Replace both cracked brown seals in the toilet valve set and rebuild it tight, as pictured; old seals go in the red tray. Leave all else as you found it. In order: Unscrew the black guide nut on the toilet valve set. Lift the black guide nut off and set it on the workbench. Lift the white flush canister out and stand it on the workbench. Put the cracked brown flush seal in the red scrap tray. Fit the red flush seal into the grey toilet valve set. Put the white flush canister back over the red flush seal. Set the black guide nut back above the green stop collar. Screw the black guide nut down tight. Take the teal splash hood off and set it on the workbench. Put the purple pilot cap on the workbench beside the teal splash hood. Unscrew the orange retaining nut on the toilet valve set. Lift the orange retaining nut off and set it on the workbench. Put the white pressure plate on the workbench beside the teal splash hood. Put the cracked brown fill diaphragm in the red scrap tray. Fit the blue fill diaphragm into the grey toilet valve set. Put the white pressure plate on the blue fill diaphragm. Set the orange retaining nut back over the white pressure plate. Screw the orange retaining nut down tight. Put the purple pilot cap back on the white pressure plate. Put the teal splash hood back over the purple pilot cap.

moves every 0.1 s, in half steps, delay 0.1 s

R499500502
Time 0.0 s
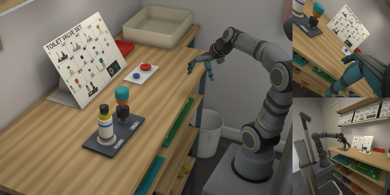C535 R552680551500600500416500554081t513490603i518589604m503590605e600629465

R499496502
R499488502e500488500
R499474502e500472500
R499458502e500456500
R499444502e500448500
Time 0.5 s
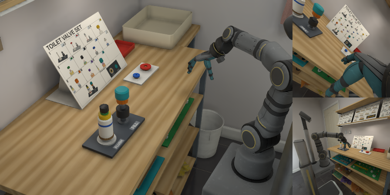C535 R552677551500600500416500554081t513490603i518589604m503590605e600626465

R500436500e500446500
R500434500e500446500
R499438502e500446500
R499446502e500446500
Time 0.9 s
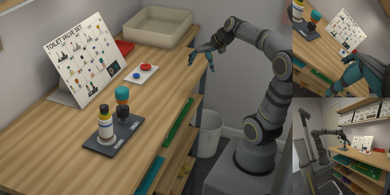C535 R552667550500600500416500554081t513490603i518589604m503590605e600617465

R499448502e500446500
R499448502e500446500
R500446503e500446500
R500446503e500446500
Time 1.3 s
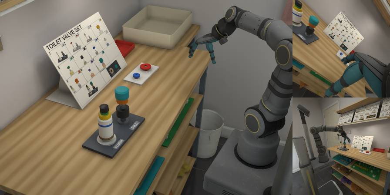C535 R552658550500600500416500554081t513490603i518589604m503590605e600608465

R499446502e500446500
R499448502e500446500
R499448502e500446500
R499448502e500446500
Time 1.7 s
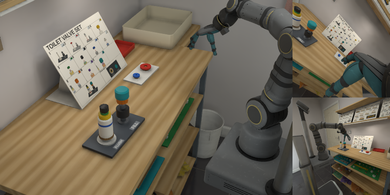C535 R552649551500600500416500554081t513490603i518589604m503590605e600599465

R499446502e500446500
R499450502e500446500
R499460502e500448500
R499476502e500462500
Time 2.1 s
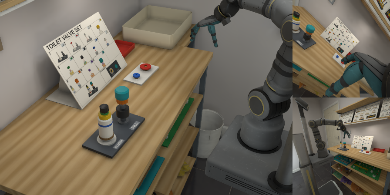C535 R552641551500600500416500554081t513490603i518589604m503590605e600590465

hold
hold
hold
hold
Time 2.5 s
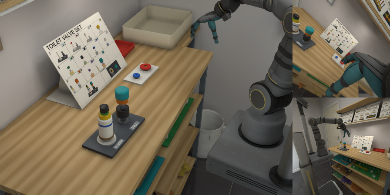C535 R552639551500600500416500554081t513490603i518589604m503590605e600588465

B504497505
B514488516
B527478529
R497502510 B536472538
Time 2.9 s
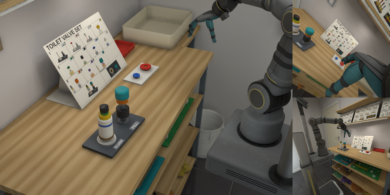C535 R546639554500600501413499550081t513490603i518589604m503590605e598588472

B537471540
B530476533
B518486520
hold
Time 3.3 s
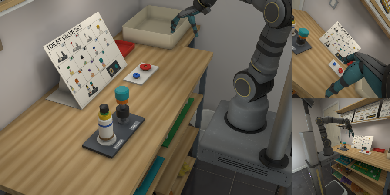C535 R532639564500600500409500542081t513490603i518589604m503590605e593588485

hold
hold
hold
hold
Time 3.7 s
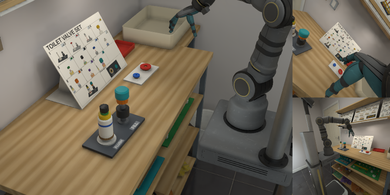C535 R533639563500600500409500542081t513490603i518589604m503590605e592588485

hold
R497500500
R492502494500502500500t500506501i500494501m500494500
R481506485500506500500t500511501i500489501m500488500
R462512471500512500500t500511501i500488501m500488500
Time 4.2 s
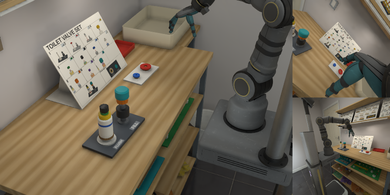C535 R532639562500600500410500543076t513495604i518583606m503584605e593588485

R443516459500520500500t500512500i500489500m500488500
R419522448500528500500t500509500i500494500
R401524439500534500500t500512500i500493500
R386526438500540500500t500502500i500499500
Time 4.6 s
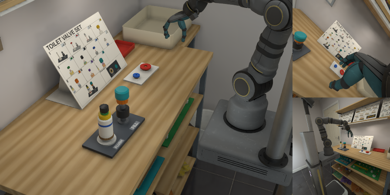C535 R521642554500600500416500555052t513508605i518572606m503573605e592588482

R379526438500544500500t500503500i500499500m500499500
R375524442499548502500t501521496i500486498m500491498
R377524444499548502500t500501500i500499500m500498500
R377522444499550502500t500507499i500494499m500495499
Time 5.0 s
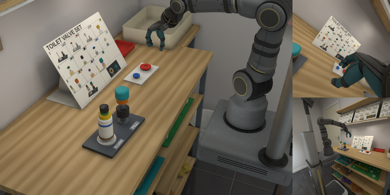C535 R501647544502600500433501574032t513521603i518563605m503567604e584587484

R381520442500550503500t500490501i500505500m500501501
R382514440502550504500i500503500
R386510435504550505500m500502501
R389512431504550505500m500501500
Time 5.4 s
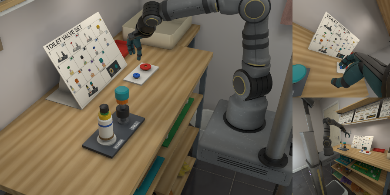C535 R482650534502600499456502590044t513512604i518568605m503568605e572589503

R397516421502550504500
R406522408502550501500
R419526395502550501500
R435530385502548501500
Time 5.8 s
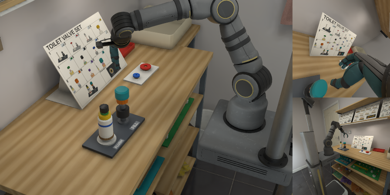C535 R466652519500600499484501599045t513511604i518568605m503569605e550600510

R450534378502546501500
R467540382500540500500
R481544390500536500500e429568438
R492548416500528500500
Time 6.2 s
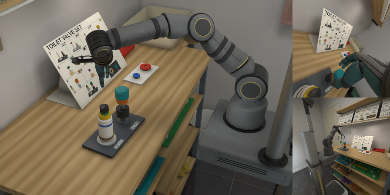C535 R459659500500600500508500600045t513511604i518568605m503569605e534612500

R499546442500520500500
R502538471500512500500
R501526488
R501514498
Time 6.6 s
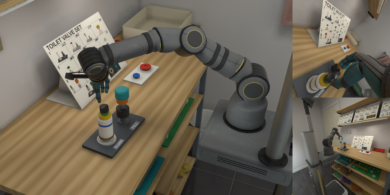C535 R459665492500600500518500598045t513511604i518568605m503569605e530617496

R502506501
hold
hold
hold
hold
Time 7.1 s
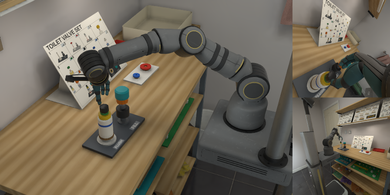C535 R459666492500600500518500598045t513511604i518568605m503569605e529617496

hold
hold
hold
R500498503
hold
R502498504
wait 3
R502508501
R504516501
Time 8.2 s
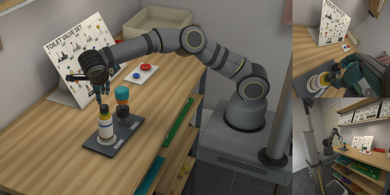C535 R459666492500600500518500598045t513511604i518568605m503569605e530617496

R507530500
R510538500
R509544502
R504542501
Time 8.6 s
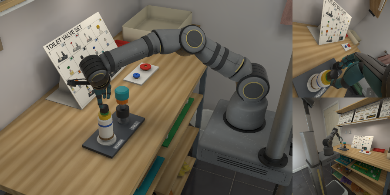C535 R460672492500600500518500598045t513511604i518568605m503569605e530617497

R502534501
R502522501
hold
R500504503
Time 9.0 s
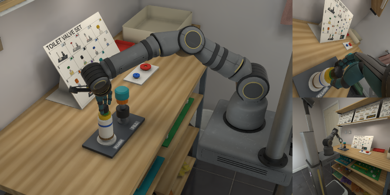C535 R460677492500600500518500598045t513511604i518568605m503569605e529618498

R500500503
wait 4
Rt500506500i500494500m500495500
Rt500512500i500489500m500489500
Rt500512500i500488500m500488500
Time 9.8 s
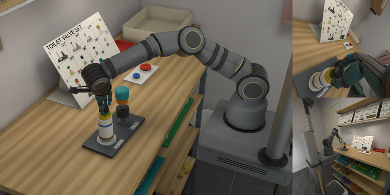C535 R460677492500600500518500598036t513515605i518563605m503564605e529618498

Rt500502500i500498500m500499500
Rt501510498i500496499m500500499
Rt502522493i499489496m500498498
Rt503530488i499483494m500492497
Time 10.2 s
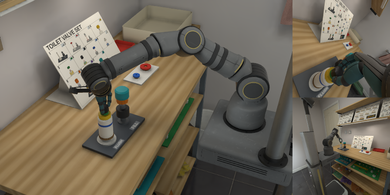C535 R460677492500600500517500598027t513519604i518558605m503559604e529618498

Rt502528489m500494498
R501498506500488500500t503530488i500479493m500492498
R501498506500468500500
R501498506500448500500e528464529
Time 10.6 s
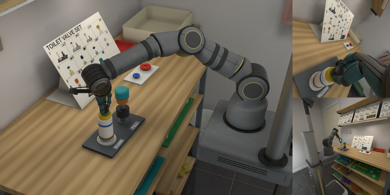C535 R460677491500600500508500600023t513521604i519557605m503556604e530616498

R502498504500436500500m501494498
R502498504500430500500
R502498504500428500500
R502498504500428500500
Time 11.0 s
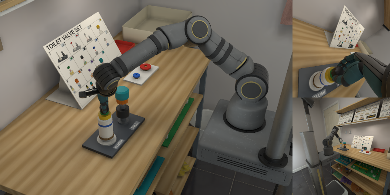C535 R460677492500600500475500597023t514521604i519557605m504556604e536609504

R502498504500428500500
R501498506500418500500e554464539
R501500506500398500500
R502500504500380500500
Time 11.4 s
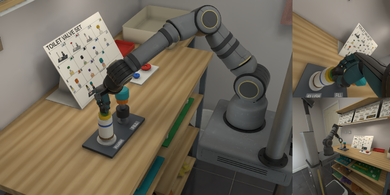C535 R460677492500600500435500576023t514521604i520558605m504556604e544603509

R502500504500368500500e567482571
R503500502498364499500
R503500502498362499500
R502500501497362500500e514592639
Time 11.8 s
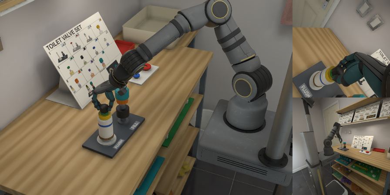C535 R460677492502600501400502501023t513522604i520559605m504557604e553603522

R500498503498362503500t502528489m500491497
R500498503498362503500
R500498503498362503500
R500498503497362500500e435644526
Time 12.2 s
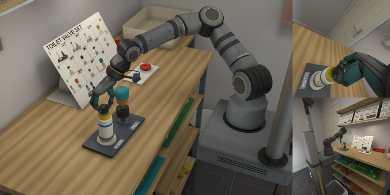C535 R460677492500600501422501438023t513522604i520559605m503557604e550625542

R500500503498362499500
R503500502498362499500
R503500502498362499500
R504500501497386500500
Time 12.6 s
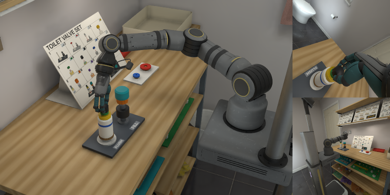C535 R460677492500600500488500401023t512523604i520559605m503557604e536640535

R504500501498428499500t505528489i497478492
R504500501500466500500
hold
hold
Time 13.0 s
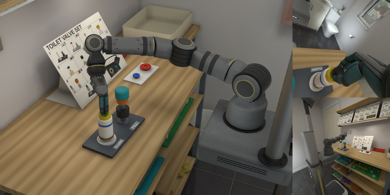C535 R460677492500600499520499402024t513522604i517558605m502557604e529641526

hold
R503498502t504522492i500484495m501493497
R502498504502508501500t501508498i500494499m501498499
R502498504503546500500t500499500i500501500m500501500e536498552
R502498504503588500500t500499500m500502500
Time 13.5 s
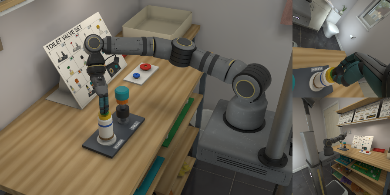C535 R460677492500600499519499402025t513520604i517559605m503557604e530641527

R502498504502620501500t500499500i500502500m500502500
R502496504500634503500t501498500i500502500m500502500e602448588
R503498502499638502500t501493500i500505500m500505500
R503498502498640503500t501494500i500505500m500506501
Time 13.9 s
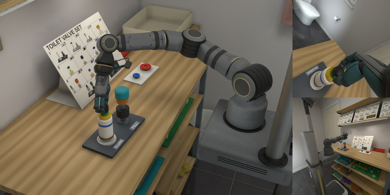C535 R460677492501600502456502410030t512518604i517563605m503560604e544634542

R503500500498640503500t500496500m501504501e570358471
R503502500498638503500t500499500i501500500m501501501
R503504500499638502500i500498500
R503502502499638502500i500498500e507376359
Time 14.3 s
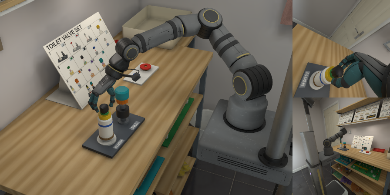C535 R460677492502600501403502477039t513514604i518566605m503565605e553611533

R502496504499638504500
R501492506501638506500
R499492504502638504500e448498413
R499494504503640502500e431528432
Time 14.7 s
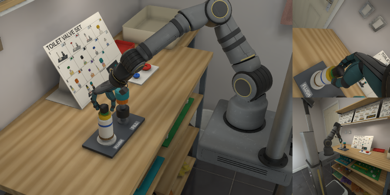C535 R460677492501600499410502543039t513514604i517565605m503565605e550601513

R500498503503640502500
R500500503504638501500
R502500501503638500500
R503502502503630500500
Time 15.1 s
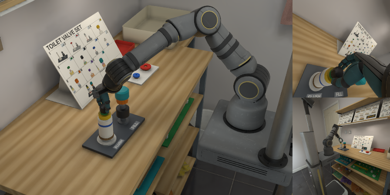C535 R460676492500600499476501597039t513514604i517565605m503565605e536609503

R504502501503594500500
R504502501503552500500
hold
hold
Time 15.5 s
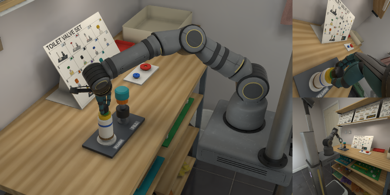C535 R460677492500600500517500599039t513514604i517565605m503565605e529617497

hold
hold
R500498503t500505500i500495500m500495500
Rt500510500
Rt500507500i500495500m500495500
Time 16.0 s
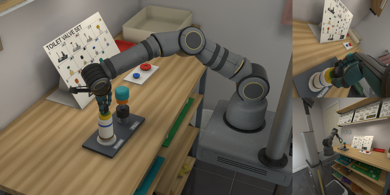C535 R460677492500600500518500598034t513516604i517562605m504562605e529617497

R500500503498494499500t500499500i500495500m500495500e500500510
R502500504498458499500i500495500m500495500e522472527
R501500506500414500500t500506499i500497499m500499499
R502498501500380500500t501517496i500494498m500498498
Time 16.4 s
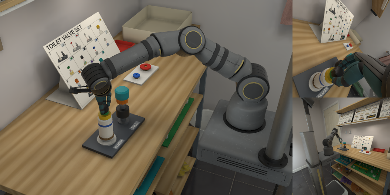C535 R460677492500600500507500600029t513516605i517557605m504556605e532614500

R502498501500368500500t502525493i500490496m500496497e583422559
R503498502500364500500t501525492i500488496m500495498
R502498504500362500500t501523493i500486496m500494498
R502498504500362500500e579464565
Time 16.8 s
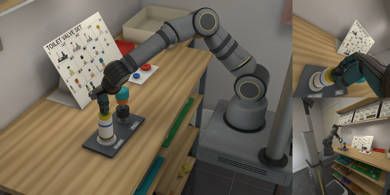C535 R460677492500600500438500578025t514520604i518558605m503556604e545602509

R503498502498362499500
R503500502498362499500e547522604
R503500502497362500500
R502498504498362503500t500520494i498484495
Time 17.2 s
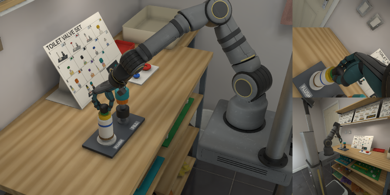C535 R460677491502600501401502511024t514522604i519559605m503557604e553603524

R501496506496362502500
R499496504496362502500e464666603
R501498506497362500500
R501498506497362500500
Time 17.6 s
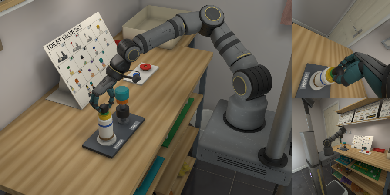C535 R460677492500600501421501438024t514521604i518559605m503557604e549627542

R502498504497362500500
R502500504498362499500e399570425
R502500504497368498500
R503500502497404498500
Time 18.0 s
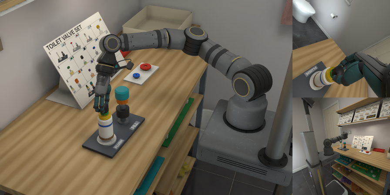C535 R460677492499600501496501400024t514522604i517559605m503557605e534640533

hold
R503498502498480499500t499519494m501492498
hold
hold
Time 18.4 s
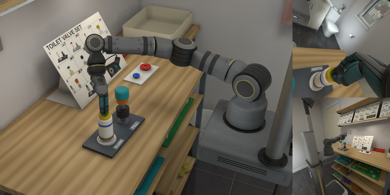C535 R460677492500600499519499402024t513522604i517559605m503558605e529641526

hold
Rt500510497i500492498m500496498
R502496501501508498500t501500500i500501500m499500500
R500496503501544498500t500499500m500501500
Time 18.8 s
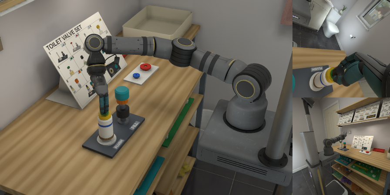C535 R460677492500600499520500402025t512521604i517559605m503558605e529641526

R500496503502586501500t500499500i500502500m500502500e566488585
R502498504500618500500t500499500i500502500m500502500
R503498502499632502500t501497500i500502500m500502500
R503498500499636502500t501494500i500504500m500505500
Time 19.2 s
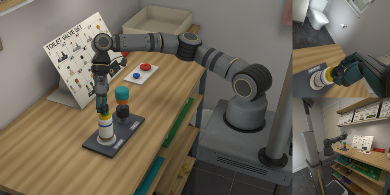C535 R460676492500600502474502403030t512519604i518563605m503561605e541637539

R503500500498638503500i500505500m501504500
R504500498496638502500t500497500i500503500e568358467
R504502498496638502500i500499500
R503502500499638502500e526352377
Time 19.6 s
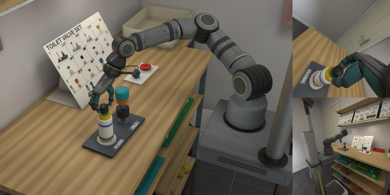C535 R460676492501600501413501450039t513514604i518567605m503565605e553616537

R502500501499636502500
R499496502500638503500
R498492503502638504500e467464389
R496492502502638504500e447500414
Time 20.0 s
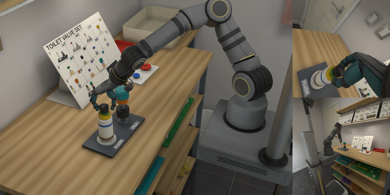C535 R461677492502600499403502525038t512514604i518565605m504565605e552600516

R498494503503638502500e431528432
R499496502503638502500
R500498500503638500500
R501500498503638500500
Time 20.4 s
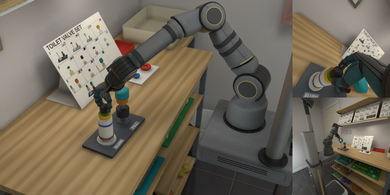C535 R460676492500600499449501586038t512514604i518565605m504565605e540606505

R504502498502632497500e415588443
R504502498502594497500
R506502499502552497500
hold
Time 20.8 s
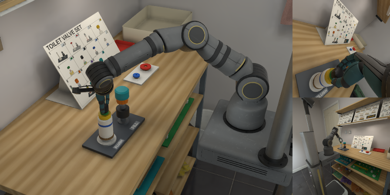C535 R460676492500600499513501599038t512514604i518565605m504565605e530617498

hold
hold
hold
Rt500505500i500494500m500495500
R499496502i500490500
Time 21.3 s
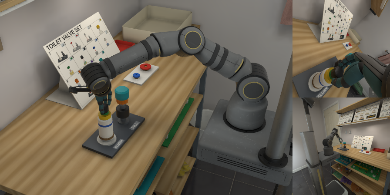C535 R460676492500600500518500598037t512515604i518564605m504564605e529618497

R499498502t500505500i500495500m500495500
R500498503500492500500t500499500i500495500m500495500
R500500503499456502500i500499500m500495500
R500500503499416502500t501505499i500496499m500499499
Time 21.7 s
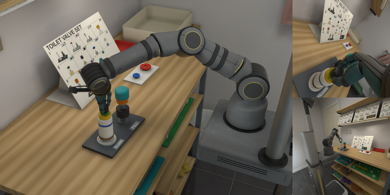C535 R460676492500600500515500599029t512516604i518558606m504558605e530616498

R502498501499382502500t501513498i500493498m500499499e573422553
R504498501500368500500t501519496i500489497m500497498
R503498502500364500500t500520495i500487496m500496499
R505498504500362500500t500521494i499486495m500495498e585448557
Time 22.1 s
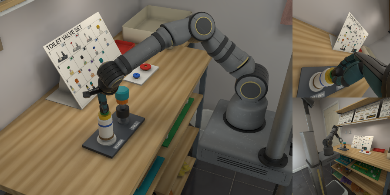C535 R460676492500600500454500589026t514519604i518557605m504557604e542604506

R505500504500362500500t500522493i499485495
R505500504500362500500t500521494
R503500502500362500500i499484495e545520600
R503500502498362499500
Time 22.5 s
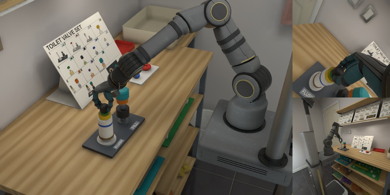C535 R460677491501600500405501530025t514521604i518558605m503557604e553600517

R502498504497362500500
R501498506496364502500
R501498506496364502500
R501498506497362500500e442660559
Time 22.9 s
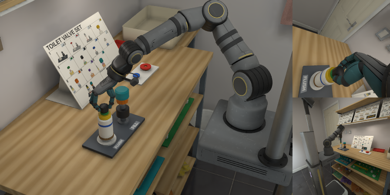C535 R460676491501600501415501447025t513521604i517558605m503558604e552619539

R501498506497362500500
R501500506497360500500
R501500506498362499500
R502500504497368498500
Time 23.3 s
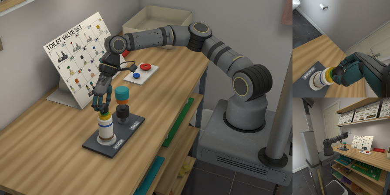C535 R460676492499600501468501405025t513521604i517559605m503558604e538638537

R503500502497404498500t499518494i500482494m501493498
hold
hold
hold
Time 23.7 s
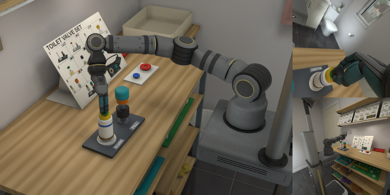C535 R460676492500600499519499402025t511521604i519558605m504558605e529641526

hold
hold
R500498503t502510498i499492498m500496499
R500496503501506498500t501500500i500500501m500499500
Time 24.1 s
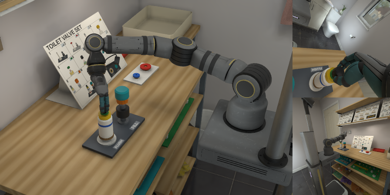C535 R460676492500600499520500402025t511520604i519557605m504558605e529641526

R500496503501542498500t500499500i500501500m500501500e532498544
R500498503502586501500t499499500i500501500m500502500
R500498503502620501500t500498500i500502500m500502500
R503498502499634502500t500497500i500502500m500502500e601446585
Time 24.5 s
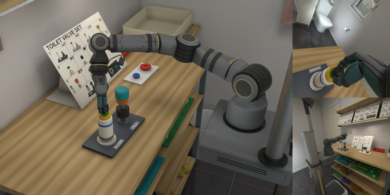C535 R460676492500600502483502401030t511518604i519561606m504560605e537638536

R502498501497638500500t501496500i499504499m500505500
R503498500496638502500
R503500500496638502500t502498500i498504499m499502500e568360467
R504502498498636503500i499501500
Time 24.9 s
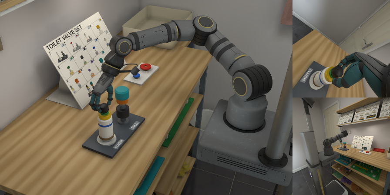C535 R460676492501600501419502442038t512515604i518565605m504565605e551622540

R503504500499636502500
R503500500499636502500e507380352
R500494503500638503500
R498492503501638506500e467466392
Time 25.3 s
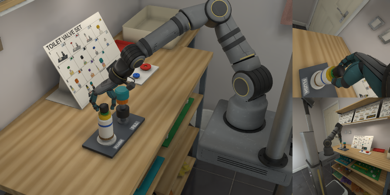C535 R461677492502600499403502525038t513514604i518565605m503564605e553601519

R498492503502640504500e448500417
R498494503502640504500e429528435
R499496502503638502500
R500498500503638500500
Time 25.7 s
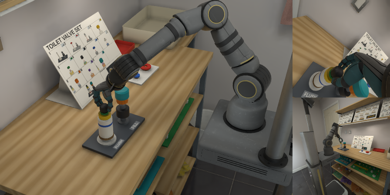C535 R460676492500600499441501581038t513514604i518565605m503564605e544603507

R501500498504638498500
R504500498502632497500
R505502496502594497500
R504500498501552498500
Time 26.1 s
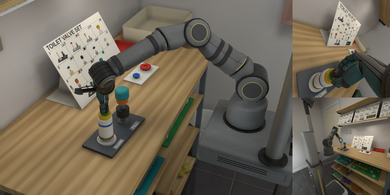C535 R460676492500600499510501600038t513514604i518565605m503564605e531615497

hold
hold
R502500501
hold
Rt500505500i500495500m500495500
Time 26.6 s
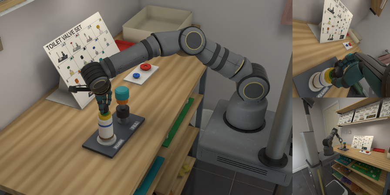C535 R460676492500600500518500598038t513514604i518565605m503564605e530617496

Ri500490500
Ri500495500m500495500
Rt500504500i500496500m500495500
R500500503500476500500t500498500i500501500m500495500e512484517
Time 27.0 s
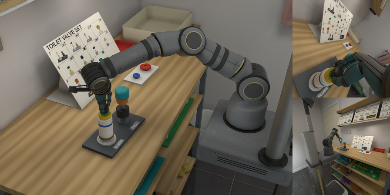C535 R460676492500600500518500598028t513518604i518559605m503558605e530617496

R500500503500434500500t501507499i500494499m500499499
R500498503500396500500t501516496i500489497m500498498
R502498501500372500500e579422555
R503498502500366500500t500516496i499490497m501497499
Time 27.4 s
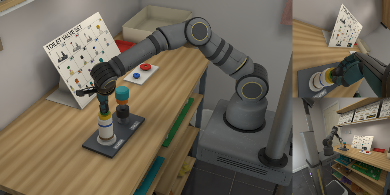C535 R460676492500600500463500593025t514519604i518557605m503557604e537608502

R503498502500362500500t500517495i499489497m501496499
R503498502500362500500t500519494i499487496m501495499
R505498504500362500500t500520494e573472566
R505500504498362499500
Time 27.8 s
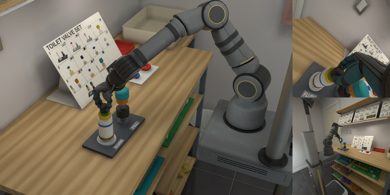C535 R460676491501600500408500540024t514521604i518558605m504557605e550599511

R503500502498362499500i499485495e534540620
R502498504497362500500
R502498504496362502500
R501496506496362502500
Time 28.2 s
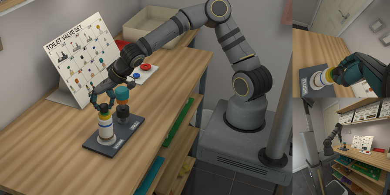C535 R460676491501600501404502473024t513521604i518558605m504558605e554609532

R501496506496362502500
R499498504497362500500e433648535
R499498504497362500500
R500500503498362499500
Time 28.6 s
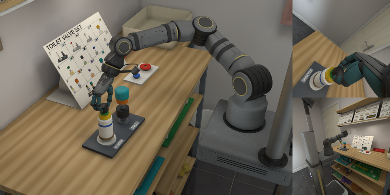C535 R460676492500600501451501413024t514521604i518558605m504558605e544633541

R500500503498362499500
R503498502497384498500
R503498502497426498500
hold
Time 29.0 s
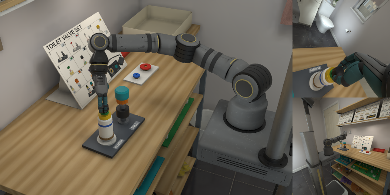C535 R460676492500600500515500401024t514521604i518558605m504558605e530640527

hold
hold
hold
Rt500514496i500488497m500495498
R500496503500506500500t500505499i500496499m500498499
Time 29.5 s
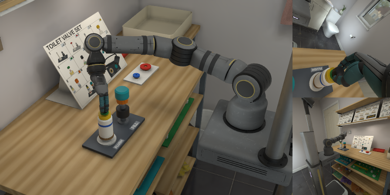C535 R460676492500600500519500402024t513521604i518558605m504558605e529640526

R500496503502542501500t500499500i500501500m500501500e534498548
R500496503502586501500t500499500i499501500m500501500
R500496503500620500500t500498500i499502500m500502500
R502498501499634502500t500498500i499502500m500502500e600444584
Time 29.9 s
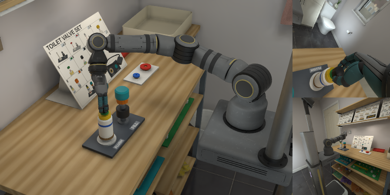C535 R460676492500600501492501400028t513519604i518561605m503560605e537638536

R502500501497636500500t500495500i500503500m500505500
R503500500498638503500i500504500m500504500
R503500500498638503500
R504502498499638502500i500501500e551342410
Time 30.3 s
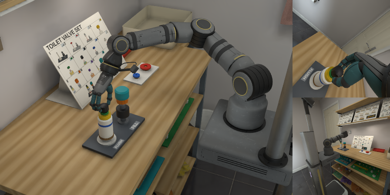C535 R460676492501600502425502434037t512515604i518565605m503564605e551621540

R503502500499636502500t500499501
R502500501499636502500i500499500
R499496504499638504500e489424363
R499492504501638506500
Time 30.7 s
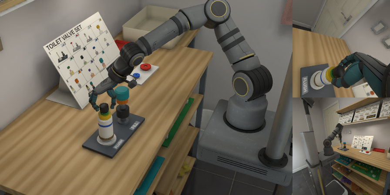C535 R461677492502600500400502506038t512514605i518565605m503565605e553601518

R498492503502638504500
R498492503503638502500
R499496502502638501500e417550444
R500498500503638500500
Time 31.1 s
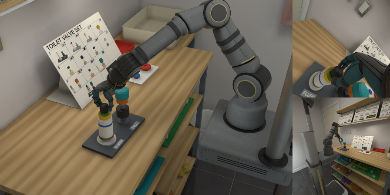C535 R460676492500600499433501574038t512514605i518565605m503565605e544602506

R503500500503638500500
R504502498504632498500
R504502498504594498500
R504502498502552497500
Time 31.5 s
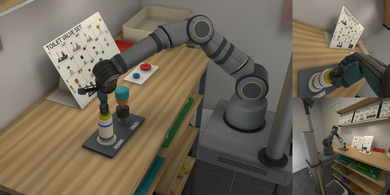C535 R460675492499600499504501600038t512514605i518565605m503565605e531615497

hold
hold
hold
hold
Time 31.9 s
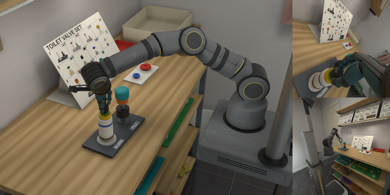C535 R460676492500600500518500598038t512514605i518565605m503565605e530617496

Rt500506500i500495500m500495500
Rm500490500
Rt500506500i500495500m500495500
R500500503500492500500t500501500i500495500m500495500
R500500503499456502500i500495500e523468525
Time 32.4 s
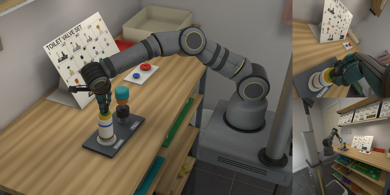C535 R460676492500600500518500598028t512518605i518559605m503558605e530617496

R500500503499416502500t501510498i500495499m500497499
R502498501499382502500t502519495i500491497m500496498
R502498501500368500500t502526492i500487496m500494498
R503498502500364500500t501524492e589432555
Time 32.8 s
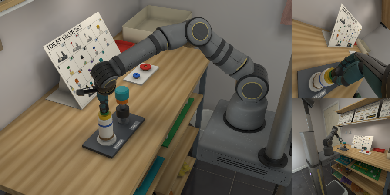C535 R460676492500600500472500596025t513519605i518558605m503556605e539606503

R502498504500362500500i499486496m501492498
R502498504500362500500t501523492
R503498502500362500500m501492497e563486573
R503500502498362499500t500523493i499485495
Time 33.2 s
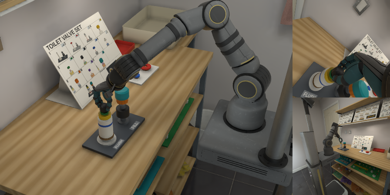C535 R460676492500600500412500548024t514521604i518558605m503556605e552599512

R503500502498362499500
R500498503497364500500
R500498503496364502500e481646647
R499496504496364502500
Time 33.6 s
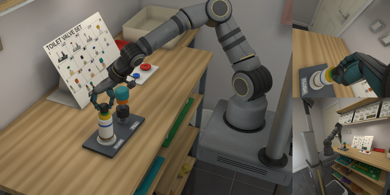C535 R460676491501600501404502473024t513522604i518559605m503557605e553611534

R499498504496362502500
R499498504497362500500
R500498503497362500500e407606467
R500500503498360499500
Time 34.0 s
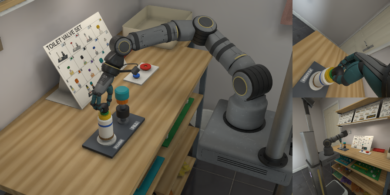C535 R460676492500600501450501413024t513521605i518559605m503557605e543634540

R503500502497368498500
R503500502497404498500
hold
hold
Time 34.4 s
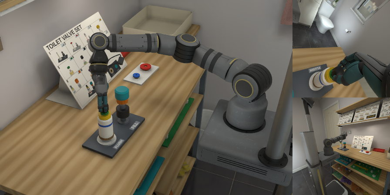C535 R460676492500600499515499401024t513522605i518559605m503557605e529640526

Rt499515496i499488497m501492498
Rt500516495m501492497
Rt500518494i499486496m501491497
R502498501t500510498i499493499m500495499
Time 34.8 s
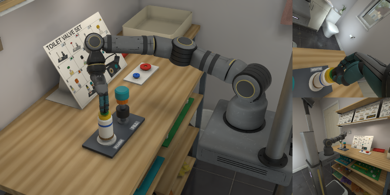C535 R460676492500600499520499402024t512521605i518558605m504557605e529640526

Rt501500500i500501500m499500500
R502496501503524500500t500499500m500501500
R500498503503564500500t500499500i500502500m500502500
R500496503500604500500t500499500i500502500m500502500e581476595
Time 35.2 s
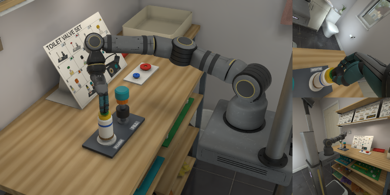C535 R460676492500600501508501400028t512519605i518561605m503559606e531639529

R503498502499628502500t500498500i500502500m500503500
R503496500497636500500t500494500i500506500m500506500
R503498500497638500500i499506500e591402532
R503500500497638500500t501497500i499504500m500503500
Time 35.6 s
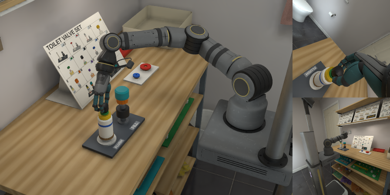C535 R460675492501600502447502415036t512516605i518565605m503563606e547629541

R503502500498638503500i499499500
R503502500499636502500i500497500
R503502500499636502500e519364353
R500496503500638503500
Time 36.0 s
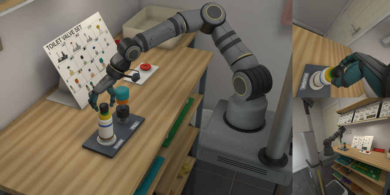C535 R460676492502600501403502477039t513514605i518565606m503565606e554605527

R498492503501638506500e479448376
R498490503504638505500e459486406
R498492503502638504500e438518430
R499494502503638502500e422540440
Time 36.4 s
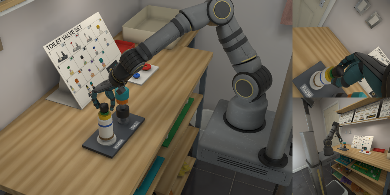C535 R460676492501600499414501552038t513514605i518564606m503565606e549600509

R500498500503638500500
R501498498503638500500
R501500498503638500500
R504500498504614498500
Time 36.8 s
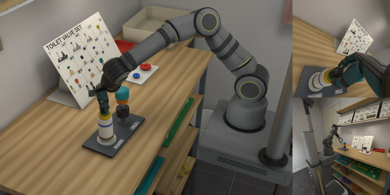C535 R460675492499600499476501597038t513514605i518564606m503565606e536609500

R504502498502572497500
hold
R503500502500510500500
R502500501
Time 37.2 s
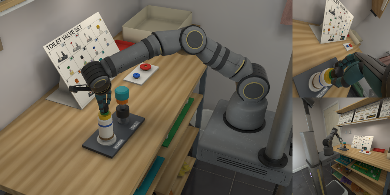C535 R460675492500600500517500599038t513514605i518564606m503565606e530616496

hold
hold
R500498503t500503500i500497500m500496500
R500496503t500505500i500495500m500494500
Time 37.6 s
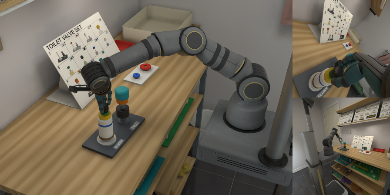C535 R460676492500600500518500598037t513514605i518564606m503564606e530616495

Ri500494500m500494500
R500500503500492500500t500505500i500494500m500494500
R500500503500456500500t500501500i500499500m500499500e523470523
R500500503500416500500t500508498i500495498m500497498
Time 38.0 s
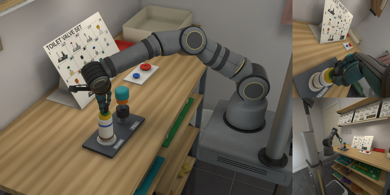C535 R460675492500600500512500599028t513518605i518558606m503558606e531615496

R502498501500382500500t501516496i500491497m501496498
R503498502500368500500t501523493i499487496m501493497e584422554
R503498502500362500500t501523493
R505498504500362500500t500523493i499486496m500493498
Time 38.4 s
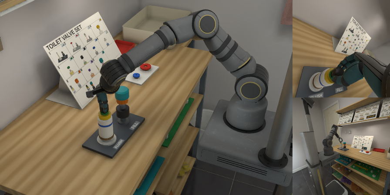C535 R460676491500600500446500584025t515520604i517557605m504557605e543603505

R505498504500362500500
R505500504500362500500e561484572
R505502504498362499500
R503502502498362499500
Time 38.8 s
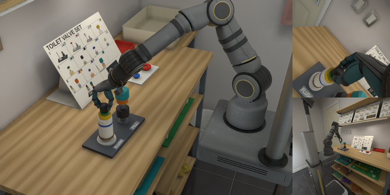C535 R460676491501600500402501521024t515521604i517559605m503557605e554599516

R502500504499362502500e502608655
R499498504498362503500
R500498507496362502500t499520493i500484495m501491497
R500498507497362500500
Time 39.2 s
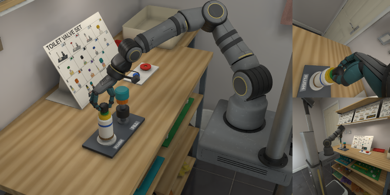C535 R460675491500600501416501447024t514521604i518558605m503558605e552618538

R499498504497362500500
R499500504497362500500e406606468
R499502504497360498500
R500504503497368498500
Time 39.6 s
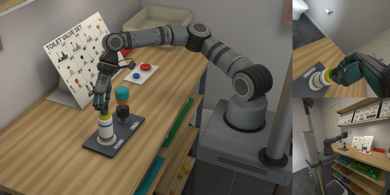C535 R460675492499600501477501403024t513521604i519558605m504558605e538637537

R502502501497404498500
R502502501
hold
hold
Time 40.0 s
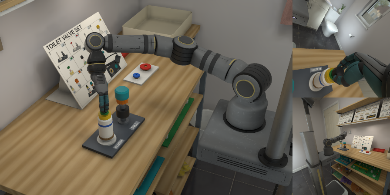C535 R460675492500600499519499402024t512521604i519557605m504558605e529640526

hold
hold
Rt503521494
R499496502
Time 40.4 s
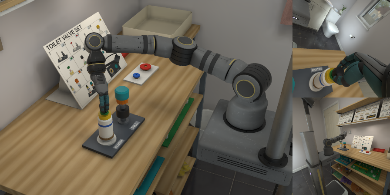C535 R460675492500600500519500402024t512521604i519557605m504558605e529640526

hold
R502494501500498500500
R502494501
R502494501
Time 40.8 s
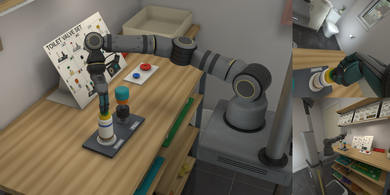C535 R460675492500600500520500402024t513520604i519557605m504558605e529640525

hold
R502496501
hold
hold
hold
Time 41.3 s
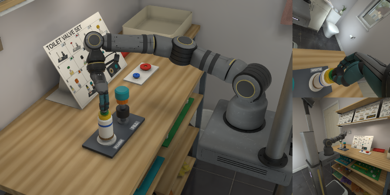C535 R460674492500600500520500402024t513520604i519557605m504558605e529639525

R502494501
R502486501500502500500
R501470498500506500500
R502460494500510500500
R505458484500514500500
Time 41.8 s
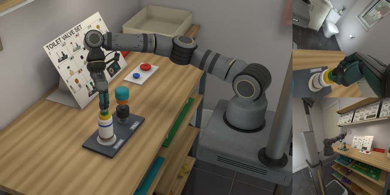C535 R460672492500600500518500402024t513520604i519557605m504558605e529638525

R509468472500518500500
R515488454500524500500t503522493i499486496e526492532
R519508439500532500500e530496540
R522528429500540500500e534496544
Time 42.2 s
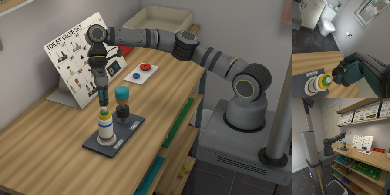C535 R462667486500600500507500400024t513520604i519557605m504557605e532635529

R524542425499544502500e534498544
R523554430499548502500
R521562436497550500500
R519568442497550500500
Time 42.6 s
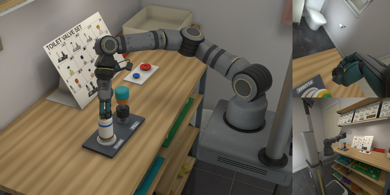C535 R465674474500600501482501402024t513520604i519557605m504557605e538634535

R517572448497550500500
R515578454499550502500
R513584460500550500500
R511590466500550500500
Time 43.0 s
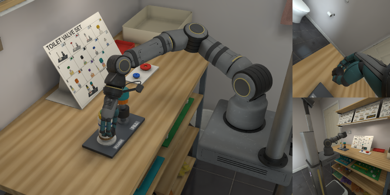C535 R468686466500600500455500411024t513520604i519557605m504557605e540630536

R509596472500548500500e491458463
R507598480499546502500e485454451
R507596488499542502500e479454436
R504582495499532502500
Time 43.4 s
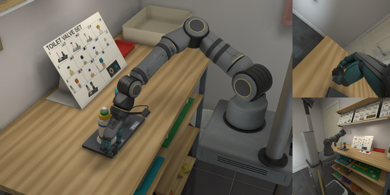C535 R470702461500600500432501426024t513520604i519557605m504557605e538623528

R503564500499520502500
R500542503
R500526503500504500500t504522493
hold
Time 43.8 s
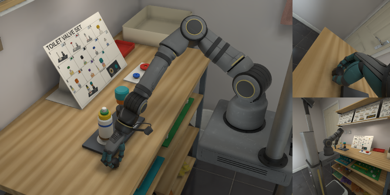C535 R470713460500600500424500435024t513520604i519557605m504557605e535620521

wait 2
Rt501517495i499490497m500494498
R500500500t500506499i499497499m500498499
Rt500499500i500501500m500501500
Rt500499500i500501500m500501500
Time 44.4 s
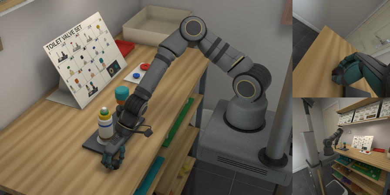C535 R470714460500600500424500435027t514518605i519558605m504558605e535620521

Rt500499500i500502500m500502500
Rt500498500i500502500m500503500
R500496503t500495500i500506500m500506500
R500490503t499490500i500511500m500511500
R500478503t499486500i500515500m500515500
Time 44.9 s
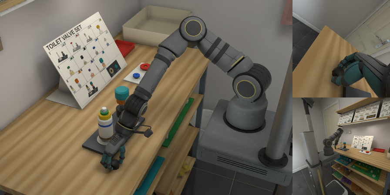C535 R470714460500600500424500435035t514515605i519562605m504563605e535620521

R499462502t499485500i499515500m500515500
R498442506500508500500
R497420513500516500500
R493406530500530500500i500502500m500502500
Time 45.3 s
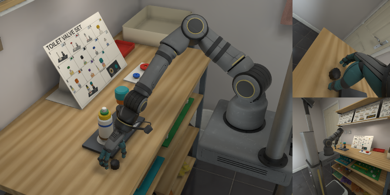C535 R470707461500600500423500436066t513500605i518579605m504578605e539616522

R488398546500538500500
R485402559500544500500e558442494
R482408567500546500500
R481414571500548500500
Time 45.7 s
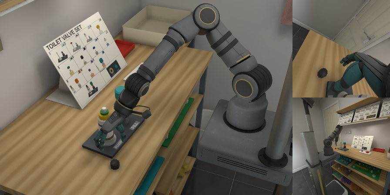C535 R468691468500600500411500454069t513498605i518580605m504580605e548606521

R478418574500548500500
R479420577500546500500
R478426579500544500500
R478436574500538500500
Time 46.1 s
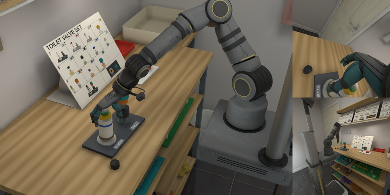C535 R464678480500600500402500479069t513498605i518580605m504580605e555600519

R482452567500530500500
R486474552500522500500
R489492537500514500500
R494506521
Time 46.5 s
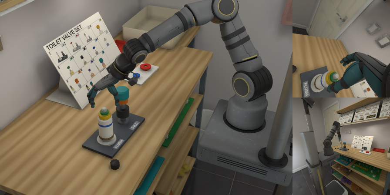C535 R461670490500600499400500496069t513498605i518580605m504580605e557598519

R497510510
R499510504
hold
hold
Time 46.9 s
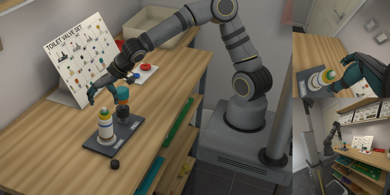C535 R460672492500600500400500498069t513498605i518580605m504580605e557599519

hold
hold
R502498501500502500500
hold
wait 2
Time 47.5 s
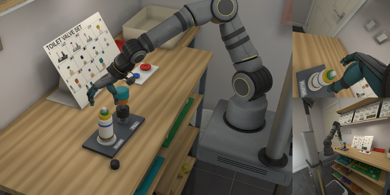C535 R460672492500600500400500499069t513498605i518580605m504580605e557598518

R499508502
R499518502
R499536502e485510506
R497550500
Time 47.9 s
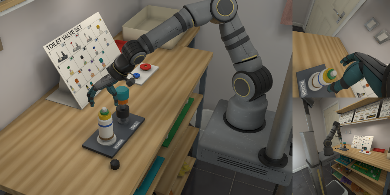C535 R460675492500600500400500499069t513498605i518580605m504580605e556599518

R499562502
R498566499
R500562500
R500552500
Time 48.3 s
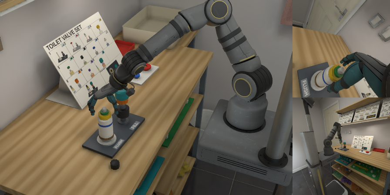C535 R460685492500600500400500499069t513498605i518580605m504580605e552601518

R500536503
R500522503
hold
hold
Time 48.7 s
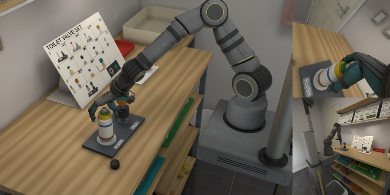C535 R460690492500600500400500499069t513498605i518580605m504580605e550602517

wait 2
Rt500505500i500494500m500494500
Rt500511500i500489500m500489500
Rt499511500i500488500m500488500
Rt499511500i500495500m500495500
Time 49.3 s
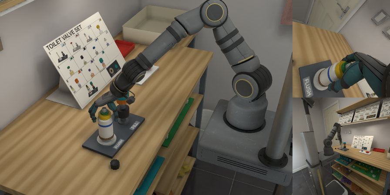C535 R460690492500600500400500499055t513505605i518572605m504572605e550602517

Rt500503500i500495500m500495500
R502500501t500502500i500497500m500499500
Rt501510499i499491499m500496499
Rt501519498i499488499m500495499
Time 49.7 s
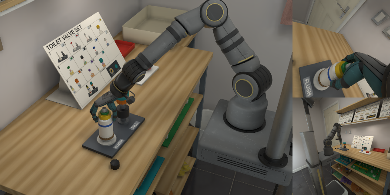C535 R460690492500600500400500499048t513508605i518569605m504568605e550602517

R502496501t501520497i499487498m500494499
R500490500t501521497i500485498m500492499
R499478502
R499464502
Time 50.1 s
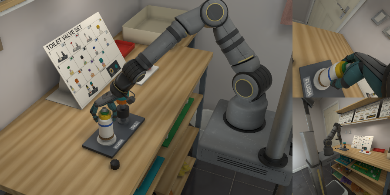C535 R460689492500600500400500499045t513510605i518568605m503567605e550602517

R500444503t502521496
R500426503
R500412503
R502404501e533488510
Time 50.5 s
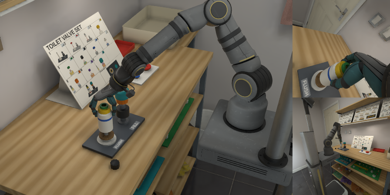C535 R460680492500600500400500499045t513510605i518567605m503567605e554600518

R500398500
R502400501
R500408500
R498422496
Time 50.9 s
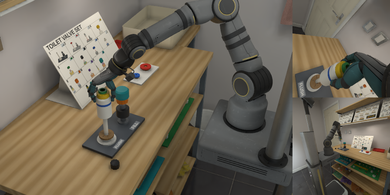C535 R460664492500600500400500499045t513510604i518567605m503567605e559598518

R496440489
R492458481
R487478467
R482496454
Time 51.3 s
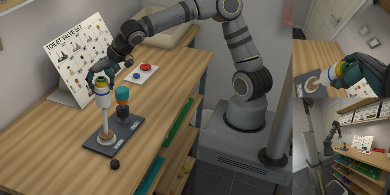C535 R459654490500600500400500499045t513510604i518567605m503567605e559597517

R478518440
R473538429
R470562421e441526475
R468582420e433534472
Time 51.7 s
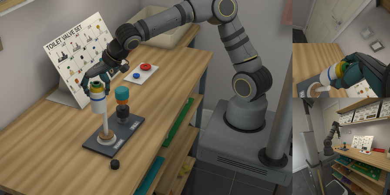C535 R456658480500600500400500499045t513510604i518567605m503567605e552599513

R470600424e432538471
R475614433e434540467
R481620445e440542469
R488622460
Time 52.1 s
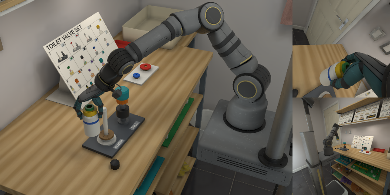C535 R450677466500600500400500499045t513510604i518567605m503567605e541606508

R492614474
R495600486
R499582494
R500562500
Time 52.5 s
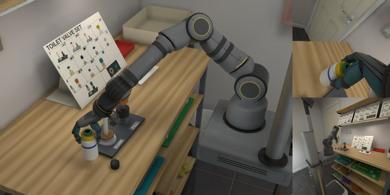C535 R449693462500600500400500499045t513510604i518567605m503567605e534612504

R502544501
R502526501
R500514503
hold
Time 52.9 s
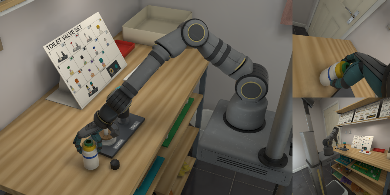C535 R449700462500600500400500499045t513510604i518567605m503567605e532614503

hold
hold
R502502501e503490480
Re508480456
Re513474437
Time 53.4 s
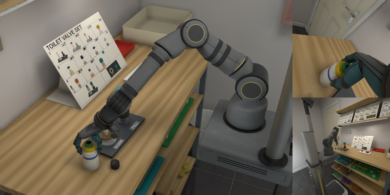C535 R449700462500600500400500499045t513510604i518567605m503567605e533613500

Re515476431
Re514482433
Re513488437
Re512492441
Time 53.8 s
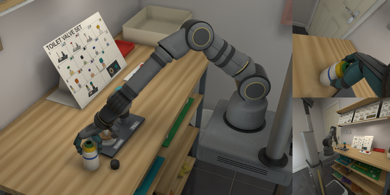C535 R449700462500600500400500499045t513510604i518567605m503567605e536609490

R499500502e511496446
Re510498450
Re510500454
Re509502459
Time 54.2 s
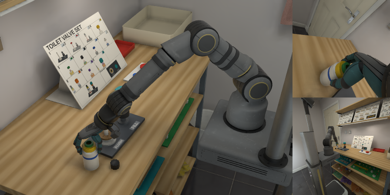C535 R449700462500600500400500499045t513510604i518567605m503567605e538608482

Re508502460
R500500503t500511499i499493499m500496499
Rt500499500i500499500m500499500
R500498503i500501500m500501500
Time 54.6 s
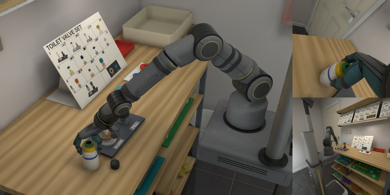C535 R449700462500600500400500499046t513509604i518567605m503567605e539608477

Rt500499500i500502500m500502500
Rt500499500i500502500m500503500
Rt500498500i500503500m500503500
Rt500493500i500508500m500508500
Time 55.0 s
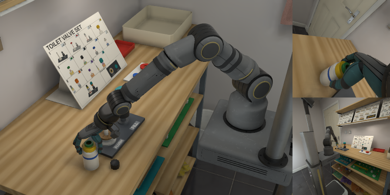C535 R449700462500600500400500499051t513506604i518570605m503570605e539608477

R500494503t500489500i500512500m500513500
R502484501t500491500
R502468501m500506500
R502450501t500499500
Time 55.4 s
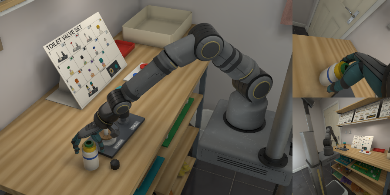C535 R449698462500600500400500499073t513496604i518582605m503582605e539607477

R500436503
R500434503
R499444502498504499500
R499454502497510500500
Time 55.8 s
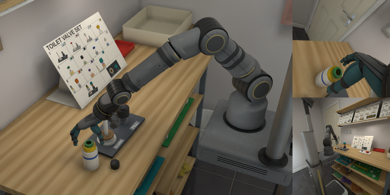C535 R449688462500600500400500500073t513496604i518582605m503582605e543604479

R499458504493518500500
R497452510490528500500e521490486
R497444518486536502500
R493442525485542503500
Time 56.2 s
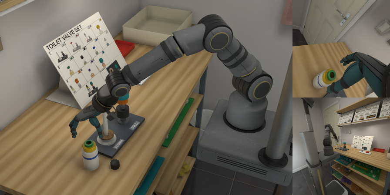C535 R449681463499600495401500513073t513496604i518582605m503582605e546602478

R493444532484546505500
R493456542484548505500
R494468551485548506500
R497480556485548506500
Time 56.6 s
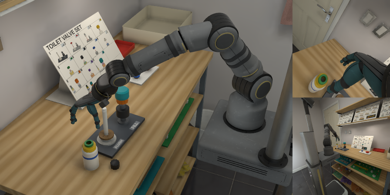C535 R447673469494599486408500539073t513496604i518582605m503582605e549600476

R503494558487546507500
R509504557486548509500
R511514554487548510500
R518520549487548510500
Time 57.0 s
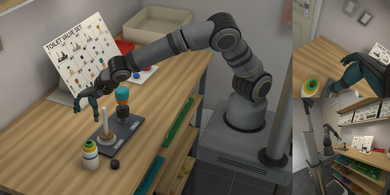C535 R448673478485597481422500562073t513496604i518582605m503582605e550600475

R523526545489546511500
R527528541489546514500
R530530536489548514500
R534534531491548516500
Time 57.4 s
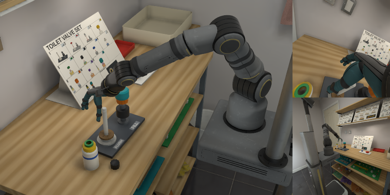C535 R451678484473594480441500581073t513496604i518582605m503582605e552601469

R537536528492548514500
R540536523493548515500
R543536520493548515500
R545538517495548516500
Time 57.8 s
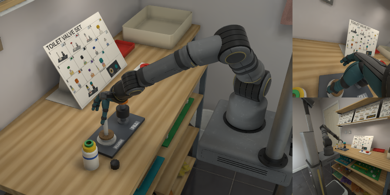C535 R458684489458590486468500595073t513496604i518582605m503582605e555604460

R547540514497548518500
R549542512498546516500
R547542508499544517500
R541540506499540514500
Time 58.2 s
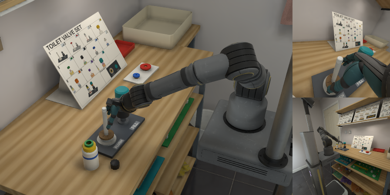C535 R465690490449586495491500600073t513496604i518582605m503582605e559612449

R530538503501532511500
R519532502501522508500
R506524502500512503500
R499516502499506502500
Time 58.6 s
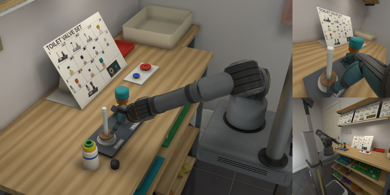C535 R468696491444582504506500600073t513496604i518582605m503582605e560619442

hold
hold
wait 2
Ri499501500m500499500
Rt500499500i498502500m500488498
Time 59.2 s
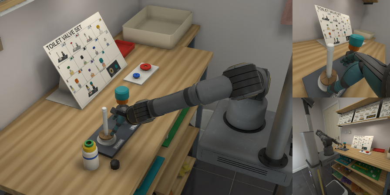C535 R468697491444582504507500600073t513496604i518582605m503582605e559620442

Rt500496499i497504499m501466485
Rt500494499i496505499m501460470
Rt500494499i496505499m502469461
hold
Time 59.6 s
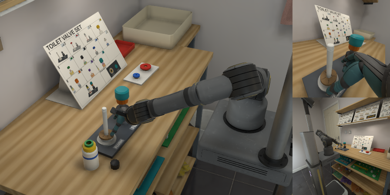C535 R468697491444582504507500600061t513490604i514588604m504540577e559620442

hold
Rm500499495
Rm500500498
R498502503t500505501i500495501
R492510504
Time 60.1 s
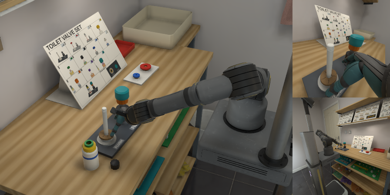C535 R468697491444582504507500600060t513489603i513587604m505536562e559620442

R483522502t500505501
R473536502t500505501
R468542503t500511502i500495501m500500498
R468544506t500502500i500503499m500500501
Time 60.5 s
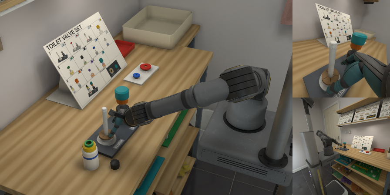C535 R465701491444583504507500600049t513496605i513579607m505536562e555624442

R475536506t500507501i500498500m500500499
R484524505500500500500t500513501i500490501m500500497
R490514503t500498500i500506499m500500501
Rt500503500i500503500m500500501
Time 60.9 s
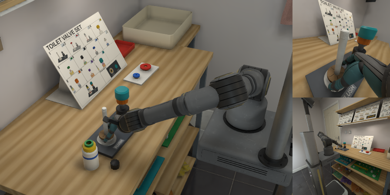C535 R461706492444583504507500600035t513506606i513571608m505537560e551628442

Rt500509499i500495500m500500498
Rt501517499i501485501m500500497
hold
Rt500509499i500493499m500500497
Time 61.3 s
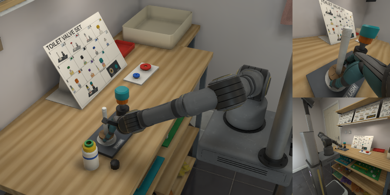C535 R461707491444583504507500600033t513509606i513572608m505536559e551629442

Rt500503499i500498499
Rt500503500
Rt500506499i500495499m500500497
R500492503t500508499i500494499
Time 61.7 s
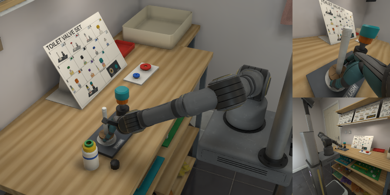C535 R461707491444583504507500600034t513508605i513572607m505537556e551629442

R500482503
R502460501t500510499i500492499m500501498
R502440501t501511499i501491499
R502420501t501512499i501490499
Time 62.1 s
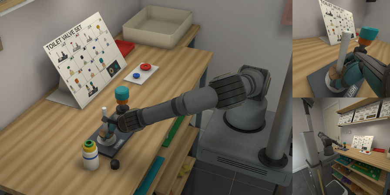C535 R461703491444582504507500600033t513509605i513572606m505537553e552625443

R500406503
R500398503t500511499
R500396503
R500396503
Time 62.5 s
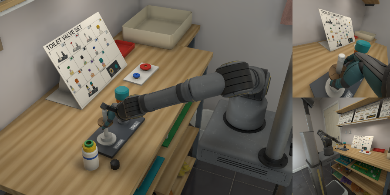C535 R461688491444583504507500600033t513509605i513572605m505538553e557616446

R502394504
R501394508500500503500
R501394516
R498410529
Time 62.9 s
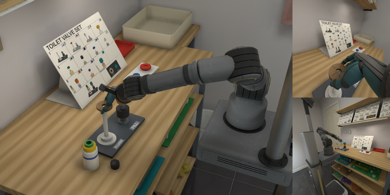C535 R461671492443582504507500600033t513509605i513572605m505538553e562608450

R499430544500498503500
R496460565499498504500
R497484583501498506500
R495512602500498507500
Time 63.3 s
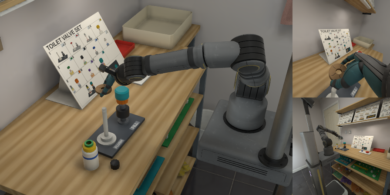C535 R460660499442581503506500600033t513509605i513572605m505538553e562604455

R495534615501498508500
R496554623501498508500
R497564626501498508500
R495570625501498508500
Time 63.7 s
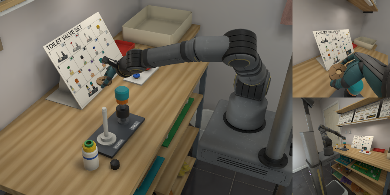C535 R459666517438579503505500600033t513509605i513572605m505538553e555604460

R495572625501498508500
R496570623500498507500
R496566620500498507500
R497554609500498507500
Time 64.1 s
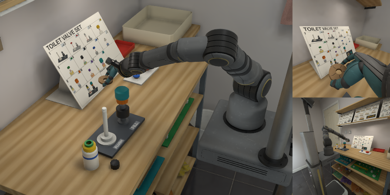C535 R458678540435576503504500600033t513509605i513572605m505538553e543608469

R497542593
R499526570499498504500
R499514547
R499504527t502511499i500490500
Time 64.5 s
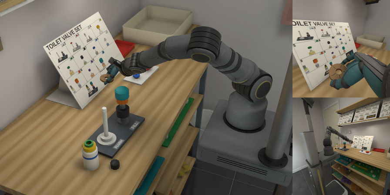C535 R457684552433574502503500600033t513509605i513572605m505538553e537610479

hold
hold
hold
hold
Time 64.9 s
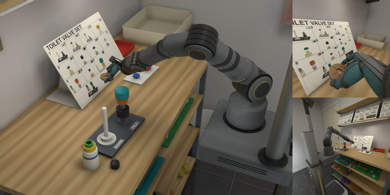C535 R457684554433574502502500600033t514510605i513572606m505538553e537610480

B501494500
B503484500
B505473500
B507462500
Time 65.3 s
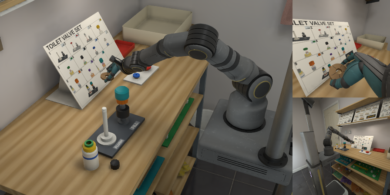C535 R458684558433574502502500600033t514510605i513572606m505538553e538610486

B509452501
B511444501
B512438501
Rt500510499 B513434500
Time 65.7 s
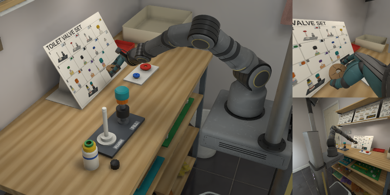C535 R463684578433574502502500600033t514510605i513572606m505538553e543610507

B513432500
B513431500
B512433501
B512437501
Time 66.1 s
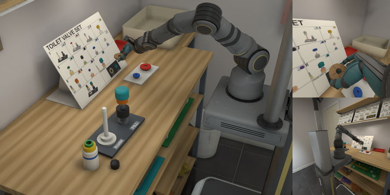C535 R470684609433574501502500600033t513510605i513572606m505538553e550610535

B511443500
B509451500
B507460500
B505471500
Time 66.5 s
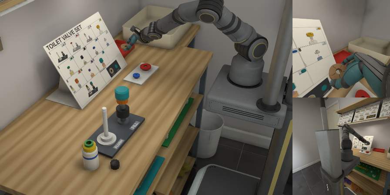C535 R475684628433574501502500600033t513510605i513572606m505538553e555610555

B504482500
hold
hold
hold
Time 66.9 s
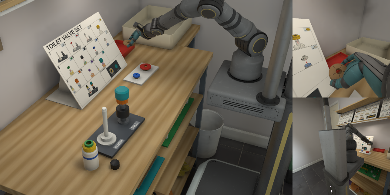C535 R476684634433574501502500600033t513510605i513572606m505538553e556610560

hold
Rt499510499
hold
hold
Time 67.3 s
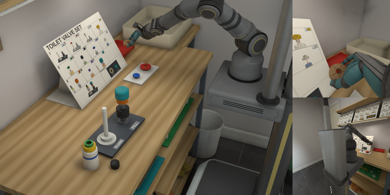C535 R476684634433574501502500600033t513510605i513572606m505538553e556610560

R497502510
R493506522
R490510546
R490514566500500503500
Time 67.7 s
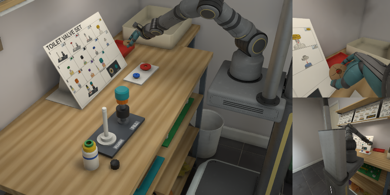C535 R476685635433574501502500600033t512510604i513572606m505538553e555610562

R498516592
R505516609499500504500
R508512622499500504500
R502506622499500504500
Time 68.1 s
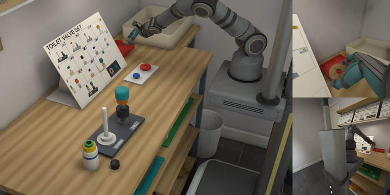C535 R475687650432573501502500600033t512510604i513572606m505538553e552613577

R490504608499500504500
R475504589
R455508569500500503500
R437514550502500504500
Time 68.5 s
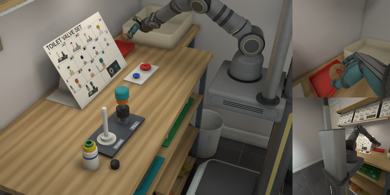C535 R472688667430572501502501600033t512510604i513572606m505538553e552618593

R427526533
R427538517499500504500
R442544506
R462546501500500503500t502510499
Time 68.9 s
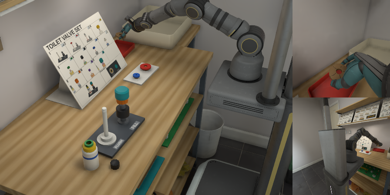C535 R461693673429571501502500600033t512510604i513572606m505538553e548630599

R481538498
R491526498
R497514498
hold
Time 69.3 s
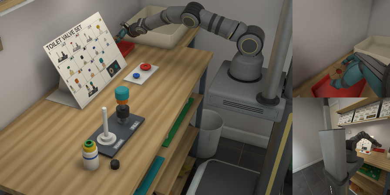C535 R457699673429570502502500600033t513510604i513572606m505538553e546636599

hold
hold
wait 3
R501508498
R504518495
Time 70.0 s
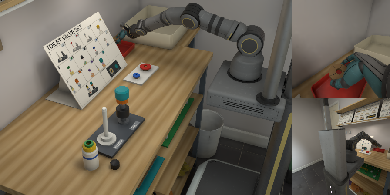C535 R457700672428570502502500600033t513510604i513572606m505538553e546636598

R507534488
R511544483
R509548484
R506544492
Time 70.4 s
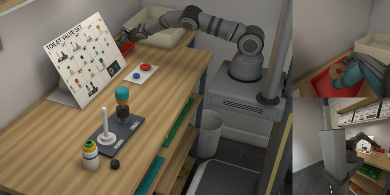C535 R459706670428570502502500600033t513510604i513572606m505538553e544639596

R502536497
R500528500
R500522500
R502520501
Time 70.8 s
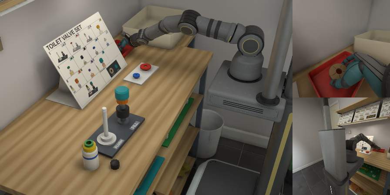C535 R459712670428570502502500600033t513510604i513572606m505538553e543643595

R502516501
R502512501
R500508500
hold
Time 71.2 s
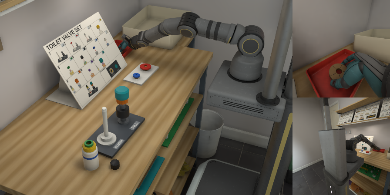C535 R459714670429570502502500600033t513510604i513572606m505538553e543645595

hold
Rt499510499
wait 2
Rt500505500i501494500
R502500501t501500500i500499500
Rt500499500i500501500
R502498501t500498500i500502500
Rt500498500i500502500
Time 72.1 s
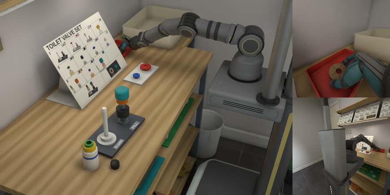C535 R459714670429570502502500600035t514508605i513574606m505538553e543645595

R500498500t500497500i500503500
R500496500t499489500i499509500m500499504
R500490500m500499506
R500474500i500503500m500499506
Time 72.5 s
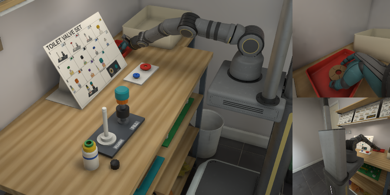C535 R459714670429570502502500600045t513502605i512581606m505537555e543645595

R502456501m500500505
R505436504m500500504
R516422509500500497500
R536412522499500494500i500501499
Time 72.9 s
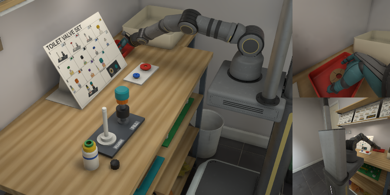C535 R459707670428570502502500600050t513497605i513581606m505536561e545637595

R559410535499500494500
R582416548499500492500
R600426557499500492500
R610436564499500489500
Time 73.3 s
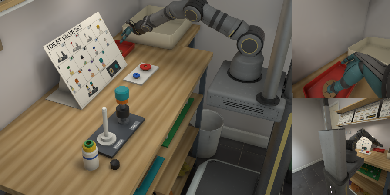C535 R469693676431572502503500600050t513496605i513582605m505536562e553622600

R616444566499500489500
R617450567499500489500
R616456566500500490500
R605466560499500492500
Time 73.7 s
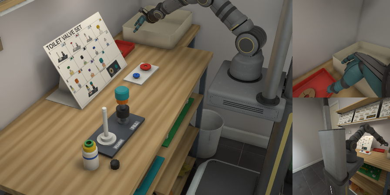C535 R490683688436577502503500600050t513497605i513582605m505536562e567612609

R588474552500500493500
R565482540
R543490526500500497500
R525494514
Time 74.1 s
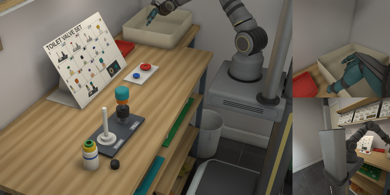C535 R502680695438579502503500600050t513496605i513582605m505536562e577609614

hold
hold
hold
hold
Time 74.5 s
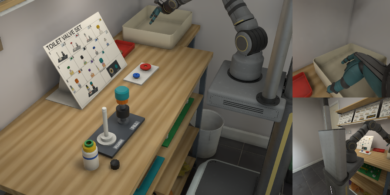C535 R504679696439579502503500600050t513496605i513582605m505536562e579609615

hold
R498500499
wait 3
R500500500
B499505500
B497515500
B494527500
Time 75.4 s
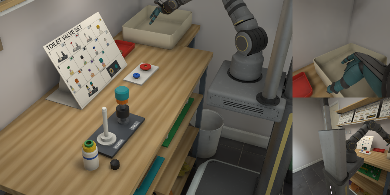C535 R503680693439579502503500600050t513496605i513582605m505536562e578609612

B492538500
B491548500
B489556500
B487562500
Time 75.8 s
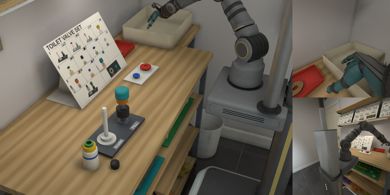C535 R499679676439579502503500600050t513496605i513582605m505536562e573609594

B486566500
B486568500
B486569500
B487568500
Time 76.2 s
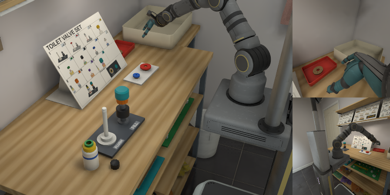C535 R493679648439579502503500600050t513496605i513582605m505536562e567609566

B487564500
B488558500
B490551500
B492543500
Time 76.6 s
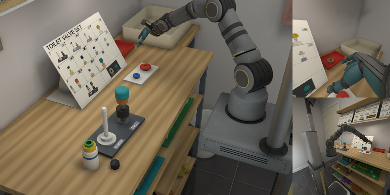C535 R487679623439579502503500600050t513496605i513582605m505536562e562609542

B493532500
B495521500
B498510500
hold
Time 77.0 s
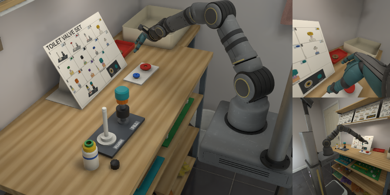C535 R485679614439579502503500600050t513496605i513582605m505536562e559609532

hold
hold
hold
R508506503
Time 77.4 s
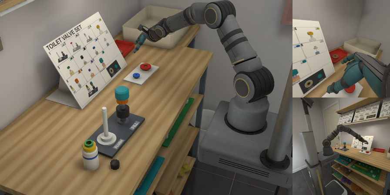C535 R485679614439579502503500600050t513496605i513582605m505536562e559609532

R517518511
R537534521500500497500
R555548530501500496500
R575560537499502494500
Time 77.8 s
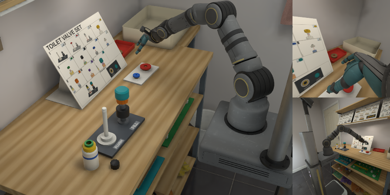C535 R490684617439580502503500600050t513496605i513582605m505536562e561610535

R587566544500502493500
R586562543499502494500
R574556539499502494500
R548548526
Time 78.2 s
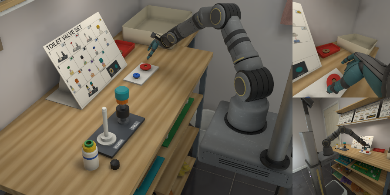C535 R503694624442582503504500600050t513496605i513582605m505536562e568615542

R521544519500500497500
R501534508
R492526504
R493512500501500498500
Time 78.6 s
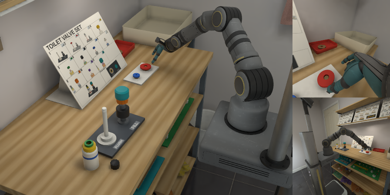C535 R506700626443582502504500600050t513496605i513582605m505536562e568619545

R497506500
hold
hold
hold
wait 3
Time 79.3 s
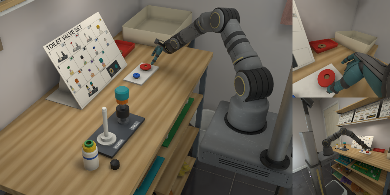C535 R505701626444583503504500600050t513496605i513582605m505536562e567619544

R492506497
R485514496
R473526492
R468534493
R465540493
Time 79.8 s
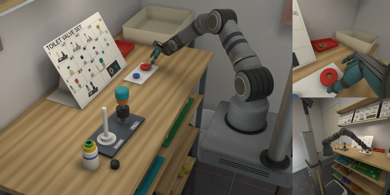C535 R502705625444583503504500600050t513496605i513582605m505536562e563621544

R467540497
R476534499
R484524501
R492512501
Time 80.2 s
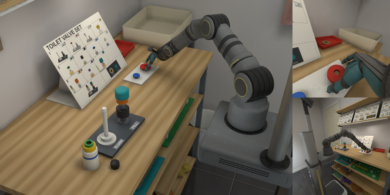C535 R498711625444583503504500600050t513496605i513582605m505536562e559626545

hold
hold
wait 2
Rt500506500i500493500
Rt500511500i500487500
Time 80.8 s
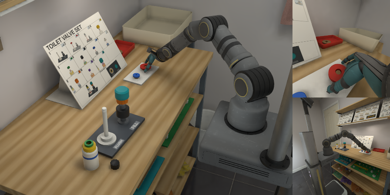C535 R497711625444583503504500600050t513497605i513582605m505536562e558627545

Rt500511500i500488500
Rt500505500i500494500
Rt500499500i500499500
Rt500502500i500495500
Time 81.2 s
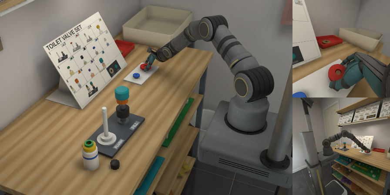C535 R497711625444583503504500600036t513505605i513571605m505536562e558627545

Rt500507500i500491500m500500498
Rt501511500i501488500m500500497
R500494500
R500488500t500511499i501488499m500500497
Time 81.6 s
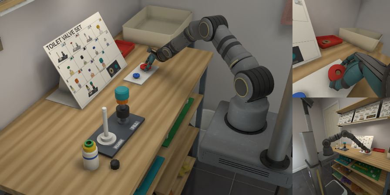C535 R497711625444583503504500600034t513507605i513569606m505536559e558627545

R500472500m500500497
R500456497
R497438485t501511500m500500497
R490426467
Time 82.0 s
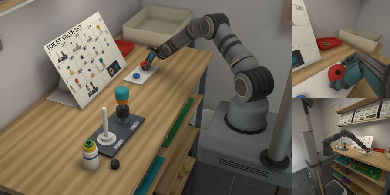C535 R497705625444583503505500600034t512506604i513569605m505536556e559623543

R482420441
R476420416m500501498
R472424395
R467430384
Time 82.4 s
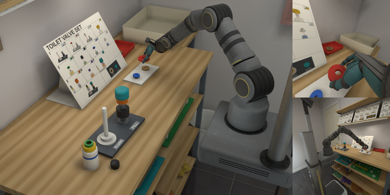C535 R494692613444583503504499600034t513506605i513569605m505537554e557610532

R465436378
R463442374498502499500
R463446371
R463450371
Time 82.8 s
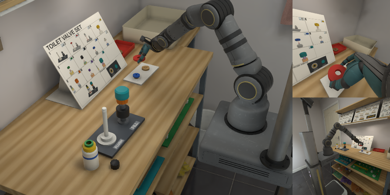C535 R487681590444583503505500600034t513506605i513569605m505537553e553600513

R463454371
R462458368
R461460367
R461462367500502500500
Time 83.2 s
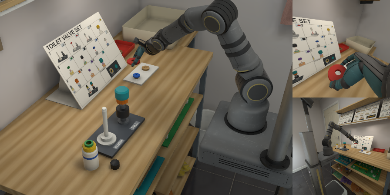C535 R482675571444583503505500600034t513506605i513569605m505537553e552596492

R461462367e516502384
R461464367
R461466367
R461470367
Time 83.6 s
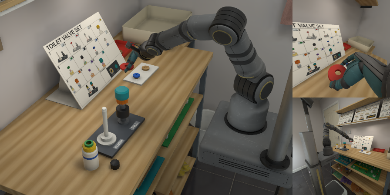C535 R476670549444583503506500600034t513506605i513569605m505537553e555597474

R461472367
R461474367
R462478365
R460484364
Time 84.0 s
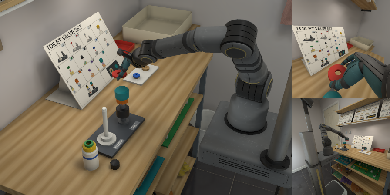C535 R470665523444583504506500600034t513506605i513569605m505537553e560601460

R460490364500502500500
R461498367
R465508375
R468522390
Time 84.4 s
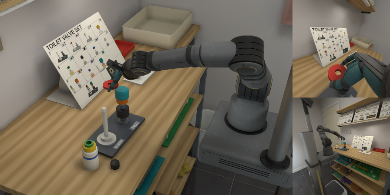C535 R464665504444583504507499600034t513506605i513569605m505537553e562607450

R474532415
R484542442
R491542468
R495534486
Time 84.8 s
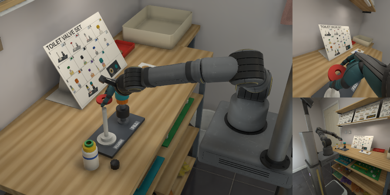C535 R461671492444583505507499600034t513506605i513569605m505537553e561613445

R497522498
R499510502
hold
hold
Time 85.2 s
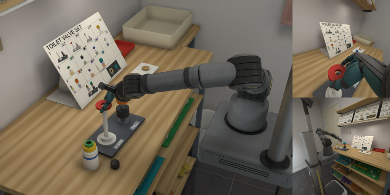C535 R461673491444583504507500600034t513506605i513569605m505537553e560614444

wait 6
R500498503
hold
hold
R499500504
R500504507
R500510507
R500512507
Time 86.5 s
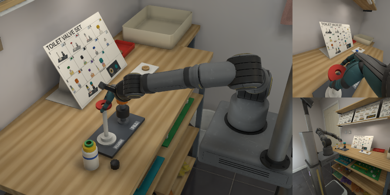C535 R461674492444583504507500600034t513506605i513569605m505537553e560614444

R501512506
R499510504
R499510504
R500512503
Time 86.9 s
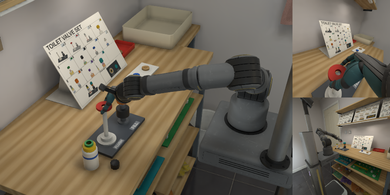C535 R460676492444583504507500600034t513506605i513569605m505537553e559615444

R500512503
R500512503
R500512503
hold
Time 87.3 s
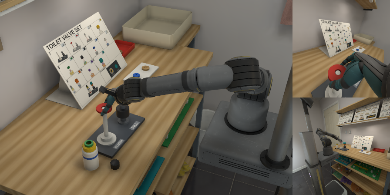C535 R461678492444583504507500600035t513506605i513568605m505537553e559616443

hold
hold
hold
R499510502
R499522502
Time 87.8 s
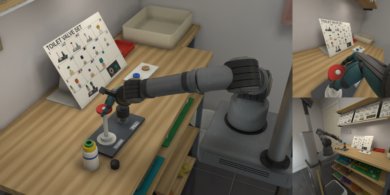C535 R461679492444583504507500600035t513506605i513568605m505537553e559616443

R499544502
R500562503
R500582503
R500592503
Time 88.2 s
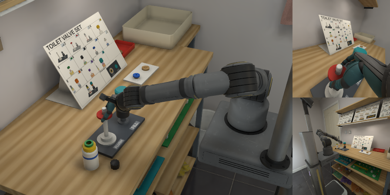C535 R460688492444583504507500600035t513506605i513568605m505537553e556620441

R500594503
R500590503
R500574503
R500556503
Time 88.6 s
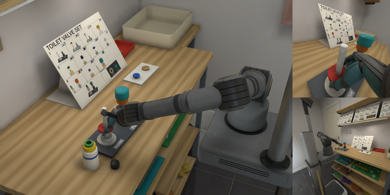C535 R460703492444583504507500600035t513506605i513568605m505537553e552629439

R500534503
R500520503
hold
hold
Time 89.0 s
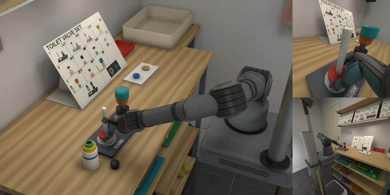C535 R460707492444583504507500600035t513506605i513568605m505537553e551632439

hold
Rt500512499i501490499m500500499
hold
hold
R506490502t500506500i501495500
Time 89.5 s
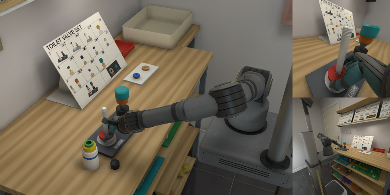C535 R460707492444583504507500600035t513506605i513568605m505537553e551632439

R512480501t500500501i499500500m500500501
R522468501t500499500i500501500
R527462501t500499500i500502500
R527462501498494499500t500498500i500502500
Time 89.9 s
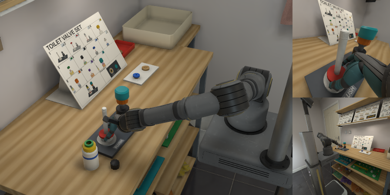C535 R463703492444583504507500600037t513504605i513570605m505537553e554629438

R524466498500488497500t500497500i500505500m500500501
R524462495500480493500t500491500i500511500m500499504
R527458491500472490500t500493500i500511500m500499506
R531452483501464486500t500496500m500499506
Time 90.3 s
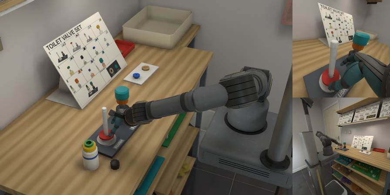C535 R467698491445584500500500600047t513498605i513578606m505537556e559620440

R533450477502458484500m500500505
R530452470503456482500
R526454467503454482500
R520456465503454482500
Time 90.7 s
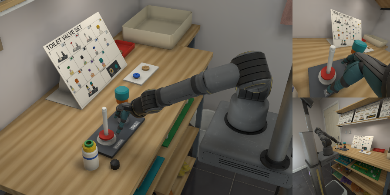C535 R472690487454588489476499597051t513496605i513583605m505536562e566608446

R514456463505454484500m500500501
R508458460507454485500
R502460458508454486500e520452563
R493462457508454486500e510460566
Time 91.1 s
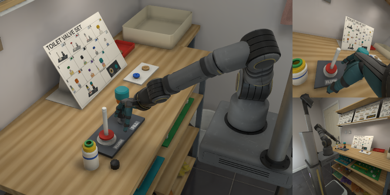C535 R475683480467593482452499588051t513496605i513583605m505536562e571599456

R486464459508454486500e500466563
R478466460510454487500
R470468460510454487500
R464474462511454489500
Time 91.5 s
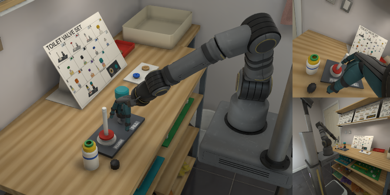C535 R473678472479596480431500572051t513496605i513583605m505536563e571594465

R457478467513452490500
R450482470513452490500
R445486473513452493500
R441494478513454493500
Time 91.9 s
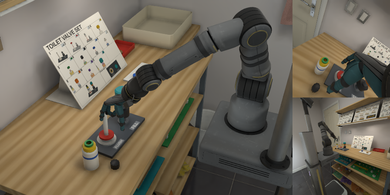C535 R467674466490598484414500551051t513496605i513583605m505536563e564594470

R439500481515454494500
R438510485515454494500
R439520488514454495500
R445534493512456497500
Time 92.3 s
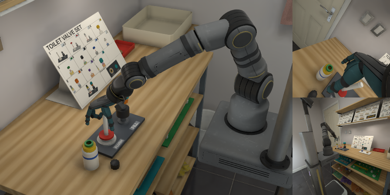C535 R457675463498600491404500527051t513496605i513583605m505536563e554598472

R455544496513460500500
R470546500510466500500
R484542501510474500500
R493532502506482499500
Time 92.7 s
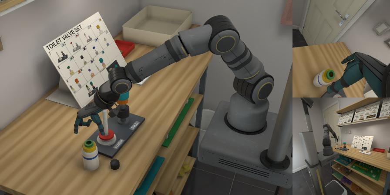C535 R450682462500600498400500505051t513496605i513583605m505536563e546602474

R499522502
hold
R500504503
hold
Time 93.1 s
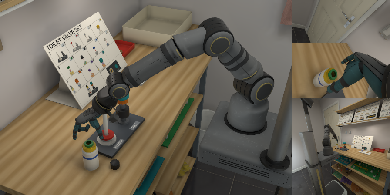C535 R449685462500600500400500499051t513496605i513583605m505536563e545603475

hold
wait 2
Ri501501500m500500504
Rt500497500i503503500m499504519
Rt500495499i506505499m499524536
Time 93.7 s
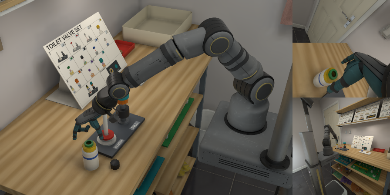C535 R449685462500600500400500499052t513495605i514584605m505536569e545603475

Rt500494499i506505499m500544537
Rm501547523
Rm501533507
Rm501516500
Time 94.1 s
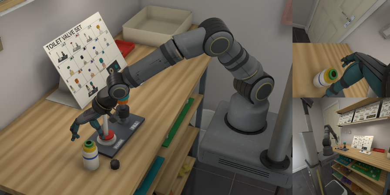C535 R449685462500600500400500499081t513490603i519589605m505584606e545603475

Rt500499500
hold
hold
R502508501t500509501i500496501m500496500
R502522501t500505501i500495501m500495500
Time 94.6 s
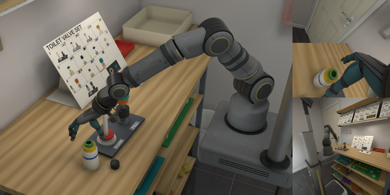C535 R449686462500600500400500499081t513491604i520588605m506589605e545603475

R502542501t500505501i500494501
R502558501t500504500i500495500m500495500
R500564503m500495500
R500560503t500502500i500501500m500499500
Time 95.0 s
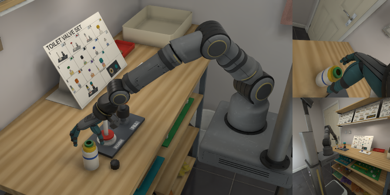C535 R449694462501600500400501499071t513498604i519580606m505582605e542606474

R500544503t500506501i500498500m500497500
R502530501t499500500i501499500m500498500
Rt500499500m500498500
hold
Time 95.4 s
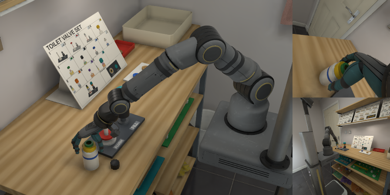C535 R449700462500600500400500499067t512500605i520580606m505580605e540609473

Rt500499500
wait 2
Rt500505500i500495500m500495500
Rt500510500i500490500m500489500
Rt500511500i500489500m500488500
Rt500510500i500490500m500493500
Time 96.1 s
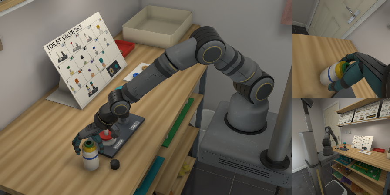C535 R449700462500600500400500499055t513505605i520573606m505573605e540609473

Rt500503500i500496500m500495500
Ri499499500m500498500
Rt501509499i499496499m500495499
Rt501518498i499492499m500492498
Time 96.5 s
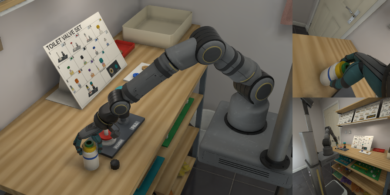C535 R449700462500600500400500499048t513508605i520568606m505568606e540609473

R500496503t501520497i499491499m500490498
R500490503t501521496i499489498m500488497
R500478503t501521496
R500464503
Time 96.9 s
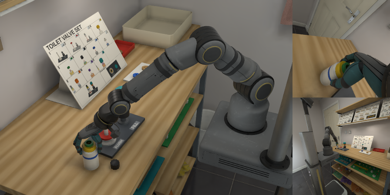C535 R449700462500600500400500499045t513510605i520567605m505567605e540608473

R500448503i499490499
R502430507
R503412512
R507396520
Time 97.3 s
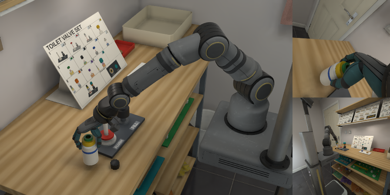C535 R449691463500600500400500499045t513510604i520567605m505567605e544604475

R511386531500502500500
R517380543
R522382557
R527386571
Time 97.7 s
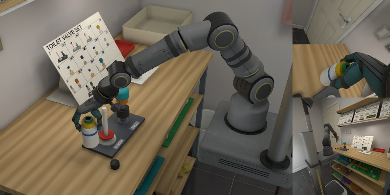C535 R452670469500600500400500500045t513510604i520567605m505567605e551597480

R529400577
R529414580
R529434577
R527454571500502500500
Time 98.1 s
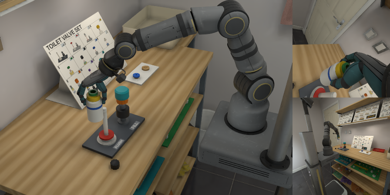C535 R456657480500600500400500500045t513510604i520567605m505567605e559592486

R522476560
R518494549
R512510537
R509526524
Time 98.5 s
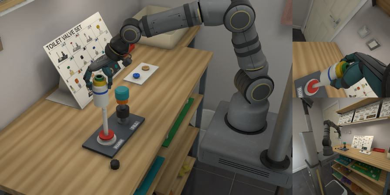C535 R459653489500600500400500501045t513510604i520567605m505567605e563591489

R505530516
R502526507
R502518504
hold
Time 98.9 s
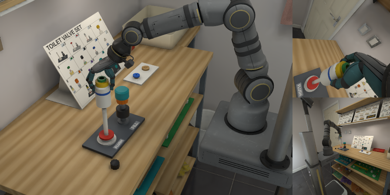C535 R460657492500600500400500501045t513510604i520567605m505567605e562591489

hold
hold
R499498502
hold
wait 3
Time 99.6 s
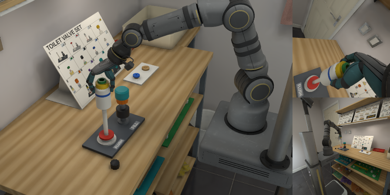C535 R460658492500600500400500501045t513510604i520567605m505567605e562591489

R502504501
R500508500
R500512500
R500512500
R500510500
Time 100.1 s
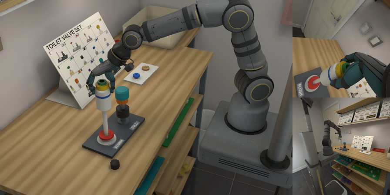C535 R460660491500600500400500501045t513510604i520567605m505567605e561591489

R502508501
R502510501
R500510503
R500512503
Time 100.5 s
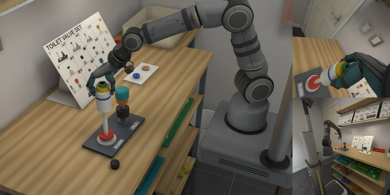C535 R460662491500600500400500501045t513510604i520567605m505567605e561591489

R499510502
R500508500
hold
hold
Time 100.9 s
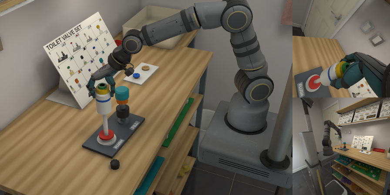C535 R460663491500600500400500501045t513510604i520567605m505567605e561592489

hold
R500508503
R500520503
R500540503
R500558503
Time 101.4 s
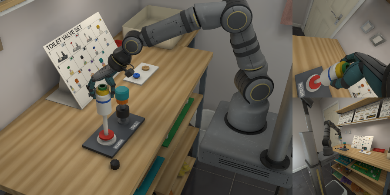C535 R460665491500600500400500501045t513510604i520567605m505567605e560592489

R500576503
R500586503
R500588503
R500584503
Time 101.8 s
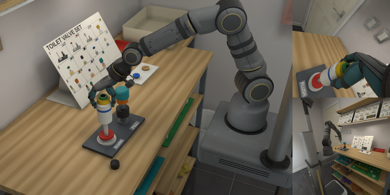C535 R460677491500600500400500501045t513510604i520567605m505567605e555594489

R502568501
R502550501
R502530501
R500518503
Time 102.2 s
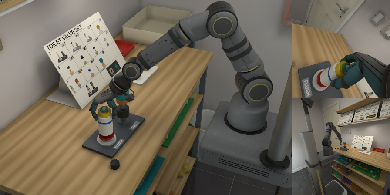C535 R460689491500600500400500501045t513510604i520567605m505567605e550597490

hold
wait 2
Rt500511499i500495500m500494499
Rt500500501i500499500m500499500
Rt500499500i500501500m500501500
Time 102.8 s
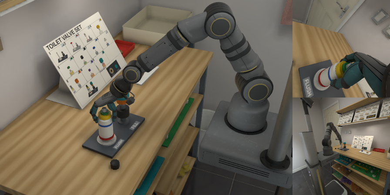C535 R460690491500600500400500501045t513510604i521567605m505567605e550597490

R502500501t500499500i500502500m500502500
Rt500499500i500503500m500502500
Rt500498500i500503500m500503500
R500496500t500493500i500508500m500509500
R499490502t500491500i500510500m500510500
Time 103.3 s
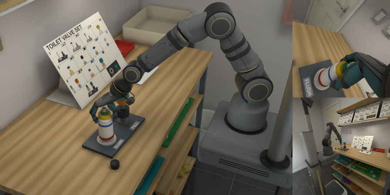C535 R460690491500600500400500501052t512506605i521571605m505571605e550597490

R499478502t500493500
R500462503i499504500
R502440501
R502424501
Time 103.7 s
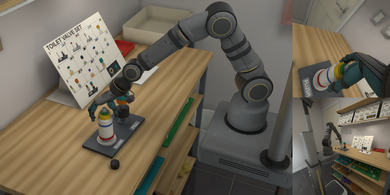C535 R460686491500600500400500501069t512498605i520580605m506580605e552596490

R500422500
R500432500500498500500
R503456492500494500500
R507476480500490500500
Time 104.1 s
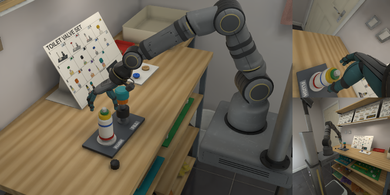C535 R460674491500600500400500500069t512498605i520580605m506580605e557593489

R514502463500482500500
R517522448500476500500
R520542435500466500500
R523552427498460499500
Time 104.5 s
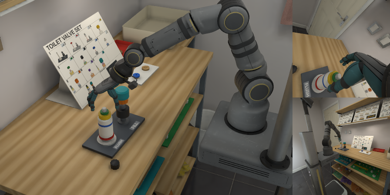C535 R462675485500600500401500490069t512498605i520580605m506580605e558593490

R524560425498454499500e479512511
R525564428500452500500e471516518
R522572431500452500500
R520574437500452500500
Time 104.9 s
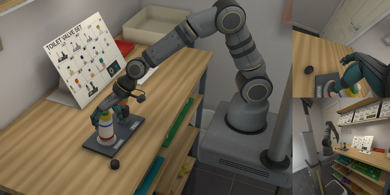C535 R466685472500600501406500465069t512498605i520580605m506580605e554595492

R518580443498454499500
R515580451497458500500
R512574464497466500500
R507562478499474502500
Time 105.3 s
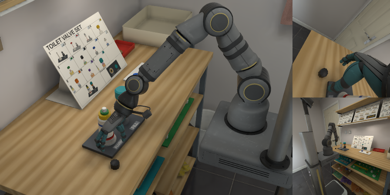C535 R469700462500600500420500440069t512498605i520580605m506580605e545601499

R504544488500484500500
R501530496
hold
hold
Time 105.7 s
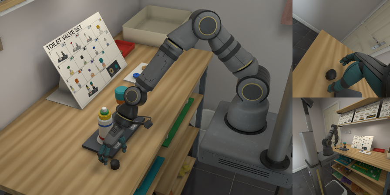C535 R470706461500600501424500435069t512498605i520580605m506580605e541606502

hold
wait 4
R500508500t500504500i500495500m500494500
R500520500t500510500i500489500m500489500
R500532500t500511500i500489500
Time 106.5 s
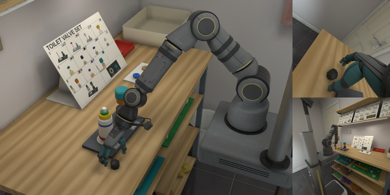C535 R470707461500600500424500435061t512502605i520575606m505575605e540606502

R499538502t500504500i500496500m500495500
R499534502t500503500i500497500m500498500
R499524502t500499500i500499500
Rt501507500i500496500m500496500
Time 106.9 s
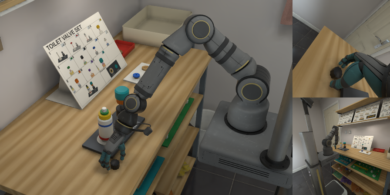C535 R469713460500600500424500435049t513508605i520569605m505569605e537610504

Rt500502500i500499500m500499500
Rt500506499i500496499m500496499
Rt500499500i500501500m500501500
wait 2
Rt500506500i500493500m500494500
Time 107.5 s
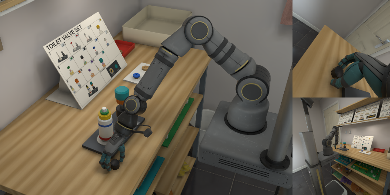C535 R469714460500600500424500435045t513511605i520568605m505568605e537611504

Rt500512500i500488500m500488500
Ri500488500m500488500
Rt500504499i500498499m500498499
Rt501511497i500496498m500497498
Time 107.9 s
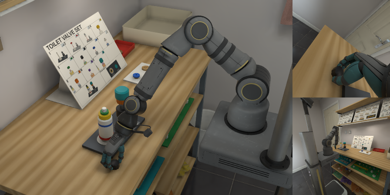C535 R469714460500600500424500435028t513518605i520559606m505558605e537611504

Rt502520494i499492497m500493497
Rt502522493i499489497m499490497
hold
R502496501i498487497m499490497
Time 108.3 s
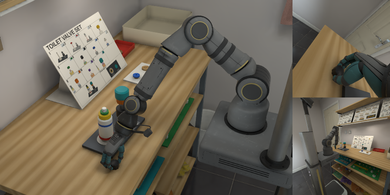C535 R469714460500600500424500435024t513522604i520559605m505558605e537611504

R502490501
R500476503500496500500
R499458504500488500500
R497438508500478500500
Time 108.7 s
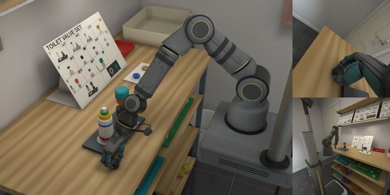C535 R469711460500600501425500433024t513521604i519559605m505557605e538609504

R496424515500468500500
R494416521498462499500
R492414527498456499500
R492416534498454499500e514490511
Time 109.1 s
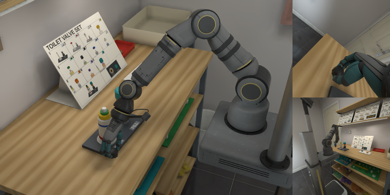C535 R469698463500600500440500420024t513521604i519559605m505557605e542605505

R490422540500452500500
R488426541500452500500
R488430546500452500500
R486432547498452499500
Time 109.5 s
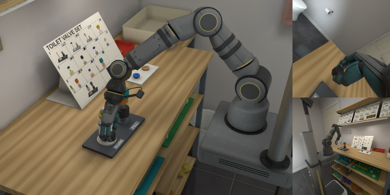C535 R466684470500600500467500406024t513521604i519559605m505557605e543605507

R486434552498450499500
R484436553500450500500t500521493i499488497
R482438557500452500500
R482442559500454500500
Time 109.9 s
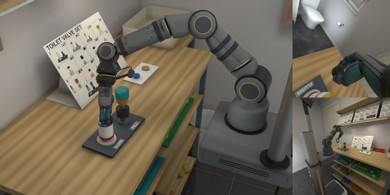C535 R464674478499600500492500400024t512521604i520559605m505558605e539610510

R483446562501456498500
R484460561501462498500
R486474555501468498500
R489496544500476500500
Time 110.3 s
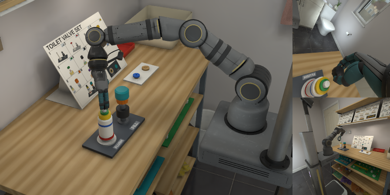C535 R461667488500600500516500401024t511521604i520558605m505558605e532619510

R491514531500480500500
R495526519500486500500
R498526509500490500500t503520494
R501518506
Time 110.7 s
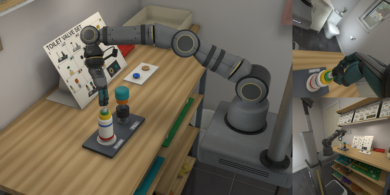C535 R460670491500600500524500403024t511521604i520558605m505558605e528626509

hold
R502502501
hold
hold
hold
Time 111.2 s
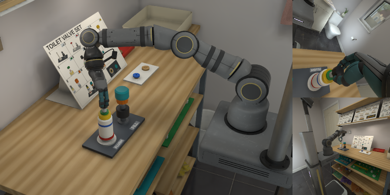C535 R460671491500600500525500403024t512521604i520558605m505558605e528626509

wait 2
R500502503
R502506504
R501510506
R502510504
R502510504
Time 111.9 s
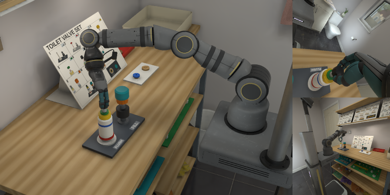C535 R460672492500600500525500403024t512521604i520558605m505558605e528626510

R502510501
R502510501
R502510501
R502510501
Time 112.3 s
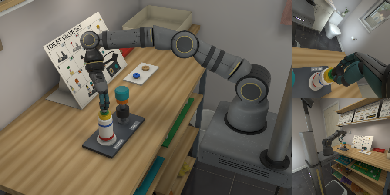C535 R460674492500600500525500403024t512521604i520558605m505558605e528626510

R502508501
R500508503
hold
hold
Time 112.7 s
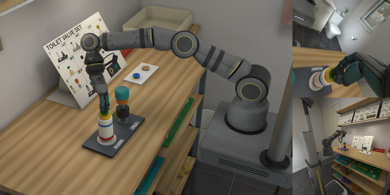C535 R460676492500600500525500403024t512521604i520559605m505558605e528627510

R500500503500542500500
R503500502500584500500
R503498502500622500500
R506500502500638500500
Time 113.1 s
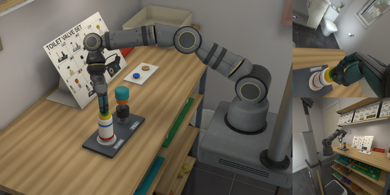C535 R460676492500600500499500400024t512521604i520558605m505558605e536615514

R504500501500646500500
R504500501500648500500
R504500501500644500500t504521493m501491496
R506502499500636500500
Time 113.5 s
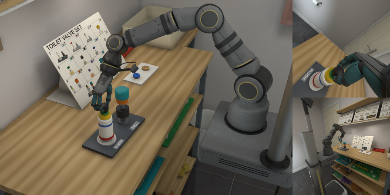C535 R460676492500600501427501432024t511521604i520558605m505558605e551599507

R506502499500628500500
R504500498499618502500
R502500497500610503500t505519494i498487496m499489497
R502500497500612503500
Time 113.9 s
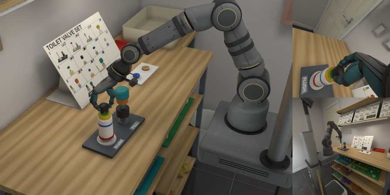C535 R460676492501600500400501497024t511522604i520559605m506559604e556594491

R501500496502618501500
R500498497502628501500
R500498497504636501500
R498496496504642501500e441574402
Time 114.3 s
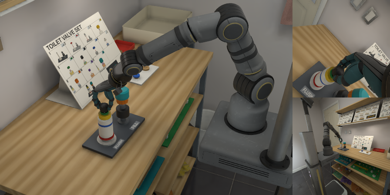C535 R460676491501600498420502560024t513522604i520559605m505558605e553598474

R497496498504646501500
R495498496504646501500
R495498496502648501500
R497498498502626501500
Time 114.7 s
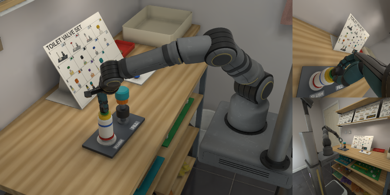C535 R460676491500600500489500599024t512521604i520558605m505558605e540614464

R497498498500582500500t505521494
hold
R498498499
hold
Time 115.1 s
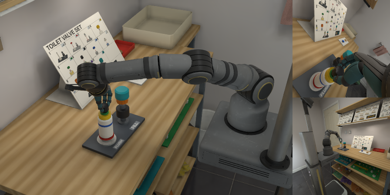C535 R460676491500600500534500594024t512521604i520558605m505558605e532623467

hold
R498500499t503512497i499493498m500494498
R498500499500492500500t500501500i500499500m500499500
R498500499500454500500t500499500i500501500m500501500
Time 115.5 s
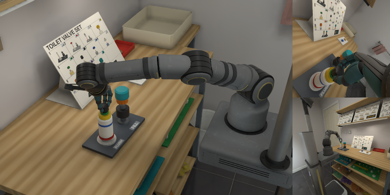C535 R460676491500600500534500594026t512521604i520559605m505559605e532623467

R499500502500410500500t500498500i500501500m500501500
R500500500500374500500t500498500i500502500m500502500
R503500500500358500500t500498500i500503500m500502500
R504500498500352500500t500494500i500505500m500505500
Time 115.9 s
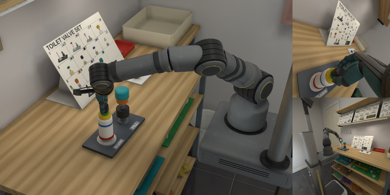C535 R459676491500600500478500597031t512518605i520561605m505561605e544609464

R504500498500352500500i500503500m500504500
R502500497500354500500t501497500m500502500
R501500498500360500500
R500498500499370502500
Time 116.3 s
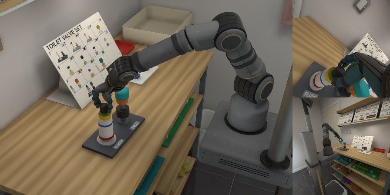C535 R460677491502600500413502550038t512513605i520564605m505565605e554596477

R499494502499382502500
R499492502499388504500
R499492502498386503500
R498492503498380503500
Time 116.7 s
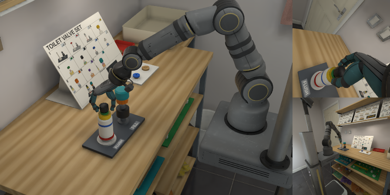C535 R460677491502600501401502487038t513513605i520564605m505564605e555594495

R496492502496370502500
R496490499495360504500
R497492500493354502500
R499494502494352501500
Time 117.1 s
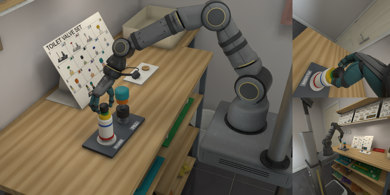C535 R460676490501600501437502422038t513513605i520564605m505564605e547603511

R499498504497356500500
R499498504497360500500
R502500504498386499500t500501500
R502502504498428499500
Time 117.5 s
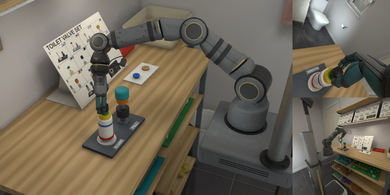C535 R459676491499600500510500401038t513514605i520564605m505564605e532622513

R505502504
hold
hold
hold
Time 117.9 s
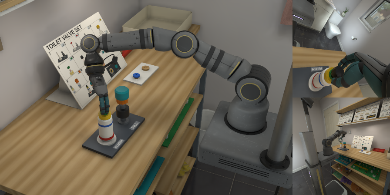C535 R460676491500600500525500403038t513514605i520564605m505564605e528627511

R500496500t500503500i500498500m500497500
Rt500505500i500492500m500495500
Rt500505500i500496500m500495500
R502500501500506500500t500502500i500496500m500495500
R502500501500542500500t500499500i500496500m500495500
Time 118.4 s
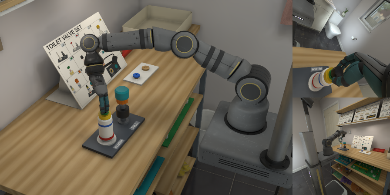C535 R460676491500600500524500403029t513517605i520559605m505559605e528627511

R502500501500582500500t500506499i500498500m500498499
R502498501500618500500t501514497i499495499m500496498
R503498502500636500500t503523494i499492498m500493497
R503498500500644500500t504524493i499491497m500493497
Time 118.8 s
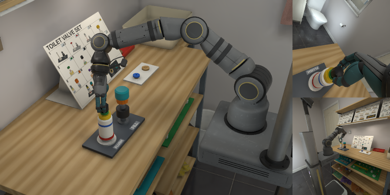C535 R459676491500600501470501404025t511519604i520557605m505555604e540611515

R504500498500646500500t505524493i499489497m500491497
R504500498499644502500t506524493
R504500498502638501500t507524493
R504500498499628502500t508524493
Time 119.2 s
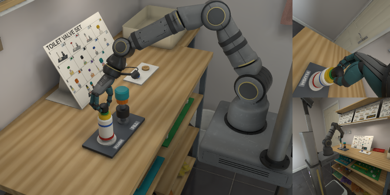C535 R460676492501600501410501456024t509520604i520556605m505556604e553597504

R504500495499618502500
R504500495499610502500
R502500494500612500500
R500498493502620501500t508522493i498487496e491520377
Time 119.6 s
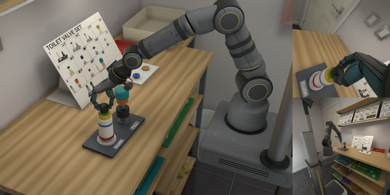C535 R460676492501600499402502520024t510521604i521558605m505557605e556594487

R499498494503630502500
R498496493505638504500
R496496495506644502500
R496496495504646501500
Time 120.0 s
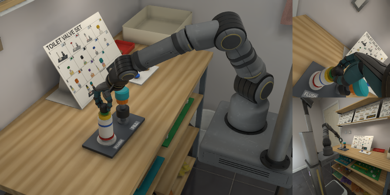C535 R460676492501600499452501587024t511520604i521557605m505556605e551601469

R494496495502648501500
R494496495502646501500
R495498496502622501500
R495498496502576501500t509523493
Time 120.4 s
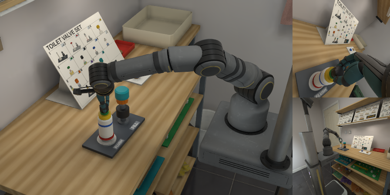C535 R460676491500600500520500598024t510521604i521557605m505556605e535619465

R497498498500534500500
hold
hold
hold
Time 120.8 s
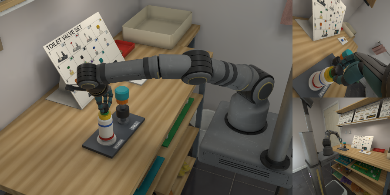C535 R461676491501600500535500594024t513521604i521558605m505556605e532623467

R496498502t505516495i498489497m500492497
R498500503500492500500t502506499i499496499m500497499
R498500503499454502500t500499500i500501500m500501500
R498500503499410502500t500499500i500501500m500502500
R499498502500374500500t500499500i500502500m500502500
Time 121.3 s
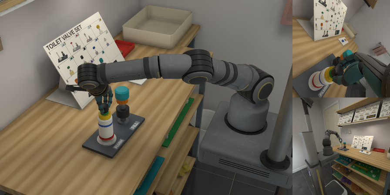C535 R460676491500600500524500597027t512519605i520559605m505558605e536617465

R502500501500358500500t501499500i500503500m500502500
R503500500500352500500t500495500i500506500m500505500
R504500498500352500500t500494500i500504500m500506500
R502500497499358502500t500496500m500504500
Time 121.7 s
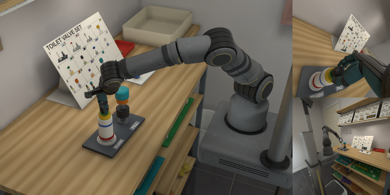C535 R460677492501600499448501585035t513516605i520564605m505562605e551601469

R502500497499364502500t500499500
R500498500499374502500
R500496503500384503500t500501500
R499494504500390503500
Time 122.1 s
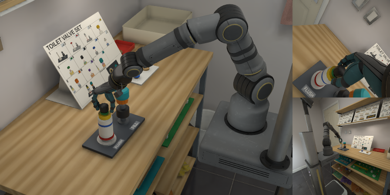C535 R461678491502600500403502526039t513513605i520565605m505564605e556594486

R499494504499388502500
R498492503498380503500
R496492502495370504500
R494490501493362502500
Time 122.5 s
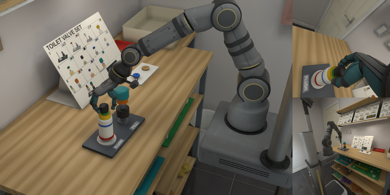C535 R461677491502600502407503463038t513514605i520565605m505565605e553597503

R496492502493356502500
R498494503494354501500
R499498504496354499500
R499498504498356499500
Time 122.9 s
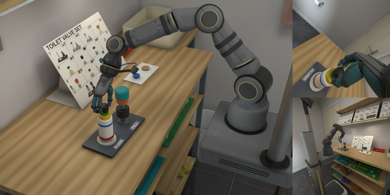C535 R460676491500600501463501407038t513514605i520565605m505565605e541611515

R502502504498382499500
R504502505498426499500
R505502504
hold
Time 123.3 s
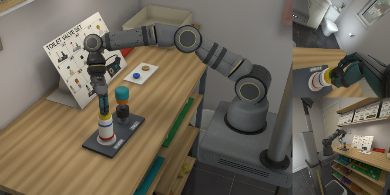C535 R460677491499600500523500403038t513514605i520565605m505565605e529626512

hold
hold
R502498501t500503500i500497500m500497500
Rt500505500i500495500m500495500
Rt500505500i500495500m500495500
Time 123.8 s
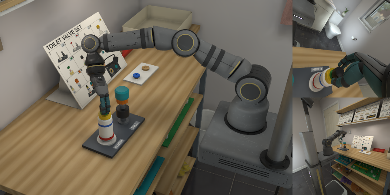C535 R460676491500600500525500403036t513515605i520563605m505563605e529626511

R500500503500506500500t500505500i500495500m500495500
R499500502500546500500t500500499i500494500m500495500
R500498500500590500500t500504499i500499499m500499499
R502498501500626500500t500511498i499497499m500497499
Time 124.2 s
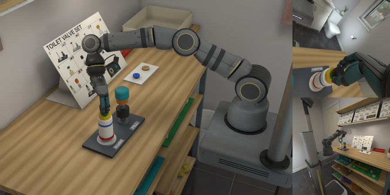C535 R460677491500600500513500401028t513517605i520557606m505558606e533620514

R503498502500642500500t502520495i499494498m500494497
R504500501500648500500t504524493i498490498m500491497
R504498501500648500500i499490497
R504500501500642500500t505523493i498489497m500490496
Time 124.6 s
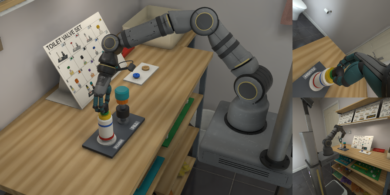C535 R460677491501600501439501421024t511520604i520557605m505557605e549602511

R504500501500634500500
R504500501500626503500t506522493
R506500499500616503500i499488497
R504498498500610503500
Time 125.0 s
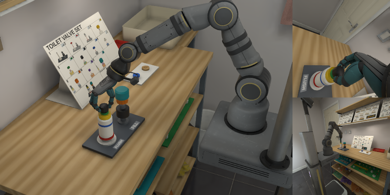C535 R460677492501600500400501492024t511521604i520558605m506558605e556594495

R504498498499612502500
R501498498502618501500
R501498498502628501500t505520494i497486496m499488496e473538384
R500496500504638501500
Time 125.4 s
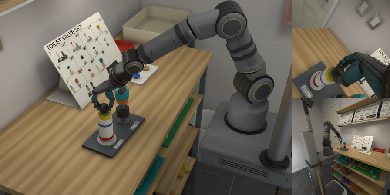C535 R460677492501600498412502547024t512522604i521559605m506558605e554596477

R500496500504644501500
R500496500504648501500
R501496498503648500500
R501496498503646500500
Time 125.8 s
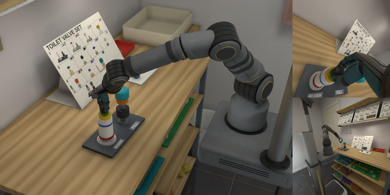C535 R460677492500600499473501596024t514520604i519558605m505556604e544609464

R501498498501616498500
R501498498501572498500
hold
hold
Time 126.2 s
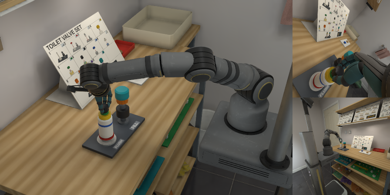C535 R460677491500600500533500594024t513520604i519558605m505556605e532622466

Rt503519494i499489497m500492497
Rt502516496i500491498m500494498
Rt502511498i500494499m500496499
R502498501t500503500i499498500m500498500
R502500501500490500500t500499500i499500500m500500499
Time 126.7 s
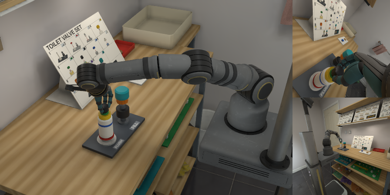C535 R460677491500600500535500594026t513520605i520559606m505557605e532623467

R500500503500450500500t500499500i499501500m500501500
R500500503500406500500t500498499i500502499m500502499
R502498501500372500500t500498500m500502500
R503500500500358500500t500494500i500505500m500505500
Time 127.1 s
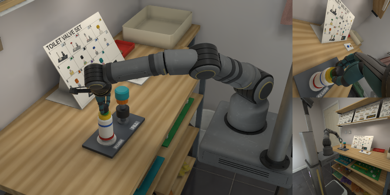C535 R460677491500600500495500600030t514517604i520560605m505559605e541612464

R503500500500354500500t499496500i500504500m500505500
R503502500500354500500
R503502500500358500500t499500500m501502500
R503500500499364502500
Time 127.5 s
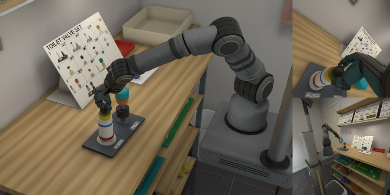C535 R460677491501600500423501564038t513513604i520564605m505564605e553598473

R502498501499376502500
R500494503499388502500
R499494504500394503500
R499494504499390502500
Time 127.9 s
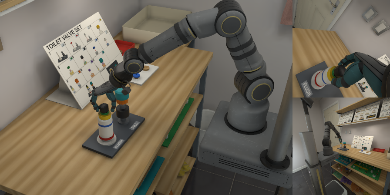C535 R461678491502600501400502502038t512514605i520564605m506565605e556594491

R496494505496382502500
R496492502493372502500
R496492502493364502500
R498492503493356502500
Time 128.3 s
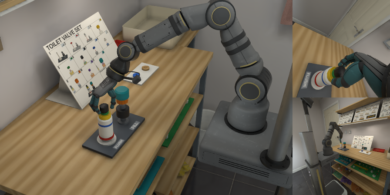C535 R461677491501600502422502438038t512514605i520564605m506565605e551599508

R499494504494354501500
R498496506496354499500
R501500506497356500500
R501502506498384499500
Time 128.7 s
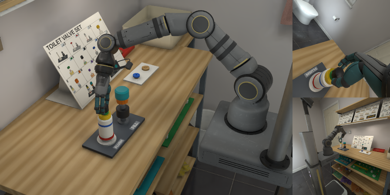C535 R460676491499600501493501400038t512514605i520564605m506565605e536616515

R504502505498426499500
hold
hold
hold
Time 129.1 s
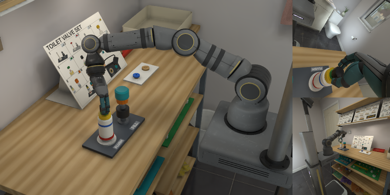C535 R460677491499600500525500403038t512514605i520564605m506565605e529626512

hold
Rt500503500i500498500m500498500
Rt500506500i500492500m500492500
Ri500493500m500495500
R502500501500508500500t500505500m500495500
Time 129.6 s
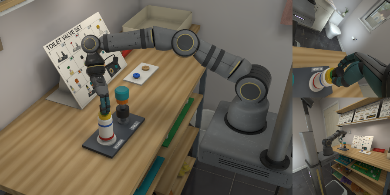C535 R460677491500600500525500403029t512517605i520559605m506559605e529626512

R500500500500546500500t500501500i500501500m499500500
R500498500500590500500t501509498i500497499m500496499
R502498501500626500500t502518495i499493498m500493497
R504498501500642500500t503524492i499489497m500490496
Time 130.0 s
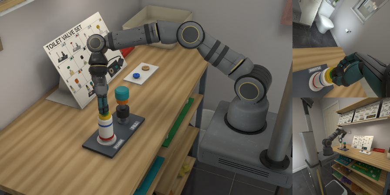C535 R460677491500600500487500401026t511519604i520557605m505557604e537615516

R504498501500648500500t504522493
R506498499500648500500t504523493i499489497m499491497
R506500499500642500500t505522493
R506500499500636500500t506522493
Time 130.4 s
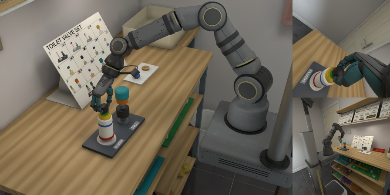C535 R460677491501600501418501443024t509521604i520557605m505557604e551599508

R504500501499624502500
R504498501500614503500
R504498498500606503500
R504498498502608501500
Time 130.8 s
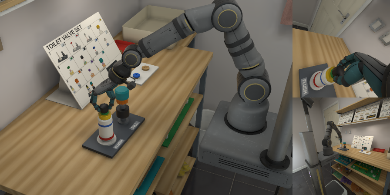C535 R460677492501600500400501507024t511522604i520558605m505558604e556594491

R501498498502616501500t505520494i498487497m500489497
R501496498502628501500e476536383
R500496500504638501500
R501496498504644501500
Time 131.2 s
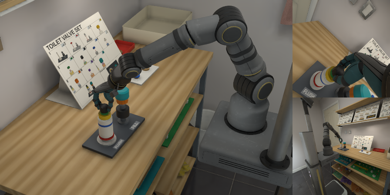C535 R460677492501600498427502569024t513521604i520558605m505557605e553598473

R501496498504646501500
R500496497504646501500
R498496499503646500500
R501498498501622498500
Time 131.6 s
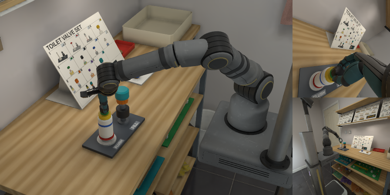C535 R460677491500600500502500600024t513520604i520557605m505556605e540614464

R501498498501578498500
hold
hold
hold
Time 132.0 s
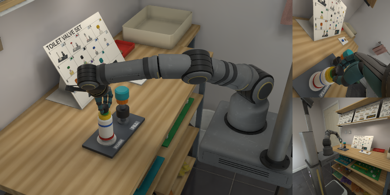C535 R460677491500600500535500594024t513520604i520558605m505556605e532623467

Rt502515496i499491497m500494497
Rt501512497i499493498m500495498
R502498501t500504499i500497499m500498499
R502500501499492502500t500499500i500500501m500500501
R500500503499454502500t500499500i500501500m500501500
R500498503500410500500t500498500i500501500m500501500
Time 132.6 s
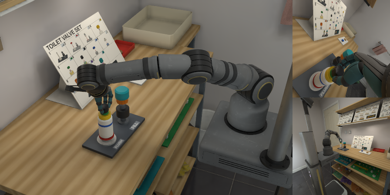C535 R460677491500600500529500596028t513519604i520560606m505558606e533621466

R502498501500374500500t500498500i500502500m500502500
R502498501500358500500t500495500i500505500m500505500
R503500500500354500500t500495500m500506500
R503502500500354500500t500497500m500504500
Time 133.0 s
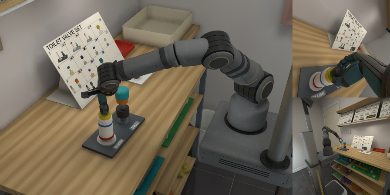C535 R460677492500600500457500590036t513515604i520564606m505563605e548604466

R504502498500358500500
R503502500500364500500
R502498501499374502500
R500496503499386502500
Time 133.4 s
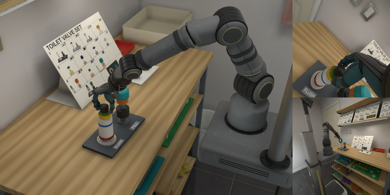C535 R461678491502600500406502534039t513514604i520565606m505564606e555595482

R499494504498394503500
R499494504499390502500
R498494503498384503500
R496492502496372502500
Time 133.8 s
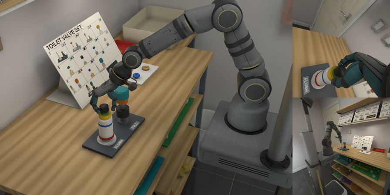C535 R461678491502600502404502473039t513514604i520565606m505564606e554595500

R496492502493364502500
R496492502493356502500
R499494504494354501500
R499498504497354500500
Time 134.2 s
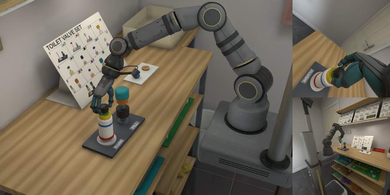C535 R460677491500600501451501413039t513514604i520565606m505564606e545606514

R501500506497356500500
R501502506498378499500
R504502505498422499500
R505502504500462497500
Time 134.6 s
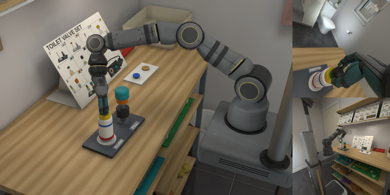C535 R460677491499600500520500402039t513514604i520565606m505564606e530625513

hold
hold
hold
R500496503t500503500i500497500m500497500
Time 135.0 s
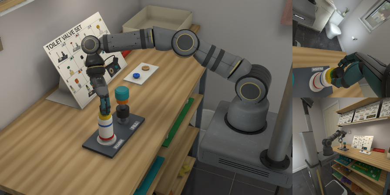C535 R460677491500600500525500403039t513514604i520565606m505564606e529627512

Rt500506500i500494500m500495500
Ri500494500m500495500
R502500501500508500500t500505500i500494500m500494500
R500500500500546500500t500499500i500497500m500497500
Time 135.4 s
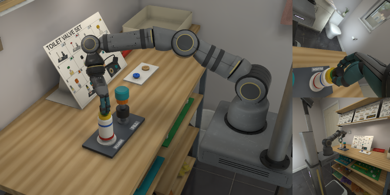C535 R460677491500600500523500403028t513518605i520558606m505558606e529627512

R500500500500592500500t500506499i499497499m500498499
R502498501500626500500t501515496i499493498m500495497
R504500501499642502500t503524493i499490497m500491496
R504500501499646502500
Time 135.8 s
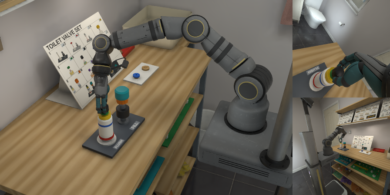C535 R460677491500600501467501406025t511519604i520556605m505557604e541611516

R504500501499648502500t505524493i498490497m500490497
R504500501500642500500t505523493i498490497
R504500501500636500500t506523493
R504500501500624500500m499488496
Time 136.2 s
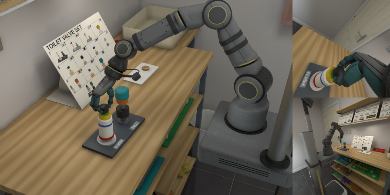C535 R460677491501600501405501468024t511521604i520557605m506558605e553597505

R504500501499614502500
R503500500499608502500
R503500500500610500500t505520494i498487497
R503498500502616501500
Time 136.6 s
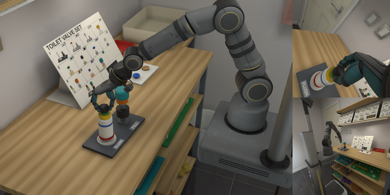C535 R460678491501600499402501521024t512521604i520558605m504558605e555594487

R503498500504628501500
R500496500504636501500e461556390
R500496500504644501500
R500496500504646501500
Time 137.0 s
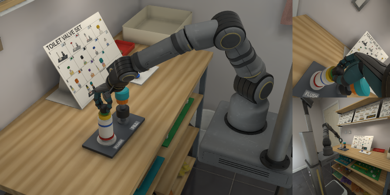C535 R460677492501600498443502582024t514520604i521558606m505557605e550601470

R501498498504648501500
R501498498503648500500
R501498498501622498500
R503498500501576498500
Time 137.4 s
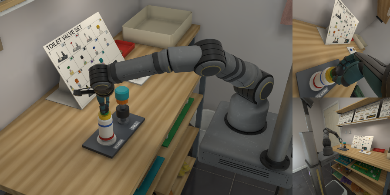C535 R460677491499600500520500598024t513520604i520557606m504557605e536619465

R503498500
hold
hold
hold
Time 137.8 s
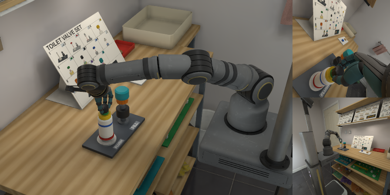C535 R460677491500600500535500594024t514520604i521557606m504556605e532623467

Rt501517495i498490497m500493497
R502500501500494500500t500506499i499497499m500497499
R502500501500456500500t500499500i500501500m500501500
R500500503500410500500t500499500i500501500m500501500
R502500501500374500500t500498500i500502500m500502500
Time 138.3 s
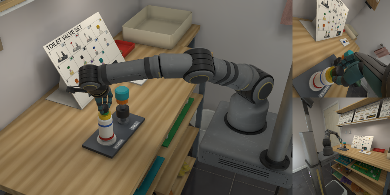C535 R460677491500600500516500599028t514518604i520559606m504558605e536618464

R502500501500358500500t500498500i500502500m500502500
R503500500500354500500t500495500i500506500m500505500
R503500500500352500500t499495500m501505500
R502502497498358499500t499497500
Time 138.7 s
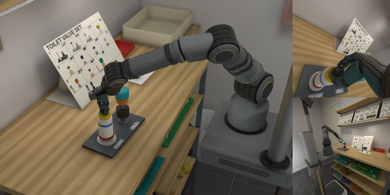C535 R460678491501600500440500580037t514514605i520564606m505563605e551601469

R503500500497364500500t499500500i500501500
R502498501499374502500
R499494504499386504500
R499494504499392504500
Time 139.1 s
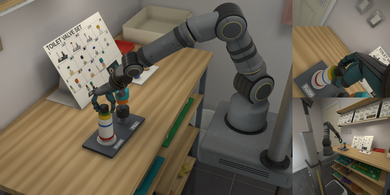C535 R461679491502600500402502519038t513514605i520565606m505564605e555594486

R498494503499390502500
R498492503499384502500
R496492502496374502500
R496492502493364502500
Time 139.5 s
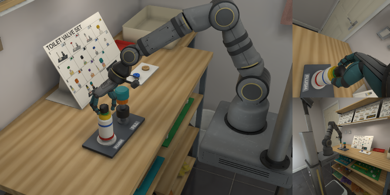C535 R461678491502600502410503456038t513514605i520565606m505564605e553597504

R496492502493356502500
R498494503494354501500
R499496504496354502500
R501500506497356500500
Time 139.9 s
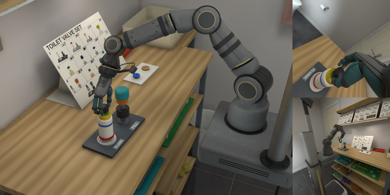C535 R460677491500600501470501404038t513514605i520565606m505564605e541611516

R501502506498378499500
R504502505500422497500
hold
hold
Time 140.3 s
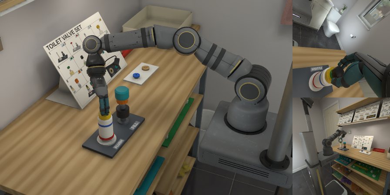C535 R460677491500600500524500403038t513514605i520565606m505564605e529626513

hold
hold
Rt500503500i500496500m500497500
Rt500508500i500493500m500492500
Rt500505500m500495500
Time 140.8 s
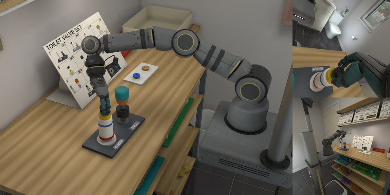C535 R460678491500600501524500403033t513517605i520562606m505561605e529627512

R499498502500506500500t500502500i500493500m500495500
R500498500499538502500t500504499i499496499m500498499
R500498500499578502500t501513497i499494498m500494498
R502498501500610500500t501521494i498492497m500492496
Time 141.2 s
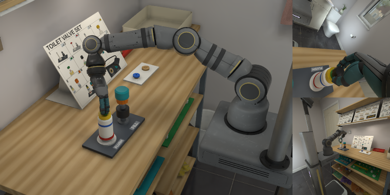C535 R460678491500600500500500400026t513519604i520556605m505558605e533621515

R503498502498624499500t502524493i498490497m499490496
R502498501498628499500t503526492i498489497m499489496
R502498501499628502500t504528490i499487496m499487495
R502498501502628501500t505531488i499486495m500486494
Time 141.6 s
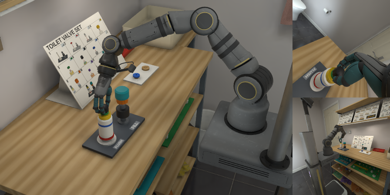C535 R460678491501600500441500420024t512520604i520556605m505557605e547605514

R503500502502624501500i498486495
R502498501502610501500t505529488
R502498501499592502500
R502498501499580502500
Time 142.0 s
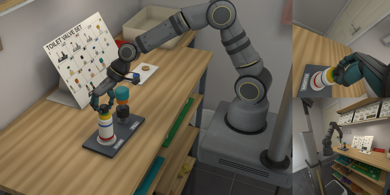C535 R460678491501600500404501472023t510522604i521557605m505559605e554596501

R502498501500574500500
R502498501503574500500t507528489i497484495m499484494
R502498501503572500500
R502498504503574500500
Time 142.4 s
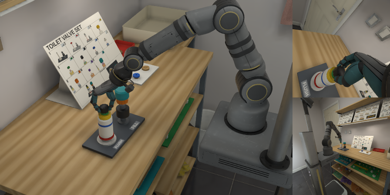C535 R460678491500600499401500514023t508522603i521557605m505559605e556594489

R502498504503572500500t510527489m500483493
R502498504503560500500
R502498504500500500500
Rt513527489
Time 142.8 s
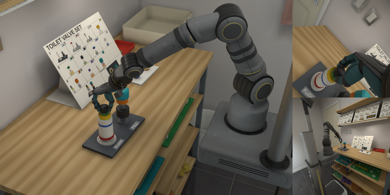C535 R460678491500600499410500543023t507523603i521556605m505559605e555595480

R502498504
hold
hold
Rt511527490m499484494
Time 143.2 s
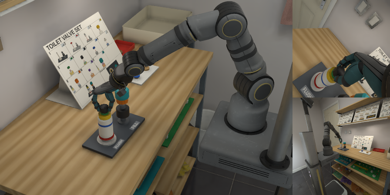C535 R460678491499600498406500533023t510522604i521556605m505559605e556594483

R502498501t506513497i498492498m500492498
R502496501t499500500i500501500m501500500
Rt500499500m500501500
Rt501499500i500502500m500501500
R502496501t501498500i500502500m500501500
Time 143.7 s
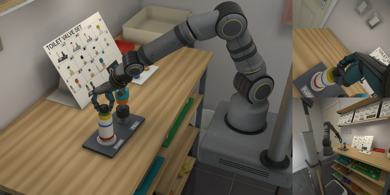C535 R460678491500600498406500533027t509520604i521559606m505561606e556594483

R502490501t501497500i500503500m500502500
R502478501t501491500i499509499m500509499
R500464503503500500500t502486500i499513499m500515499
R502454507t502483501i499516500m500517500
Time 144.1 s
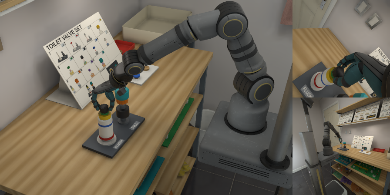C535 R460676491500600499406501533038t510515604i521565605m505567605e557594483

R505450514503498500500t502485500i500514500m500513500
R516454532501496498500i500508500m500506500
R527458553501494498500t501496500m500501500
R542468583501492498500
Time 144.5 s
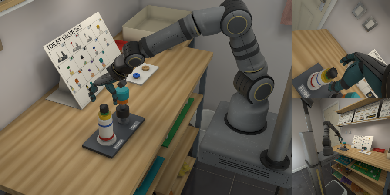C535 R462668494500600500405500532070t512499604i520580605m505581605e561592486

R552478600500490500500
R554490607500488500500
R550502599500490500500
R540516576500492500500
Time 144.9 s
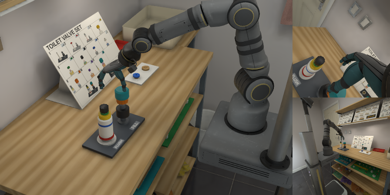C535 R471665511500600501403500526070t512498605i520580605m505581605e568589492

R527526553
R515526529
R506522515501498498500
hold
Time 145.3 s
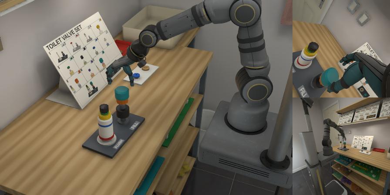C535 R474668518500600501403500524070t512498605i520580605m505581605e568589493

R499506502
hold
hold
hold
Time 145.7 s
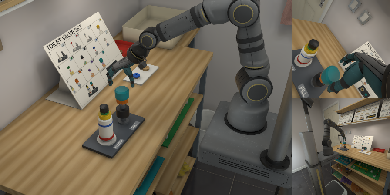C535 R474669518501600501403501523070t512498605i520580605m505581605e568589493

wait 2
R500512503
R500526503
R500544503
R500552503
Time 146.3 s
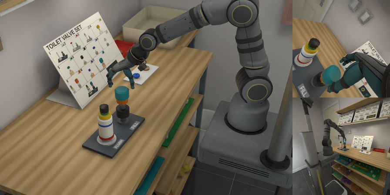C535 R474673518501600501403501523070t512498605i520580605m505581605e566590494

R500546503
R499532502
R500518500
hold
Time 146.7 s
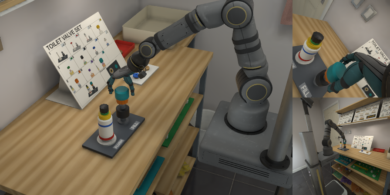C535 R474679518501600501403501523070t512498605i520580605m505581605e563591494

hold
hold
Rt500502500i500497500m500497500
Rt500507500i500491500m500492500
Rt500511500i500487500m500488500
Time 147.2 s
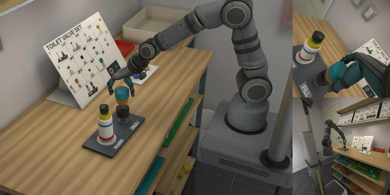C535 R474680518501600501403501523065t513500605i520577605m505578605e563591494

Rt500510500i500488500m500488500
Rt500510500i500495500m500495500
Rt500501500i499498500
Rt501514498i499492499m500493498
Rt502528495i498485498m500486496
R500498503t503535491i498481497m499482495
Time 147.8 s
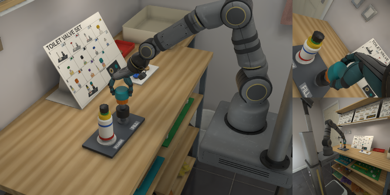C535 R474680518501600501403501523047t513510605i520569605m506569605e563591494

R500494503
R500490503t503536490i498478496m499480495
R500486503
R500478503
R502468501
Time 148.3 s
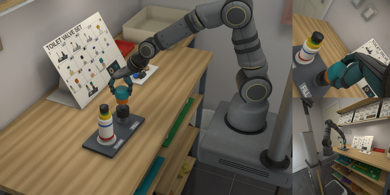C535 R474678518501600501403501523046t513509605i520568605m504567605e564591494

R500456503t502536490i499481496m501483495
R501444506t502534491m501484496
R501440511t502533492i498483497m500485496
R503454525t502529494i498485498m500486497
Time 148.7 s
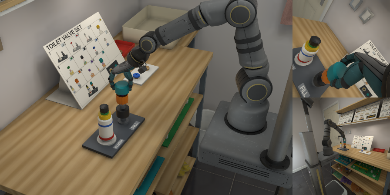C535 R474671518501600501403500523046t512509605i521567605m506567605e568589494

R507472543t501521497i498489499m500490498
R511502564t501522496i499488498
R514528581t502524495i498487498m500488497
R515558592t503530493i498484497m500486496
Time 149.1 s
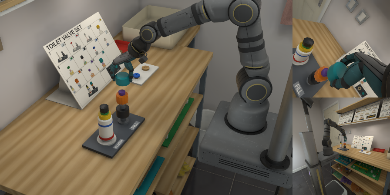C535 R475667526501600501403501523046t512509605i521567605m505568605e567590496

R516580595t503536490i498481496m499482495
R515598589500498500500t504537489
R513610578t504537489i497480496
R511620564t504537489
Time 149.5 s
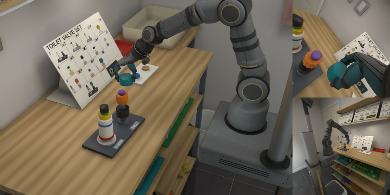C535 R477680540501600501403501523046t512509605i521567605m505567605e560594504

R510626550t504536490i498481496
R507624533t503533492i498482497m501484496
R504614521t503529493i498484497m501486496
R503592510t502525495i498486498m500488497
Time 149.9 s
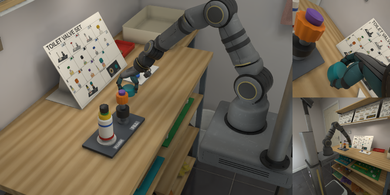C535 R479701548501600501403501522046t512509605i521567605m505567605e554602519

R502568504t502523496i498487498m500489497
R500542500t502522496i499488498
R500524500t502525495i499487498
R499512502t503530493i498484497m500486496
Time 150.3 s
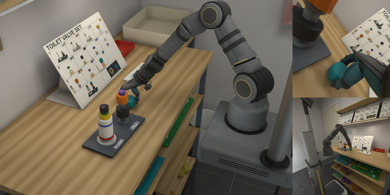C535 R479713549501600501403501523046t512508604i521567605m505567605e555608528

Rt503536490i498481496m500484495
R500502500499500502500t503537490m500483495
R500500500t503538489i498480496
Rm500483495
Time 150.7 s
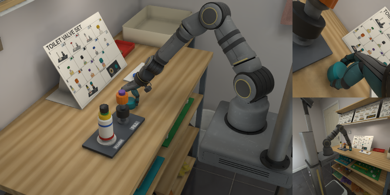C535 R479713549501600501403501523046t512509604i521567605m505567605e555608529

Rt504536490i497481496
Rt502519498i498490499m500491499
Rt501500500i500500501m500499500
Rt500499500i500501500m500501500
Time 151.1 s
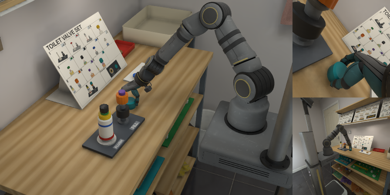C535 R479713549501600500403500522047t512508604i521567606m505568605e555609529

Rt500499500i500501500m500501500
Rt500499500i500502500m500502500
Rt500498500i500503500m500502500
R500496500t500493500i500508500m500509500
R499494502t501490500i499511500m500512500
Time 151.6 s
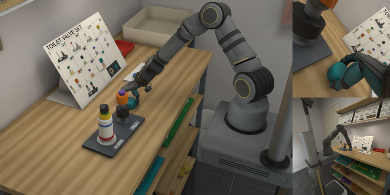C535 R479713549500600500403500522053t512505604i521571606m505571605e555609529

R502482501t501493500m500509500
R502468501e492476461
R500446497e489462436
R498422493t500501500i500500499e492452416
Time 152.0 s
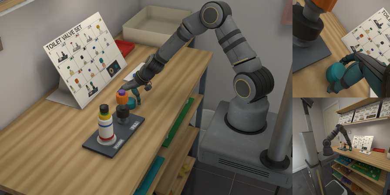C535 R479710549501600500403500522072t513497604i520581606m505581605e555605524

R495402481
R492388461
R491382440
R488384423
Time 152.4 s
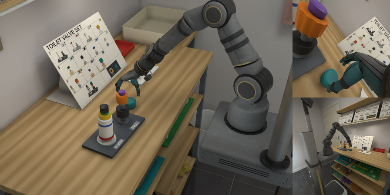C535 R478694545500600501402500522071t513498605i520581605m505581605e556596508

R486390413501502498500
R483398407
R484410409
R484426415498502499500
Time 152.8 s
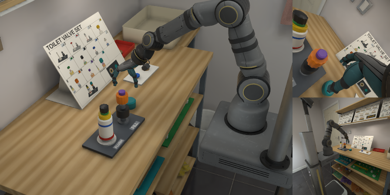C535 R476676531500600501403500523071t513498605i520581605m505581605e564591496

R487450432
R490476450
R494496468
R498510483
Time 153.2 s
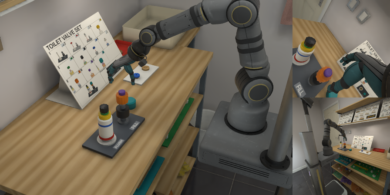C535 R474669520501600501403501523071t513498605i520581605m505581605e567590493

R498512493
hold
hold
R500500503
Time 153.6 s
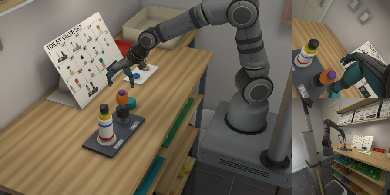C535 R474670518501600501403501523071t513498605i520581605m505581605e567590492

hold
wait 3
R500508503t500506500i500493500m500495500
R502520501t500511500i500487500m500489500
R502534501t500512500i500487500m500488500
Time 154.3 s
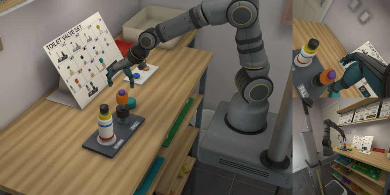C535 R474671518501600501403501524060t513503605i520574605m505576606e566590493

R502540501t500510500i500494500m500489500
R500534500t500504500i500496500m500495500
R499524502t500503500m500497500
Rt500507499i499495500m500496499
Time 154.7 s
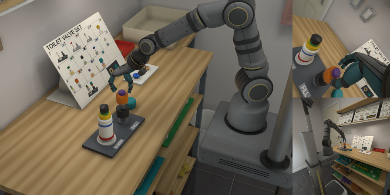C535 R474677518501600501403501524043t513511605i520566605m505567606e564591493

Rt500501500i500499500m500499500
Rt500508499i500496500m500496499
R502500501t500498500i500501500m500501500
hold
hold
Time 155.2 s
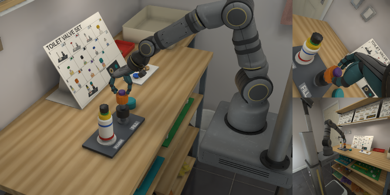C535 R474678518501600501403501523037t513515604i520564605m505564605e564591493

Rt500506500i500494500m500494500
Rt500512500i500489500m500488500
Ri500488500m500488500
Rt500502500i500499500m500499500
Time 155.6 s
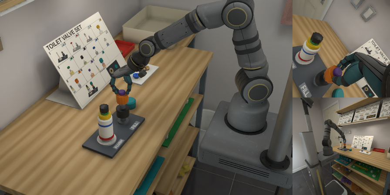C535 R474678518501600501403501523022t513522604i520556605m505556605e564591493

Rt500507498i499498499m500499499
Rt501513496i499496498m500496497
R499496502t501515496i499493498m500494497
R499490502i499492498m500493498
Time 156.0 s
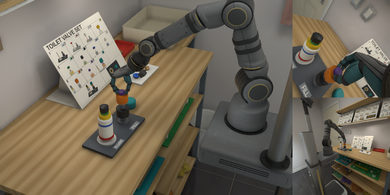C535 R474678518501600501403501523020t513524604i520556605m506556604e564591493

R499480502
R499470504t501514496
R500468513
R501472528
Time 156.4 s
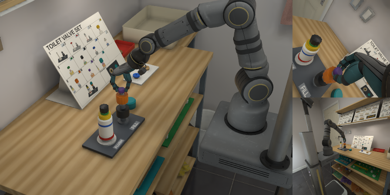C535 R474674519501600501403501523019t513524604i520556605m506555605e565590493

R501484551
R500500576
R499516597
R499532613
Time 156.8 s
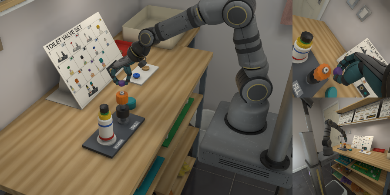C535 R474673529501600500403501523019t513524604i520556605m506555605e563591496

R499544620
R500558621
R501570614502498501500
R501584604
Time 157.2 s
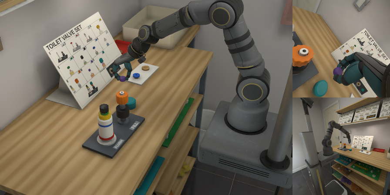C535 R474683550501600501403501523019t513524604i520556605m506555605e555596505

R500598588
R500610573e462560576
R500614553499500502500e468560571
R500610536
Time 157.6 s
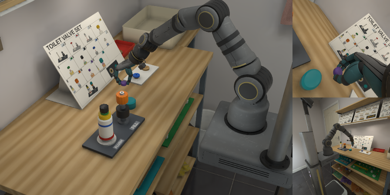C535 R473701562501600500403501522019t513524604i520556605m506555605e548606518

R501596518
R501576508
R500552503
R500532500
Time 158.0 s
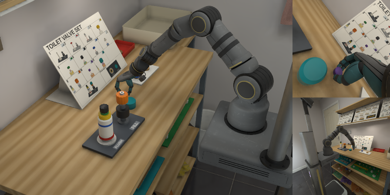C535 R474712564501600500403501522019t513524604i520556605m506555605e546613526

R500518500
hold
R500502500
hold
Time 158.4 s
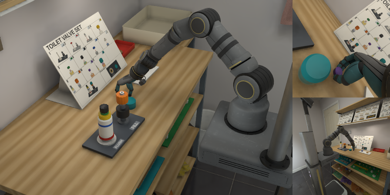C535 R473715564501600500403500522019t513524604i520556605m506555605e546614528

hold
hold
hold
R501500498
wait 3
Rt501510497i500494499m499495498
R500498500t500504499i500498499m500498499
Rt500499500i500501500m500501500
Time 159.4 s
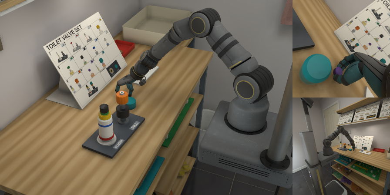C535 R474715563501600500403501522019t513524604i520556605m505555605e547614528

Rt500499500i499502500
Rt500498500i500502500m500502500
R499498502t500498500i500502500m500503500
R499496502t500494500i500506500m500507500
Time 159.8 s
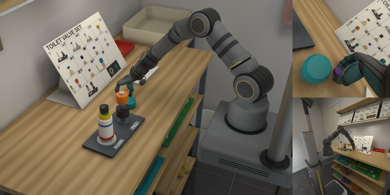C535 R474715563501600500403501522024t513521604i520558605m506557605e547614527

R499490502t500489500i500511500m500511500
R500478500t500484500i500516500m500515500
R500460500t500486500i500512500m500512500
R501436498
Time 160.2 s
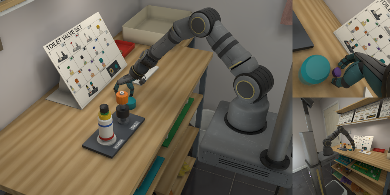C535 R473713563501600501403500522049t512509604i520572605m506571605e547613526

R501412496500502500500
R501390488500508500500
R501378478500516500500
R500378467500526500500
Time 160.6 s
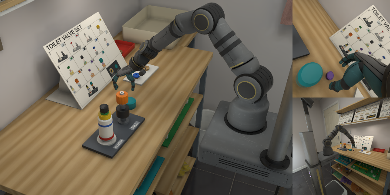C535 R473698562500600501403500524060t512503604i520575605m506575605e549604517

R500388457500534500500
R499404449498542499500
R500420444498546499500
R499436442501548498500
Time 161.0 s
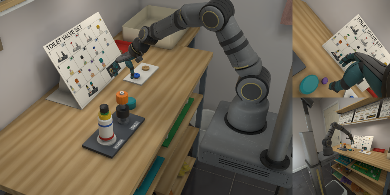C535 R474680555500600500410500543060t512503604i520575605m506575605e553596501

R499450442501548498500
R500462444501550498500
R500470447500550500500e494508410
R499478449500550500500
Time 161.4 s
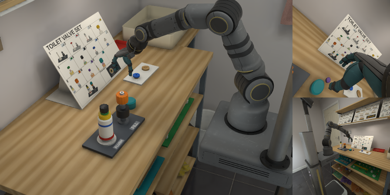C535 R474672546501600500425501566060t512503604i520575605m506575605e553595487

R498480450502550501500
R499484452503550500500
R500488454503550500500
R500492457501550498500
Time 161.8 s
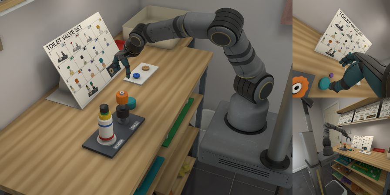C535 R474669537501600500446500584060t512503604i520575605m506575605e551599473

R499494459500548500500
R499496462500548500500
R499498462500548500500
R500502464500550500500
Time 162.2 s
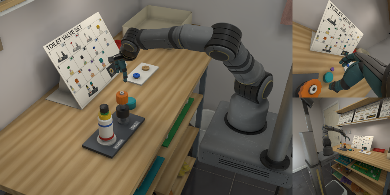C535 R474668530500600500471500596060t512503604i520575605m506575605e548606464

R501502466498550499500
R500504467498550499500
R501506468498548499500
R500508470500548500500
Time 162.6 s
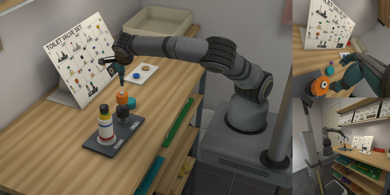C535 R474668524500600499500501600060t512503604i520575605m506575605e544612460

R501510473500548500500
R501512476500546500500
R502514481498542499500
R501514488498536499500
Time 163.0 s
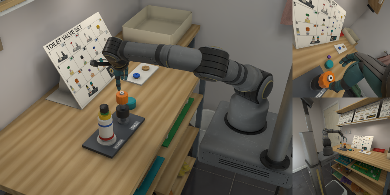C535 R474670519500600500527500596060t512503604i520575605m506575605e539618459

R500512493498528499500
R498512499
R500510500500508500500
R500508503
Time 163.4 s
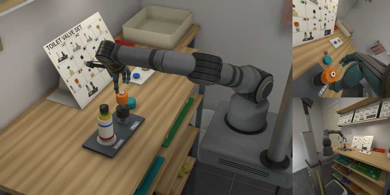C535 R474672518501600499541501591060t512503604i520575605m506575605e537621460

hold
hold
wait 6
R502498504
hold
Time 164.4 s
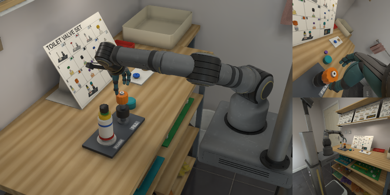C535 R474673518501600499541500591060t512503604i520575605m506575605e536621460

hold
hold
R500512503
R503524502
R503542502
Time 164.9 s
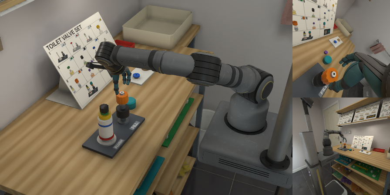C535 R474674518501600499541500591060t512503604i520575605m506575605e536621460

R503550502
R500546503
R500532503
R500518503
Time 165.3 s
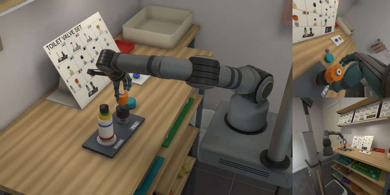C535 R474681518501600499541500591060t512503604i520575605m506575605e535624459

hold
hold
hold
hold
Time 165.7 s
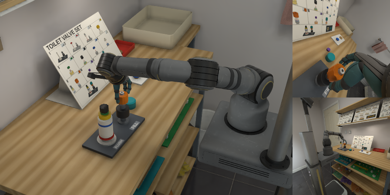C535 R474683518501600499541500591060t512503604i520575605m506575605e535624459

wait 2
R498498499
R498496499
hold
R499498502
hold
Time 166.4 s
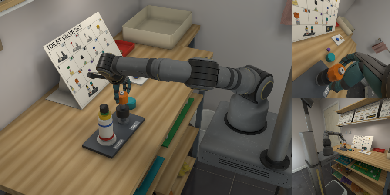C535 R474683518501600499541500591060t512503604i520575605m506575605e535624459

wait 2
Rt500505500i500496500m500497500
Rt500510500i500491500m500492500
Rt500513500i500487500m500488500
Rt500507500i500492500m500492500
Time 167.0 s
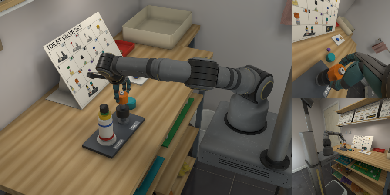C535 R474683518501600499541500591044t512511604i520567605m506568605e535624459

Rt501508500i500497500m500497500
Rt502519497i499492499m500494498
Rt503531491i499486497m499488496
Rt503531491i498485497m499487496
R500498503500496500500t503532489i498482496m499484495
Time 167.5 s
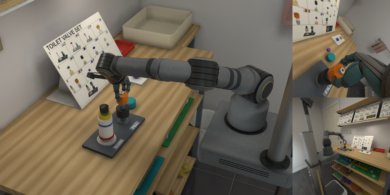C535 R474683518501600499541500591039t512515604i520566605m505566605e535624459

R500498503500478500500t503532490e514494485
R500498503500456500500
R500498503500440500500
R502500501500432500500
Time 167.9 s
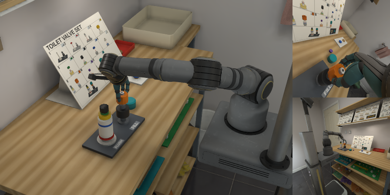C535 R474683518501600499519501598038t513514605i520565605m504565605e539622457

R502500501500430500500
R502500501500430500500
R500500503500430500500
R500500503500428500500
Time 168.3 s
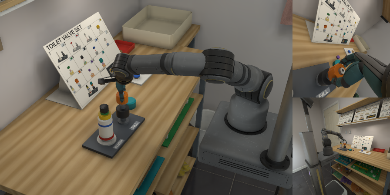C535 R474683518501600499484501599038t513514605i520565605m504565605e546613456

R500500503500410500500
R502502504500392500500
R502502504500384500500
R502504501499386502500
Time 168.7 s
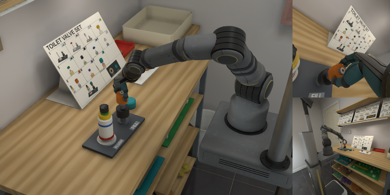C535 R474683518502600500434501575038t514514605i520565605m504565604e554600468

R502502501499394502500t501533489m501486496e543442648
R502500501499400502500e533466631
R500500503500406500500
R500500503500406500500
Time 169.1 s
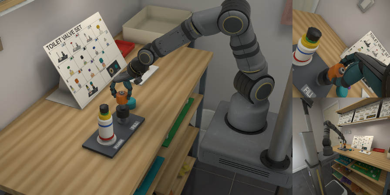C535 R474683518501600501403501526038t513515604i520565605m505565605e560592490

R499500502499394502500
R499500502496382502500t500532489
R497500500496370502500
R497500500496366502500
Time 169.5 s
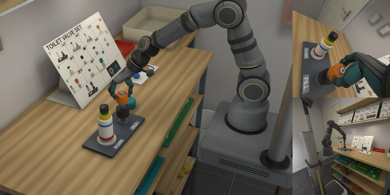C535 R474683518501600502407502464038t512515604i520565605m505565605e558594502

R497500500497364500500
R499500502496364499500
R499500502497362498500
R499500502497376498500
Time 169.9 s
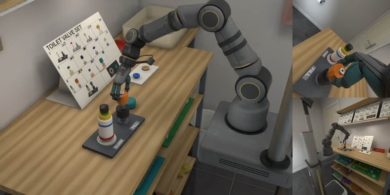C535 R474682518499600502458501409038t512514604i520565605m505565605e547604511

R499502502497414498500
hold
hold
hold
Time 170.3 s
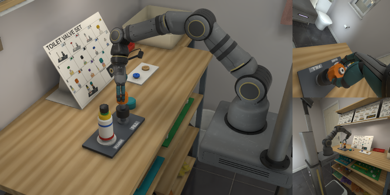C535 R474683518499600501495501400038t512514604i520565605m505565605e540611514

hold
R500500500t501522495i499489498m500491498
R500498500500508500500t500505500i500497500m500498500
R500498500500544500500t500499500i500501500m500501500e522470484
R500498500500586500500t500499500i500502500m500501500
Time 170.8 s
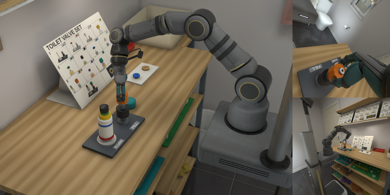C535 R474682518499600501489501401041t512512605i521566605m506566605e541610514

R500500500498618499500t500499500i499502500m500502500
R502498501497632500500t501499500i500503500m500502500
R502498501499636502500t501493499i500506500m500506500
R502498501500638500500t502494499i500504500m500505500
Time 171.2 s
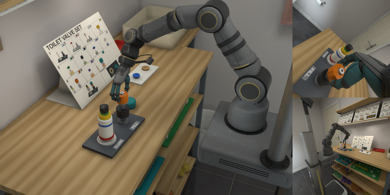C535 R474682518500600501428500430048t512509604i520569605m505569605e552598507

R503500502500632500500t501497500i500502500m500502500
R503500502500626500500t501501500
R503500502500614500500
R500498500502600501500
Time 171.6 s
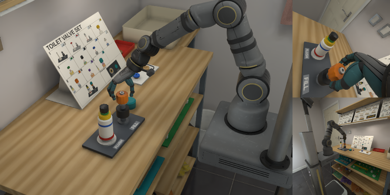C535 R474683518502600501400502496052t513506604i520571605m506571605e560592498

R497498500502588501500
R496498499502584501500
R497498500502590501500
R496496502502596501500e466538370
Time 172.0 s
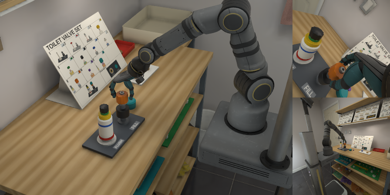C535 R475684518502600499414502551052t513507604i520571605m505571605e559593484

R496492502504608501500
R495492504504620501500
R496492502506630499500
R497494500504636501500
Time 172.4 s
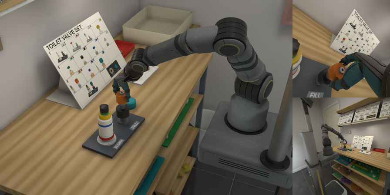C535 R474683518501600498456502590052t513507604i520571605m506571605e551604463

R498496499503638500500
R500500500503638500500
R500502500502610497500
R503502500502568497500
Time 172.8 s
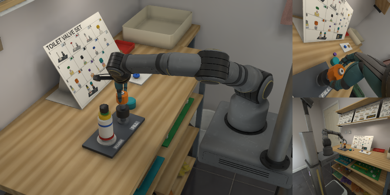C535 R474682518499600499529501596052t513507604i520571605m506571605e538621458

R503502500
hold
hold
hold
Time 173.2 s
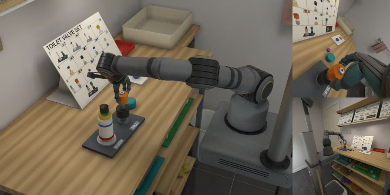C535 R474682518500600500541500591052t513507604i520571605m505571605e536623460

R500498503t500505500i500496500m500497500
Rt500506500i500495500m500495500
Rt500506500i500495500m500495500
R500500503498494499500t500505500i500495500m500495500
R500500503498458499500t499500500i500495500m500500501
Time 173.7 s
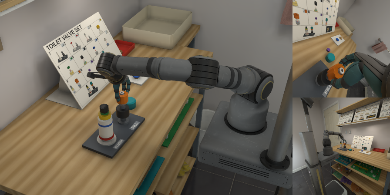C535 R474682518501600500541500591042t513512604i520567605m505566605e536623460

R500500503500414500500t500509499m500496499
R502500501499382502500t501520497i499493499m500491498
R503500500500368500500t502529493i498489498m500487496
R502500501500364500500t502527493
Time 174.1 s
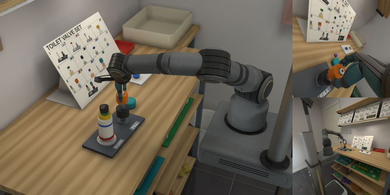C535 R474682518501600499487501599039t514514604i520565605m505566605e546612458

R503502502500364500500t501528493i499486498m500485496
R503502502500372500500
R502504501499380502500i499486497
R502502501499392502500e543446641
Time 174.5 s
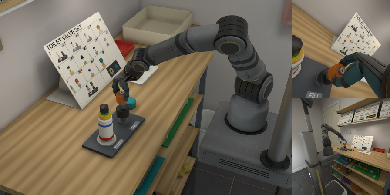C535 R474683518502600500424502565038t514514604i521564605m506565605e556596475

R502500501499402502500
R502500501502410501500
R502500501502412501500e513496588
R502500501499402502500
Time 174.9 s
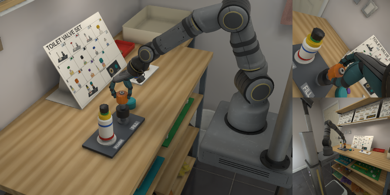C535 R474682518502600501401501517038t514514604i521565605m506565605e561592494

R500500503497388500500
R499500502496376502500
R499500502496368502500
R499500502496364502500
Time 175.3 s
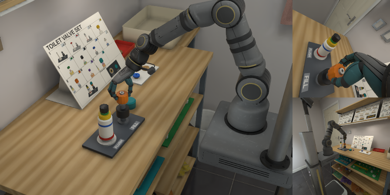C535 R474682518501600502412502453038t513514605i521564605m506565605e557595504

R499502502497362500500
R499502502497362500500t501527493i498488498m500487496
R500502503497366500500e421582540
R500502503498400499500t500525493i498489498m499488496
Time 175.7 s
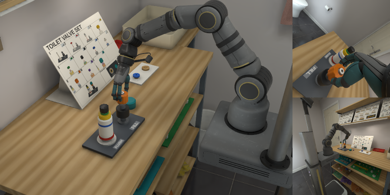C535 R474682518499600501470501404038t514514605i521564605m506565605e545606513

Rt500525494i498489498
R502502501498478499500m500488497
Rt500527493i498488498m500487497
R499502502t500528492i499487497m500487496
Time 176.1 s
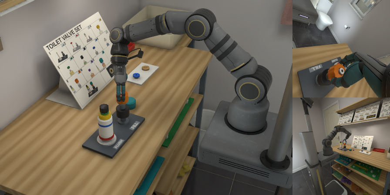C535 R474682518499600501495501400038t514514605i520564605m505565605e541611514

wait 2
Ri498487498
Rt499516497i499493499m500492498
R500500500t500501500i500499500m500499500
R500498500500520500500t500499500i500501500m500501500
R499498502500562500500t500499500i500502500m500502500
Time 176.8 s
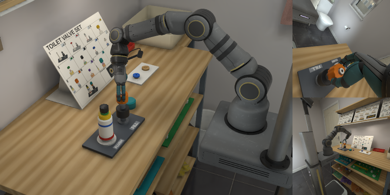C535 R474682518499600501494501400041t514512605i521565605m505566605e541610514

R499498502500602500500t500499500i500502500m500502500
R502498501498626499500t500499500i500502500m500503500
R502498501498634499500t500495500i500505500m500505500
R502498501500638500500i499504500m500504500
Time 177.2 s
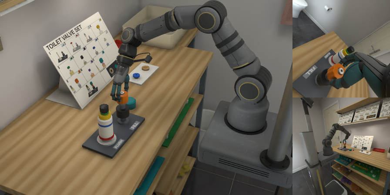C535 R474682518500600501437501423047t513509605i521568605m505569605e551600510

R503500502500636500500
R503500502502632501500t499500500
R503500502502624501500m501500500
R499498502502610501500
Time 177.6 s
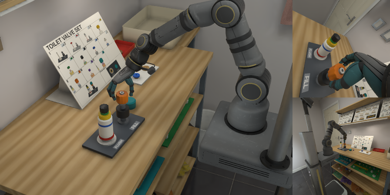C535 R474682518502600501401502488052t513507605i520571605m505571605e560593500

R497498500500594503500t500501500
R496498499500584503500
R497498500502586501500
R497498500503592500500e470526381
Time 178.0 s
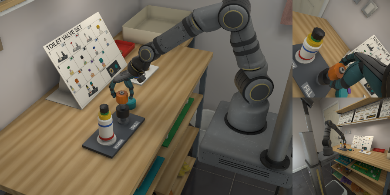C535 R474683518502600499408502539051t513507605i520571605m506571605e560592487

R498494503504602501500
R496490505504614501500
R496490505504626501500
R496492502506634499500
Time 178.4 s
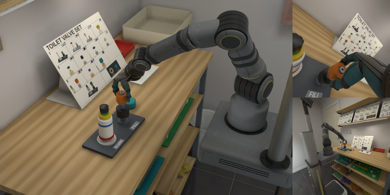C535 R474682518501600498448502585051t513507605i520571605m506571605e553601467

R497496500506636499500
R498498499504638498500
R501500498502628497500
R501500498501590498500
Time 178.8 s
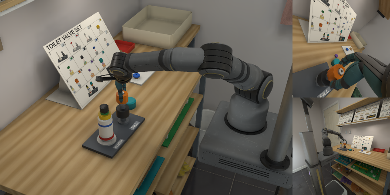C535 R474682518500600499522501598051t513507605i520571605m506571605e540617459

hold
hold
R502500501
hold
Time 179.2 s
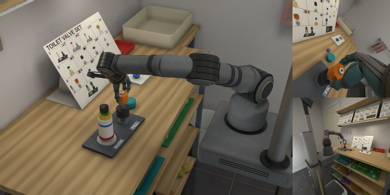C535 R474682518500600500541500591051t513507605i520571605m506571605e536621461

Ri500499500m500499500
R500498503t500506500i500495500m500495500
Rt500509500
Rt500504500i500495500m500495500
Rt500499500i500495500m500495500
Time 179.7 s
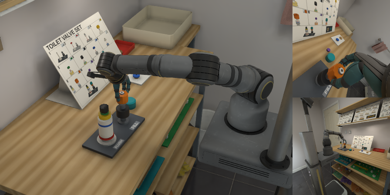C535 R474682518500600500541500591042t513512605i520567605m506567605e536621461

R500500503500474500500t500505499i500497500m500497499
R500500503500432500500t501517497i499493499m499493498
R500500500500392500500t502527494i499489498m499489497
R502498501500372500500t502528493i499488498m500488497
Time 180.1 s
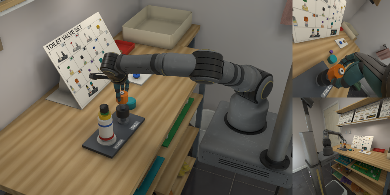C535 R474682518500600499513501599039t513513604i520565605m505565605e541616459

R502500501500364500500t502528492i499486497m500486496
R503500502500364500500
R502502501500368500500t501528492
R502502501500378500500
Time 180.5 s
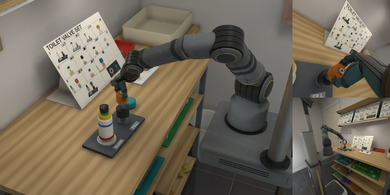C535 R474682518501600500441501580038t514514604i520564605m505565605e554599468

R502502501500388500500e547444636
R502500501500400500500
R502500501500408500500e527482606
R500500503500414500500
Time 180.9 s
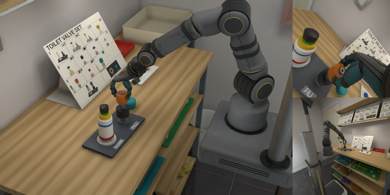C535 R474682518502600501404501527038t514514604i520565605m505565605e560592489

R500500503497406500500
R500500503497394500500t499527492
R499500502496380502500
R499500502496370502500
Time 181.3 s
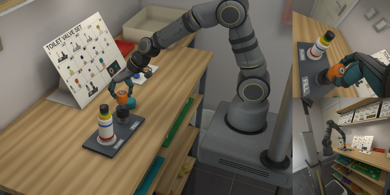C535 R474682518501600503403502477038t513514604i520565605m505565605e560593501

R499500502494366501500
R499500502496364499500
R499500502496362499500
R499500502497362500500
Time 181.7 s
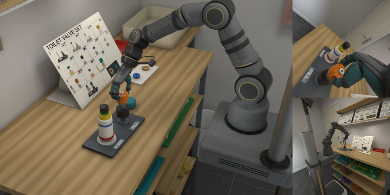C535 R474682518499600502446501416038t513513604i520564605m505565605e550601512

R500500503498386499500
R500500503498428499500
hold
R499500502
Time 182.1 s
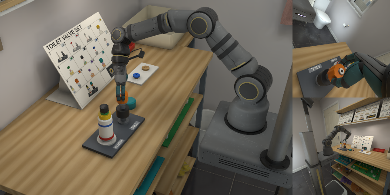C535 R474682518499600501494501400038t513514604i520564605m505565605e542610516

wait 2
R499500502498500499500t500521496i499490499m500490498
R499498502498506499500t500507499i500497499m500497499
R499498502498542499500t500499500i500501500m500501500e521472486
R500498500500586500500t500499500i500501500m500501500
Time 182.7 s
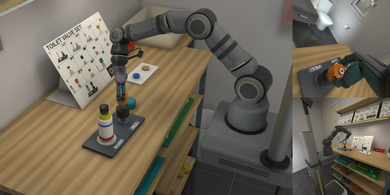C535 R474682518499600501493501400040t513513604i521565605m505565605e542610516

R500498500500620500500t500499500i500502500m500501500
R502498501500634500500t500499500i500502500m500502500
R503498502498636499500t501495500i500505500m500506500
R503498502500636500500m500504500
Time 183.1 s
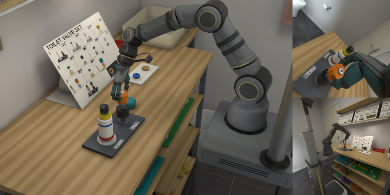C535 R474682518500600501435501424045t512510604i521567605m505567605e553598509

R503500502500632500500i499503500
R502500501500626500500t500499500
R502500501502614501500t500501500
R499498502500598503500
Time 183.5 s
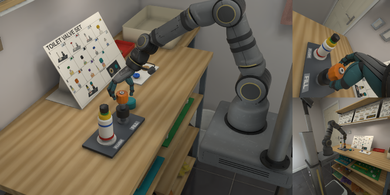C535 R475682518502600501401502488052t513506604i520571605m505571605e561592499

R497496500500586503500
R497498500500582503500
R497498500502586501500e477514402
R496496502503592500500
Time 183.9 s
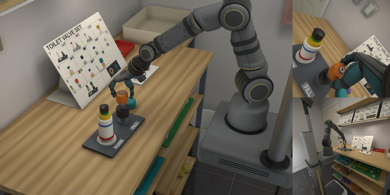C535 R475683518501600499410502544052t513507604i520571605m505571605e560592486

R496494505503602500500
R496492505506616499500
R498492503506628499500
R497494500506634499500
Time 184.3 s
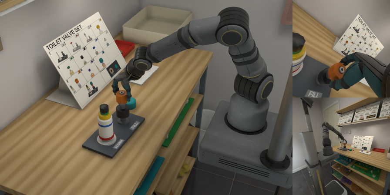C535 R475682518501600498444502583052t513507604i520571605m505571605e553600467

R497496500503636500500
R498500499503638500500
R500500500502618497500
R501502498502576497500
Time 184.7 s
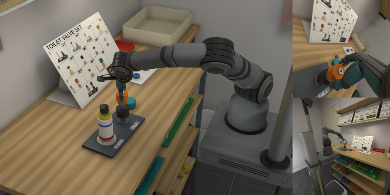C535 R474681518499600499518501598052t513507604i520571605m505571605e540616461

R501502498500536497500
hold
R502500501
hold
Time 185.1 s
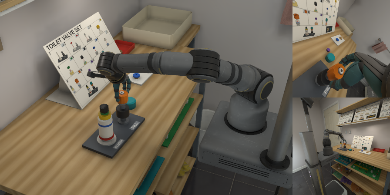C535 R474682518500600499541501591052t513507604i520571605m505571605e536619462

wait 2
R500498503t500505500i500495500m500495500
R500496503
R500498503t500505500i500495500m500495500
R500500503500492500500t499505500i500495500m500495500
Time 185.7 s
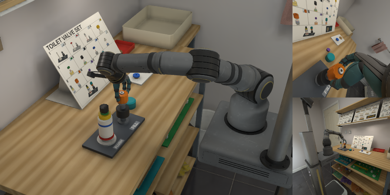C535 R474682518500600499541501591044t513510604i520567605m505567605e536619463

R500500503500456500500t499500500i501500500m500498500
R499500502500414500500t500510499i500496500m500496499
R500500500500382500500t501521496i499491499m500492498
R502500501500368500500t502528493i498487498m500488496
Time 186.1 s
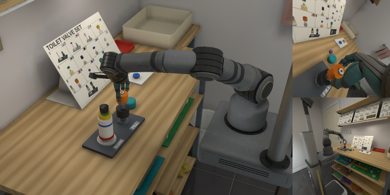C535 R474682518501600499515501599041t513512604i520565605m505565605e543612461

R502500501500364500500
R502502501500366500500t502528493i499485497m500486496
R502502501500374500500
R503502500499384502500
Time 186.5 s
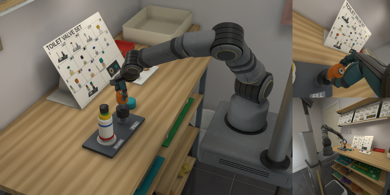C535 R474682518502600500442501582039t514514604i520565605m505564605e555597472

R503502500499396502500e544458624
R502500501499406502500
R502500501500412500500e521490594
R502500501500414500500
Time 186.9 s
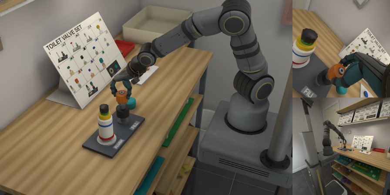C535 R474682518501600501406501535038t514514604i521565605m505565605e561592491

R502500501498402499500
R500500500497390500500
R500500500496376502500
R500500500495368504500
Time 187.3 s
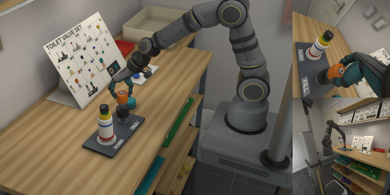C535 R474682518502600503402502480038t514514604i521565605m505565605e560593503

R500500500494364501500
R500500500496362499500
R500500500497362498500
R502502501497366498500t501527492
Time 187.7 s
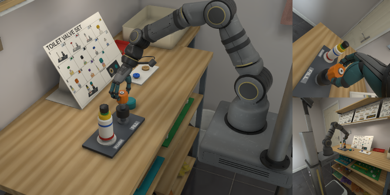C535 R474681518499600502443501418038t514513605i521564605m505564605e550602513

R502502501497398498500t500526493i498486497m500488497
R502502501497440498500
Rt500525494i498487498
hold
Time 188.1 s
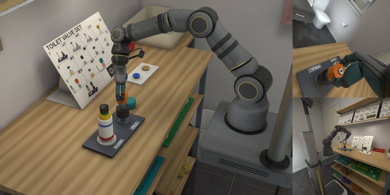C535 R474681518499600501495501400039t514513605i521564605m505564605e542611517

hold
hold
R502500501t500515498i499492499m500493499
R502498501498508499500t500503500i500499500m500499500
R502498501498544499500t500499500i500501500m500501500
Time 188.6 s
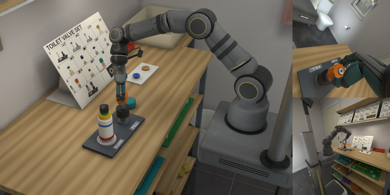C535 R474681518499600501495501400040t514512605i520565606m505564605e542611517

R500500503500586500500t500499500i500502500m500502500e548444474
R502500501500618500500t500499500i500502500m500502500
R502498501500632500500t501498500i500503500m500502500
R502498501499638502500t500494500i500505500m500506500
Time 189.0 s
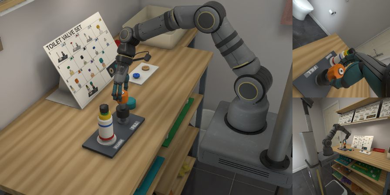C535 R474682518500600501443501418045t513510605i521567606m505567605e551601512

R500498503499638502500t500496500m500504500
R502498504500632500500t499498500m501503500
R502500504500626500500t500501500
R500500503502612501500
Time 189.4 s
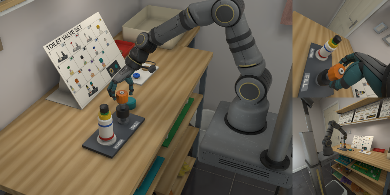C535 R474682518502600501402502480052t513506605i521571606m505571605e561593502

R497498500502598501500t500501500
R496496499502586501500
R496496499502580501500
R497498500502584501500e479512409
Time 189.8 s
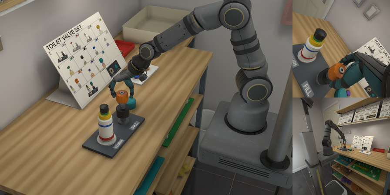C535 R475682518502600499406502533052t513507605i521571606m506571605e561592491

R498498503502588501500
R496496505504598501500
R496494505506612499500
R496492502506626499500
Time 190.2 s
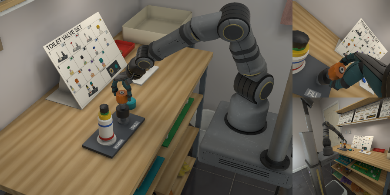C535 R475682518501600498436502577052t513507605i521571606m506571605e556596474

R496492502506634499500
R497494500506636499500
R498498499504638498500
R500500497502620497500
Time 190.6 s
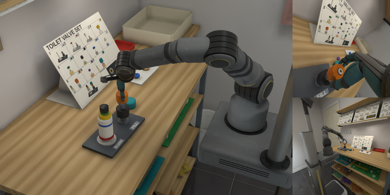C535 R474681518500600499507501600052t513507605i521571606m506571605e544611462

R501502498501580498500
R501502498500540497500
R502500501
hold
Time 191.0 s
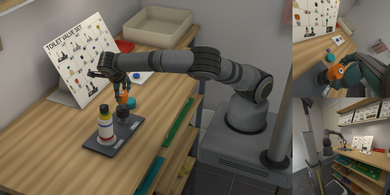C535 R474681518500600499541500591052t513507605i521571606m506571605e537618464

hold
Ri499499500m500498500
R500498503t500506500i499496500m500495500
Rt500510500
R500500503500492500500i500495500m500495500
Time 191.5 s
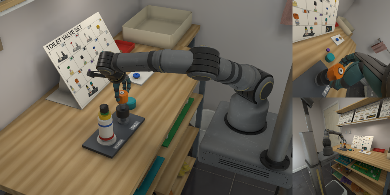C535 R474681518501600499541500591047t513510605i520569606m506568605e536618464

R500500503500456500500t500499500i500495500m500495500
R500500503500414500500i500495500m500499500
R502500501500382500500t500510498m500496499
R500500500500368500500t501523496i499493499m500492498
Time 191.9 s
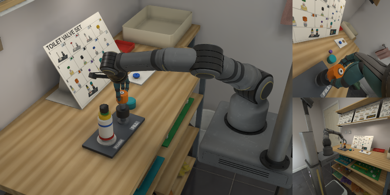C535 R474681518501600499515501599043t513510605i520565606m505566606e543611462

R503500500500364500500t501530492i499489498m500488496
R502502501500364500500
R502502501499374502500t501529492i499487497m499486496
R502502501499386502500
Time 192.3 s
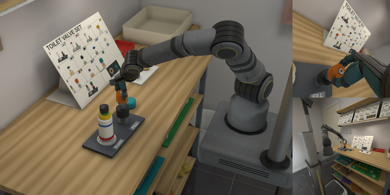C535 R474681518502600500442501582039t514514605i520565606m506565605e556597473

R502502501499398502500t500528492i499486497
R502500501500406500500e531476604
R503500502500412500500
R500500503500416500500
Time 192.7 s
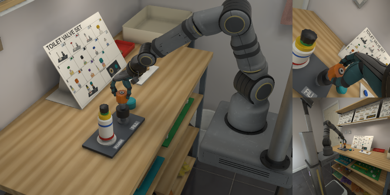C535 R474681518501600501407501537038t514515605i520565605m505565605e561591491

R500500503499408502500
R500500503497396500500
R499500502496384502500e473524568
R499500502496372502500
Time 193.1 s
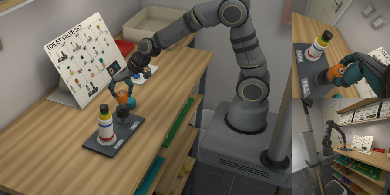C535 R474681518502600502401502485038t514515605i520565605m505566605e561593503

R499500502496366502500
R499500502497362500500
R499500502497362500500
R499500502497362500500t499527493i499487498
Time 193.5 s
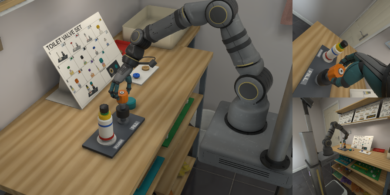C535 R474681518500600502438501421038t514514605i520565605m505565605e551601513

R500500503498386499500
R500502503498428499500t499525493i499489498m501488497
R502502501498466499500t499524494
Rt499523494i499490498m500489497
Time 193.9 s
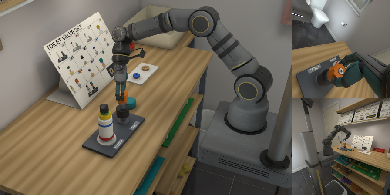C535 R474681518499600501492501400039t513514605i520565605m506565605e543610517

Rm500488497
Rt501524494
R499500502t501519496i499492499m500490498
Rt500507500i500497500m500497500
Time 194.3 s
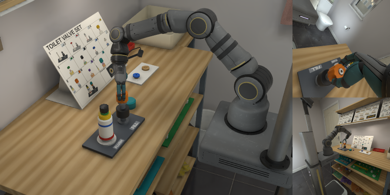C535 R474681518499600501495501400039t512514604i520564605m506565605e542611518

R499498502500508500500t500499500i500501500m499500500
R500498500500544500500t500499500i500501500m499501500
R500498500500586500500t500499500i500502500m500502500
R500498500500618500500t500498500i500502500m500502500
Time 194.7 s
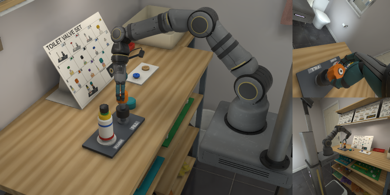C535 R474681518499600501476501403043t512511605i521566605m506567606e546607516

R502498501500632500500t501494500i500506500m500506500
R502498501500636500500i499504500m500504500
R502500501500636500500t501497500
R503500502500632500500t501500500
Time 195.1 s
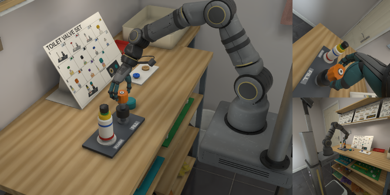C535 R474681518501600501416501446053t512506605i520571605m506571606e557596508

R502500504500626500500t500501500
R500498503502612501500
R499498502500598503500t500501500
R497496500502586504500
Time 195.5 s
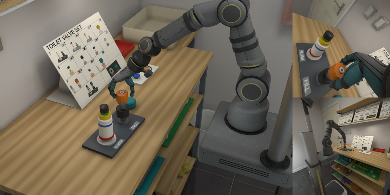C535 R475682518502600500401502516052t513507605i520571605m506571606e562592497

R497498500502582501500
R496498499502584501500
R496498502503588500500
R496494505504598501500
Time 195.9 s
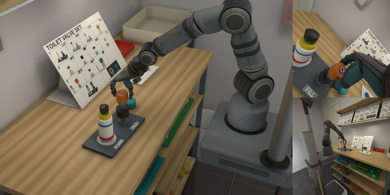C535 R475682517501600498416502555052t513507605i520571605m506571606e560593483

R496492505506612499500
R496492505506624499500
R496492502506632499500
R497494500504636498500
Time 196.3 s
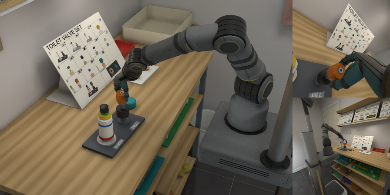C535 R474681518500600498468502595052t513507605i520571605m506571606e551603466

R498498499504638498500
R500500497502622497500
R501502498501580498500
R501502498500540497500
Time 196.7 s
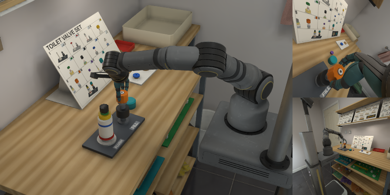C535 R474681518500600499536501593052t513507605i520571605m506571606e538617463

R502500501
hold
hold
Rt500501500i500499500m500498500
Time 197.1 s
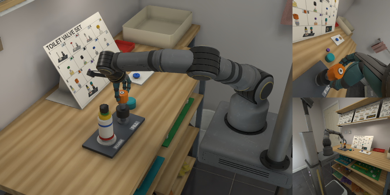C535 R474681518500600499542501591052t513507605i520571605m506571606e537618464

R500498503t500507500i500495500m500495500
Rt500510500m500495500
R500500503500492500500t500504500i500495500m500495500
R500500503500456500500t500499500i500495500m500494500
R500500503500414500500t500505499i500497500m500497499
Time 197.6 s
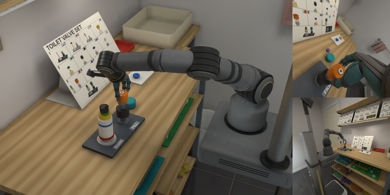C535 R474681518501600499539500592042t513512605i520566605m506567606e538617463

R502498501500382500500t501517497i500494499m499494498
R503500500500368500500t502528493i499490498m499490496
R503500500500364500500t501528493i499488498m500489497
R502500501500364500500t501529492i499486497m500486496
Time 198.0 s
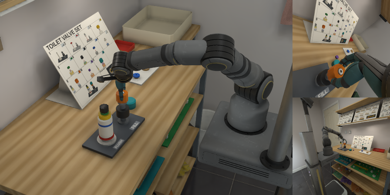C535 R474681518501600500477501597039t514513604i520565605m505565605e551603465

R502502501500374500500
R502502501499386502500
R502502501499398502500t500528492e541462614
R502500501499408502500
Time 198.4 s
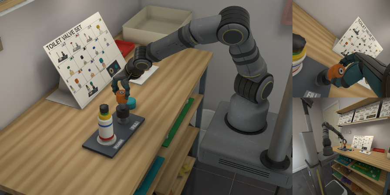C535 R474681518502600500419501559038t514514604i521565605m505565605e559593483

R502500501500414500500e522488587
R503500502500416500500
R502500501498408499500
R500500503497396500500
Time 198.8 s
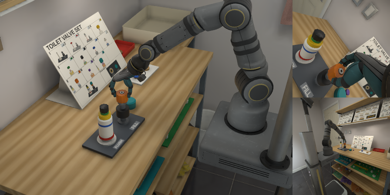C535 R474681518501600502401501514038t513514604i521565605m505566605e562591496

R499500502496384502500
R499500502496374502500
R499500502496366502500
R499500502496362499500
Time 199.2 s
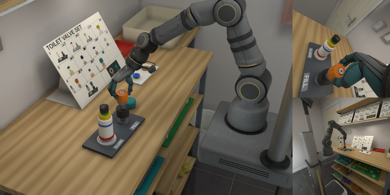C535 R474681518500600503418502443038t512514604i521565605m505565605e557596507

R500500503496362499500
R500500503496362499500
R500500503497386500500t502526493m500486496
R500500503498428499500
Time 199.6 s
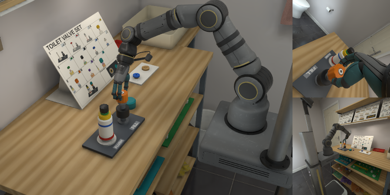C535 R474681518499600501473501404038t512514604i521564605m505565605e545608516

hold
R502500501498490499500
Rt502525494i498487498m499487497
hold
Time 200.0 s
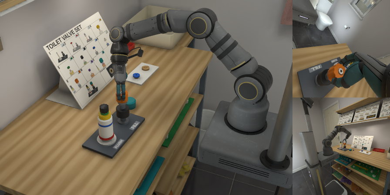C535 R474681518499600501495501400038t513514604i521564605m506565605e542611517

hold
R500498500
R500496500t502524494i498488498
R500492500m500488497
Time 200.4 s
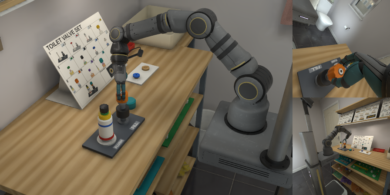C535 R474681518499600500495500400039t513514604i520564605m505565605e542611517

R500492500
R500492500
Rt502526493i499487497m500487496
hold
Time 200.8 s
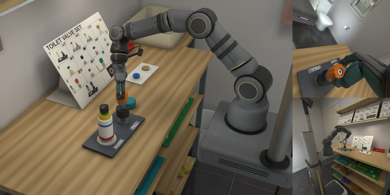C535 R474680518499600500495500400039t513514604i520564605m505565605e543610517

hold
R502494501
R502486501
R502472501
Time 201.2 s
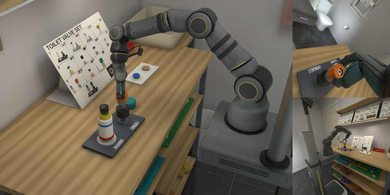C535 R474679518499600500495500400039t513514604i520564605m505565605e543610517

R500458500
R500450500
R499444502500502500500
R495444506500508500500
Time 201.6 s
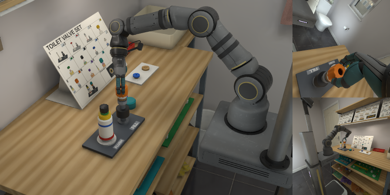C535 R474672518499600501495501400039t513514604i520564605m505565605e544608516

R487450513500516500500
R477466523500522500500
R464486533500528500500
R453512542500534500500
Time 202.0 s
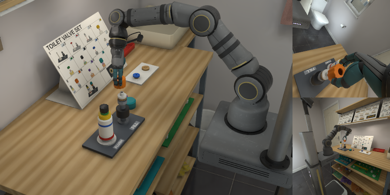C535 R471665521499600501484501401039t513514604i520564605m505565605e544609517

R445534549500542500500
R445550549500546500500
R449562547500550500500
R454568540500552500500
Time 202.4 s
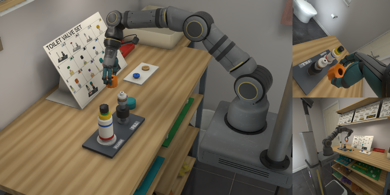C535 R462672528500600501460501408039t513514604i520564605m505565605e539616520

R459574537500552500500e489520501
R466578532502552501500
R471584528500552503500
R476590525502552501500
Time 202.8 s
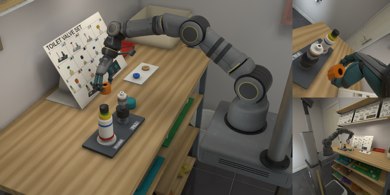C535 R456685534500600501435501424039t513514604i520564605m505565605e537619520

R480594520502552501500
R486598515502550501500
R491598508502546501500
R496588505502534501500
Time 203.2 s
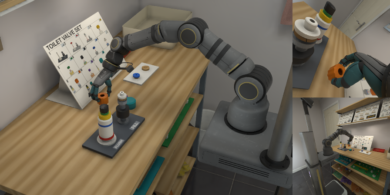C535 R453701536500600501417501445039t513514604i520564605m505565605e536621521

R499572502502524501500
R502550501
R502530501
R502514501
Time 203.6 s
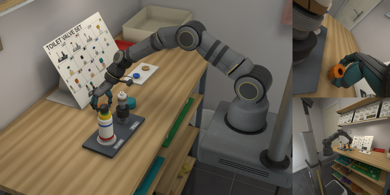C535 R452710537500600501411501454039t513514604i520564605m505565605e535624522

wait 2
R500502500t502520496i498490499m500490498
Rt501507499i499497499m500497499
R500500500t500499500i500501500m500501500
Rt500499500m500501500
R502500501t500499500i500502500m500502500
Rt500498500i500502500m500502500
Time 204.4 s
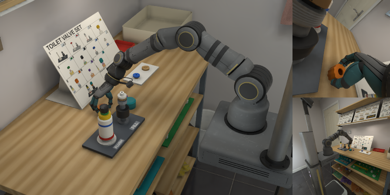C535 R452711537500600501411500454044t513511604i520567605m506568605e535624522

R502498501t500494500i500506500m500506500
R500492500t500491500i500510500m500510500
R500476500t500493500i500507500m500507500
R500458500500502500500i500504500
R505434496500510500500t500499500
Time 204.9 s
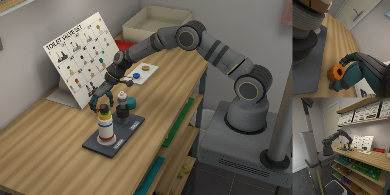C535 R452708536500600501411501454060t512503604i520575605m506576605e536622521

R512412491500520500500
R523396483500532500500
R533392473498542499500
R541394466498548499500
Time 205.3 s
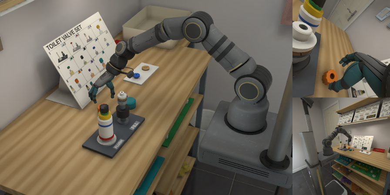C535 R455693534500600501405500468061t512503604i520575605m506576605e542610515

R545400461498550499500
R550404458500548500500
R554410456500548500500
R555418454500546500500
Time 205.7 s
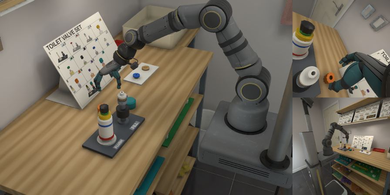C535 R463677527500600501400500496061t512503604i520575605m506576605e554596502

R554430456500542500500
R548450461498532499500
R540470468498524499500
R528498476500518497500
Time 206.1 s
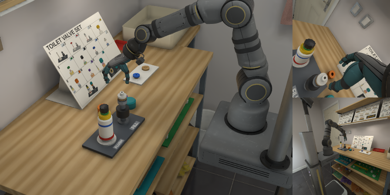C535 R472667520500600500401500516061t512503604i520575605m506576605e566590494

R518518483501514498500
R509526492501510498500
R505522496
R502514501
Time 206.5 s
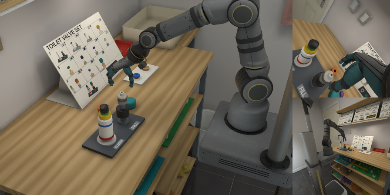C535 R474670518500600501403500523061t512503604i520575605m506576605e567589493

hold
hold
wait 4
R500508500t500506500i500494500m500494500
R500518500t500511500i500488500m500489500
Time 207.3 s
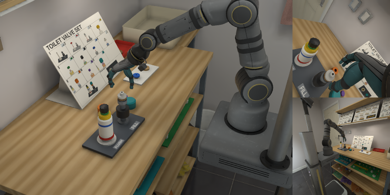C535 R474671518501600501403500523059t512504604i520574605m506575605e567590493

R500532500t500512500i500488500m500488500
R499540502t500511500i500495500m500490500
R499536502t500503500i500495500m500495500
R499526502t500503500m500497500
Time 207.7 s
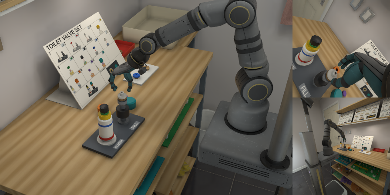C535 R474676518501600501403500523035t513515605i520564605m506563605e564590494

Ri500498500
Rt501511498i499495499m500494498
Rt500502500i500499500m500499500
Rm500501500
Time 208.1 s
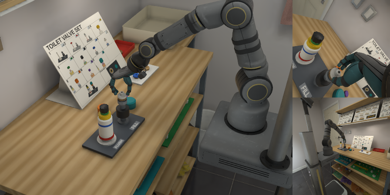C535 R474679518501600501403500523026t513521604i520559605m506558604e563591494

hold
Ri500501500
Rt500505500i500495500m500496500
hold
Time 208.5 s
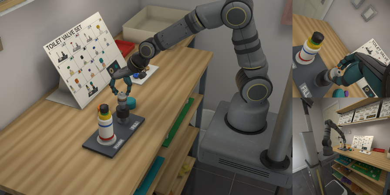C535 R474679518501600501403500523028t513519605i520559605m506560605e563591494

Rt500505500i500495500m500495500
Rt500504500i500495500m500495500
Rt500504500i500495500m500496500
Rt500504500i500495500m500495500
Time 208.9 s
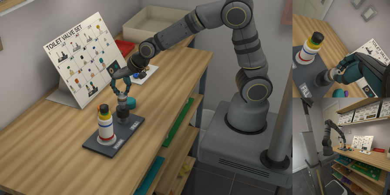C535 R474679518501600501403500523015t513525605i520553605m506554605e563591494

Rt500504500i500495500m500495500
Rt500500499i500496500m500495500
Rt500503499i499499499m500500499
Rt501509497i499497498m500498498
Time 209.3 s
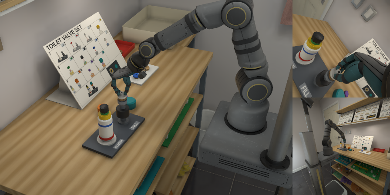C535 R474679518501600501403500523011t513526604i520549606m506550605e563591494

Rt501514496i499496498m499497498
Rt501514496i499494498m499495498
R502496501
R500488503
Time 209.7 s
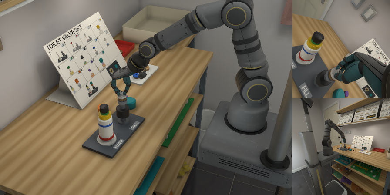C535 R474679518501600501403500523008t513529604i520549605m505551605e563591494

R500476503t501511496m500494498
R501460506i499493498
R505458516
R513466533
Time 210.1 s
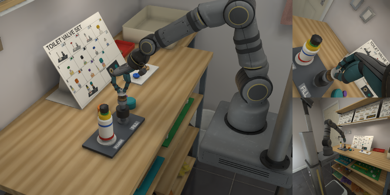C535 R474674518501600501403500523008t513529604i521549605m505550605e566590493

R520488556
R530514576
R537538596
R543558608
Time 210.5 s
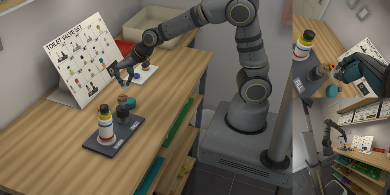C535 R478674529501600501403500523008t513529604i521549605m505550605e566590496

R547574614
R547584614500498500500e465524562
R546590608
R542596603
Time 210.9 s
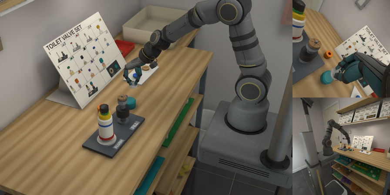C535 R486687547501600500403501523008t513529604i521549605m505550605e561593506

R537600594
R532604580
R523596558
R514582534
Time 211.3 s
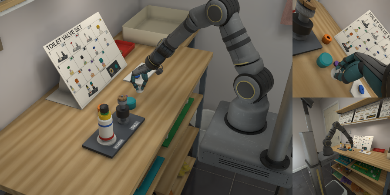C535 R491704561501600500403501522008t513529604i521549605m505550605e557601520

R506560515
R502538504
R500520503
R499508502
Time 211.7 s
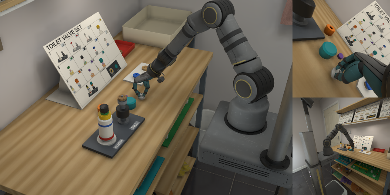C535 R492712563501600501403501522008t513529604i521549605m505550605e556606527

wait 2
R500500500
hold
Rt500508498i498495498m500496498
Rt500503499i499498499m500498499
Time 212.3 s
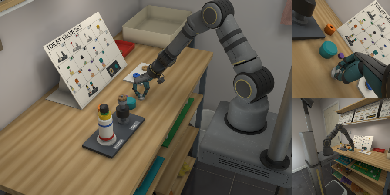C535 R492712563501600501403500522008t513529604i520549605m505550605e556606527

R500498500t500499500i500501500m500501500
Rt500499500m500502500
Rt500499500i500502500m500502500
Rt500498500i500503500m500503500
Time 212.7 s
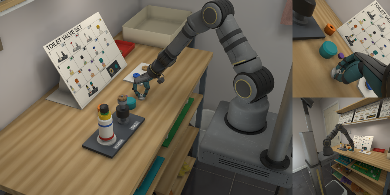C535 R492712563501600501403501522012t512527604i521550605m505552605e556606527

Rt500494500i500508500m500506500
R500496500t500489500i500512500m500511500
R500492500t500484500i500516500m500515500
R500480500
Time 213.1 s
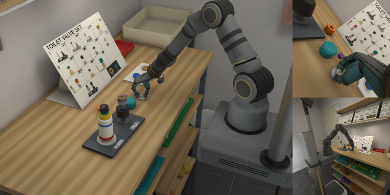C535 R492712563501600501403501522028t512519604i520560605m505560605e556606527

R498466499
R496444489
R490428477
R482416454
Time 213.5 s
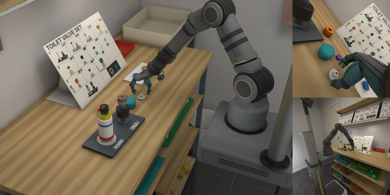C535 R491706562501600501403500522047t512509604i520569605m505569605e557601521

R474410432
R464410415
R460416404
R459422398
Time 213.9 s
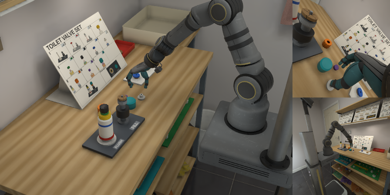C535 R487691551500600501402500522048t512509604i520569605m505569605e560594508

R457428394500502500500
R456434393
R456440393
R460452404
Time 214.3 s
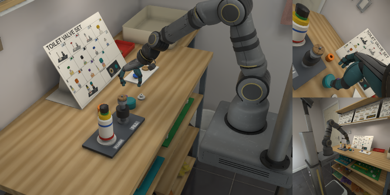C535 R479679532501600501403500523048t512509604i520569605m505569605e564591497

R466464416
R475484438
R483498457
R490510477
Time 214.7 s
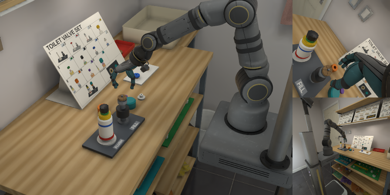C535 R475674520501600501403500523048t512509604i520569605m505569605e565590493

R494512491
R498510499
hold
hold
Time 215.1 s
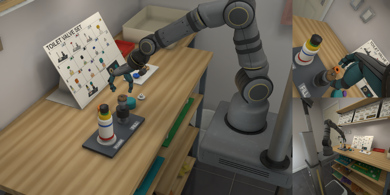C535 R474676518500600501403500523048t512509604i520569605m505569605e564590493

hold
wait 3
R500508500
R500520500
R500532500
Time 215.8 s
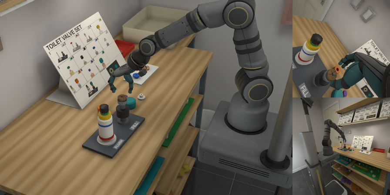C535 R474677518501600501403500523048t512509604i520569605m505569605e564591493

R499538502
R499534502
R499524502
hold
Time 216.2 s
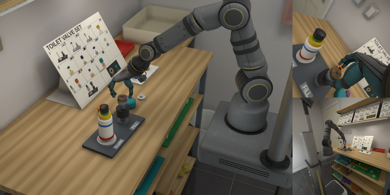C535 R474683518501600501403500523048t512509604i520569605m505569605e561592494

R502504501
R502502501
hold
hold
Rt500504500i500497500m501498500
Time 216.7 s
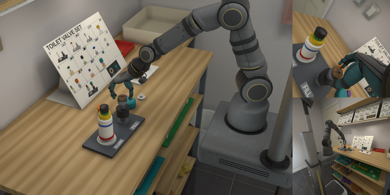C535 R474684518501600501403500523048t512509604i520569605m505569605e561592494

Rt500510500i500491500m501492500
Rt500513500i500488500m500488500
Rt500505500i500495500m500494500
Rt501504500i499498500
Rt501508498i499497499m500498499
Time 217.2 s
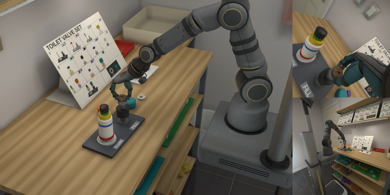C535 R474684518501600501403500523030t512518605i521560605m505561605e561592494

R500498500t501513497i499494499m500496498
R499492502m500495498
R499482502t501512497i499492498m500494498
R499468502500502500500
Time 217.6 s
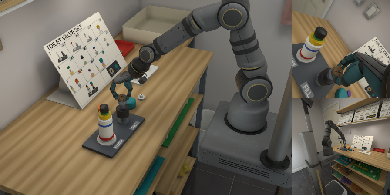C535 R474683518501600501403500523027t513520604i520560605m505560604e561592494

R499458504
R499462514497506500500
R498474529496510502500
R494496551493516502500
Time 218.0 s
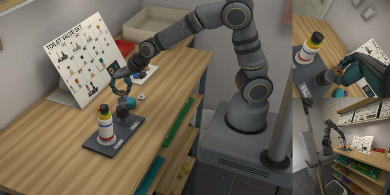C535 R474677519500600500403500525026t513520604i520559605m506560604e563591493

R493516572490522503500
R491534594488532503500
R491546607485538506500
R491550614484544508500
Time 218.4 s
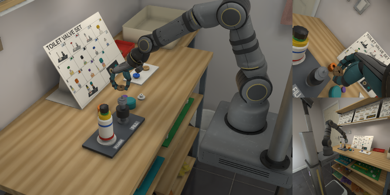C535 R472680530499600495407501538026t513520604i520559605m506560604e558593497

R490548616484546511500
R490544618486546512500
R490540618486544512500
R491532611489538511500
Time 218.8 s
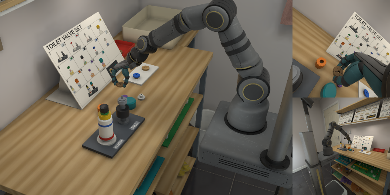C535 R470688549491599487420501560026t513520604i520559605m506560604e550599506

R493524595491530508500
R495514572495522506500
R496506548498514506500e483520512
R498502526e489510504
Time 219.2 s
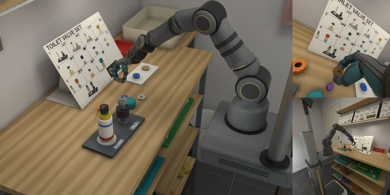C535 R469692564484597484431501573026t513520604i520559605m506560604e546604512

Rt500512497m500495499e494504501
hold
hold
hold
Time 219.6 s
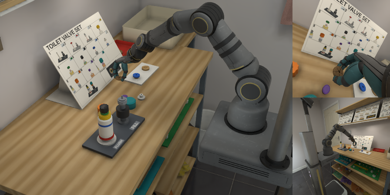C535 R468692566482597484433500574026t512521604i520559605m506560605e545605512

hold
hold
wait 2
B501498500
B502490500
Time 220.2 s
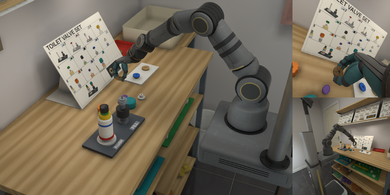C535 R468692566482597484433500574026t511521604i520559605m506560605e545605512

B504479500
B507467500
R501500506 B509457499
R499500502498500499500 B511448499
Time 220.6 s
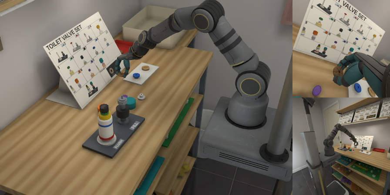C535 R471692578482597484433500574026t511521604i520559605m506560605e548605524

B512441500
B513436500
B514432499
B514431499
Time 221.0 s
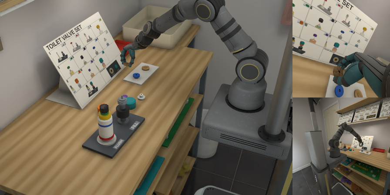C535 R478692608483597484433501574026t511521604i520559605m506560605e554605549

B514431499
B514434500
Rt502512498m499494499 B513439500
B511446499
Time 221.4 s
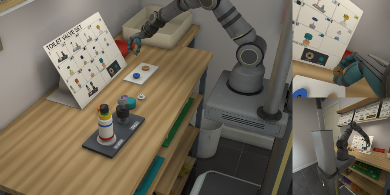C535 R483692631483597484433501574026t511520604i520559605m505560605e560605576

B509454499
B508463500
B506474500
B503486500
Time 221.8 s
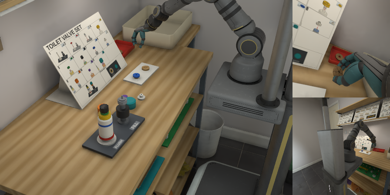C535 R487692648483597483433501574026t512520604i520559605m505559605e563605592

hold
hold
hold
hold
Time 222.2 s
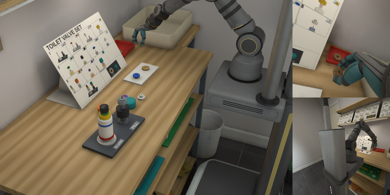C535 R487692648483597484433501574026t512520604i520559605m505559605e564605593

hold
R499492504
R494484511499502502500
R484478531498506503500
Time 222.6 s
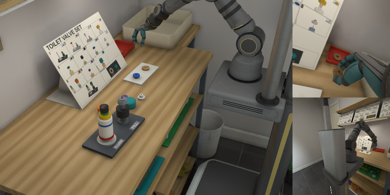C535 R487691649483597484433501574026t512520604i520559605m505559605e564605593

R474480551498510503500
R460488575496516505500
R448496594497520508500
R442506609496524509500
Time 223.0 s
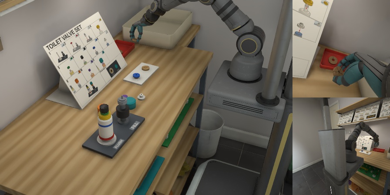C535 R481688659479596483439501579026t512520604i520559605m505559605e558612596

R440516615494526511500
R443526607496524509500
R451532591498520509500
R463538565500514507500
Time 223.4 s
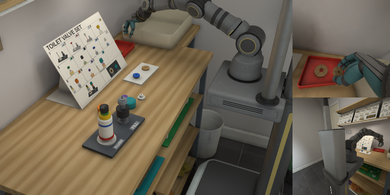C535 R472692677473595483450501587026t512520604i520559605m505559605e552632606

R477538540498510506500
R489532521499506504500
R496524509t501512497i500494499
hold
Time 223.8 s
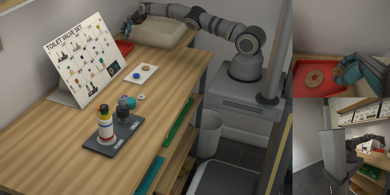C535 R468697682470594484454501589026t512520604i520559605m505559605e552645612

hold
hold
hold
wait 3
R500512503
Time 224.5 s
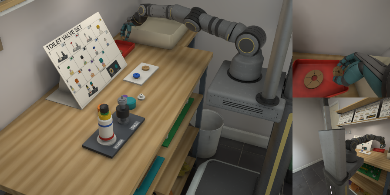C535 R468698682470594484454500589026t512521604i521559605m505559605e552645612

R500526503
R500546503
R500558500
R500556500
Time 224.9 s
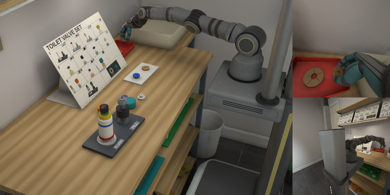C535 R468704682470594484454500589026t512521604i521559605m505559605e553650613

R500544500
R500532500
R500526500
R500520500
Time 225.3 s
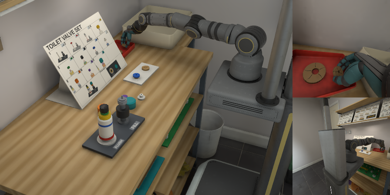C535 R468711682470594484454500589026t512521604i521559605m505559605e554656615

R500516500e513534510
Re511526509
hold
hold
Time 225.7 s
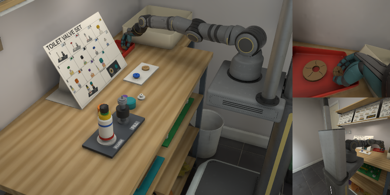C535 R468713682470594484454500589026t512521604i521559605m505559605e555660616

hold
hold
Rt500506499i499497500m500497499
R500498500t500501500i500499500m500499500
Rt500499500i500501500m500501500
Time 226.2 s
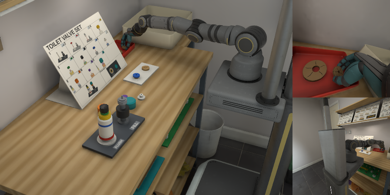C535 R468713682470594484454500589027t512519605i521559605m505559605e555661616

Rt500499500i500502500m500502500
Rt500499500i500503500m500503500
Rt500498500i500503500m500503500
R502496501t501491500i500508500m500508500e495490496
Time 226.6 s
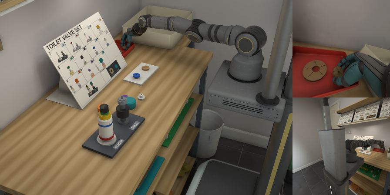C535 R468713682470594484454500589032t512518605i521562605m505563605e555660616

R502490501t501491500e489480494
R500476500i499506500e483462489
R502458501m501503500
R504436498501496498500
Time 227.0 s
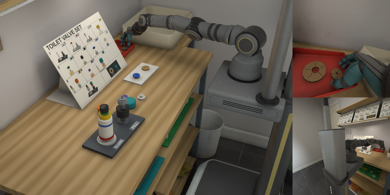C535 R468709682470594484454500589048t513509605i520570605m505570605e554655614

R510420497502492494500
R526416495504488491500
R546424490507486488500
R573438483508480486500
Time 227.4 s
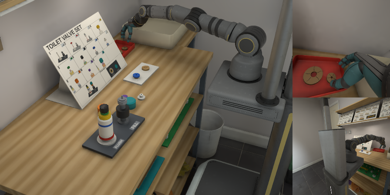C535 R472697682474595485449500586049t513509605i520570605m506570605e552641611

R599450475511476483500
R617462472512472481500
R624472469513472480500
R615480472511476483500
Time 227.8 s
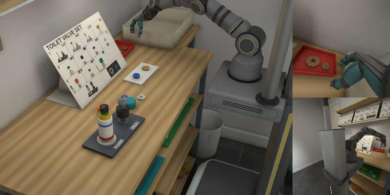C535 R489690678485598489438499578049t513509605i520570605m506570605e559618605

R599486475508480486500
R573490483506486489500
R550494490
R528496496501496496500
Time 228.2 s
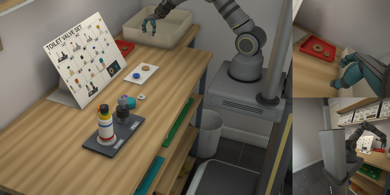C535 R503688675492599492431500572049t513509605i520570605m506570605e567608603

hold
hold
hold
hold
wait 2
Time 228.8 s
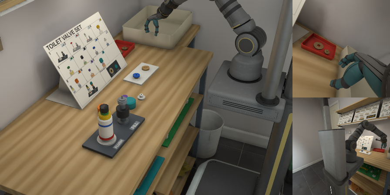C535 R505688674493599492430500572049t513509605i520570605m506570605e567607603

B499502500
B498510500
B496521501
B494533501
B491543501
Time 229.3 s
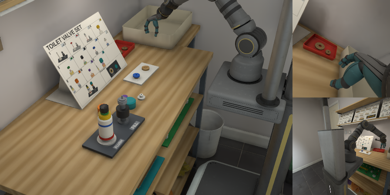C535 R503688669493599492430501571049t513509605i520570605m506570605e565607595

B489552501
B488558502
B487564502
B486568502
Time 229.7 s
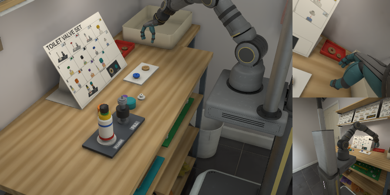C535 R498688647493599492430500571049t513509605i520570605m506570605e560607572

B485569501
B486568501
B486565502
R499500502 B487560502
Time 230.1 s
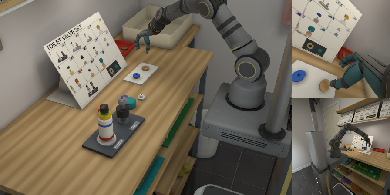C535 R491688618493599492429500571049t513509605i520570605m506570605e554607544

B489554501
B491546501
B493536501
B495524501
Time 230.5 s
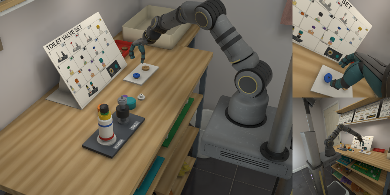C535 R486688596493599492429500571049t513509605i520570605m506570605e549607524

B497513500
R501502506500500500500
hold
hold
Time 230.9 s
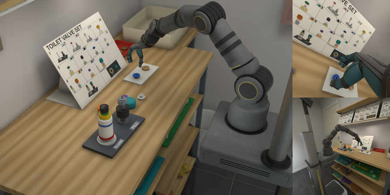C535 R485688592493599492429500571049t513509605i520570605m506570605e549607521

hold
R500498500
R500490503
R502482507501498498500
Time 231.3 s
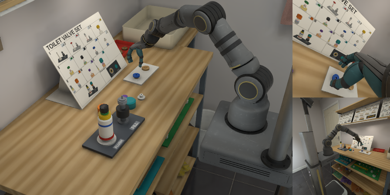C535 R485688592493599492429500571049t513509605i520570605m506570605e549607521

R502476517502496497500
R503480530505494496500
R505496546505492496500
R506516555506490495500
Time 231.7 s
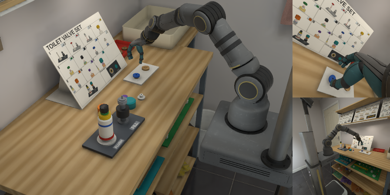C535 R485685596495600494427500568049t513509605i520570605m506570605e548608522

R506542555508488493500
R505558546508488493500
R503564530508488493500
R504560518506490495500
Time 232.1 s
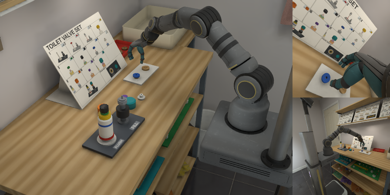C535 R486693604499600498423500563049t513509605i520570605m506570605e547616529

R501544508
R500530503
hold
R500506500
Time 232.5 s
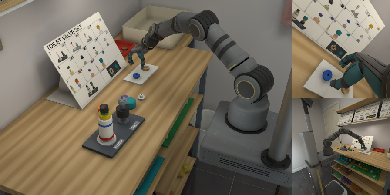C535 R486699605500600500421500561049t513509605i520570605m506570605e546619532

hold
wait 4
R498508499
R498518496
R496532495
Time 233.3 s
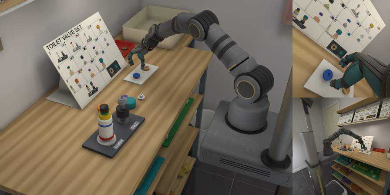C535 R486700605500600500421500561049t513509605i520570605m506570605e546619532

R495542494
R495548494
R496548495
R498536499
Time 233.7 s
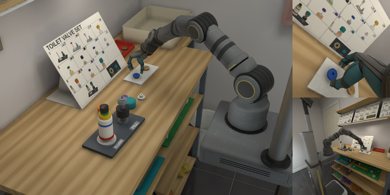C535 R485707604500600500421500561049t513509605i520570605m506570605e546622533

R500524500
R502512501
hold
hold
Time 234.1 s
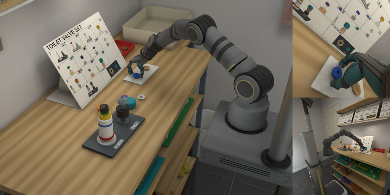C535 R485711604500600500421500561049t513509605i520570605m506570605e545624535

hold
hold
Rt500506500i500495500m500494500
Rt500512500i500489500m500489500
Rt500512500i500488500m500488500
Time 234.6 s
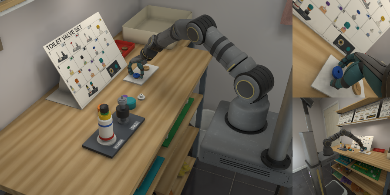C535 R485711604500600500421500561035t513516605i520563606m506563605e546624535

Rt500502500i500499500m500499500
Rt501507498i500497499m499496499
Rt501514496i499494498m499494497
Rt501518495i499490498m499490497
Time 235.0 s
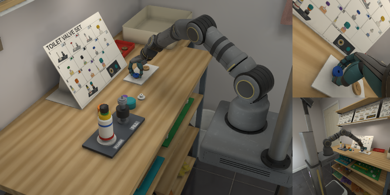C535 R485711604500600500421500561028t513520604i520560605m505560605e546624535

hold
R500496500m500492498
R500488500
R500476500
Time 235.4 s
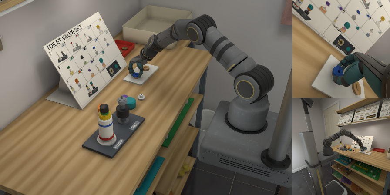C535 R485710604500600500421500561026t513521604i520559605m505559605e546624534

R498462499
R499448489500498500500
R497438475500496500500
R494432448500492500500
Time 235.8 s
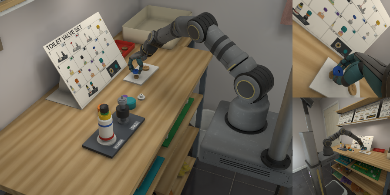C535 R485703603500600500420500561026t513521604i520559605m505559605e546619532

R488428423500488500500
R487430402500486500500
R483434387500482500500
R484440379498482499500
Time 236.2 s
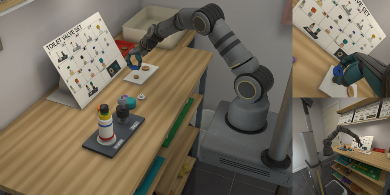C535 R483692588500600501416499555026t513521604i520559605m505559605e550607522

R482444375498480499500
R482448375498480499500
R482450373498480499500
R482454373498480499500
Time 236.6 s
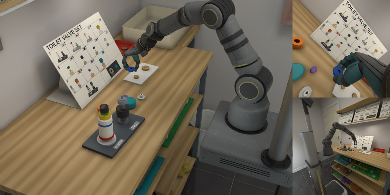C535 R480683568500600500411500545026t513521604i520559605m505559605e555598511

R483456371498480499500
R483460371500480500500
R483464371500482500500
R483468371498482499500
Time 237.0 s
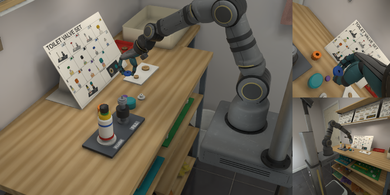C535 R478676546500600501406499535026t513521604i520559605m505559605e561593502

R482474373498484499500
R483484381498484499500
R484496392500486500500
R487510415500490500500
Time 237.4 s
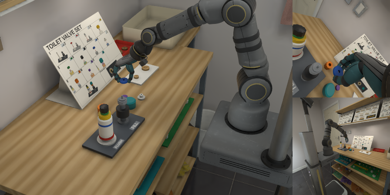C535 R475673526500600500404500526026t513521604i520559605m505559605e566590496

R491522443500492500500
R496526466
R498524486
R499516494
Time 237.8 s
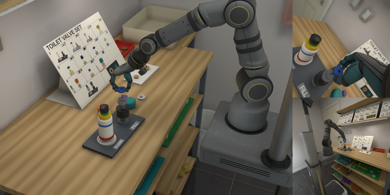C535 R474677518500600501403500523026t513521604i520559605m505559605e565590494

R500510500
hold
hold
hold
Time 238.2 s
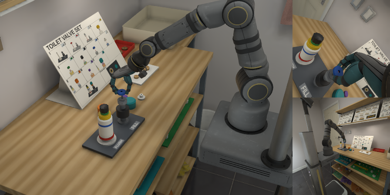C535 R474678518500600501403500523026t513521604i520559605m505559605e564591494

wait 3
R502502501
R502506501
R502510501
R502510501
R500510503
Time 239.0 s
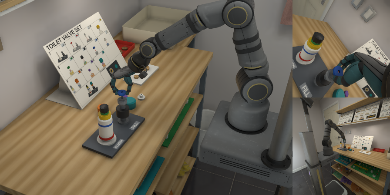C535 R474679518500600500403500523026t513521604i520559605m505559605e564591494

R500508503
hold
R500504500
R500504500
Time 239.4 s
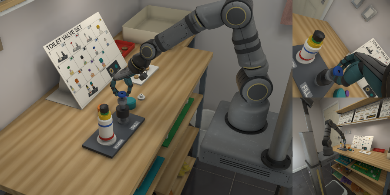C535 R474680518500600501403500523026t513521604i520559605m505559605e563591495

R500508500
R500510500
R502512501
R500514503
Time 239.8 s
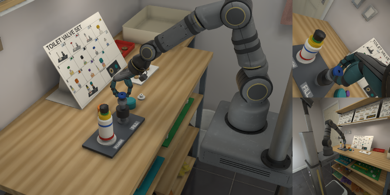C535 R474682518500600500403500523026t512521604i520559605m505559605e563591495

R500514503
R500512503
R500508500
R500506500
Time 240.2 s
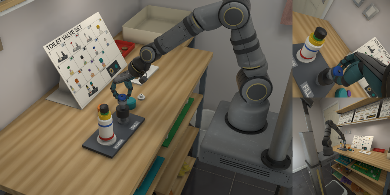C535 R474684518500600501403500523026t512521604i520559605m505559605e561592495

hold
hold
hold
Rt500507499i499496499m500496499
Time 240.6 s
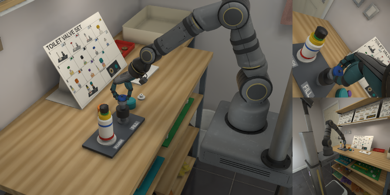C535 R474684518500600501403500523026t512521604i520559605m505559605e561592495

Rt500499500i500499500m500499500
R500500503i500501500m500501500
Rt500499500i500502500m500502500
R502500501t500499500i500503500m500502500
Rt500498500i500503500m500503500
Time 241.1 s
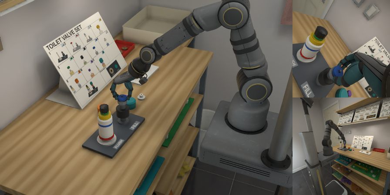C535 R474684518500600500403500523031t512518604i520562605m505562605e561592495

R499496502t500490500i500509500m500509500
R499490502i500507500m500509500
R499476502m500506500
R502464501t501497500
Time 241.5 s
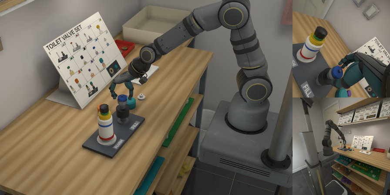C535 R474682518500600501403500523048t512509604i520569605m505570605e562592495

R502460504
R506464515m501500500
R512478534
R519492557
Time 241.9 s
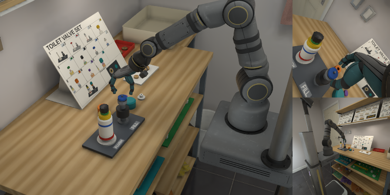C535 R475677520500600501403500523049t513509604i520570605m506570605e565590495

R530512583e497502523
R537526604
R544540617
R546550624
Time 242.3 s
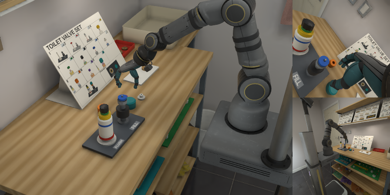C535 R480680535500600500403500523049t513509604i520570605m506570605e564591500

R546560624500498500500
R544568620
R540574609
R537580594
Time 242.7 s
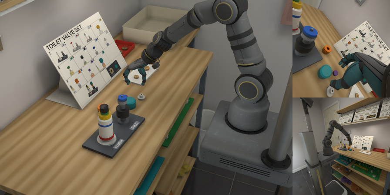C535 R488691554500600500403500522049t513509604i520570605m506570605e561595512

R526576568
R517568543e486536555
R509550522e489526534
R503532510
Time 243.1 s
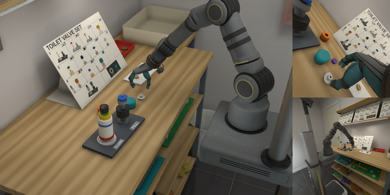C535 R491703563500600500402500522049t513509604i520570605m506570605e558601522

R502516504
hold
R500502500
hold
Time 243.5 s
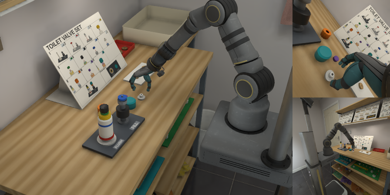C535 R491705564500600500402500522049t513509604i520570605m506570605e558602523

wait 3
R501508498t500506500i500495500m500495500
R502520497
R502532497i500495500m500495500
R501538498t500504500i500495500m500495500
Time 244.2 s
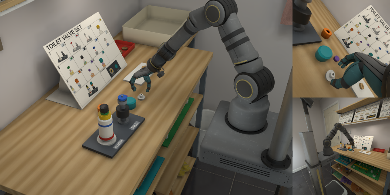C535 R492707563500600500402500522039t513514604i520565605m506566605e558604525

R500532500t500504500i500496500m500495500
R500524500t500499500i499500500m499500500
Rt500505500i500498500m500498500
R500506500t500501500i500499500
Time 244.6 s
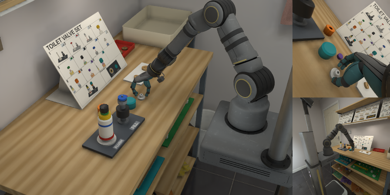C535 R492712563500600500402500522034t513516604i520562605m505563605e558606528

Rt500504500i500498500
Rt500510498i500494499m500494499
Rt499500500i500499500m499500500
Rt500498500i500501500m500501500
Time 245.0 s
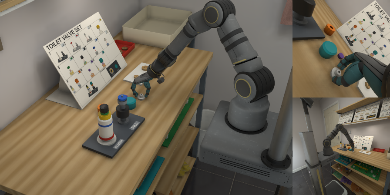C535 R492712563500600500402500522023t513522604i520558605m506559605e558606529

Rt500501501i500497501m500496501
Rm500496500
Ri500495500m500495500
Rt500504500i500493500m500495500
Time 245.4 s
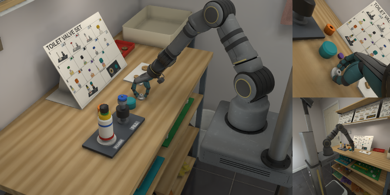C535 R492712563500600500402500522021t513523604i520556606m505556605e558606529

Rt500504500i500494500m500495500
Rt500504500i500494500m500495500
Rt500504500i500496500m500495500
Rt500501500m500499500
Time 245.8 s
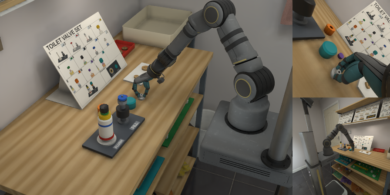C535 R492712563500600500402500522012t513526605i520550606m505551605e558606529

Rt500506498i499496498m500498498
Rt501511496i499494497m500496497
Rt501514495i499494497m500495497
hold
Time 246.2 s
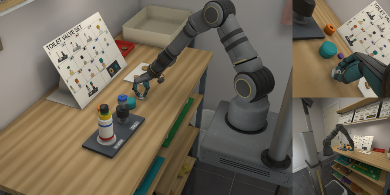C535 R492712563500600500402500522009t513528604i520548605m506550605e558606529

R500496500i498493498m499494498
R500490500
R500474497
R498456493
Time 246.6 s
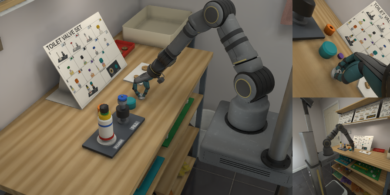C535 R492711563500600500402500522008t513529604i520548605m505550605e558605528

R493436482
R485418463
R478406443
R470402427
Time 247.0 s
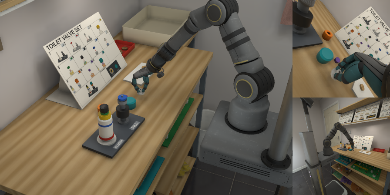C535 R490701560500600500402500522008t513529604i520548606m505550605e559599518

R467404414
R462408408
R461412402
R459418398
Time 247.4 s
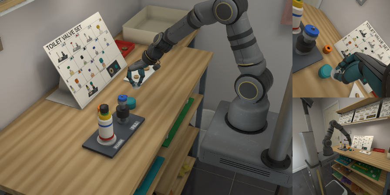C535 R485685546500600501402500522008t513529604i520548606m505550605e563592504

R459426398
R459434398497502500500
R462450408
R468468423
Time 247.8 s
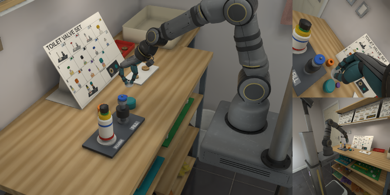C535 R478673529500600500402500522008t513529604i520548606m505550605e568590496

R477492442
R483512459
R490524477500500500500
R496526489
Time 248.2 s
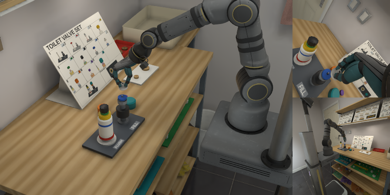C535 R475672519500600500403500523008t513529604i520548606m505550605e567590494

R498518499
R500510500
hold
hold
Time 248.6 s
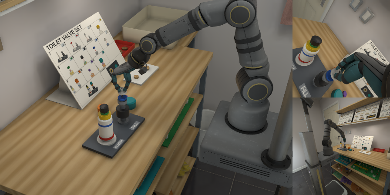C535 R474675518500600500403500523008t513529604i520548606m505550605e566590494

hold
hold
Rt500511496
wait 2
R499502502
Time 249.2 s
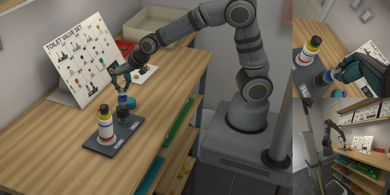C535 R474675518500600500403500523008t513528604i520548605m505550605e566590494

R500504500
R498508499
R500510500
R500510500
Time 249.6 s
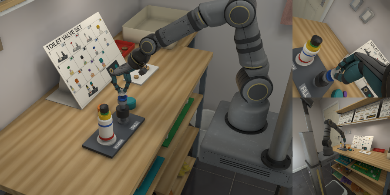C535 R474676518500600500403500523008t513528604i520548605m505550605e565590494

R500508503
R499506502
R499506502
hold
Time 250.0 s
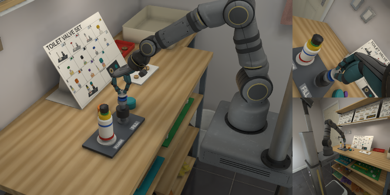C535 R474677518500600500403500523008t513528604i520548605m505550605e564591494

R502504501
R502506501
R502508501
R500508500
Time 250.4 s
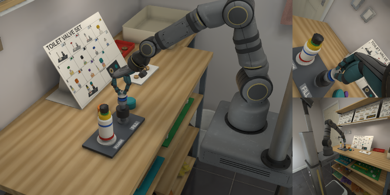C535 R474678518500600500403500523008t513528604i520548605m505550605e564591494

R500508500
hold
hold
hold
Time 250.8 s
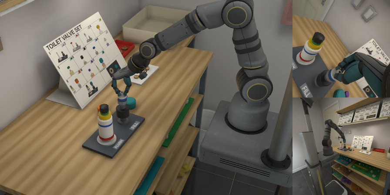C535 R474679517500600500403500523008t513528604i520548605m505550605e564591495

Rt500506499i499496499m500497499
R499500502t500501500i500501500m500500501
Rt500499500m500501500
Rt500499500i500502500m500502500
Rt500498500i500502500m500503500
Rt500498500i500503500m500503500
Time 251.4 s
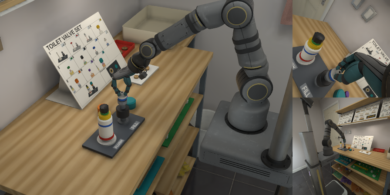C535 R474679517500600500403500523012t512526604i520549606m505551605e564591495

R500496503t500491500i500513500m500509500
R500492503t500486500i501520499m500513500
R500478503t500482500i500525498m500517500
R499464502500498500500t500483500i500517499m501516500
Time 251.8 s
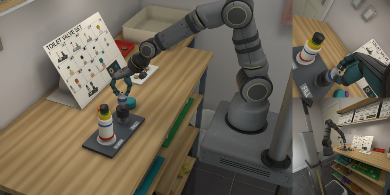C535 R474678518500600500403500523035t512516604i520564605m505562605e564591494

R494452505500494500500t500490500i500508500
R487452513500488500500i500501501
R476464525500482500500
R464484533500478500500
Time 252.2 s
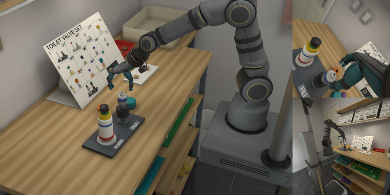C535 R473671519500600500402500519060t512503604i520576605m506575605e566590495

R452510546500472500500
R443532555500464500500
R439552557499458502500
R439566557499454502500
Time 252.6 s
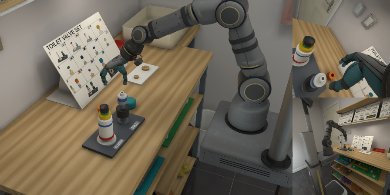C535 R465673526501600500400501502060t512503604i520576605m506575605e555595502

R446578551499452502500
R452588546499450502500
R461596538499452502500
R470598530499456502500e445588559
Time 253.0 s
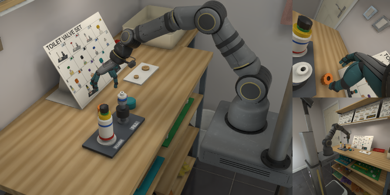C535 R456686534501600500403501475060t512503604i520576605m506575605e544608515

R481590521499466502500e457576543
R490576513502474501500
R496554505502484501500
R499534502
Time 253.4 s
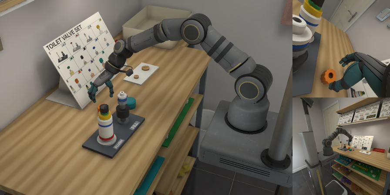C535 R453700537500600500410500456060t512503604i520576605m506575605e537619521

hold
hold
hold
hold
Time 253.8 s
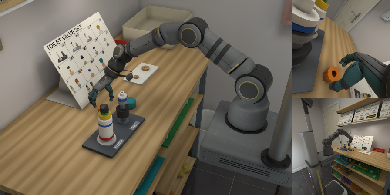C535 R452703537500600500411500454060t512503604i520576605m506575605e537620521

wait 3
R500508500
R498520499
R498534499
R500540500
R500536500
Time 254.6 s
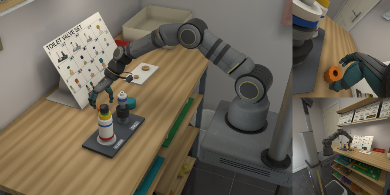C535 R452707537500600500411500454060t512503604i520576605m506575605e536623522

R502524501
R500512500
hold
hold
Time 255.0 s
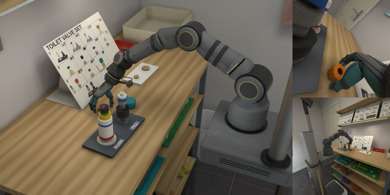C535 R452711537500600500411500454060t512503604i520576605m506575605e535625523

hold
Rt500506500i500494500m500494500
Rt500512500i500489500m500489500
Rt500513500i500488500m500488500
Rt501503500i500499500m500499500
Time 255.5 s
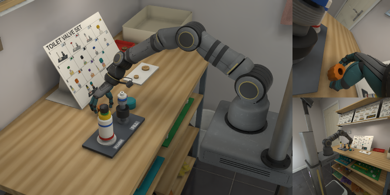C535 R452711537500600500411500454045t512510604i520568605m506568605e535625523

Rt501511499i499496500m500496499
Rt502521496i499492499m499491497
Rt502526494i499487498m499487496
hold
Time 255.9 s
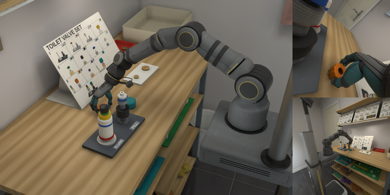C535 R452711537500600500411500454040t513515604i520567606m505567605e535625523

R502496501t501526493i499484497m500484496
R502490501i499485497
R502476501500496500500m500485496
R502458501500488500500t502527492
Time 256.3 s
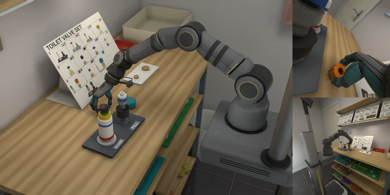C535 R452710537500600500411500454039t512514605i520565605m505566605e536624523

R503440500500478500500
R504424498500468500500
R508414493498462499500
R512410491498456499500
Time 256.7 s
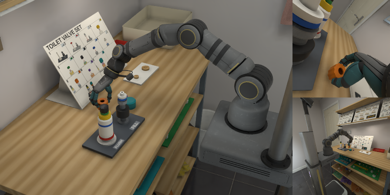C535 R453700537500600501418500443039t512514604i521565605m506566605e537621522

R515414487498454499500
R519416485500452500500
R523422480500452500500
R527424478500452500500
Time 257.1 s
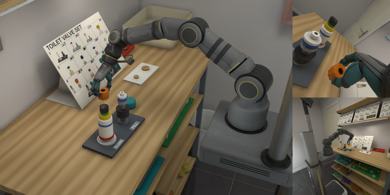C535 R455686534500600500435500424039t512514604i521565605m506566605e538620522

R532430474498450499500
R535432471498450499500
R540436468498450499500
R542438464498452499500
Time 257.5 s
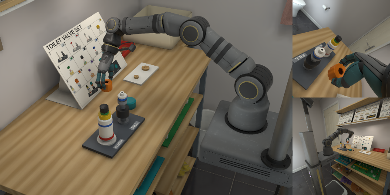C535 R461673529500600500462500407039t512514604i521565605m506566605e538618521

R546444460500454500500
R550452458500456500500
R550466458500460500500
R545484461498468499500
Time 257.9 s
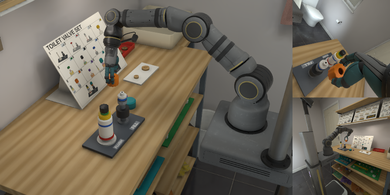C535 R468666523499600500484500401039t512514604i521565605m506566605e541613519

R536506470498474499500
R526524479498478499500
R514530488498482499500
R506528495
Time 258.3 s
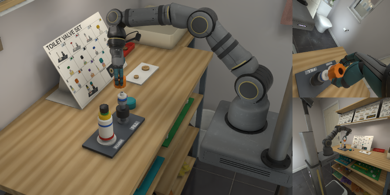C535 R473667518500600500500500400039t512514604i521565605m506566605e543610517

R503518500
R502510501500498500500
hold
hold
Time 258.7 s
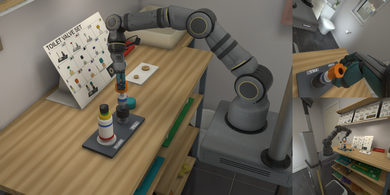C535 R474670518500600499503499400039t512514604i521565605m506566605e542611518

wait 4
R502500501
R502504501
R502510504
R502512504
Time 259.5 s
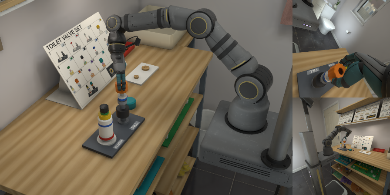C535 R474671518500600500503500400039t512514604i521565605m506566605e542611518

R500514503
R502514501
R500514500
R500514500
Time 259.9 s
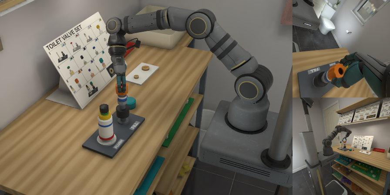C535 R474673518500600500503500400039t512514604i521565605m506566605e542611518

R500512500
R502512501
R502510501
R502510501
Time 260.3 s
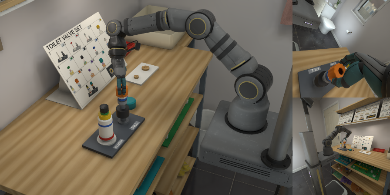C535 R474675518500600500503500400039t512514604i521565605m506566605e542612518

R500510500
R500512500
R499514502
R500514503
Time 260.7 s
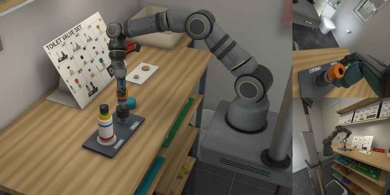C535 R474677518500600500503500400039t512514604i521565605m506566605e541612519

R502514501
R502514501
R502512501
R500512500
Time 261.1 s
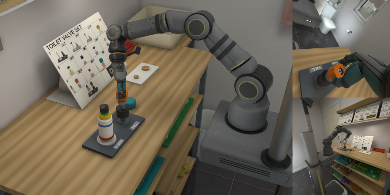C535 R474680518500600500503500400039t512514604i521565605m506566605e541613519

R500510500
R500510500
hold
hold
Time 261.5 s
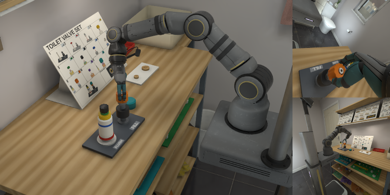C535 R474681518500600500503500400039t512514604i521565605m506566605e541613519

hold
R502502501500546500500e525466487
R502502501500590500500
R503502500500628500500
R502502501500640500500
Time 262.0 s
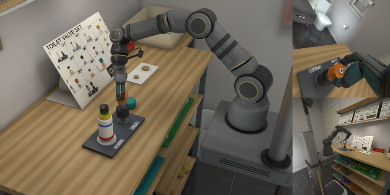C535 R474682518500600500475500403039t512514604i521564605m506565605e547606516

R502502501500644500500
R502502501500644500500t504528492i497487497
R503502500500638500500
R503502500501632498500
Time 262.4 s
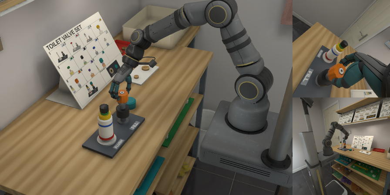C535 R474682518500600500413500451039t511514604i520565605m506566605e559594506

R502502501500616500500
R502502501502598501500
R500502500500584503500
R500502500500578500500
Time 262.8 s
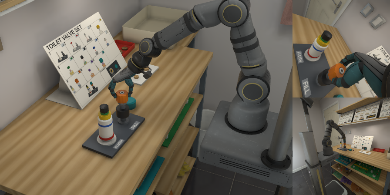C535 R474682518501600500401501514039t513515604i519566605m505566605e562591495

R500502500500580500500e480510411
R500502500501586498500
R499502502503594500500
R499500502504610498500
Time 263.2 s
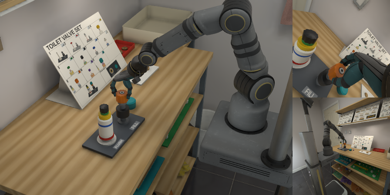C535 R474682518500600498418501557039t513515604i519566605m505566605e559594480

R499500502504626498500
R499500502504636498500
R499500502503642500500
R499500502503644500500
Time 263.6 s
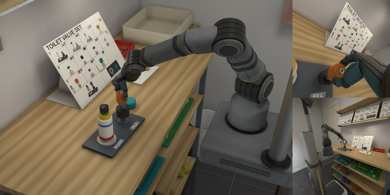C535 R474682518500600499473501596039t513515604i519566605m505566605e548607463

R499500502503640500500
R499500502502602497500
R500500500501558498500t501527493i499486498m500486497
R500500500500522497500
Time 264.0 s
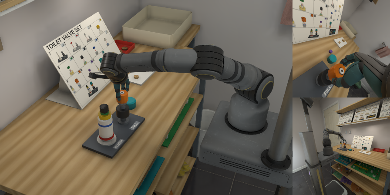C535 R474682518499600500543500590039t512514604i519565605m505566605e536619464

hold
hold
hold
R503502502t501515497i499492499m500492498
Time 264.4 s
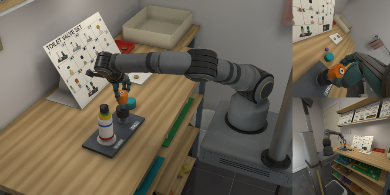C535 R474682518500600500548500588039t511514604i519565605m506566605e535620465

R503502502500492500500t500501500i500499500m500499500
R503502502500454500500t500499500i500501500m500501500
R503502502500412500500t500499500i500502500m500502500
R503502502500376500500t500499500i500502500m500502500
R503500502500362500500t499499500i500503500m500503500
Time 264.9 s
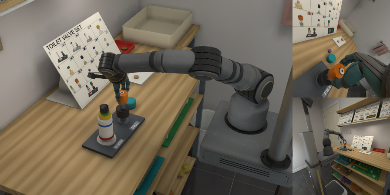C535 R474682518500600500521500598044t512511604i520567605m506568606e543613462

R503500502500356500500t500494500i500505500m500505500
R502500501500358500500i500503500m500503500
R501502498500370500500t501496500
R501500498499384502500t501500500
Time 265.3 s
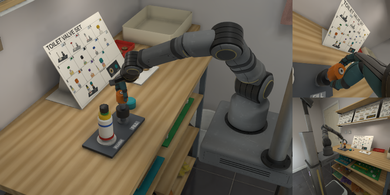C535 R474683518501600500445501583052t512506604i520571605m506572605e555597473

R500498500499394502500
R499494502500404503500e535472615
R499492504500412503500t500501500
R498490503500418503500e518496582
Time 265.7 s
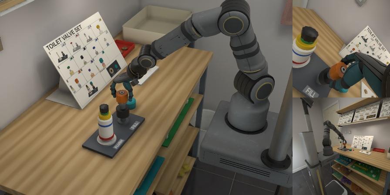C535 R474683518502600500407502538052t513507604i520571605m506572605e561592492

R499492504499412502500e509504577
R496492502498396503500e494514574
R496494502495380504500
R494494501495366504500
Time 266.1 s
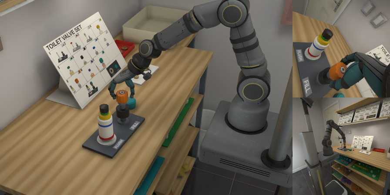C535 R475683518502600501401502487052t513507604i520571605m506572605e561593504

R496496502495360504500
R499496502498356503500
R500498503497356500500
R502498504497356500500
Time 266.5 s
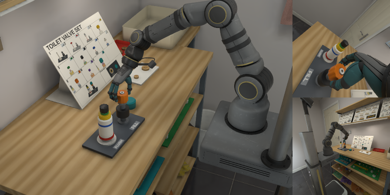C535 R474682518500600501439501420052t513507604i520571605m506572605e551602515

R502500504498374499500
R502500504498416499500
R502500504
hold
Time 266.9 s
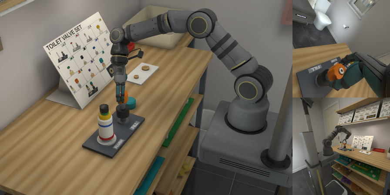C535 R474682518500600500500500400052t513507604i520571605m506572605e541613519

R502500501500496500500
hold
hold
Rt500502500i500499500m500498500
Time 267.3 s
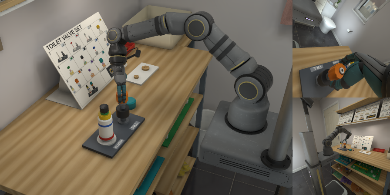C535 R474682518500600500503500400052t513507604i520571605m506572605e541614519

R500496500t500505500i500495500m500495500
R500498500m500495500
R500498500500508500500t500505500i500495500m500495500
R500500500500546500500t500504500i500495500m500494500
R502500501500590500500i500498500m500498500
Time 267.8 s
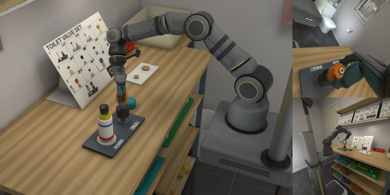C535 R474682518500600500501500400043t513511605i520566605m506566606e542613519

R502500501500624500500t501515498i500494499m500494498
R502500504500638500500t502525494i499490498m499490496
R500500503500642500500t503528493i499488498m499488496
R502498501500642500500t504529492i499486497m499486496
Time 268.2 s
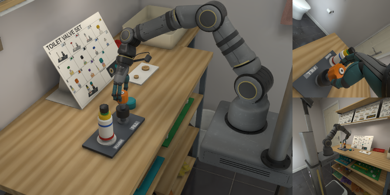C535 R474682518500600500439500421039t512513604i520564605m505565605e554600513

R502498501500638500500
R503500502500632500500i498486497
R502500501502616501500
R502500501502598501500
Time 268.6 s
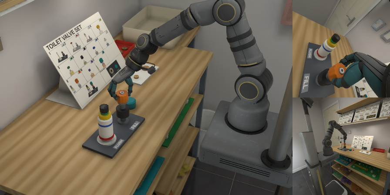C535 R474682518501600500401501487038t512514604i521565605m505565605e562592502

R500500500502584501500
R500500500500580500500
R500500500500584500500t502526493i498484497e480508407
R500500500503588500500
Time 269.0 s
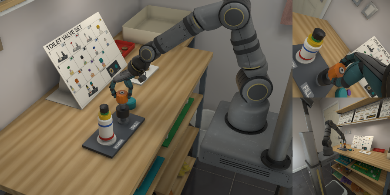C535 R474682518500600499407501536038t513514604i520565605m504565605e561592489

R499498502503596500500
R500498503506610499500e455548388
R500496503504626498500
R500496503504636498500
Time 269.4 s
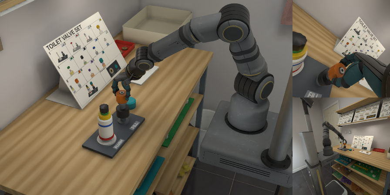C535 R474682518500600498440501580038t513514604i520565605m505565605e554598472

R499496502504642498500
R499496502503642500500t502525494i498486498m501487497
R500498500503636500500t502524494i498488498m501488497
R500498500501598498500t502523495m501489497
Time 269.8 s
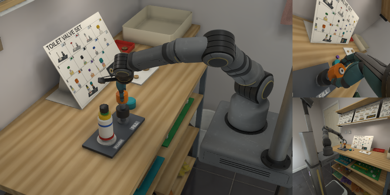C535 R474682518499600500516501599039t512513605i520564605m505564605e541613465

Rt503521496i498490498m500490497
Rt503519496i498491498m500491497
Rt503518497
R502498501t503520496i499490498m500490497
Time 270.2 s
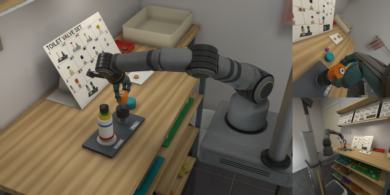C535 R474682518500600500547500588039t513513604i520564605m506565605e536618467

Rt503526493i499486497m499487496
Rt503528493m499486496
Rt501514498i499493499m500493499
Rt500499500i499500500m501500500
R500500503500476500500t500499500i499501500m501501500
R500500503500434500500t500498500i500502500m500502500
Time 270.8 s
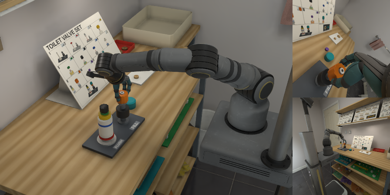C535 R474682518500600500547500588042t513511605i520565605m506566606e536618466

R502500501500392500500t500498500i500502500m500502500
R502500501500368500500t499498500i500503500m500503500
R502500501500358500500t499496500i500504500m500505500
R502502501500356500500t500497500m500504500
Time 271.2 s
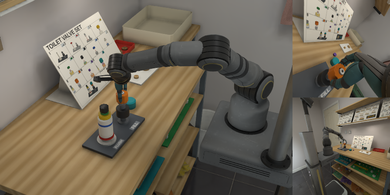C535 R474682518500600500491500600047t513509605i519568605m506568606e548605466

R501502498500364500500t500499500
R503502500500378500500
R501500498499390502500
R502498501499400502500e538470612
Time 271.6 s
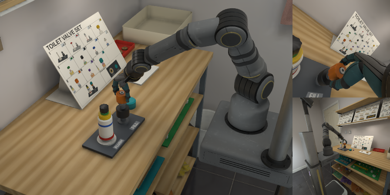C535 R474684518502600500421501561051t513507605i520570605m506572606e558594482

R500492503500410503500
R499492504500416503500e522492590
R499492504499416502500e515500582
R498494503499406502500
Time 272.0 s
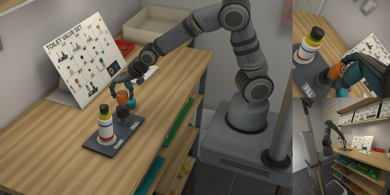C535 R475683518501600501402501521051t513507605i520570605m506572606e562592497

R496494502496392502500
R494494501495376504500
R496496502495366504500
R499496502496360502500
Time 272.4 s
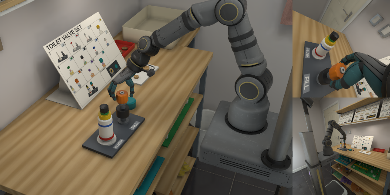C535 R474683518501600501408502461051t513507605i520571605m506572606e559596510

R500498503496356502500
R500498503497356500500
R502500504498358499500
R502502504498390499500
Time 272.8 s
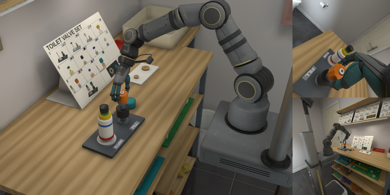C535 R474682518499600501465500406051t513507605i520571605m506572606e547608520

R503502502498434499500
hold
hold
hold
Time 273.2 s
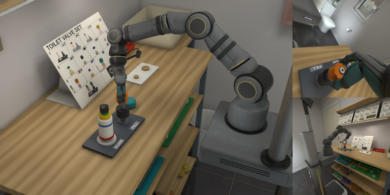C535 R474683518499600500503500400051t513507605i520571605m506572606e542614522

hold
R499498502t500504500i500496500m499496500
R499496502t500505500i500495500m499495500
Rt500505500m500495500
R502500501500506500500t500505500i500495500m500495500
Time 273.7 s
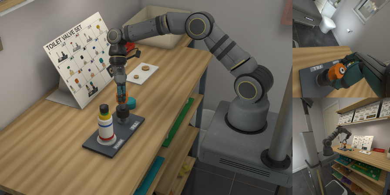C535 R474682518500600500503500400044t513511605i520567605m505568606e542614522

R502500501500544500500t500499500i501500500m500497500
R502500501500588500500t500510499i500495500m500495499
R502500501500624500500t502520496i499491498m500491497
R502500501500638500500t503528493i498487498m500488496
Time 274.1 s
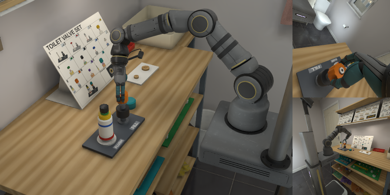C535 R474683518500600500475500403041t512512605i520565606m505565606e549607520

R502498501500644500500
R502498501500644500500t503528492i498486497m499486496
R502498501500638500500
R502500501500632500500
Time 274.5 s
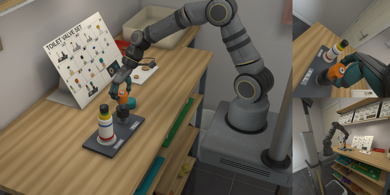C535 R474683518500600500413501451039t512514604i520565605m505565605e560595510

R502500501500616500500t504527493i499485497
R502500501502600501500
R502500501502586501500
R500500500502580501500
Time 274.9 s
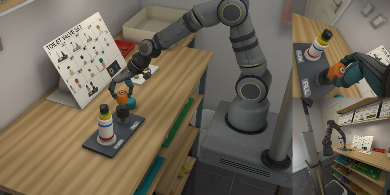C535 R474683518501600500401501514038t513514604i521565605m504565605e562592497

R500500500500584500500t502525493i498486497m500487496e481508410
R500498500502588501500t502524494
R500498500503596500500
R499498502504610501500t503524494
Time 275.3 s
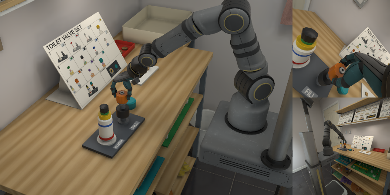C535 R474683518500600498418501558038t513514604i521565605m505565605e559594482

R500496503503626500500t503525493i498485497
R499496502503638500500e428574417
R499496502503642500500t503527493
R499496502503644500500
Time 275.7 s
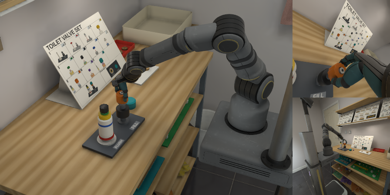C535 R474683518500600499476501597038t513513604i521564605m505564605e548604468

R500496500503636500500
R500498500501598498500t503527493m501488497
Rt503525493i498487497
Rt503524494i498488498m501489497
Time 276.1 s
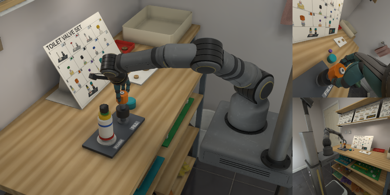C535 R474683518499600500544500590039t512513604i520564605m505565605e537616468

Rt503523495
hold
Rt504523495
hold
Rt503518497i498490499m500491498
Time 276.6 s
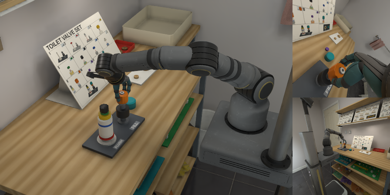C535 R474683518500600500547500588039t512513604i520565605m506565605e536617468

R500498503t501506499i499497499m500497499
R500500503500494500500t500499500i500501500m500501500
R500500503500456500500t500499500i500501500m500501500
R500498503500412500500t500499500i500502500m500502500
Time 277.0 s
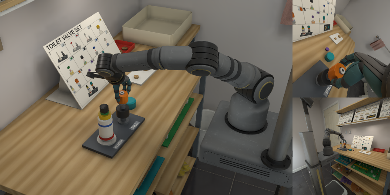C535 R474683518500600500542500591043t512511605i520566605m506566605e537616467

R502498501500378500500t500498500i500502500m500502500
R503500500500362500500t499494500i500505500m500505500
R503502500500358500500
R503502500500358500500t500497500
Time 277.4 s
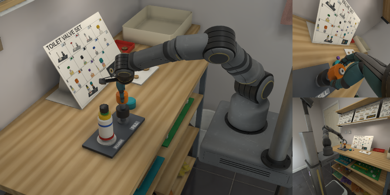C535 R474683518500600500472500596051t512506605i520570605m506570605e550602469

R503502500500370500500t500501500m500501500
R502500501500384500500
R500498500499398502500
R499496502499408502500e532480600
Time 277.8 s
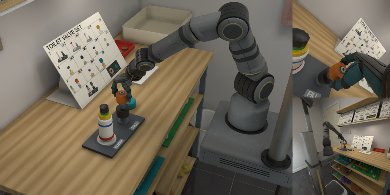C535 R474684518502600500413501550052t512507605i520571605m506571605e559593485

R500494503500416503500
R499494504500420503500
R499496504499416502500e511504584
R498494503497404500500
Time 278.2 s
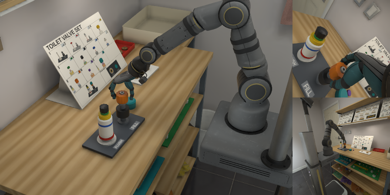C535 R475684518502600501401501512052t512507605i520571605m506571605e562592500

R496494499496388502500
R496494499495374504500
R496494499495364504500
R497496500496358502500
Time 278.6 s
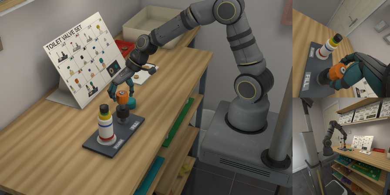C535 R474683518501600501415501447052t512507605i520571605m506571605e559597513

R500498503497356500500
R502500504497356500500
R502500504497364498500
R502502504497402498500
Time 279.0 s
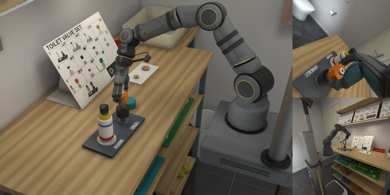C535 R474683518499600501480500402052t512507605i520571605m506571605e547610523

hold
hold
R502498501500496500500
hold
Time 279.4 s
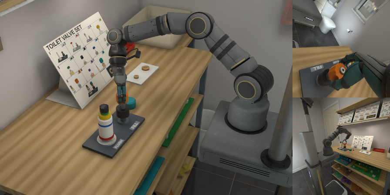C535 R474683518500600500503500400052t512507605i520571605m506571605e542615524

hold
Rt500505500i500495500m500495500
Rt500510500
Rt500504500i500495500m500495500
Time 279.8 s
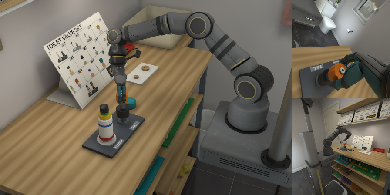C535 R474683518500600500503500400045t512511605i520568605m506568605e543615524

R500500500500508500500t500499500i500495500m500495500
R500500500500544500500t500503500i500498500m500498500
R500500500500588500500t501515497i499494499m500494498
R502500501500624500500t502526494i499490498m499490497
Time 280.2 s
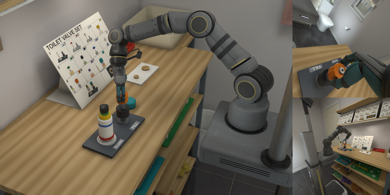C535 R474683518500600500484500401041t512512605i520565605m506566605e546611523

R502498501500638500500t503528493i499488498m499488497
R502498501500642500500t503529492i498486497m499487496
R502498501500642500500t504528492
R502498501500638500500
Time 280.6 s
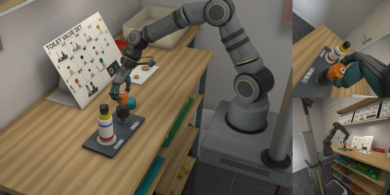C535 R474683518501600500418501442038t511514604i520564605m505564605e558598515

R502500501500632500500
R502500501502616501500
R502498501502600501500
R500498500502586501500
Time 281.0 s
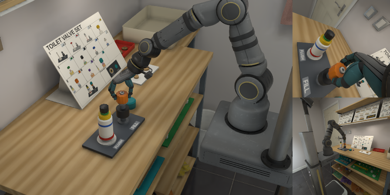C535 R474683518501600500400501508038t513515604i520566605m504565605e562592501

R500498500500580500500e487498415
R500498500500582500500
R500498500502586501500e475514411
R499498502503592500500
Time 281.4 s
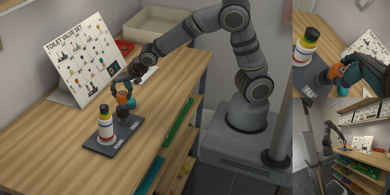C535 R474683518500600498418501558038t513515604i520566605m504565605e560592487

R499496502506606499500
R498496503504624498500
R498496503506636499500
R498496503503642500500t501527492i498484497
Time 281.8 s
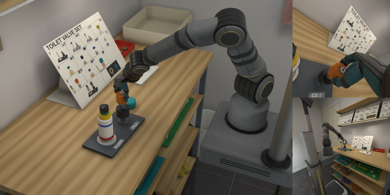C535 R474683518500600499464501593039t513514604i520565605m504564605e552600472

R499496502503642500500
R500496503501638498500
R502496501501602498500t503527493i499487498m501488497
hold
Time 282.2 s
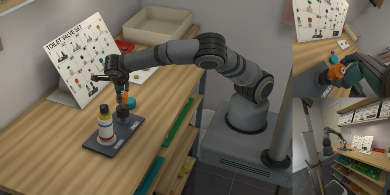C535 R474683518499600500539500592038t511514604i520564605m505565605e538614469

R502496501t504525494i499488498m501489497
Rt504523495m500489497
Rt504522495i498489498m500490497
Rt504521496i498490498m500490498
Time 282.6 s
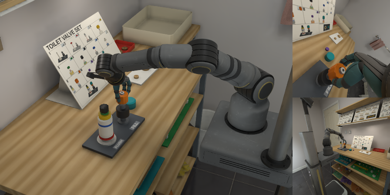C535 R474683518500600500547500588039t511513604i521564605m506565605e536616469

hold
Rt504523495i498489498m500489497
R500494503500502500500t504525494i498488498
R502494504m499488497
Rt505527493i498486497m499487496
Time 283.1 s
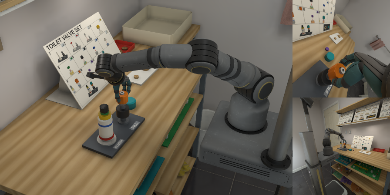C535 R474683518500600500547500588039t511513604i520565605m506565605e536616469

Rt505528493
hold
Rt504527493i498487497
hold
Rt502515498i499493499m500494499
R500496503t500501500i500499500m500499500
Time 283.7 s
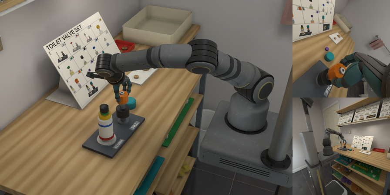C535 R474683518500600500547500588040t512513605i520564605m505565606e536616469

R500496503500480500500t500499500i500501500m500501500
R500498503500436500500t500499500i500502500m500502500
R500498503500394500500t501499500i500503500m500502500
R502500501500368500500t500499500i500503500m500503500
R503500500500360500500t500495500i500506500m500505500
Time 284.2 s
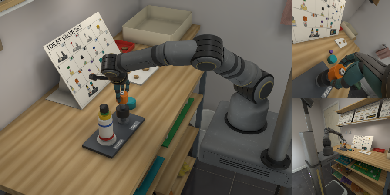C535 R474683519500600500513500599045t513509605i520567605m505567606e545607468

R503502500498356499500i500504500
R502502497498362499500t500498500m501503500
R501502498500376500500t500501500
R501500498499392502500
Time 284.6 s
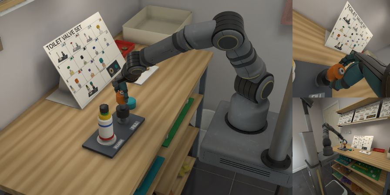C535 R474683518501600500432501573053t512506605i520571605m505571606e557595479

R500498500499402502500
R500496503499412502500e530484593
R500494503500418503500
R499494502500420503500t500501500
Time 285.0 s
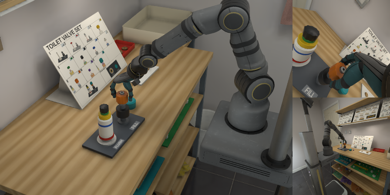C535 R474684518502600500406501535052t513507605i520571605m506571606e561592495

R499496502499412502500e510510586
R497494500496396502500
R496494499496380502500
R496494499495368504500
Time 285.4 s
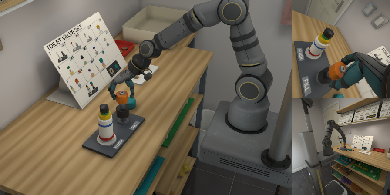C535 R475684518502600502401502484052t513507605i520571605m506571606e562594508

R496496499495362504500
R497498500494358501500
R499498502496356499500
R500498503498356499500
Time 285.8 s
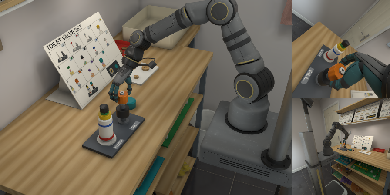C535 R474683518500600501450501413052t513507605i520571605m506571606e553604522

R502500504498378499500
R503500502498420499500
hold
hold
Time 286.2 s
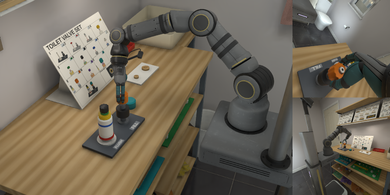C535 R474683518500600500501500400052t513507605i520571605m506571606e543615525

hold
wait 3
R500502500
hold
hold
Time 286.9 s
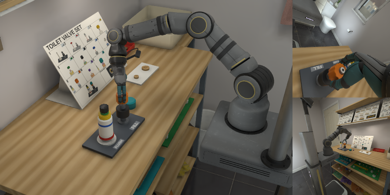C535 R474683518500600500503500400052t513507605i520571605m506571606e543616525

R500500500
R500500500
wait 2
R500498500t500504500i500495500m500495500
Rt500509500
Ri500495500m500495500
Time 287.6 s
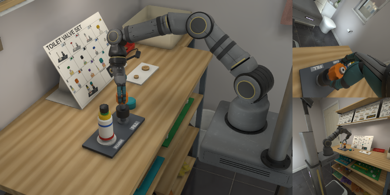C535 R474683518500600500503500400048t513509605i520569605m506569606e543616525

R500500500500508500500t500504500i500495500m500494500
R500500500500544500500t500503499i500498500m500497499
R500500500500588500500t501514498i499493499m500493498
R502498501500624500500t502525494i499490498m499490496
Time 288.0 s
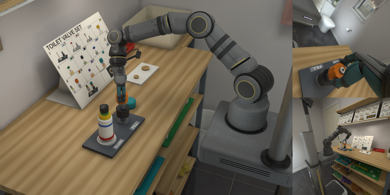C535 R474683518500600500491500400042t512511605i520566606m506566606e547612525

R502498501500638500500t503528493i499488498m499488497
R502498501500642500500t503529492i499487497m499487496
R502498501500642500500i498486497m500486496
R502498501500638500500
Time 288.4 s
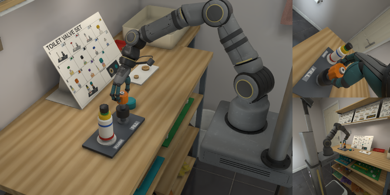C535 R474683518501600500424501434039t512513604i520564605m505565605e559598516

R502500501502632501500
R502500501502616501500
R502500501502598501500
R500498500500586503500
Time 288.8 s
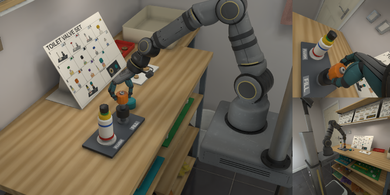C535 R474684518501600500400501502039t513514604i520565605m506565605e562592502

R500498500500580500500e487498412
R500498500500582500500
R500498500503586500500e475514411
R499498502503592500500
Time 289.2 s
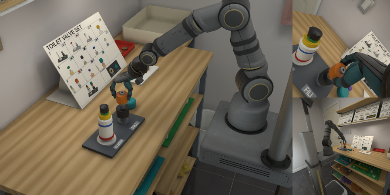C535 R474684518500600498412501547039t513514604i520565605m506566605e560592488

R500498503506606499500
R500496503506622499500
R500496503504636498500
R499496502504642498500
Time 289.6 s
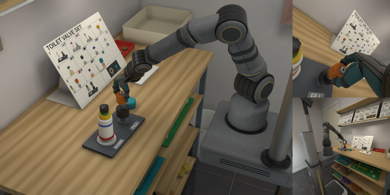C535 R474684518500600499455501589039t514514604i520565605m506565605e552599473

R499496502503644500500
R499496502501638498500t501527493
R500498500501600498500t502526493i499487498m499487497
R502498501501556498500t502525494i499488498m499488497
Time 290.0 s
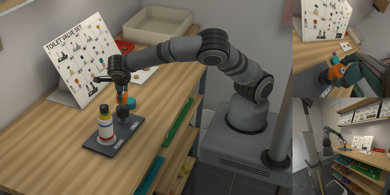C535 R474684518499600500533500594039t512513604i520564605m506565605e538613470

Rt503524494
Rt503522495i499489498m500488497
Rt502521495m500489497
Rt502515497i499492499m500492498
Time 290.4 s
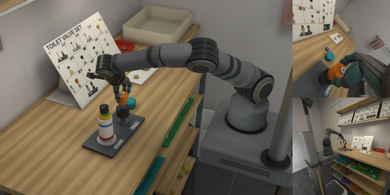C535 R474684518500600500547500588040t513513604i520565605m505565605e536615470

hold
Rt502519497i498491499m500491498
R502496504t502520496m500490497
R502494504i499490498
Rt502521496
Rt502522495
Rt502525494i498489498m499488497
Rt502528493i498487498m499487497
Rt503529492i498487497m499487496
Rt501517497i499493499m500493498
R502498501t500502500i500499500m501500500
R503498502500480500500t500499500i500501500m501501500
R502498504500438500500t500499500i500502500m500502500
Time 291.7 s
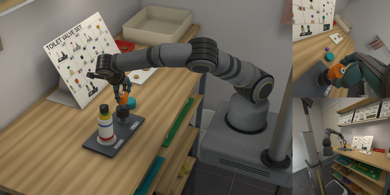C535 R474683518500600501545500589042t512511605i520565606m506565606e537615470

R500498503500396500500t500499500i500502500m500502500
R502500501498370499500t500499500i500503500m500503500
R503500500498360499500t500496500i500505500m500505500
R503502500498356499500
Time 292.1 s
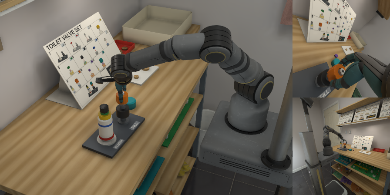C535 R474683519500600500484500599048t513508605i520568606m505569606e548603471

R501502498500362500500t499498500
R501502498499376502500t500501500
R501500498499390502500
R500498500499402502500
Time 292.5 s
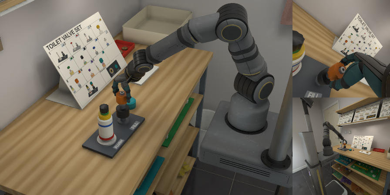C535 R474684518501600500418501557052t513507605i520571606m505571606e558594484

R499496502500412503500e529486590
R499494502500420503500
R499494502499422502500e516500578
R499496502499414502500
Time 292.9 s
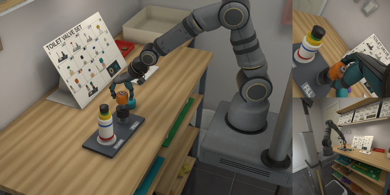C535 R475684518501600501402501520051t513507605i520571606m505571606e562592498

R497496500496398502500
R494494501496382502500
R494492501495370504500
R496494502495362504500
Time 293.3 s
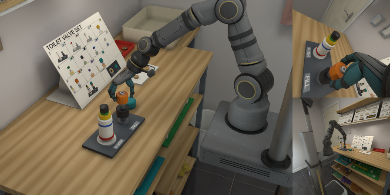C535 R474684518501600502409502459051t513507605i520571606m505571606e561596512

R499496502496358502500
R500498503497356500500
R500500503497356500500
R502502504498374499500
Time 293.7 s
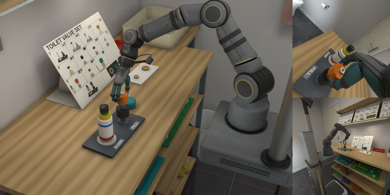C535 R474683518499600501467501406051t513507605i520571606m505571606e550608524

R502502504498416499500
hold
R502500501498486499500
hold
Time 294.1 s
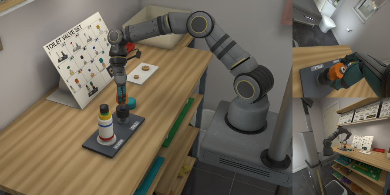C535 R474683518500600500503500400051t513507605i520571606m505571606e543616526

hold
R500498500t500501500i500499500m500498500
R500496500t500506500i500493500m500495500
Rt500510500i500490500m500495500
R500498500500506500500t500505500i500496500m500495500
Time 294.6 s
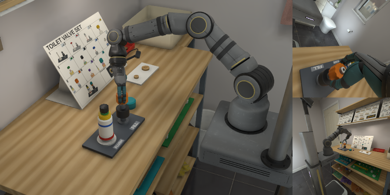C535 R474683518500600500503500400045t513510605i520568606m505568606e543616526

R502500501500532500500t500499500i500501500m500494500
R502500501500564500500t500506499i500496499m500496499
R502500501500588500500t501519496i499489498m500492497
R500500503500598500500t503531491i499484497m499487495e559430472
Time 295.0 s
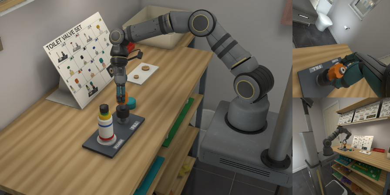C535 R474683518500600500483500401041t512512605i520566605m506566606e548610525

R500500503500602500500t503532490i498484497m499485495
R500498503500600500500t503533489i498482496m499483495
R500498503500592500500
R500498503500582500500
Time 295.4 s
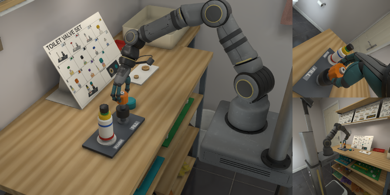C535 R474683518500600500432500426038t513514604i520565605m505565605e557600519

R500498503500574500500t503532490
R500498503502570501500
R500498503502570501500
R500498503500570500500t503526493i498485497m500486496
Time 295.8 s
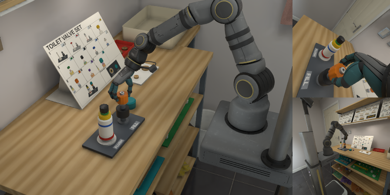C535 R474683518500600500408500461038t513514604i521565605m505566605e561595512

R500500503500570500500
R500500503500570500500t503527492
R502500504500570500500t503528492i498484497m499485496
R502500504500570500500
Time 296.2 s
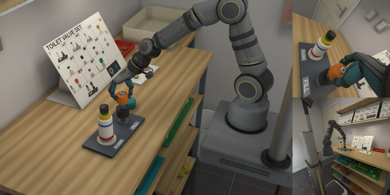C535 R474684518500600500400500500038t513514604i521565605m506566605e562592502

R500500503500570500500t503531490i497483496m499483495
R500500503500570500500
R500500503500570500500t504530490
R501498506502570501500e479516416
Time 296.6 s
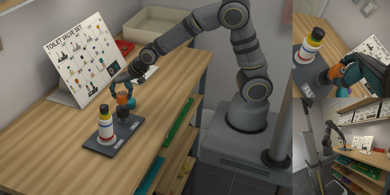C535 R474684518500600499408500538038t511515604i521565605m506566605e560592489

R502498507503558500500
R502498507503544500500
R502500504498484499500t512530491i497485497
hold
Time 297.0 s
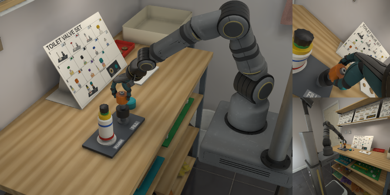C535 R474684517499600500422500563037t505515604i521563605m507566605e558594482

Rt515530491
R503500502500492500500
R502500501
Rt505516497i499492499m499491498
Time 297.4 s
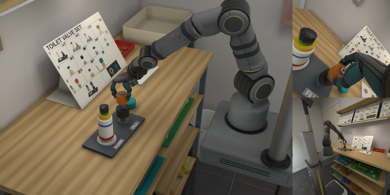C535 R474683518500600499414500551038t512514604i521564605m506566605e560592487

R502498501t499500500i500499500m500499500
Rt500499500i500501500m500501500
Rt500498500i500501500m500501500
R502498501t501498500i500502500m500501500
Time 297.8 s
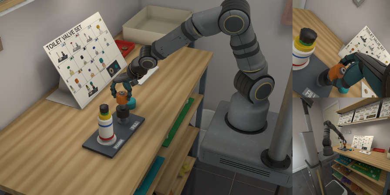C535 R474683517500600499414500551043t511512604i521566606m506568606e560592487

R500494503t501497500i500502500m500502500
R500484503t501492500i499508500m500508500
R500470503t501491500i499510500m499511499e514494495
R500456503t501493500i499507500m499507500e522490497
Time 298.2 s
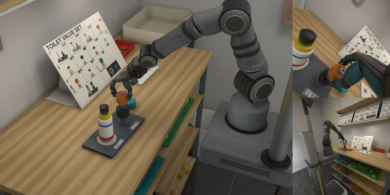C535 R474680518500600499414500552059t512504604i520575606m506577605e561592487

R500442503501498498500t501497500m499501500e528488503
R499442512
R499452524501496498500
R499474544500494500500
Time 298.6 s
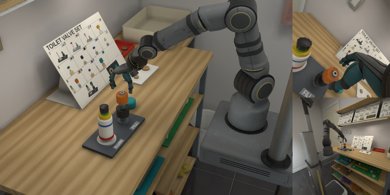C535 R474672519500600500414500551061t513502604i520576606m505576606e565590488

R500498566500490500500
R499522587500486500500
R498542604500484500500
R499560613500480500500
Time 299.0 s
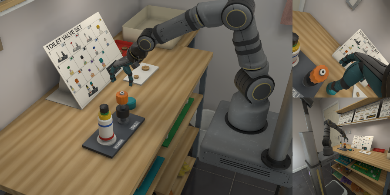C535 R474674531501600500410501545061t513502604i520576606m505576606e561591493

R500572618500478503500
R501580614500478503500
R501586611500478503500
R501590601500480500500
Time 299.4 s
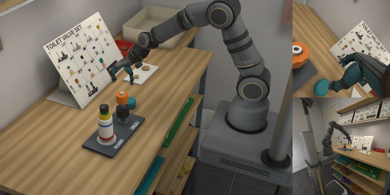C535 R473687550501600500406501533061t513502604i520576606m505576606e554597509

R500594588500480500500
R501588568500484500500
R500578546500488503500
R501560526500492503500
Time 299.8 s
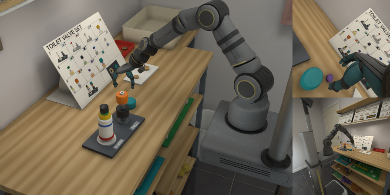C535 R473701562501600500403501524061t513502604i520576606m505576606e551607524

R501540511
R500522503
R500510500
hold
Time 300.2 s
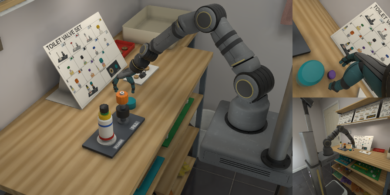C535 R473707564500600500402500522061t513502604i520576606m505576606e551611528

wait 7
R498500499
R498502499
hold
hold
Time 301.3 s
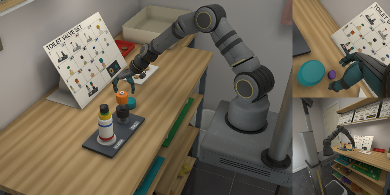C535 R473707563500600500402500522061t513502604i520576606m505576606e551611528

hold
R500508500t500503500i500499500m500497500
R500518500t500509500i500493500m500492500
R500530500t500502500i500501500m500499500
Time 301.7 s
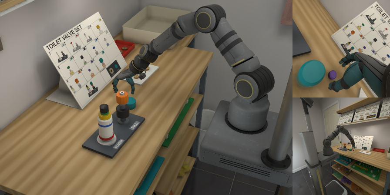C535 R473708563500600500402500522056t513505605i520574606m505573606e551612529

R500536500t500509500i500496500m500496499
R500532500t500501500i500499500m500497500
R502524501t500504500i500493500m500495500
Rt500503500i500496500m500495500
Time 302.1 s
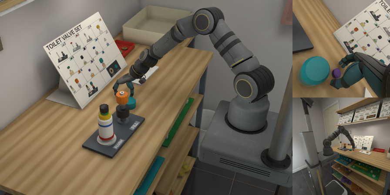C535 R473714563500600500403500522047t513510605i520571606m505569605e550615532

Ri500496500m500497500
Rt500505499m500497499
Rt501518497i499491499m500491498
Rt500505499i500497499m500497499
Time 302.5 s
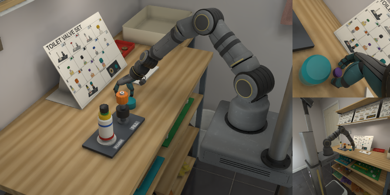C535 R473714563500600500402500522034t513518604i520565606m505563604e550615532

Rt500496501i500500499m500502501
Rt499498501i501497500m500498501
Ri500490501m500491501
R500500500t500507500m500489500
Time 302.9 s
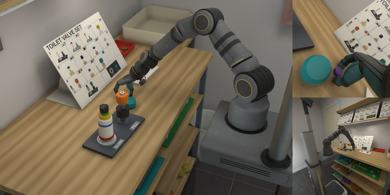C535 R473714563500600500402500522028t513519604i520560605m505559605e550615532

Rt500504500i500495500m500495500
Rt500499500i500498499
Rt500505499i500496499m500498499
Rt501512497i499493498m500494498
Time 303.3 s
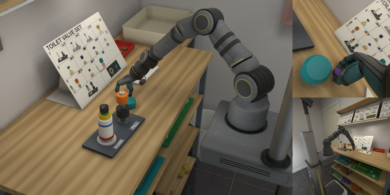C535 R473714563500600500402500522021t513521604i520554605m505554605e550615532

Rt502517496i499492498m500493497
R500496500
R500488500t501516496i499491498m499492497
R500474500
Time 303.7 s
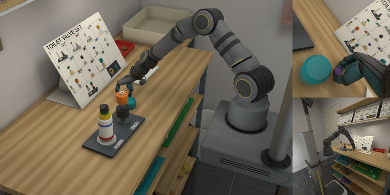C535 R473714563500600500402500522019t513522604i521554605m505554605e550615532

R501458498
R500434493t502516495i498491497
R500412487
R501394473
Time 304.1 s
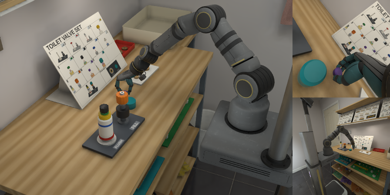C535 R473705562500600500402500522019t512522604i520553606m505553605e552609527

R500386457
R500388437
R501394420
R502406406
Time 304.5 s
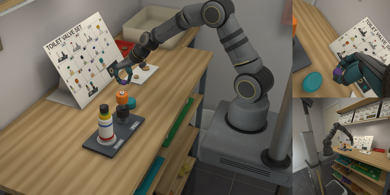C535 R473687553500600500402500522019t513522604i520554605m505553605e556599515

R502418396
R502430388
R502442383
R501456387
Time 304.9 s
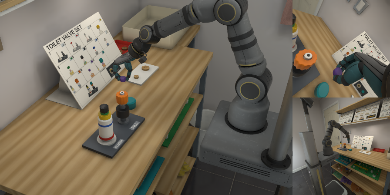C535 R474674535500600500403500522019t513522604i520554605m505553605e563592502

R501472397
R500488417498502499500
R501502440
R501512463
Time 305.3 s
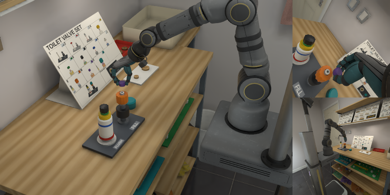C535 R474671520500600500403500523019t513522604i520554605m505553605e567590496

R501516483
R499514494
hold
hold
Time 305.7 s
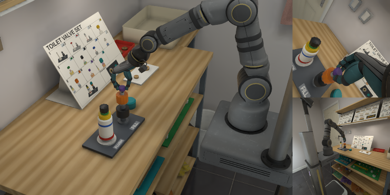C535 R474673518500600500403500523019t513522604i520554605m505553605e567590496

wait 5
R500502503
R500506503
R500508503t501516495m501494498
R500510503
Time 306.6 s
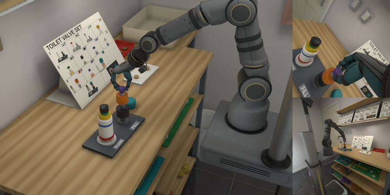C535 R474674518500600500403500523019t513522604i520554605m505553605e566590496

R500510503
R499510502
R499510502
R499510502
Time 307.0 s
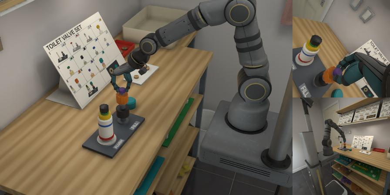C535 R474676518500600500403500523019t512522604i520554605m506553605e565590496

R500510503
R500508503
R502508501
R500508500
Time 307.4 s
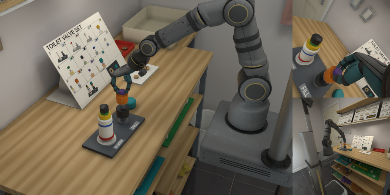C535 R474677518500600499403500523019t512522604i520554605m506553605e565590496

hold
hold
hold
Rt501508498i499496499m500496499
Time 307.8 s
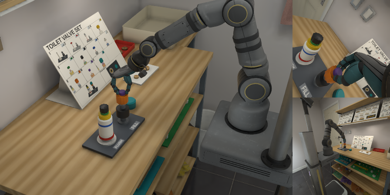C535 R474678518500600500403500523019t512522604i520553605m506553605e564590496

R500500503t501500500i500500501m500499500
Rt500499500i500501500m500501500
Rt500499500i500502500m500502500
Rt500498500m500503500
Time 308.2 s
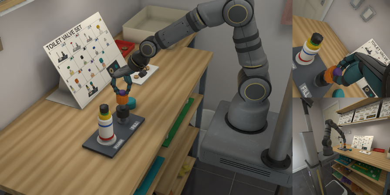C535 R474678518500600500403500523022t512520604i521555606m506555606e565590496

R500500500t500498500i500503500m500503500
R500496500t500492500i500510500m500511500
R500492500t500488500i500518499m500517499
R499480502t501484500i499520499m499519499
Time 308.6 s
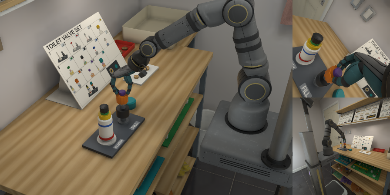C535 R474678518500600500403500523039t512514604i521565606m506565605e565590496

R500468503t501483500i499517499m499517499
R500466510t500489500m500510500
R503472520t500494500i500504500
R506490538
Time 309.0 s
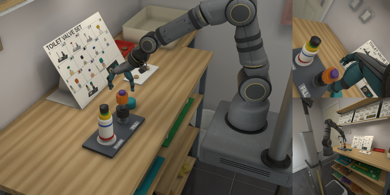C535 R474673519500600500403500523071t512498604i520581605m506581605e567590496

R510512556
R513538578
R515558592500498500500
R518576602
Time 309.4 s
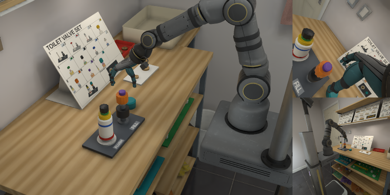C535 R476677530500600499403501523071t513497605i520581605m506581605e564591500

R518588602
R516596591
R514598577
R510588553
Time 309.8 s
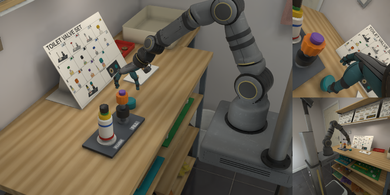C535 R478692545501600499402501522071t513497605i520581605m506581605e559597513

R507572533
R503550515
R501532506
R499516502
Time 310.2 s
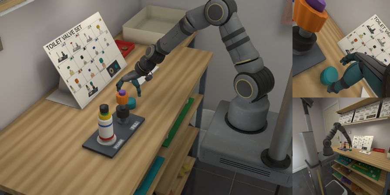C535 R479702549500600499402500522071t513497605i520581605m506581605e557602522

hold
hold
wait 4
R501512498
R501526498
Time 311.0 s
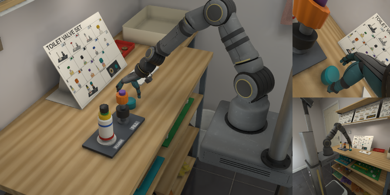C535 R479703549500600500403500522071t513497605i520581605m506581605e557603523

R501542498
R501550498
R501546498
R500534500
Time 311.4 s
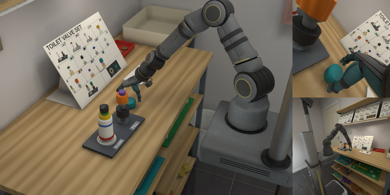C535 R479710549500600500403500522071t513497605i520581605m506581605e556607529

hold
R500506500
hold
hold
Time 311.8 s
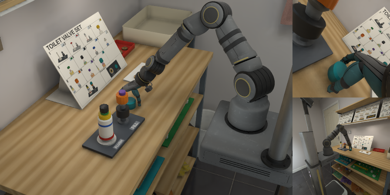C535 R479713549500600500402500522071t513497605i520581605m506581605e556609530

hold
Rt500502500i500496500m500497500
Rt500508500i500491500m500491500
Rt500511500i500487500m500488500
Rt500511500i500487500m500488500
Rt500511500i500495500m500495500
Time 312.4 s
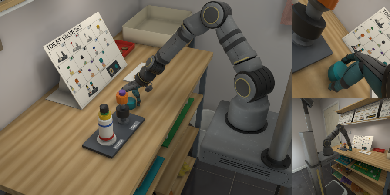C535 R479713549500600500403500522053t513506605i520571605m506572605e556609530

Rt500498500i501500500
Rt501512499i500494500m500495499
Rt502526495i499486498m499487497
Rt503537490i498481496m499482495
R500494500
R500484500t503537489i498479496m500481495
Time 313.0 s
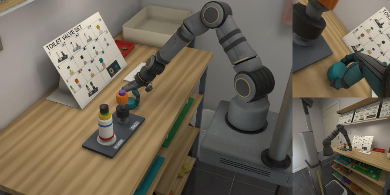C535 R480713549500600500403500522046t513509605i520568605m505568605e556608530

R500466500
R498446499
R498422493
R497400488t503533491i497481496m500483495e507444412
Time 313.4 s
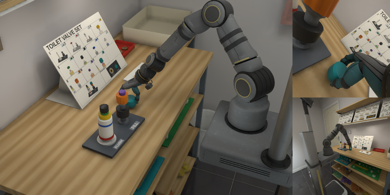C535 R479707549500600500403500522046t512510605i521567605m505568605e557604525

R495384476t503529493i497484497m500485496
R494376465t503527495m500486497
R492376451t502525495i498486498m500487497
R491382440
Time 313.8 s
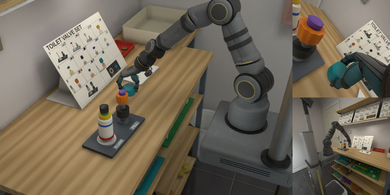C535 R479689544500600500402500522046t513509605i520567605m506568605e560595509

R486390426t502527495i499485498
R485402418t503532493i498483497m499484496
R483420414t503536490i498480496m499482495
R483440417500502500500
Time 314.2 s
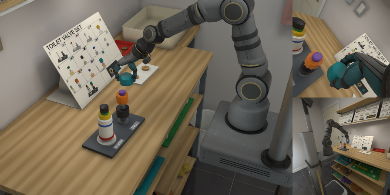C535 R477671532500600500402500522046t513509605i520567605m505567605e567590499

R485466428
R488488443t503535490i498481496m500483495
R493514460
R497528475t502533492i498482497m500484496
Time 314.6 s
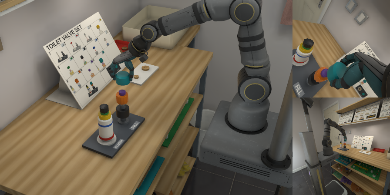C535 R474666520500600500403500523046t513509604i520567605m505567605e570589495

R499530489t502531493i498483497m501485496
R498524496t502530493i498484497m501486496
Rt502528494i498485497m500487496
Rt502527495m500488497
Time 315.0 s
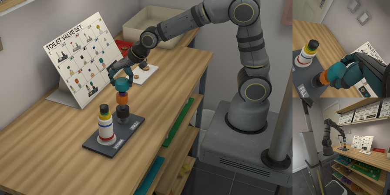C535 R474670518500600500403500523046t513509605i520567605m506567605e568589495

Rt502526495i498486498
hold
Rt502528494i499485497m500487496
Rt502532492i498483497m500485496
Rt503535491i498481496m500483495
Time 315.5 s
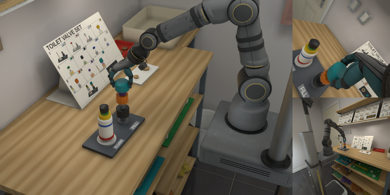C535 R474671518500600500403500523046t513509605i520567605m505567605e568589495

Rt503536490
hold
Rt503535491
hold
Rt502533492i498482497m500484496
R500502500t502531493i498483497m500486496
R499506502t502530493i498484497
R497510500t502529494m500487497
R497512500i498485497
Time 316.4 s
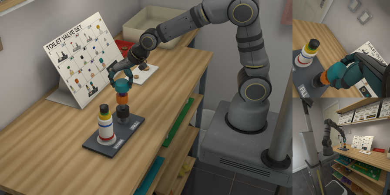C535 R474671518500600500403500523046t512509604i520567605m505567605e567590496

R499514502
R499514502t502528494
R500514503
R500514503t502530493i498484497m500486496
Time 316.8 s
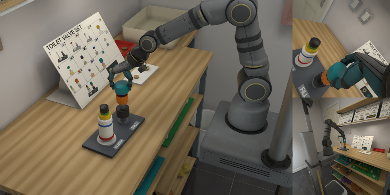C535 R474673518500600500403500523046t512509604i520567605m505567605e566590496

R500514503t502532493i498483497m500485496
R499512502t503533492
R500512500
R500510500t503532493
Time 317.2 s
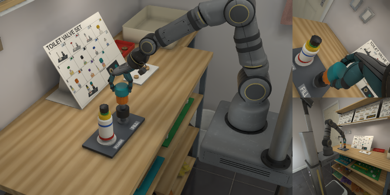C535 R474676518500600500403500523046t512509604i520567605m505567605e565590496

R502510501
R500510503
R500512503
R499512502
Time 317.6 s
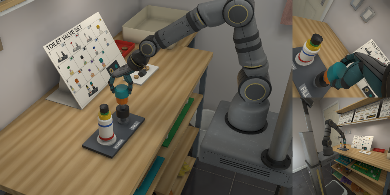C535 R474678518500600500403500523046t512509605i520567605m505567605e564591496

R500512500
R500510500
R502508501
R502510501
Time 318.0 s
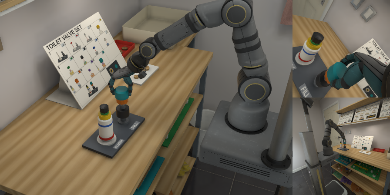C535 R474679518500600500403500523046t512509605i520567605m505567605e564591497

R502512501
R500514500
R500516500
R500518500t503533492i498482497
R502520501
R502522501
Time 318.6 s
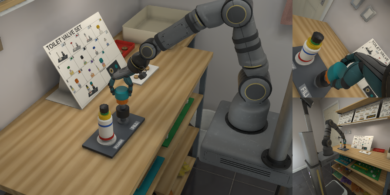C535 R474679518499600500403499523046t512508604i520567605m505567605e563591497

R502524501t503534491i499482496m500484495
R500524500
R500526500t503535491
R500526500t503537490i498482496m500483496
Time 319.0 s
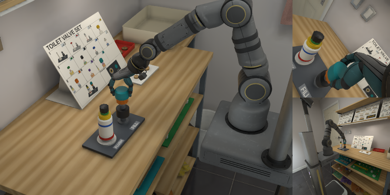C535 R473680518499600500403499523046t513508604i521566605m505566604e563591497

R502528501t503538490
R496502502500500500500
R499500502500500497500
hold
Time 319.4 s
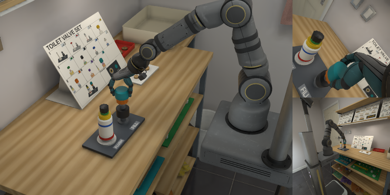C535 R473680518499600500403499523046t513507604i521565605m506566604e563591497

R500504500
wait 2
R503504500t503537491m499484496
R503502500t503535492i498484497m499485496
R503500500t502533493i498485498m499486497
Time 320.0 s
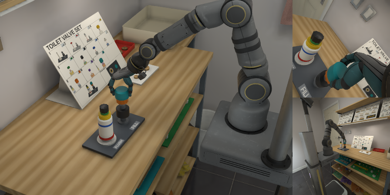C535 R473680518499600500403499523046t513508604i521566605m505566605e563591497

R502498501t502531494i498485498m500487497
R500496500t502530494
R500496500t502528494i498485497
R500496500t502527495
Ri498486498m500487497
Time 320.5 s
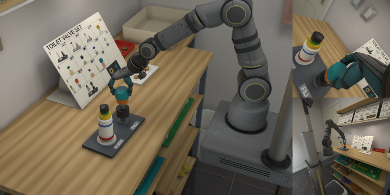C535 R473679518500600500403500523046t512508605i520567606m505567605e564591496

Rt502528495
hold
Rt502530494i498485497m500486496
hold
Rt501516498i499492499m500493498
R502494501t501500500i501500500m500500501
Rt500499500i500501500m500501500
Rt500499500i500502500m500501500
R500496500t500498500i500502500m500502499
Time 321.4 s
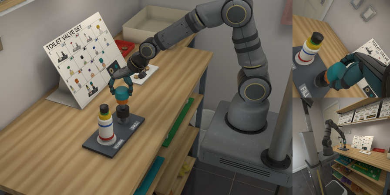C535 R474679518500600500403500523050t512506605i521569606m505569606e564591496

R500494500t500498500i500502500m500502500
R500486500t500494500i500507500m500508500
R500470503t500491500i500511500m500512500
R500452503t500493500m500509500
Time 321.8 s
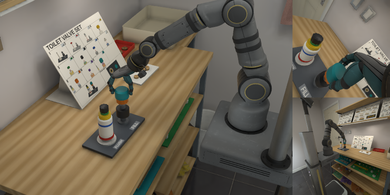C535 R474677518500600500403500523063t512500605i521576606m505576606e565590496

R500432503t500497500i499505500
R504426501
R508434499
R518450496
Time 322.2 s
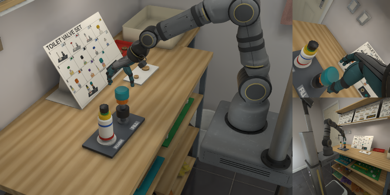C535 R474666518500600500403500523071t512497605i520581606m505581606e570589495

R532468494
R550470490
R565460487
R568450484
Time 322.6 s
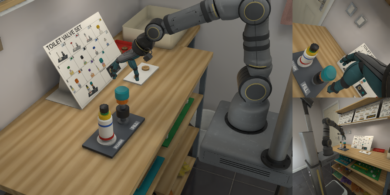C535 R483659516499600500403499523071t512497605i520581606m505581606e579587494

R562448485
R546458490
R529470495
R516482499
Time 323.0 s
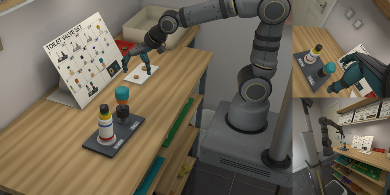C535 R490652514499600500403499523071t512497605i520581606m505581606e590587492

R507492500
hold
hold
hold
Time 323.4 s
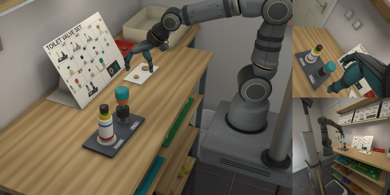C535 R491651514500600500403500523071t512497605i520581606m505581606e591587492

hold
hold
hold
hold
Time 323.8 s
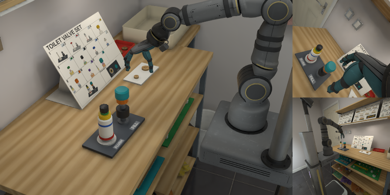C535 R491651514500600500403500523071t512497605i520581606m505581606e591587492

hold
hold
hold
hold
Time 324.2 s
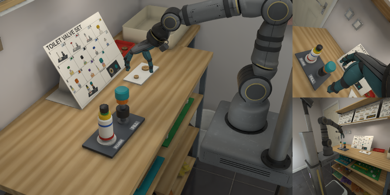C535 R491651514500600500403500523071t512497605i520581606m505581606e591587492

done
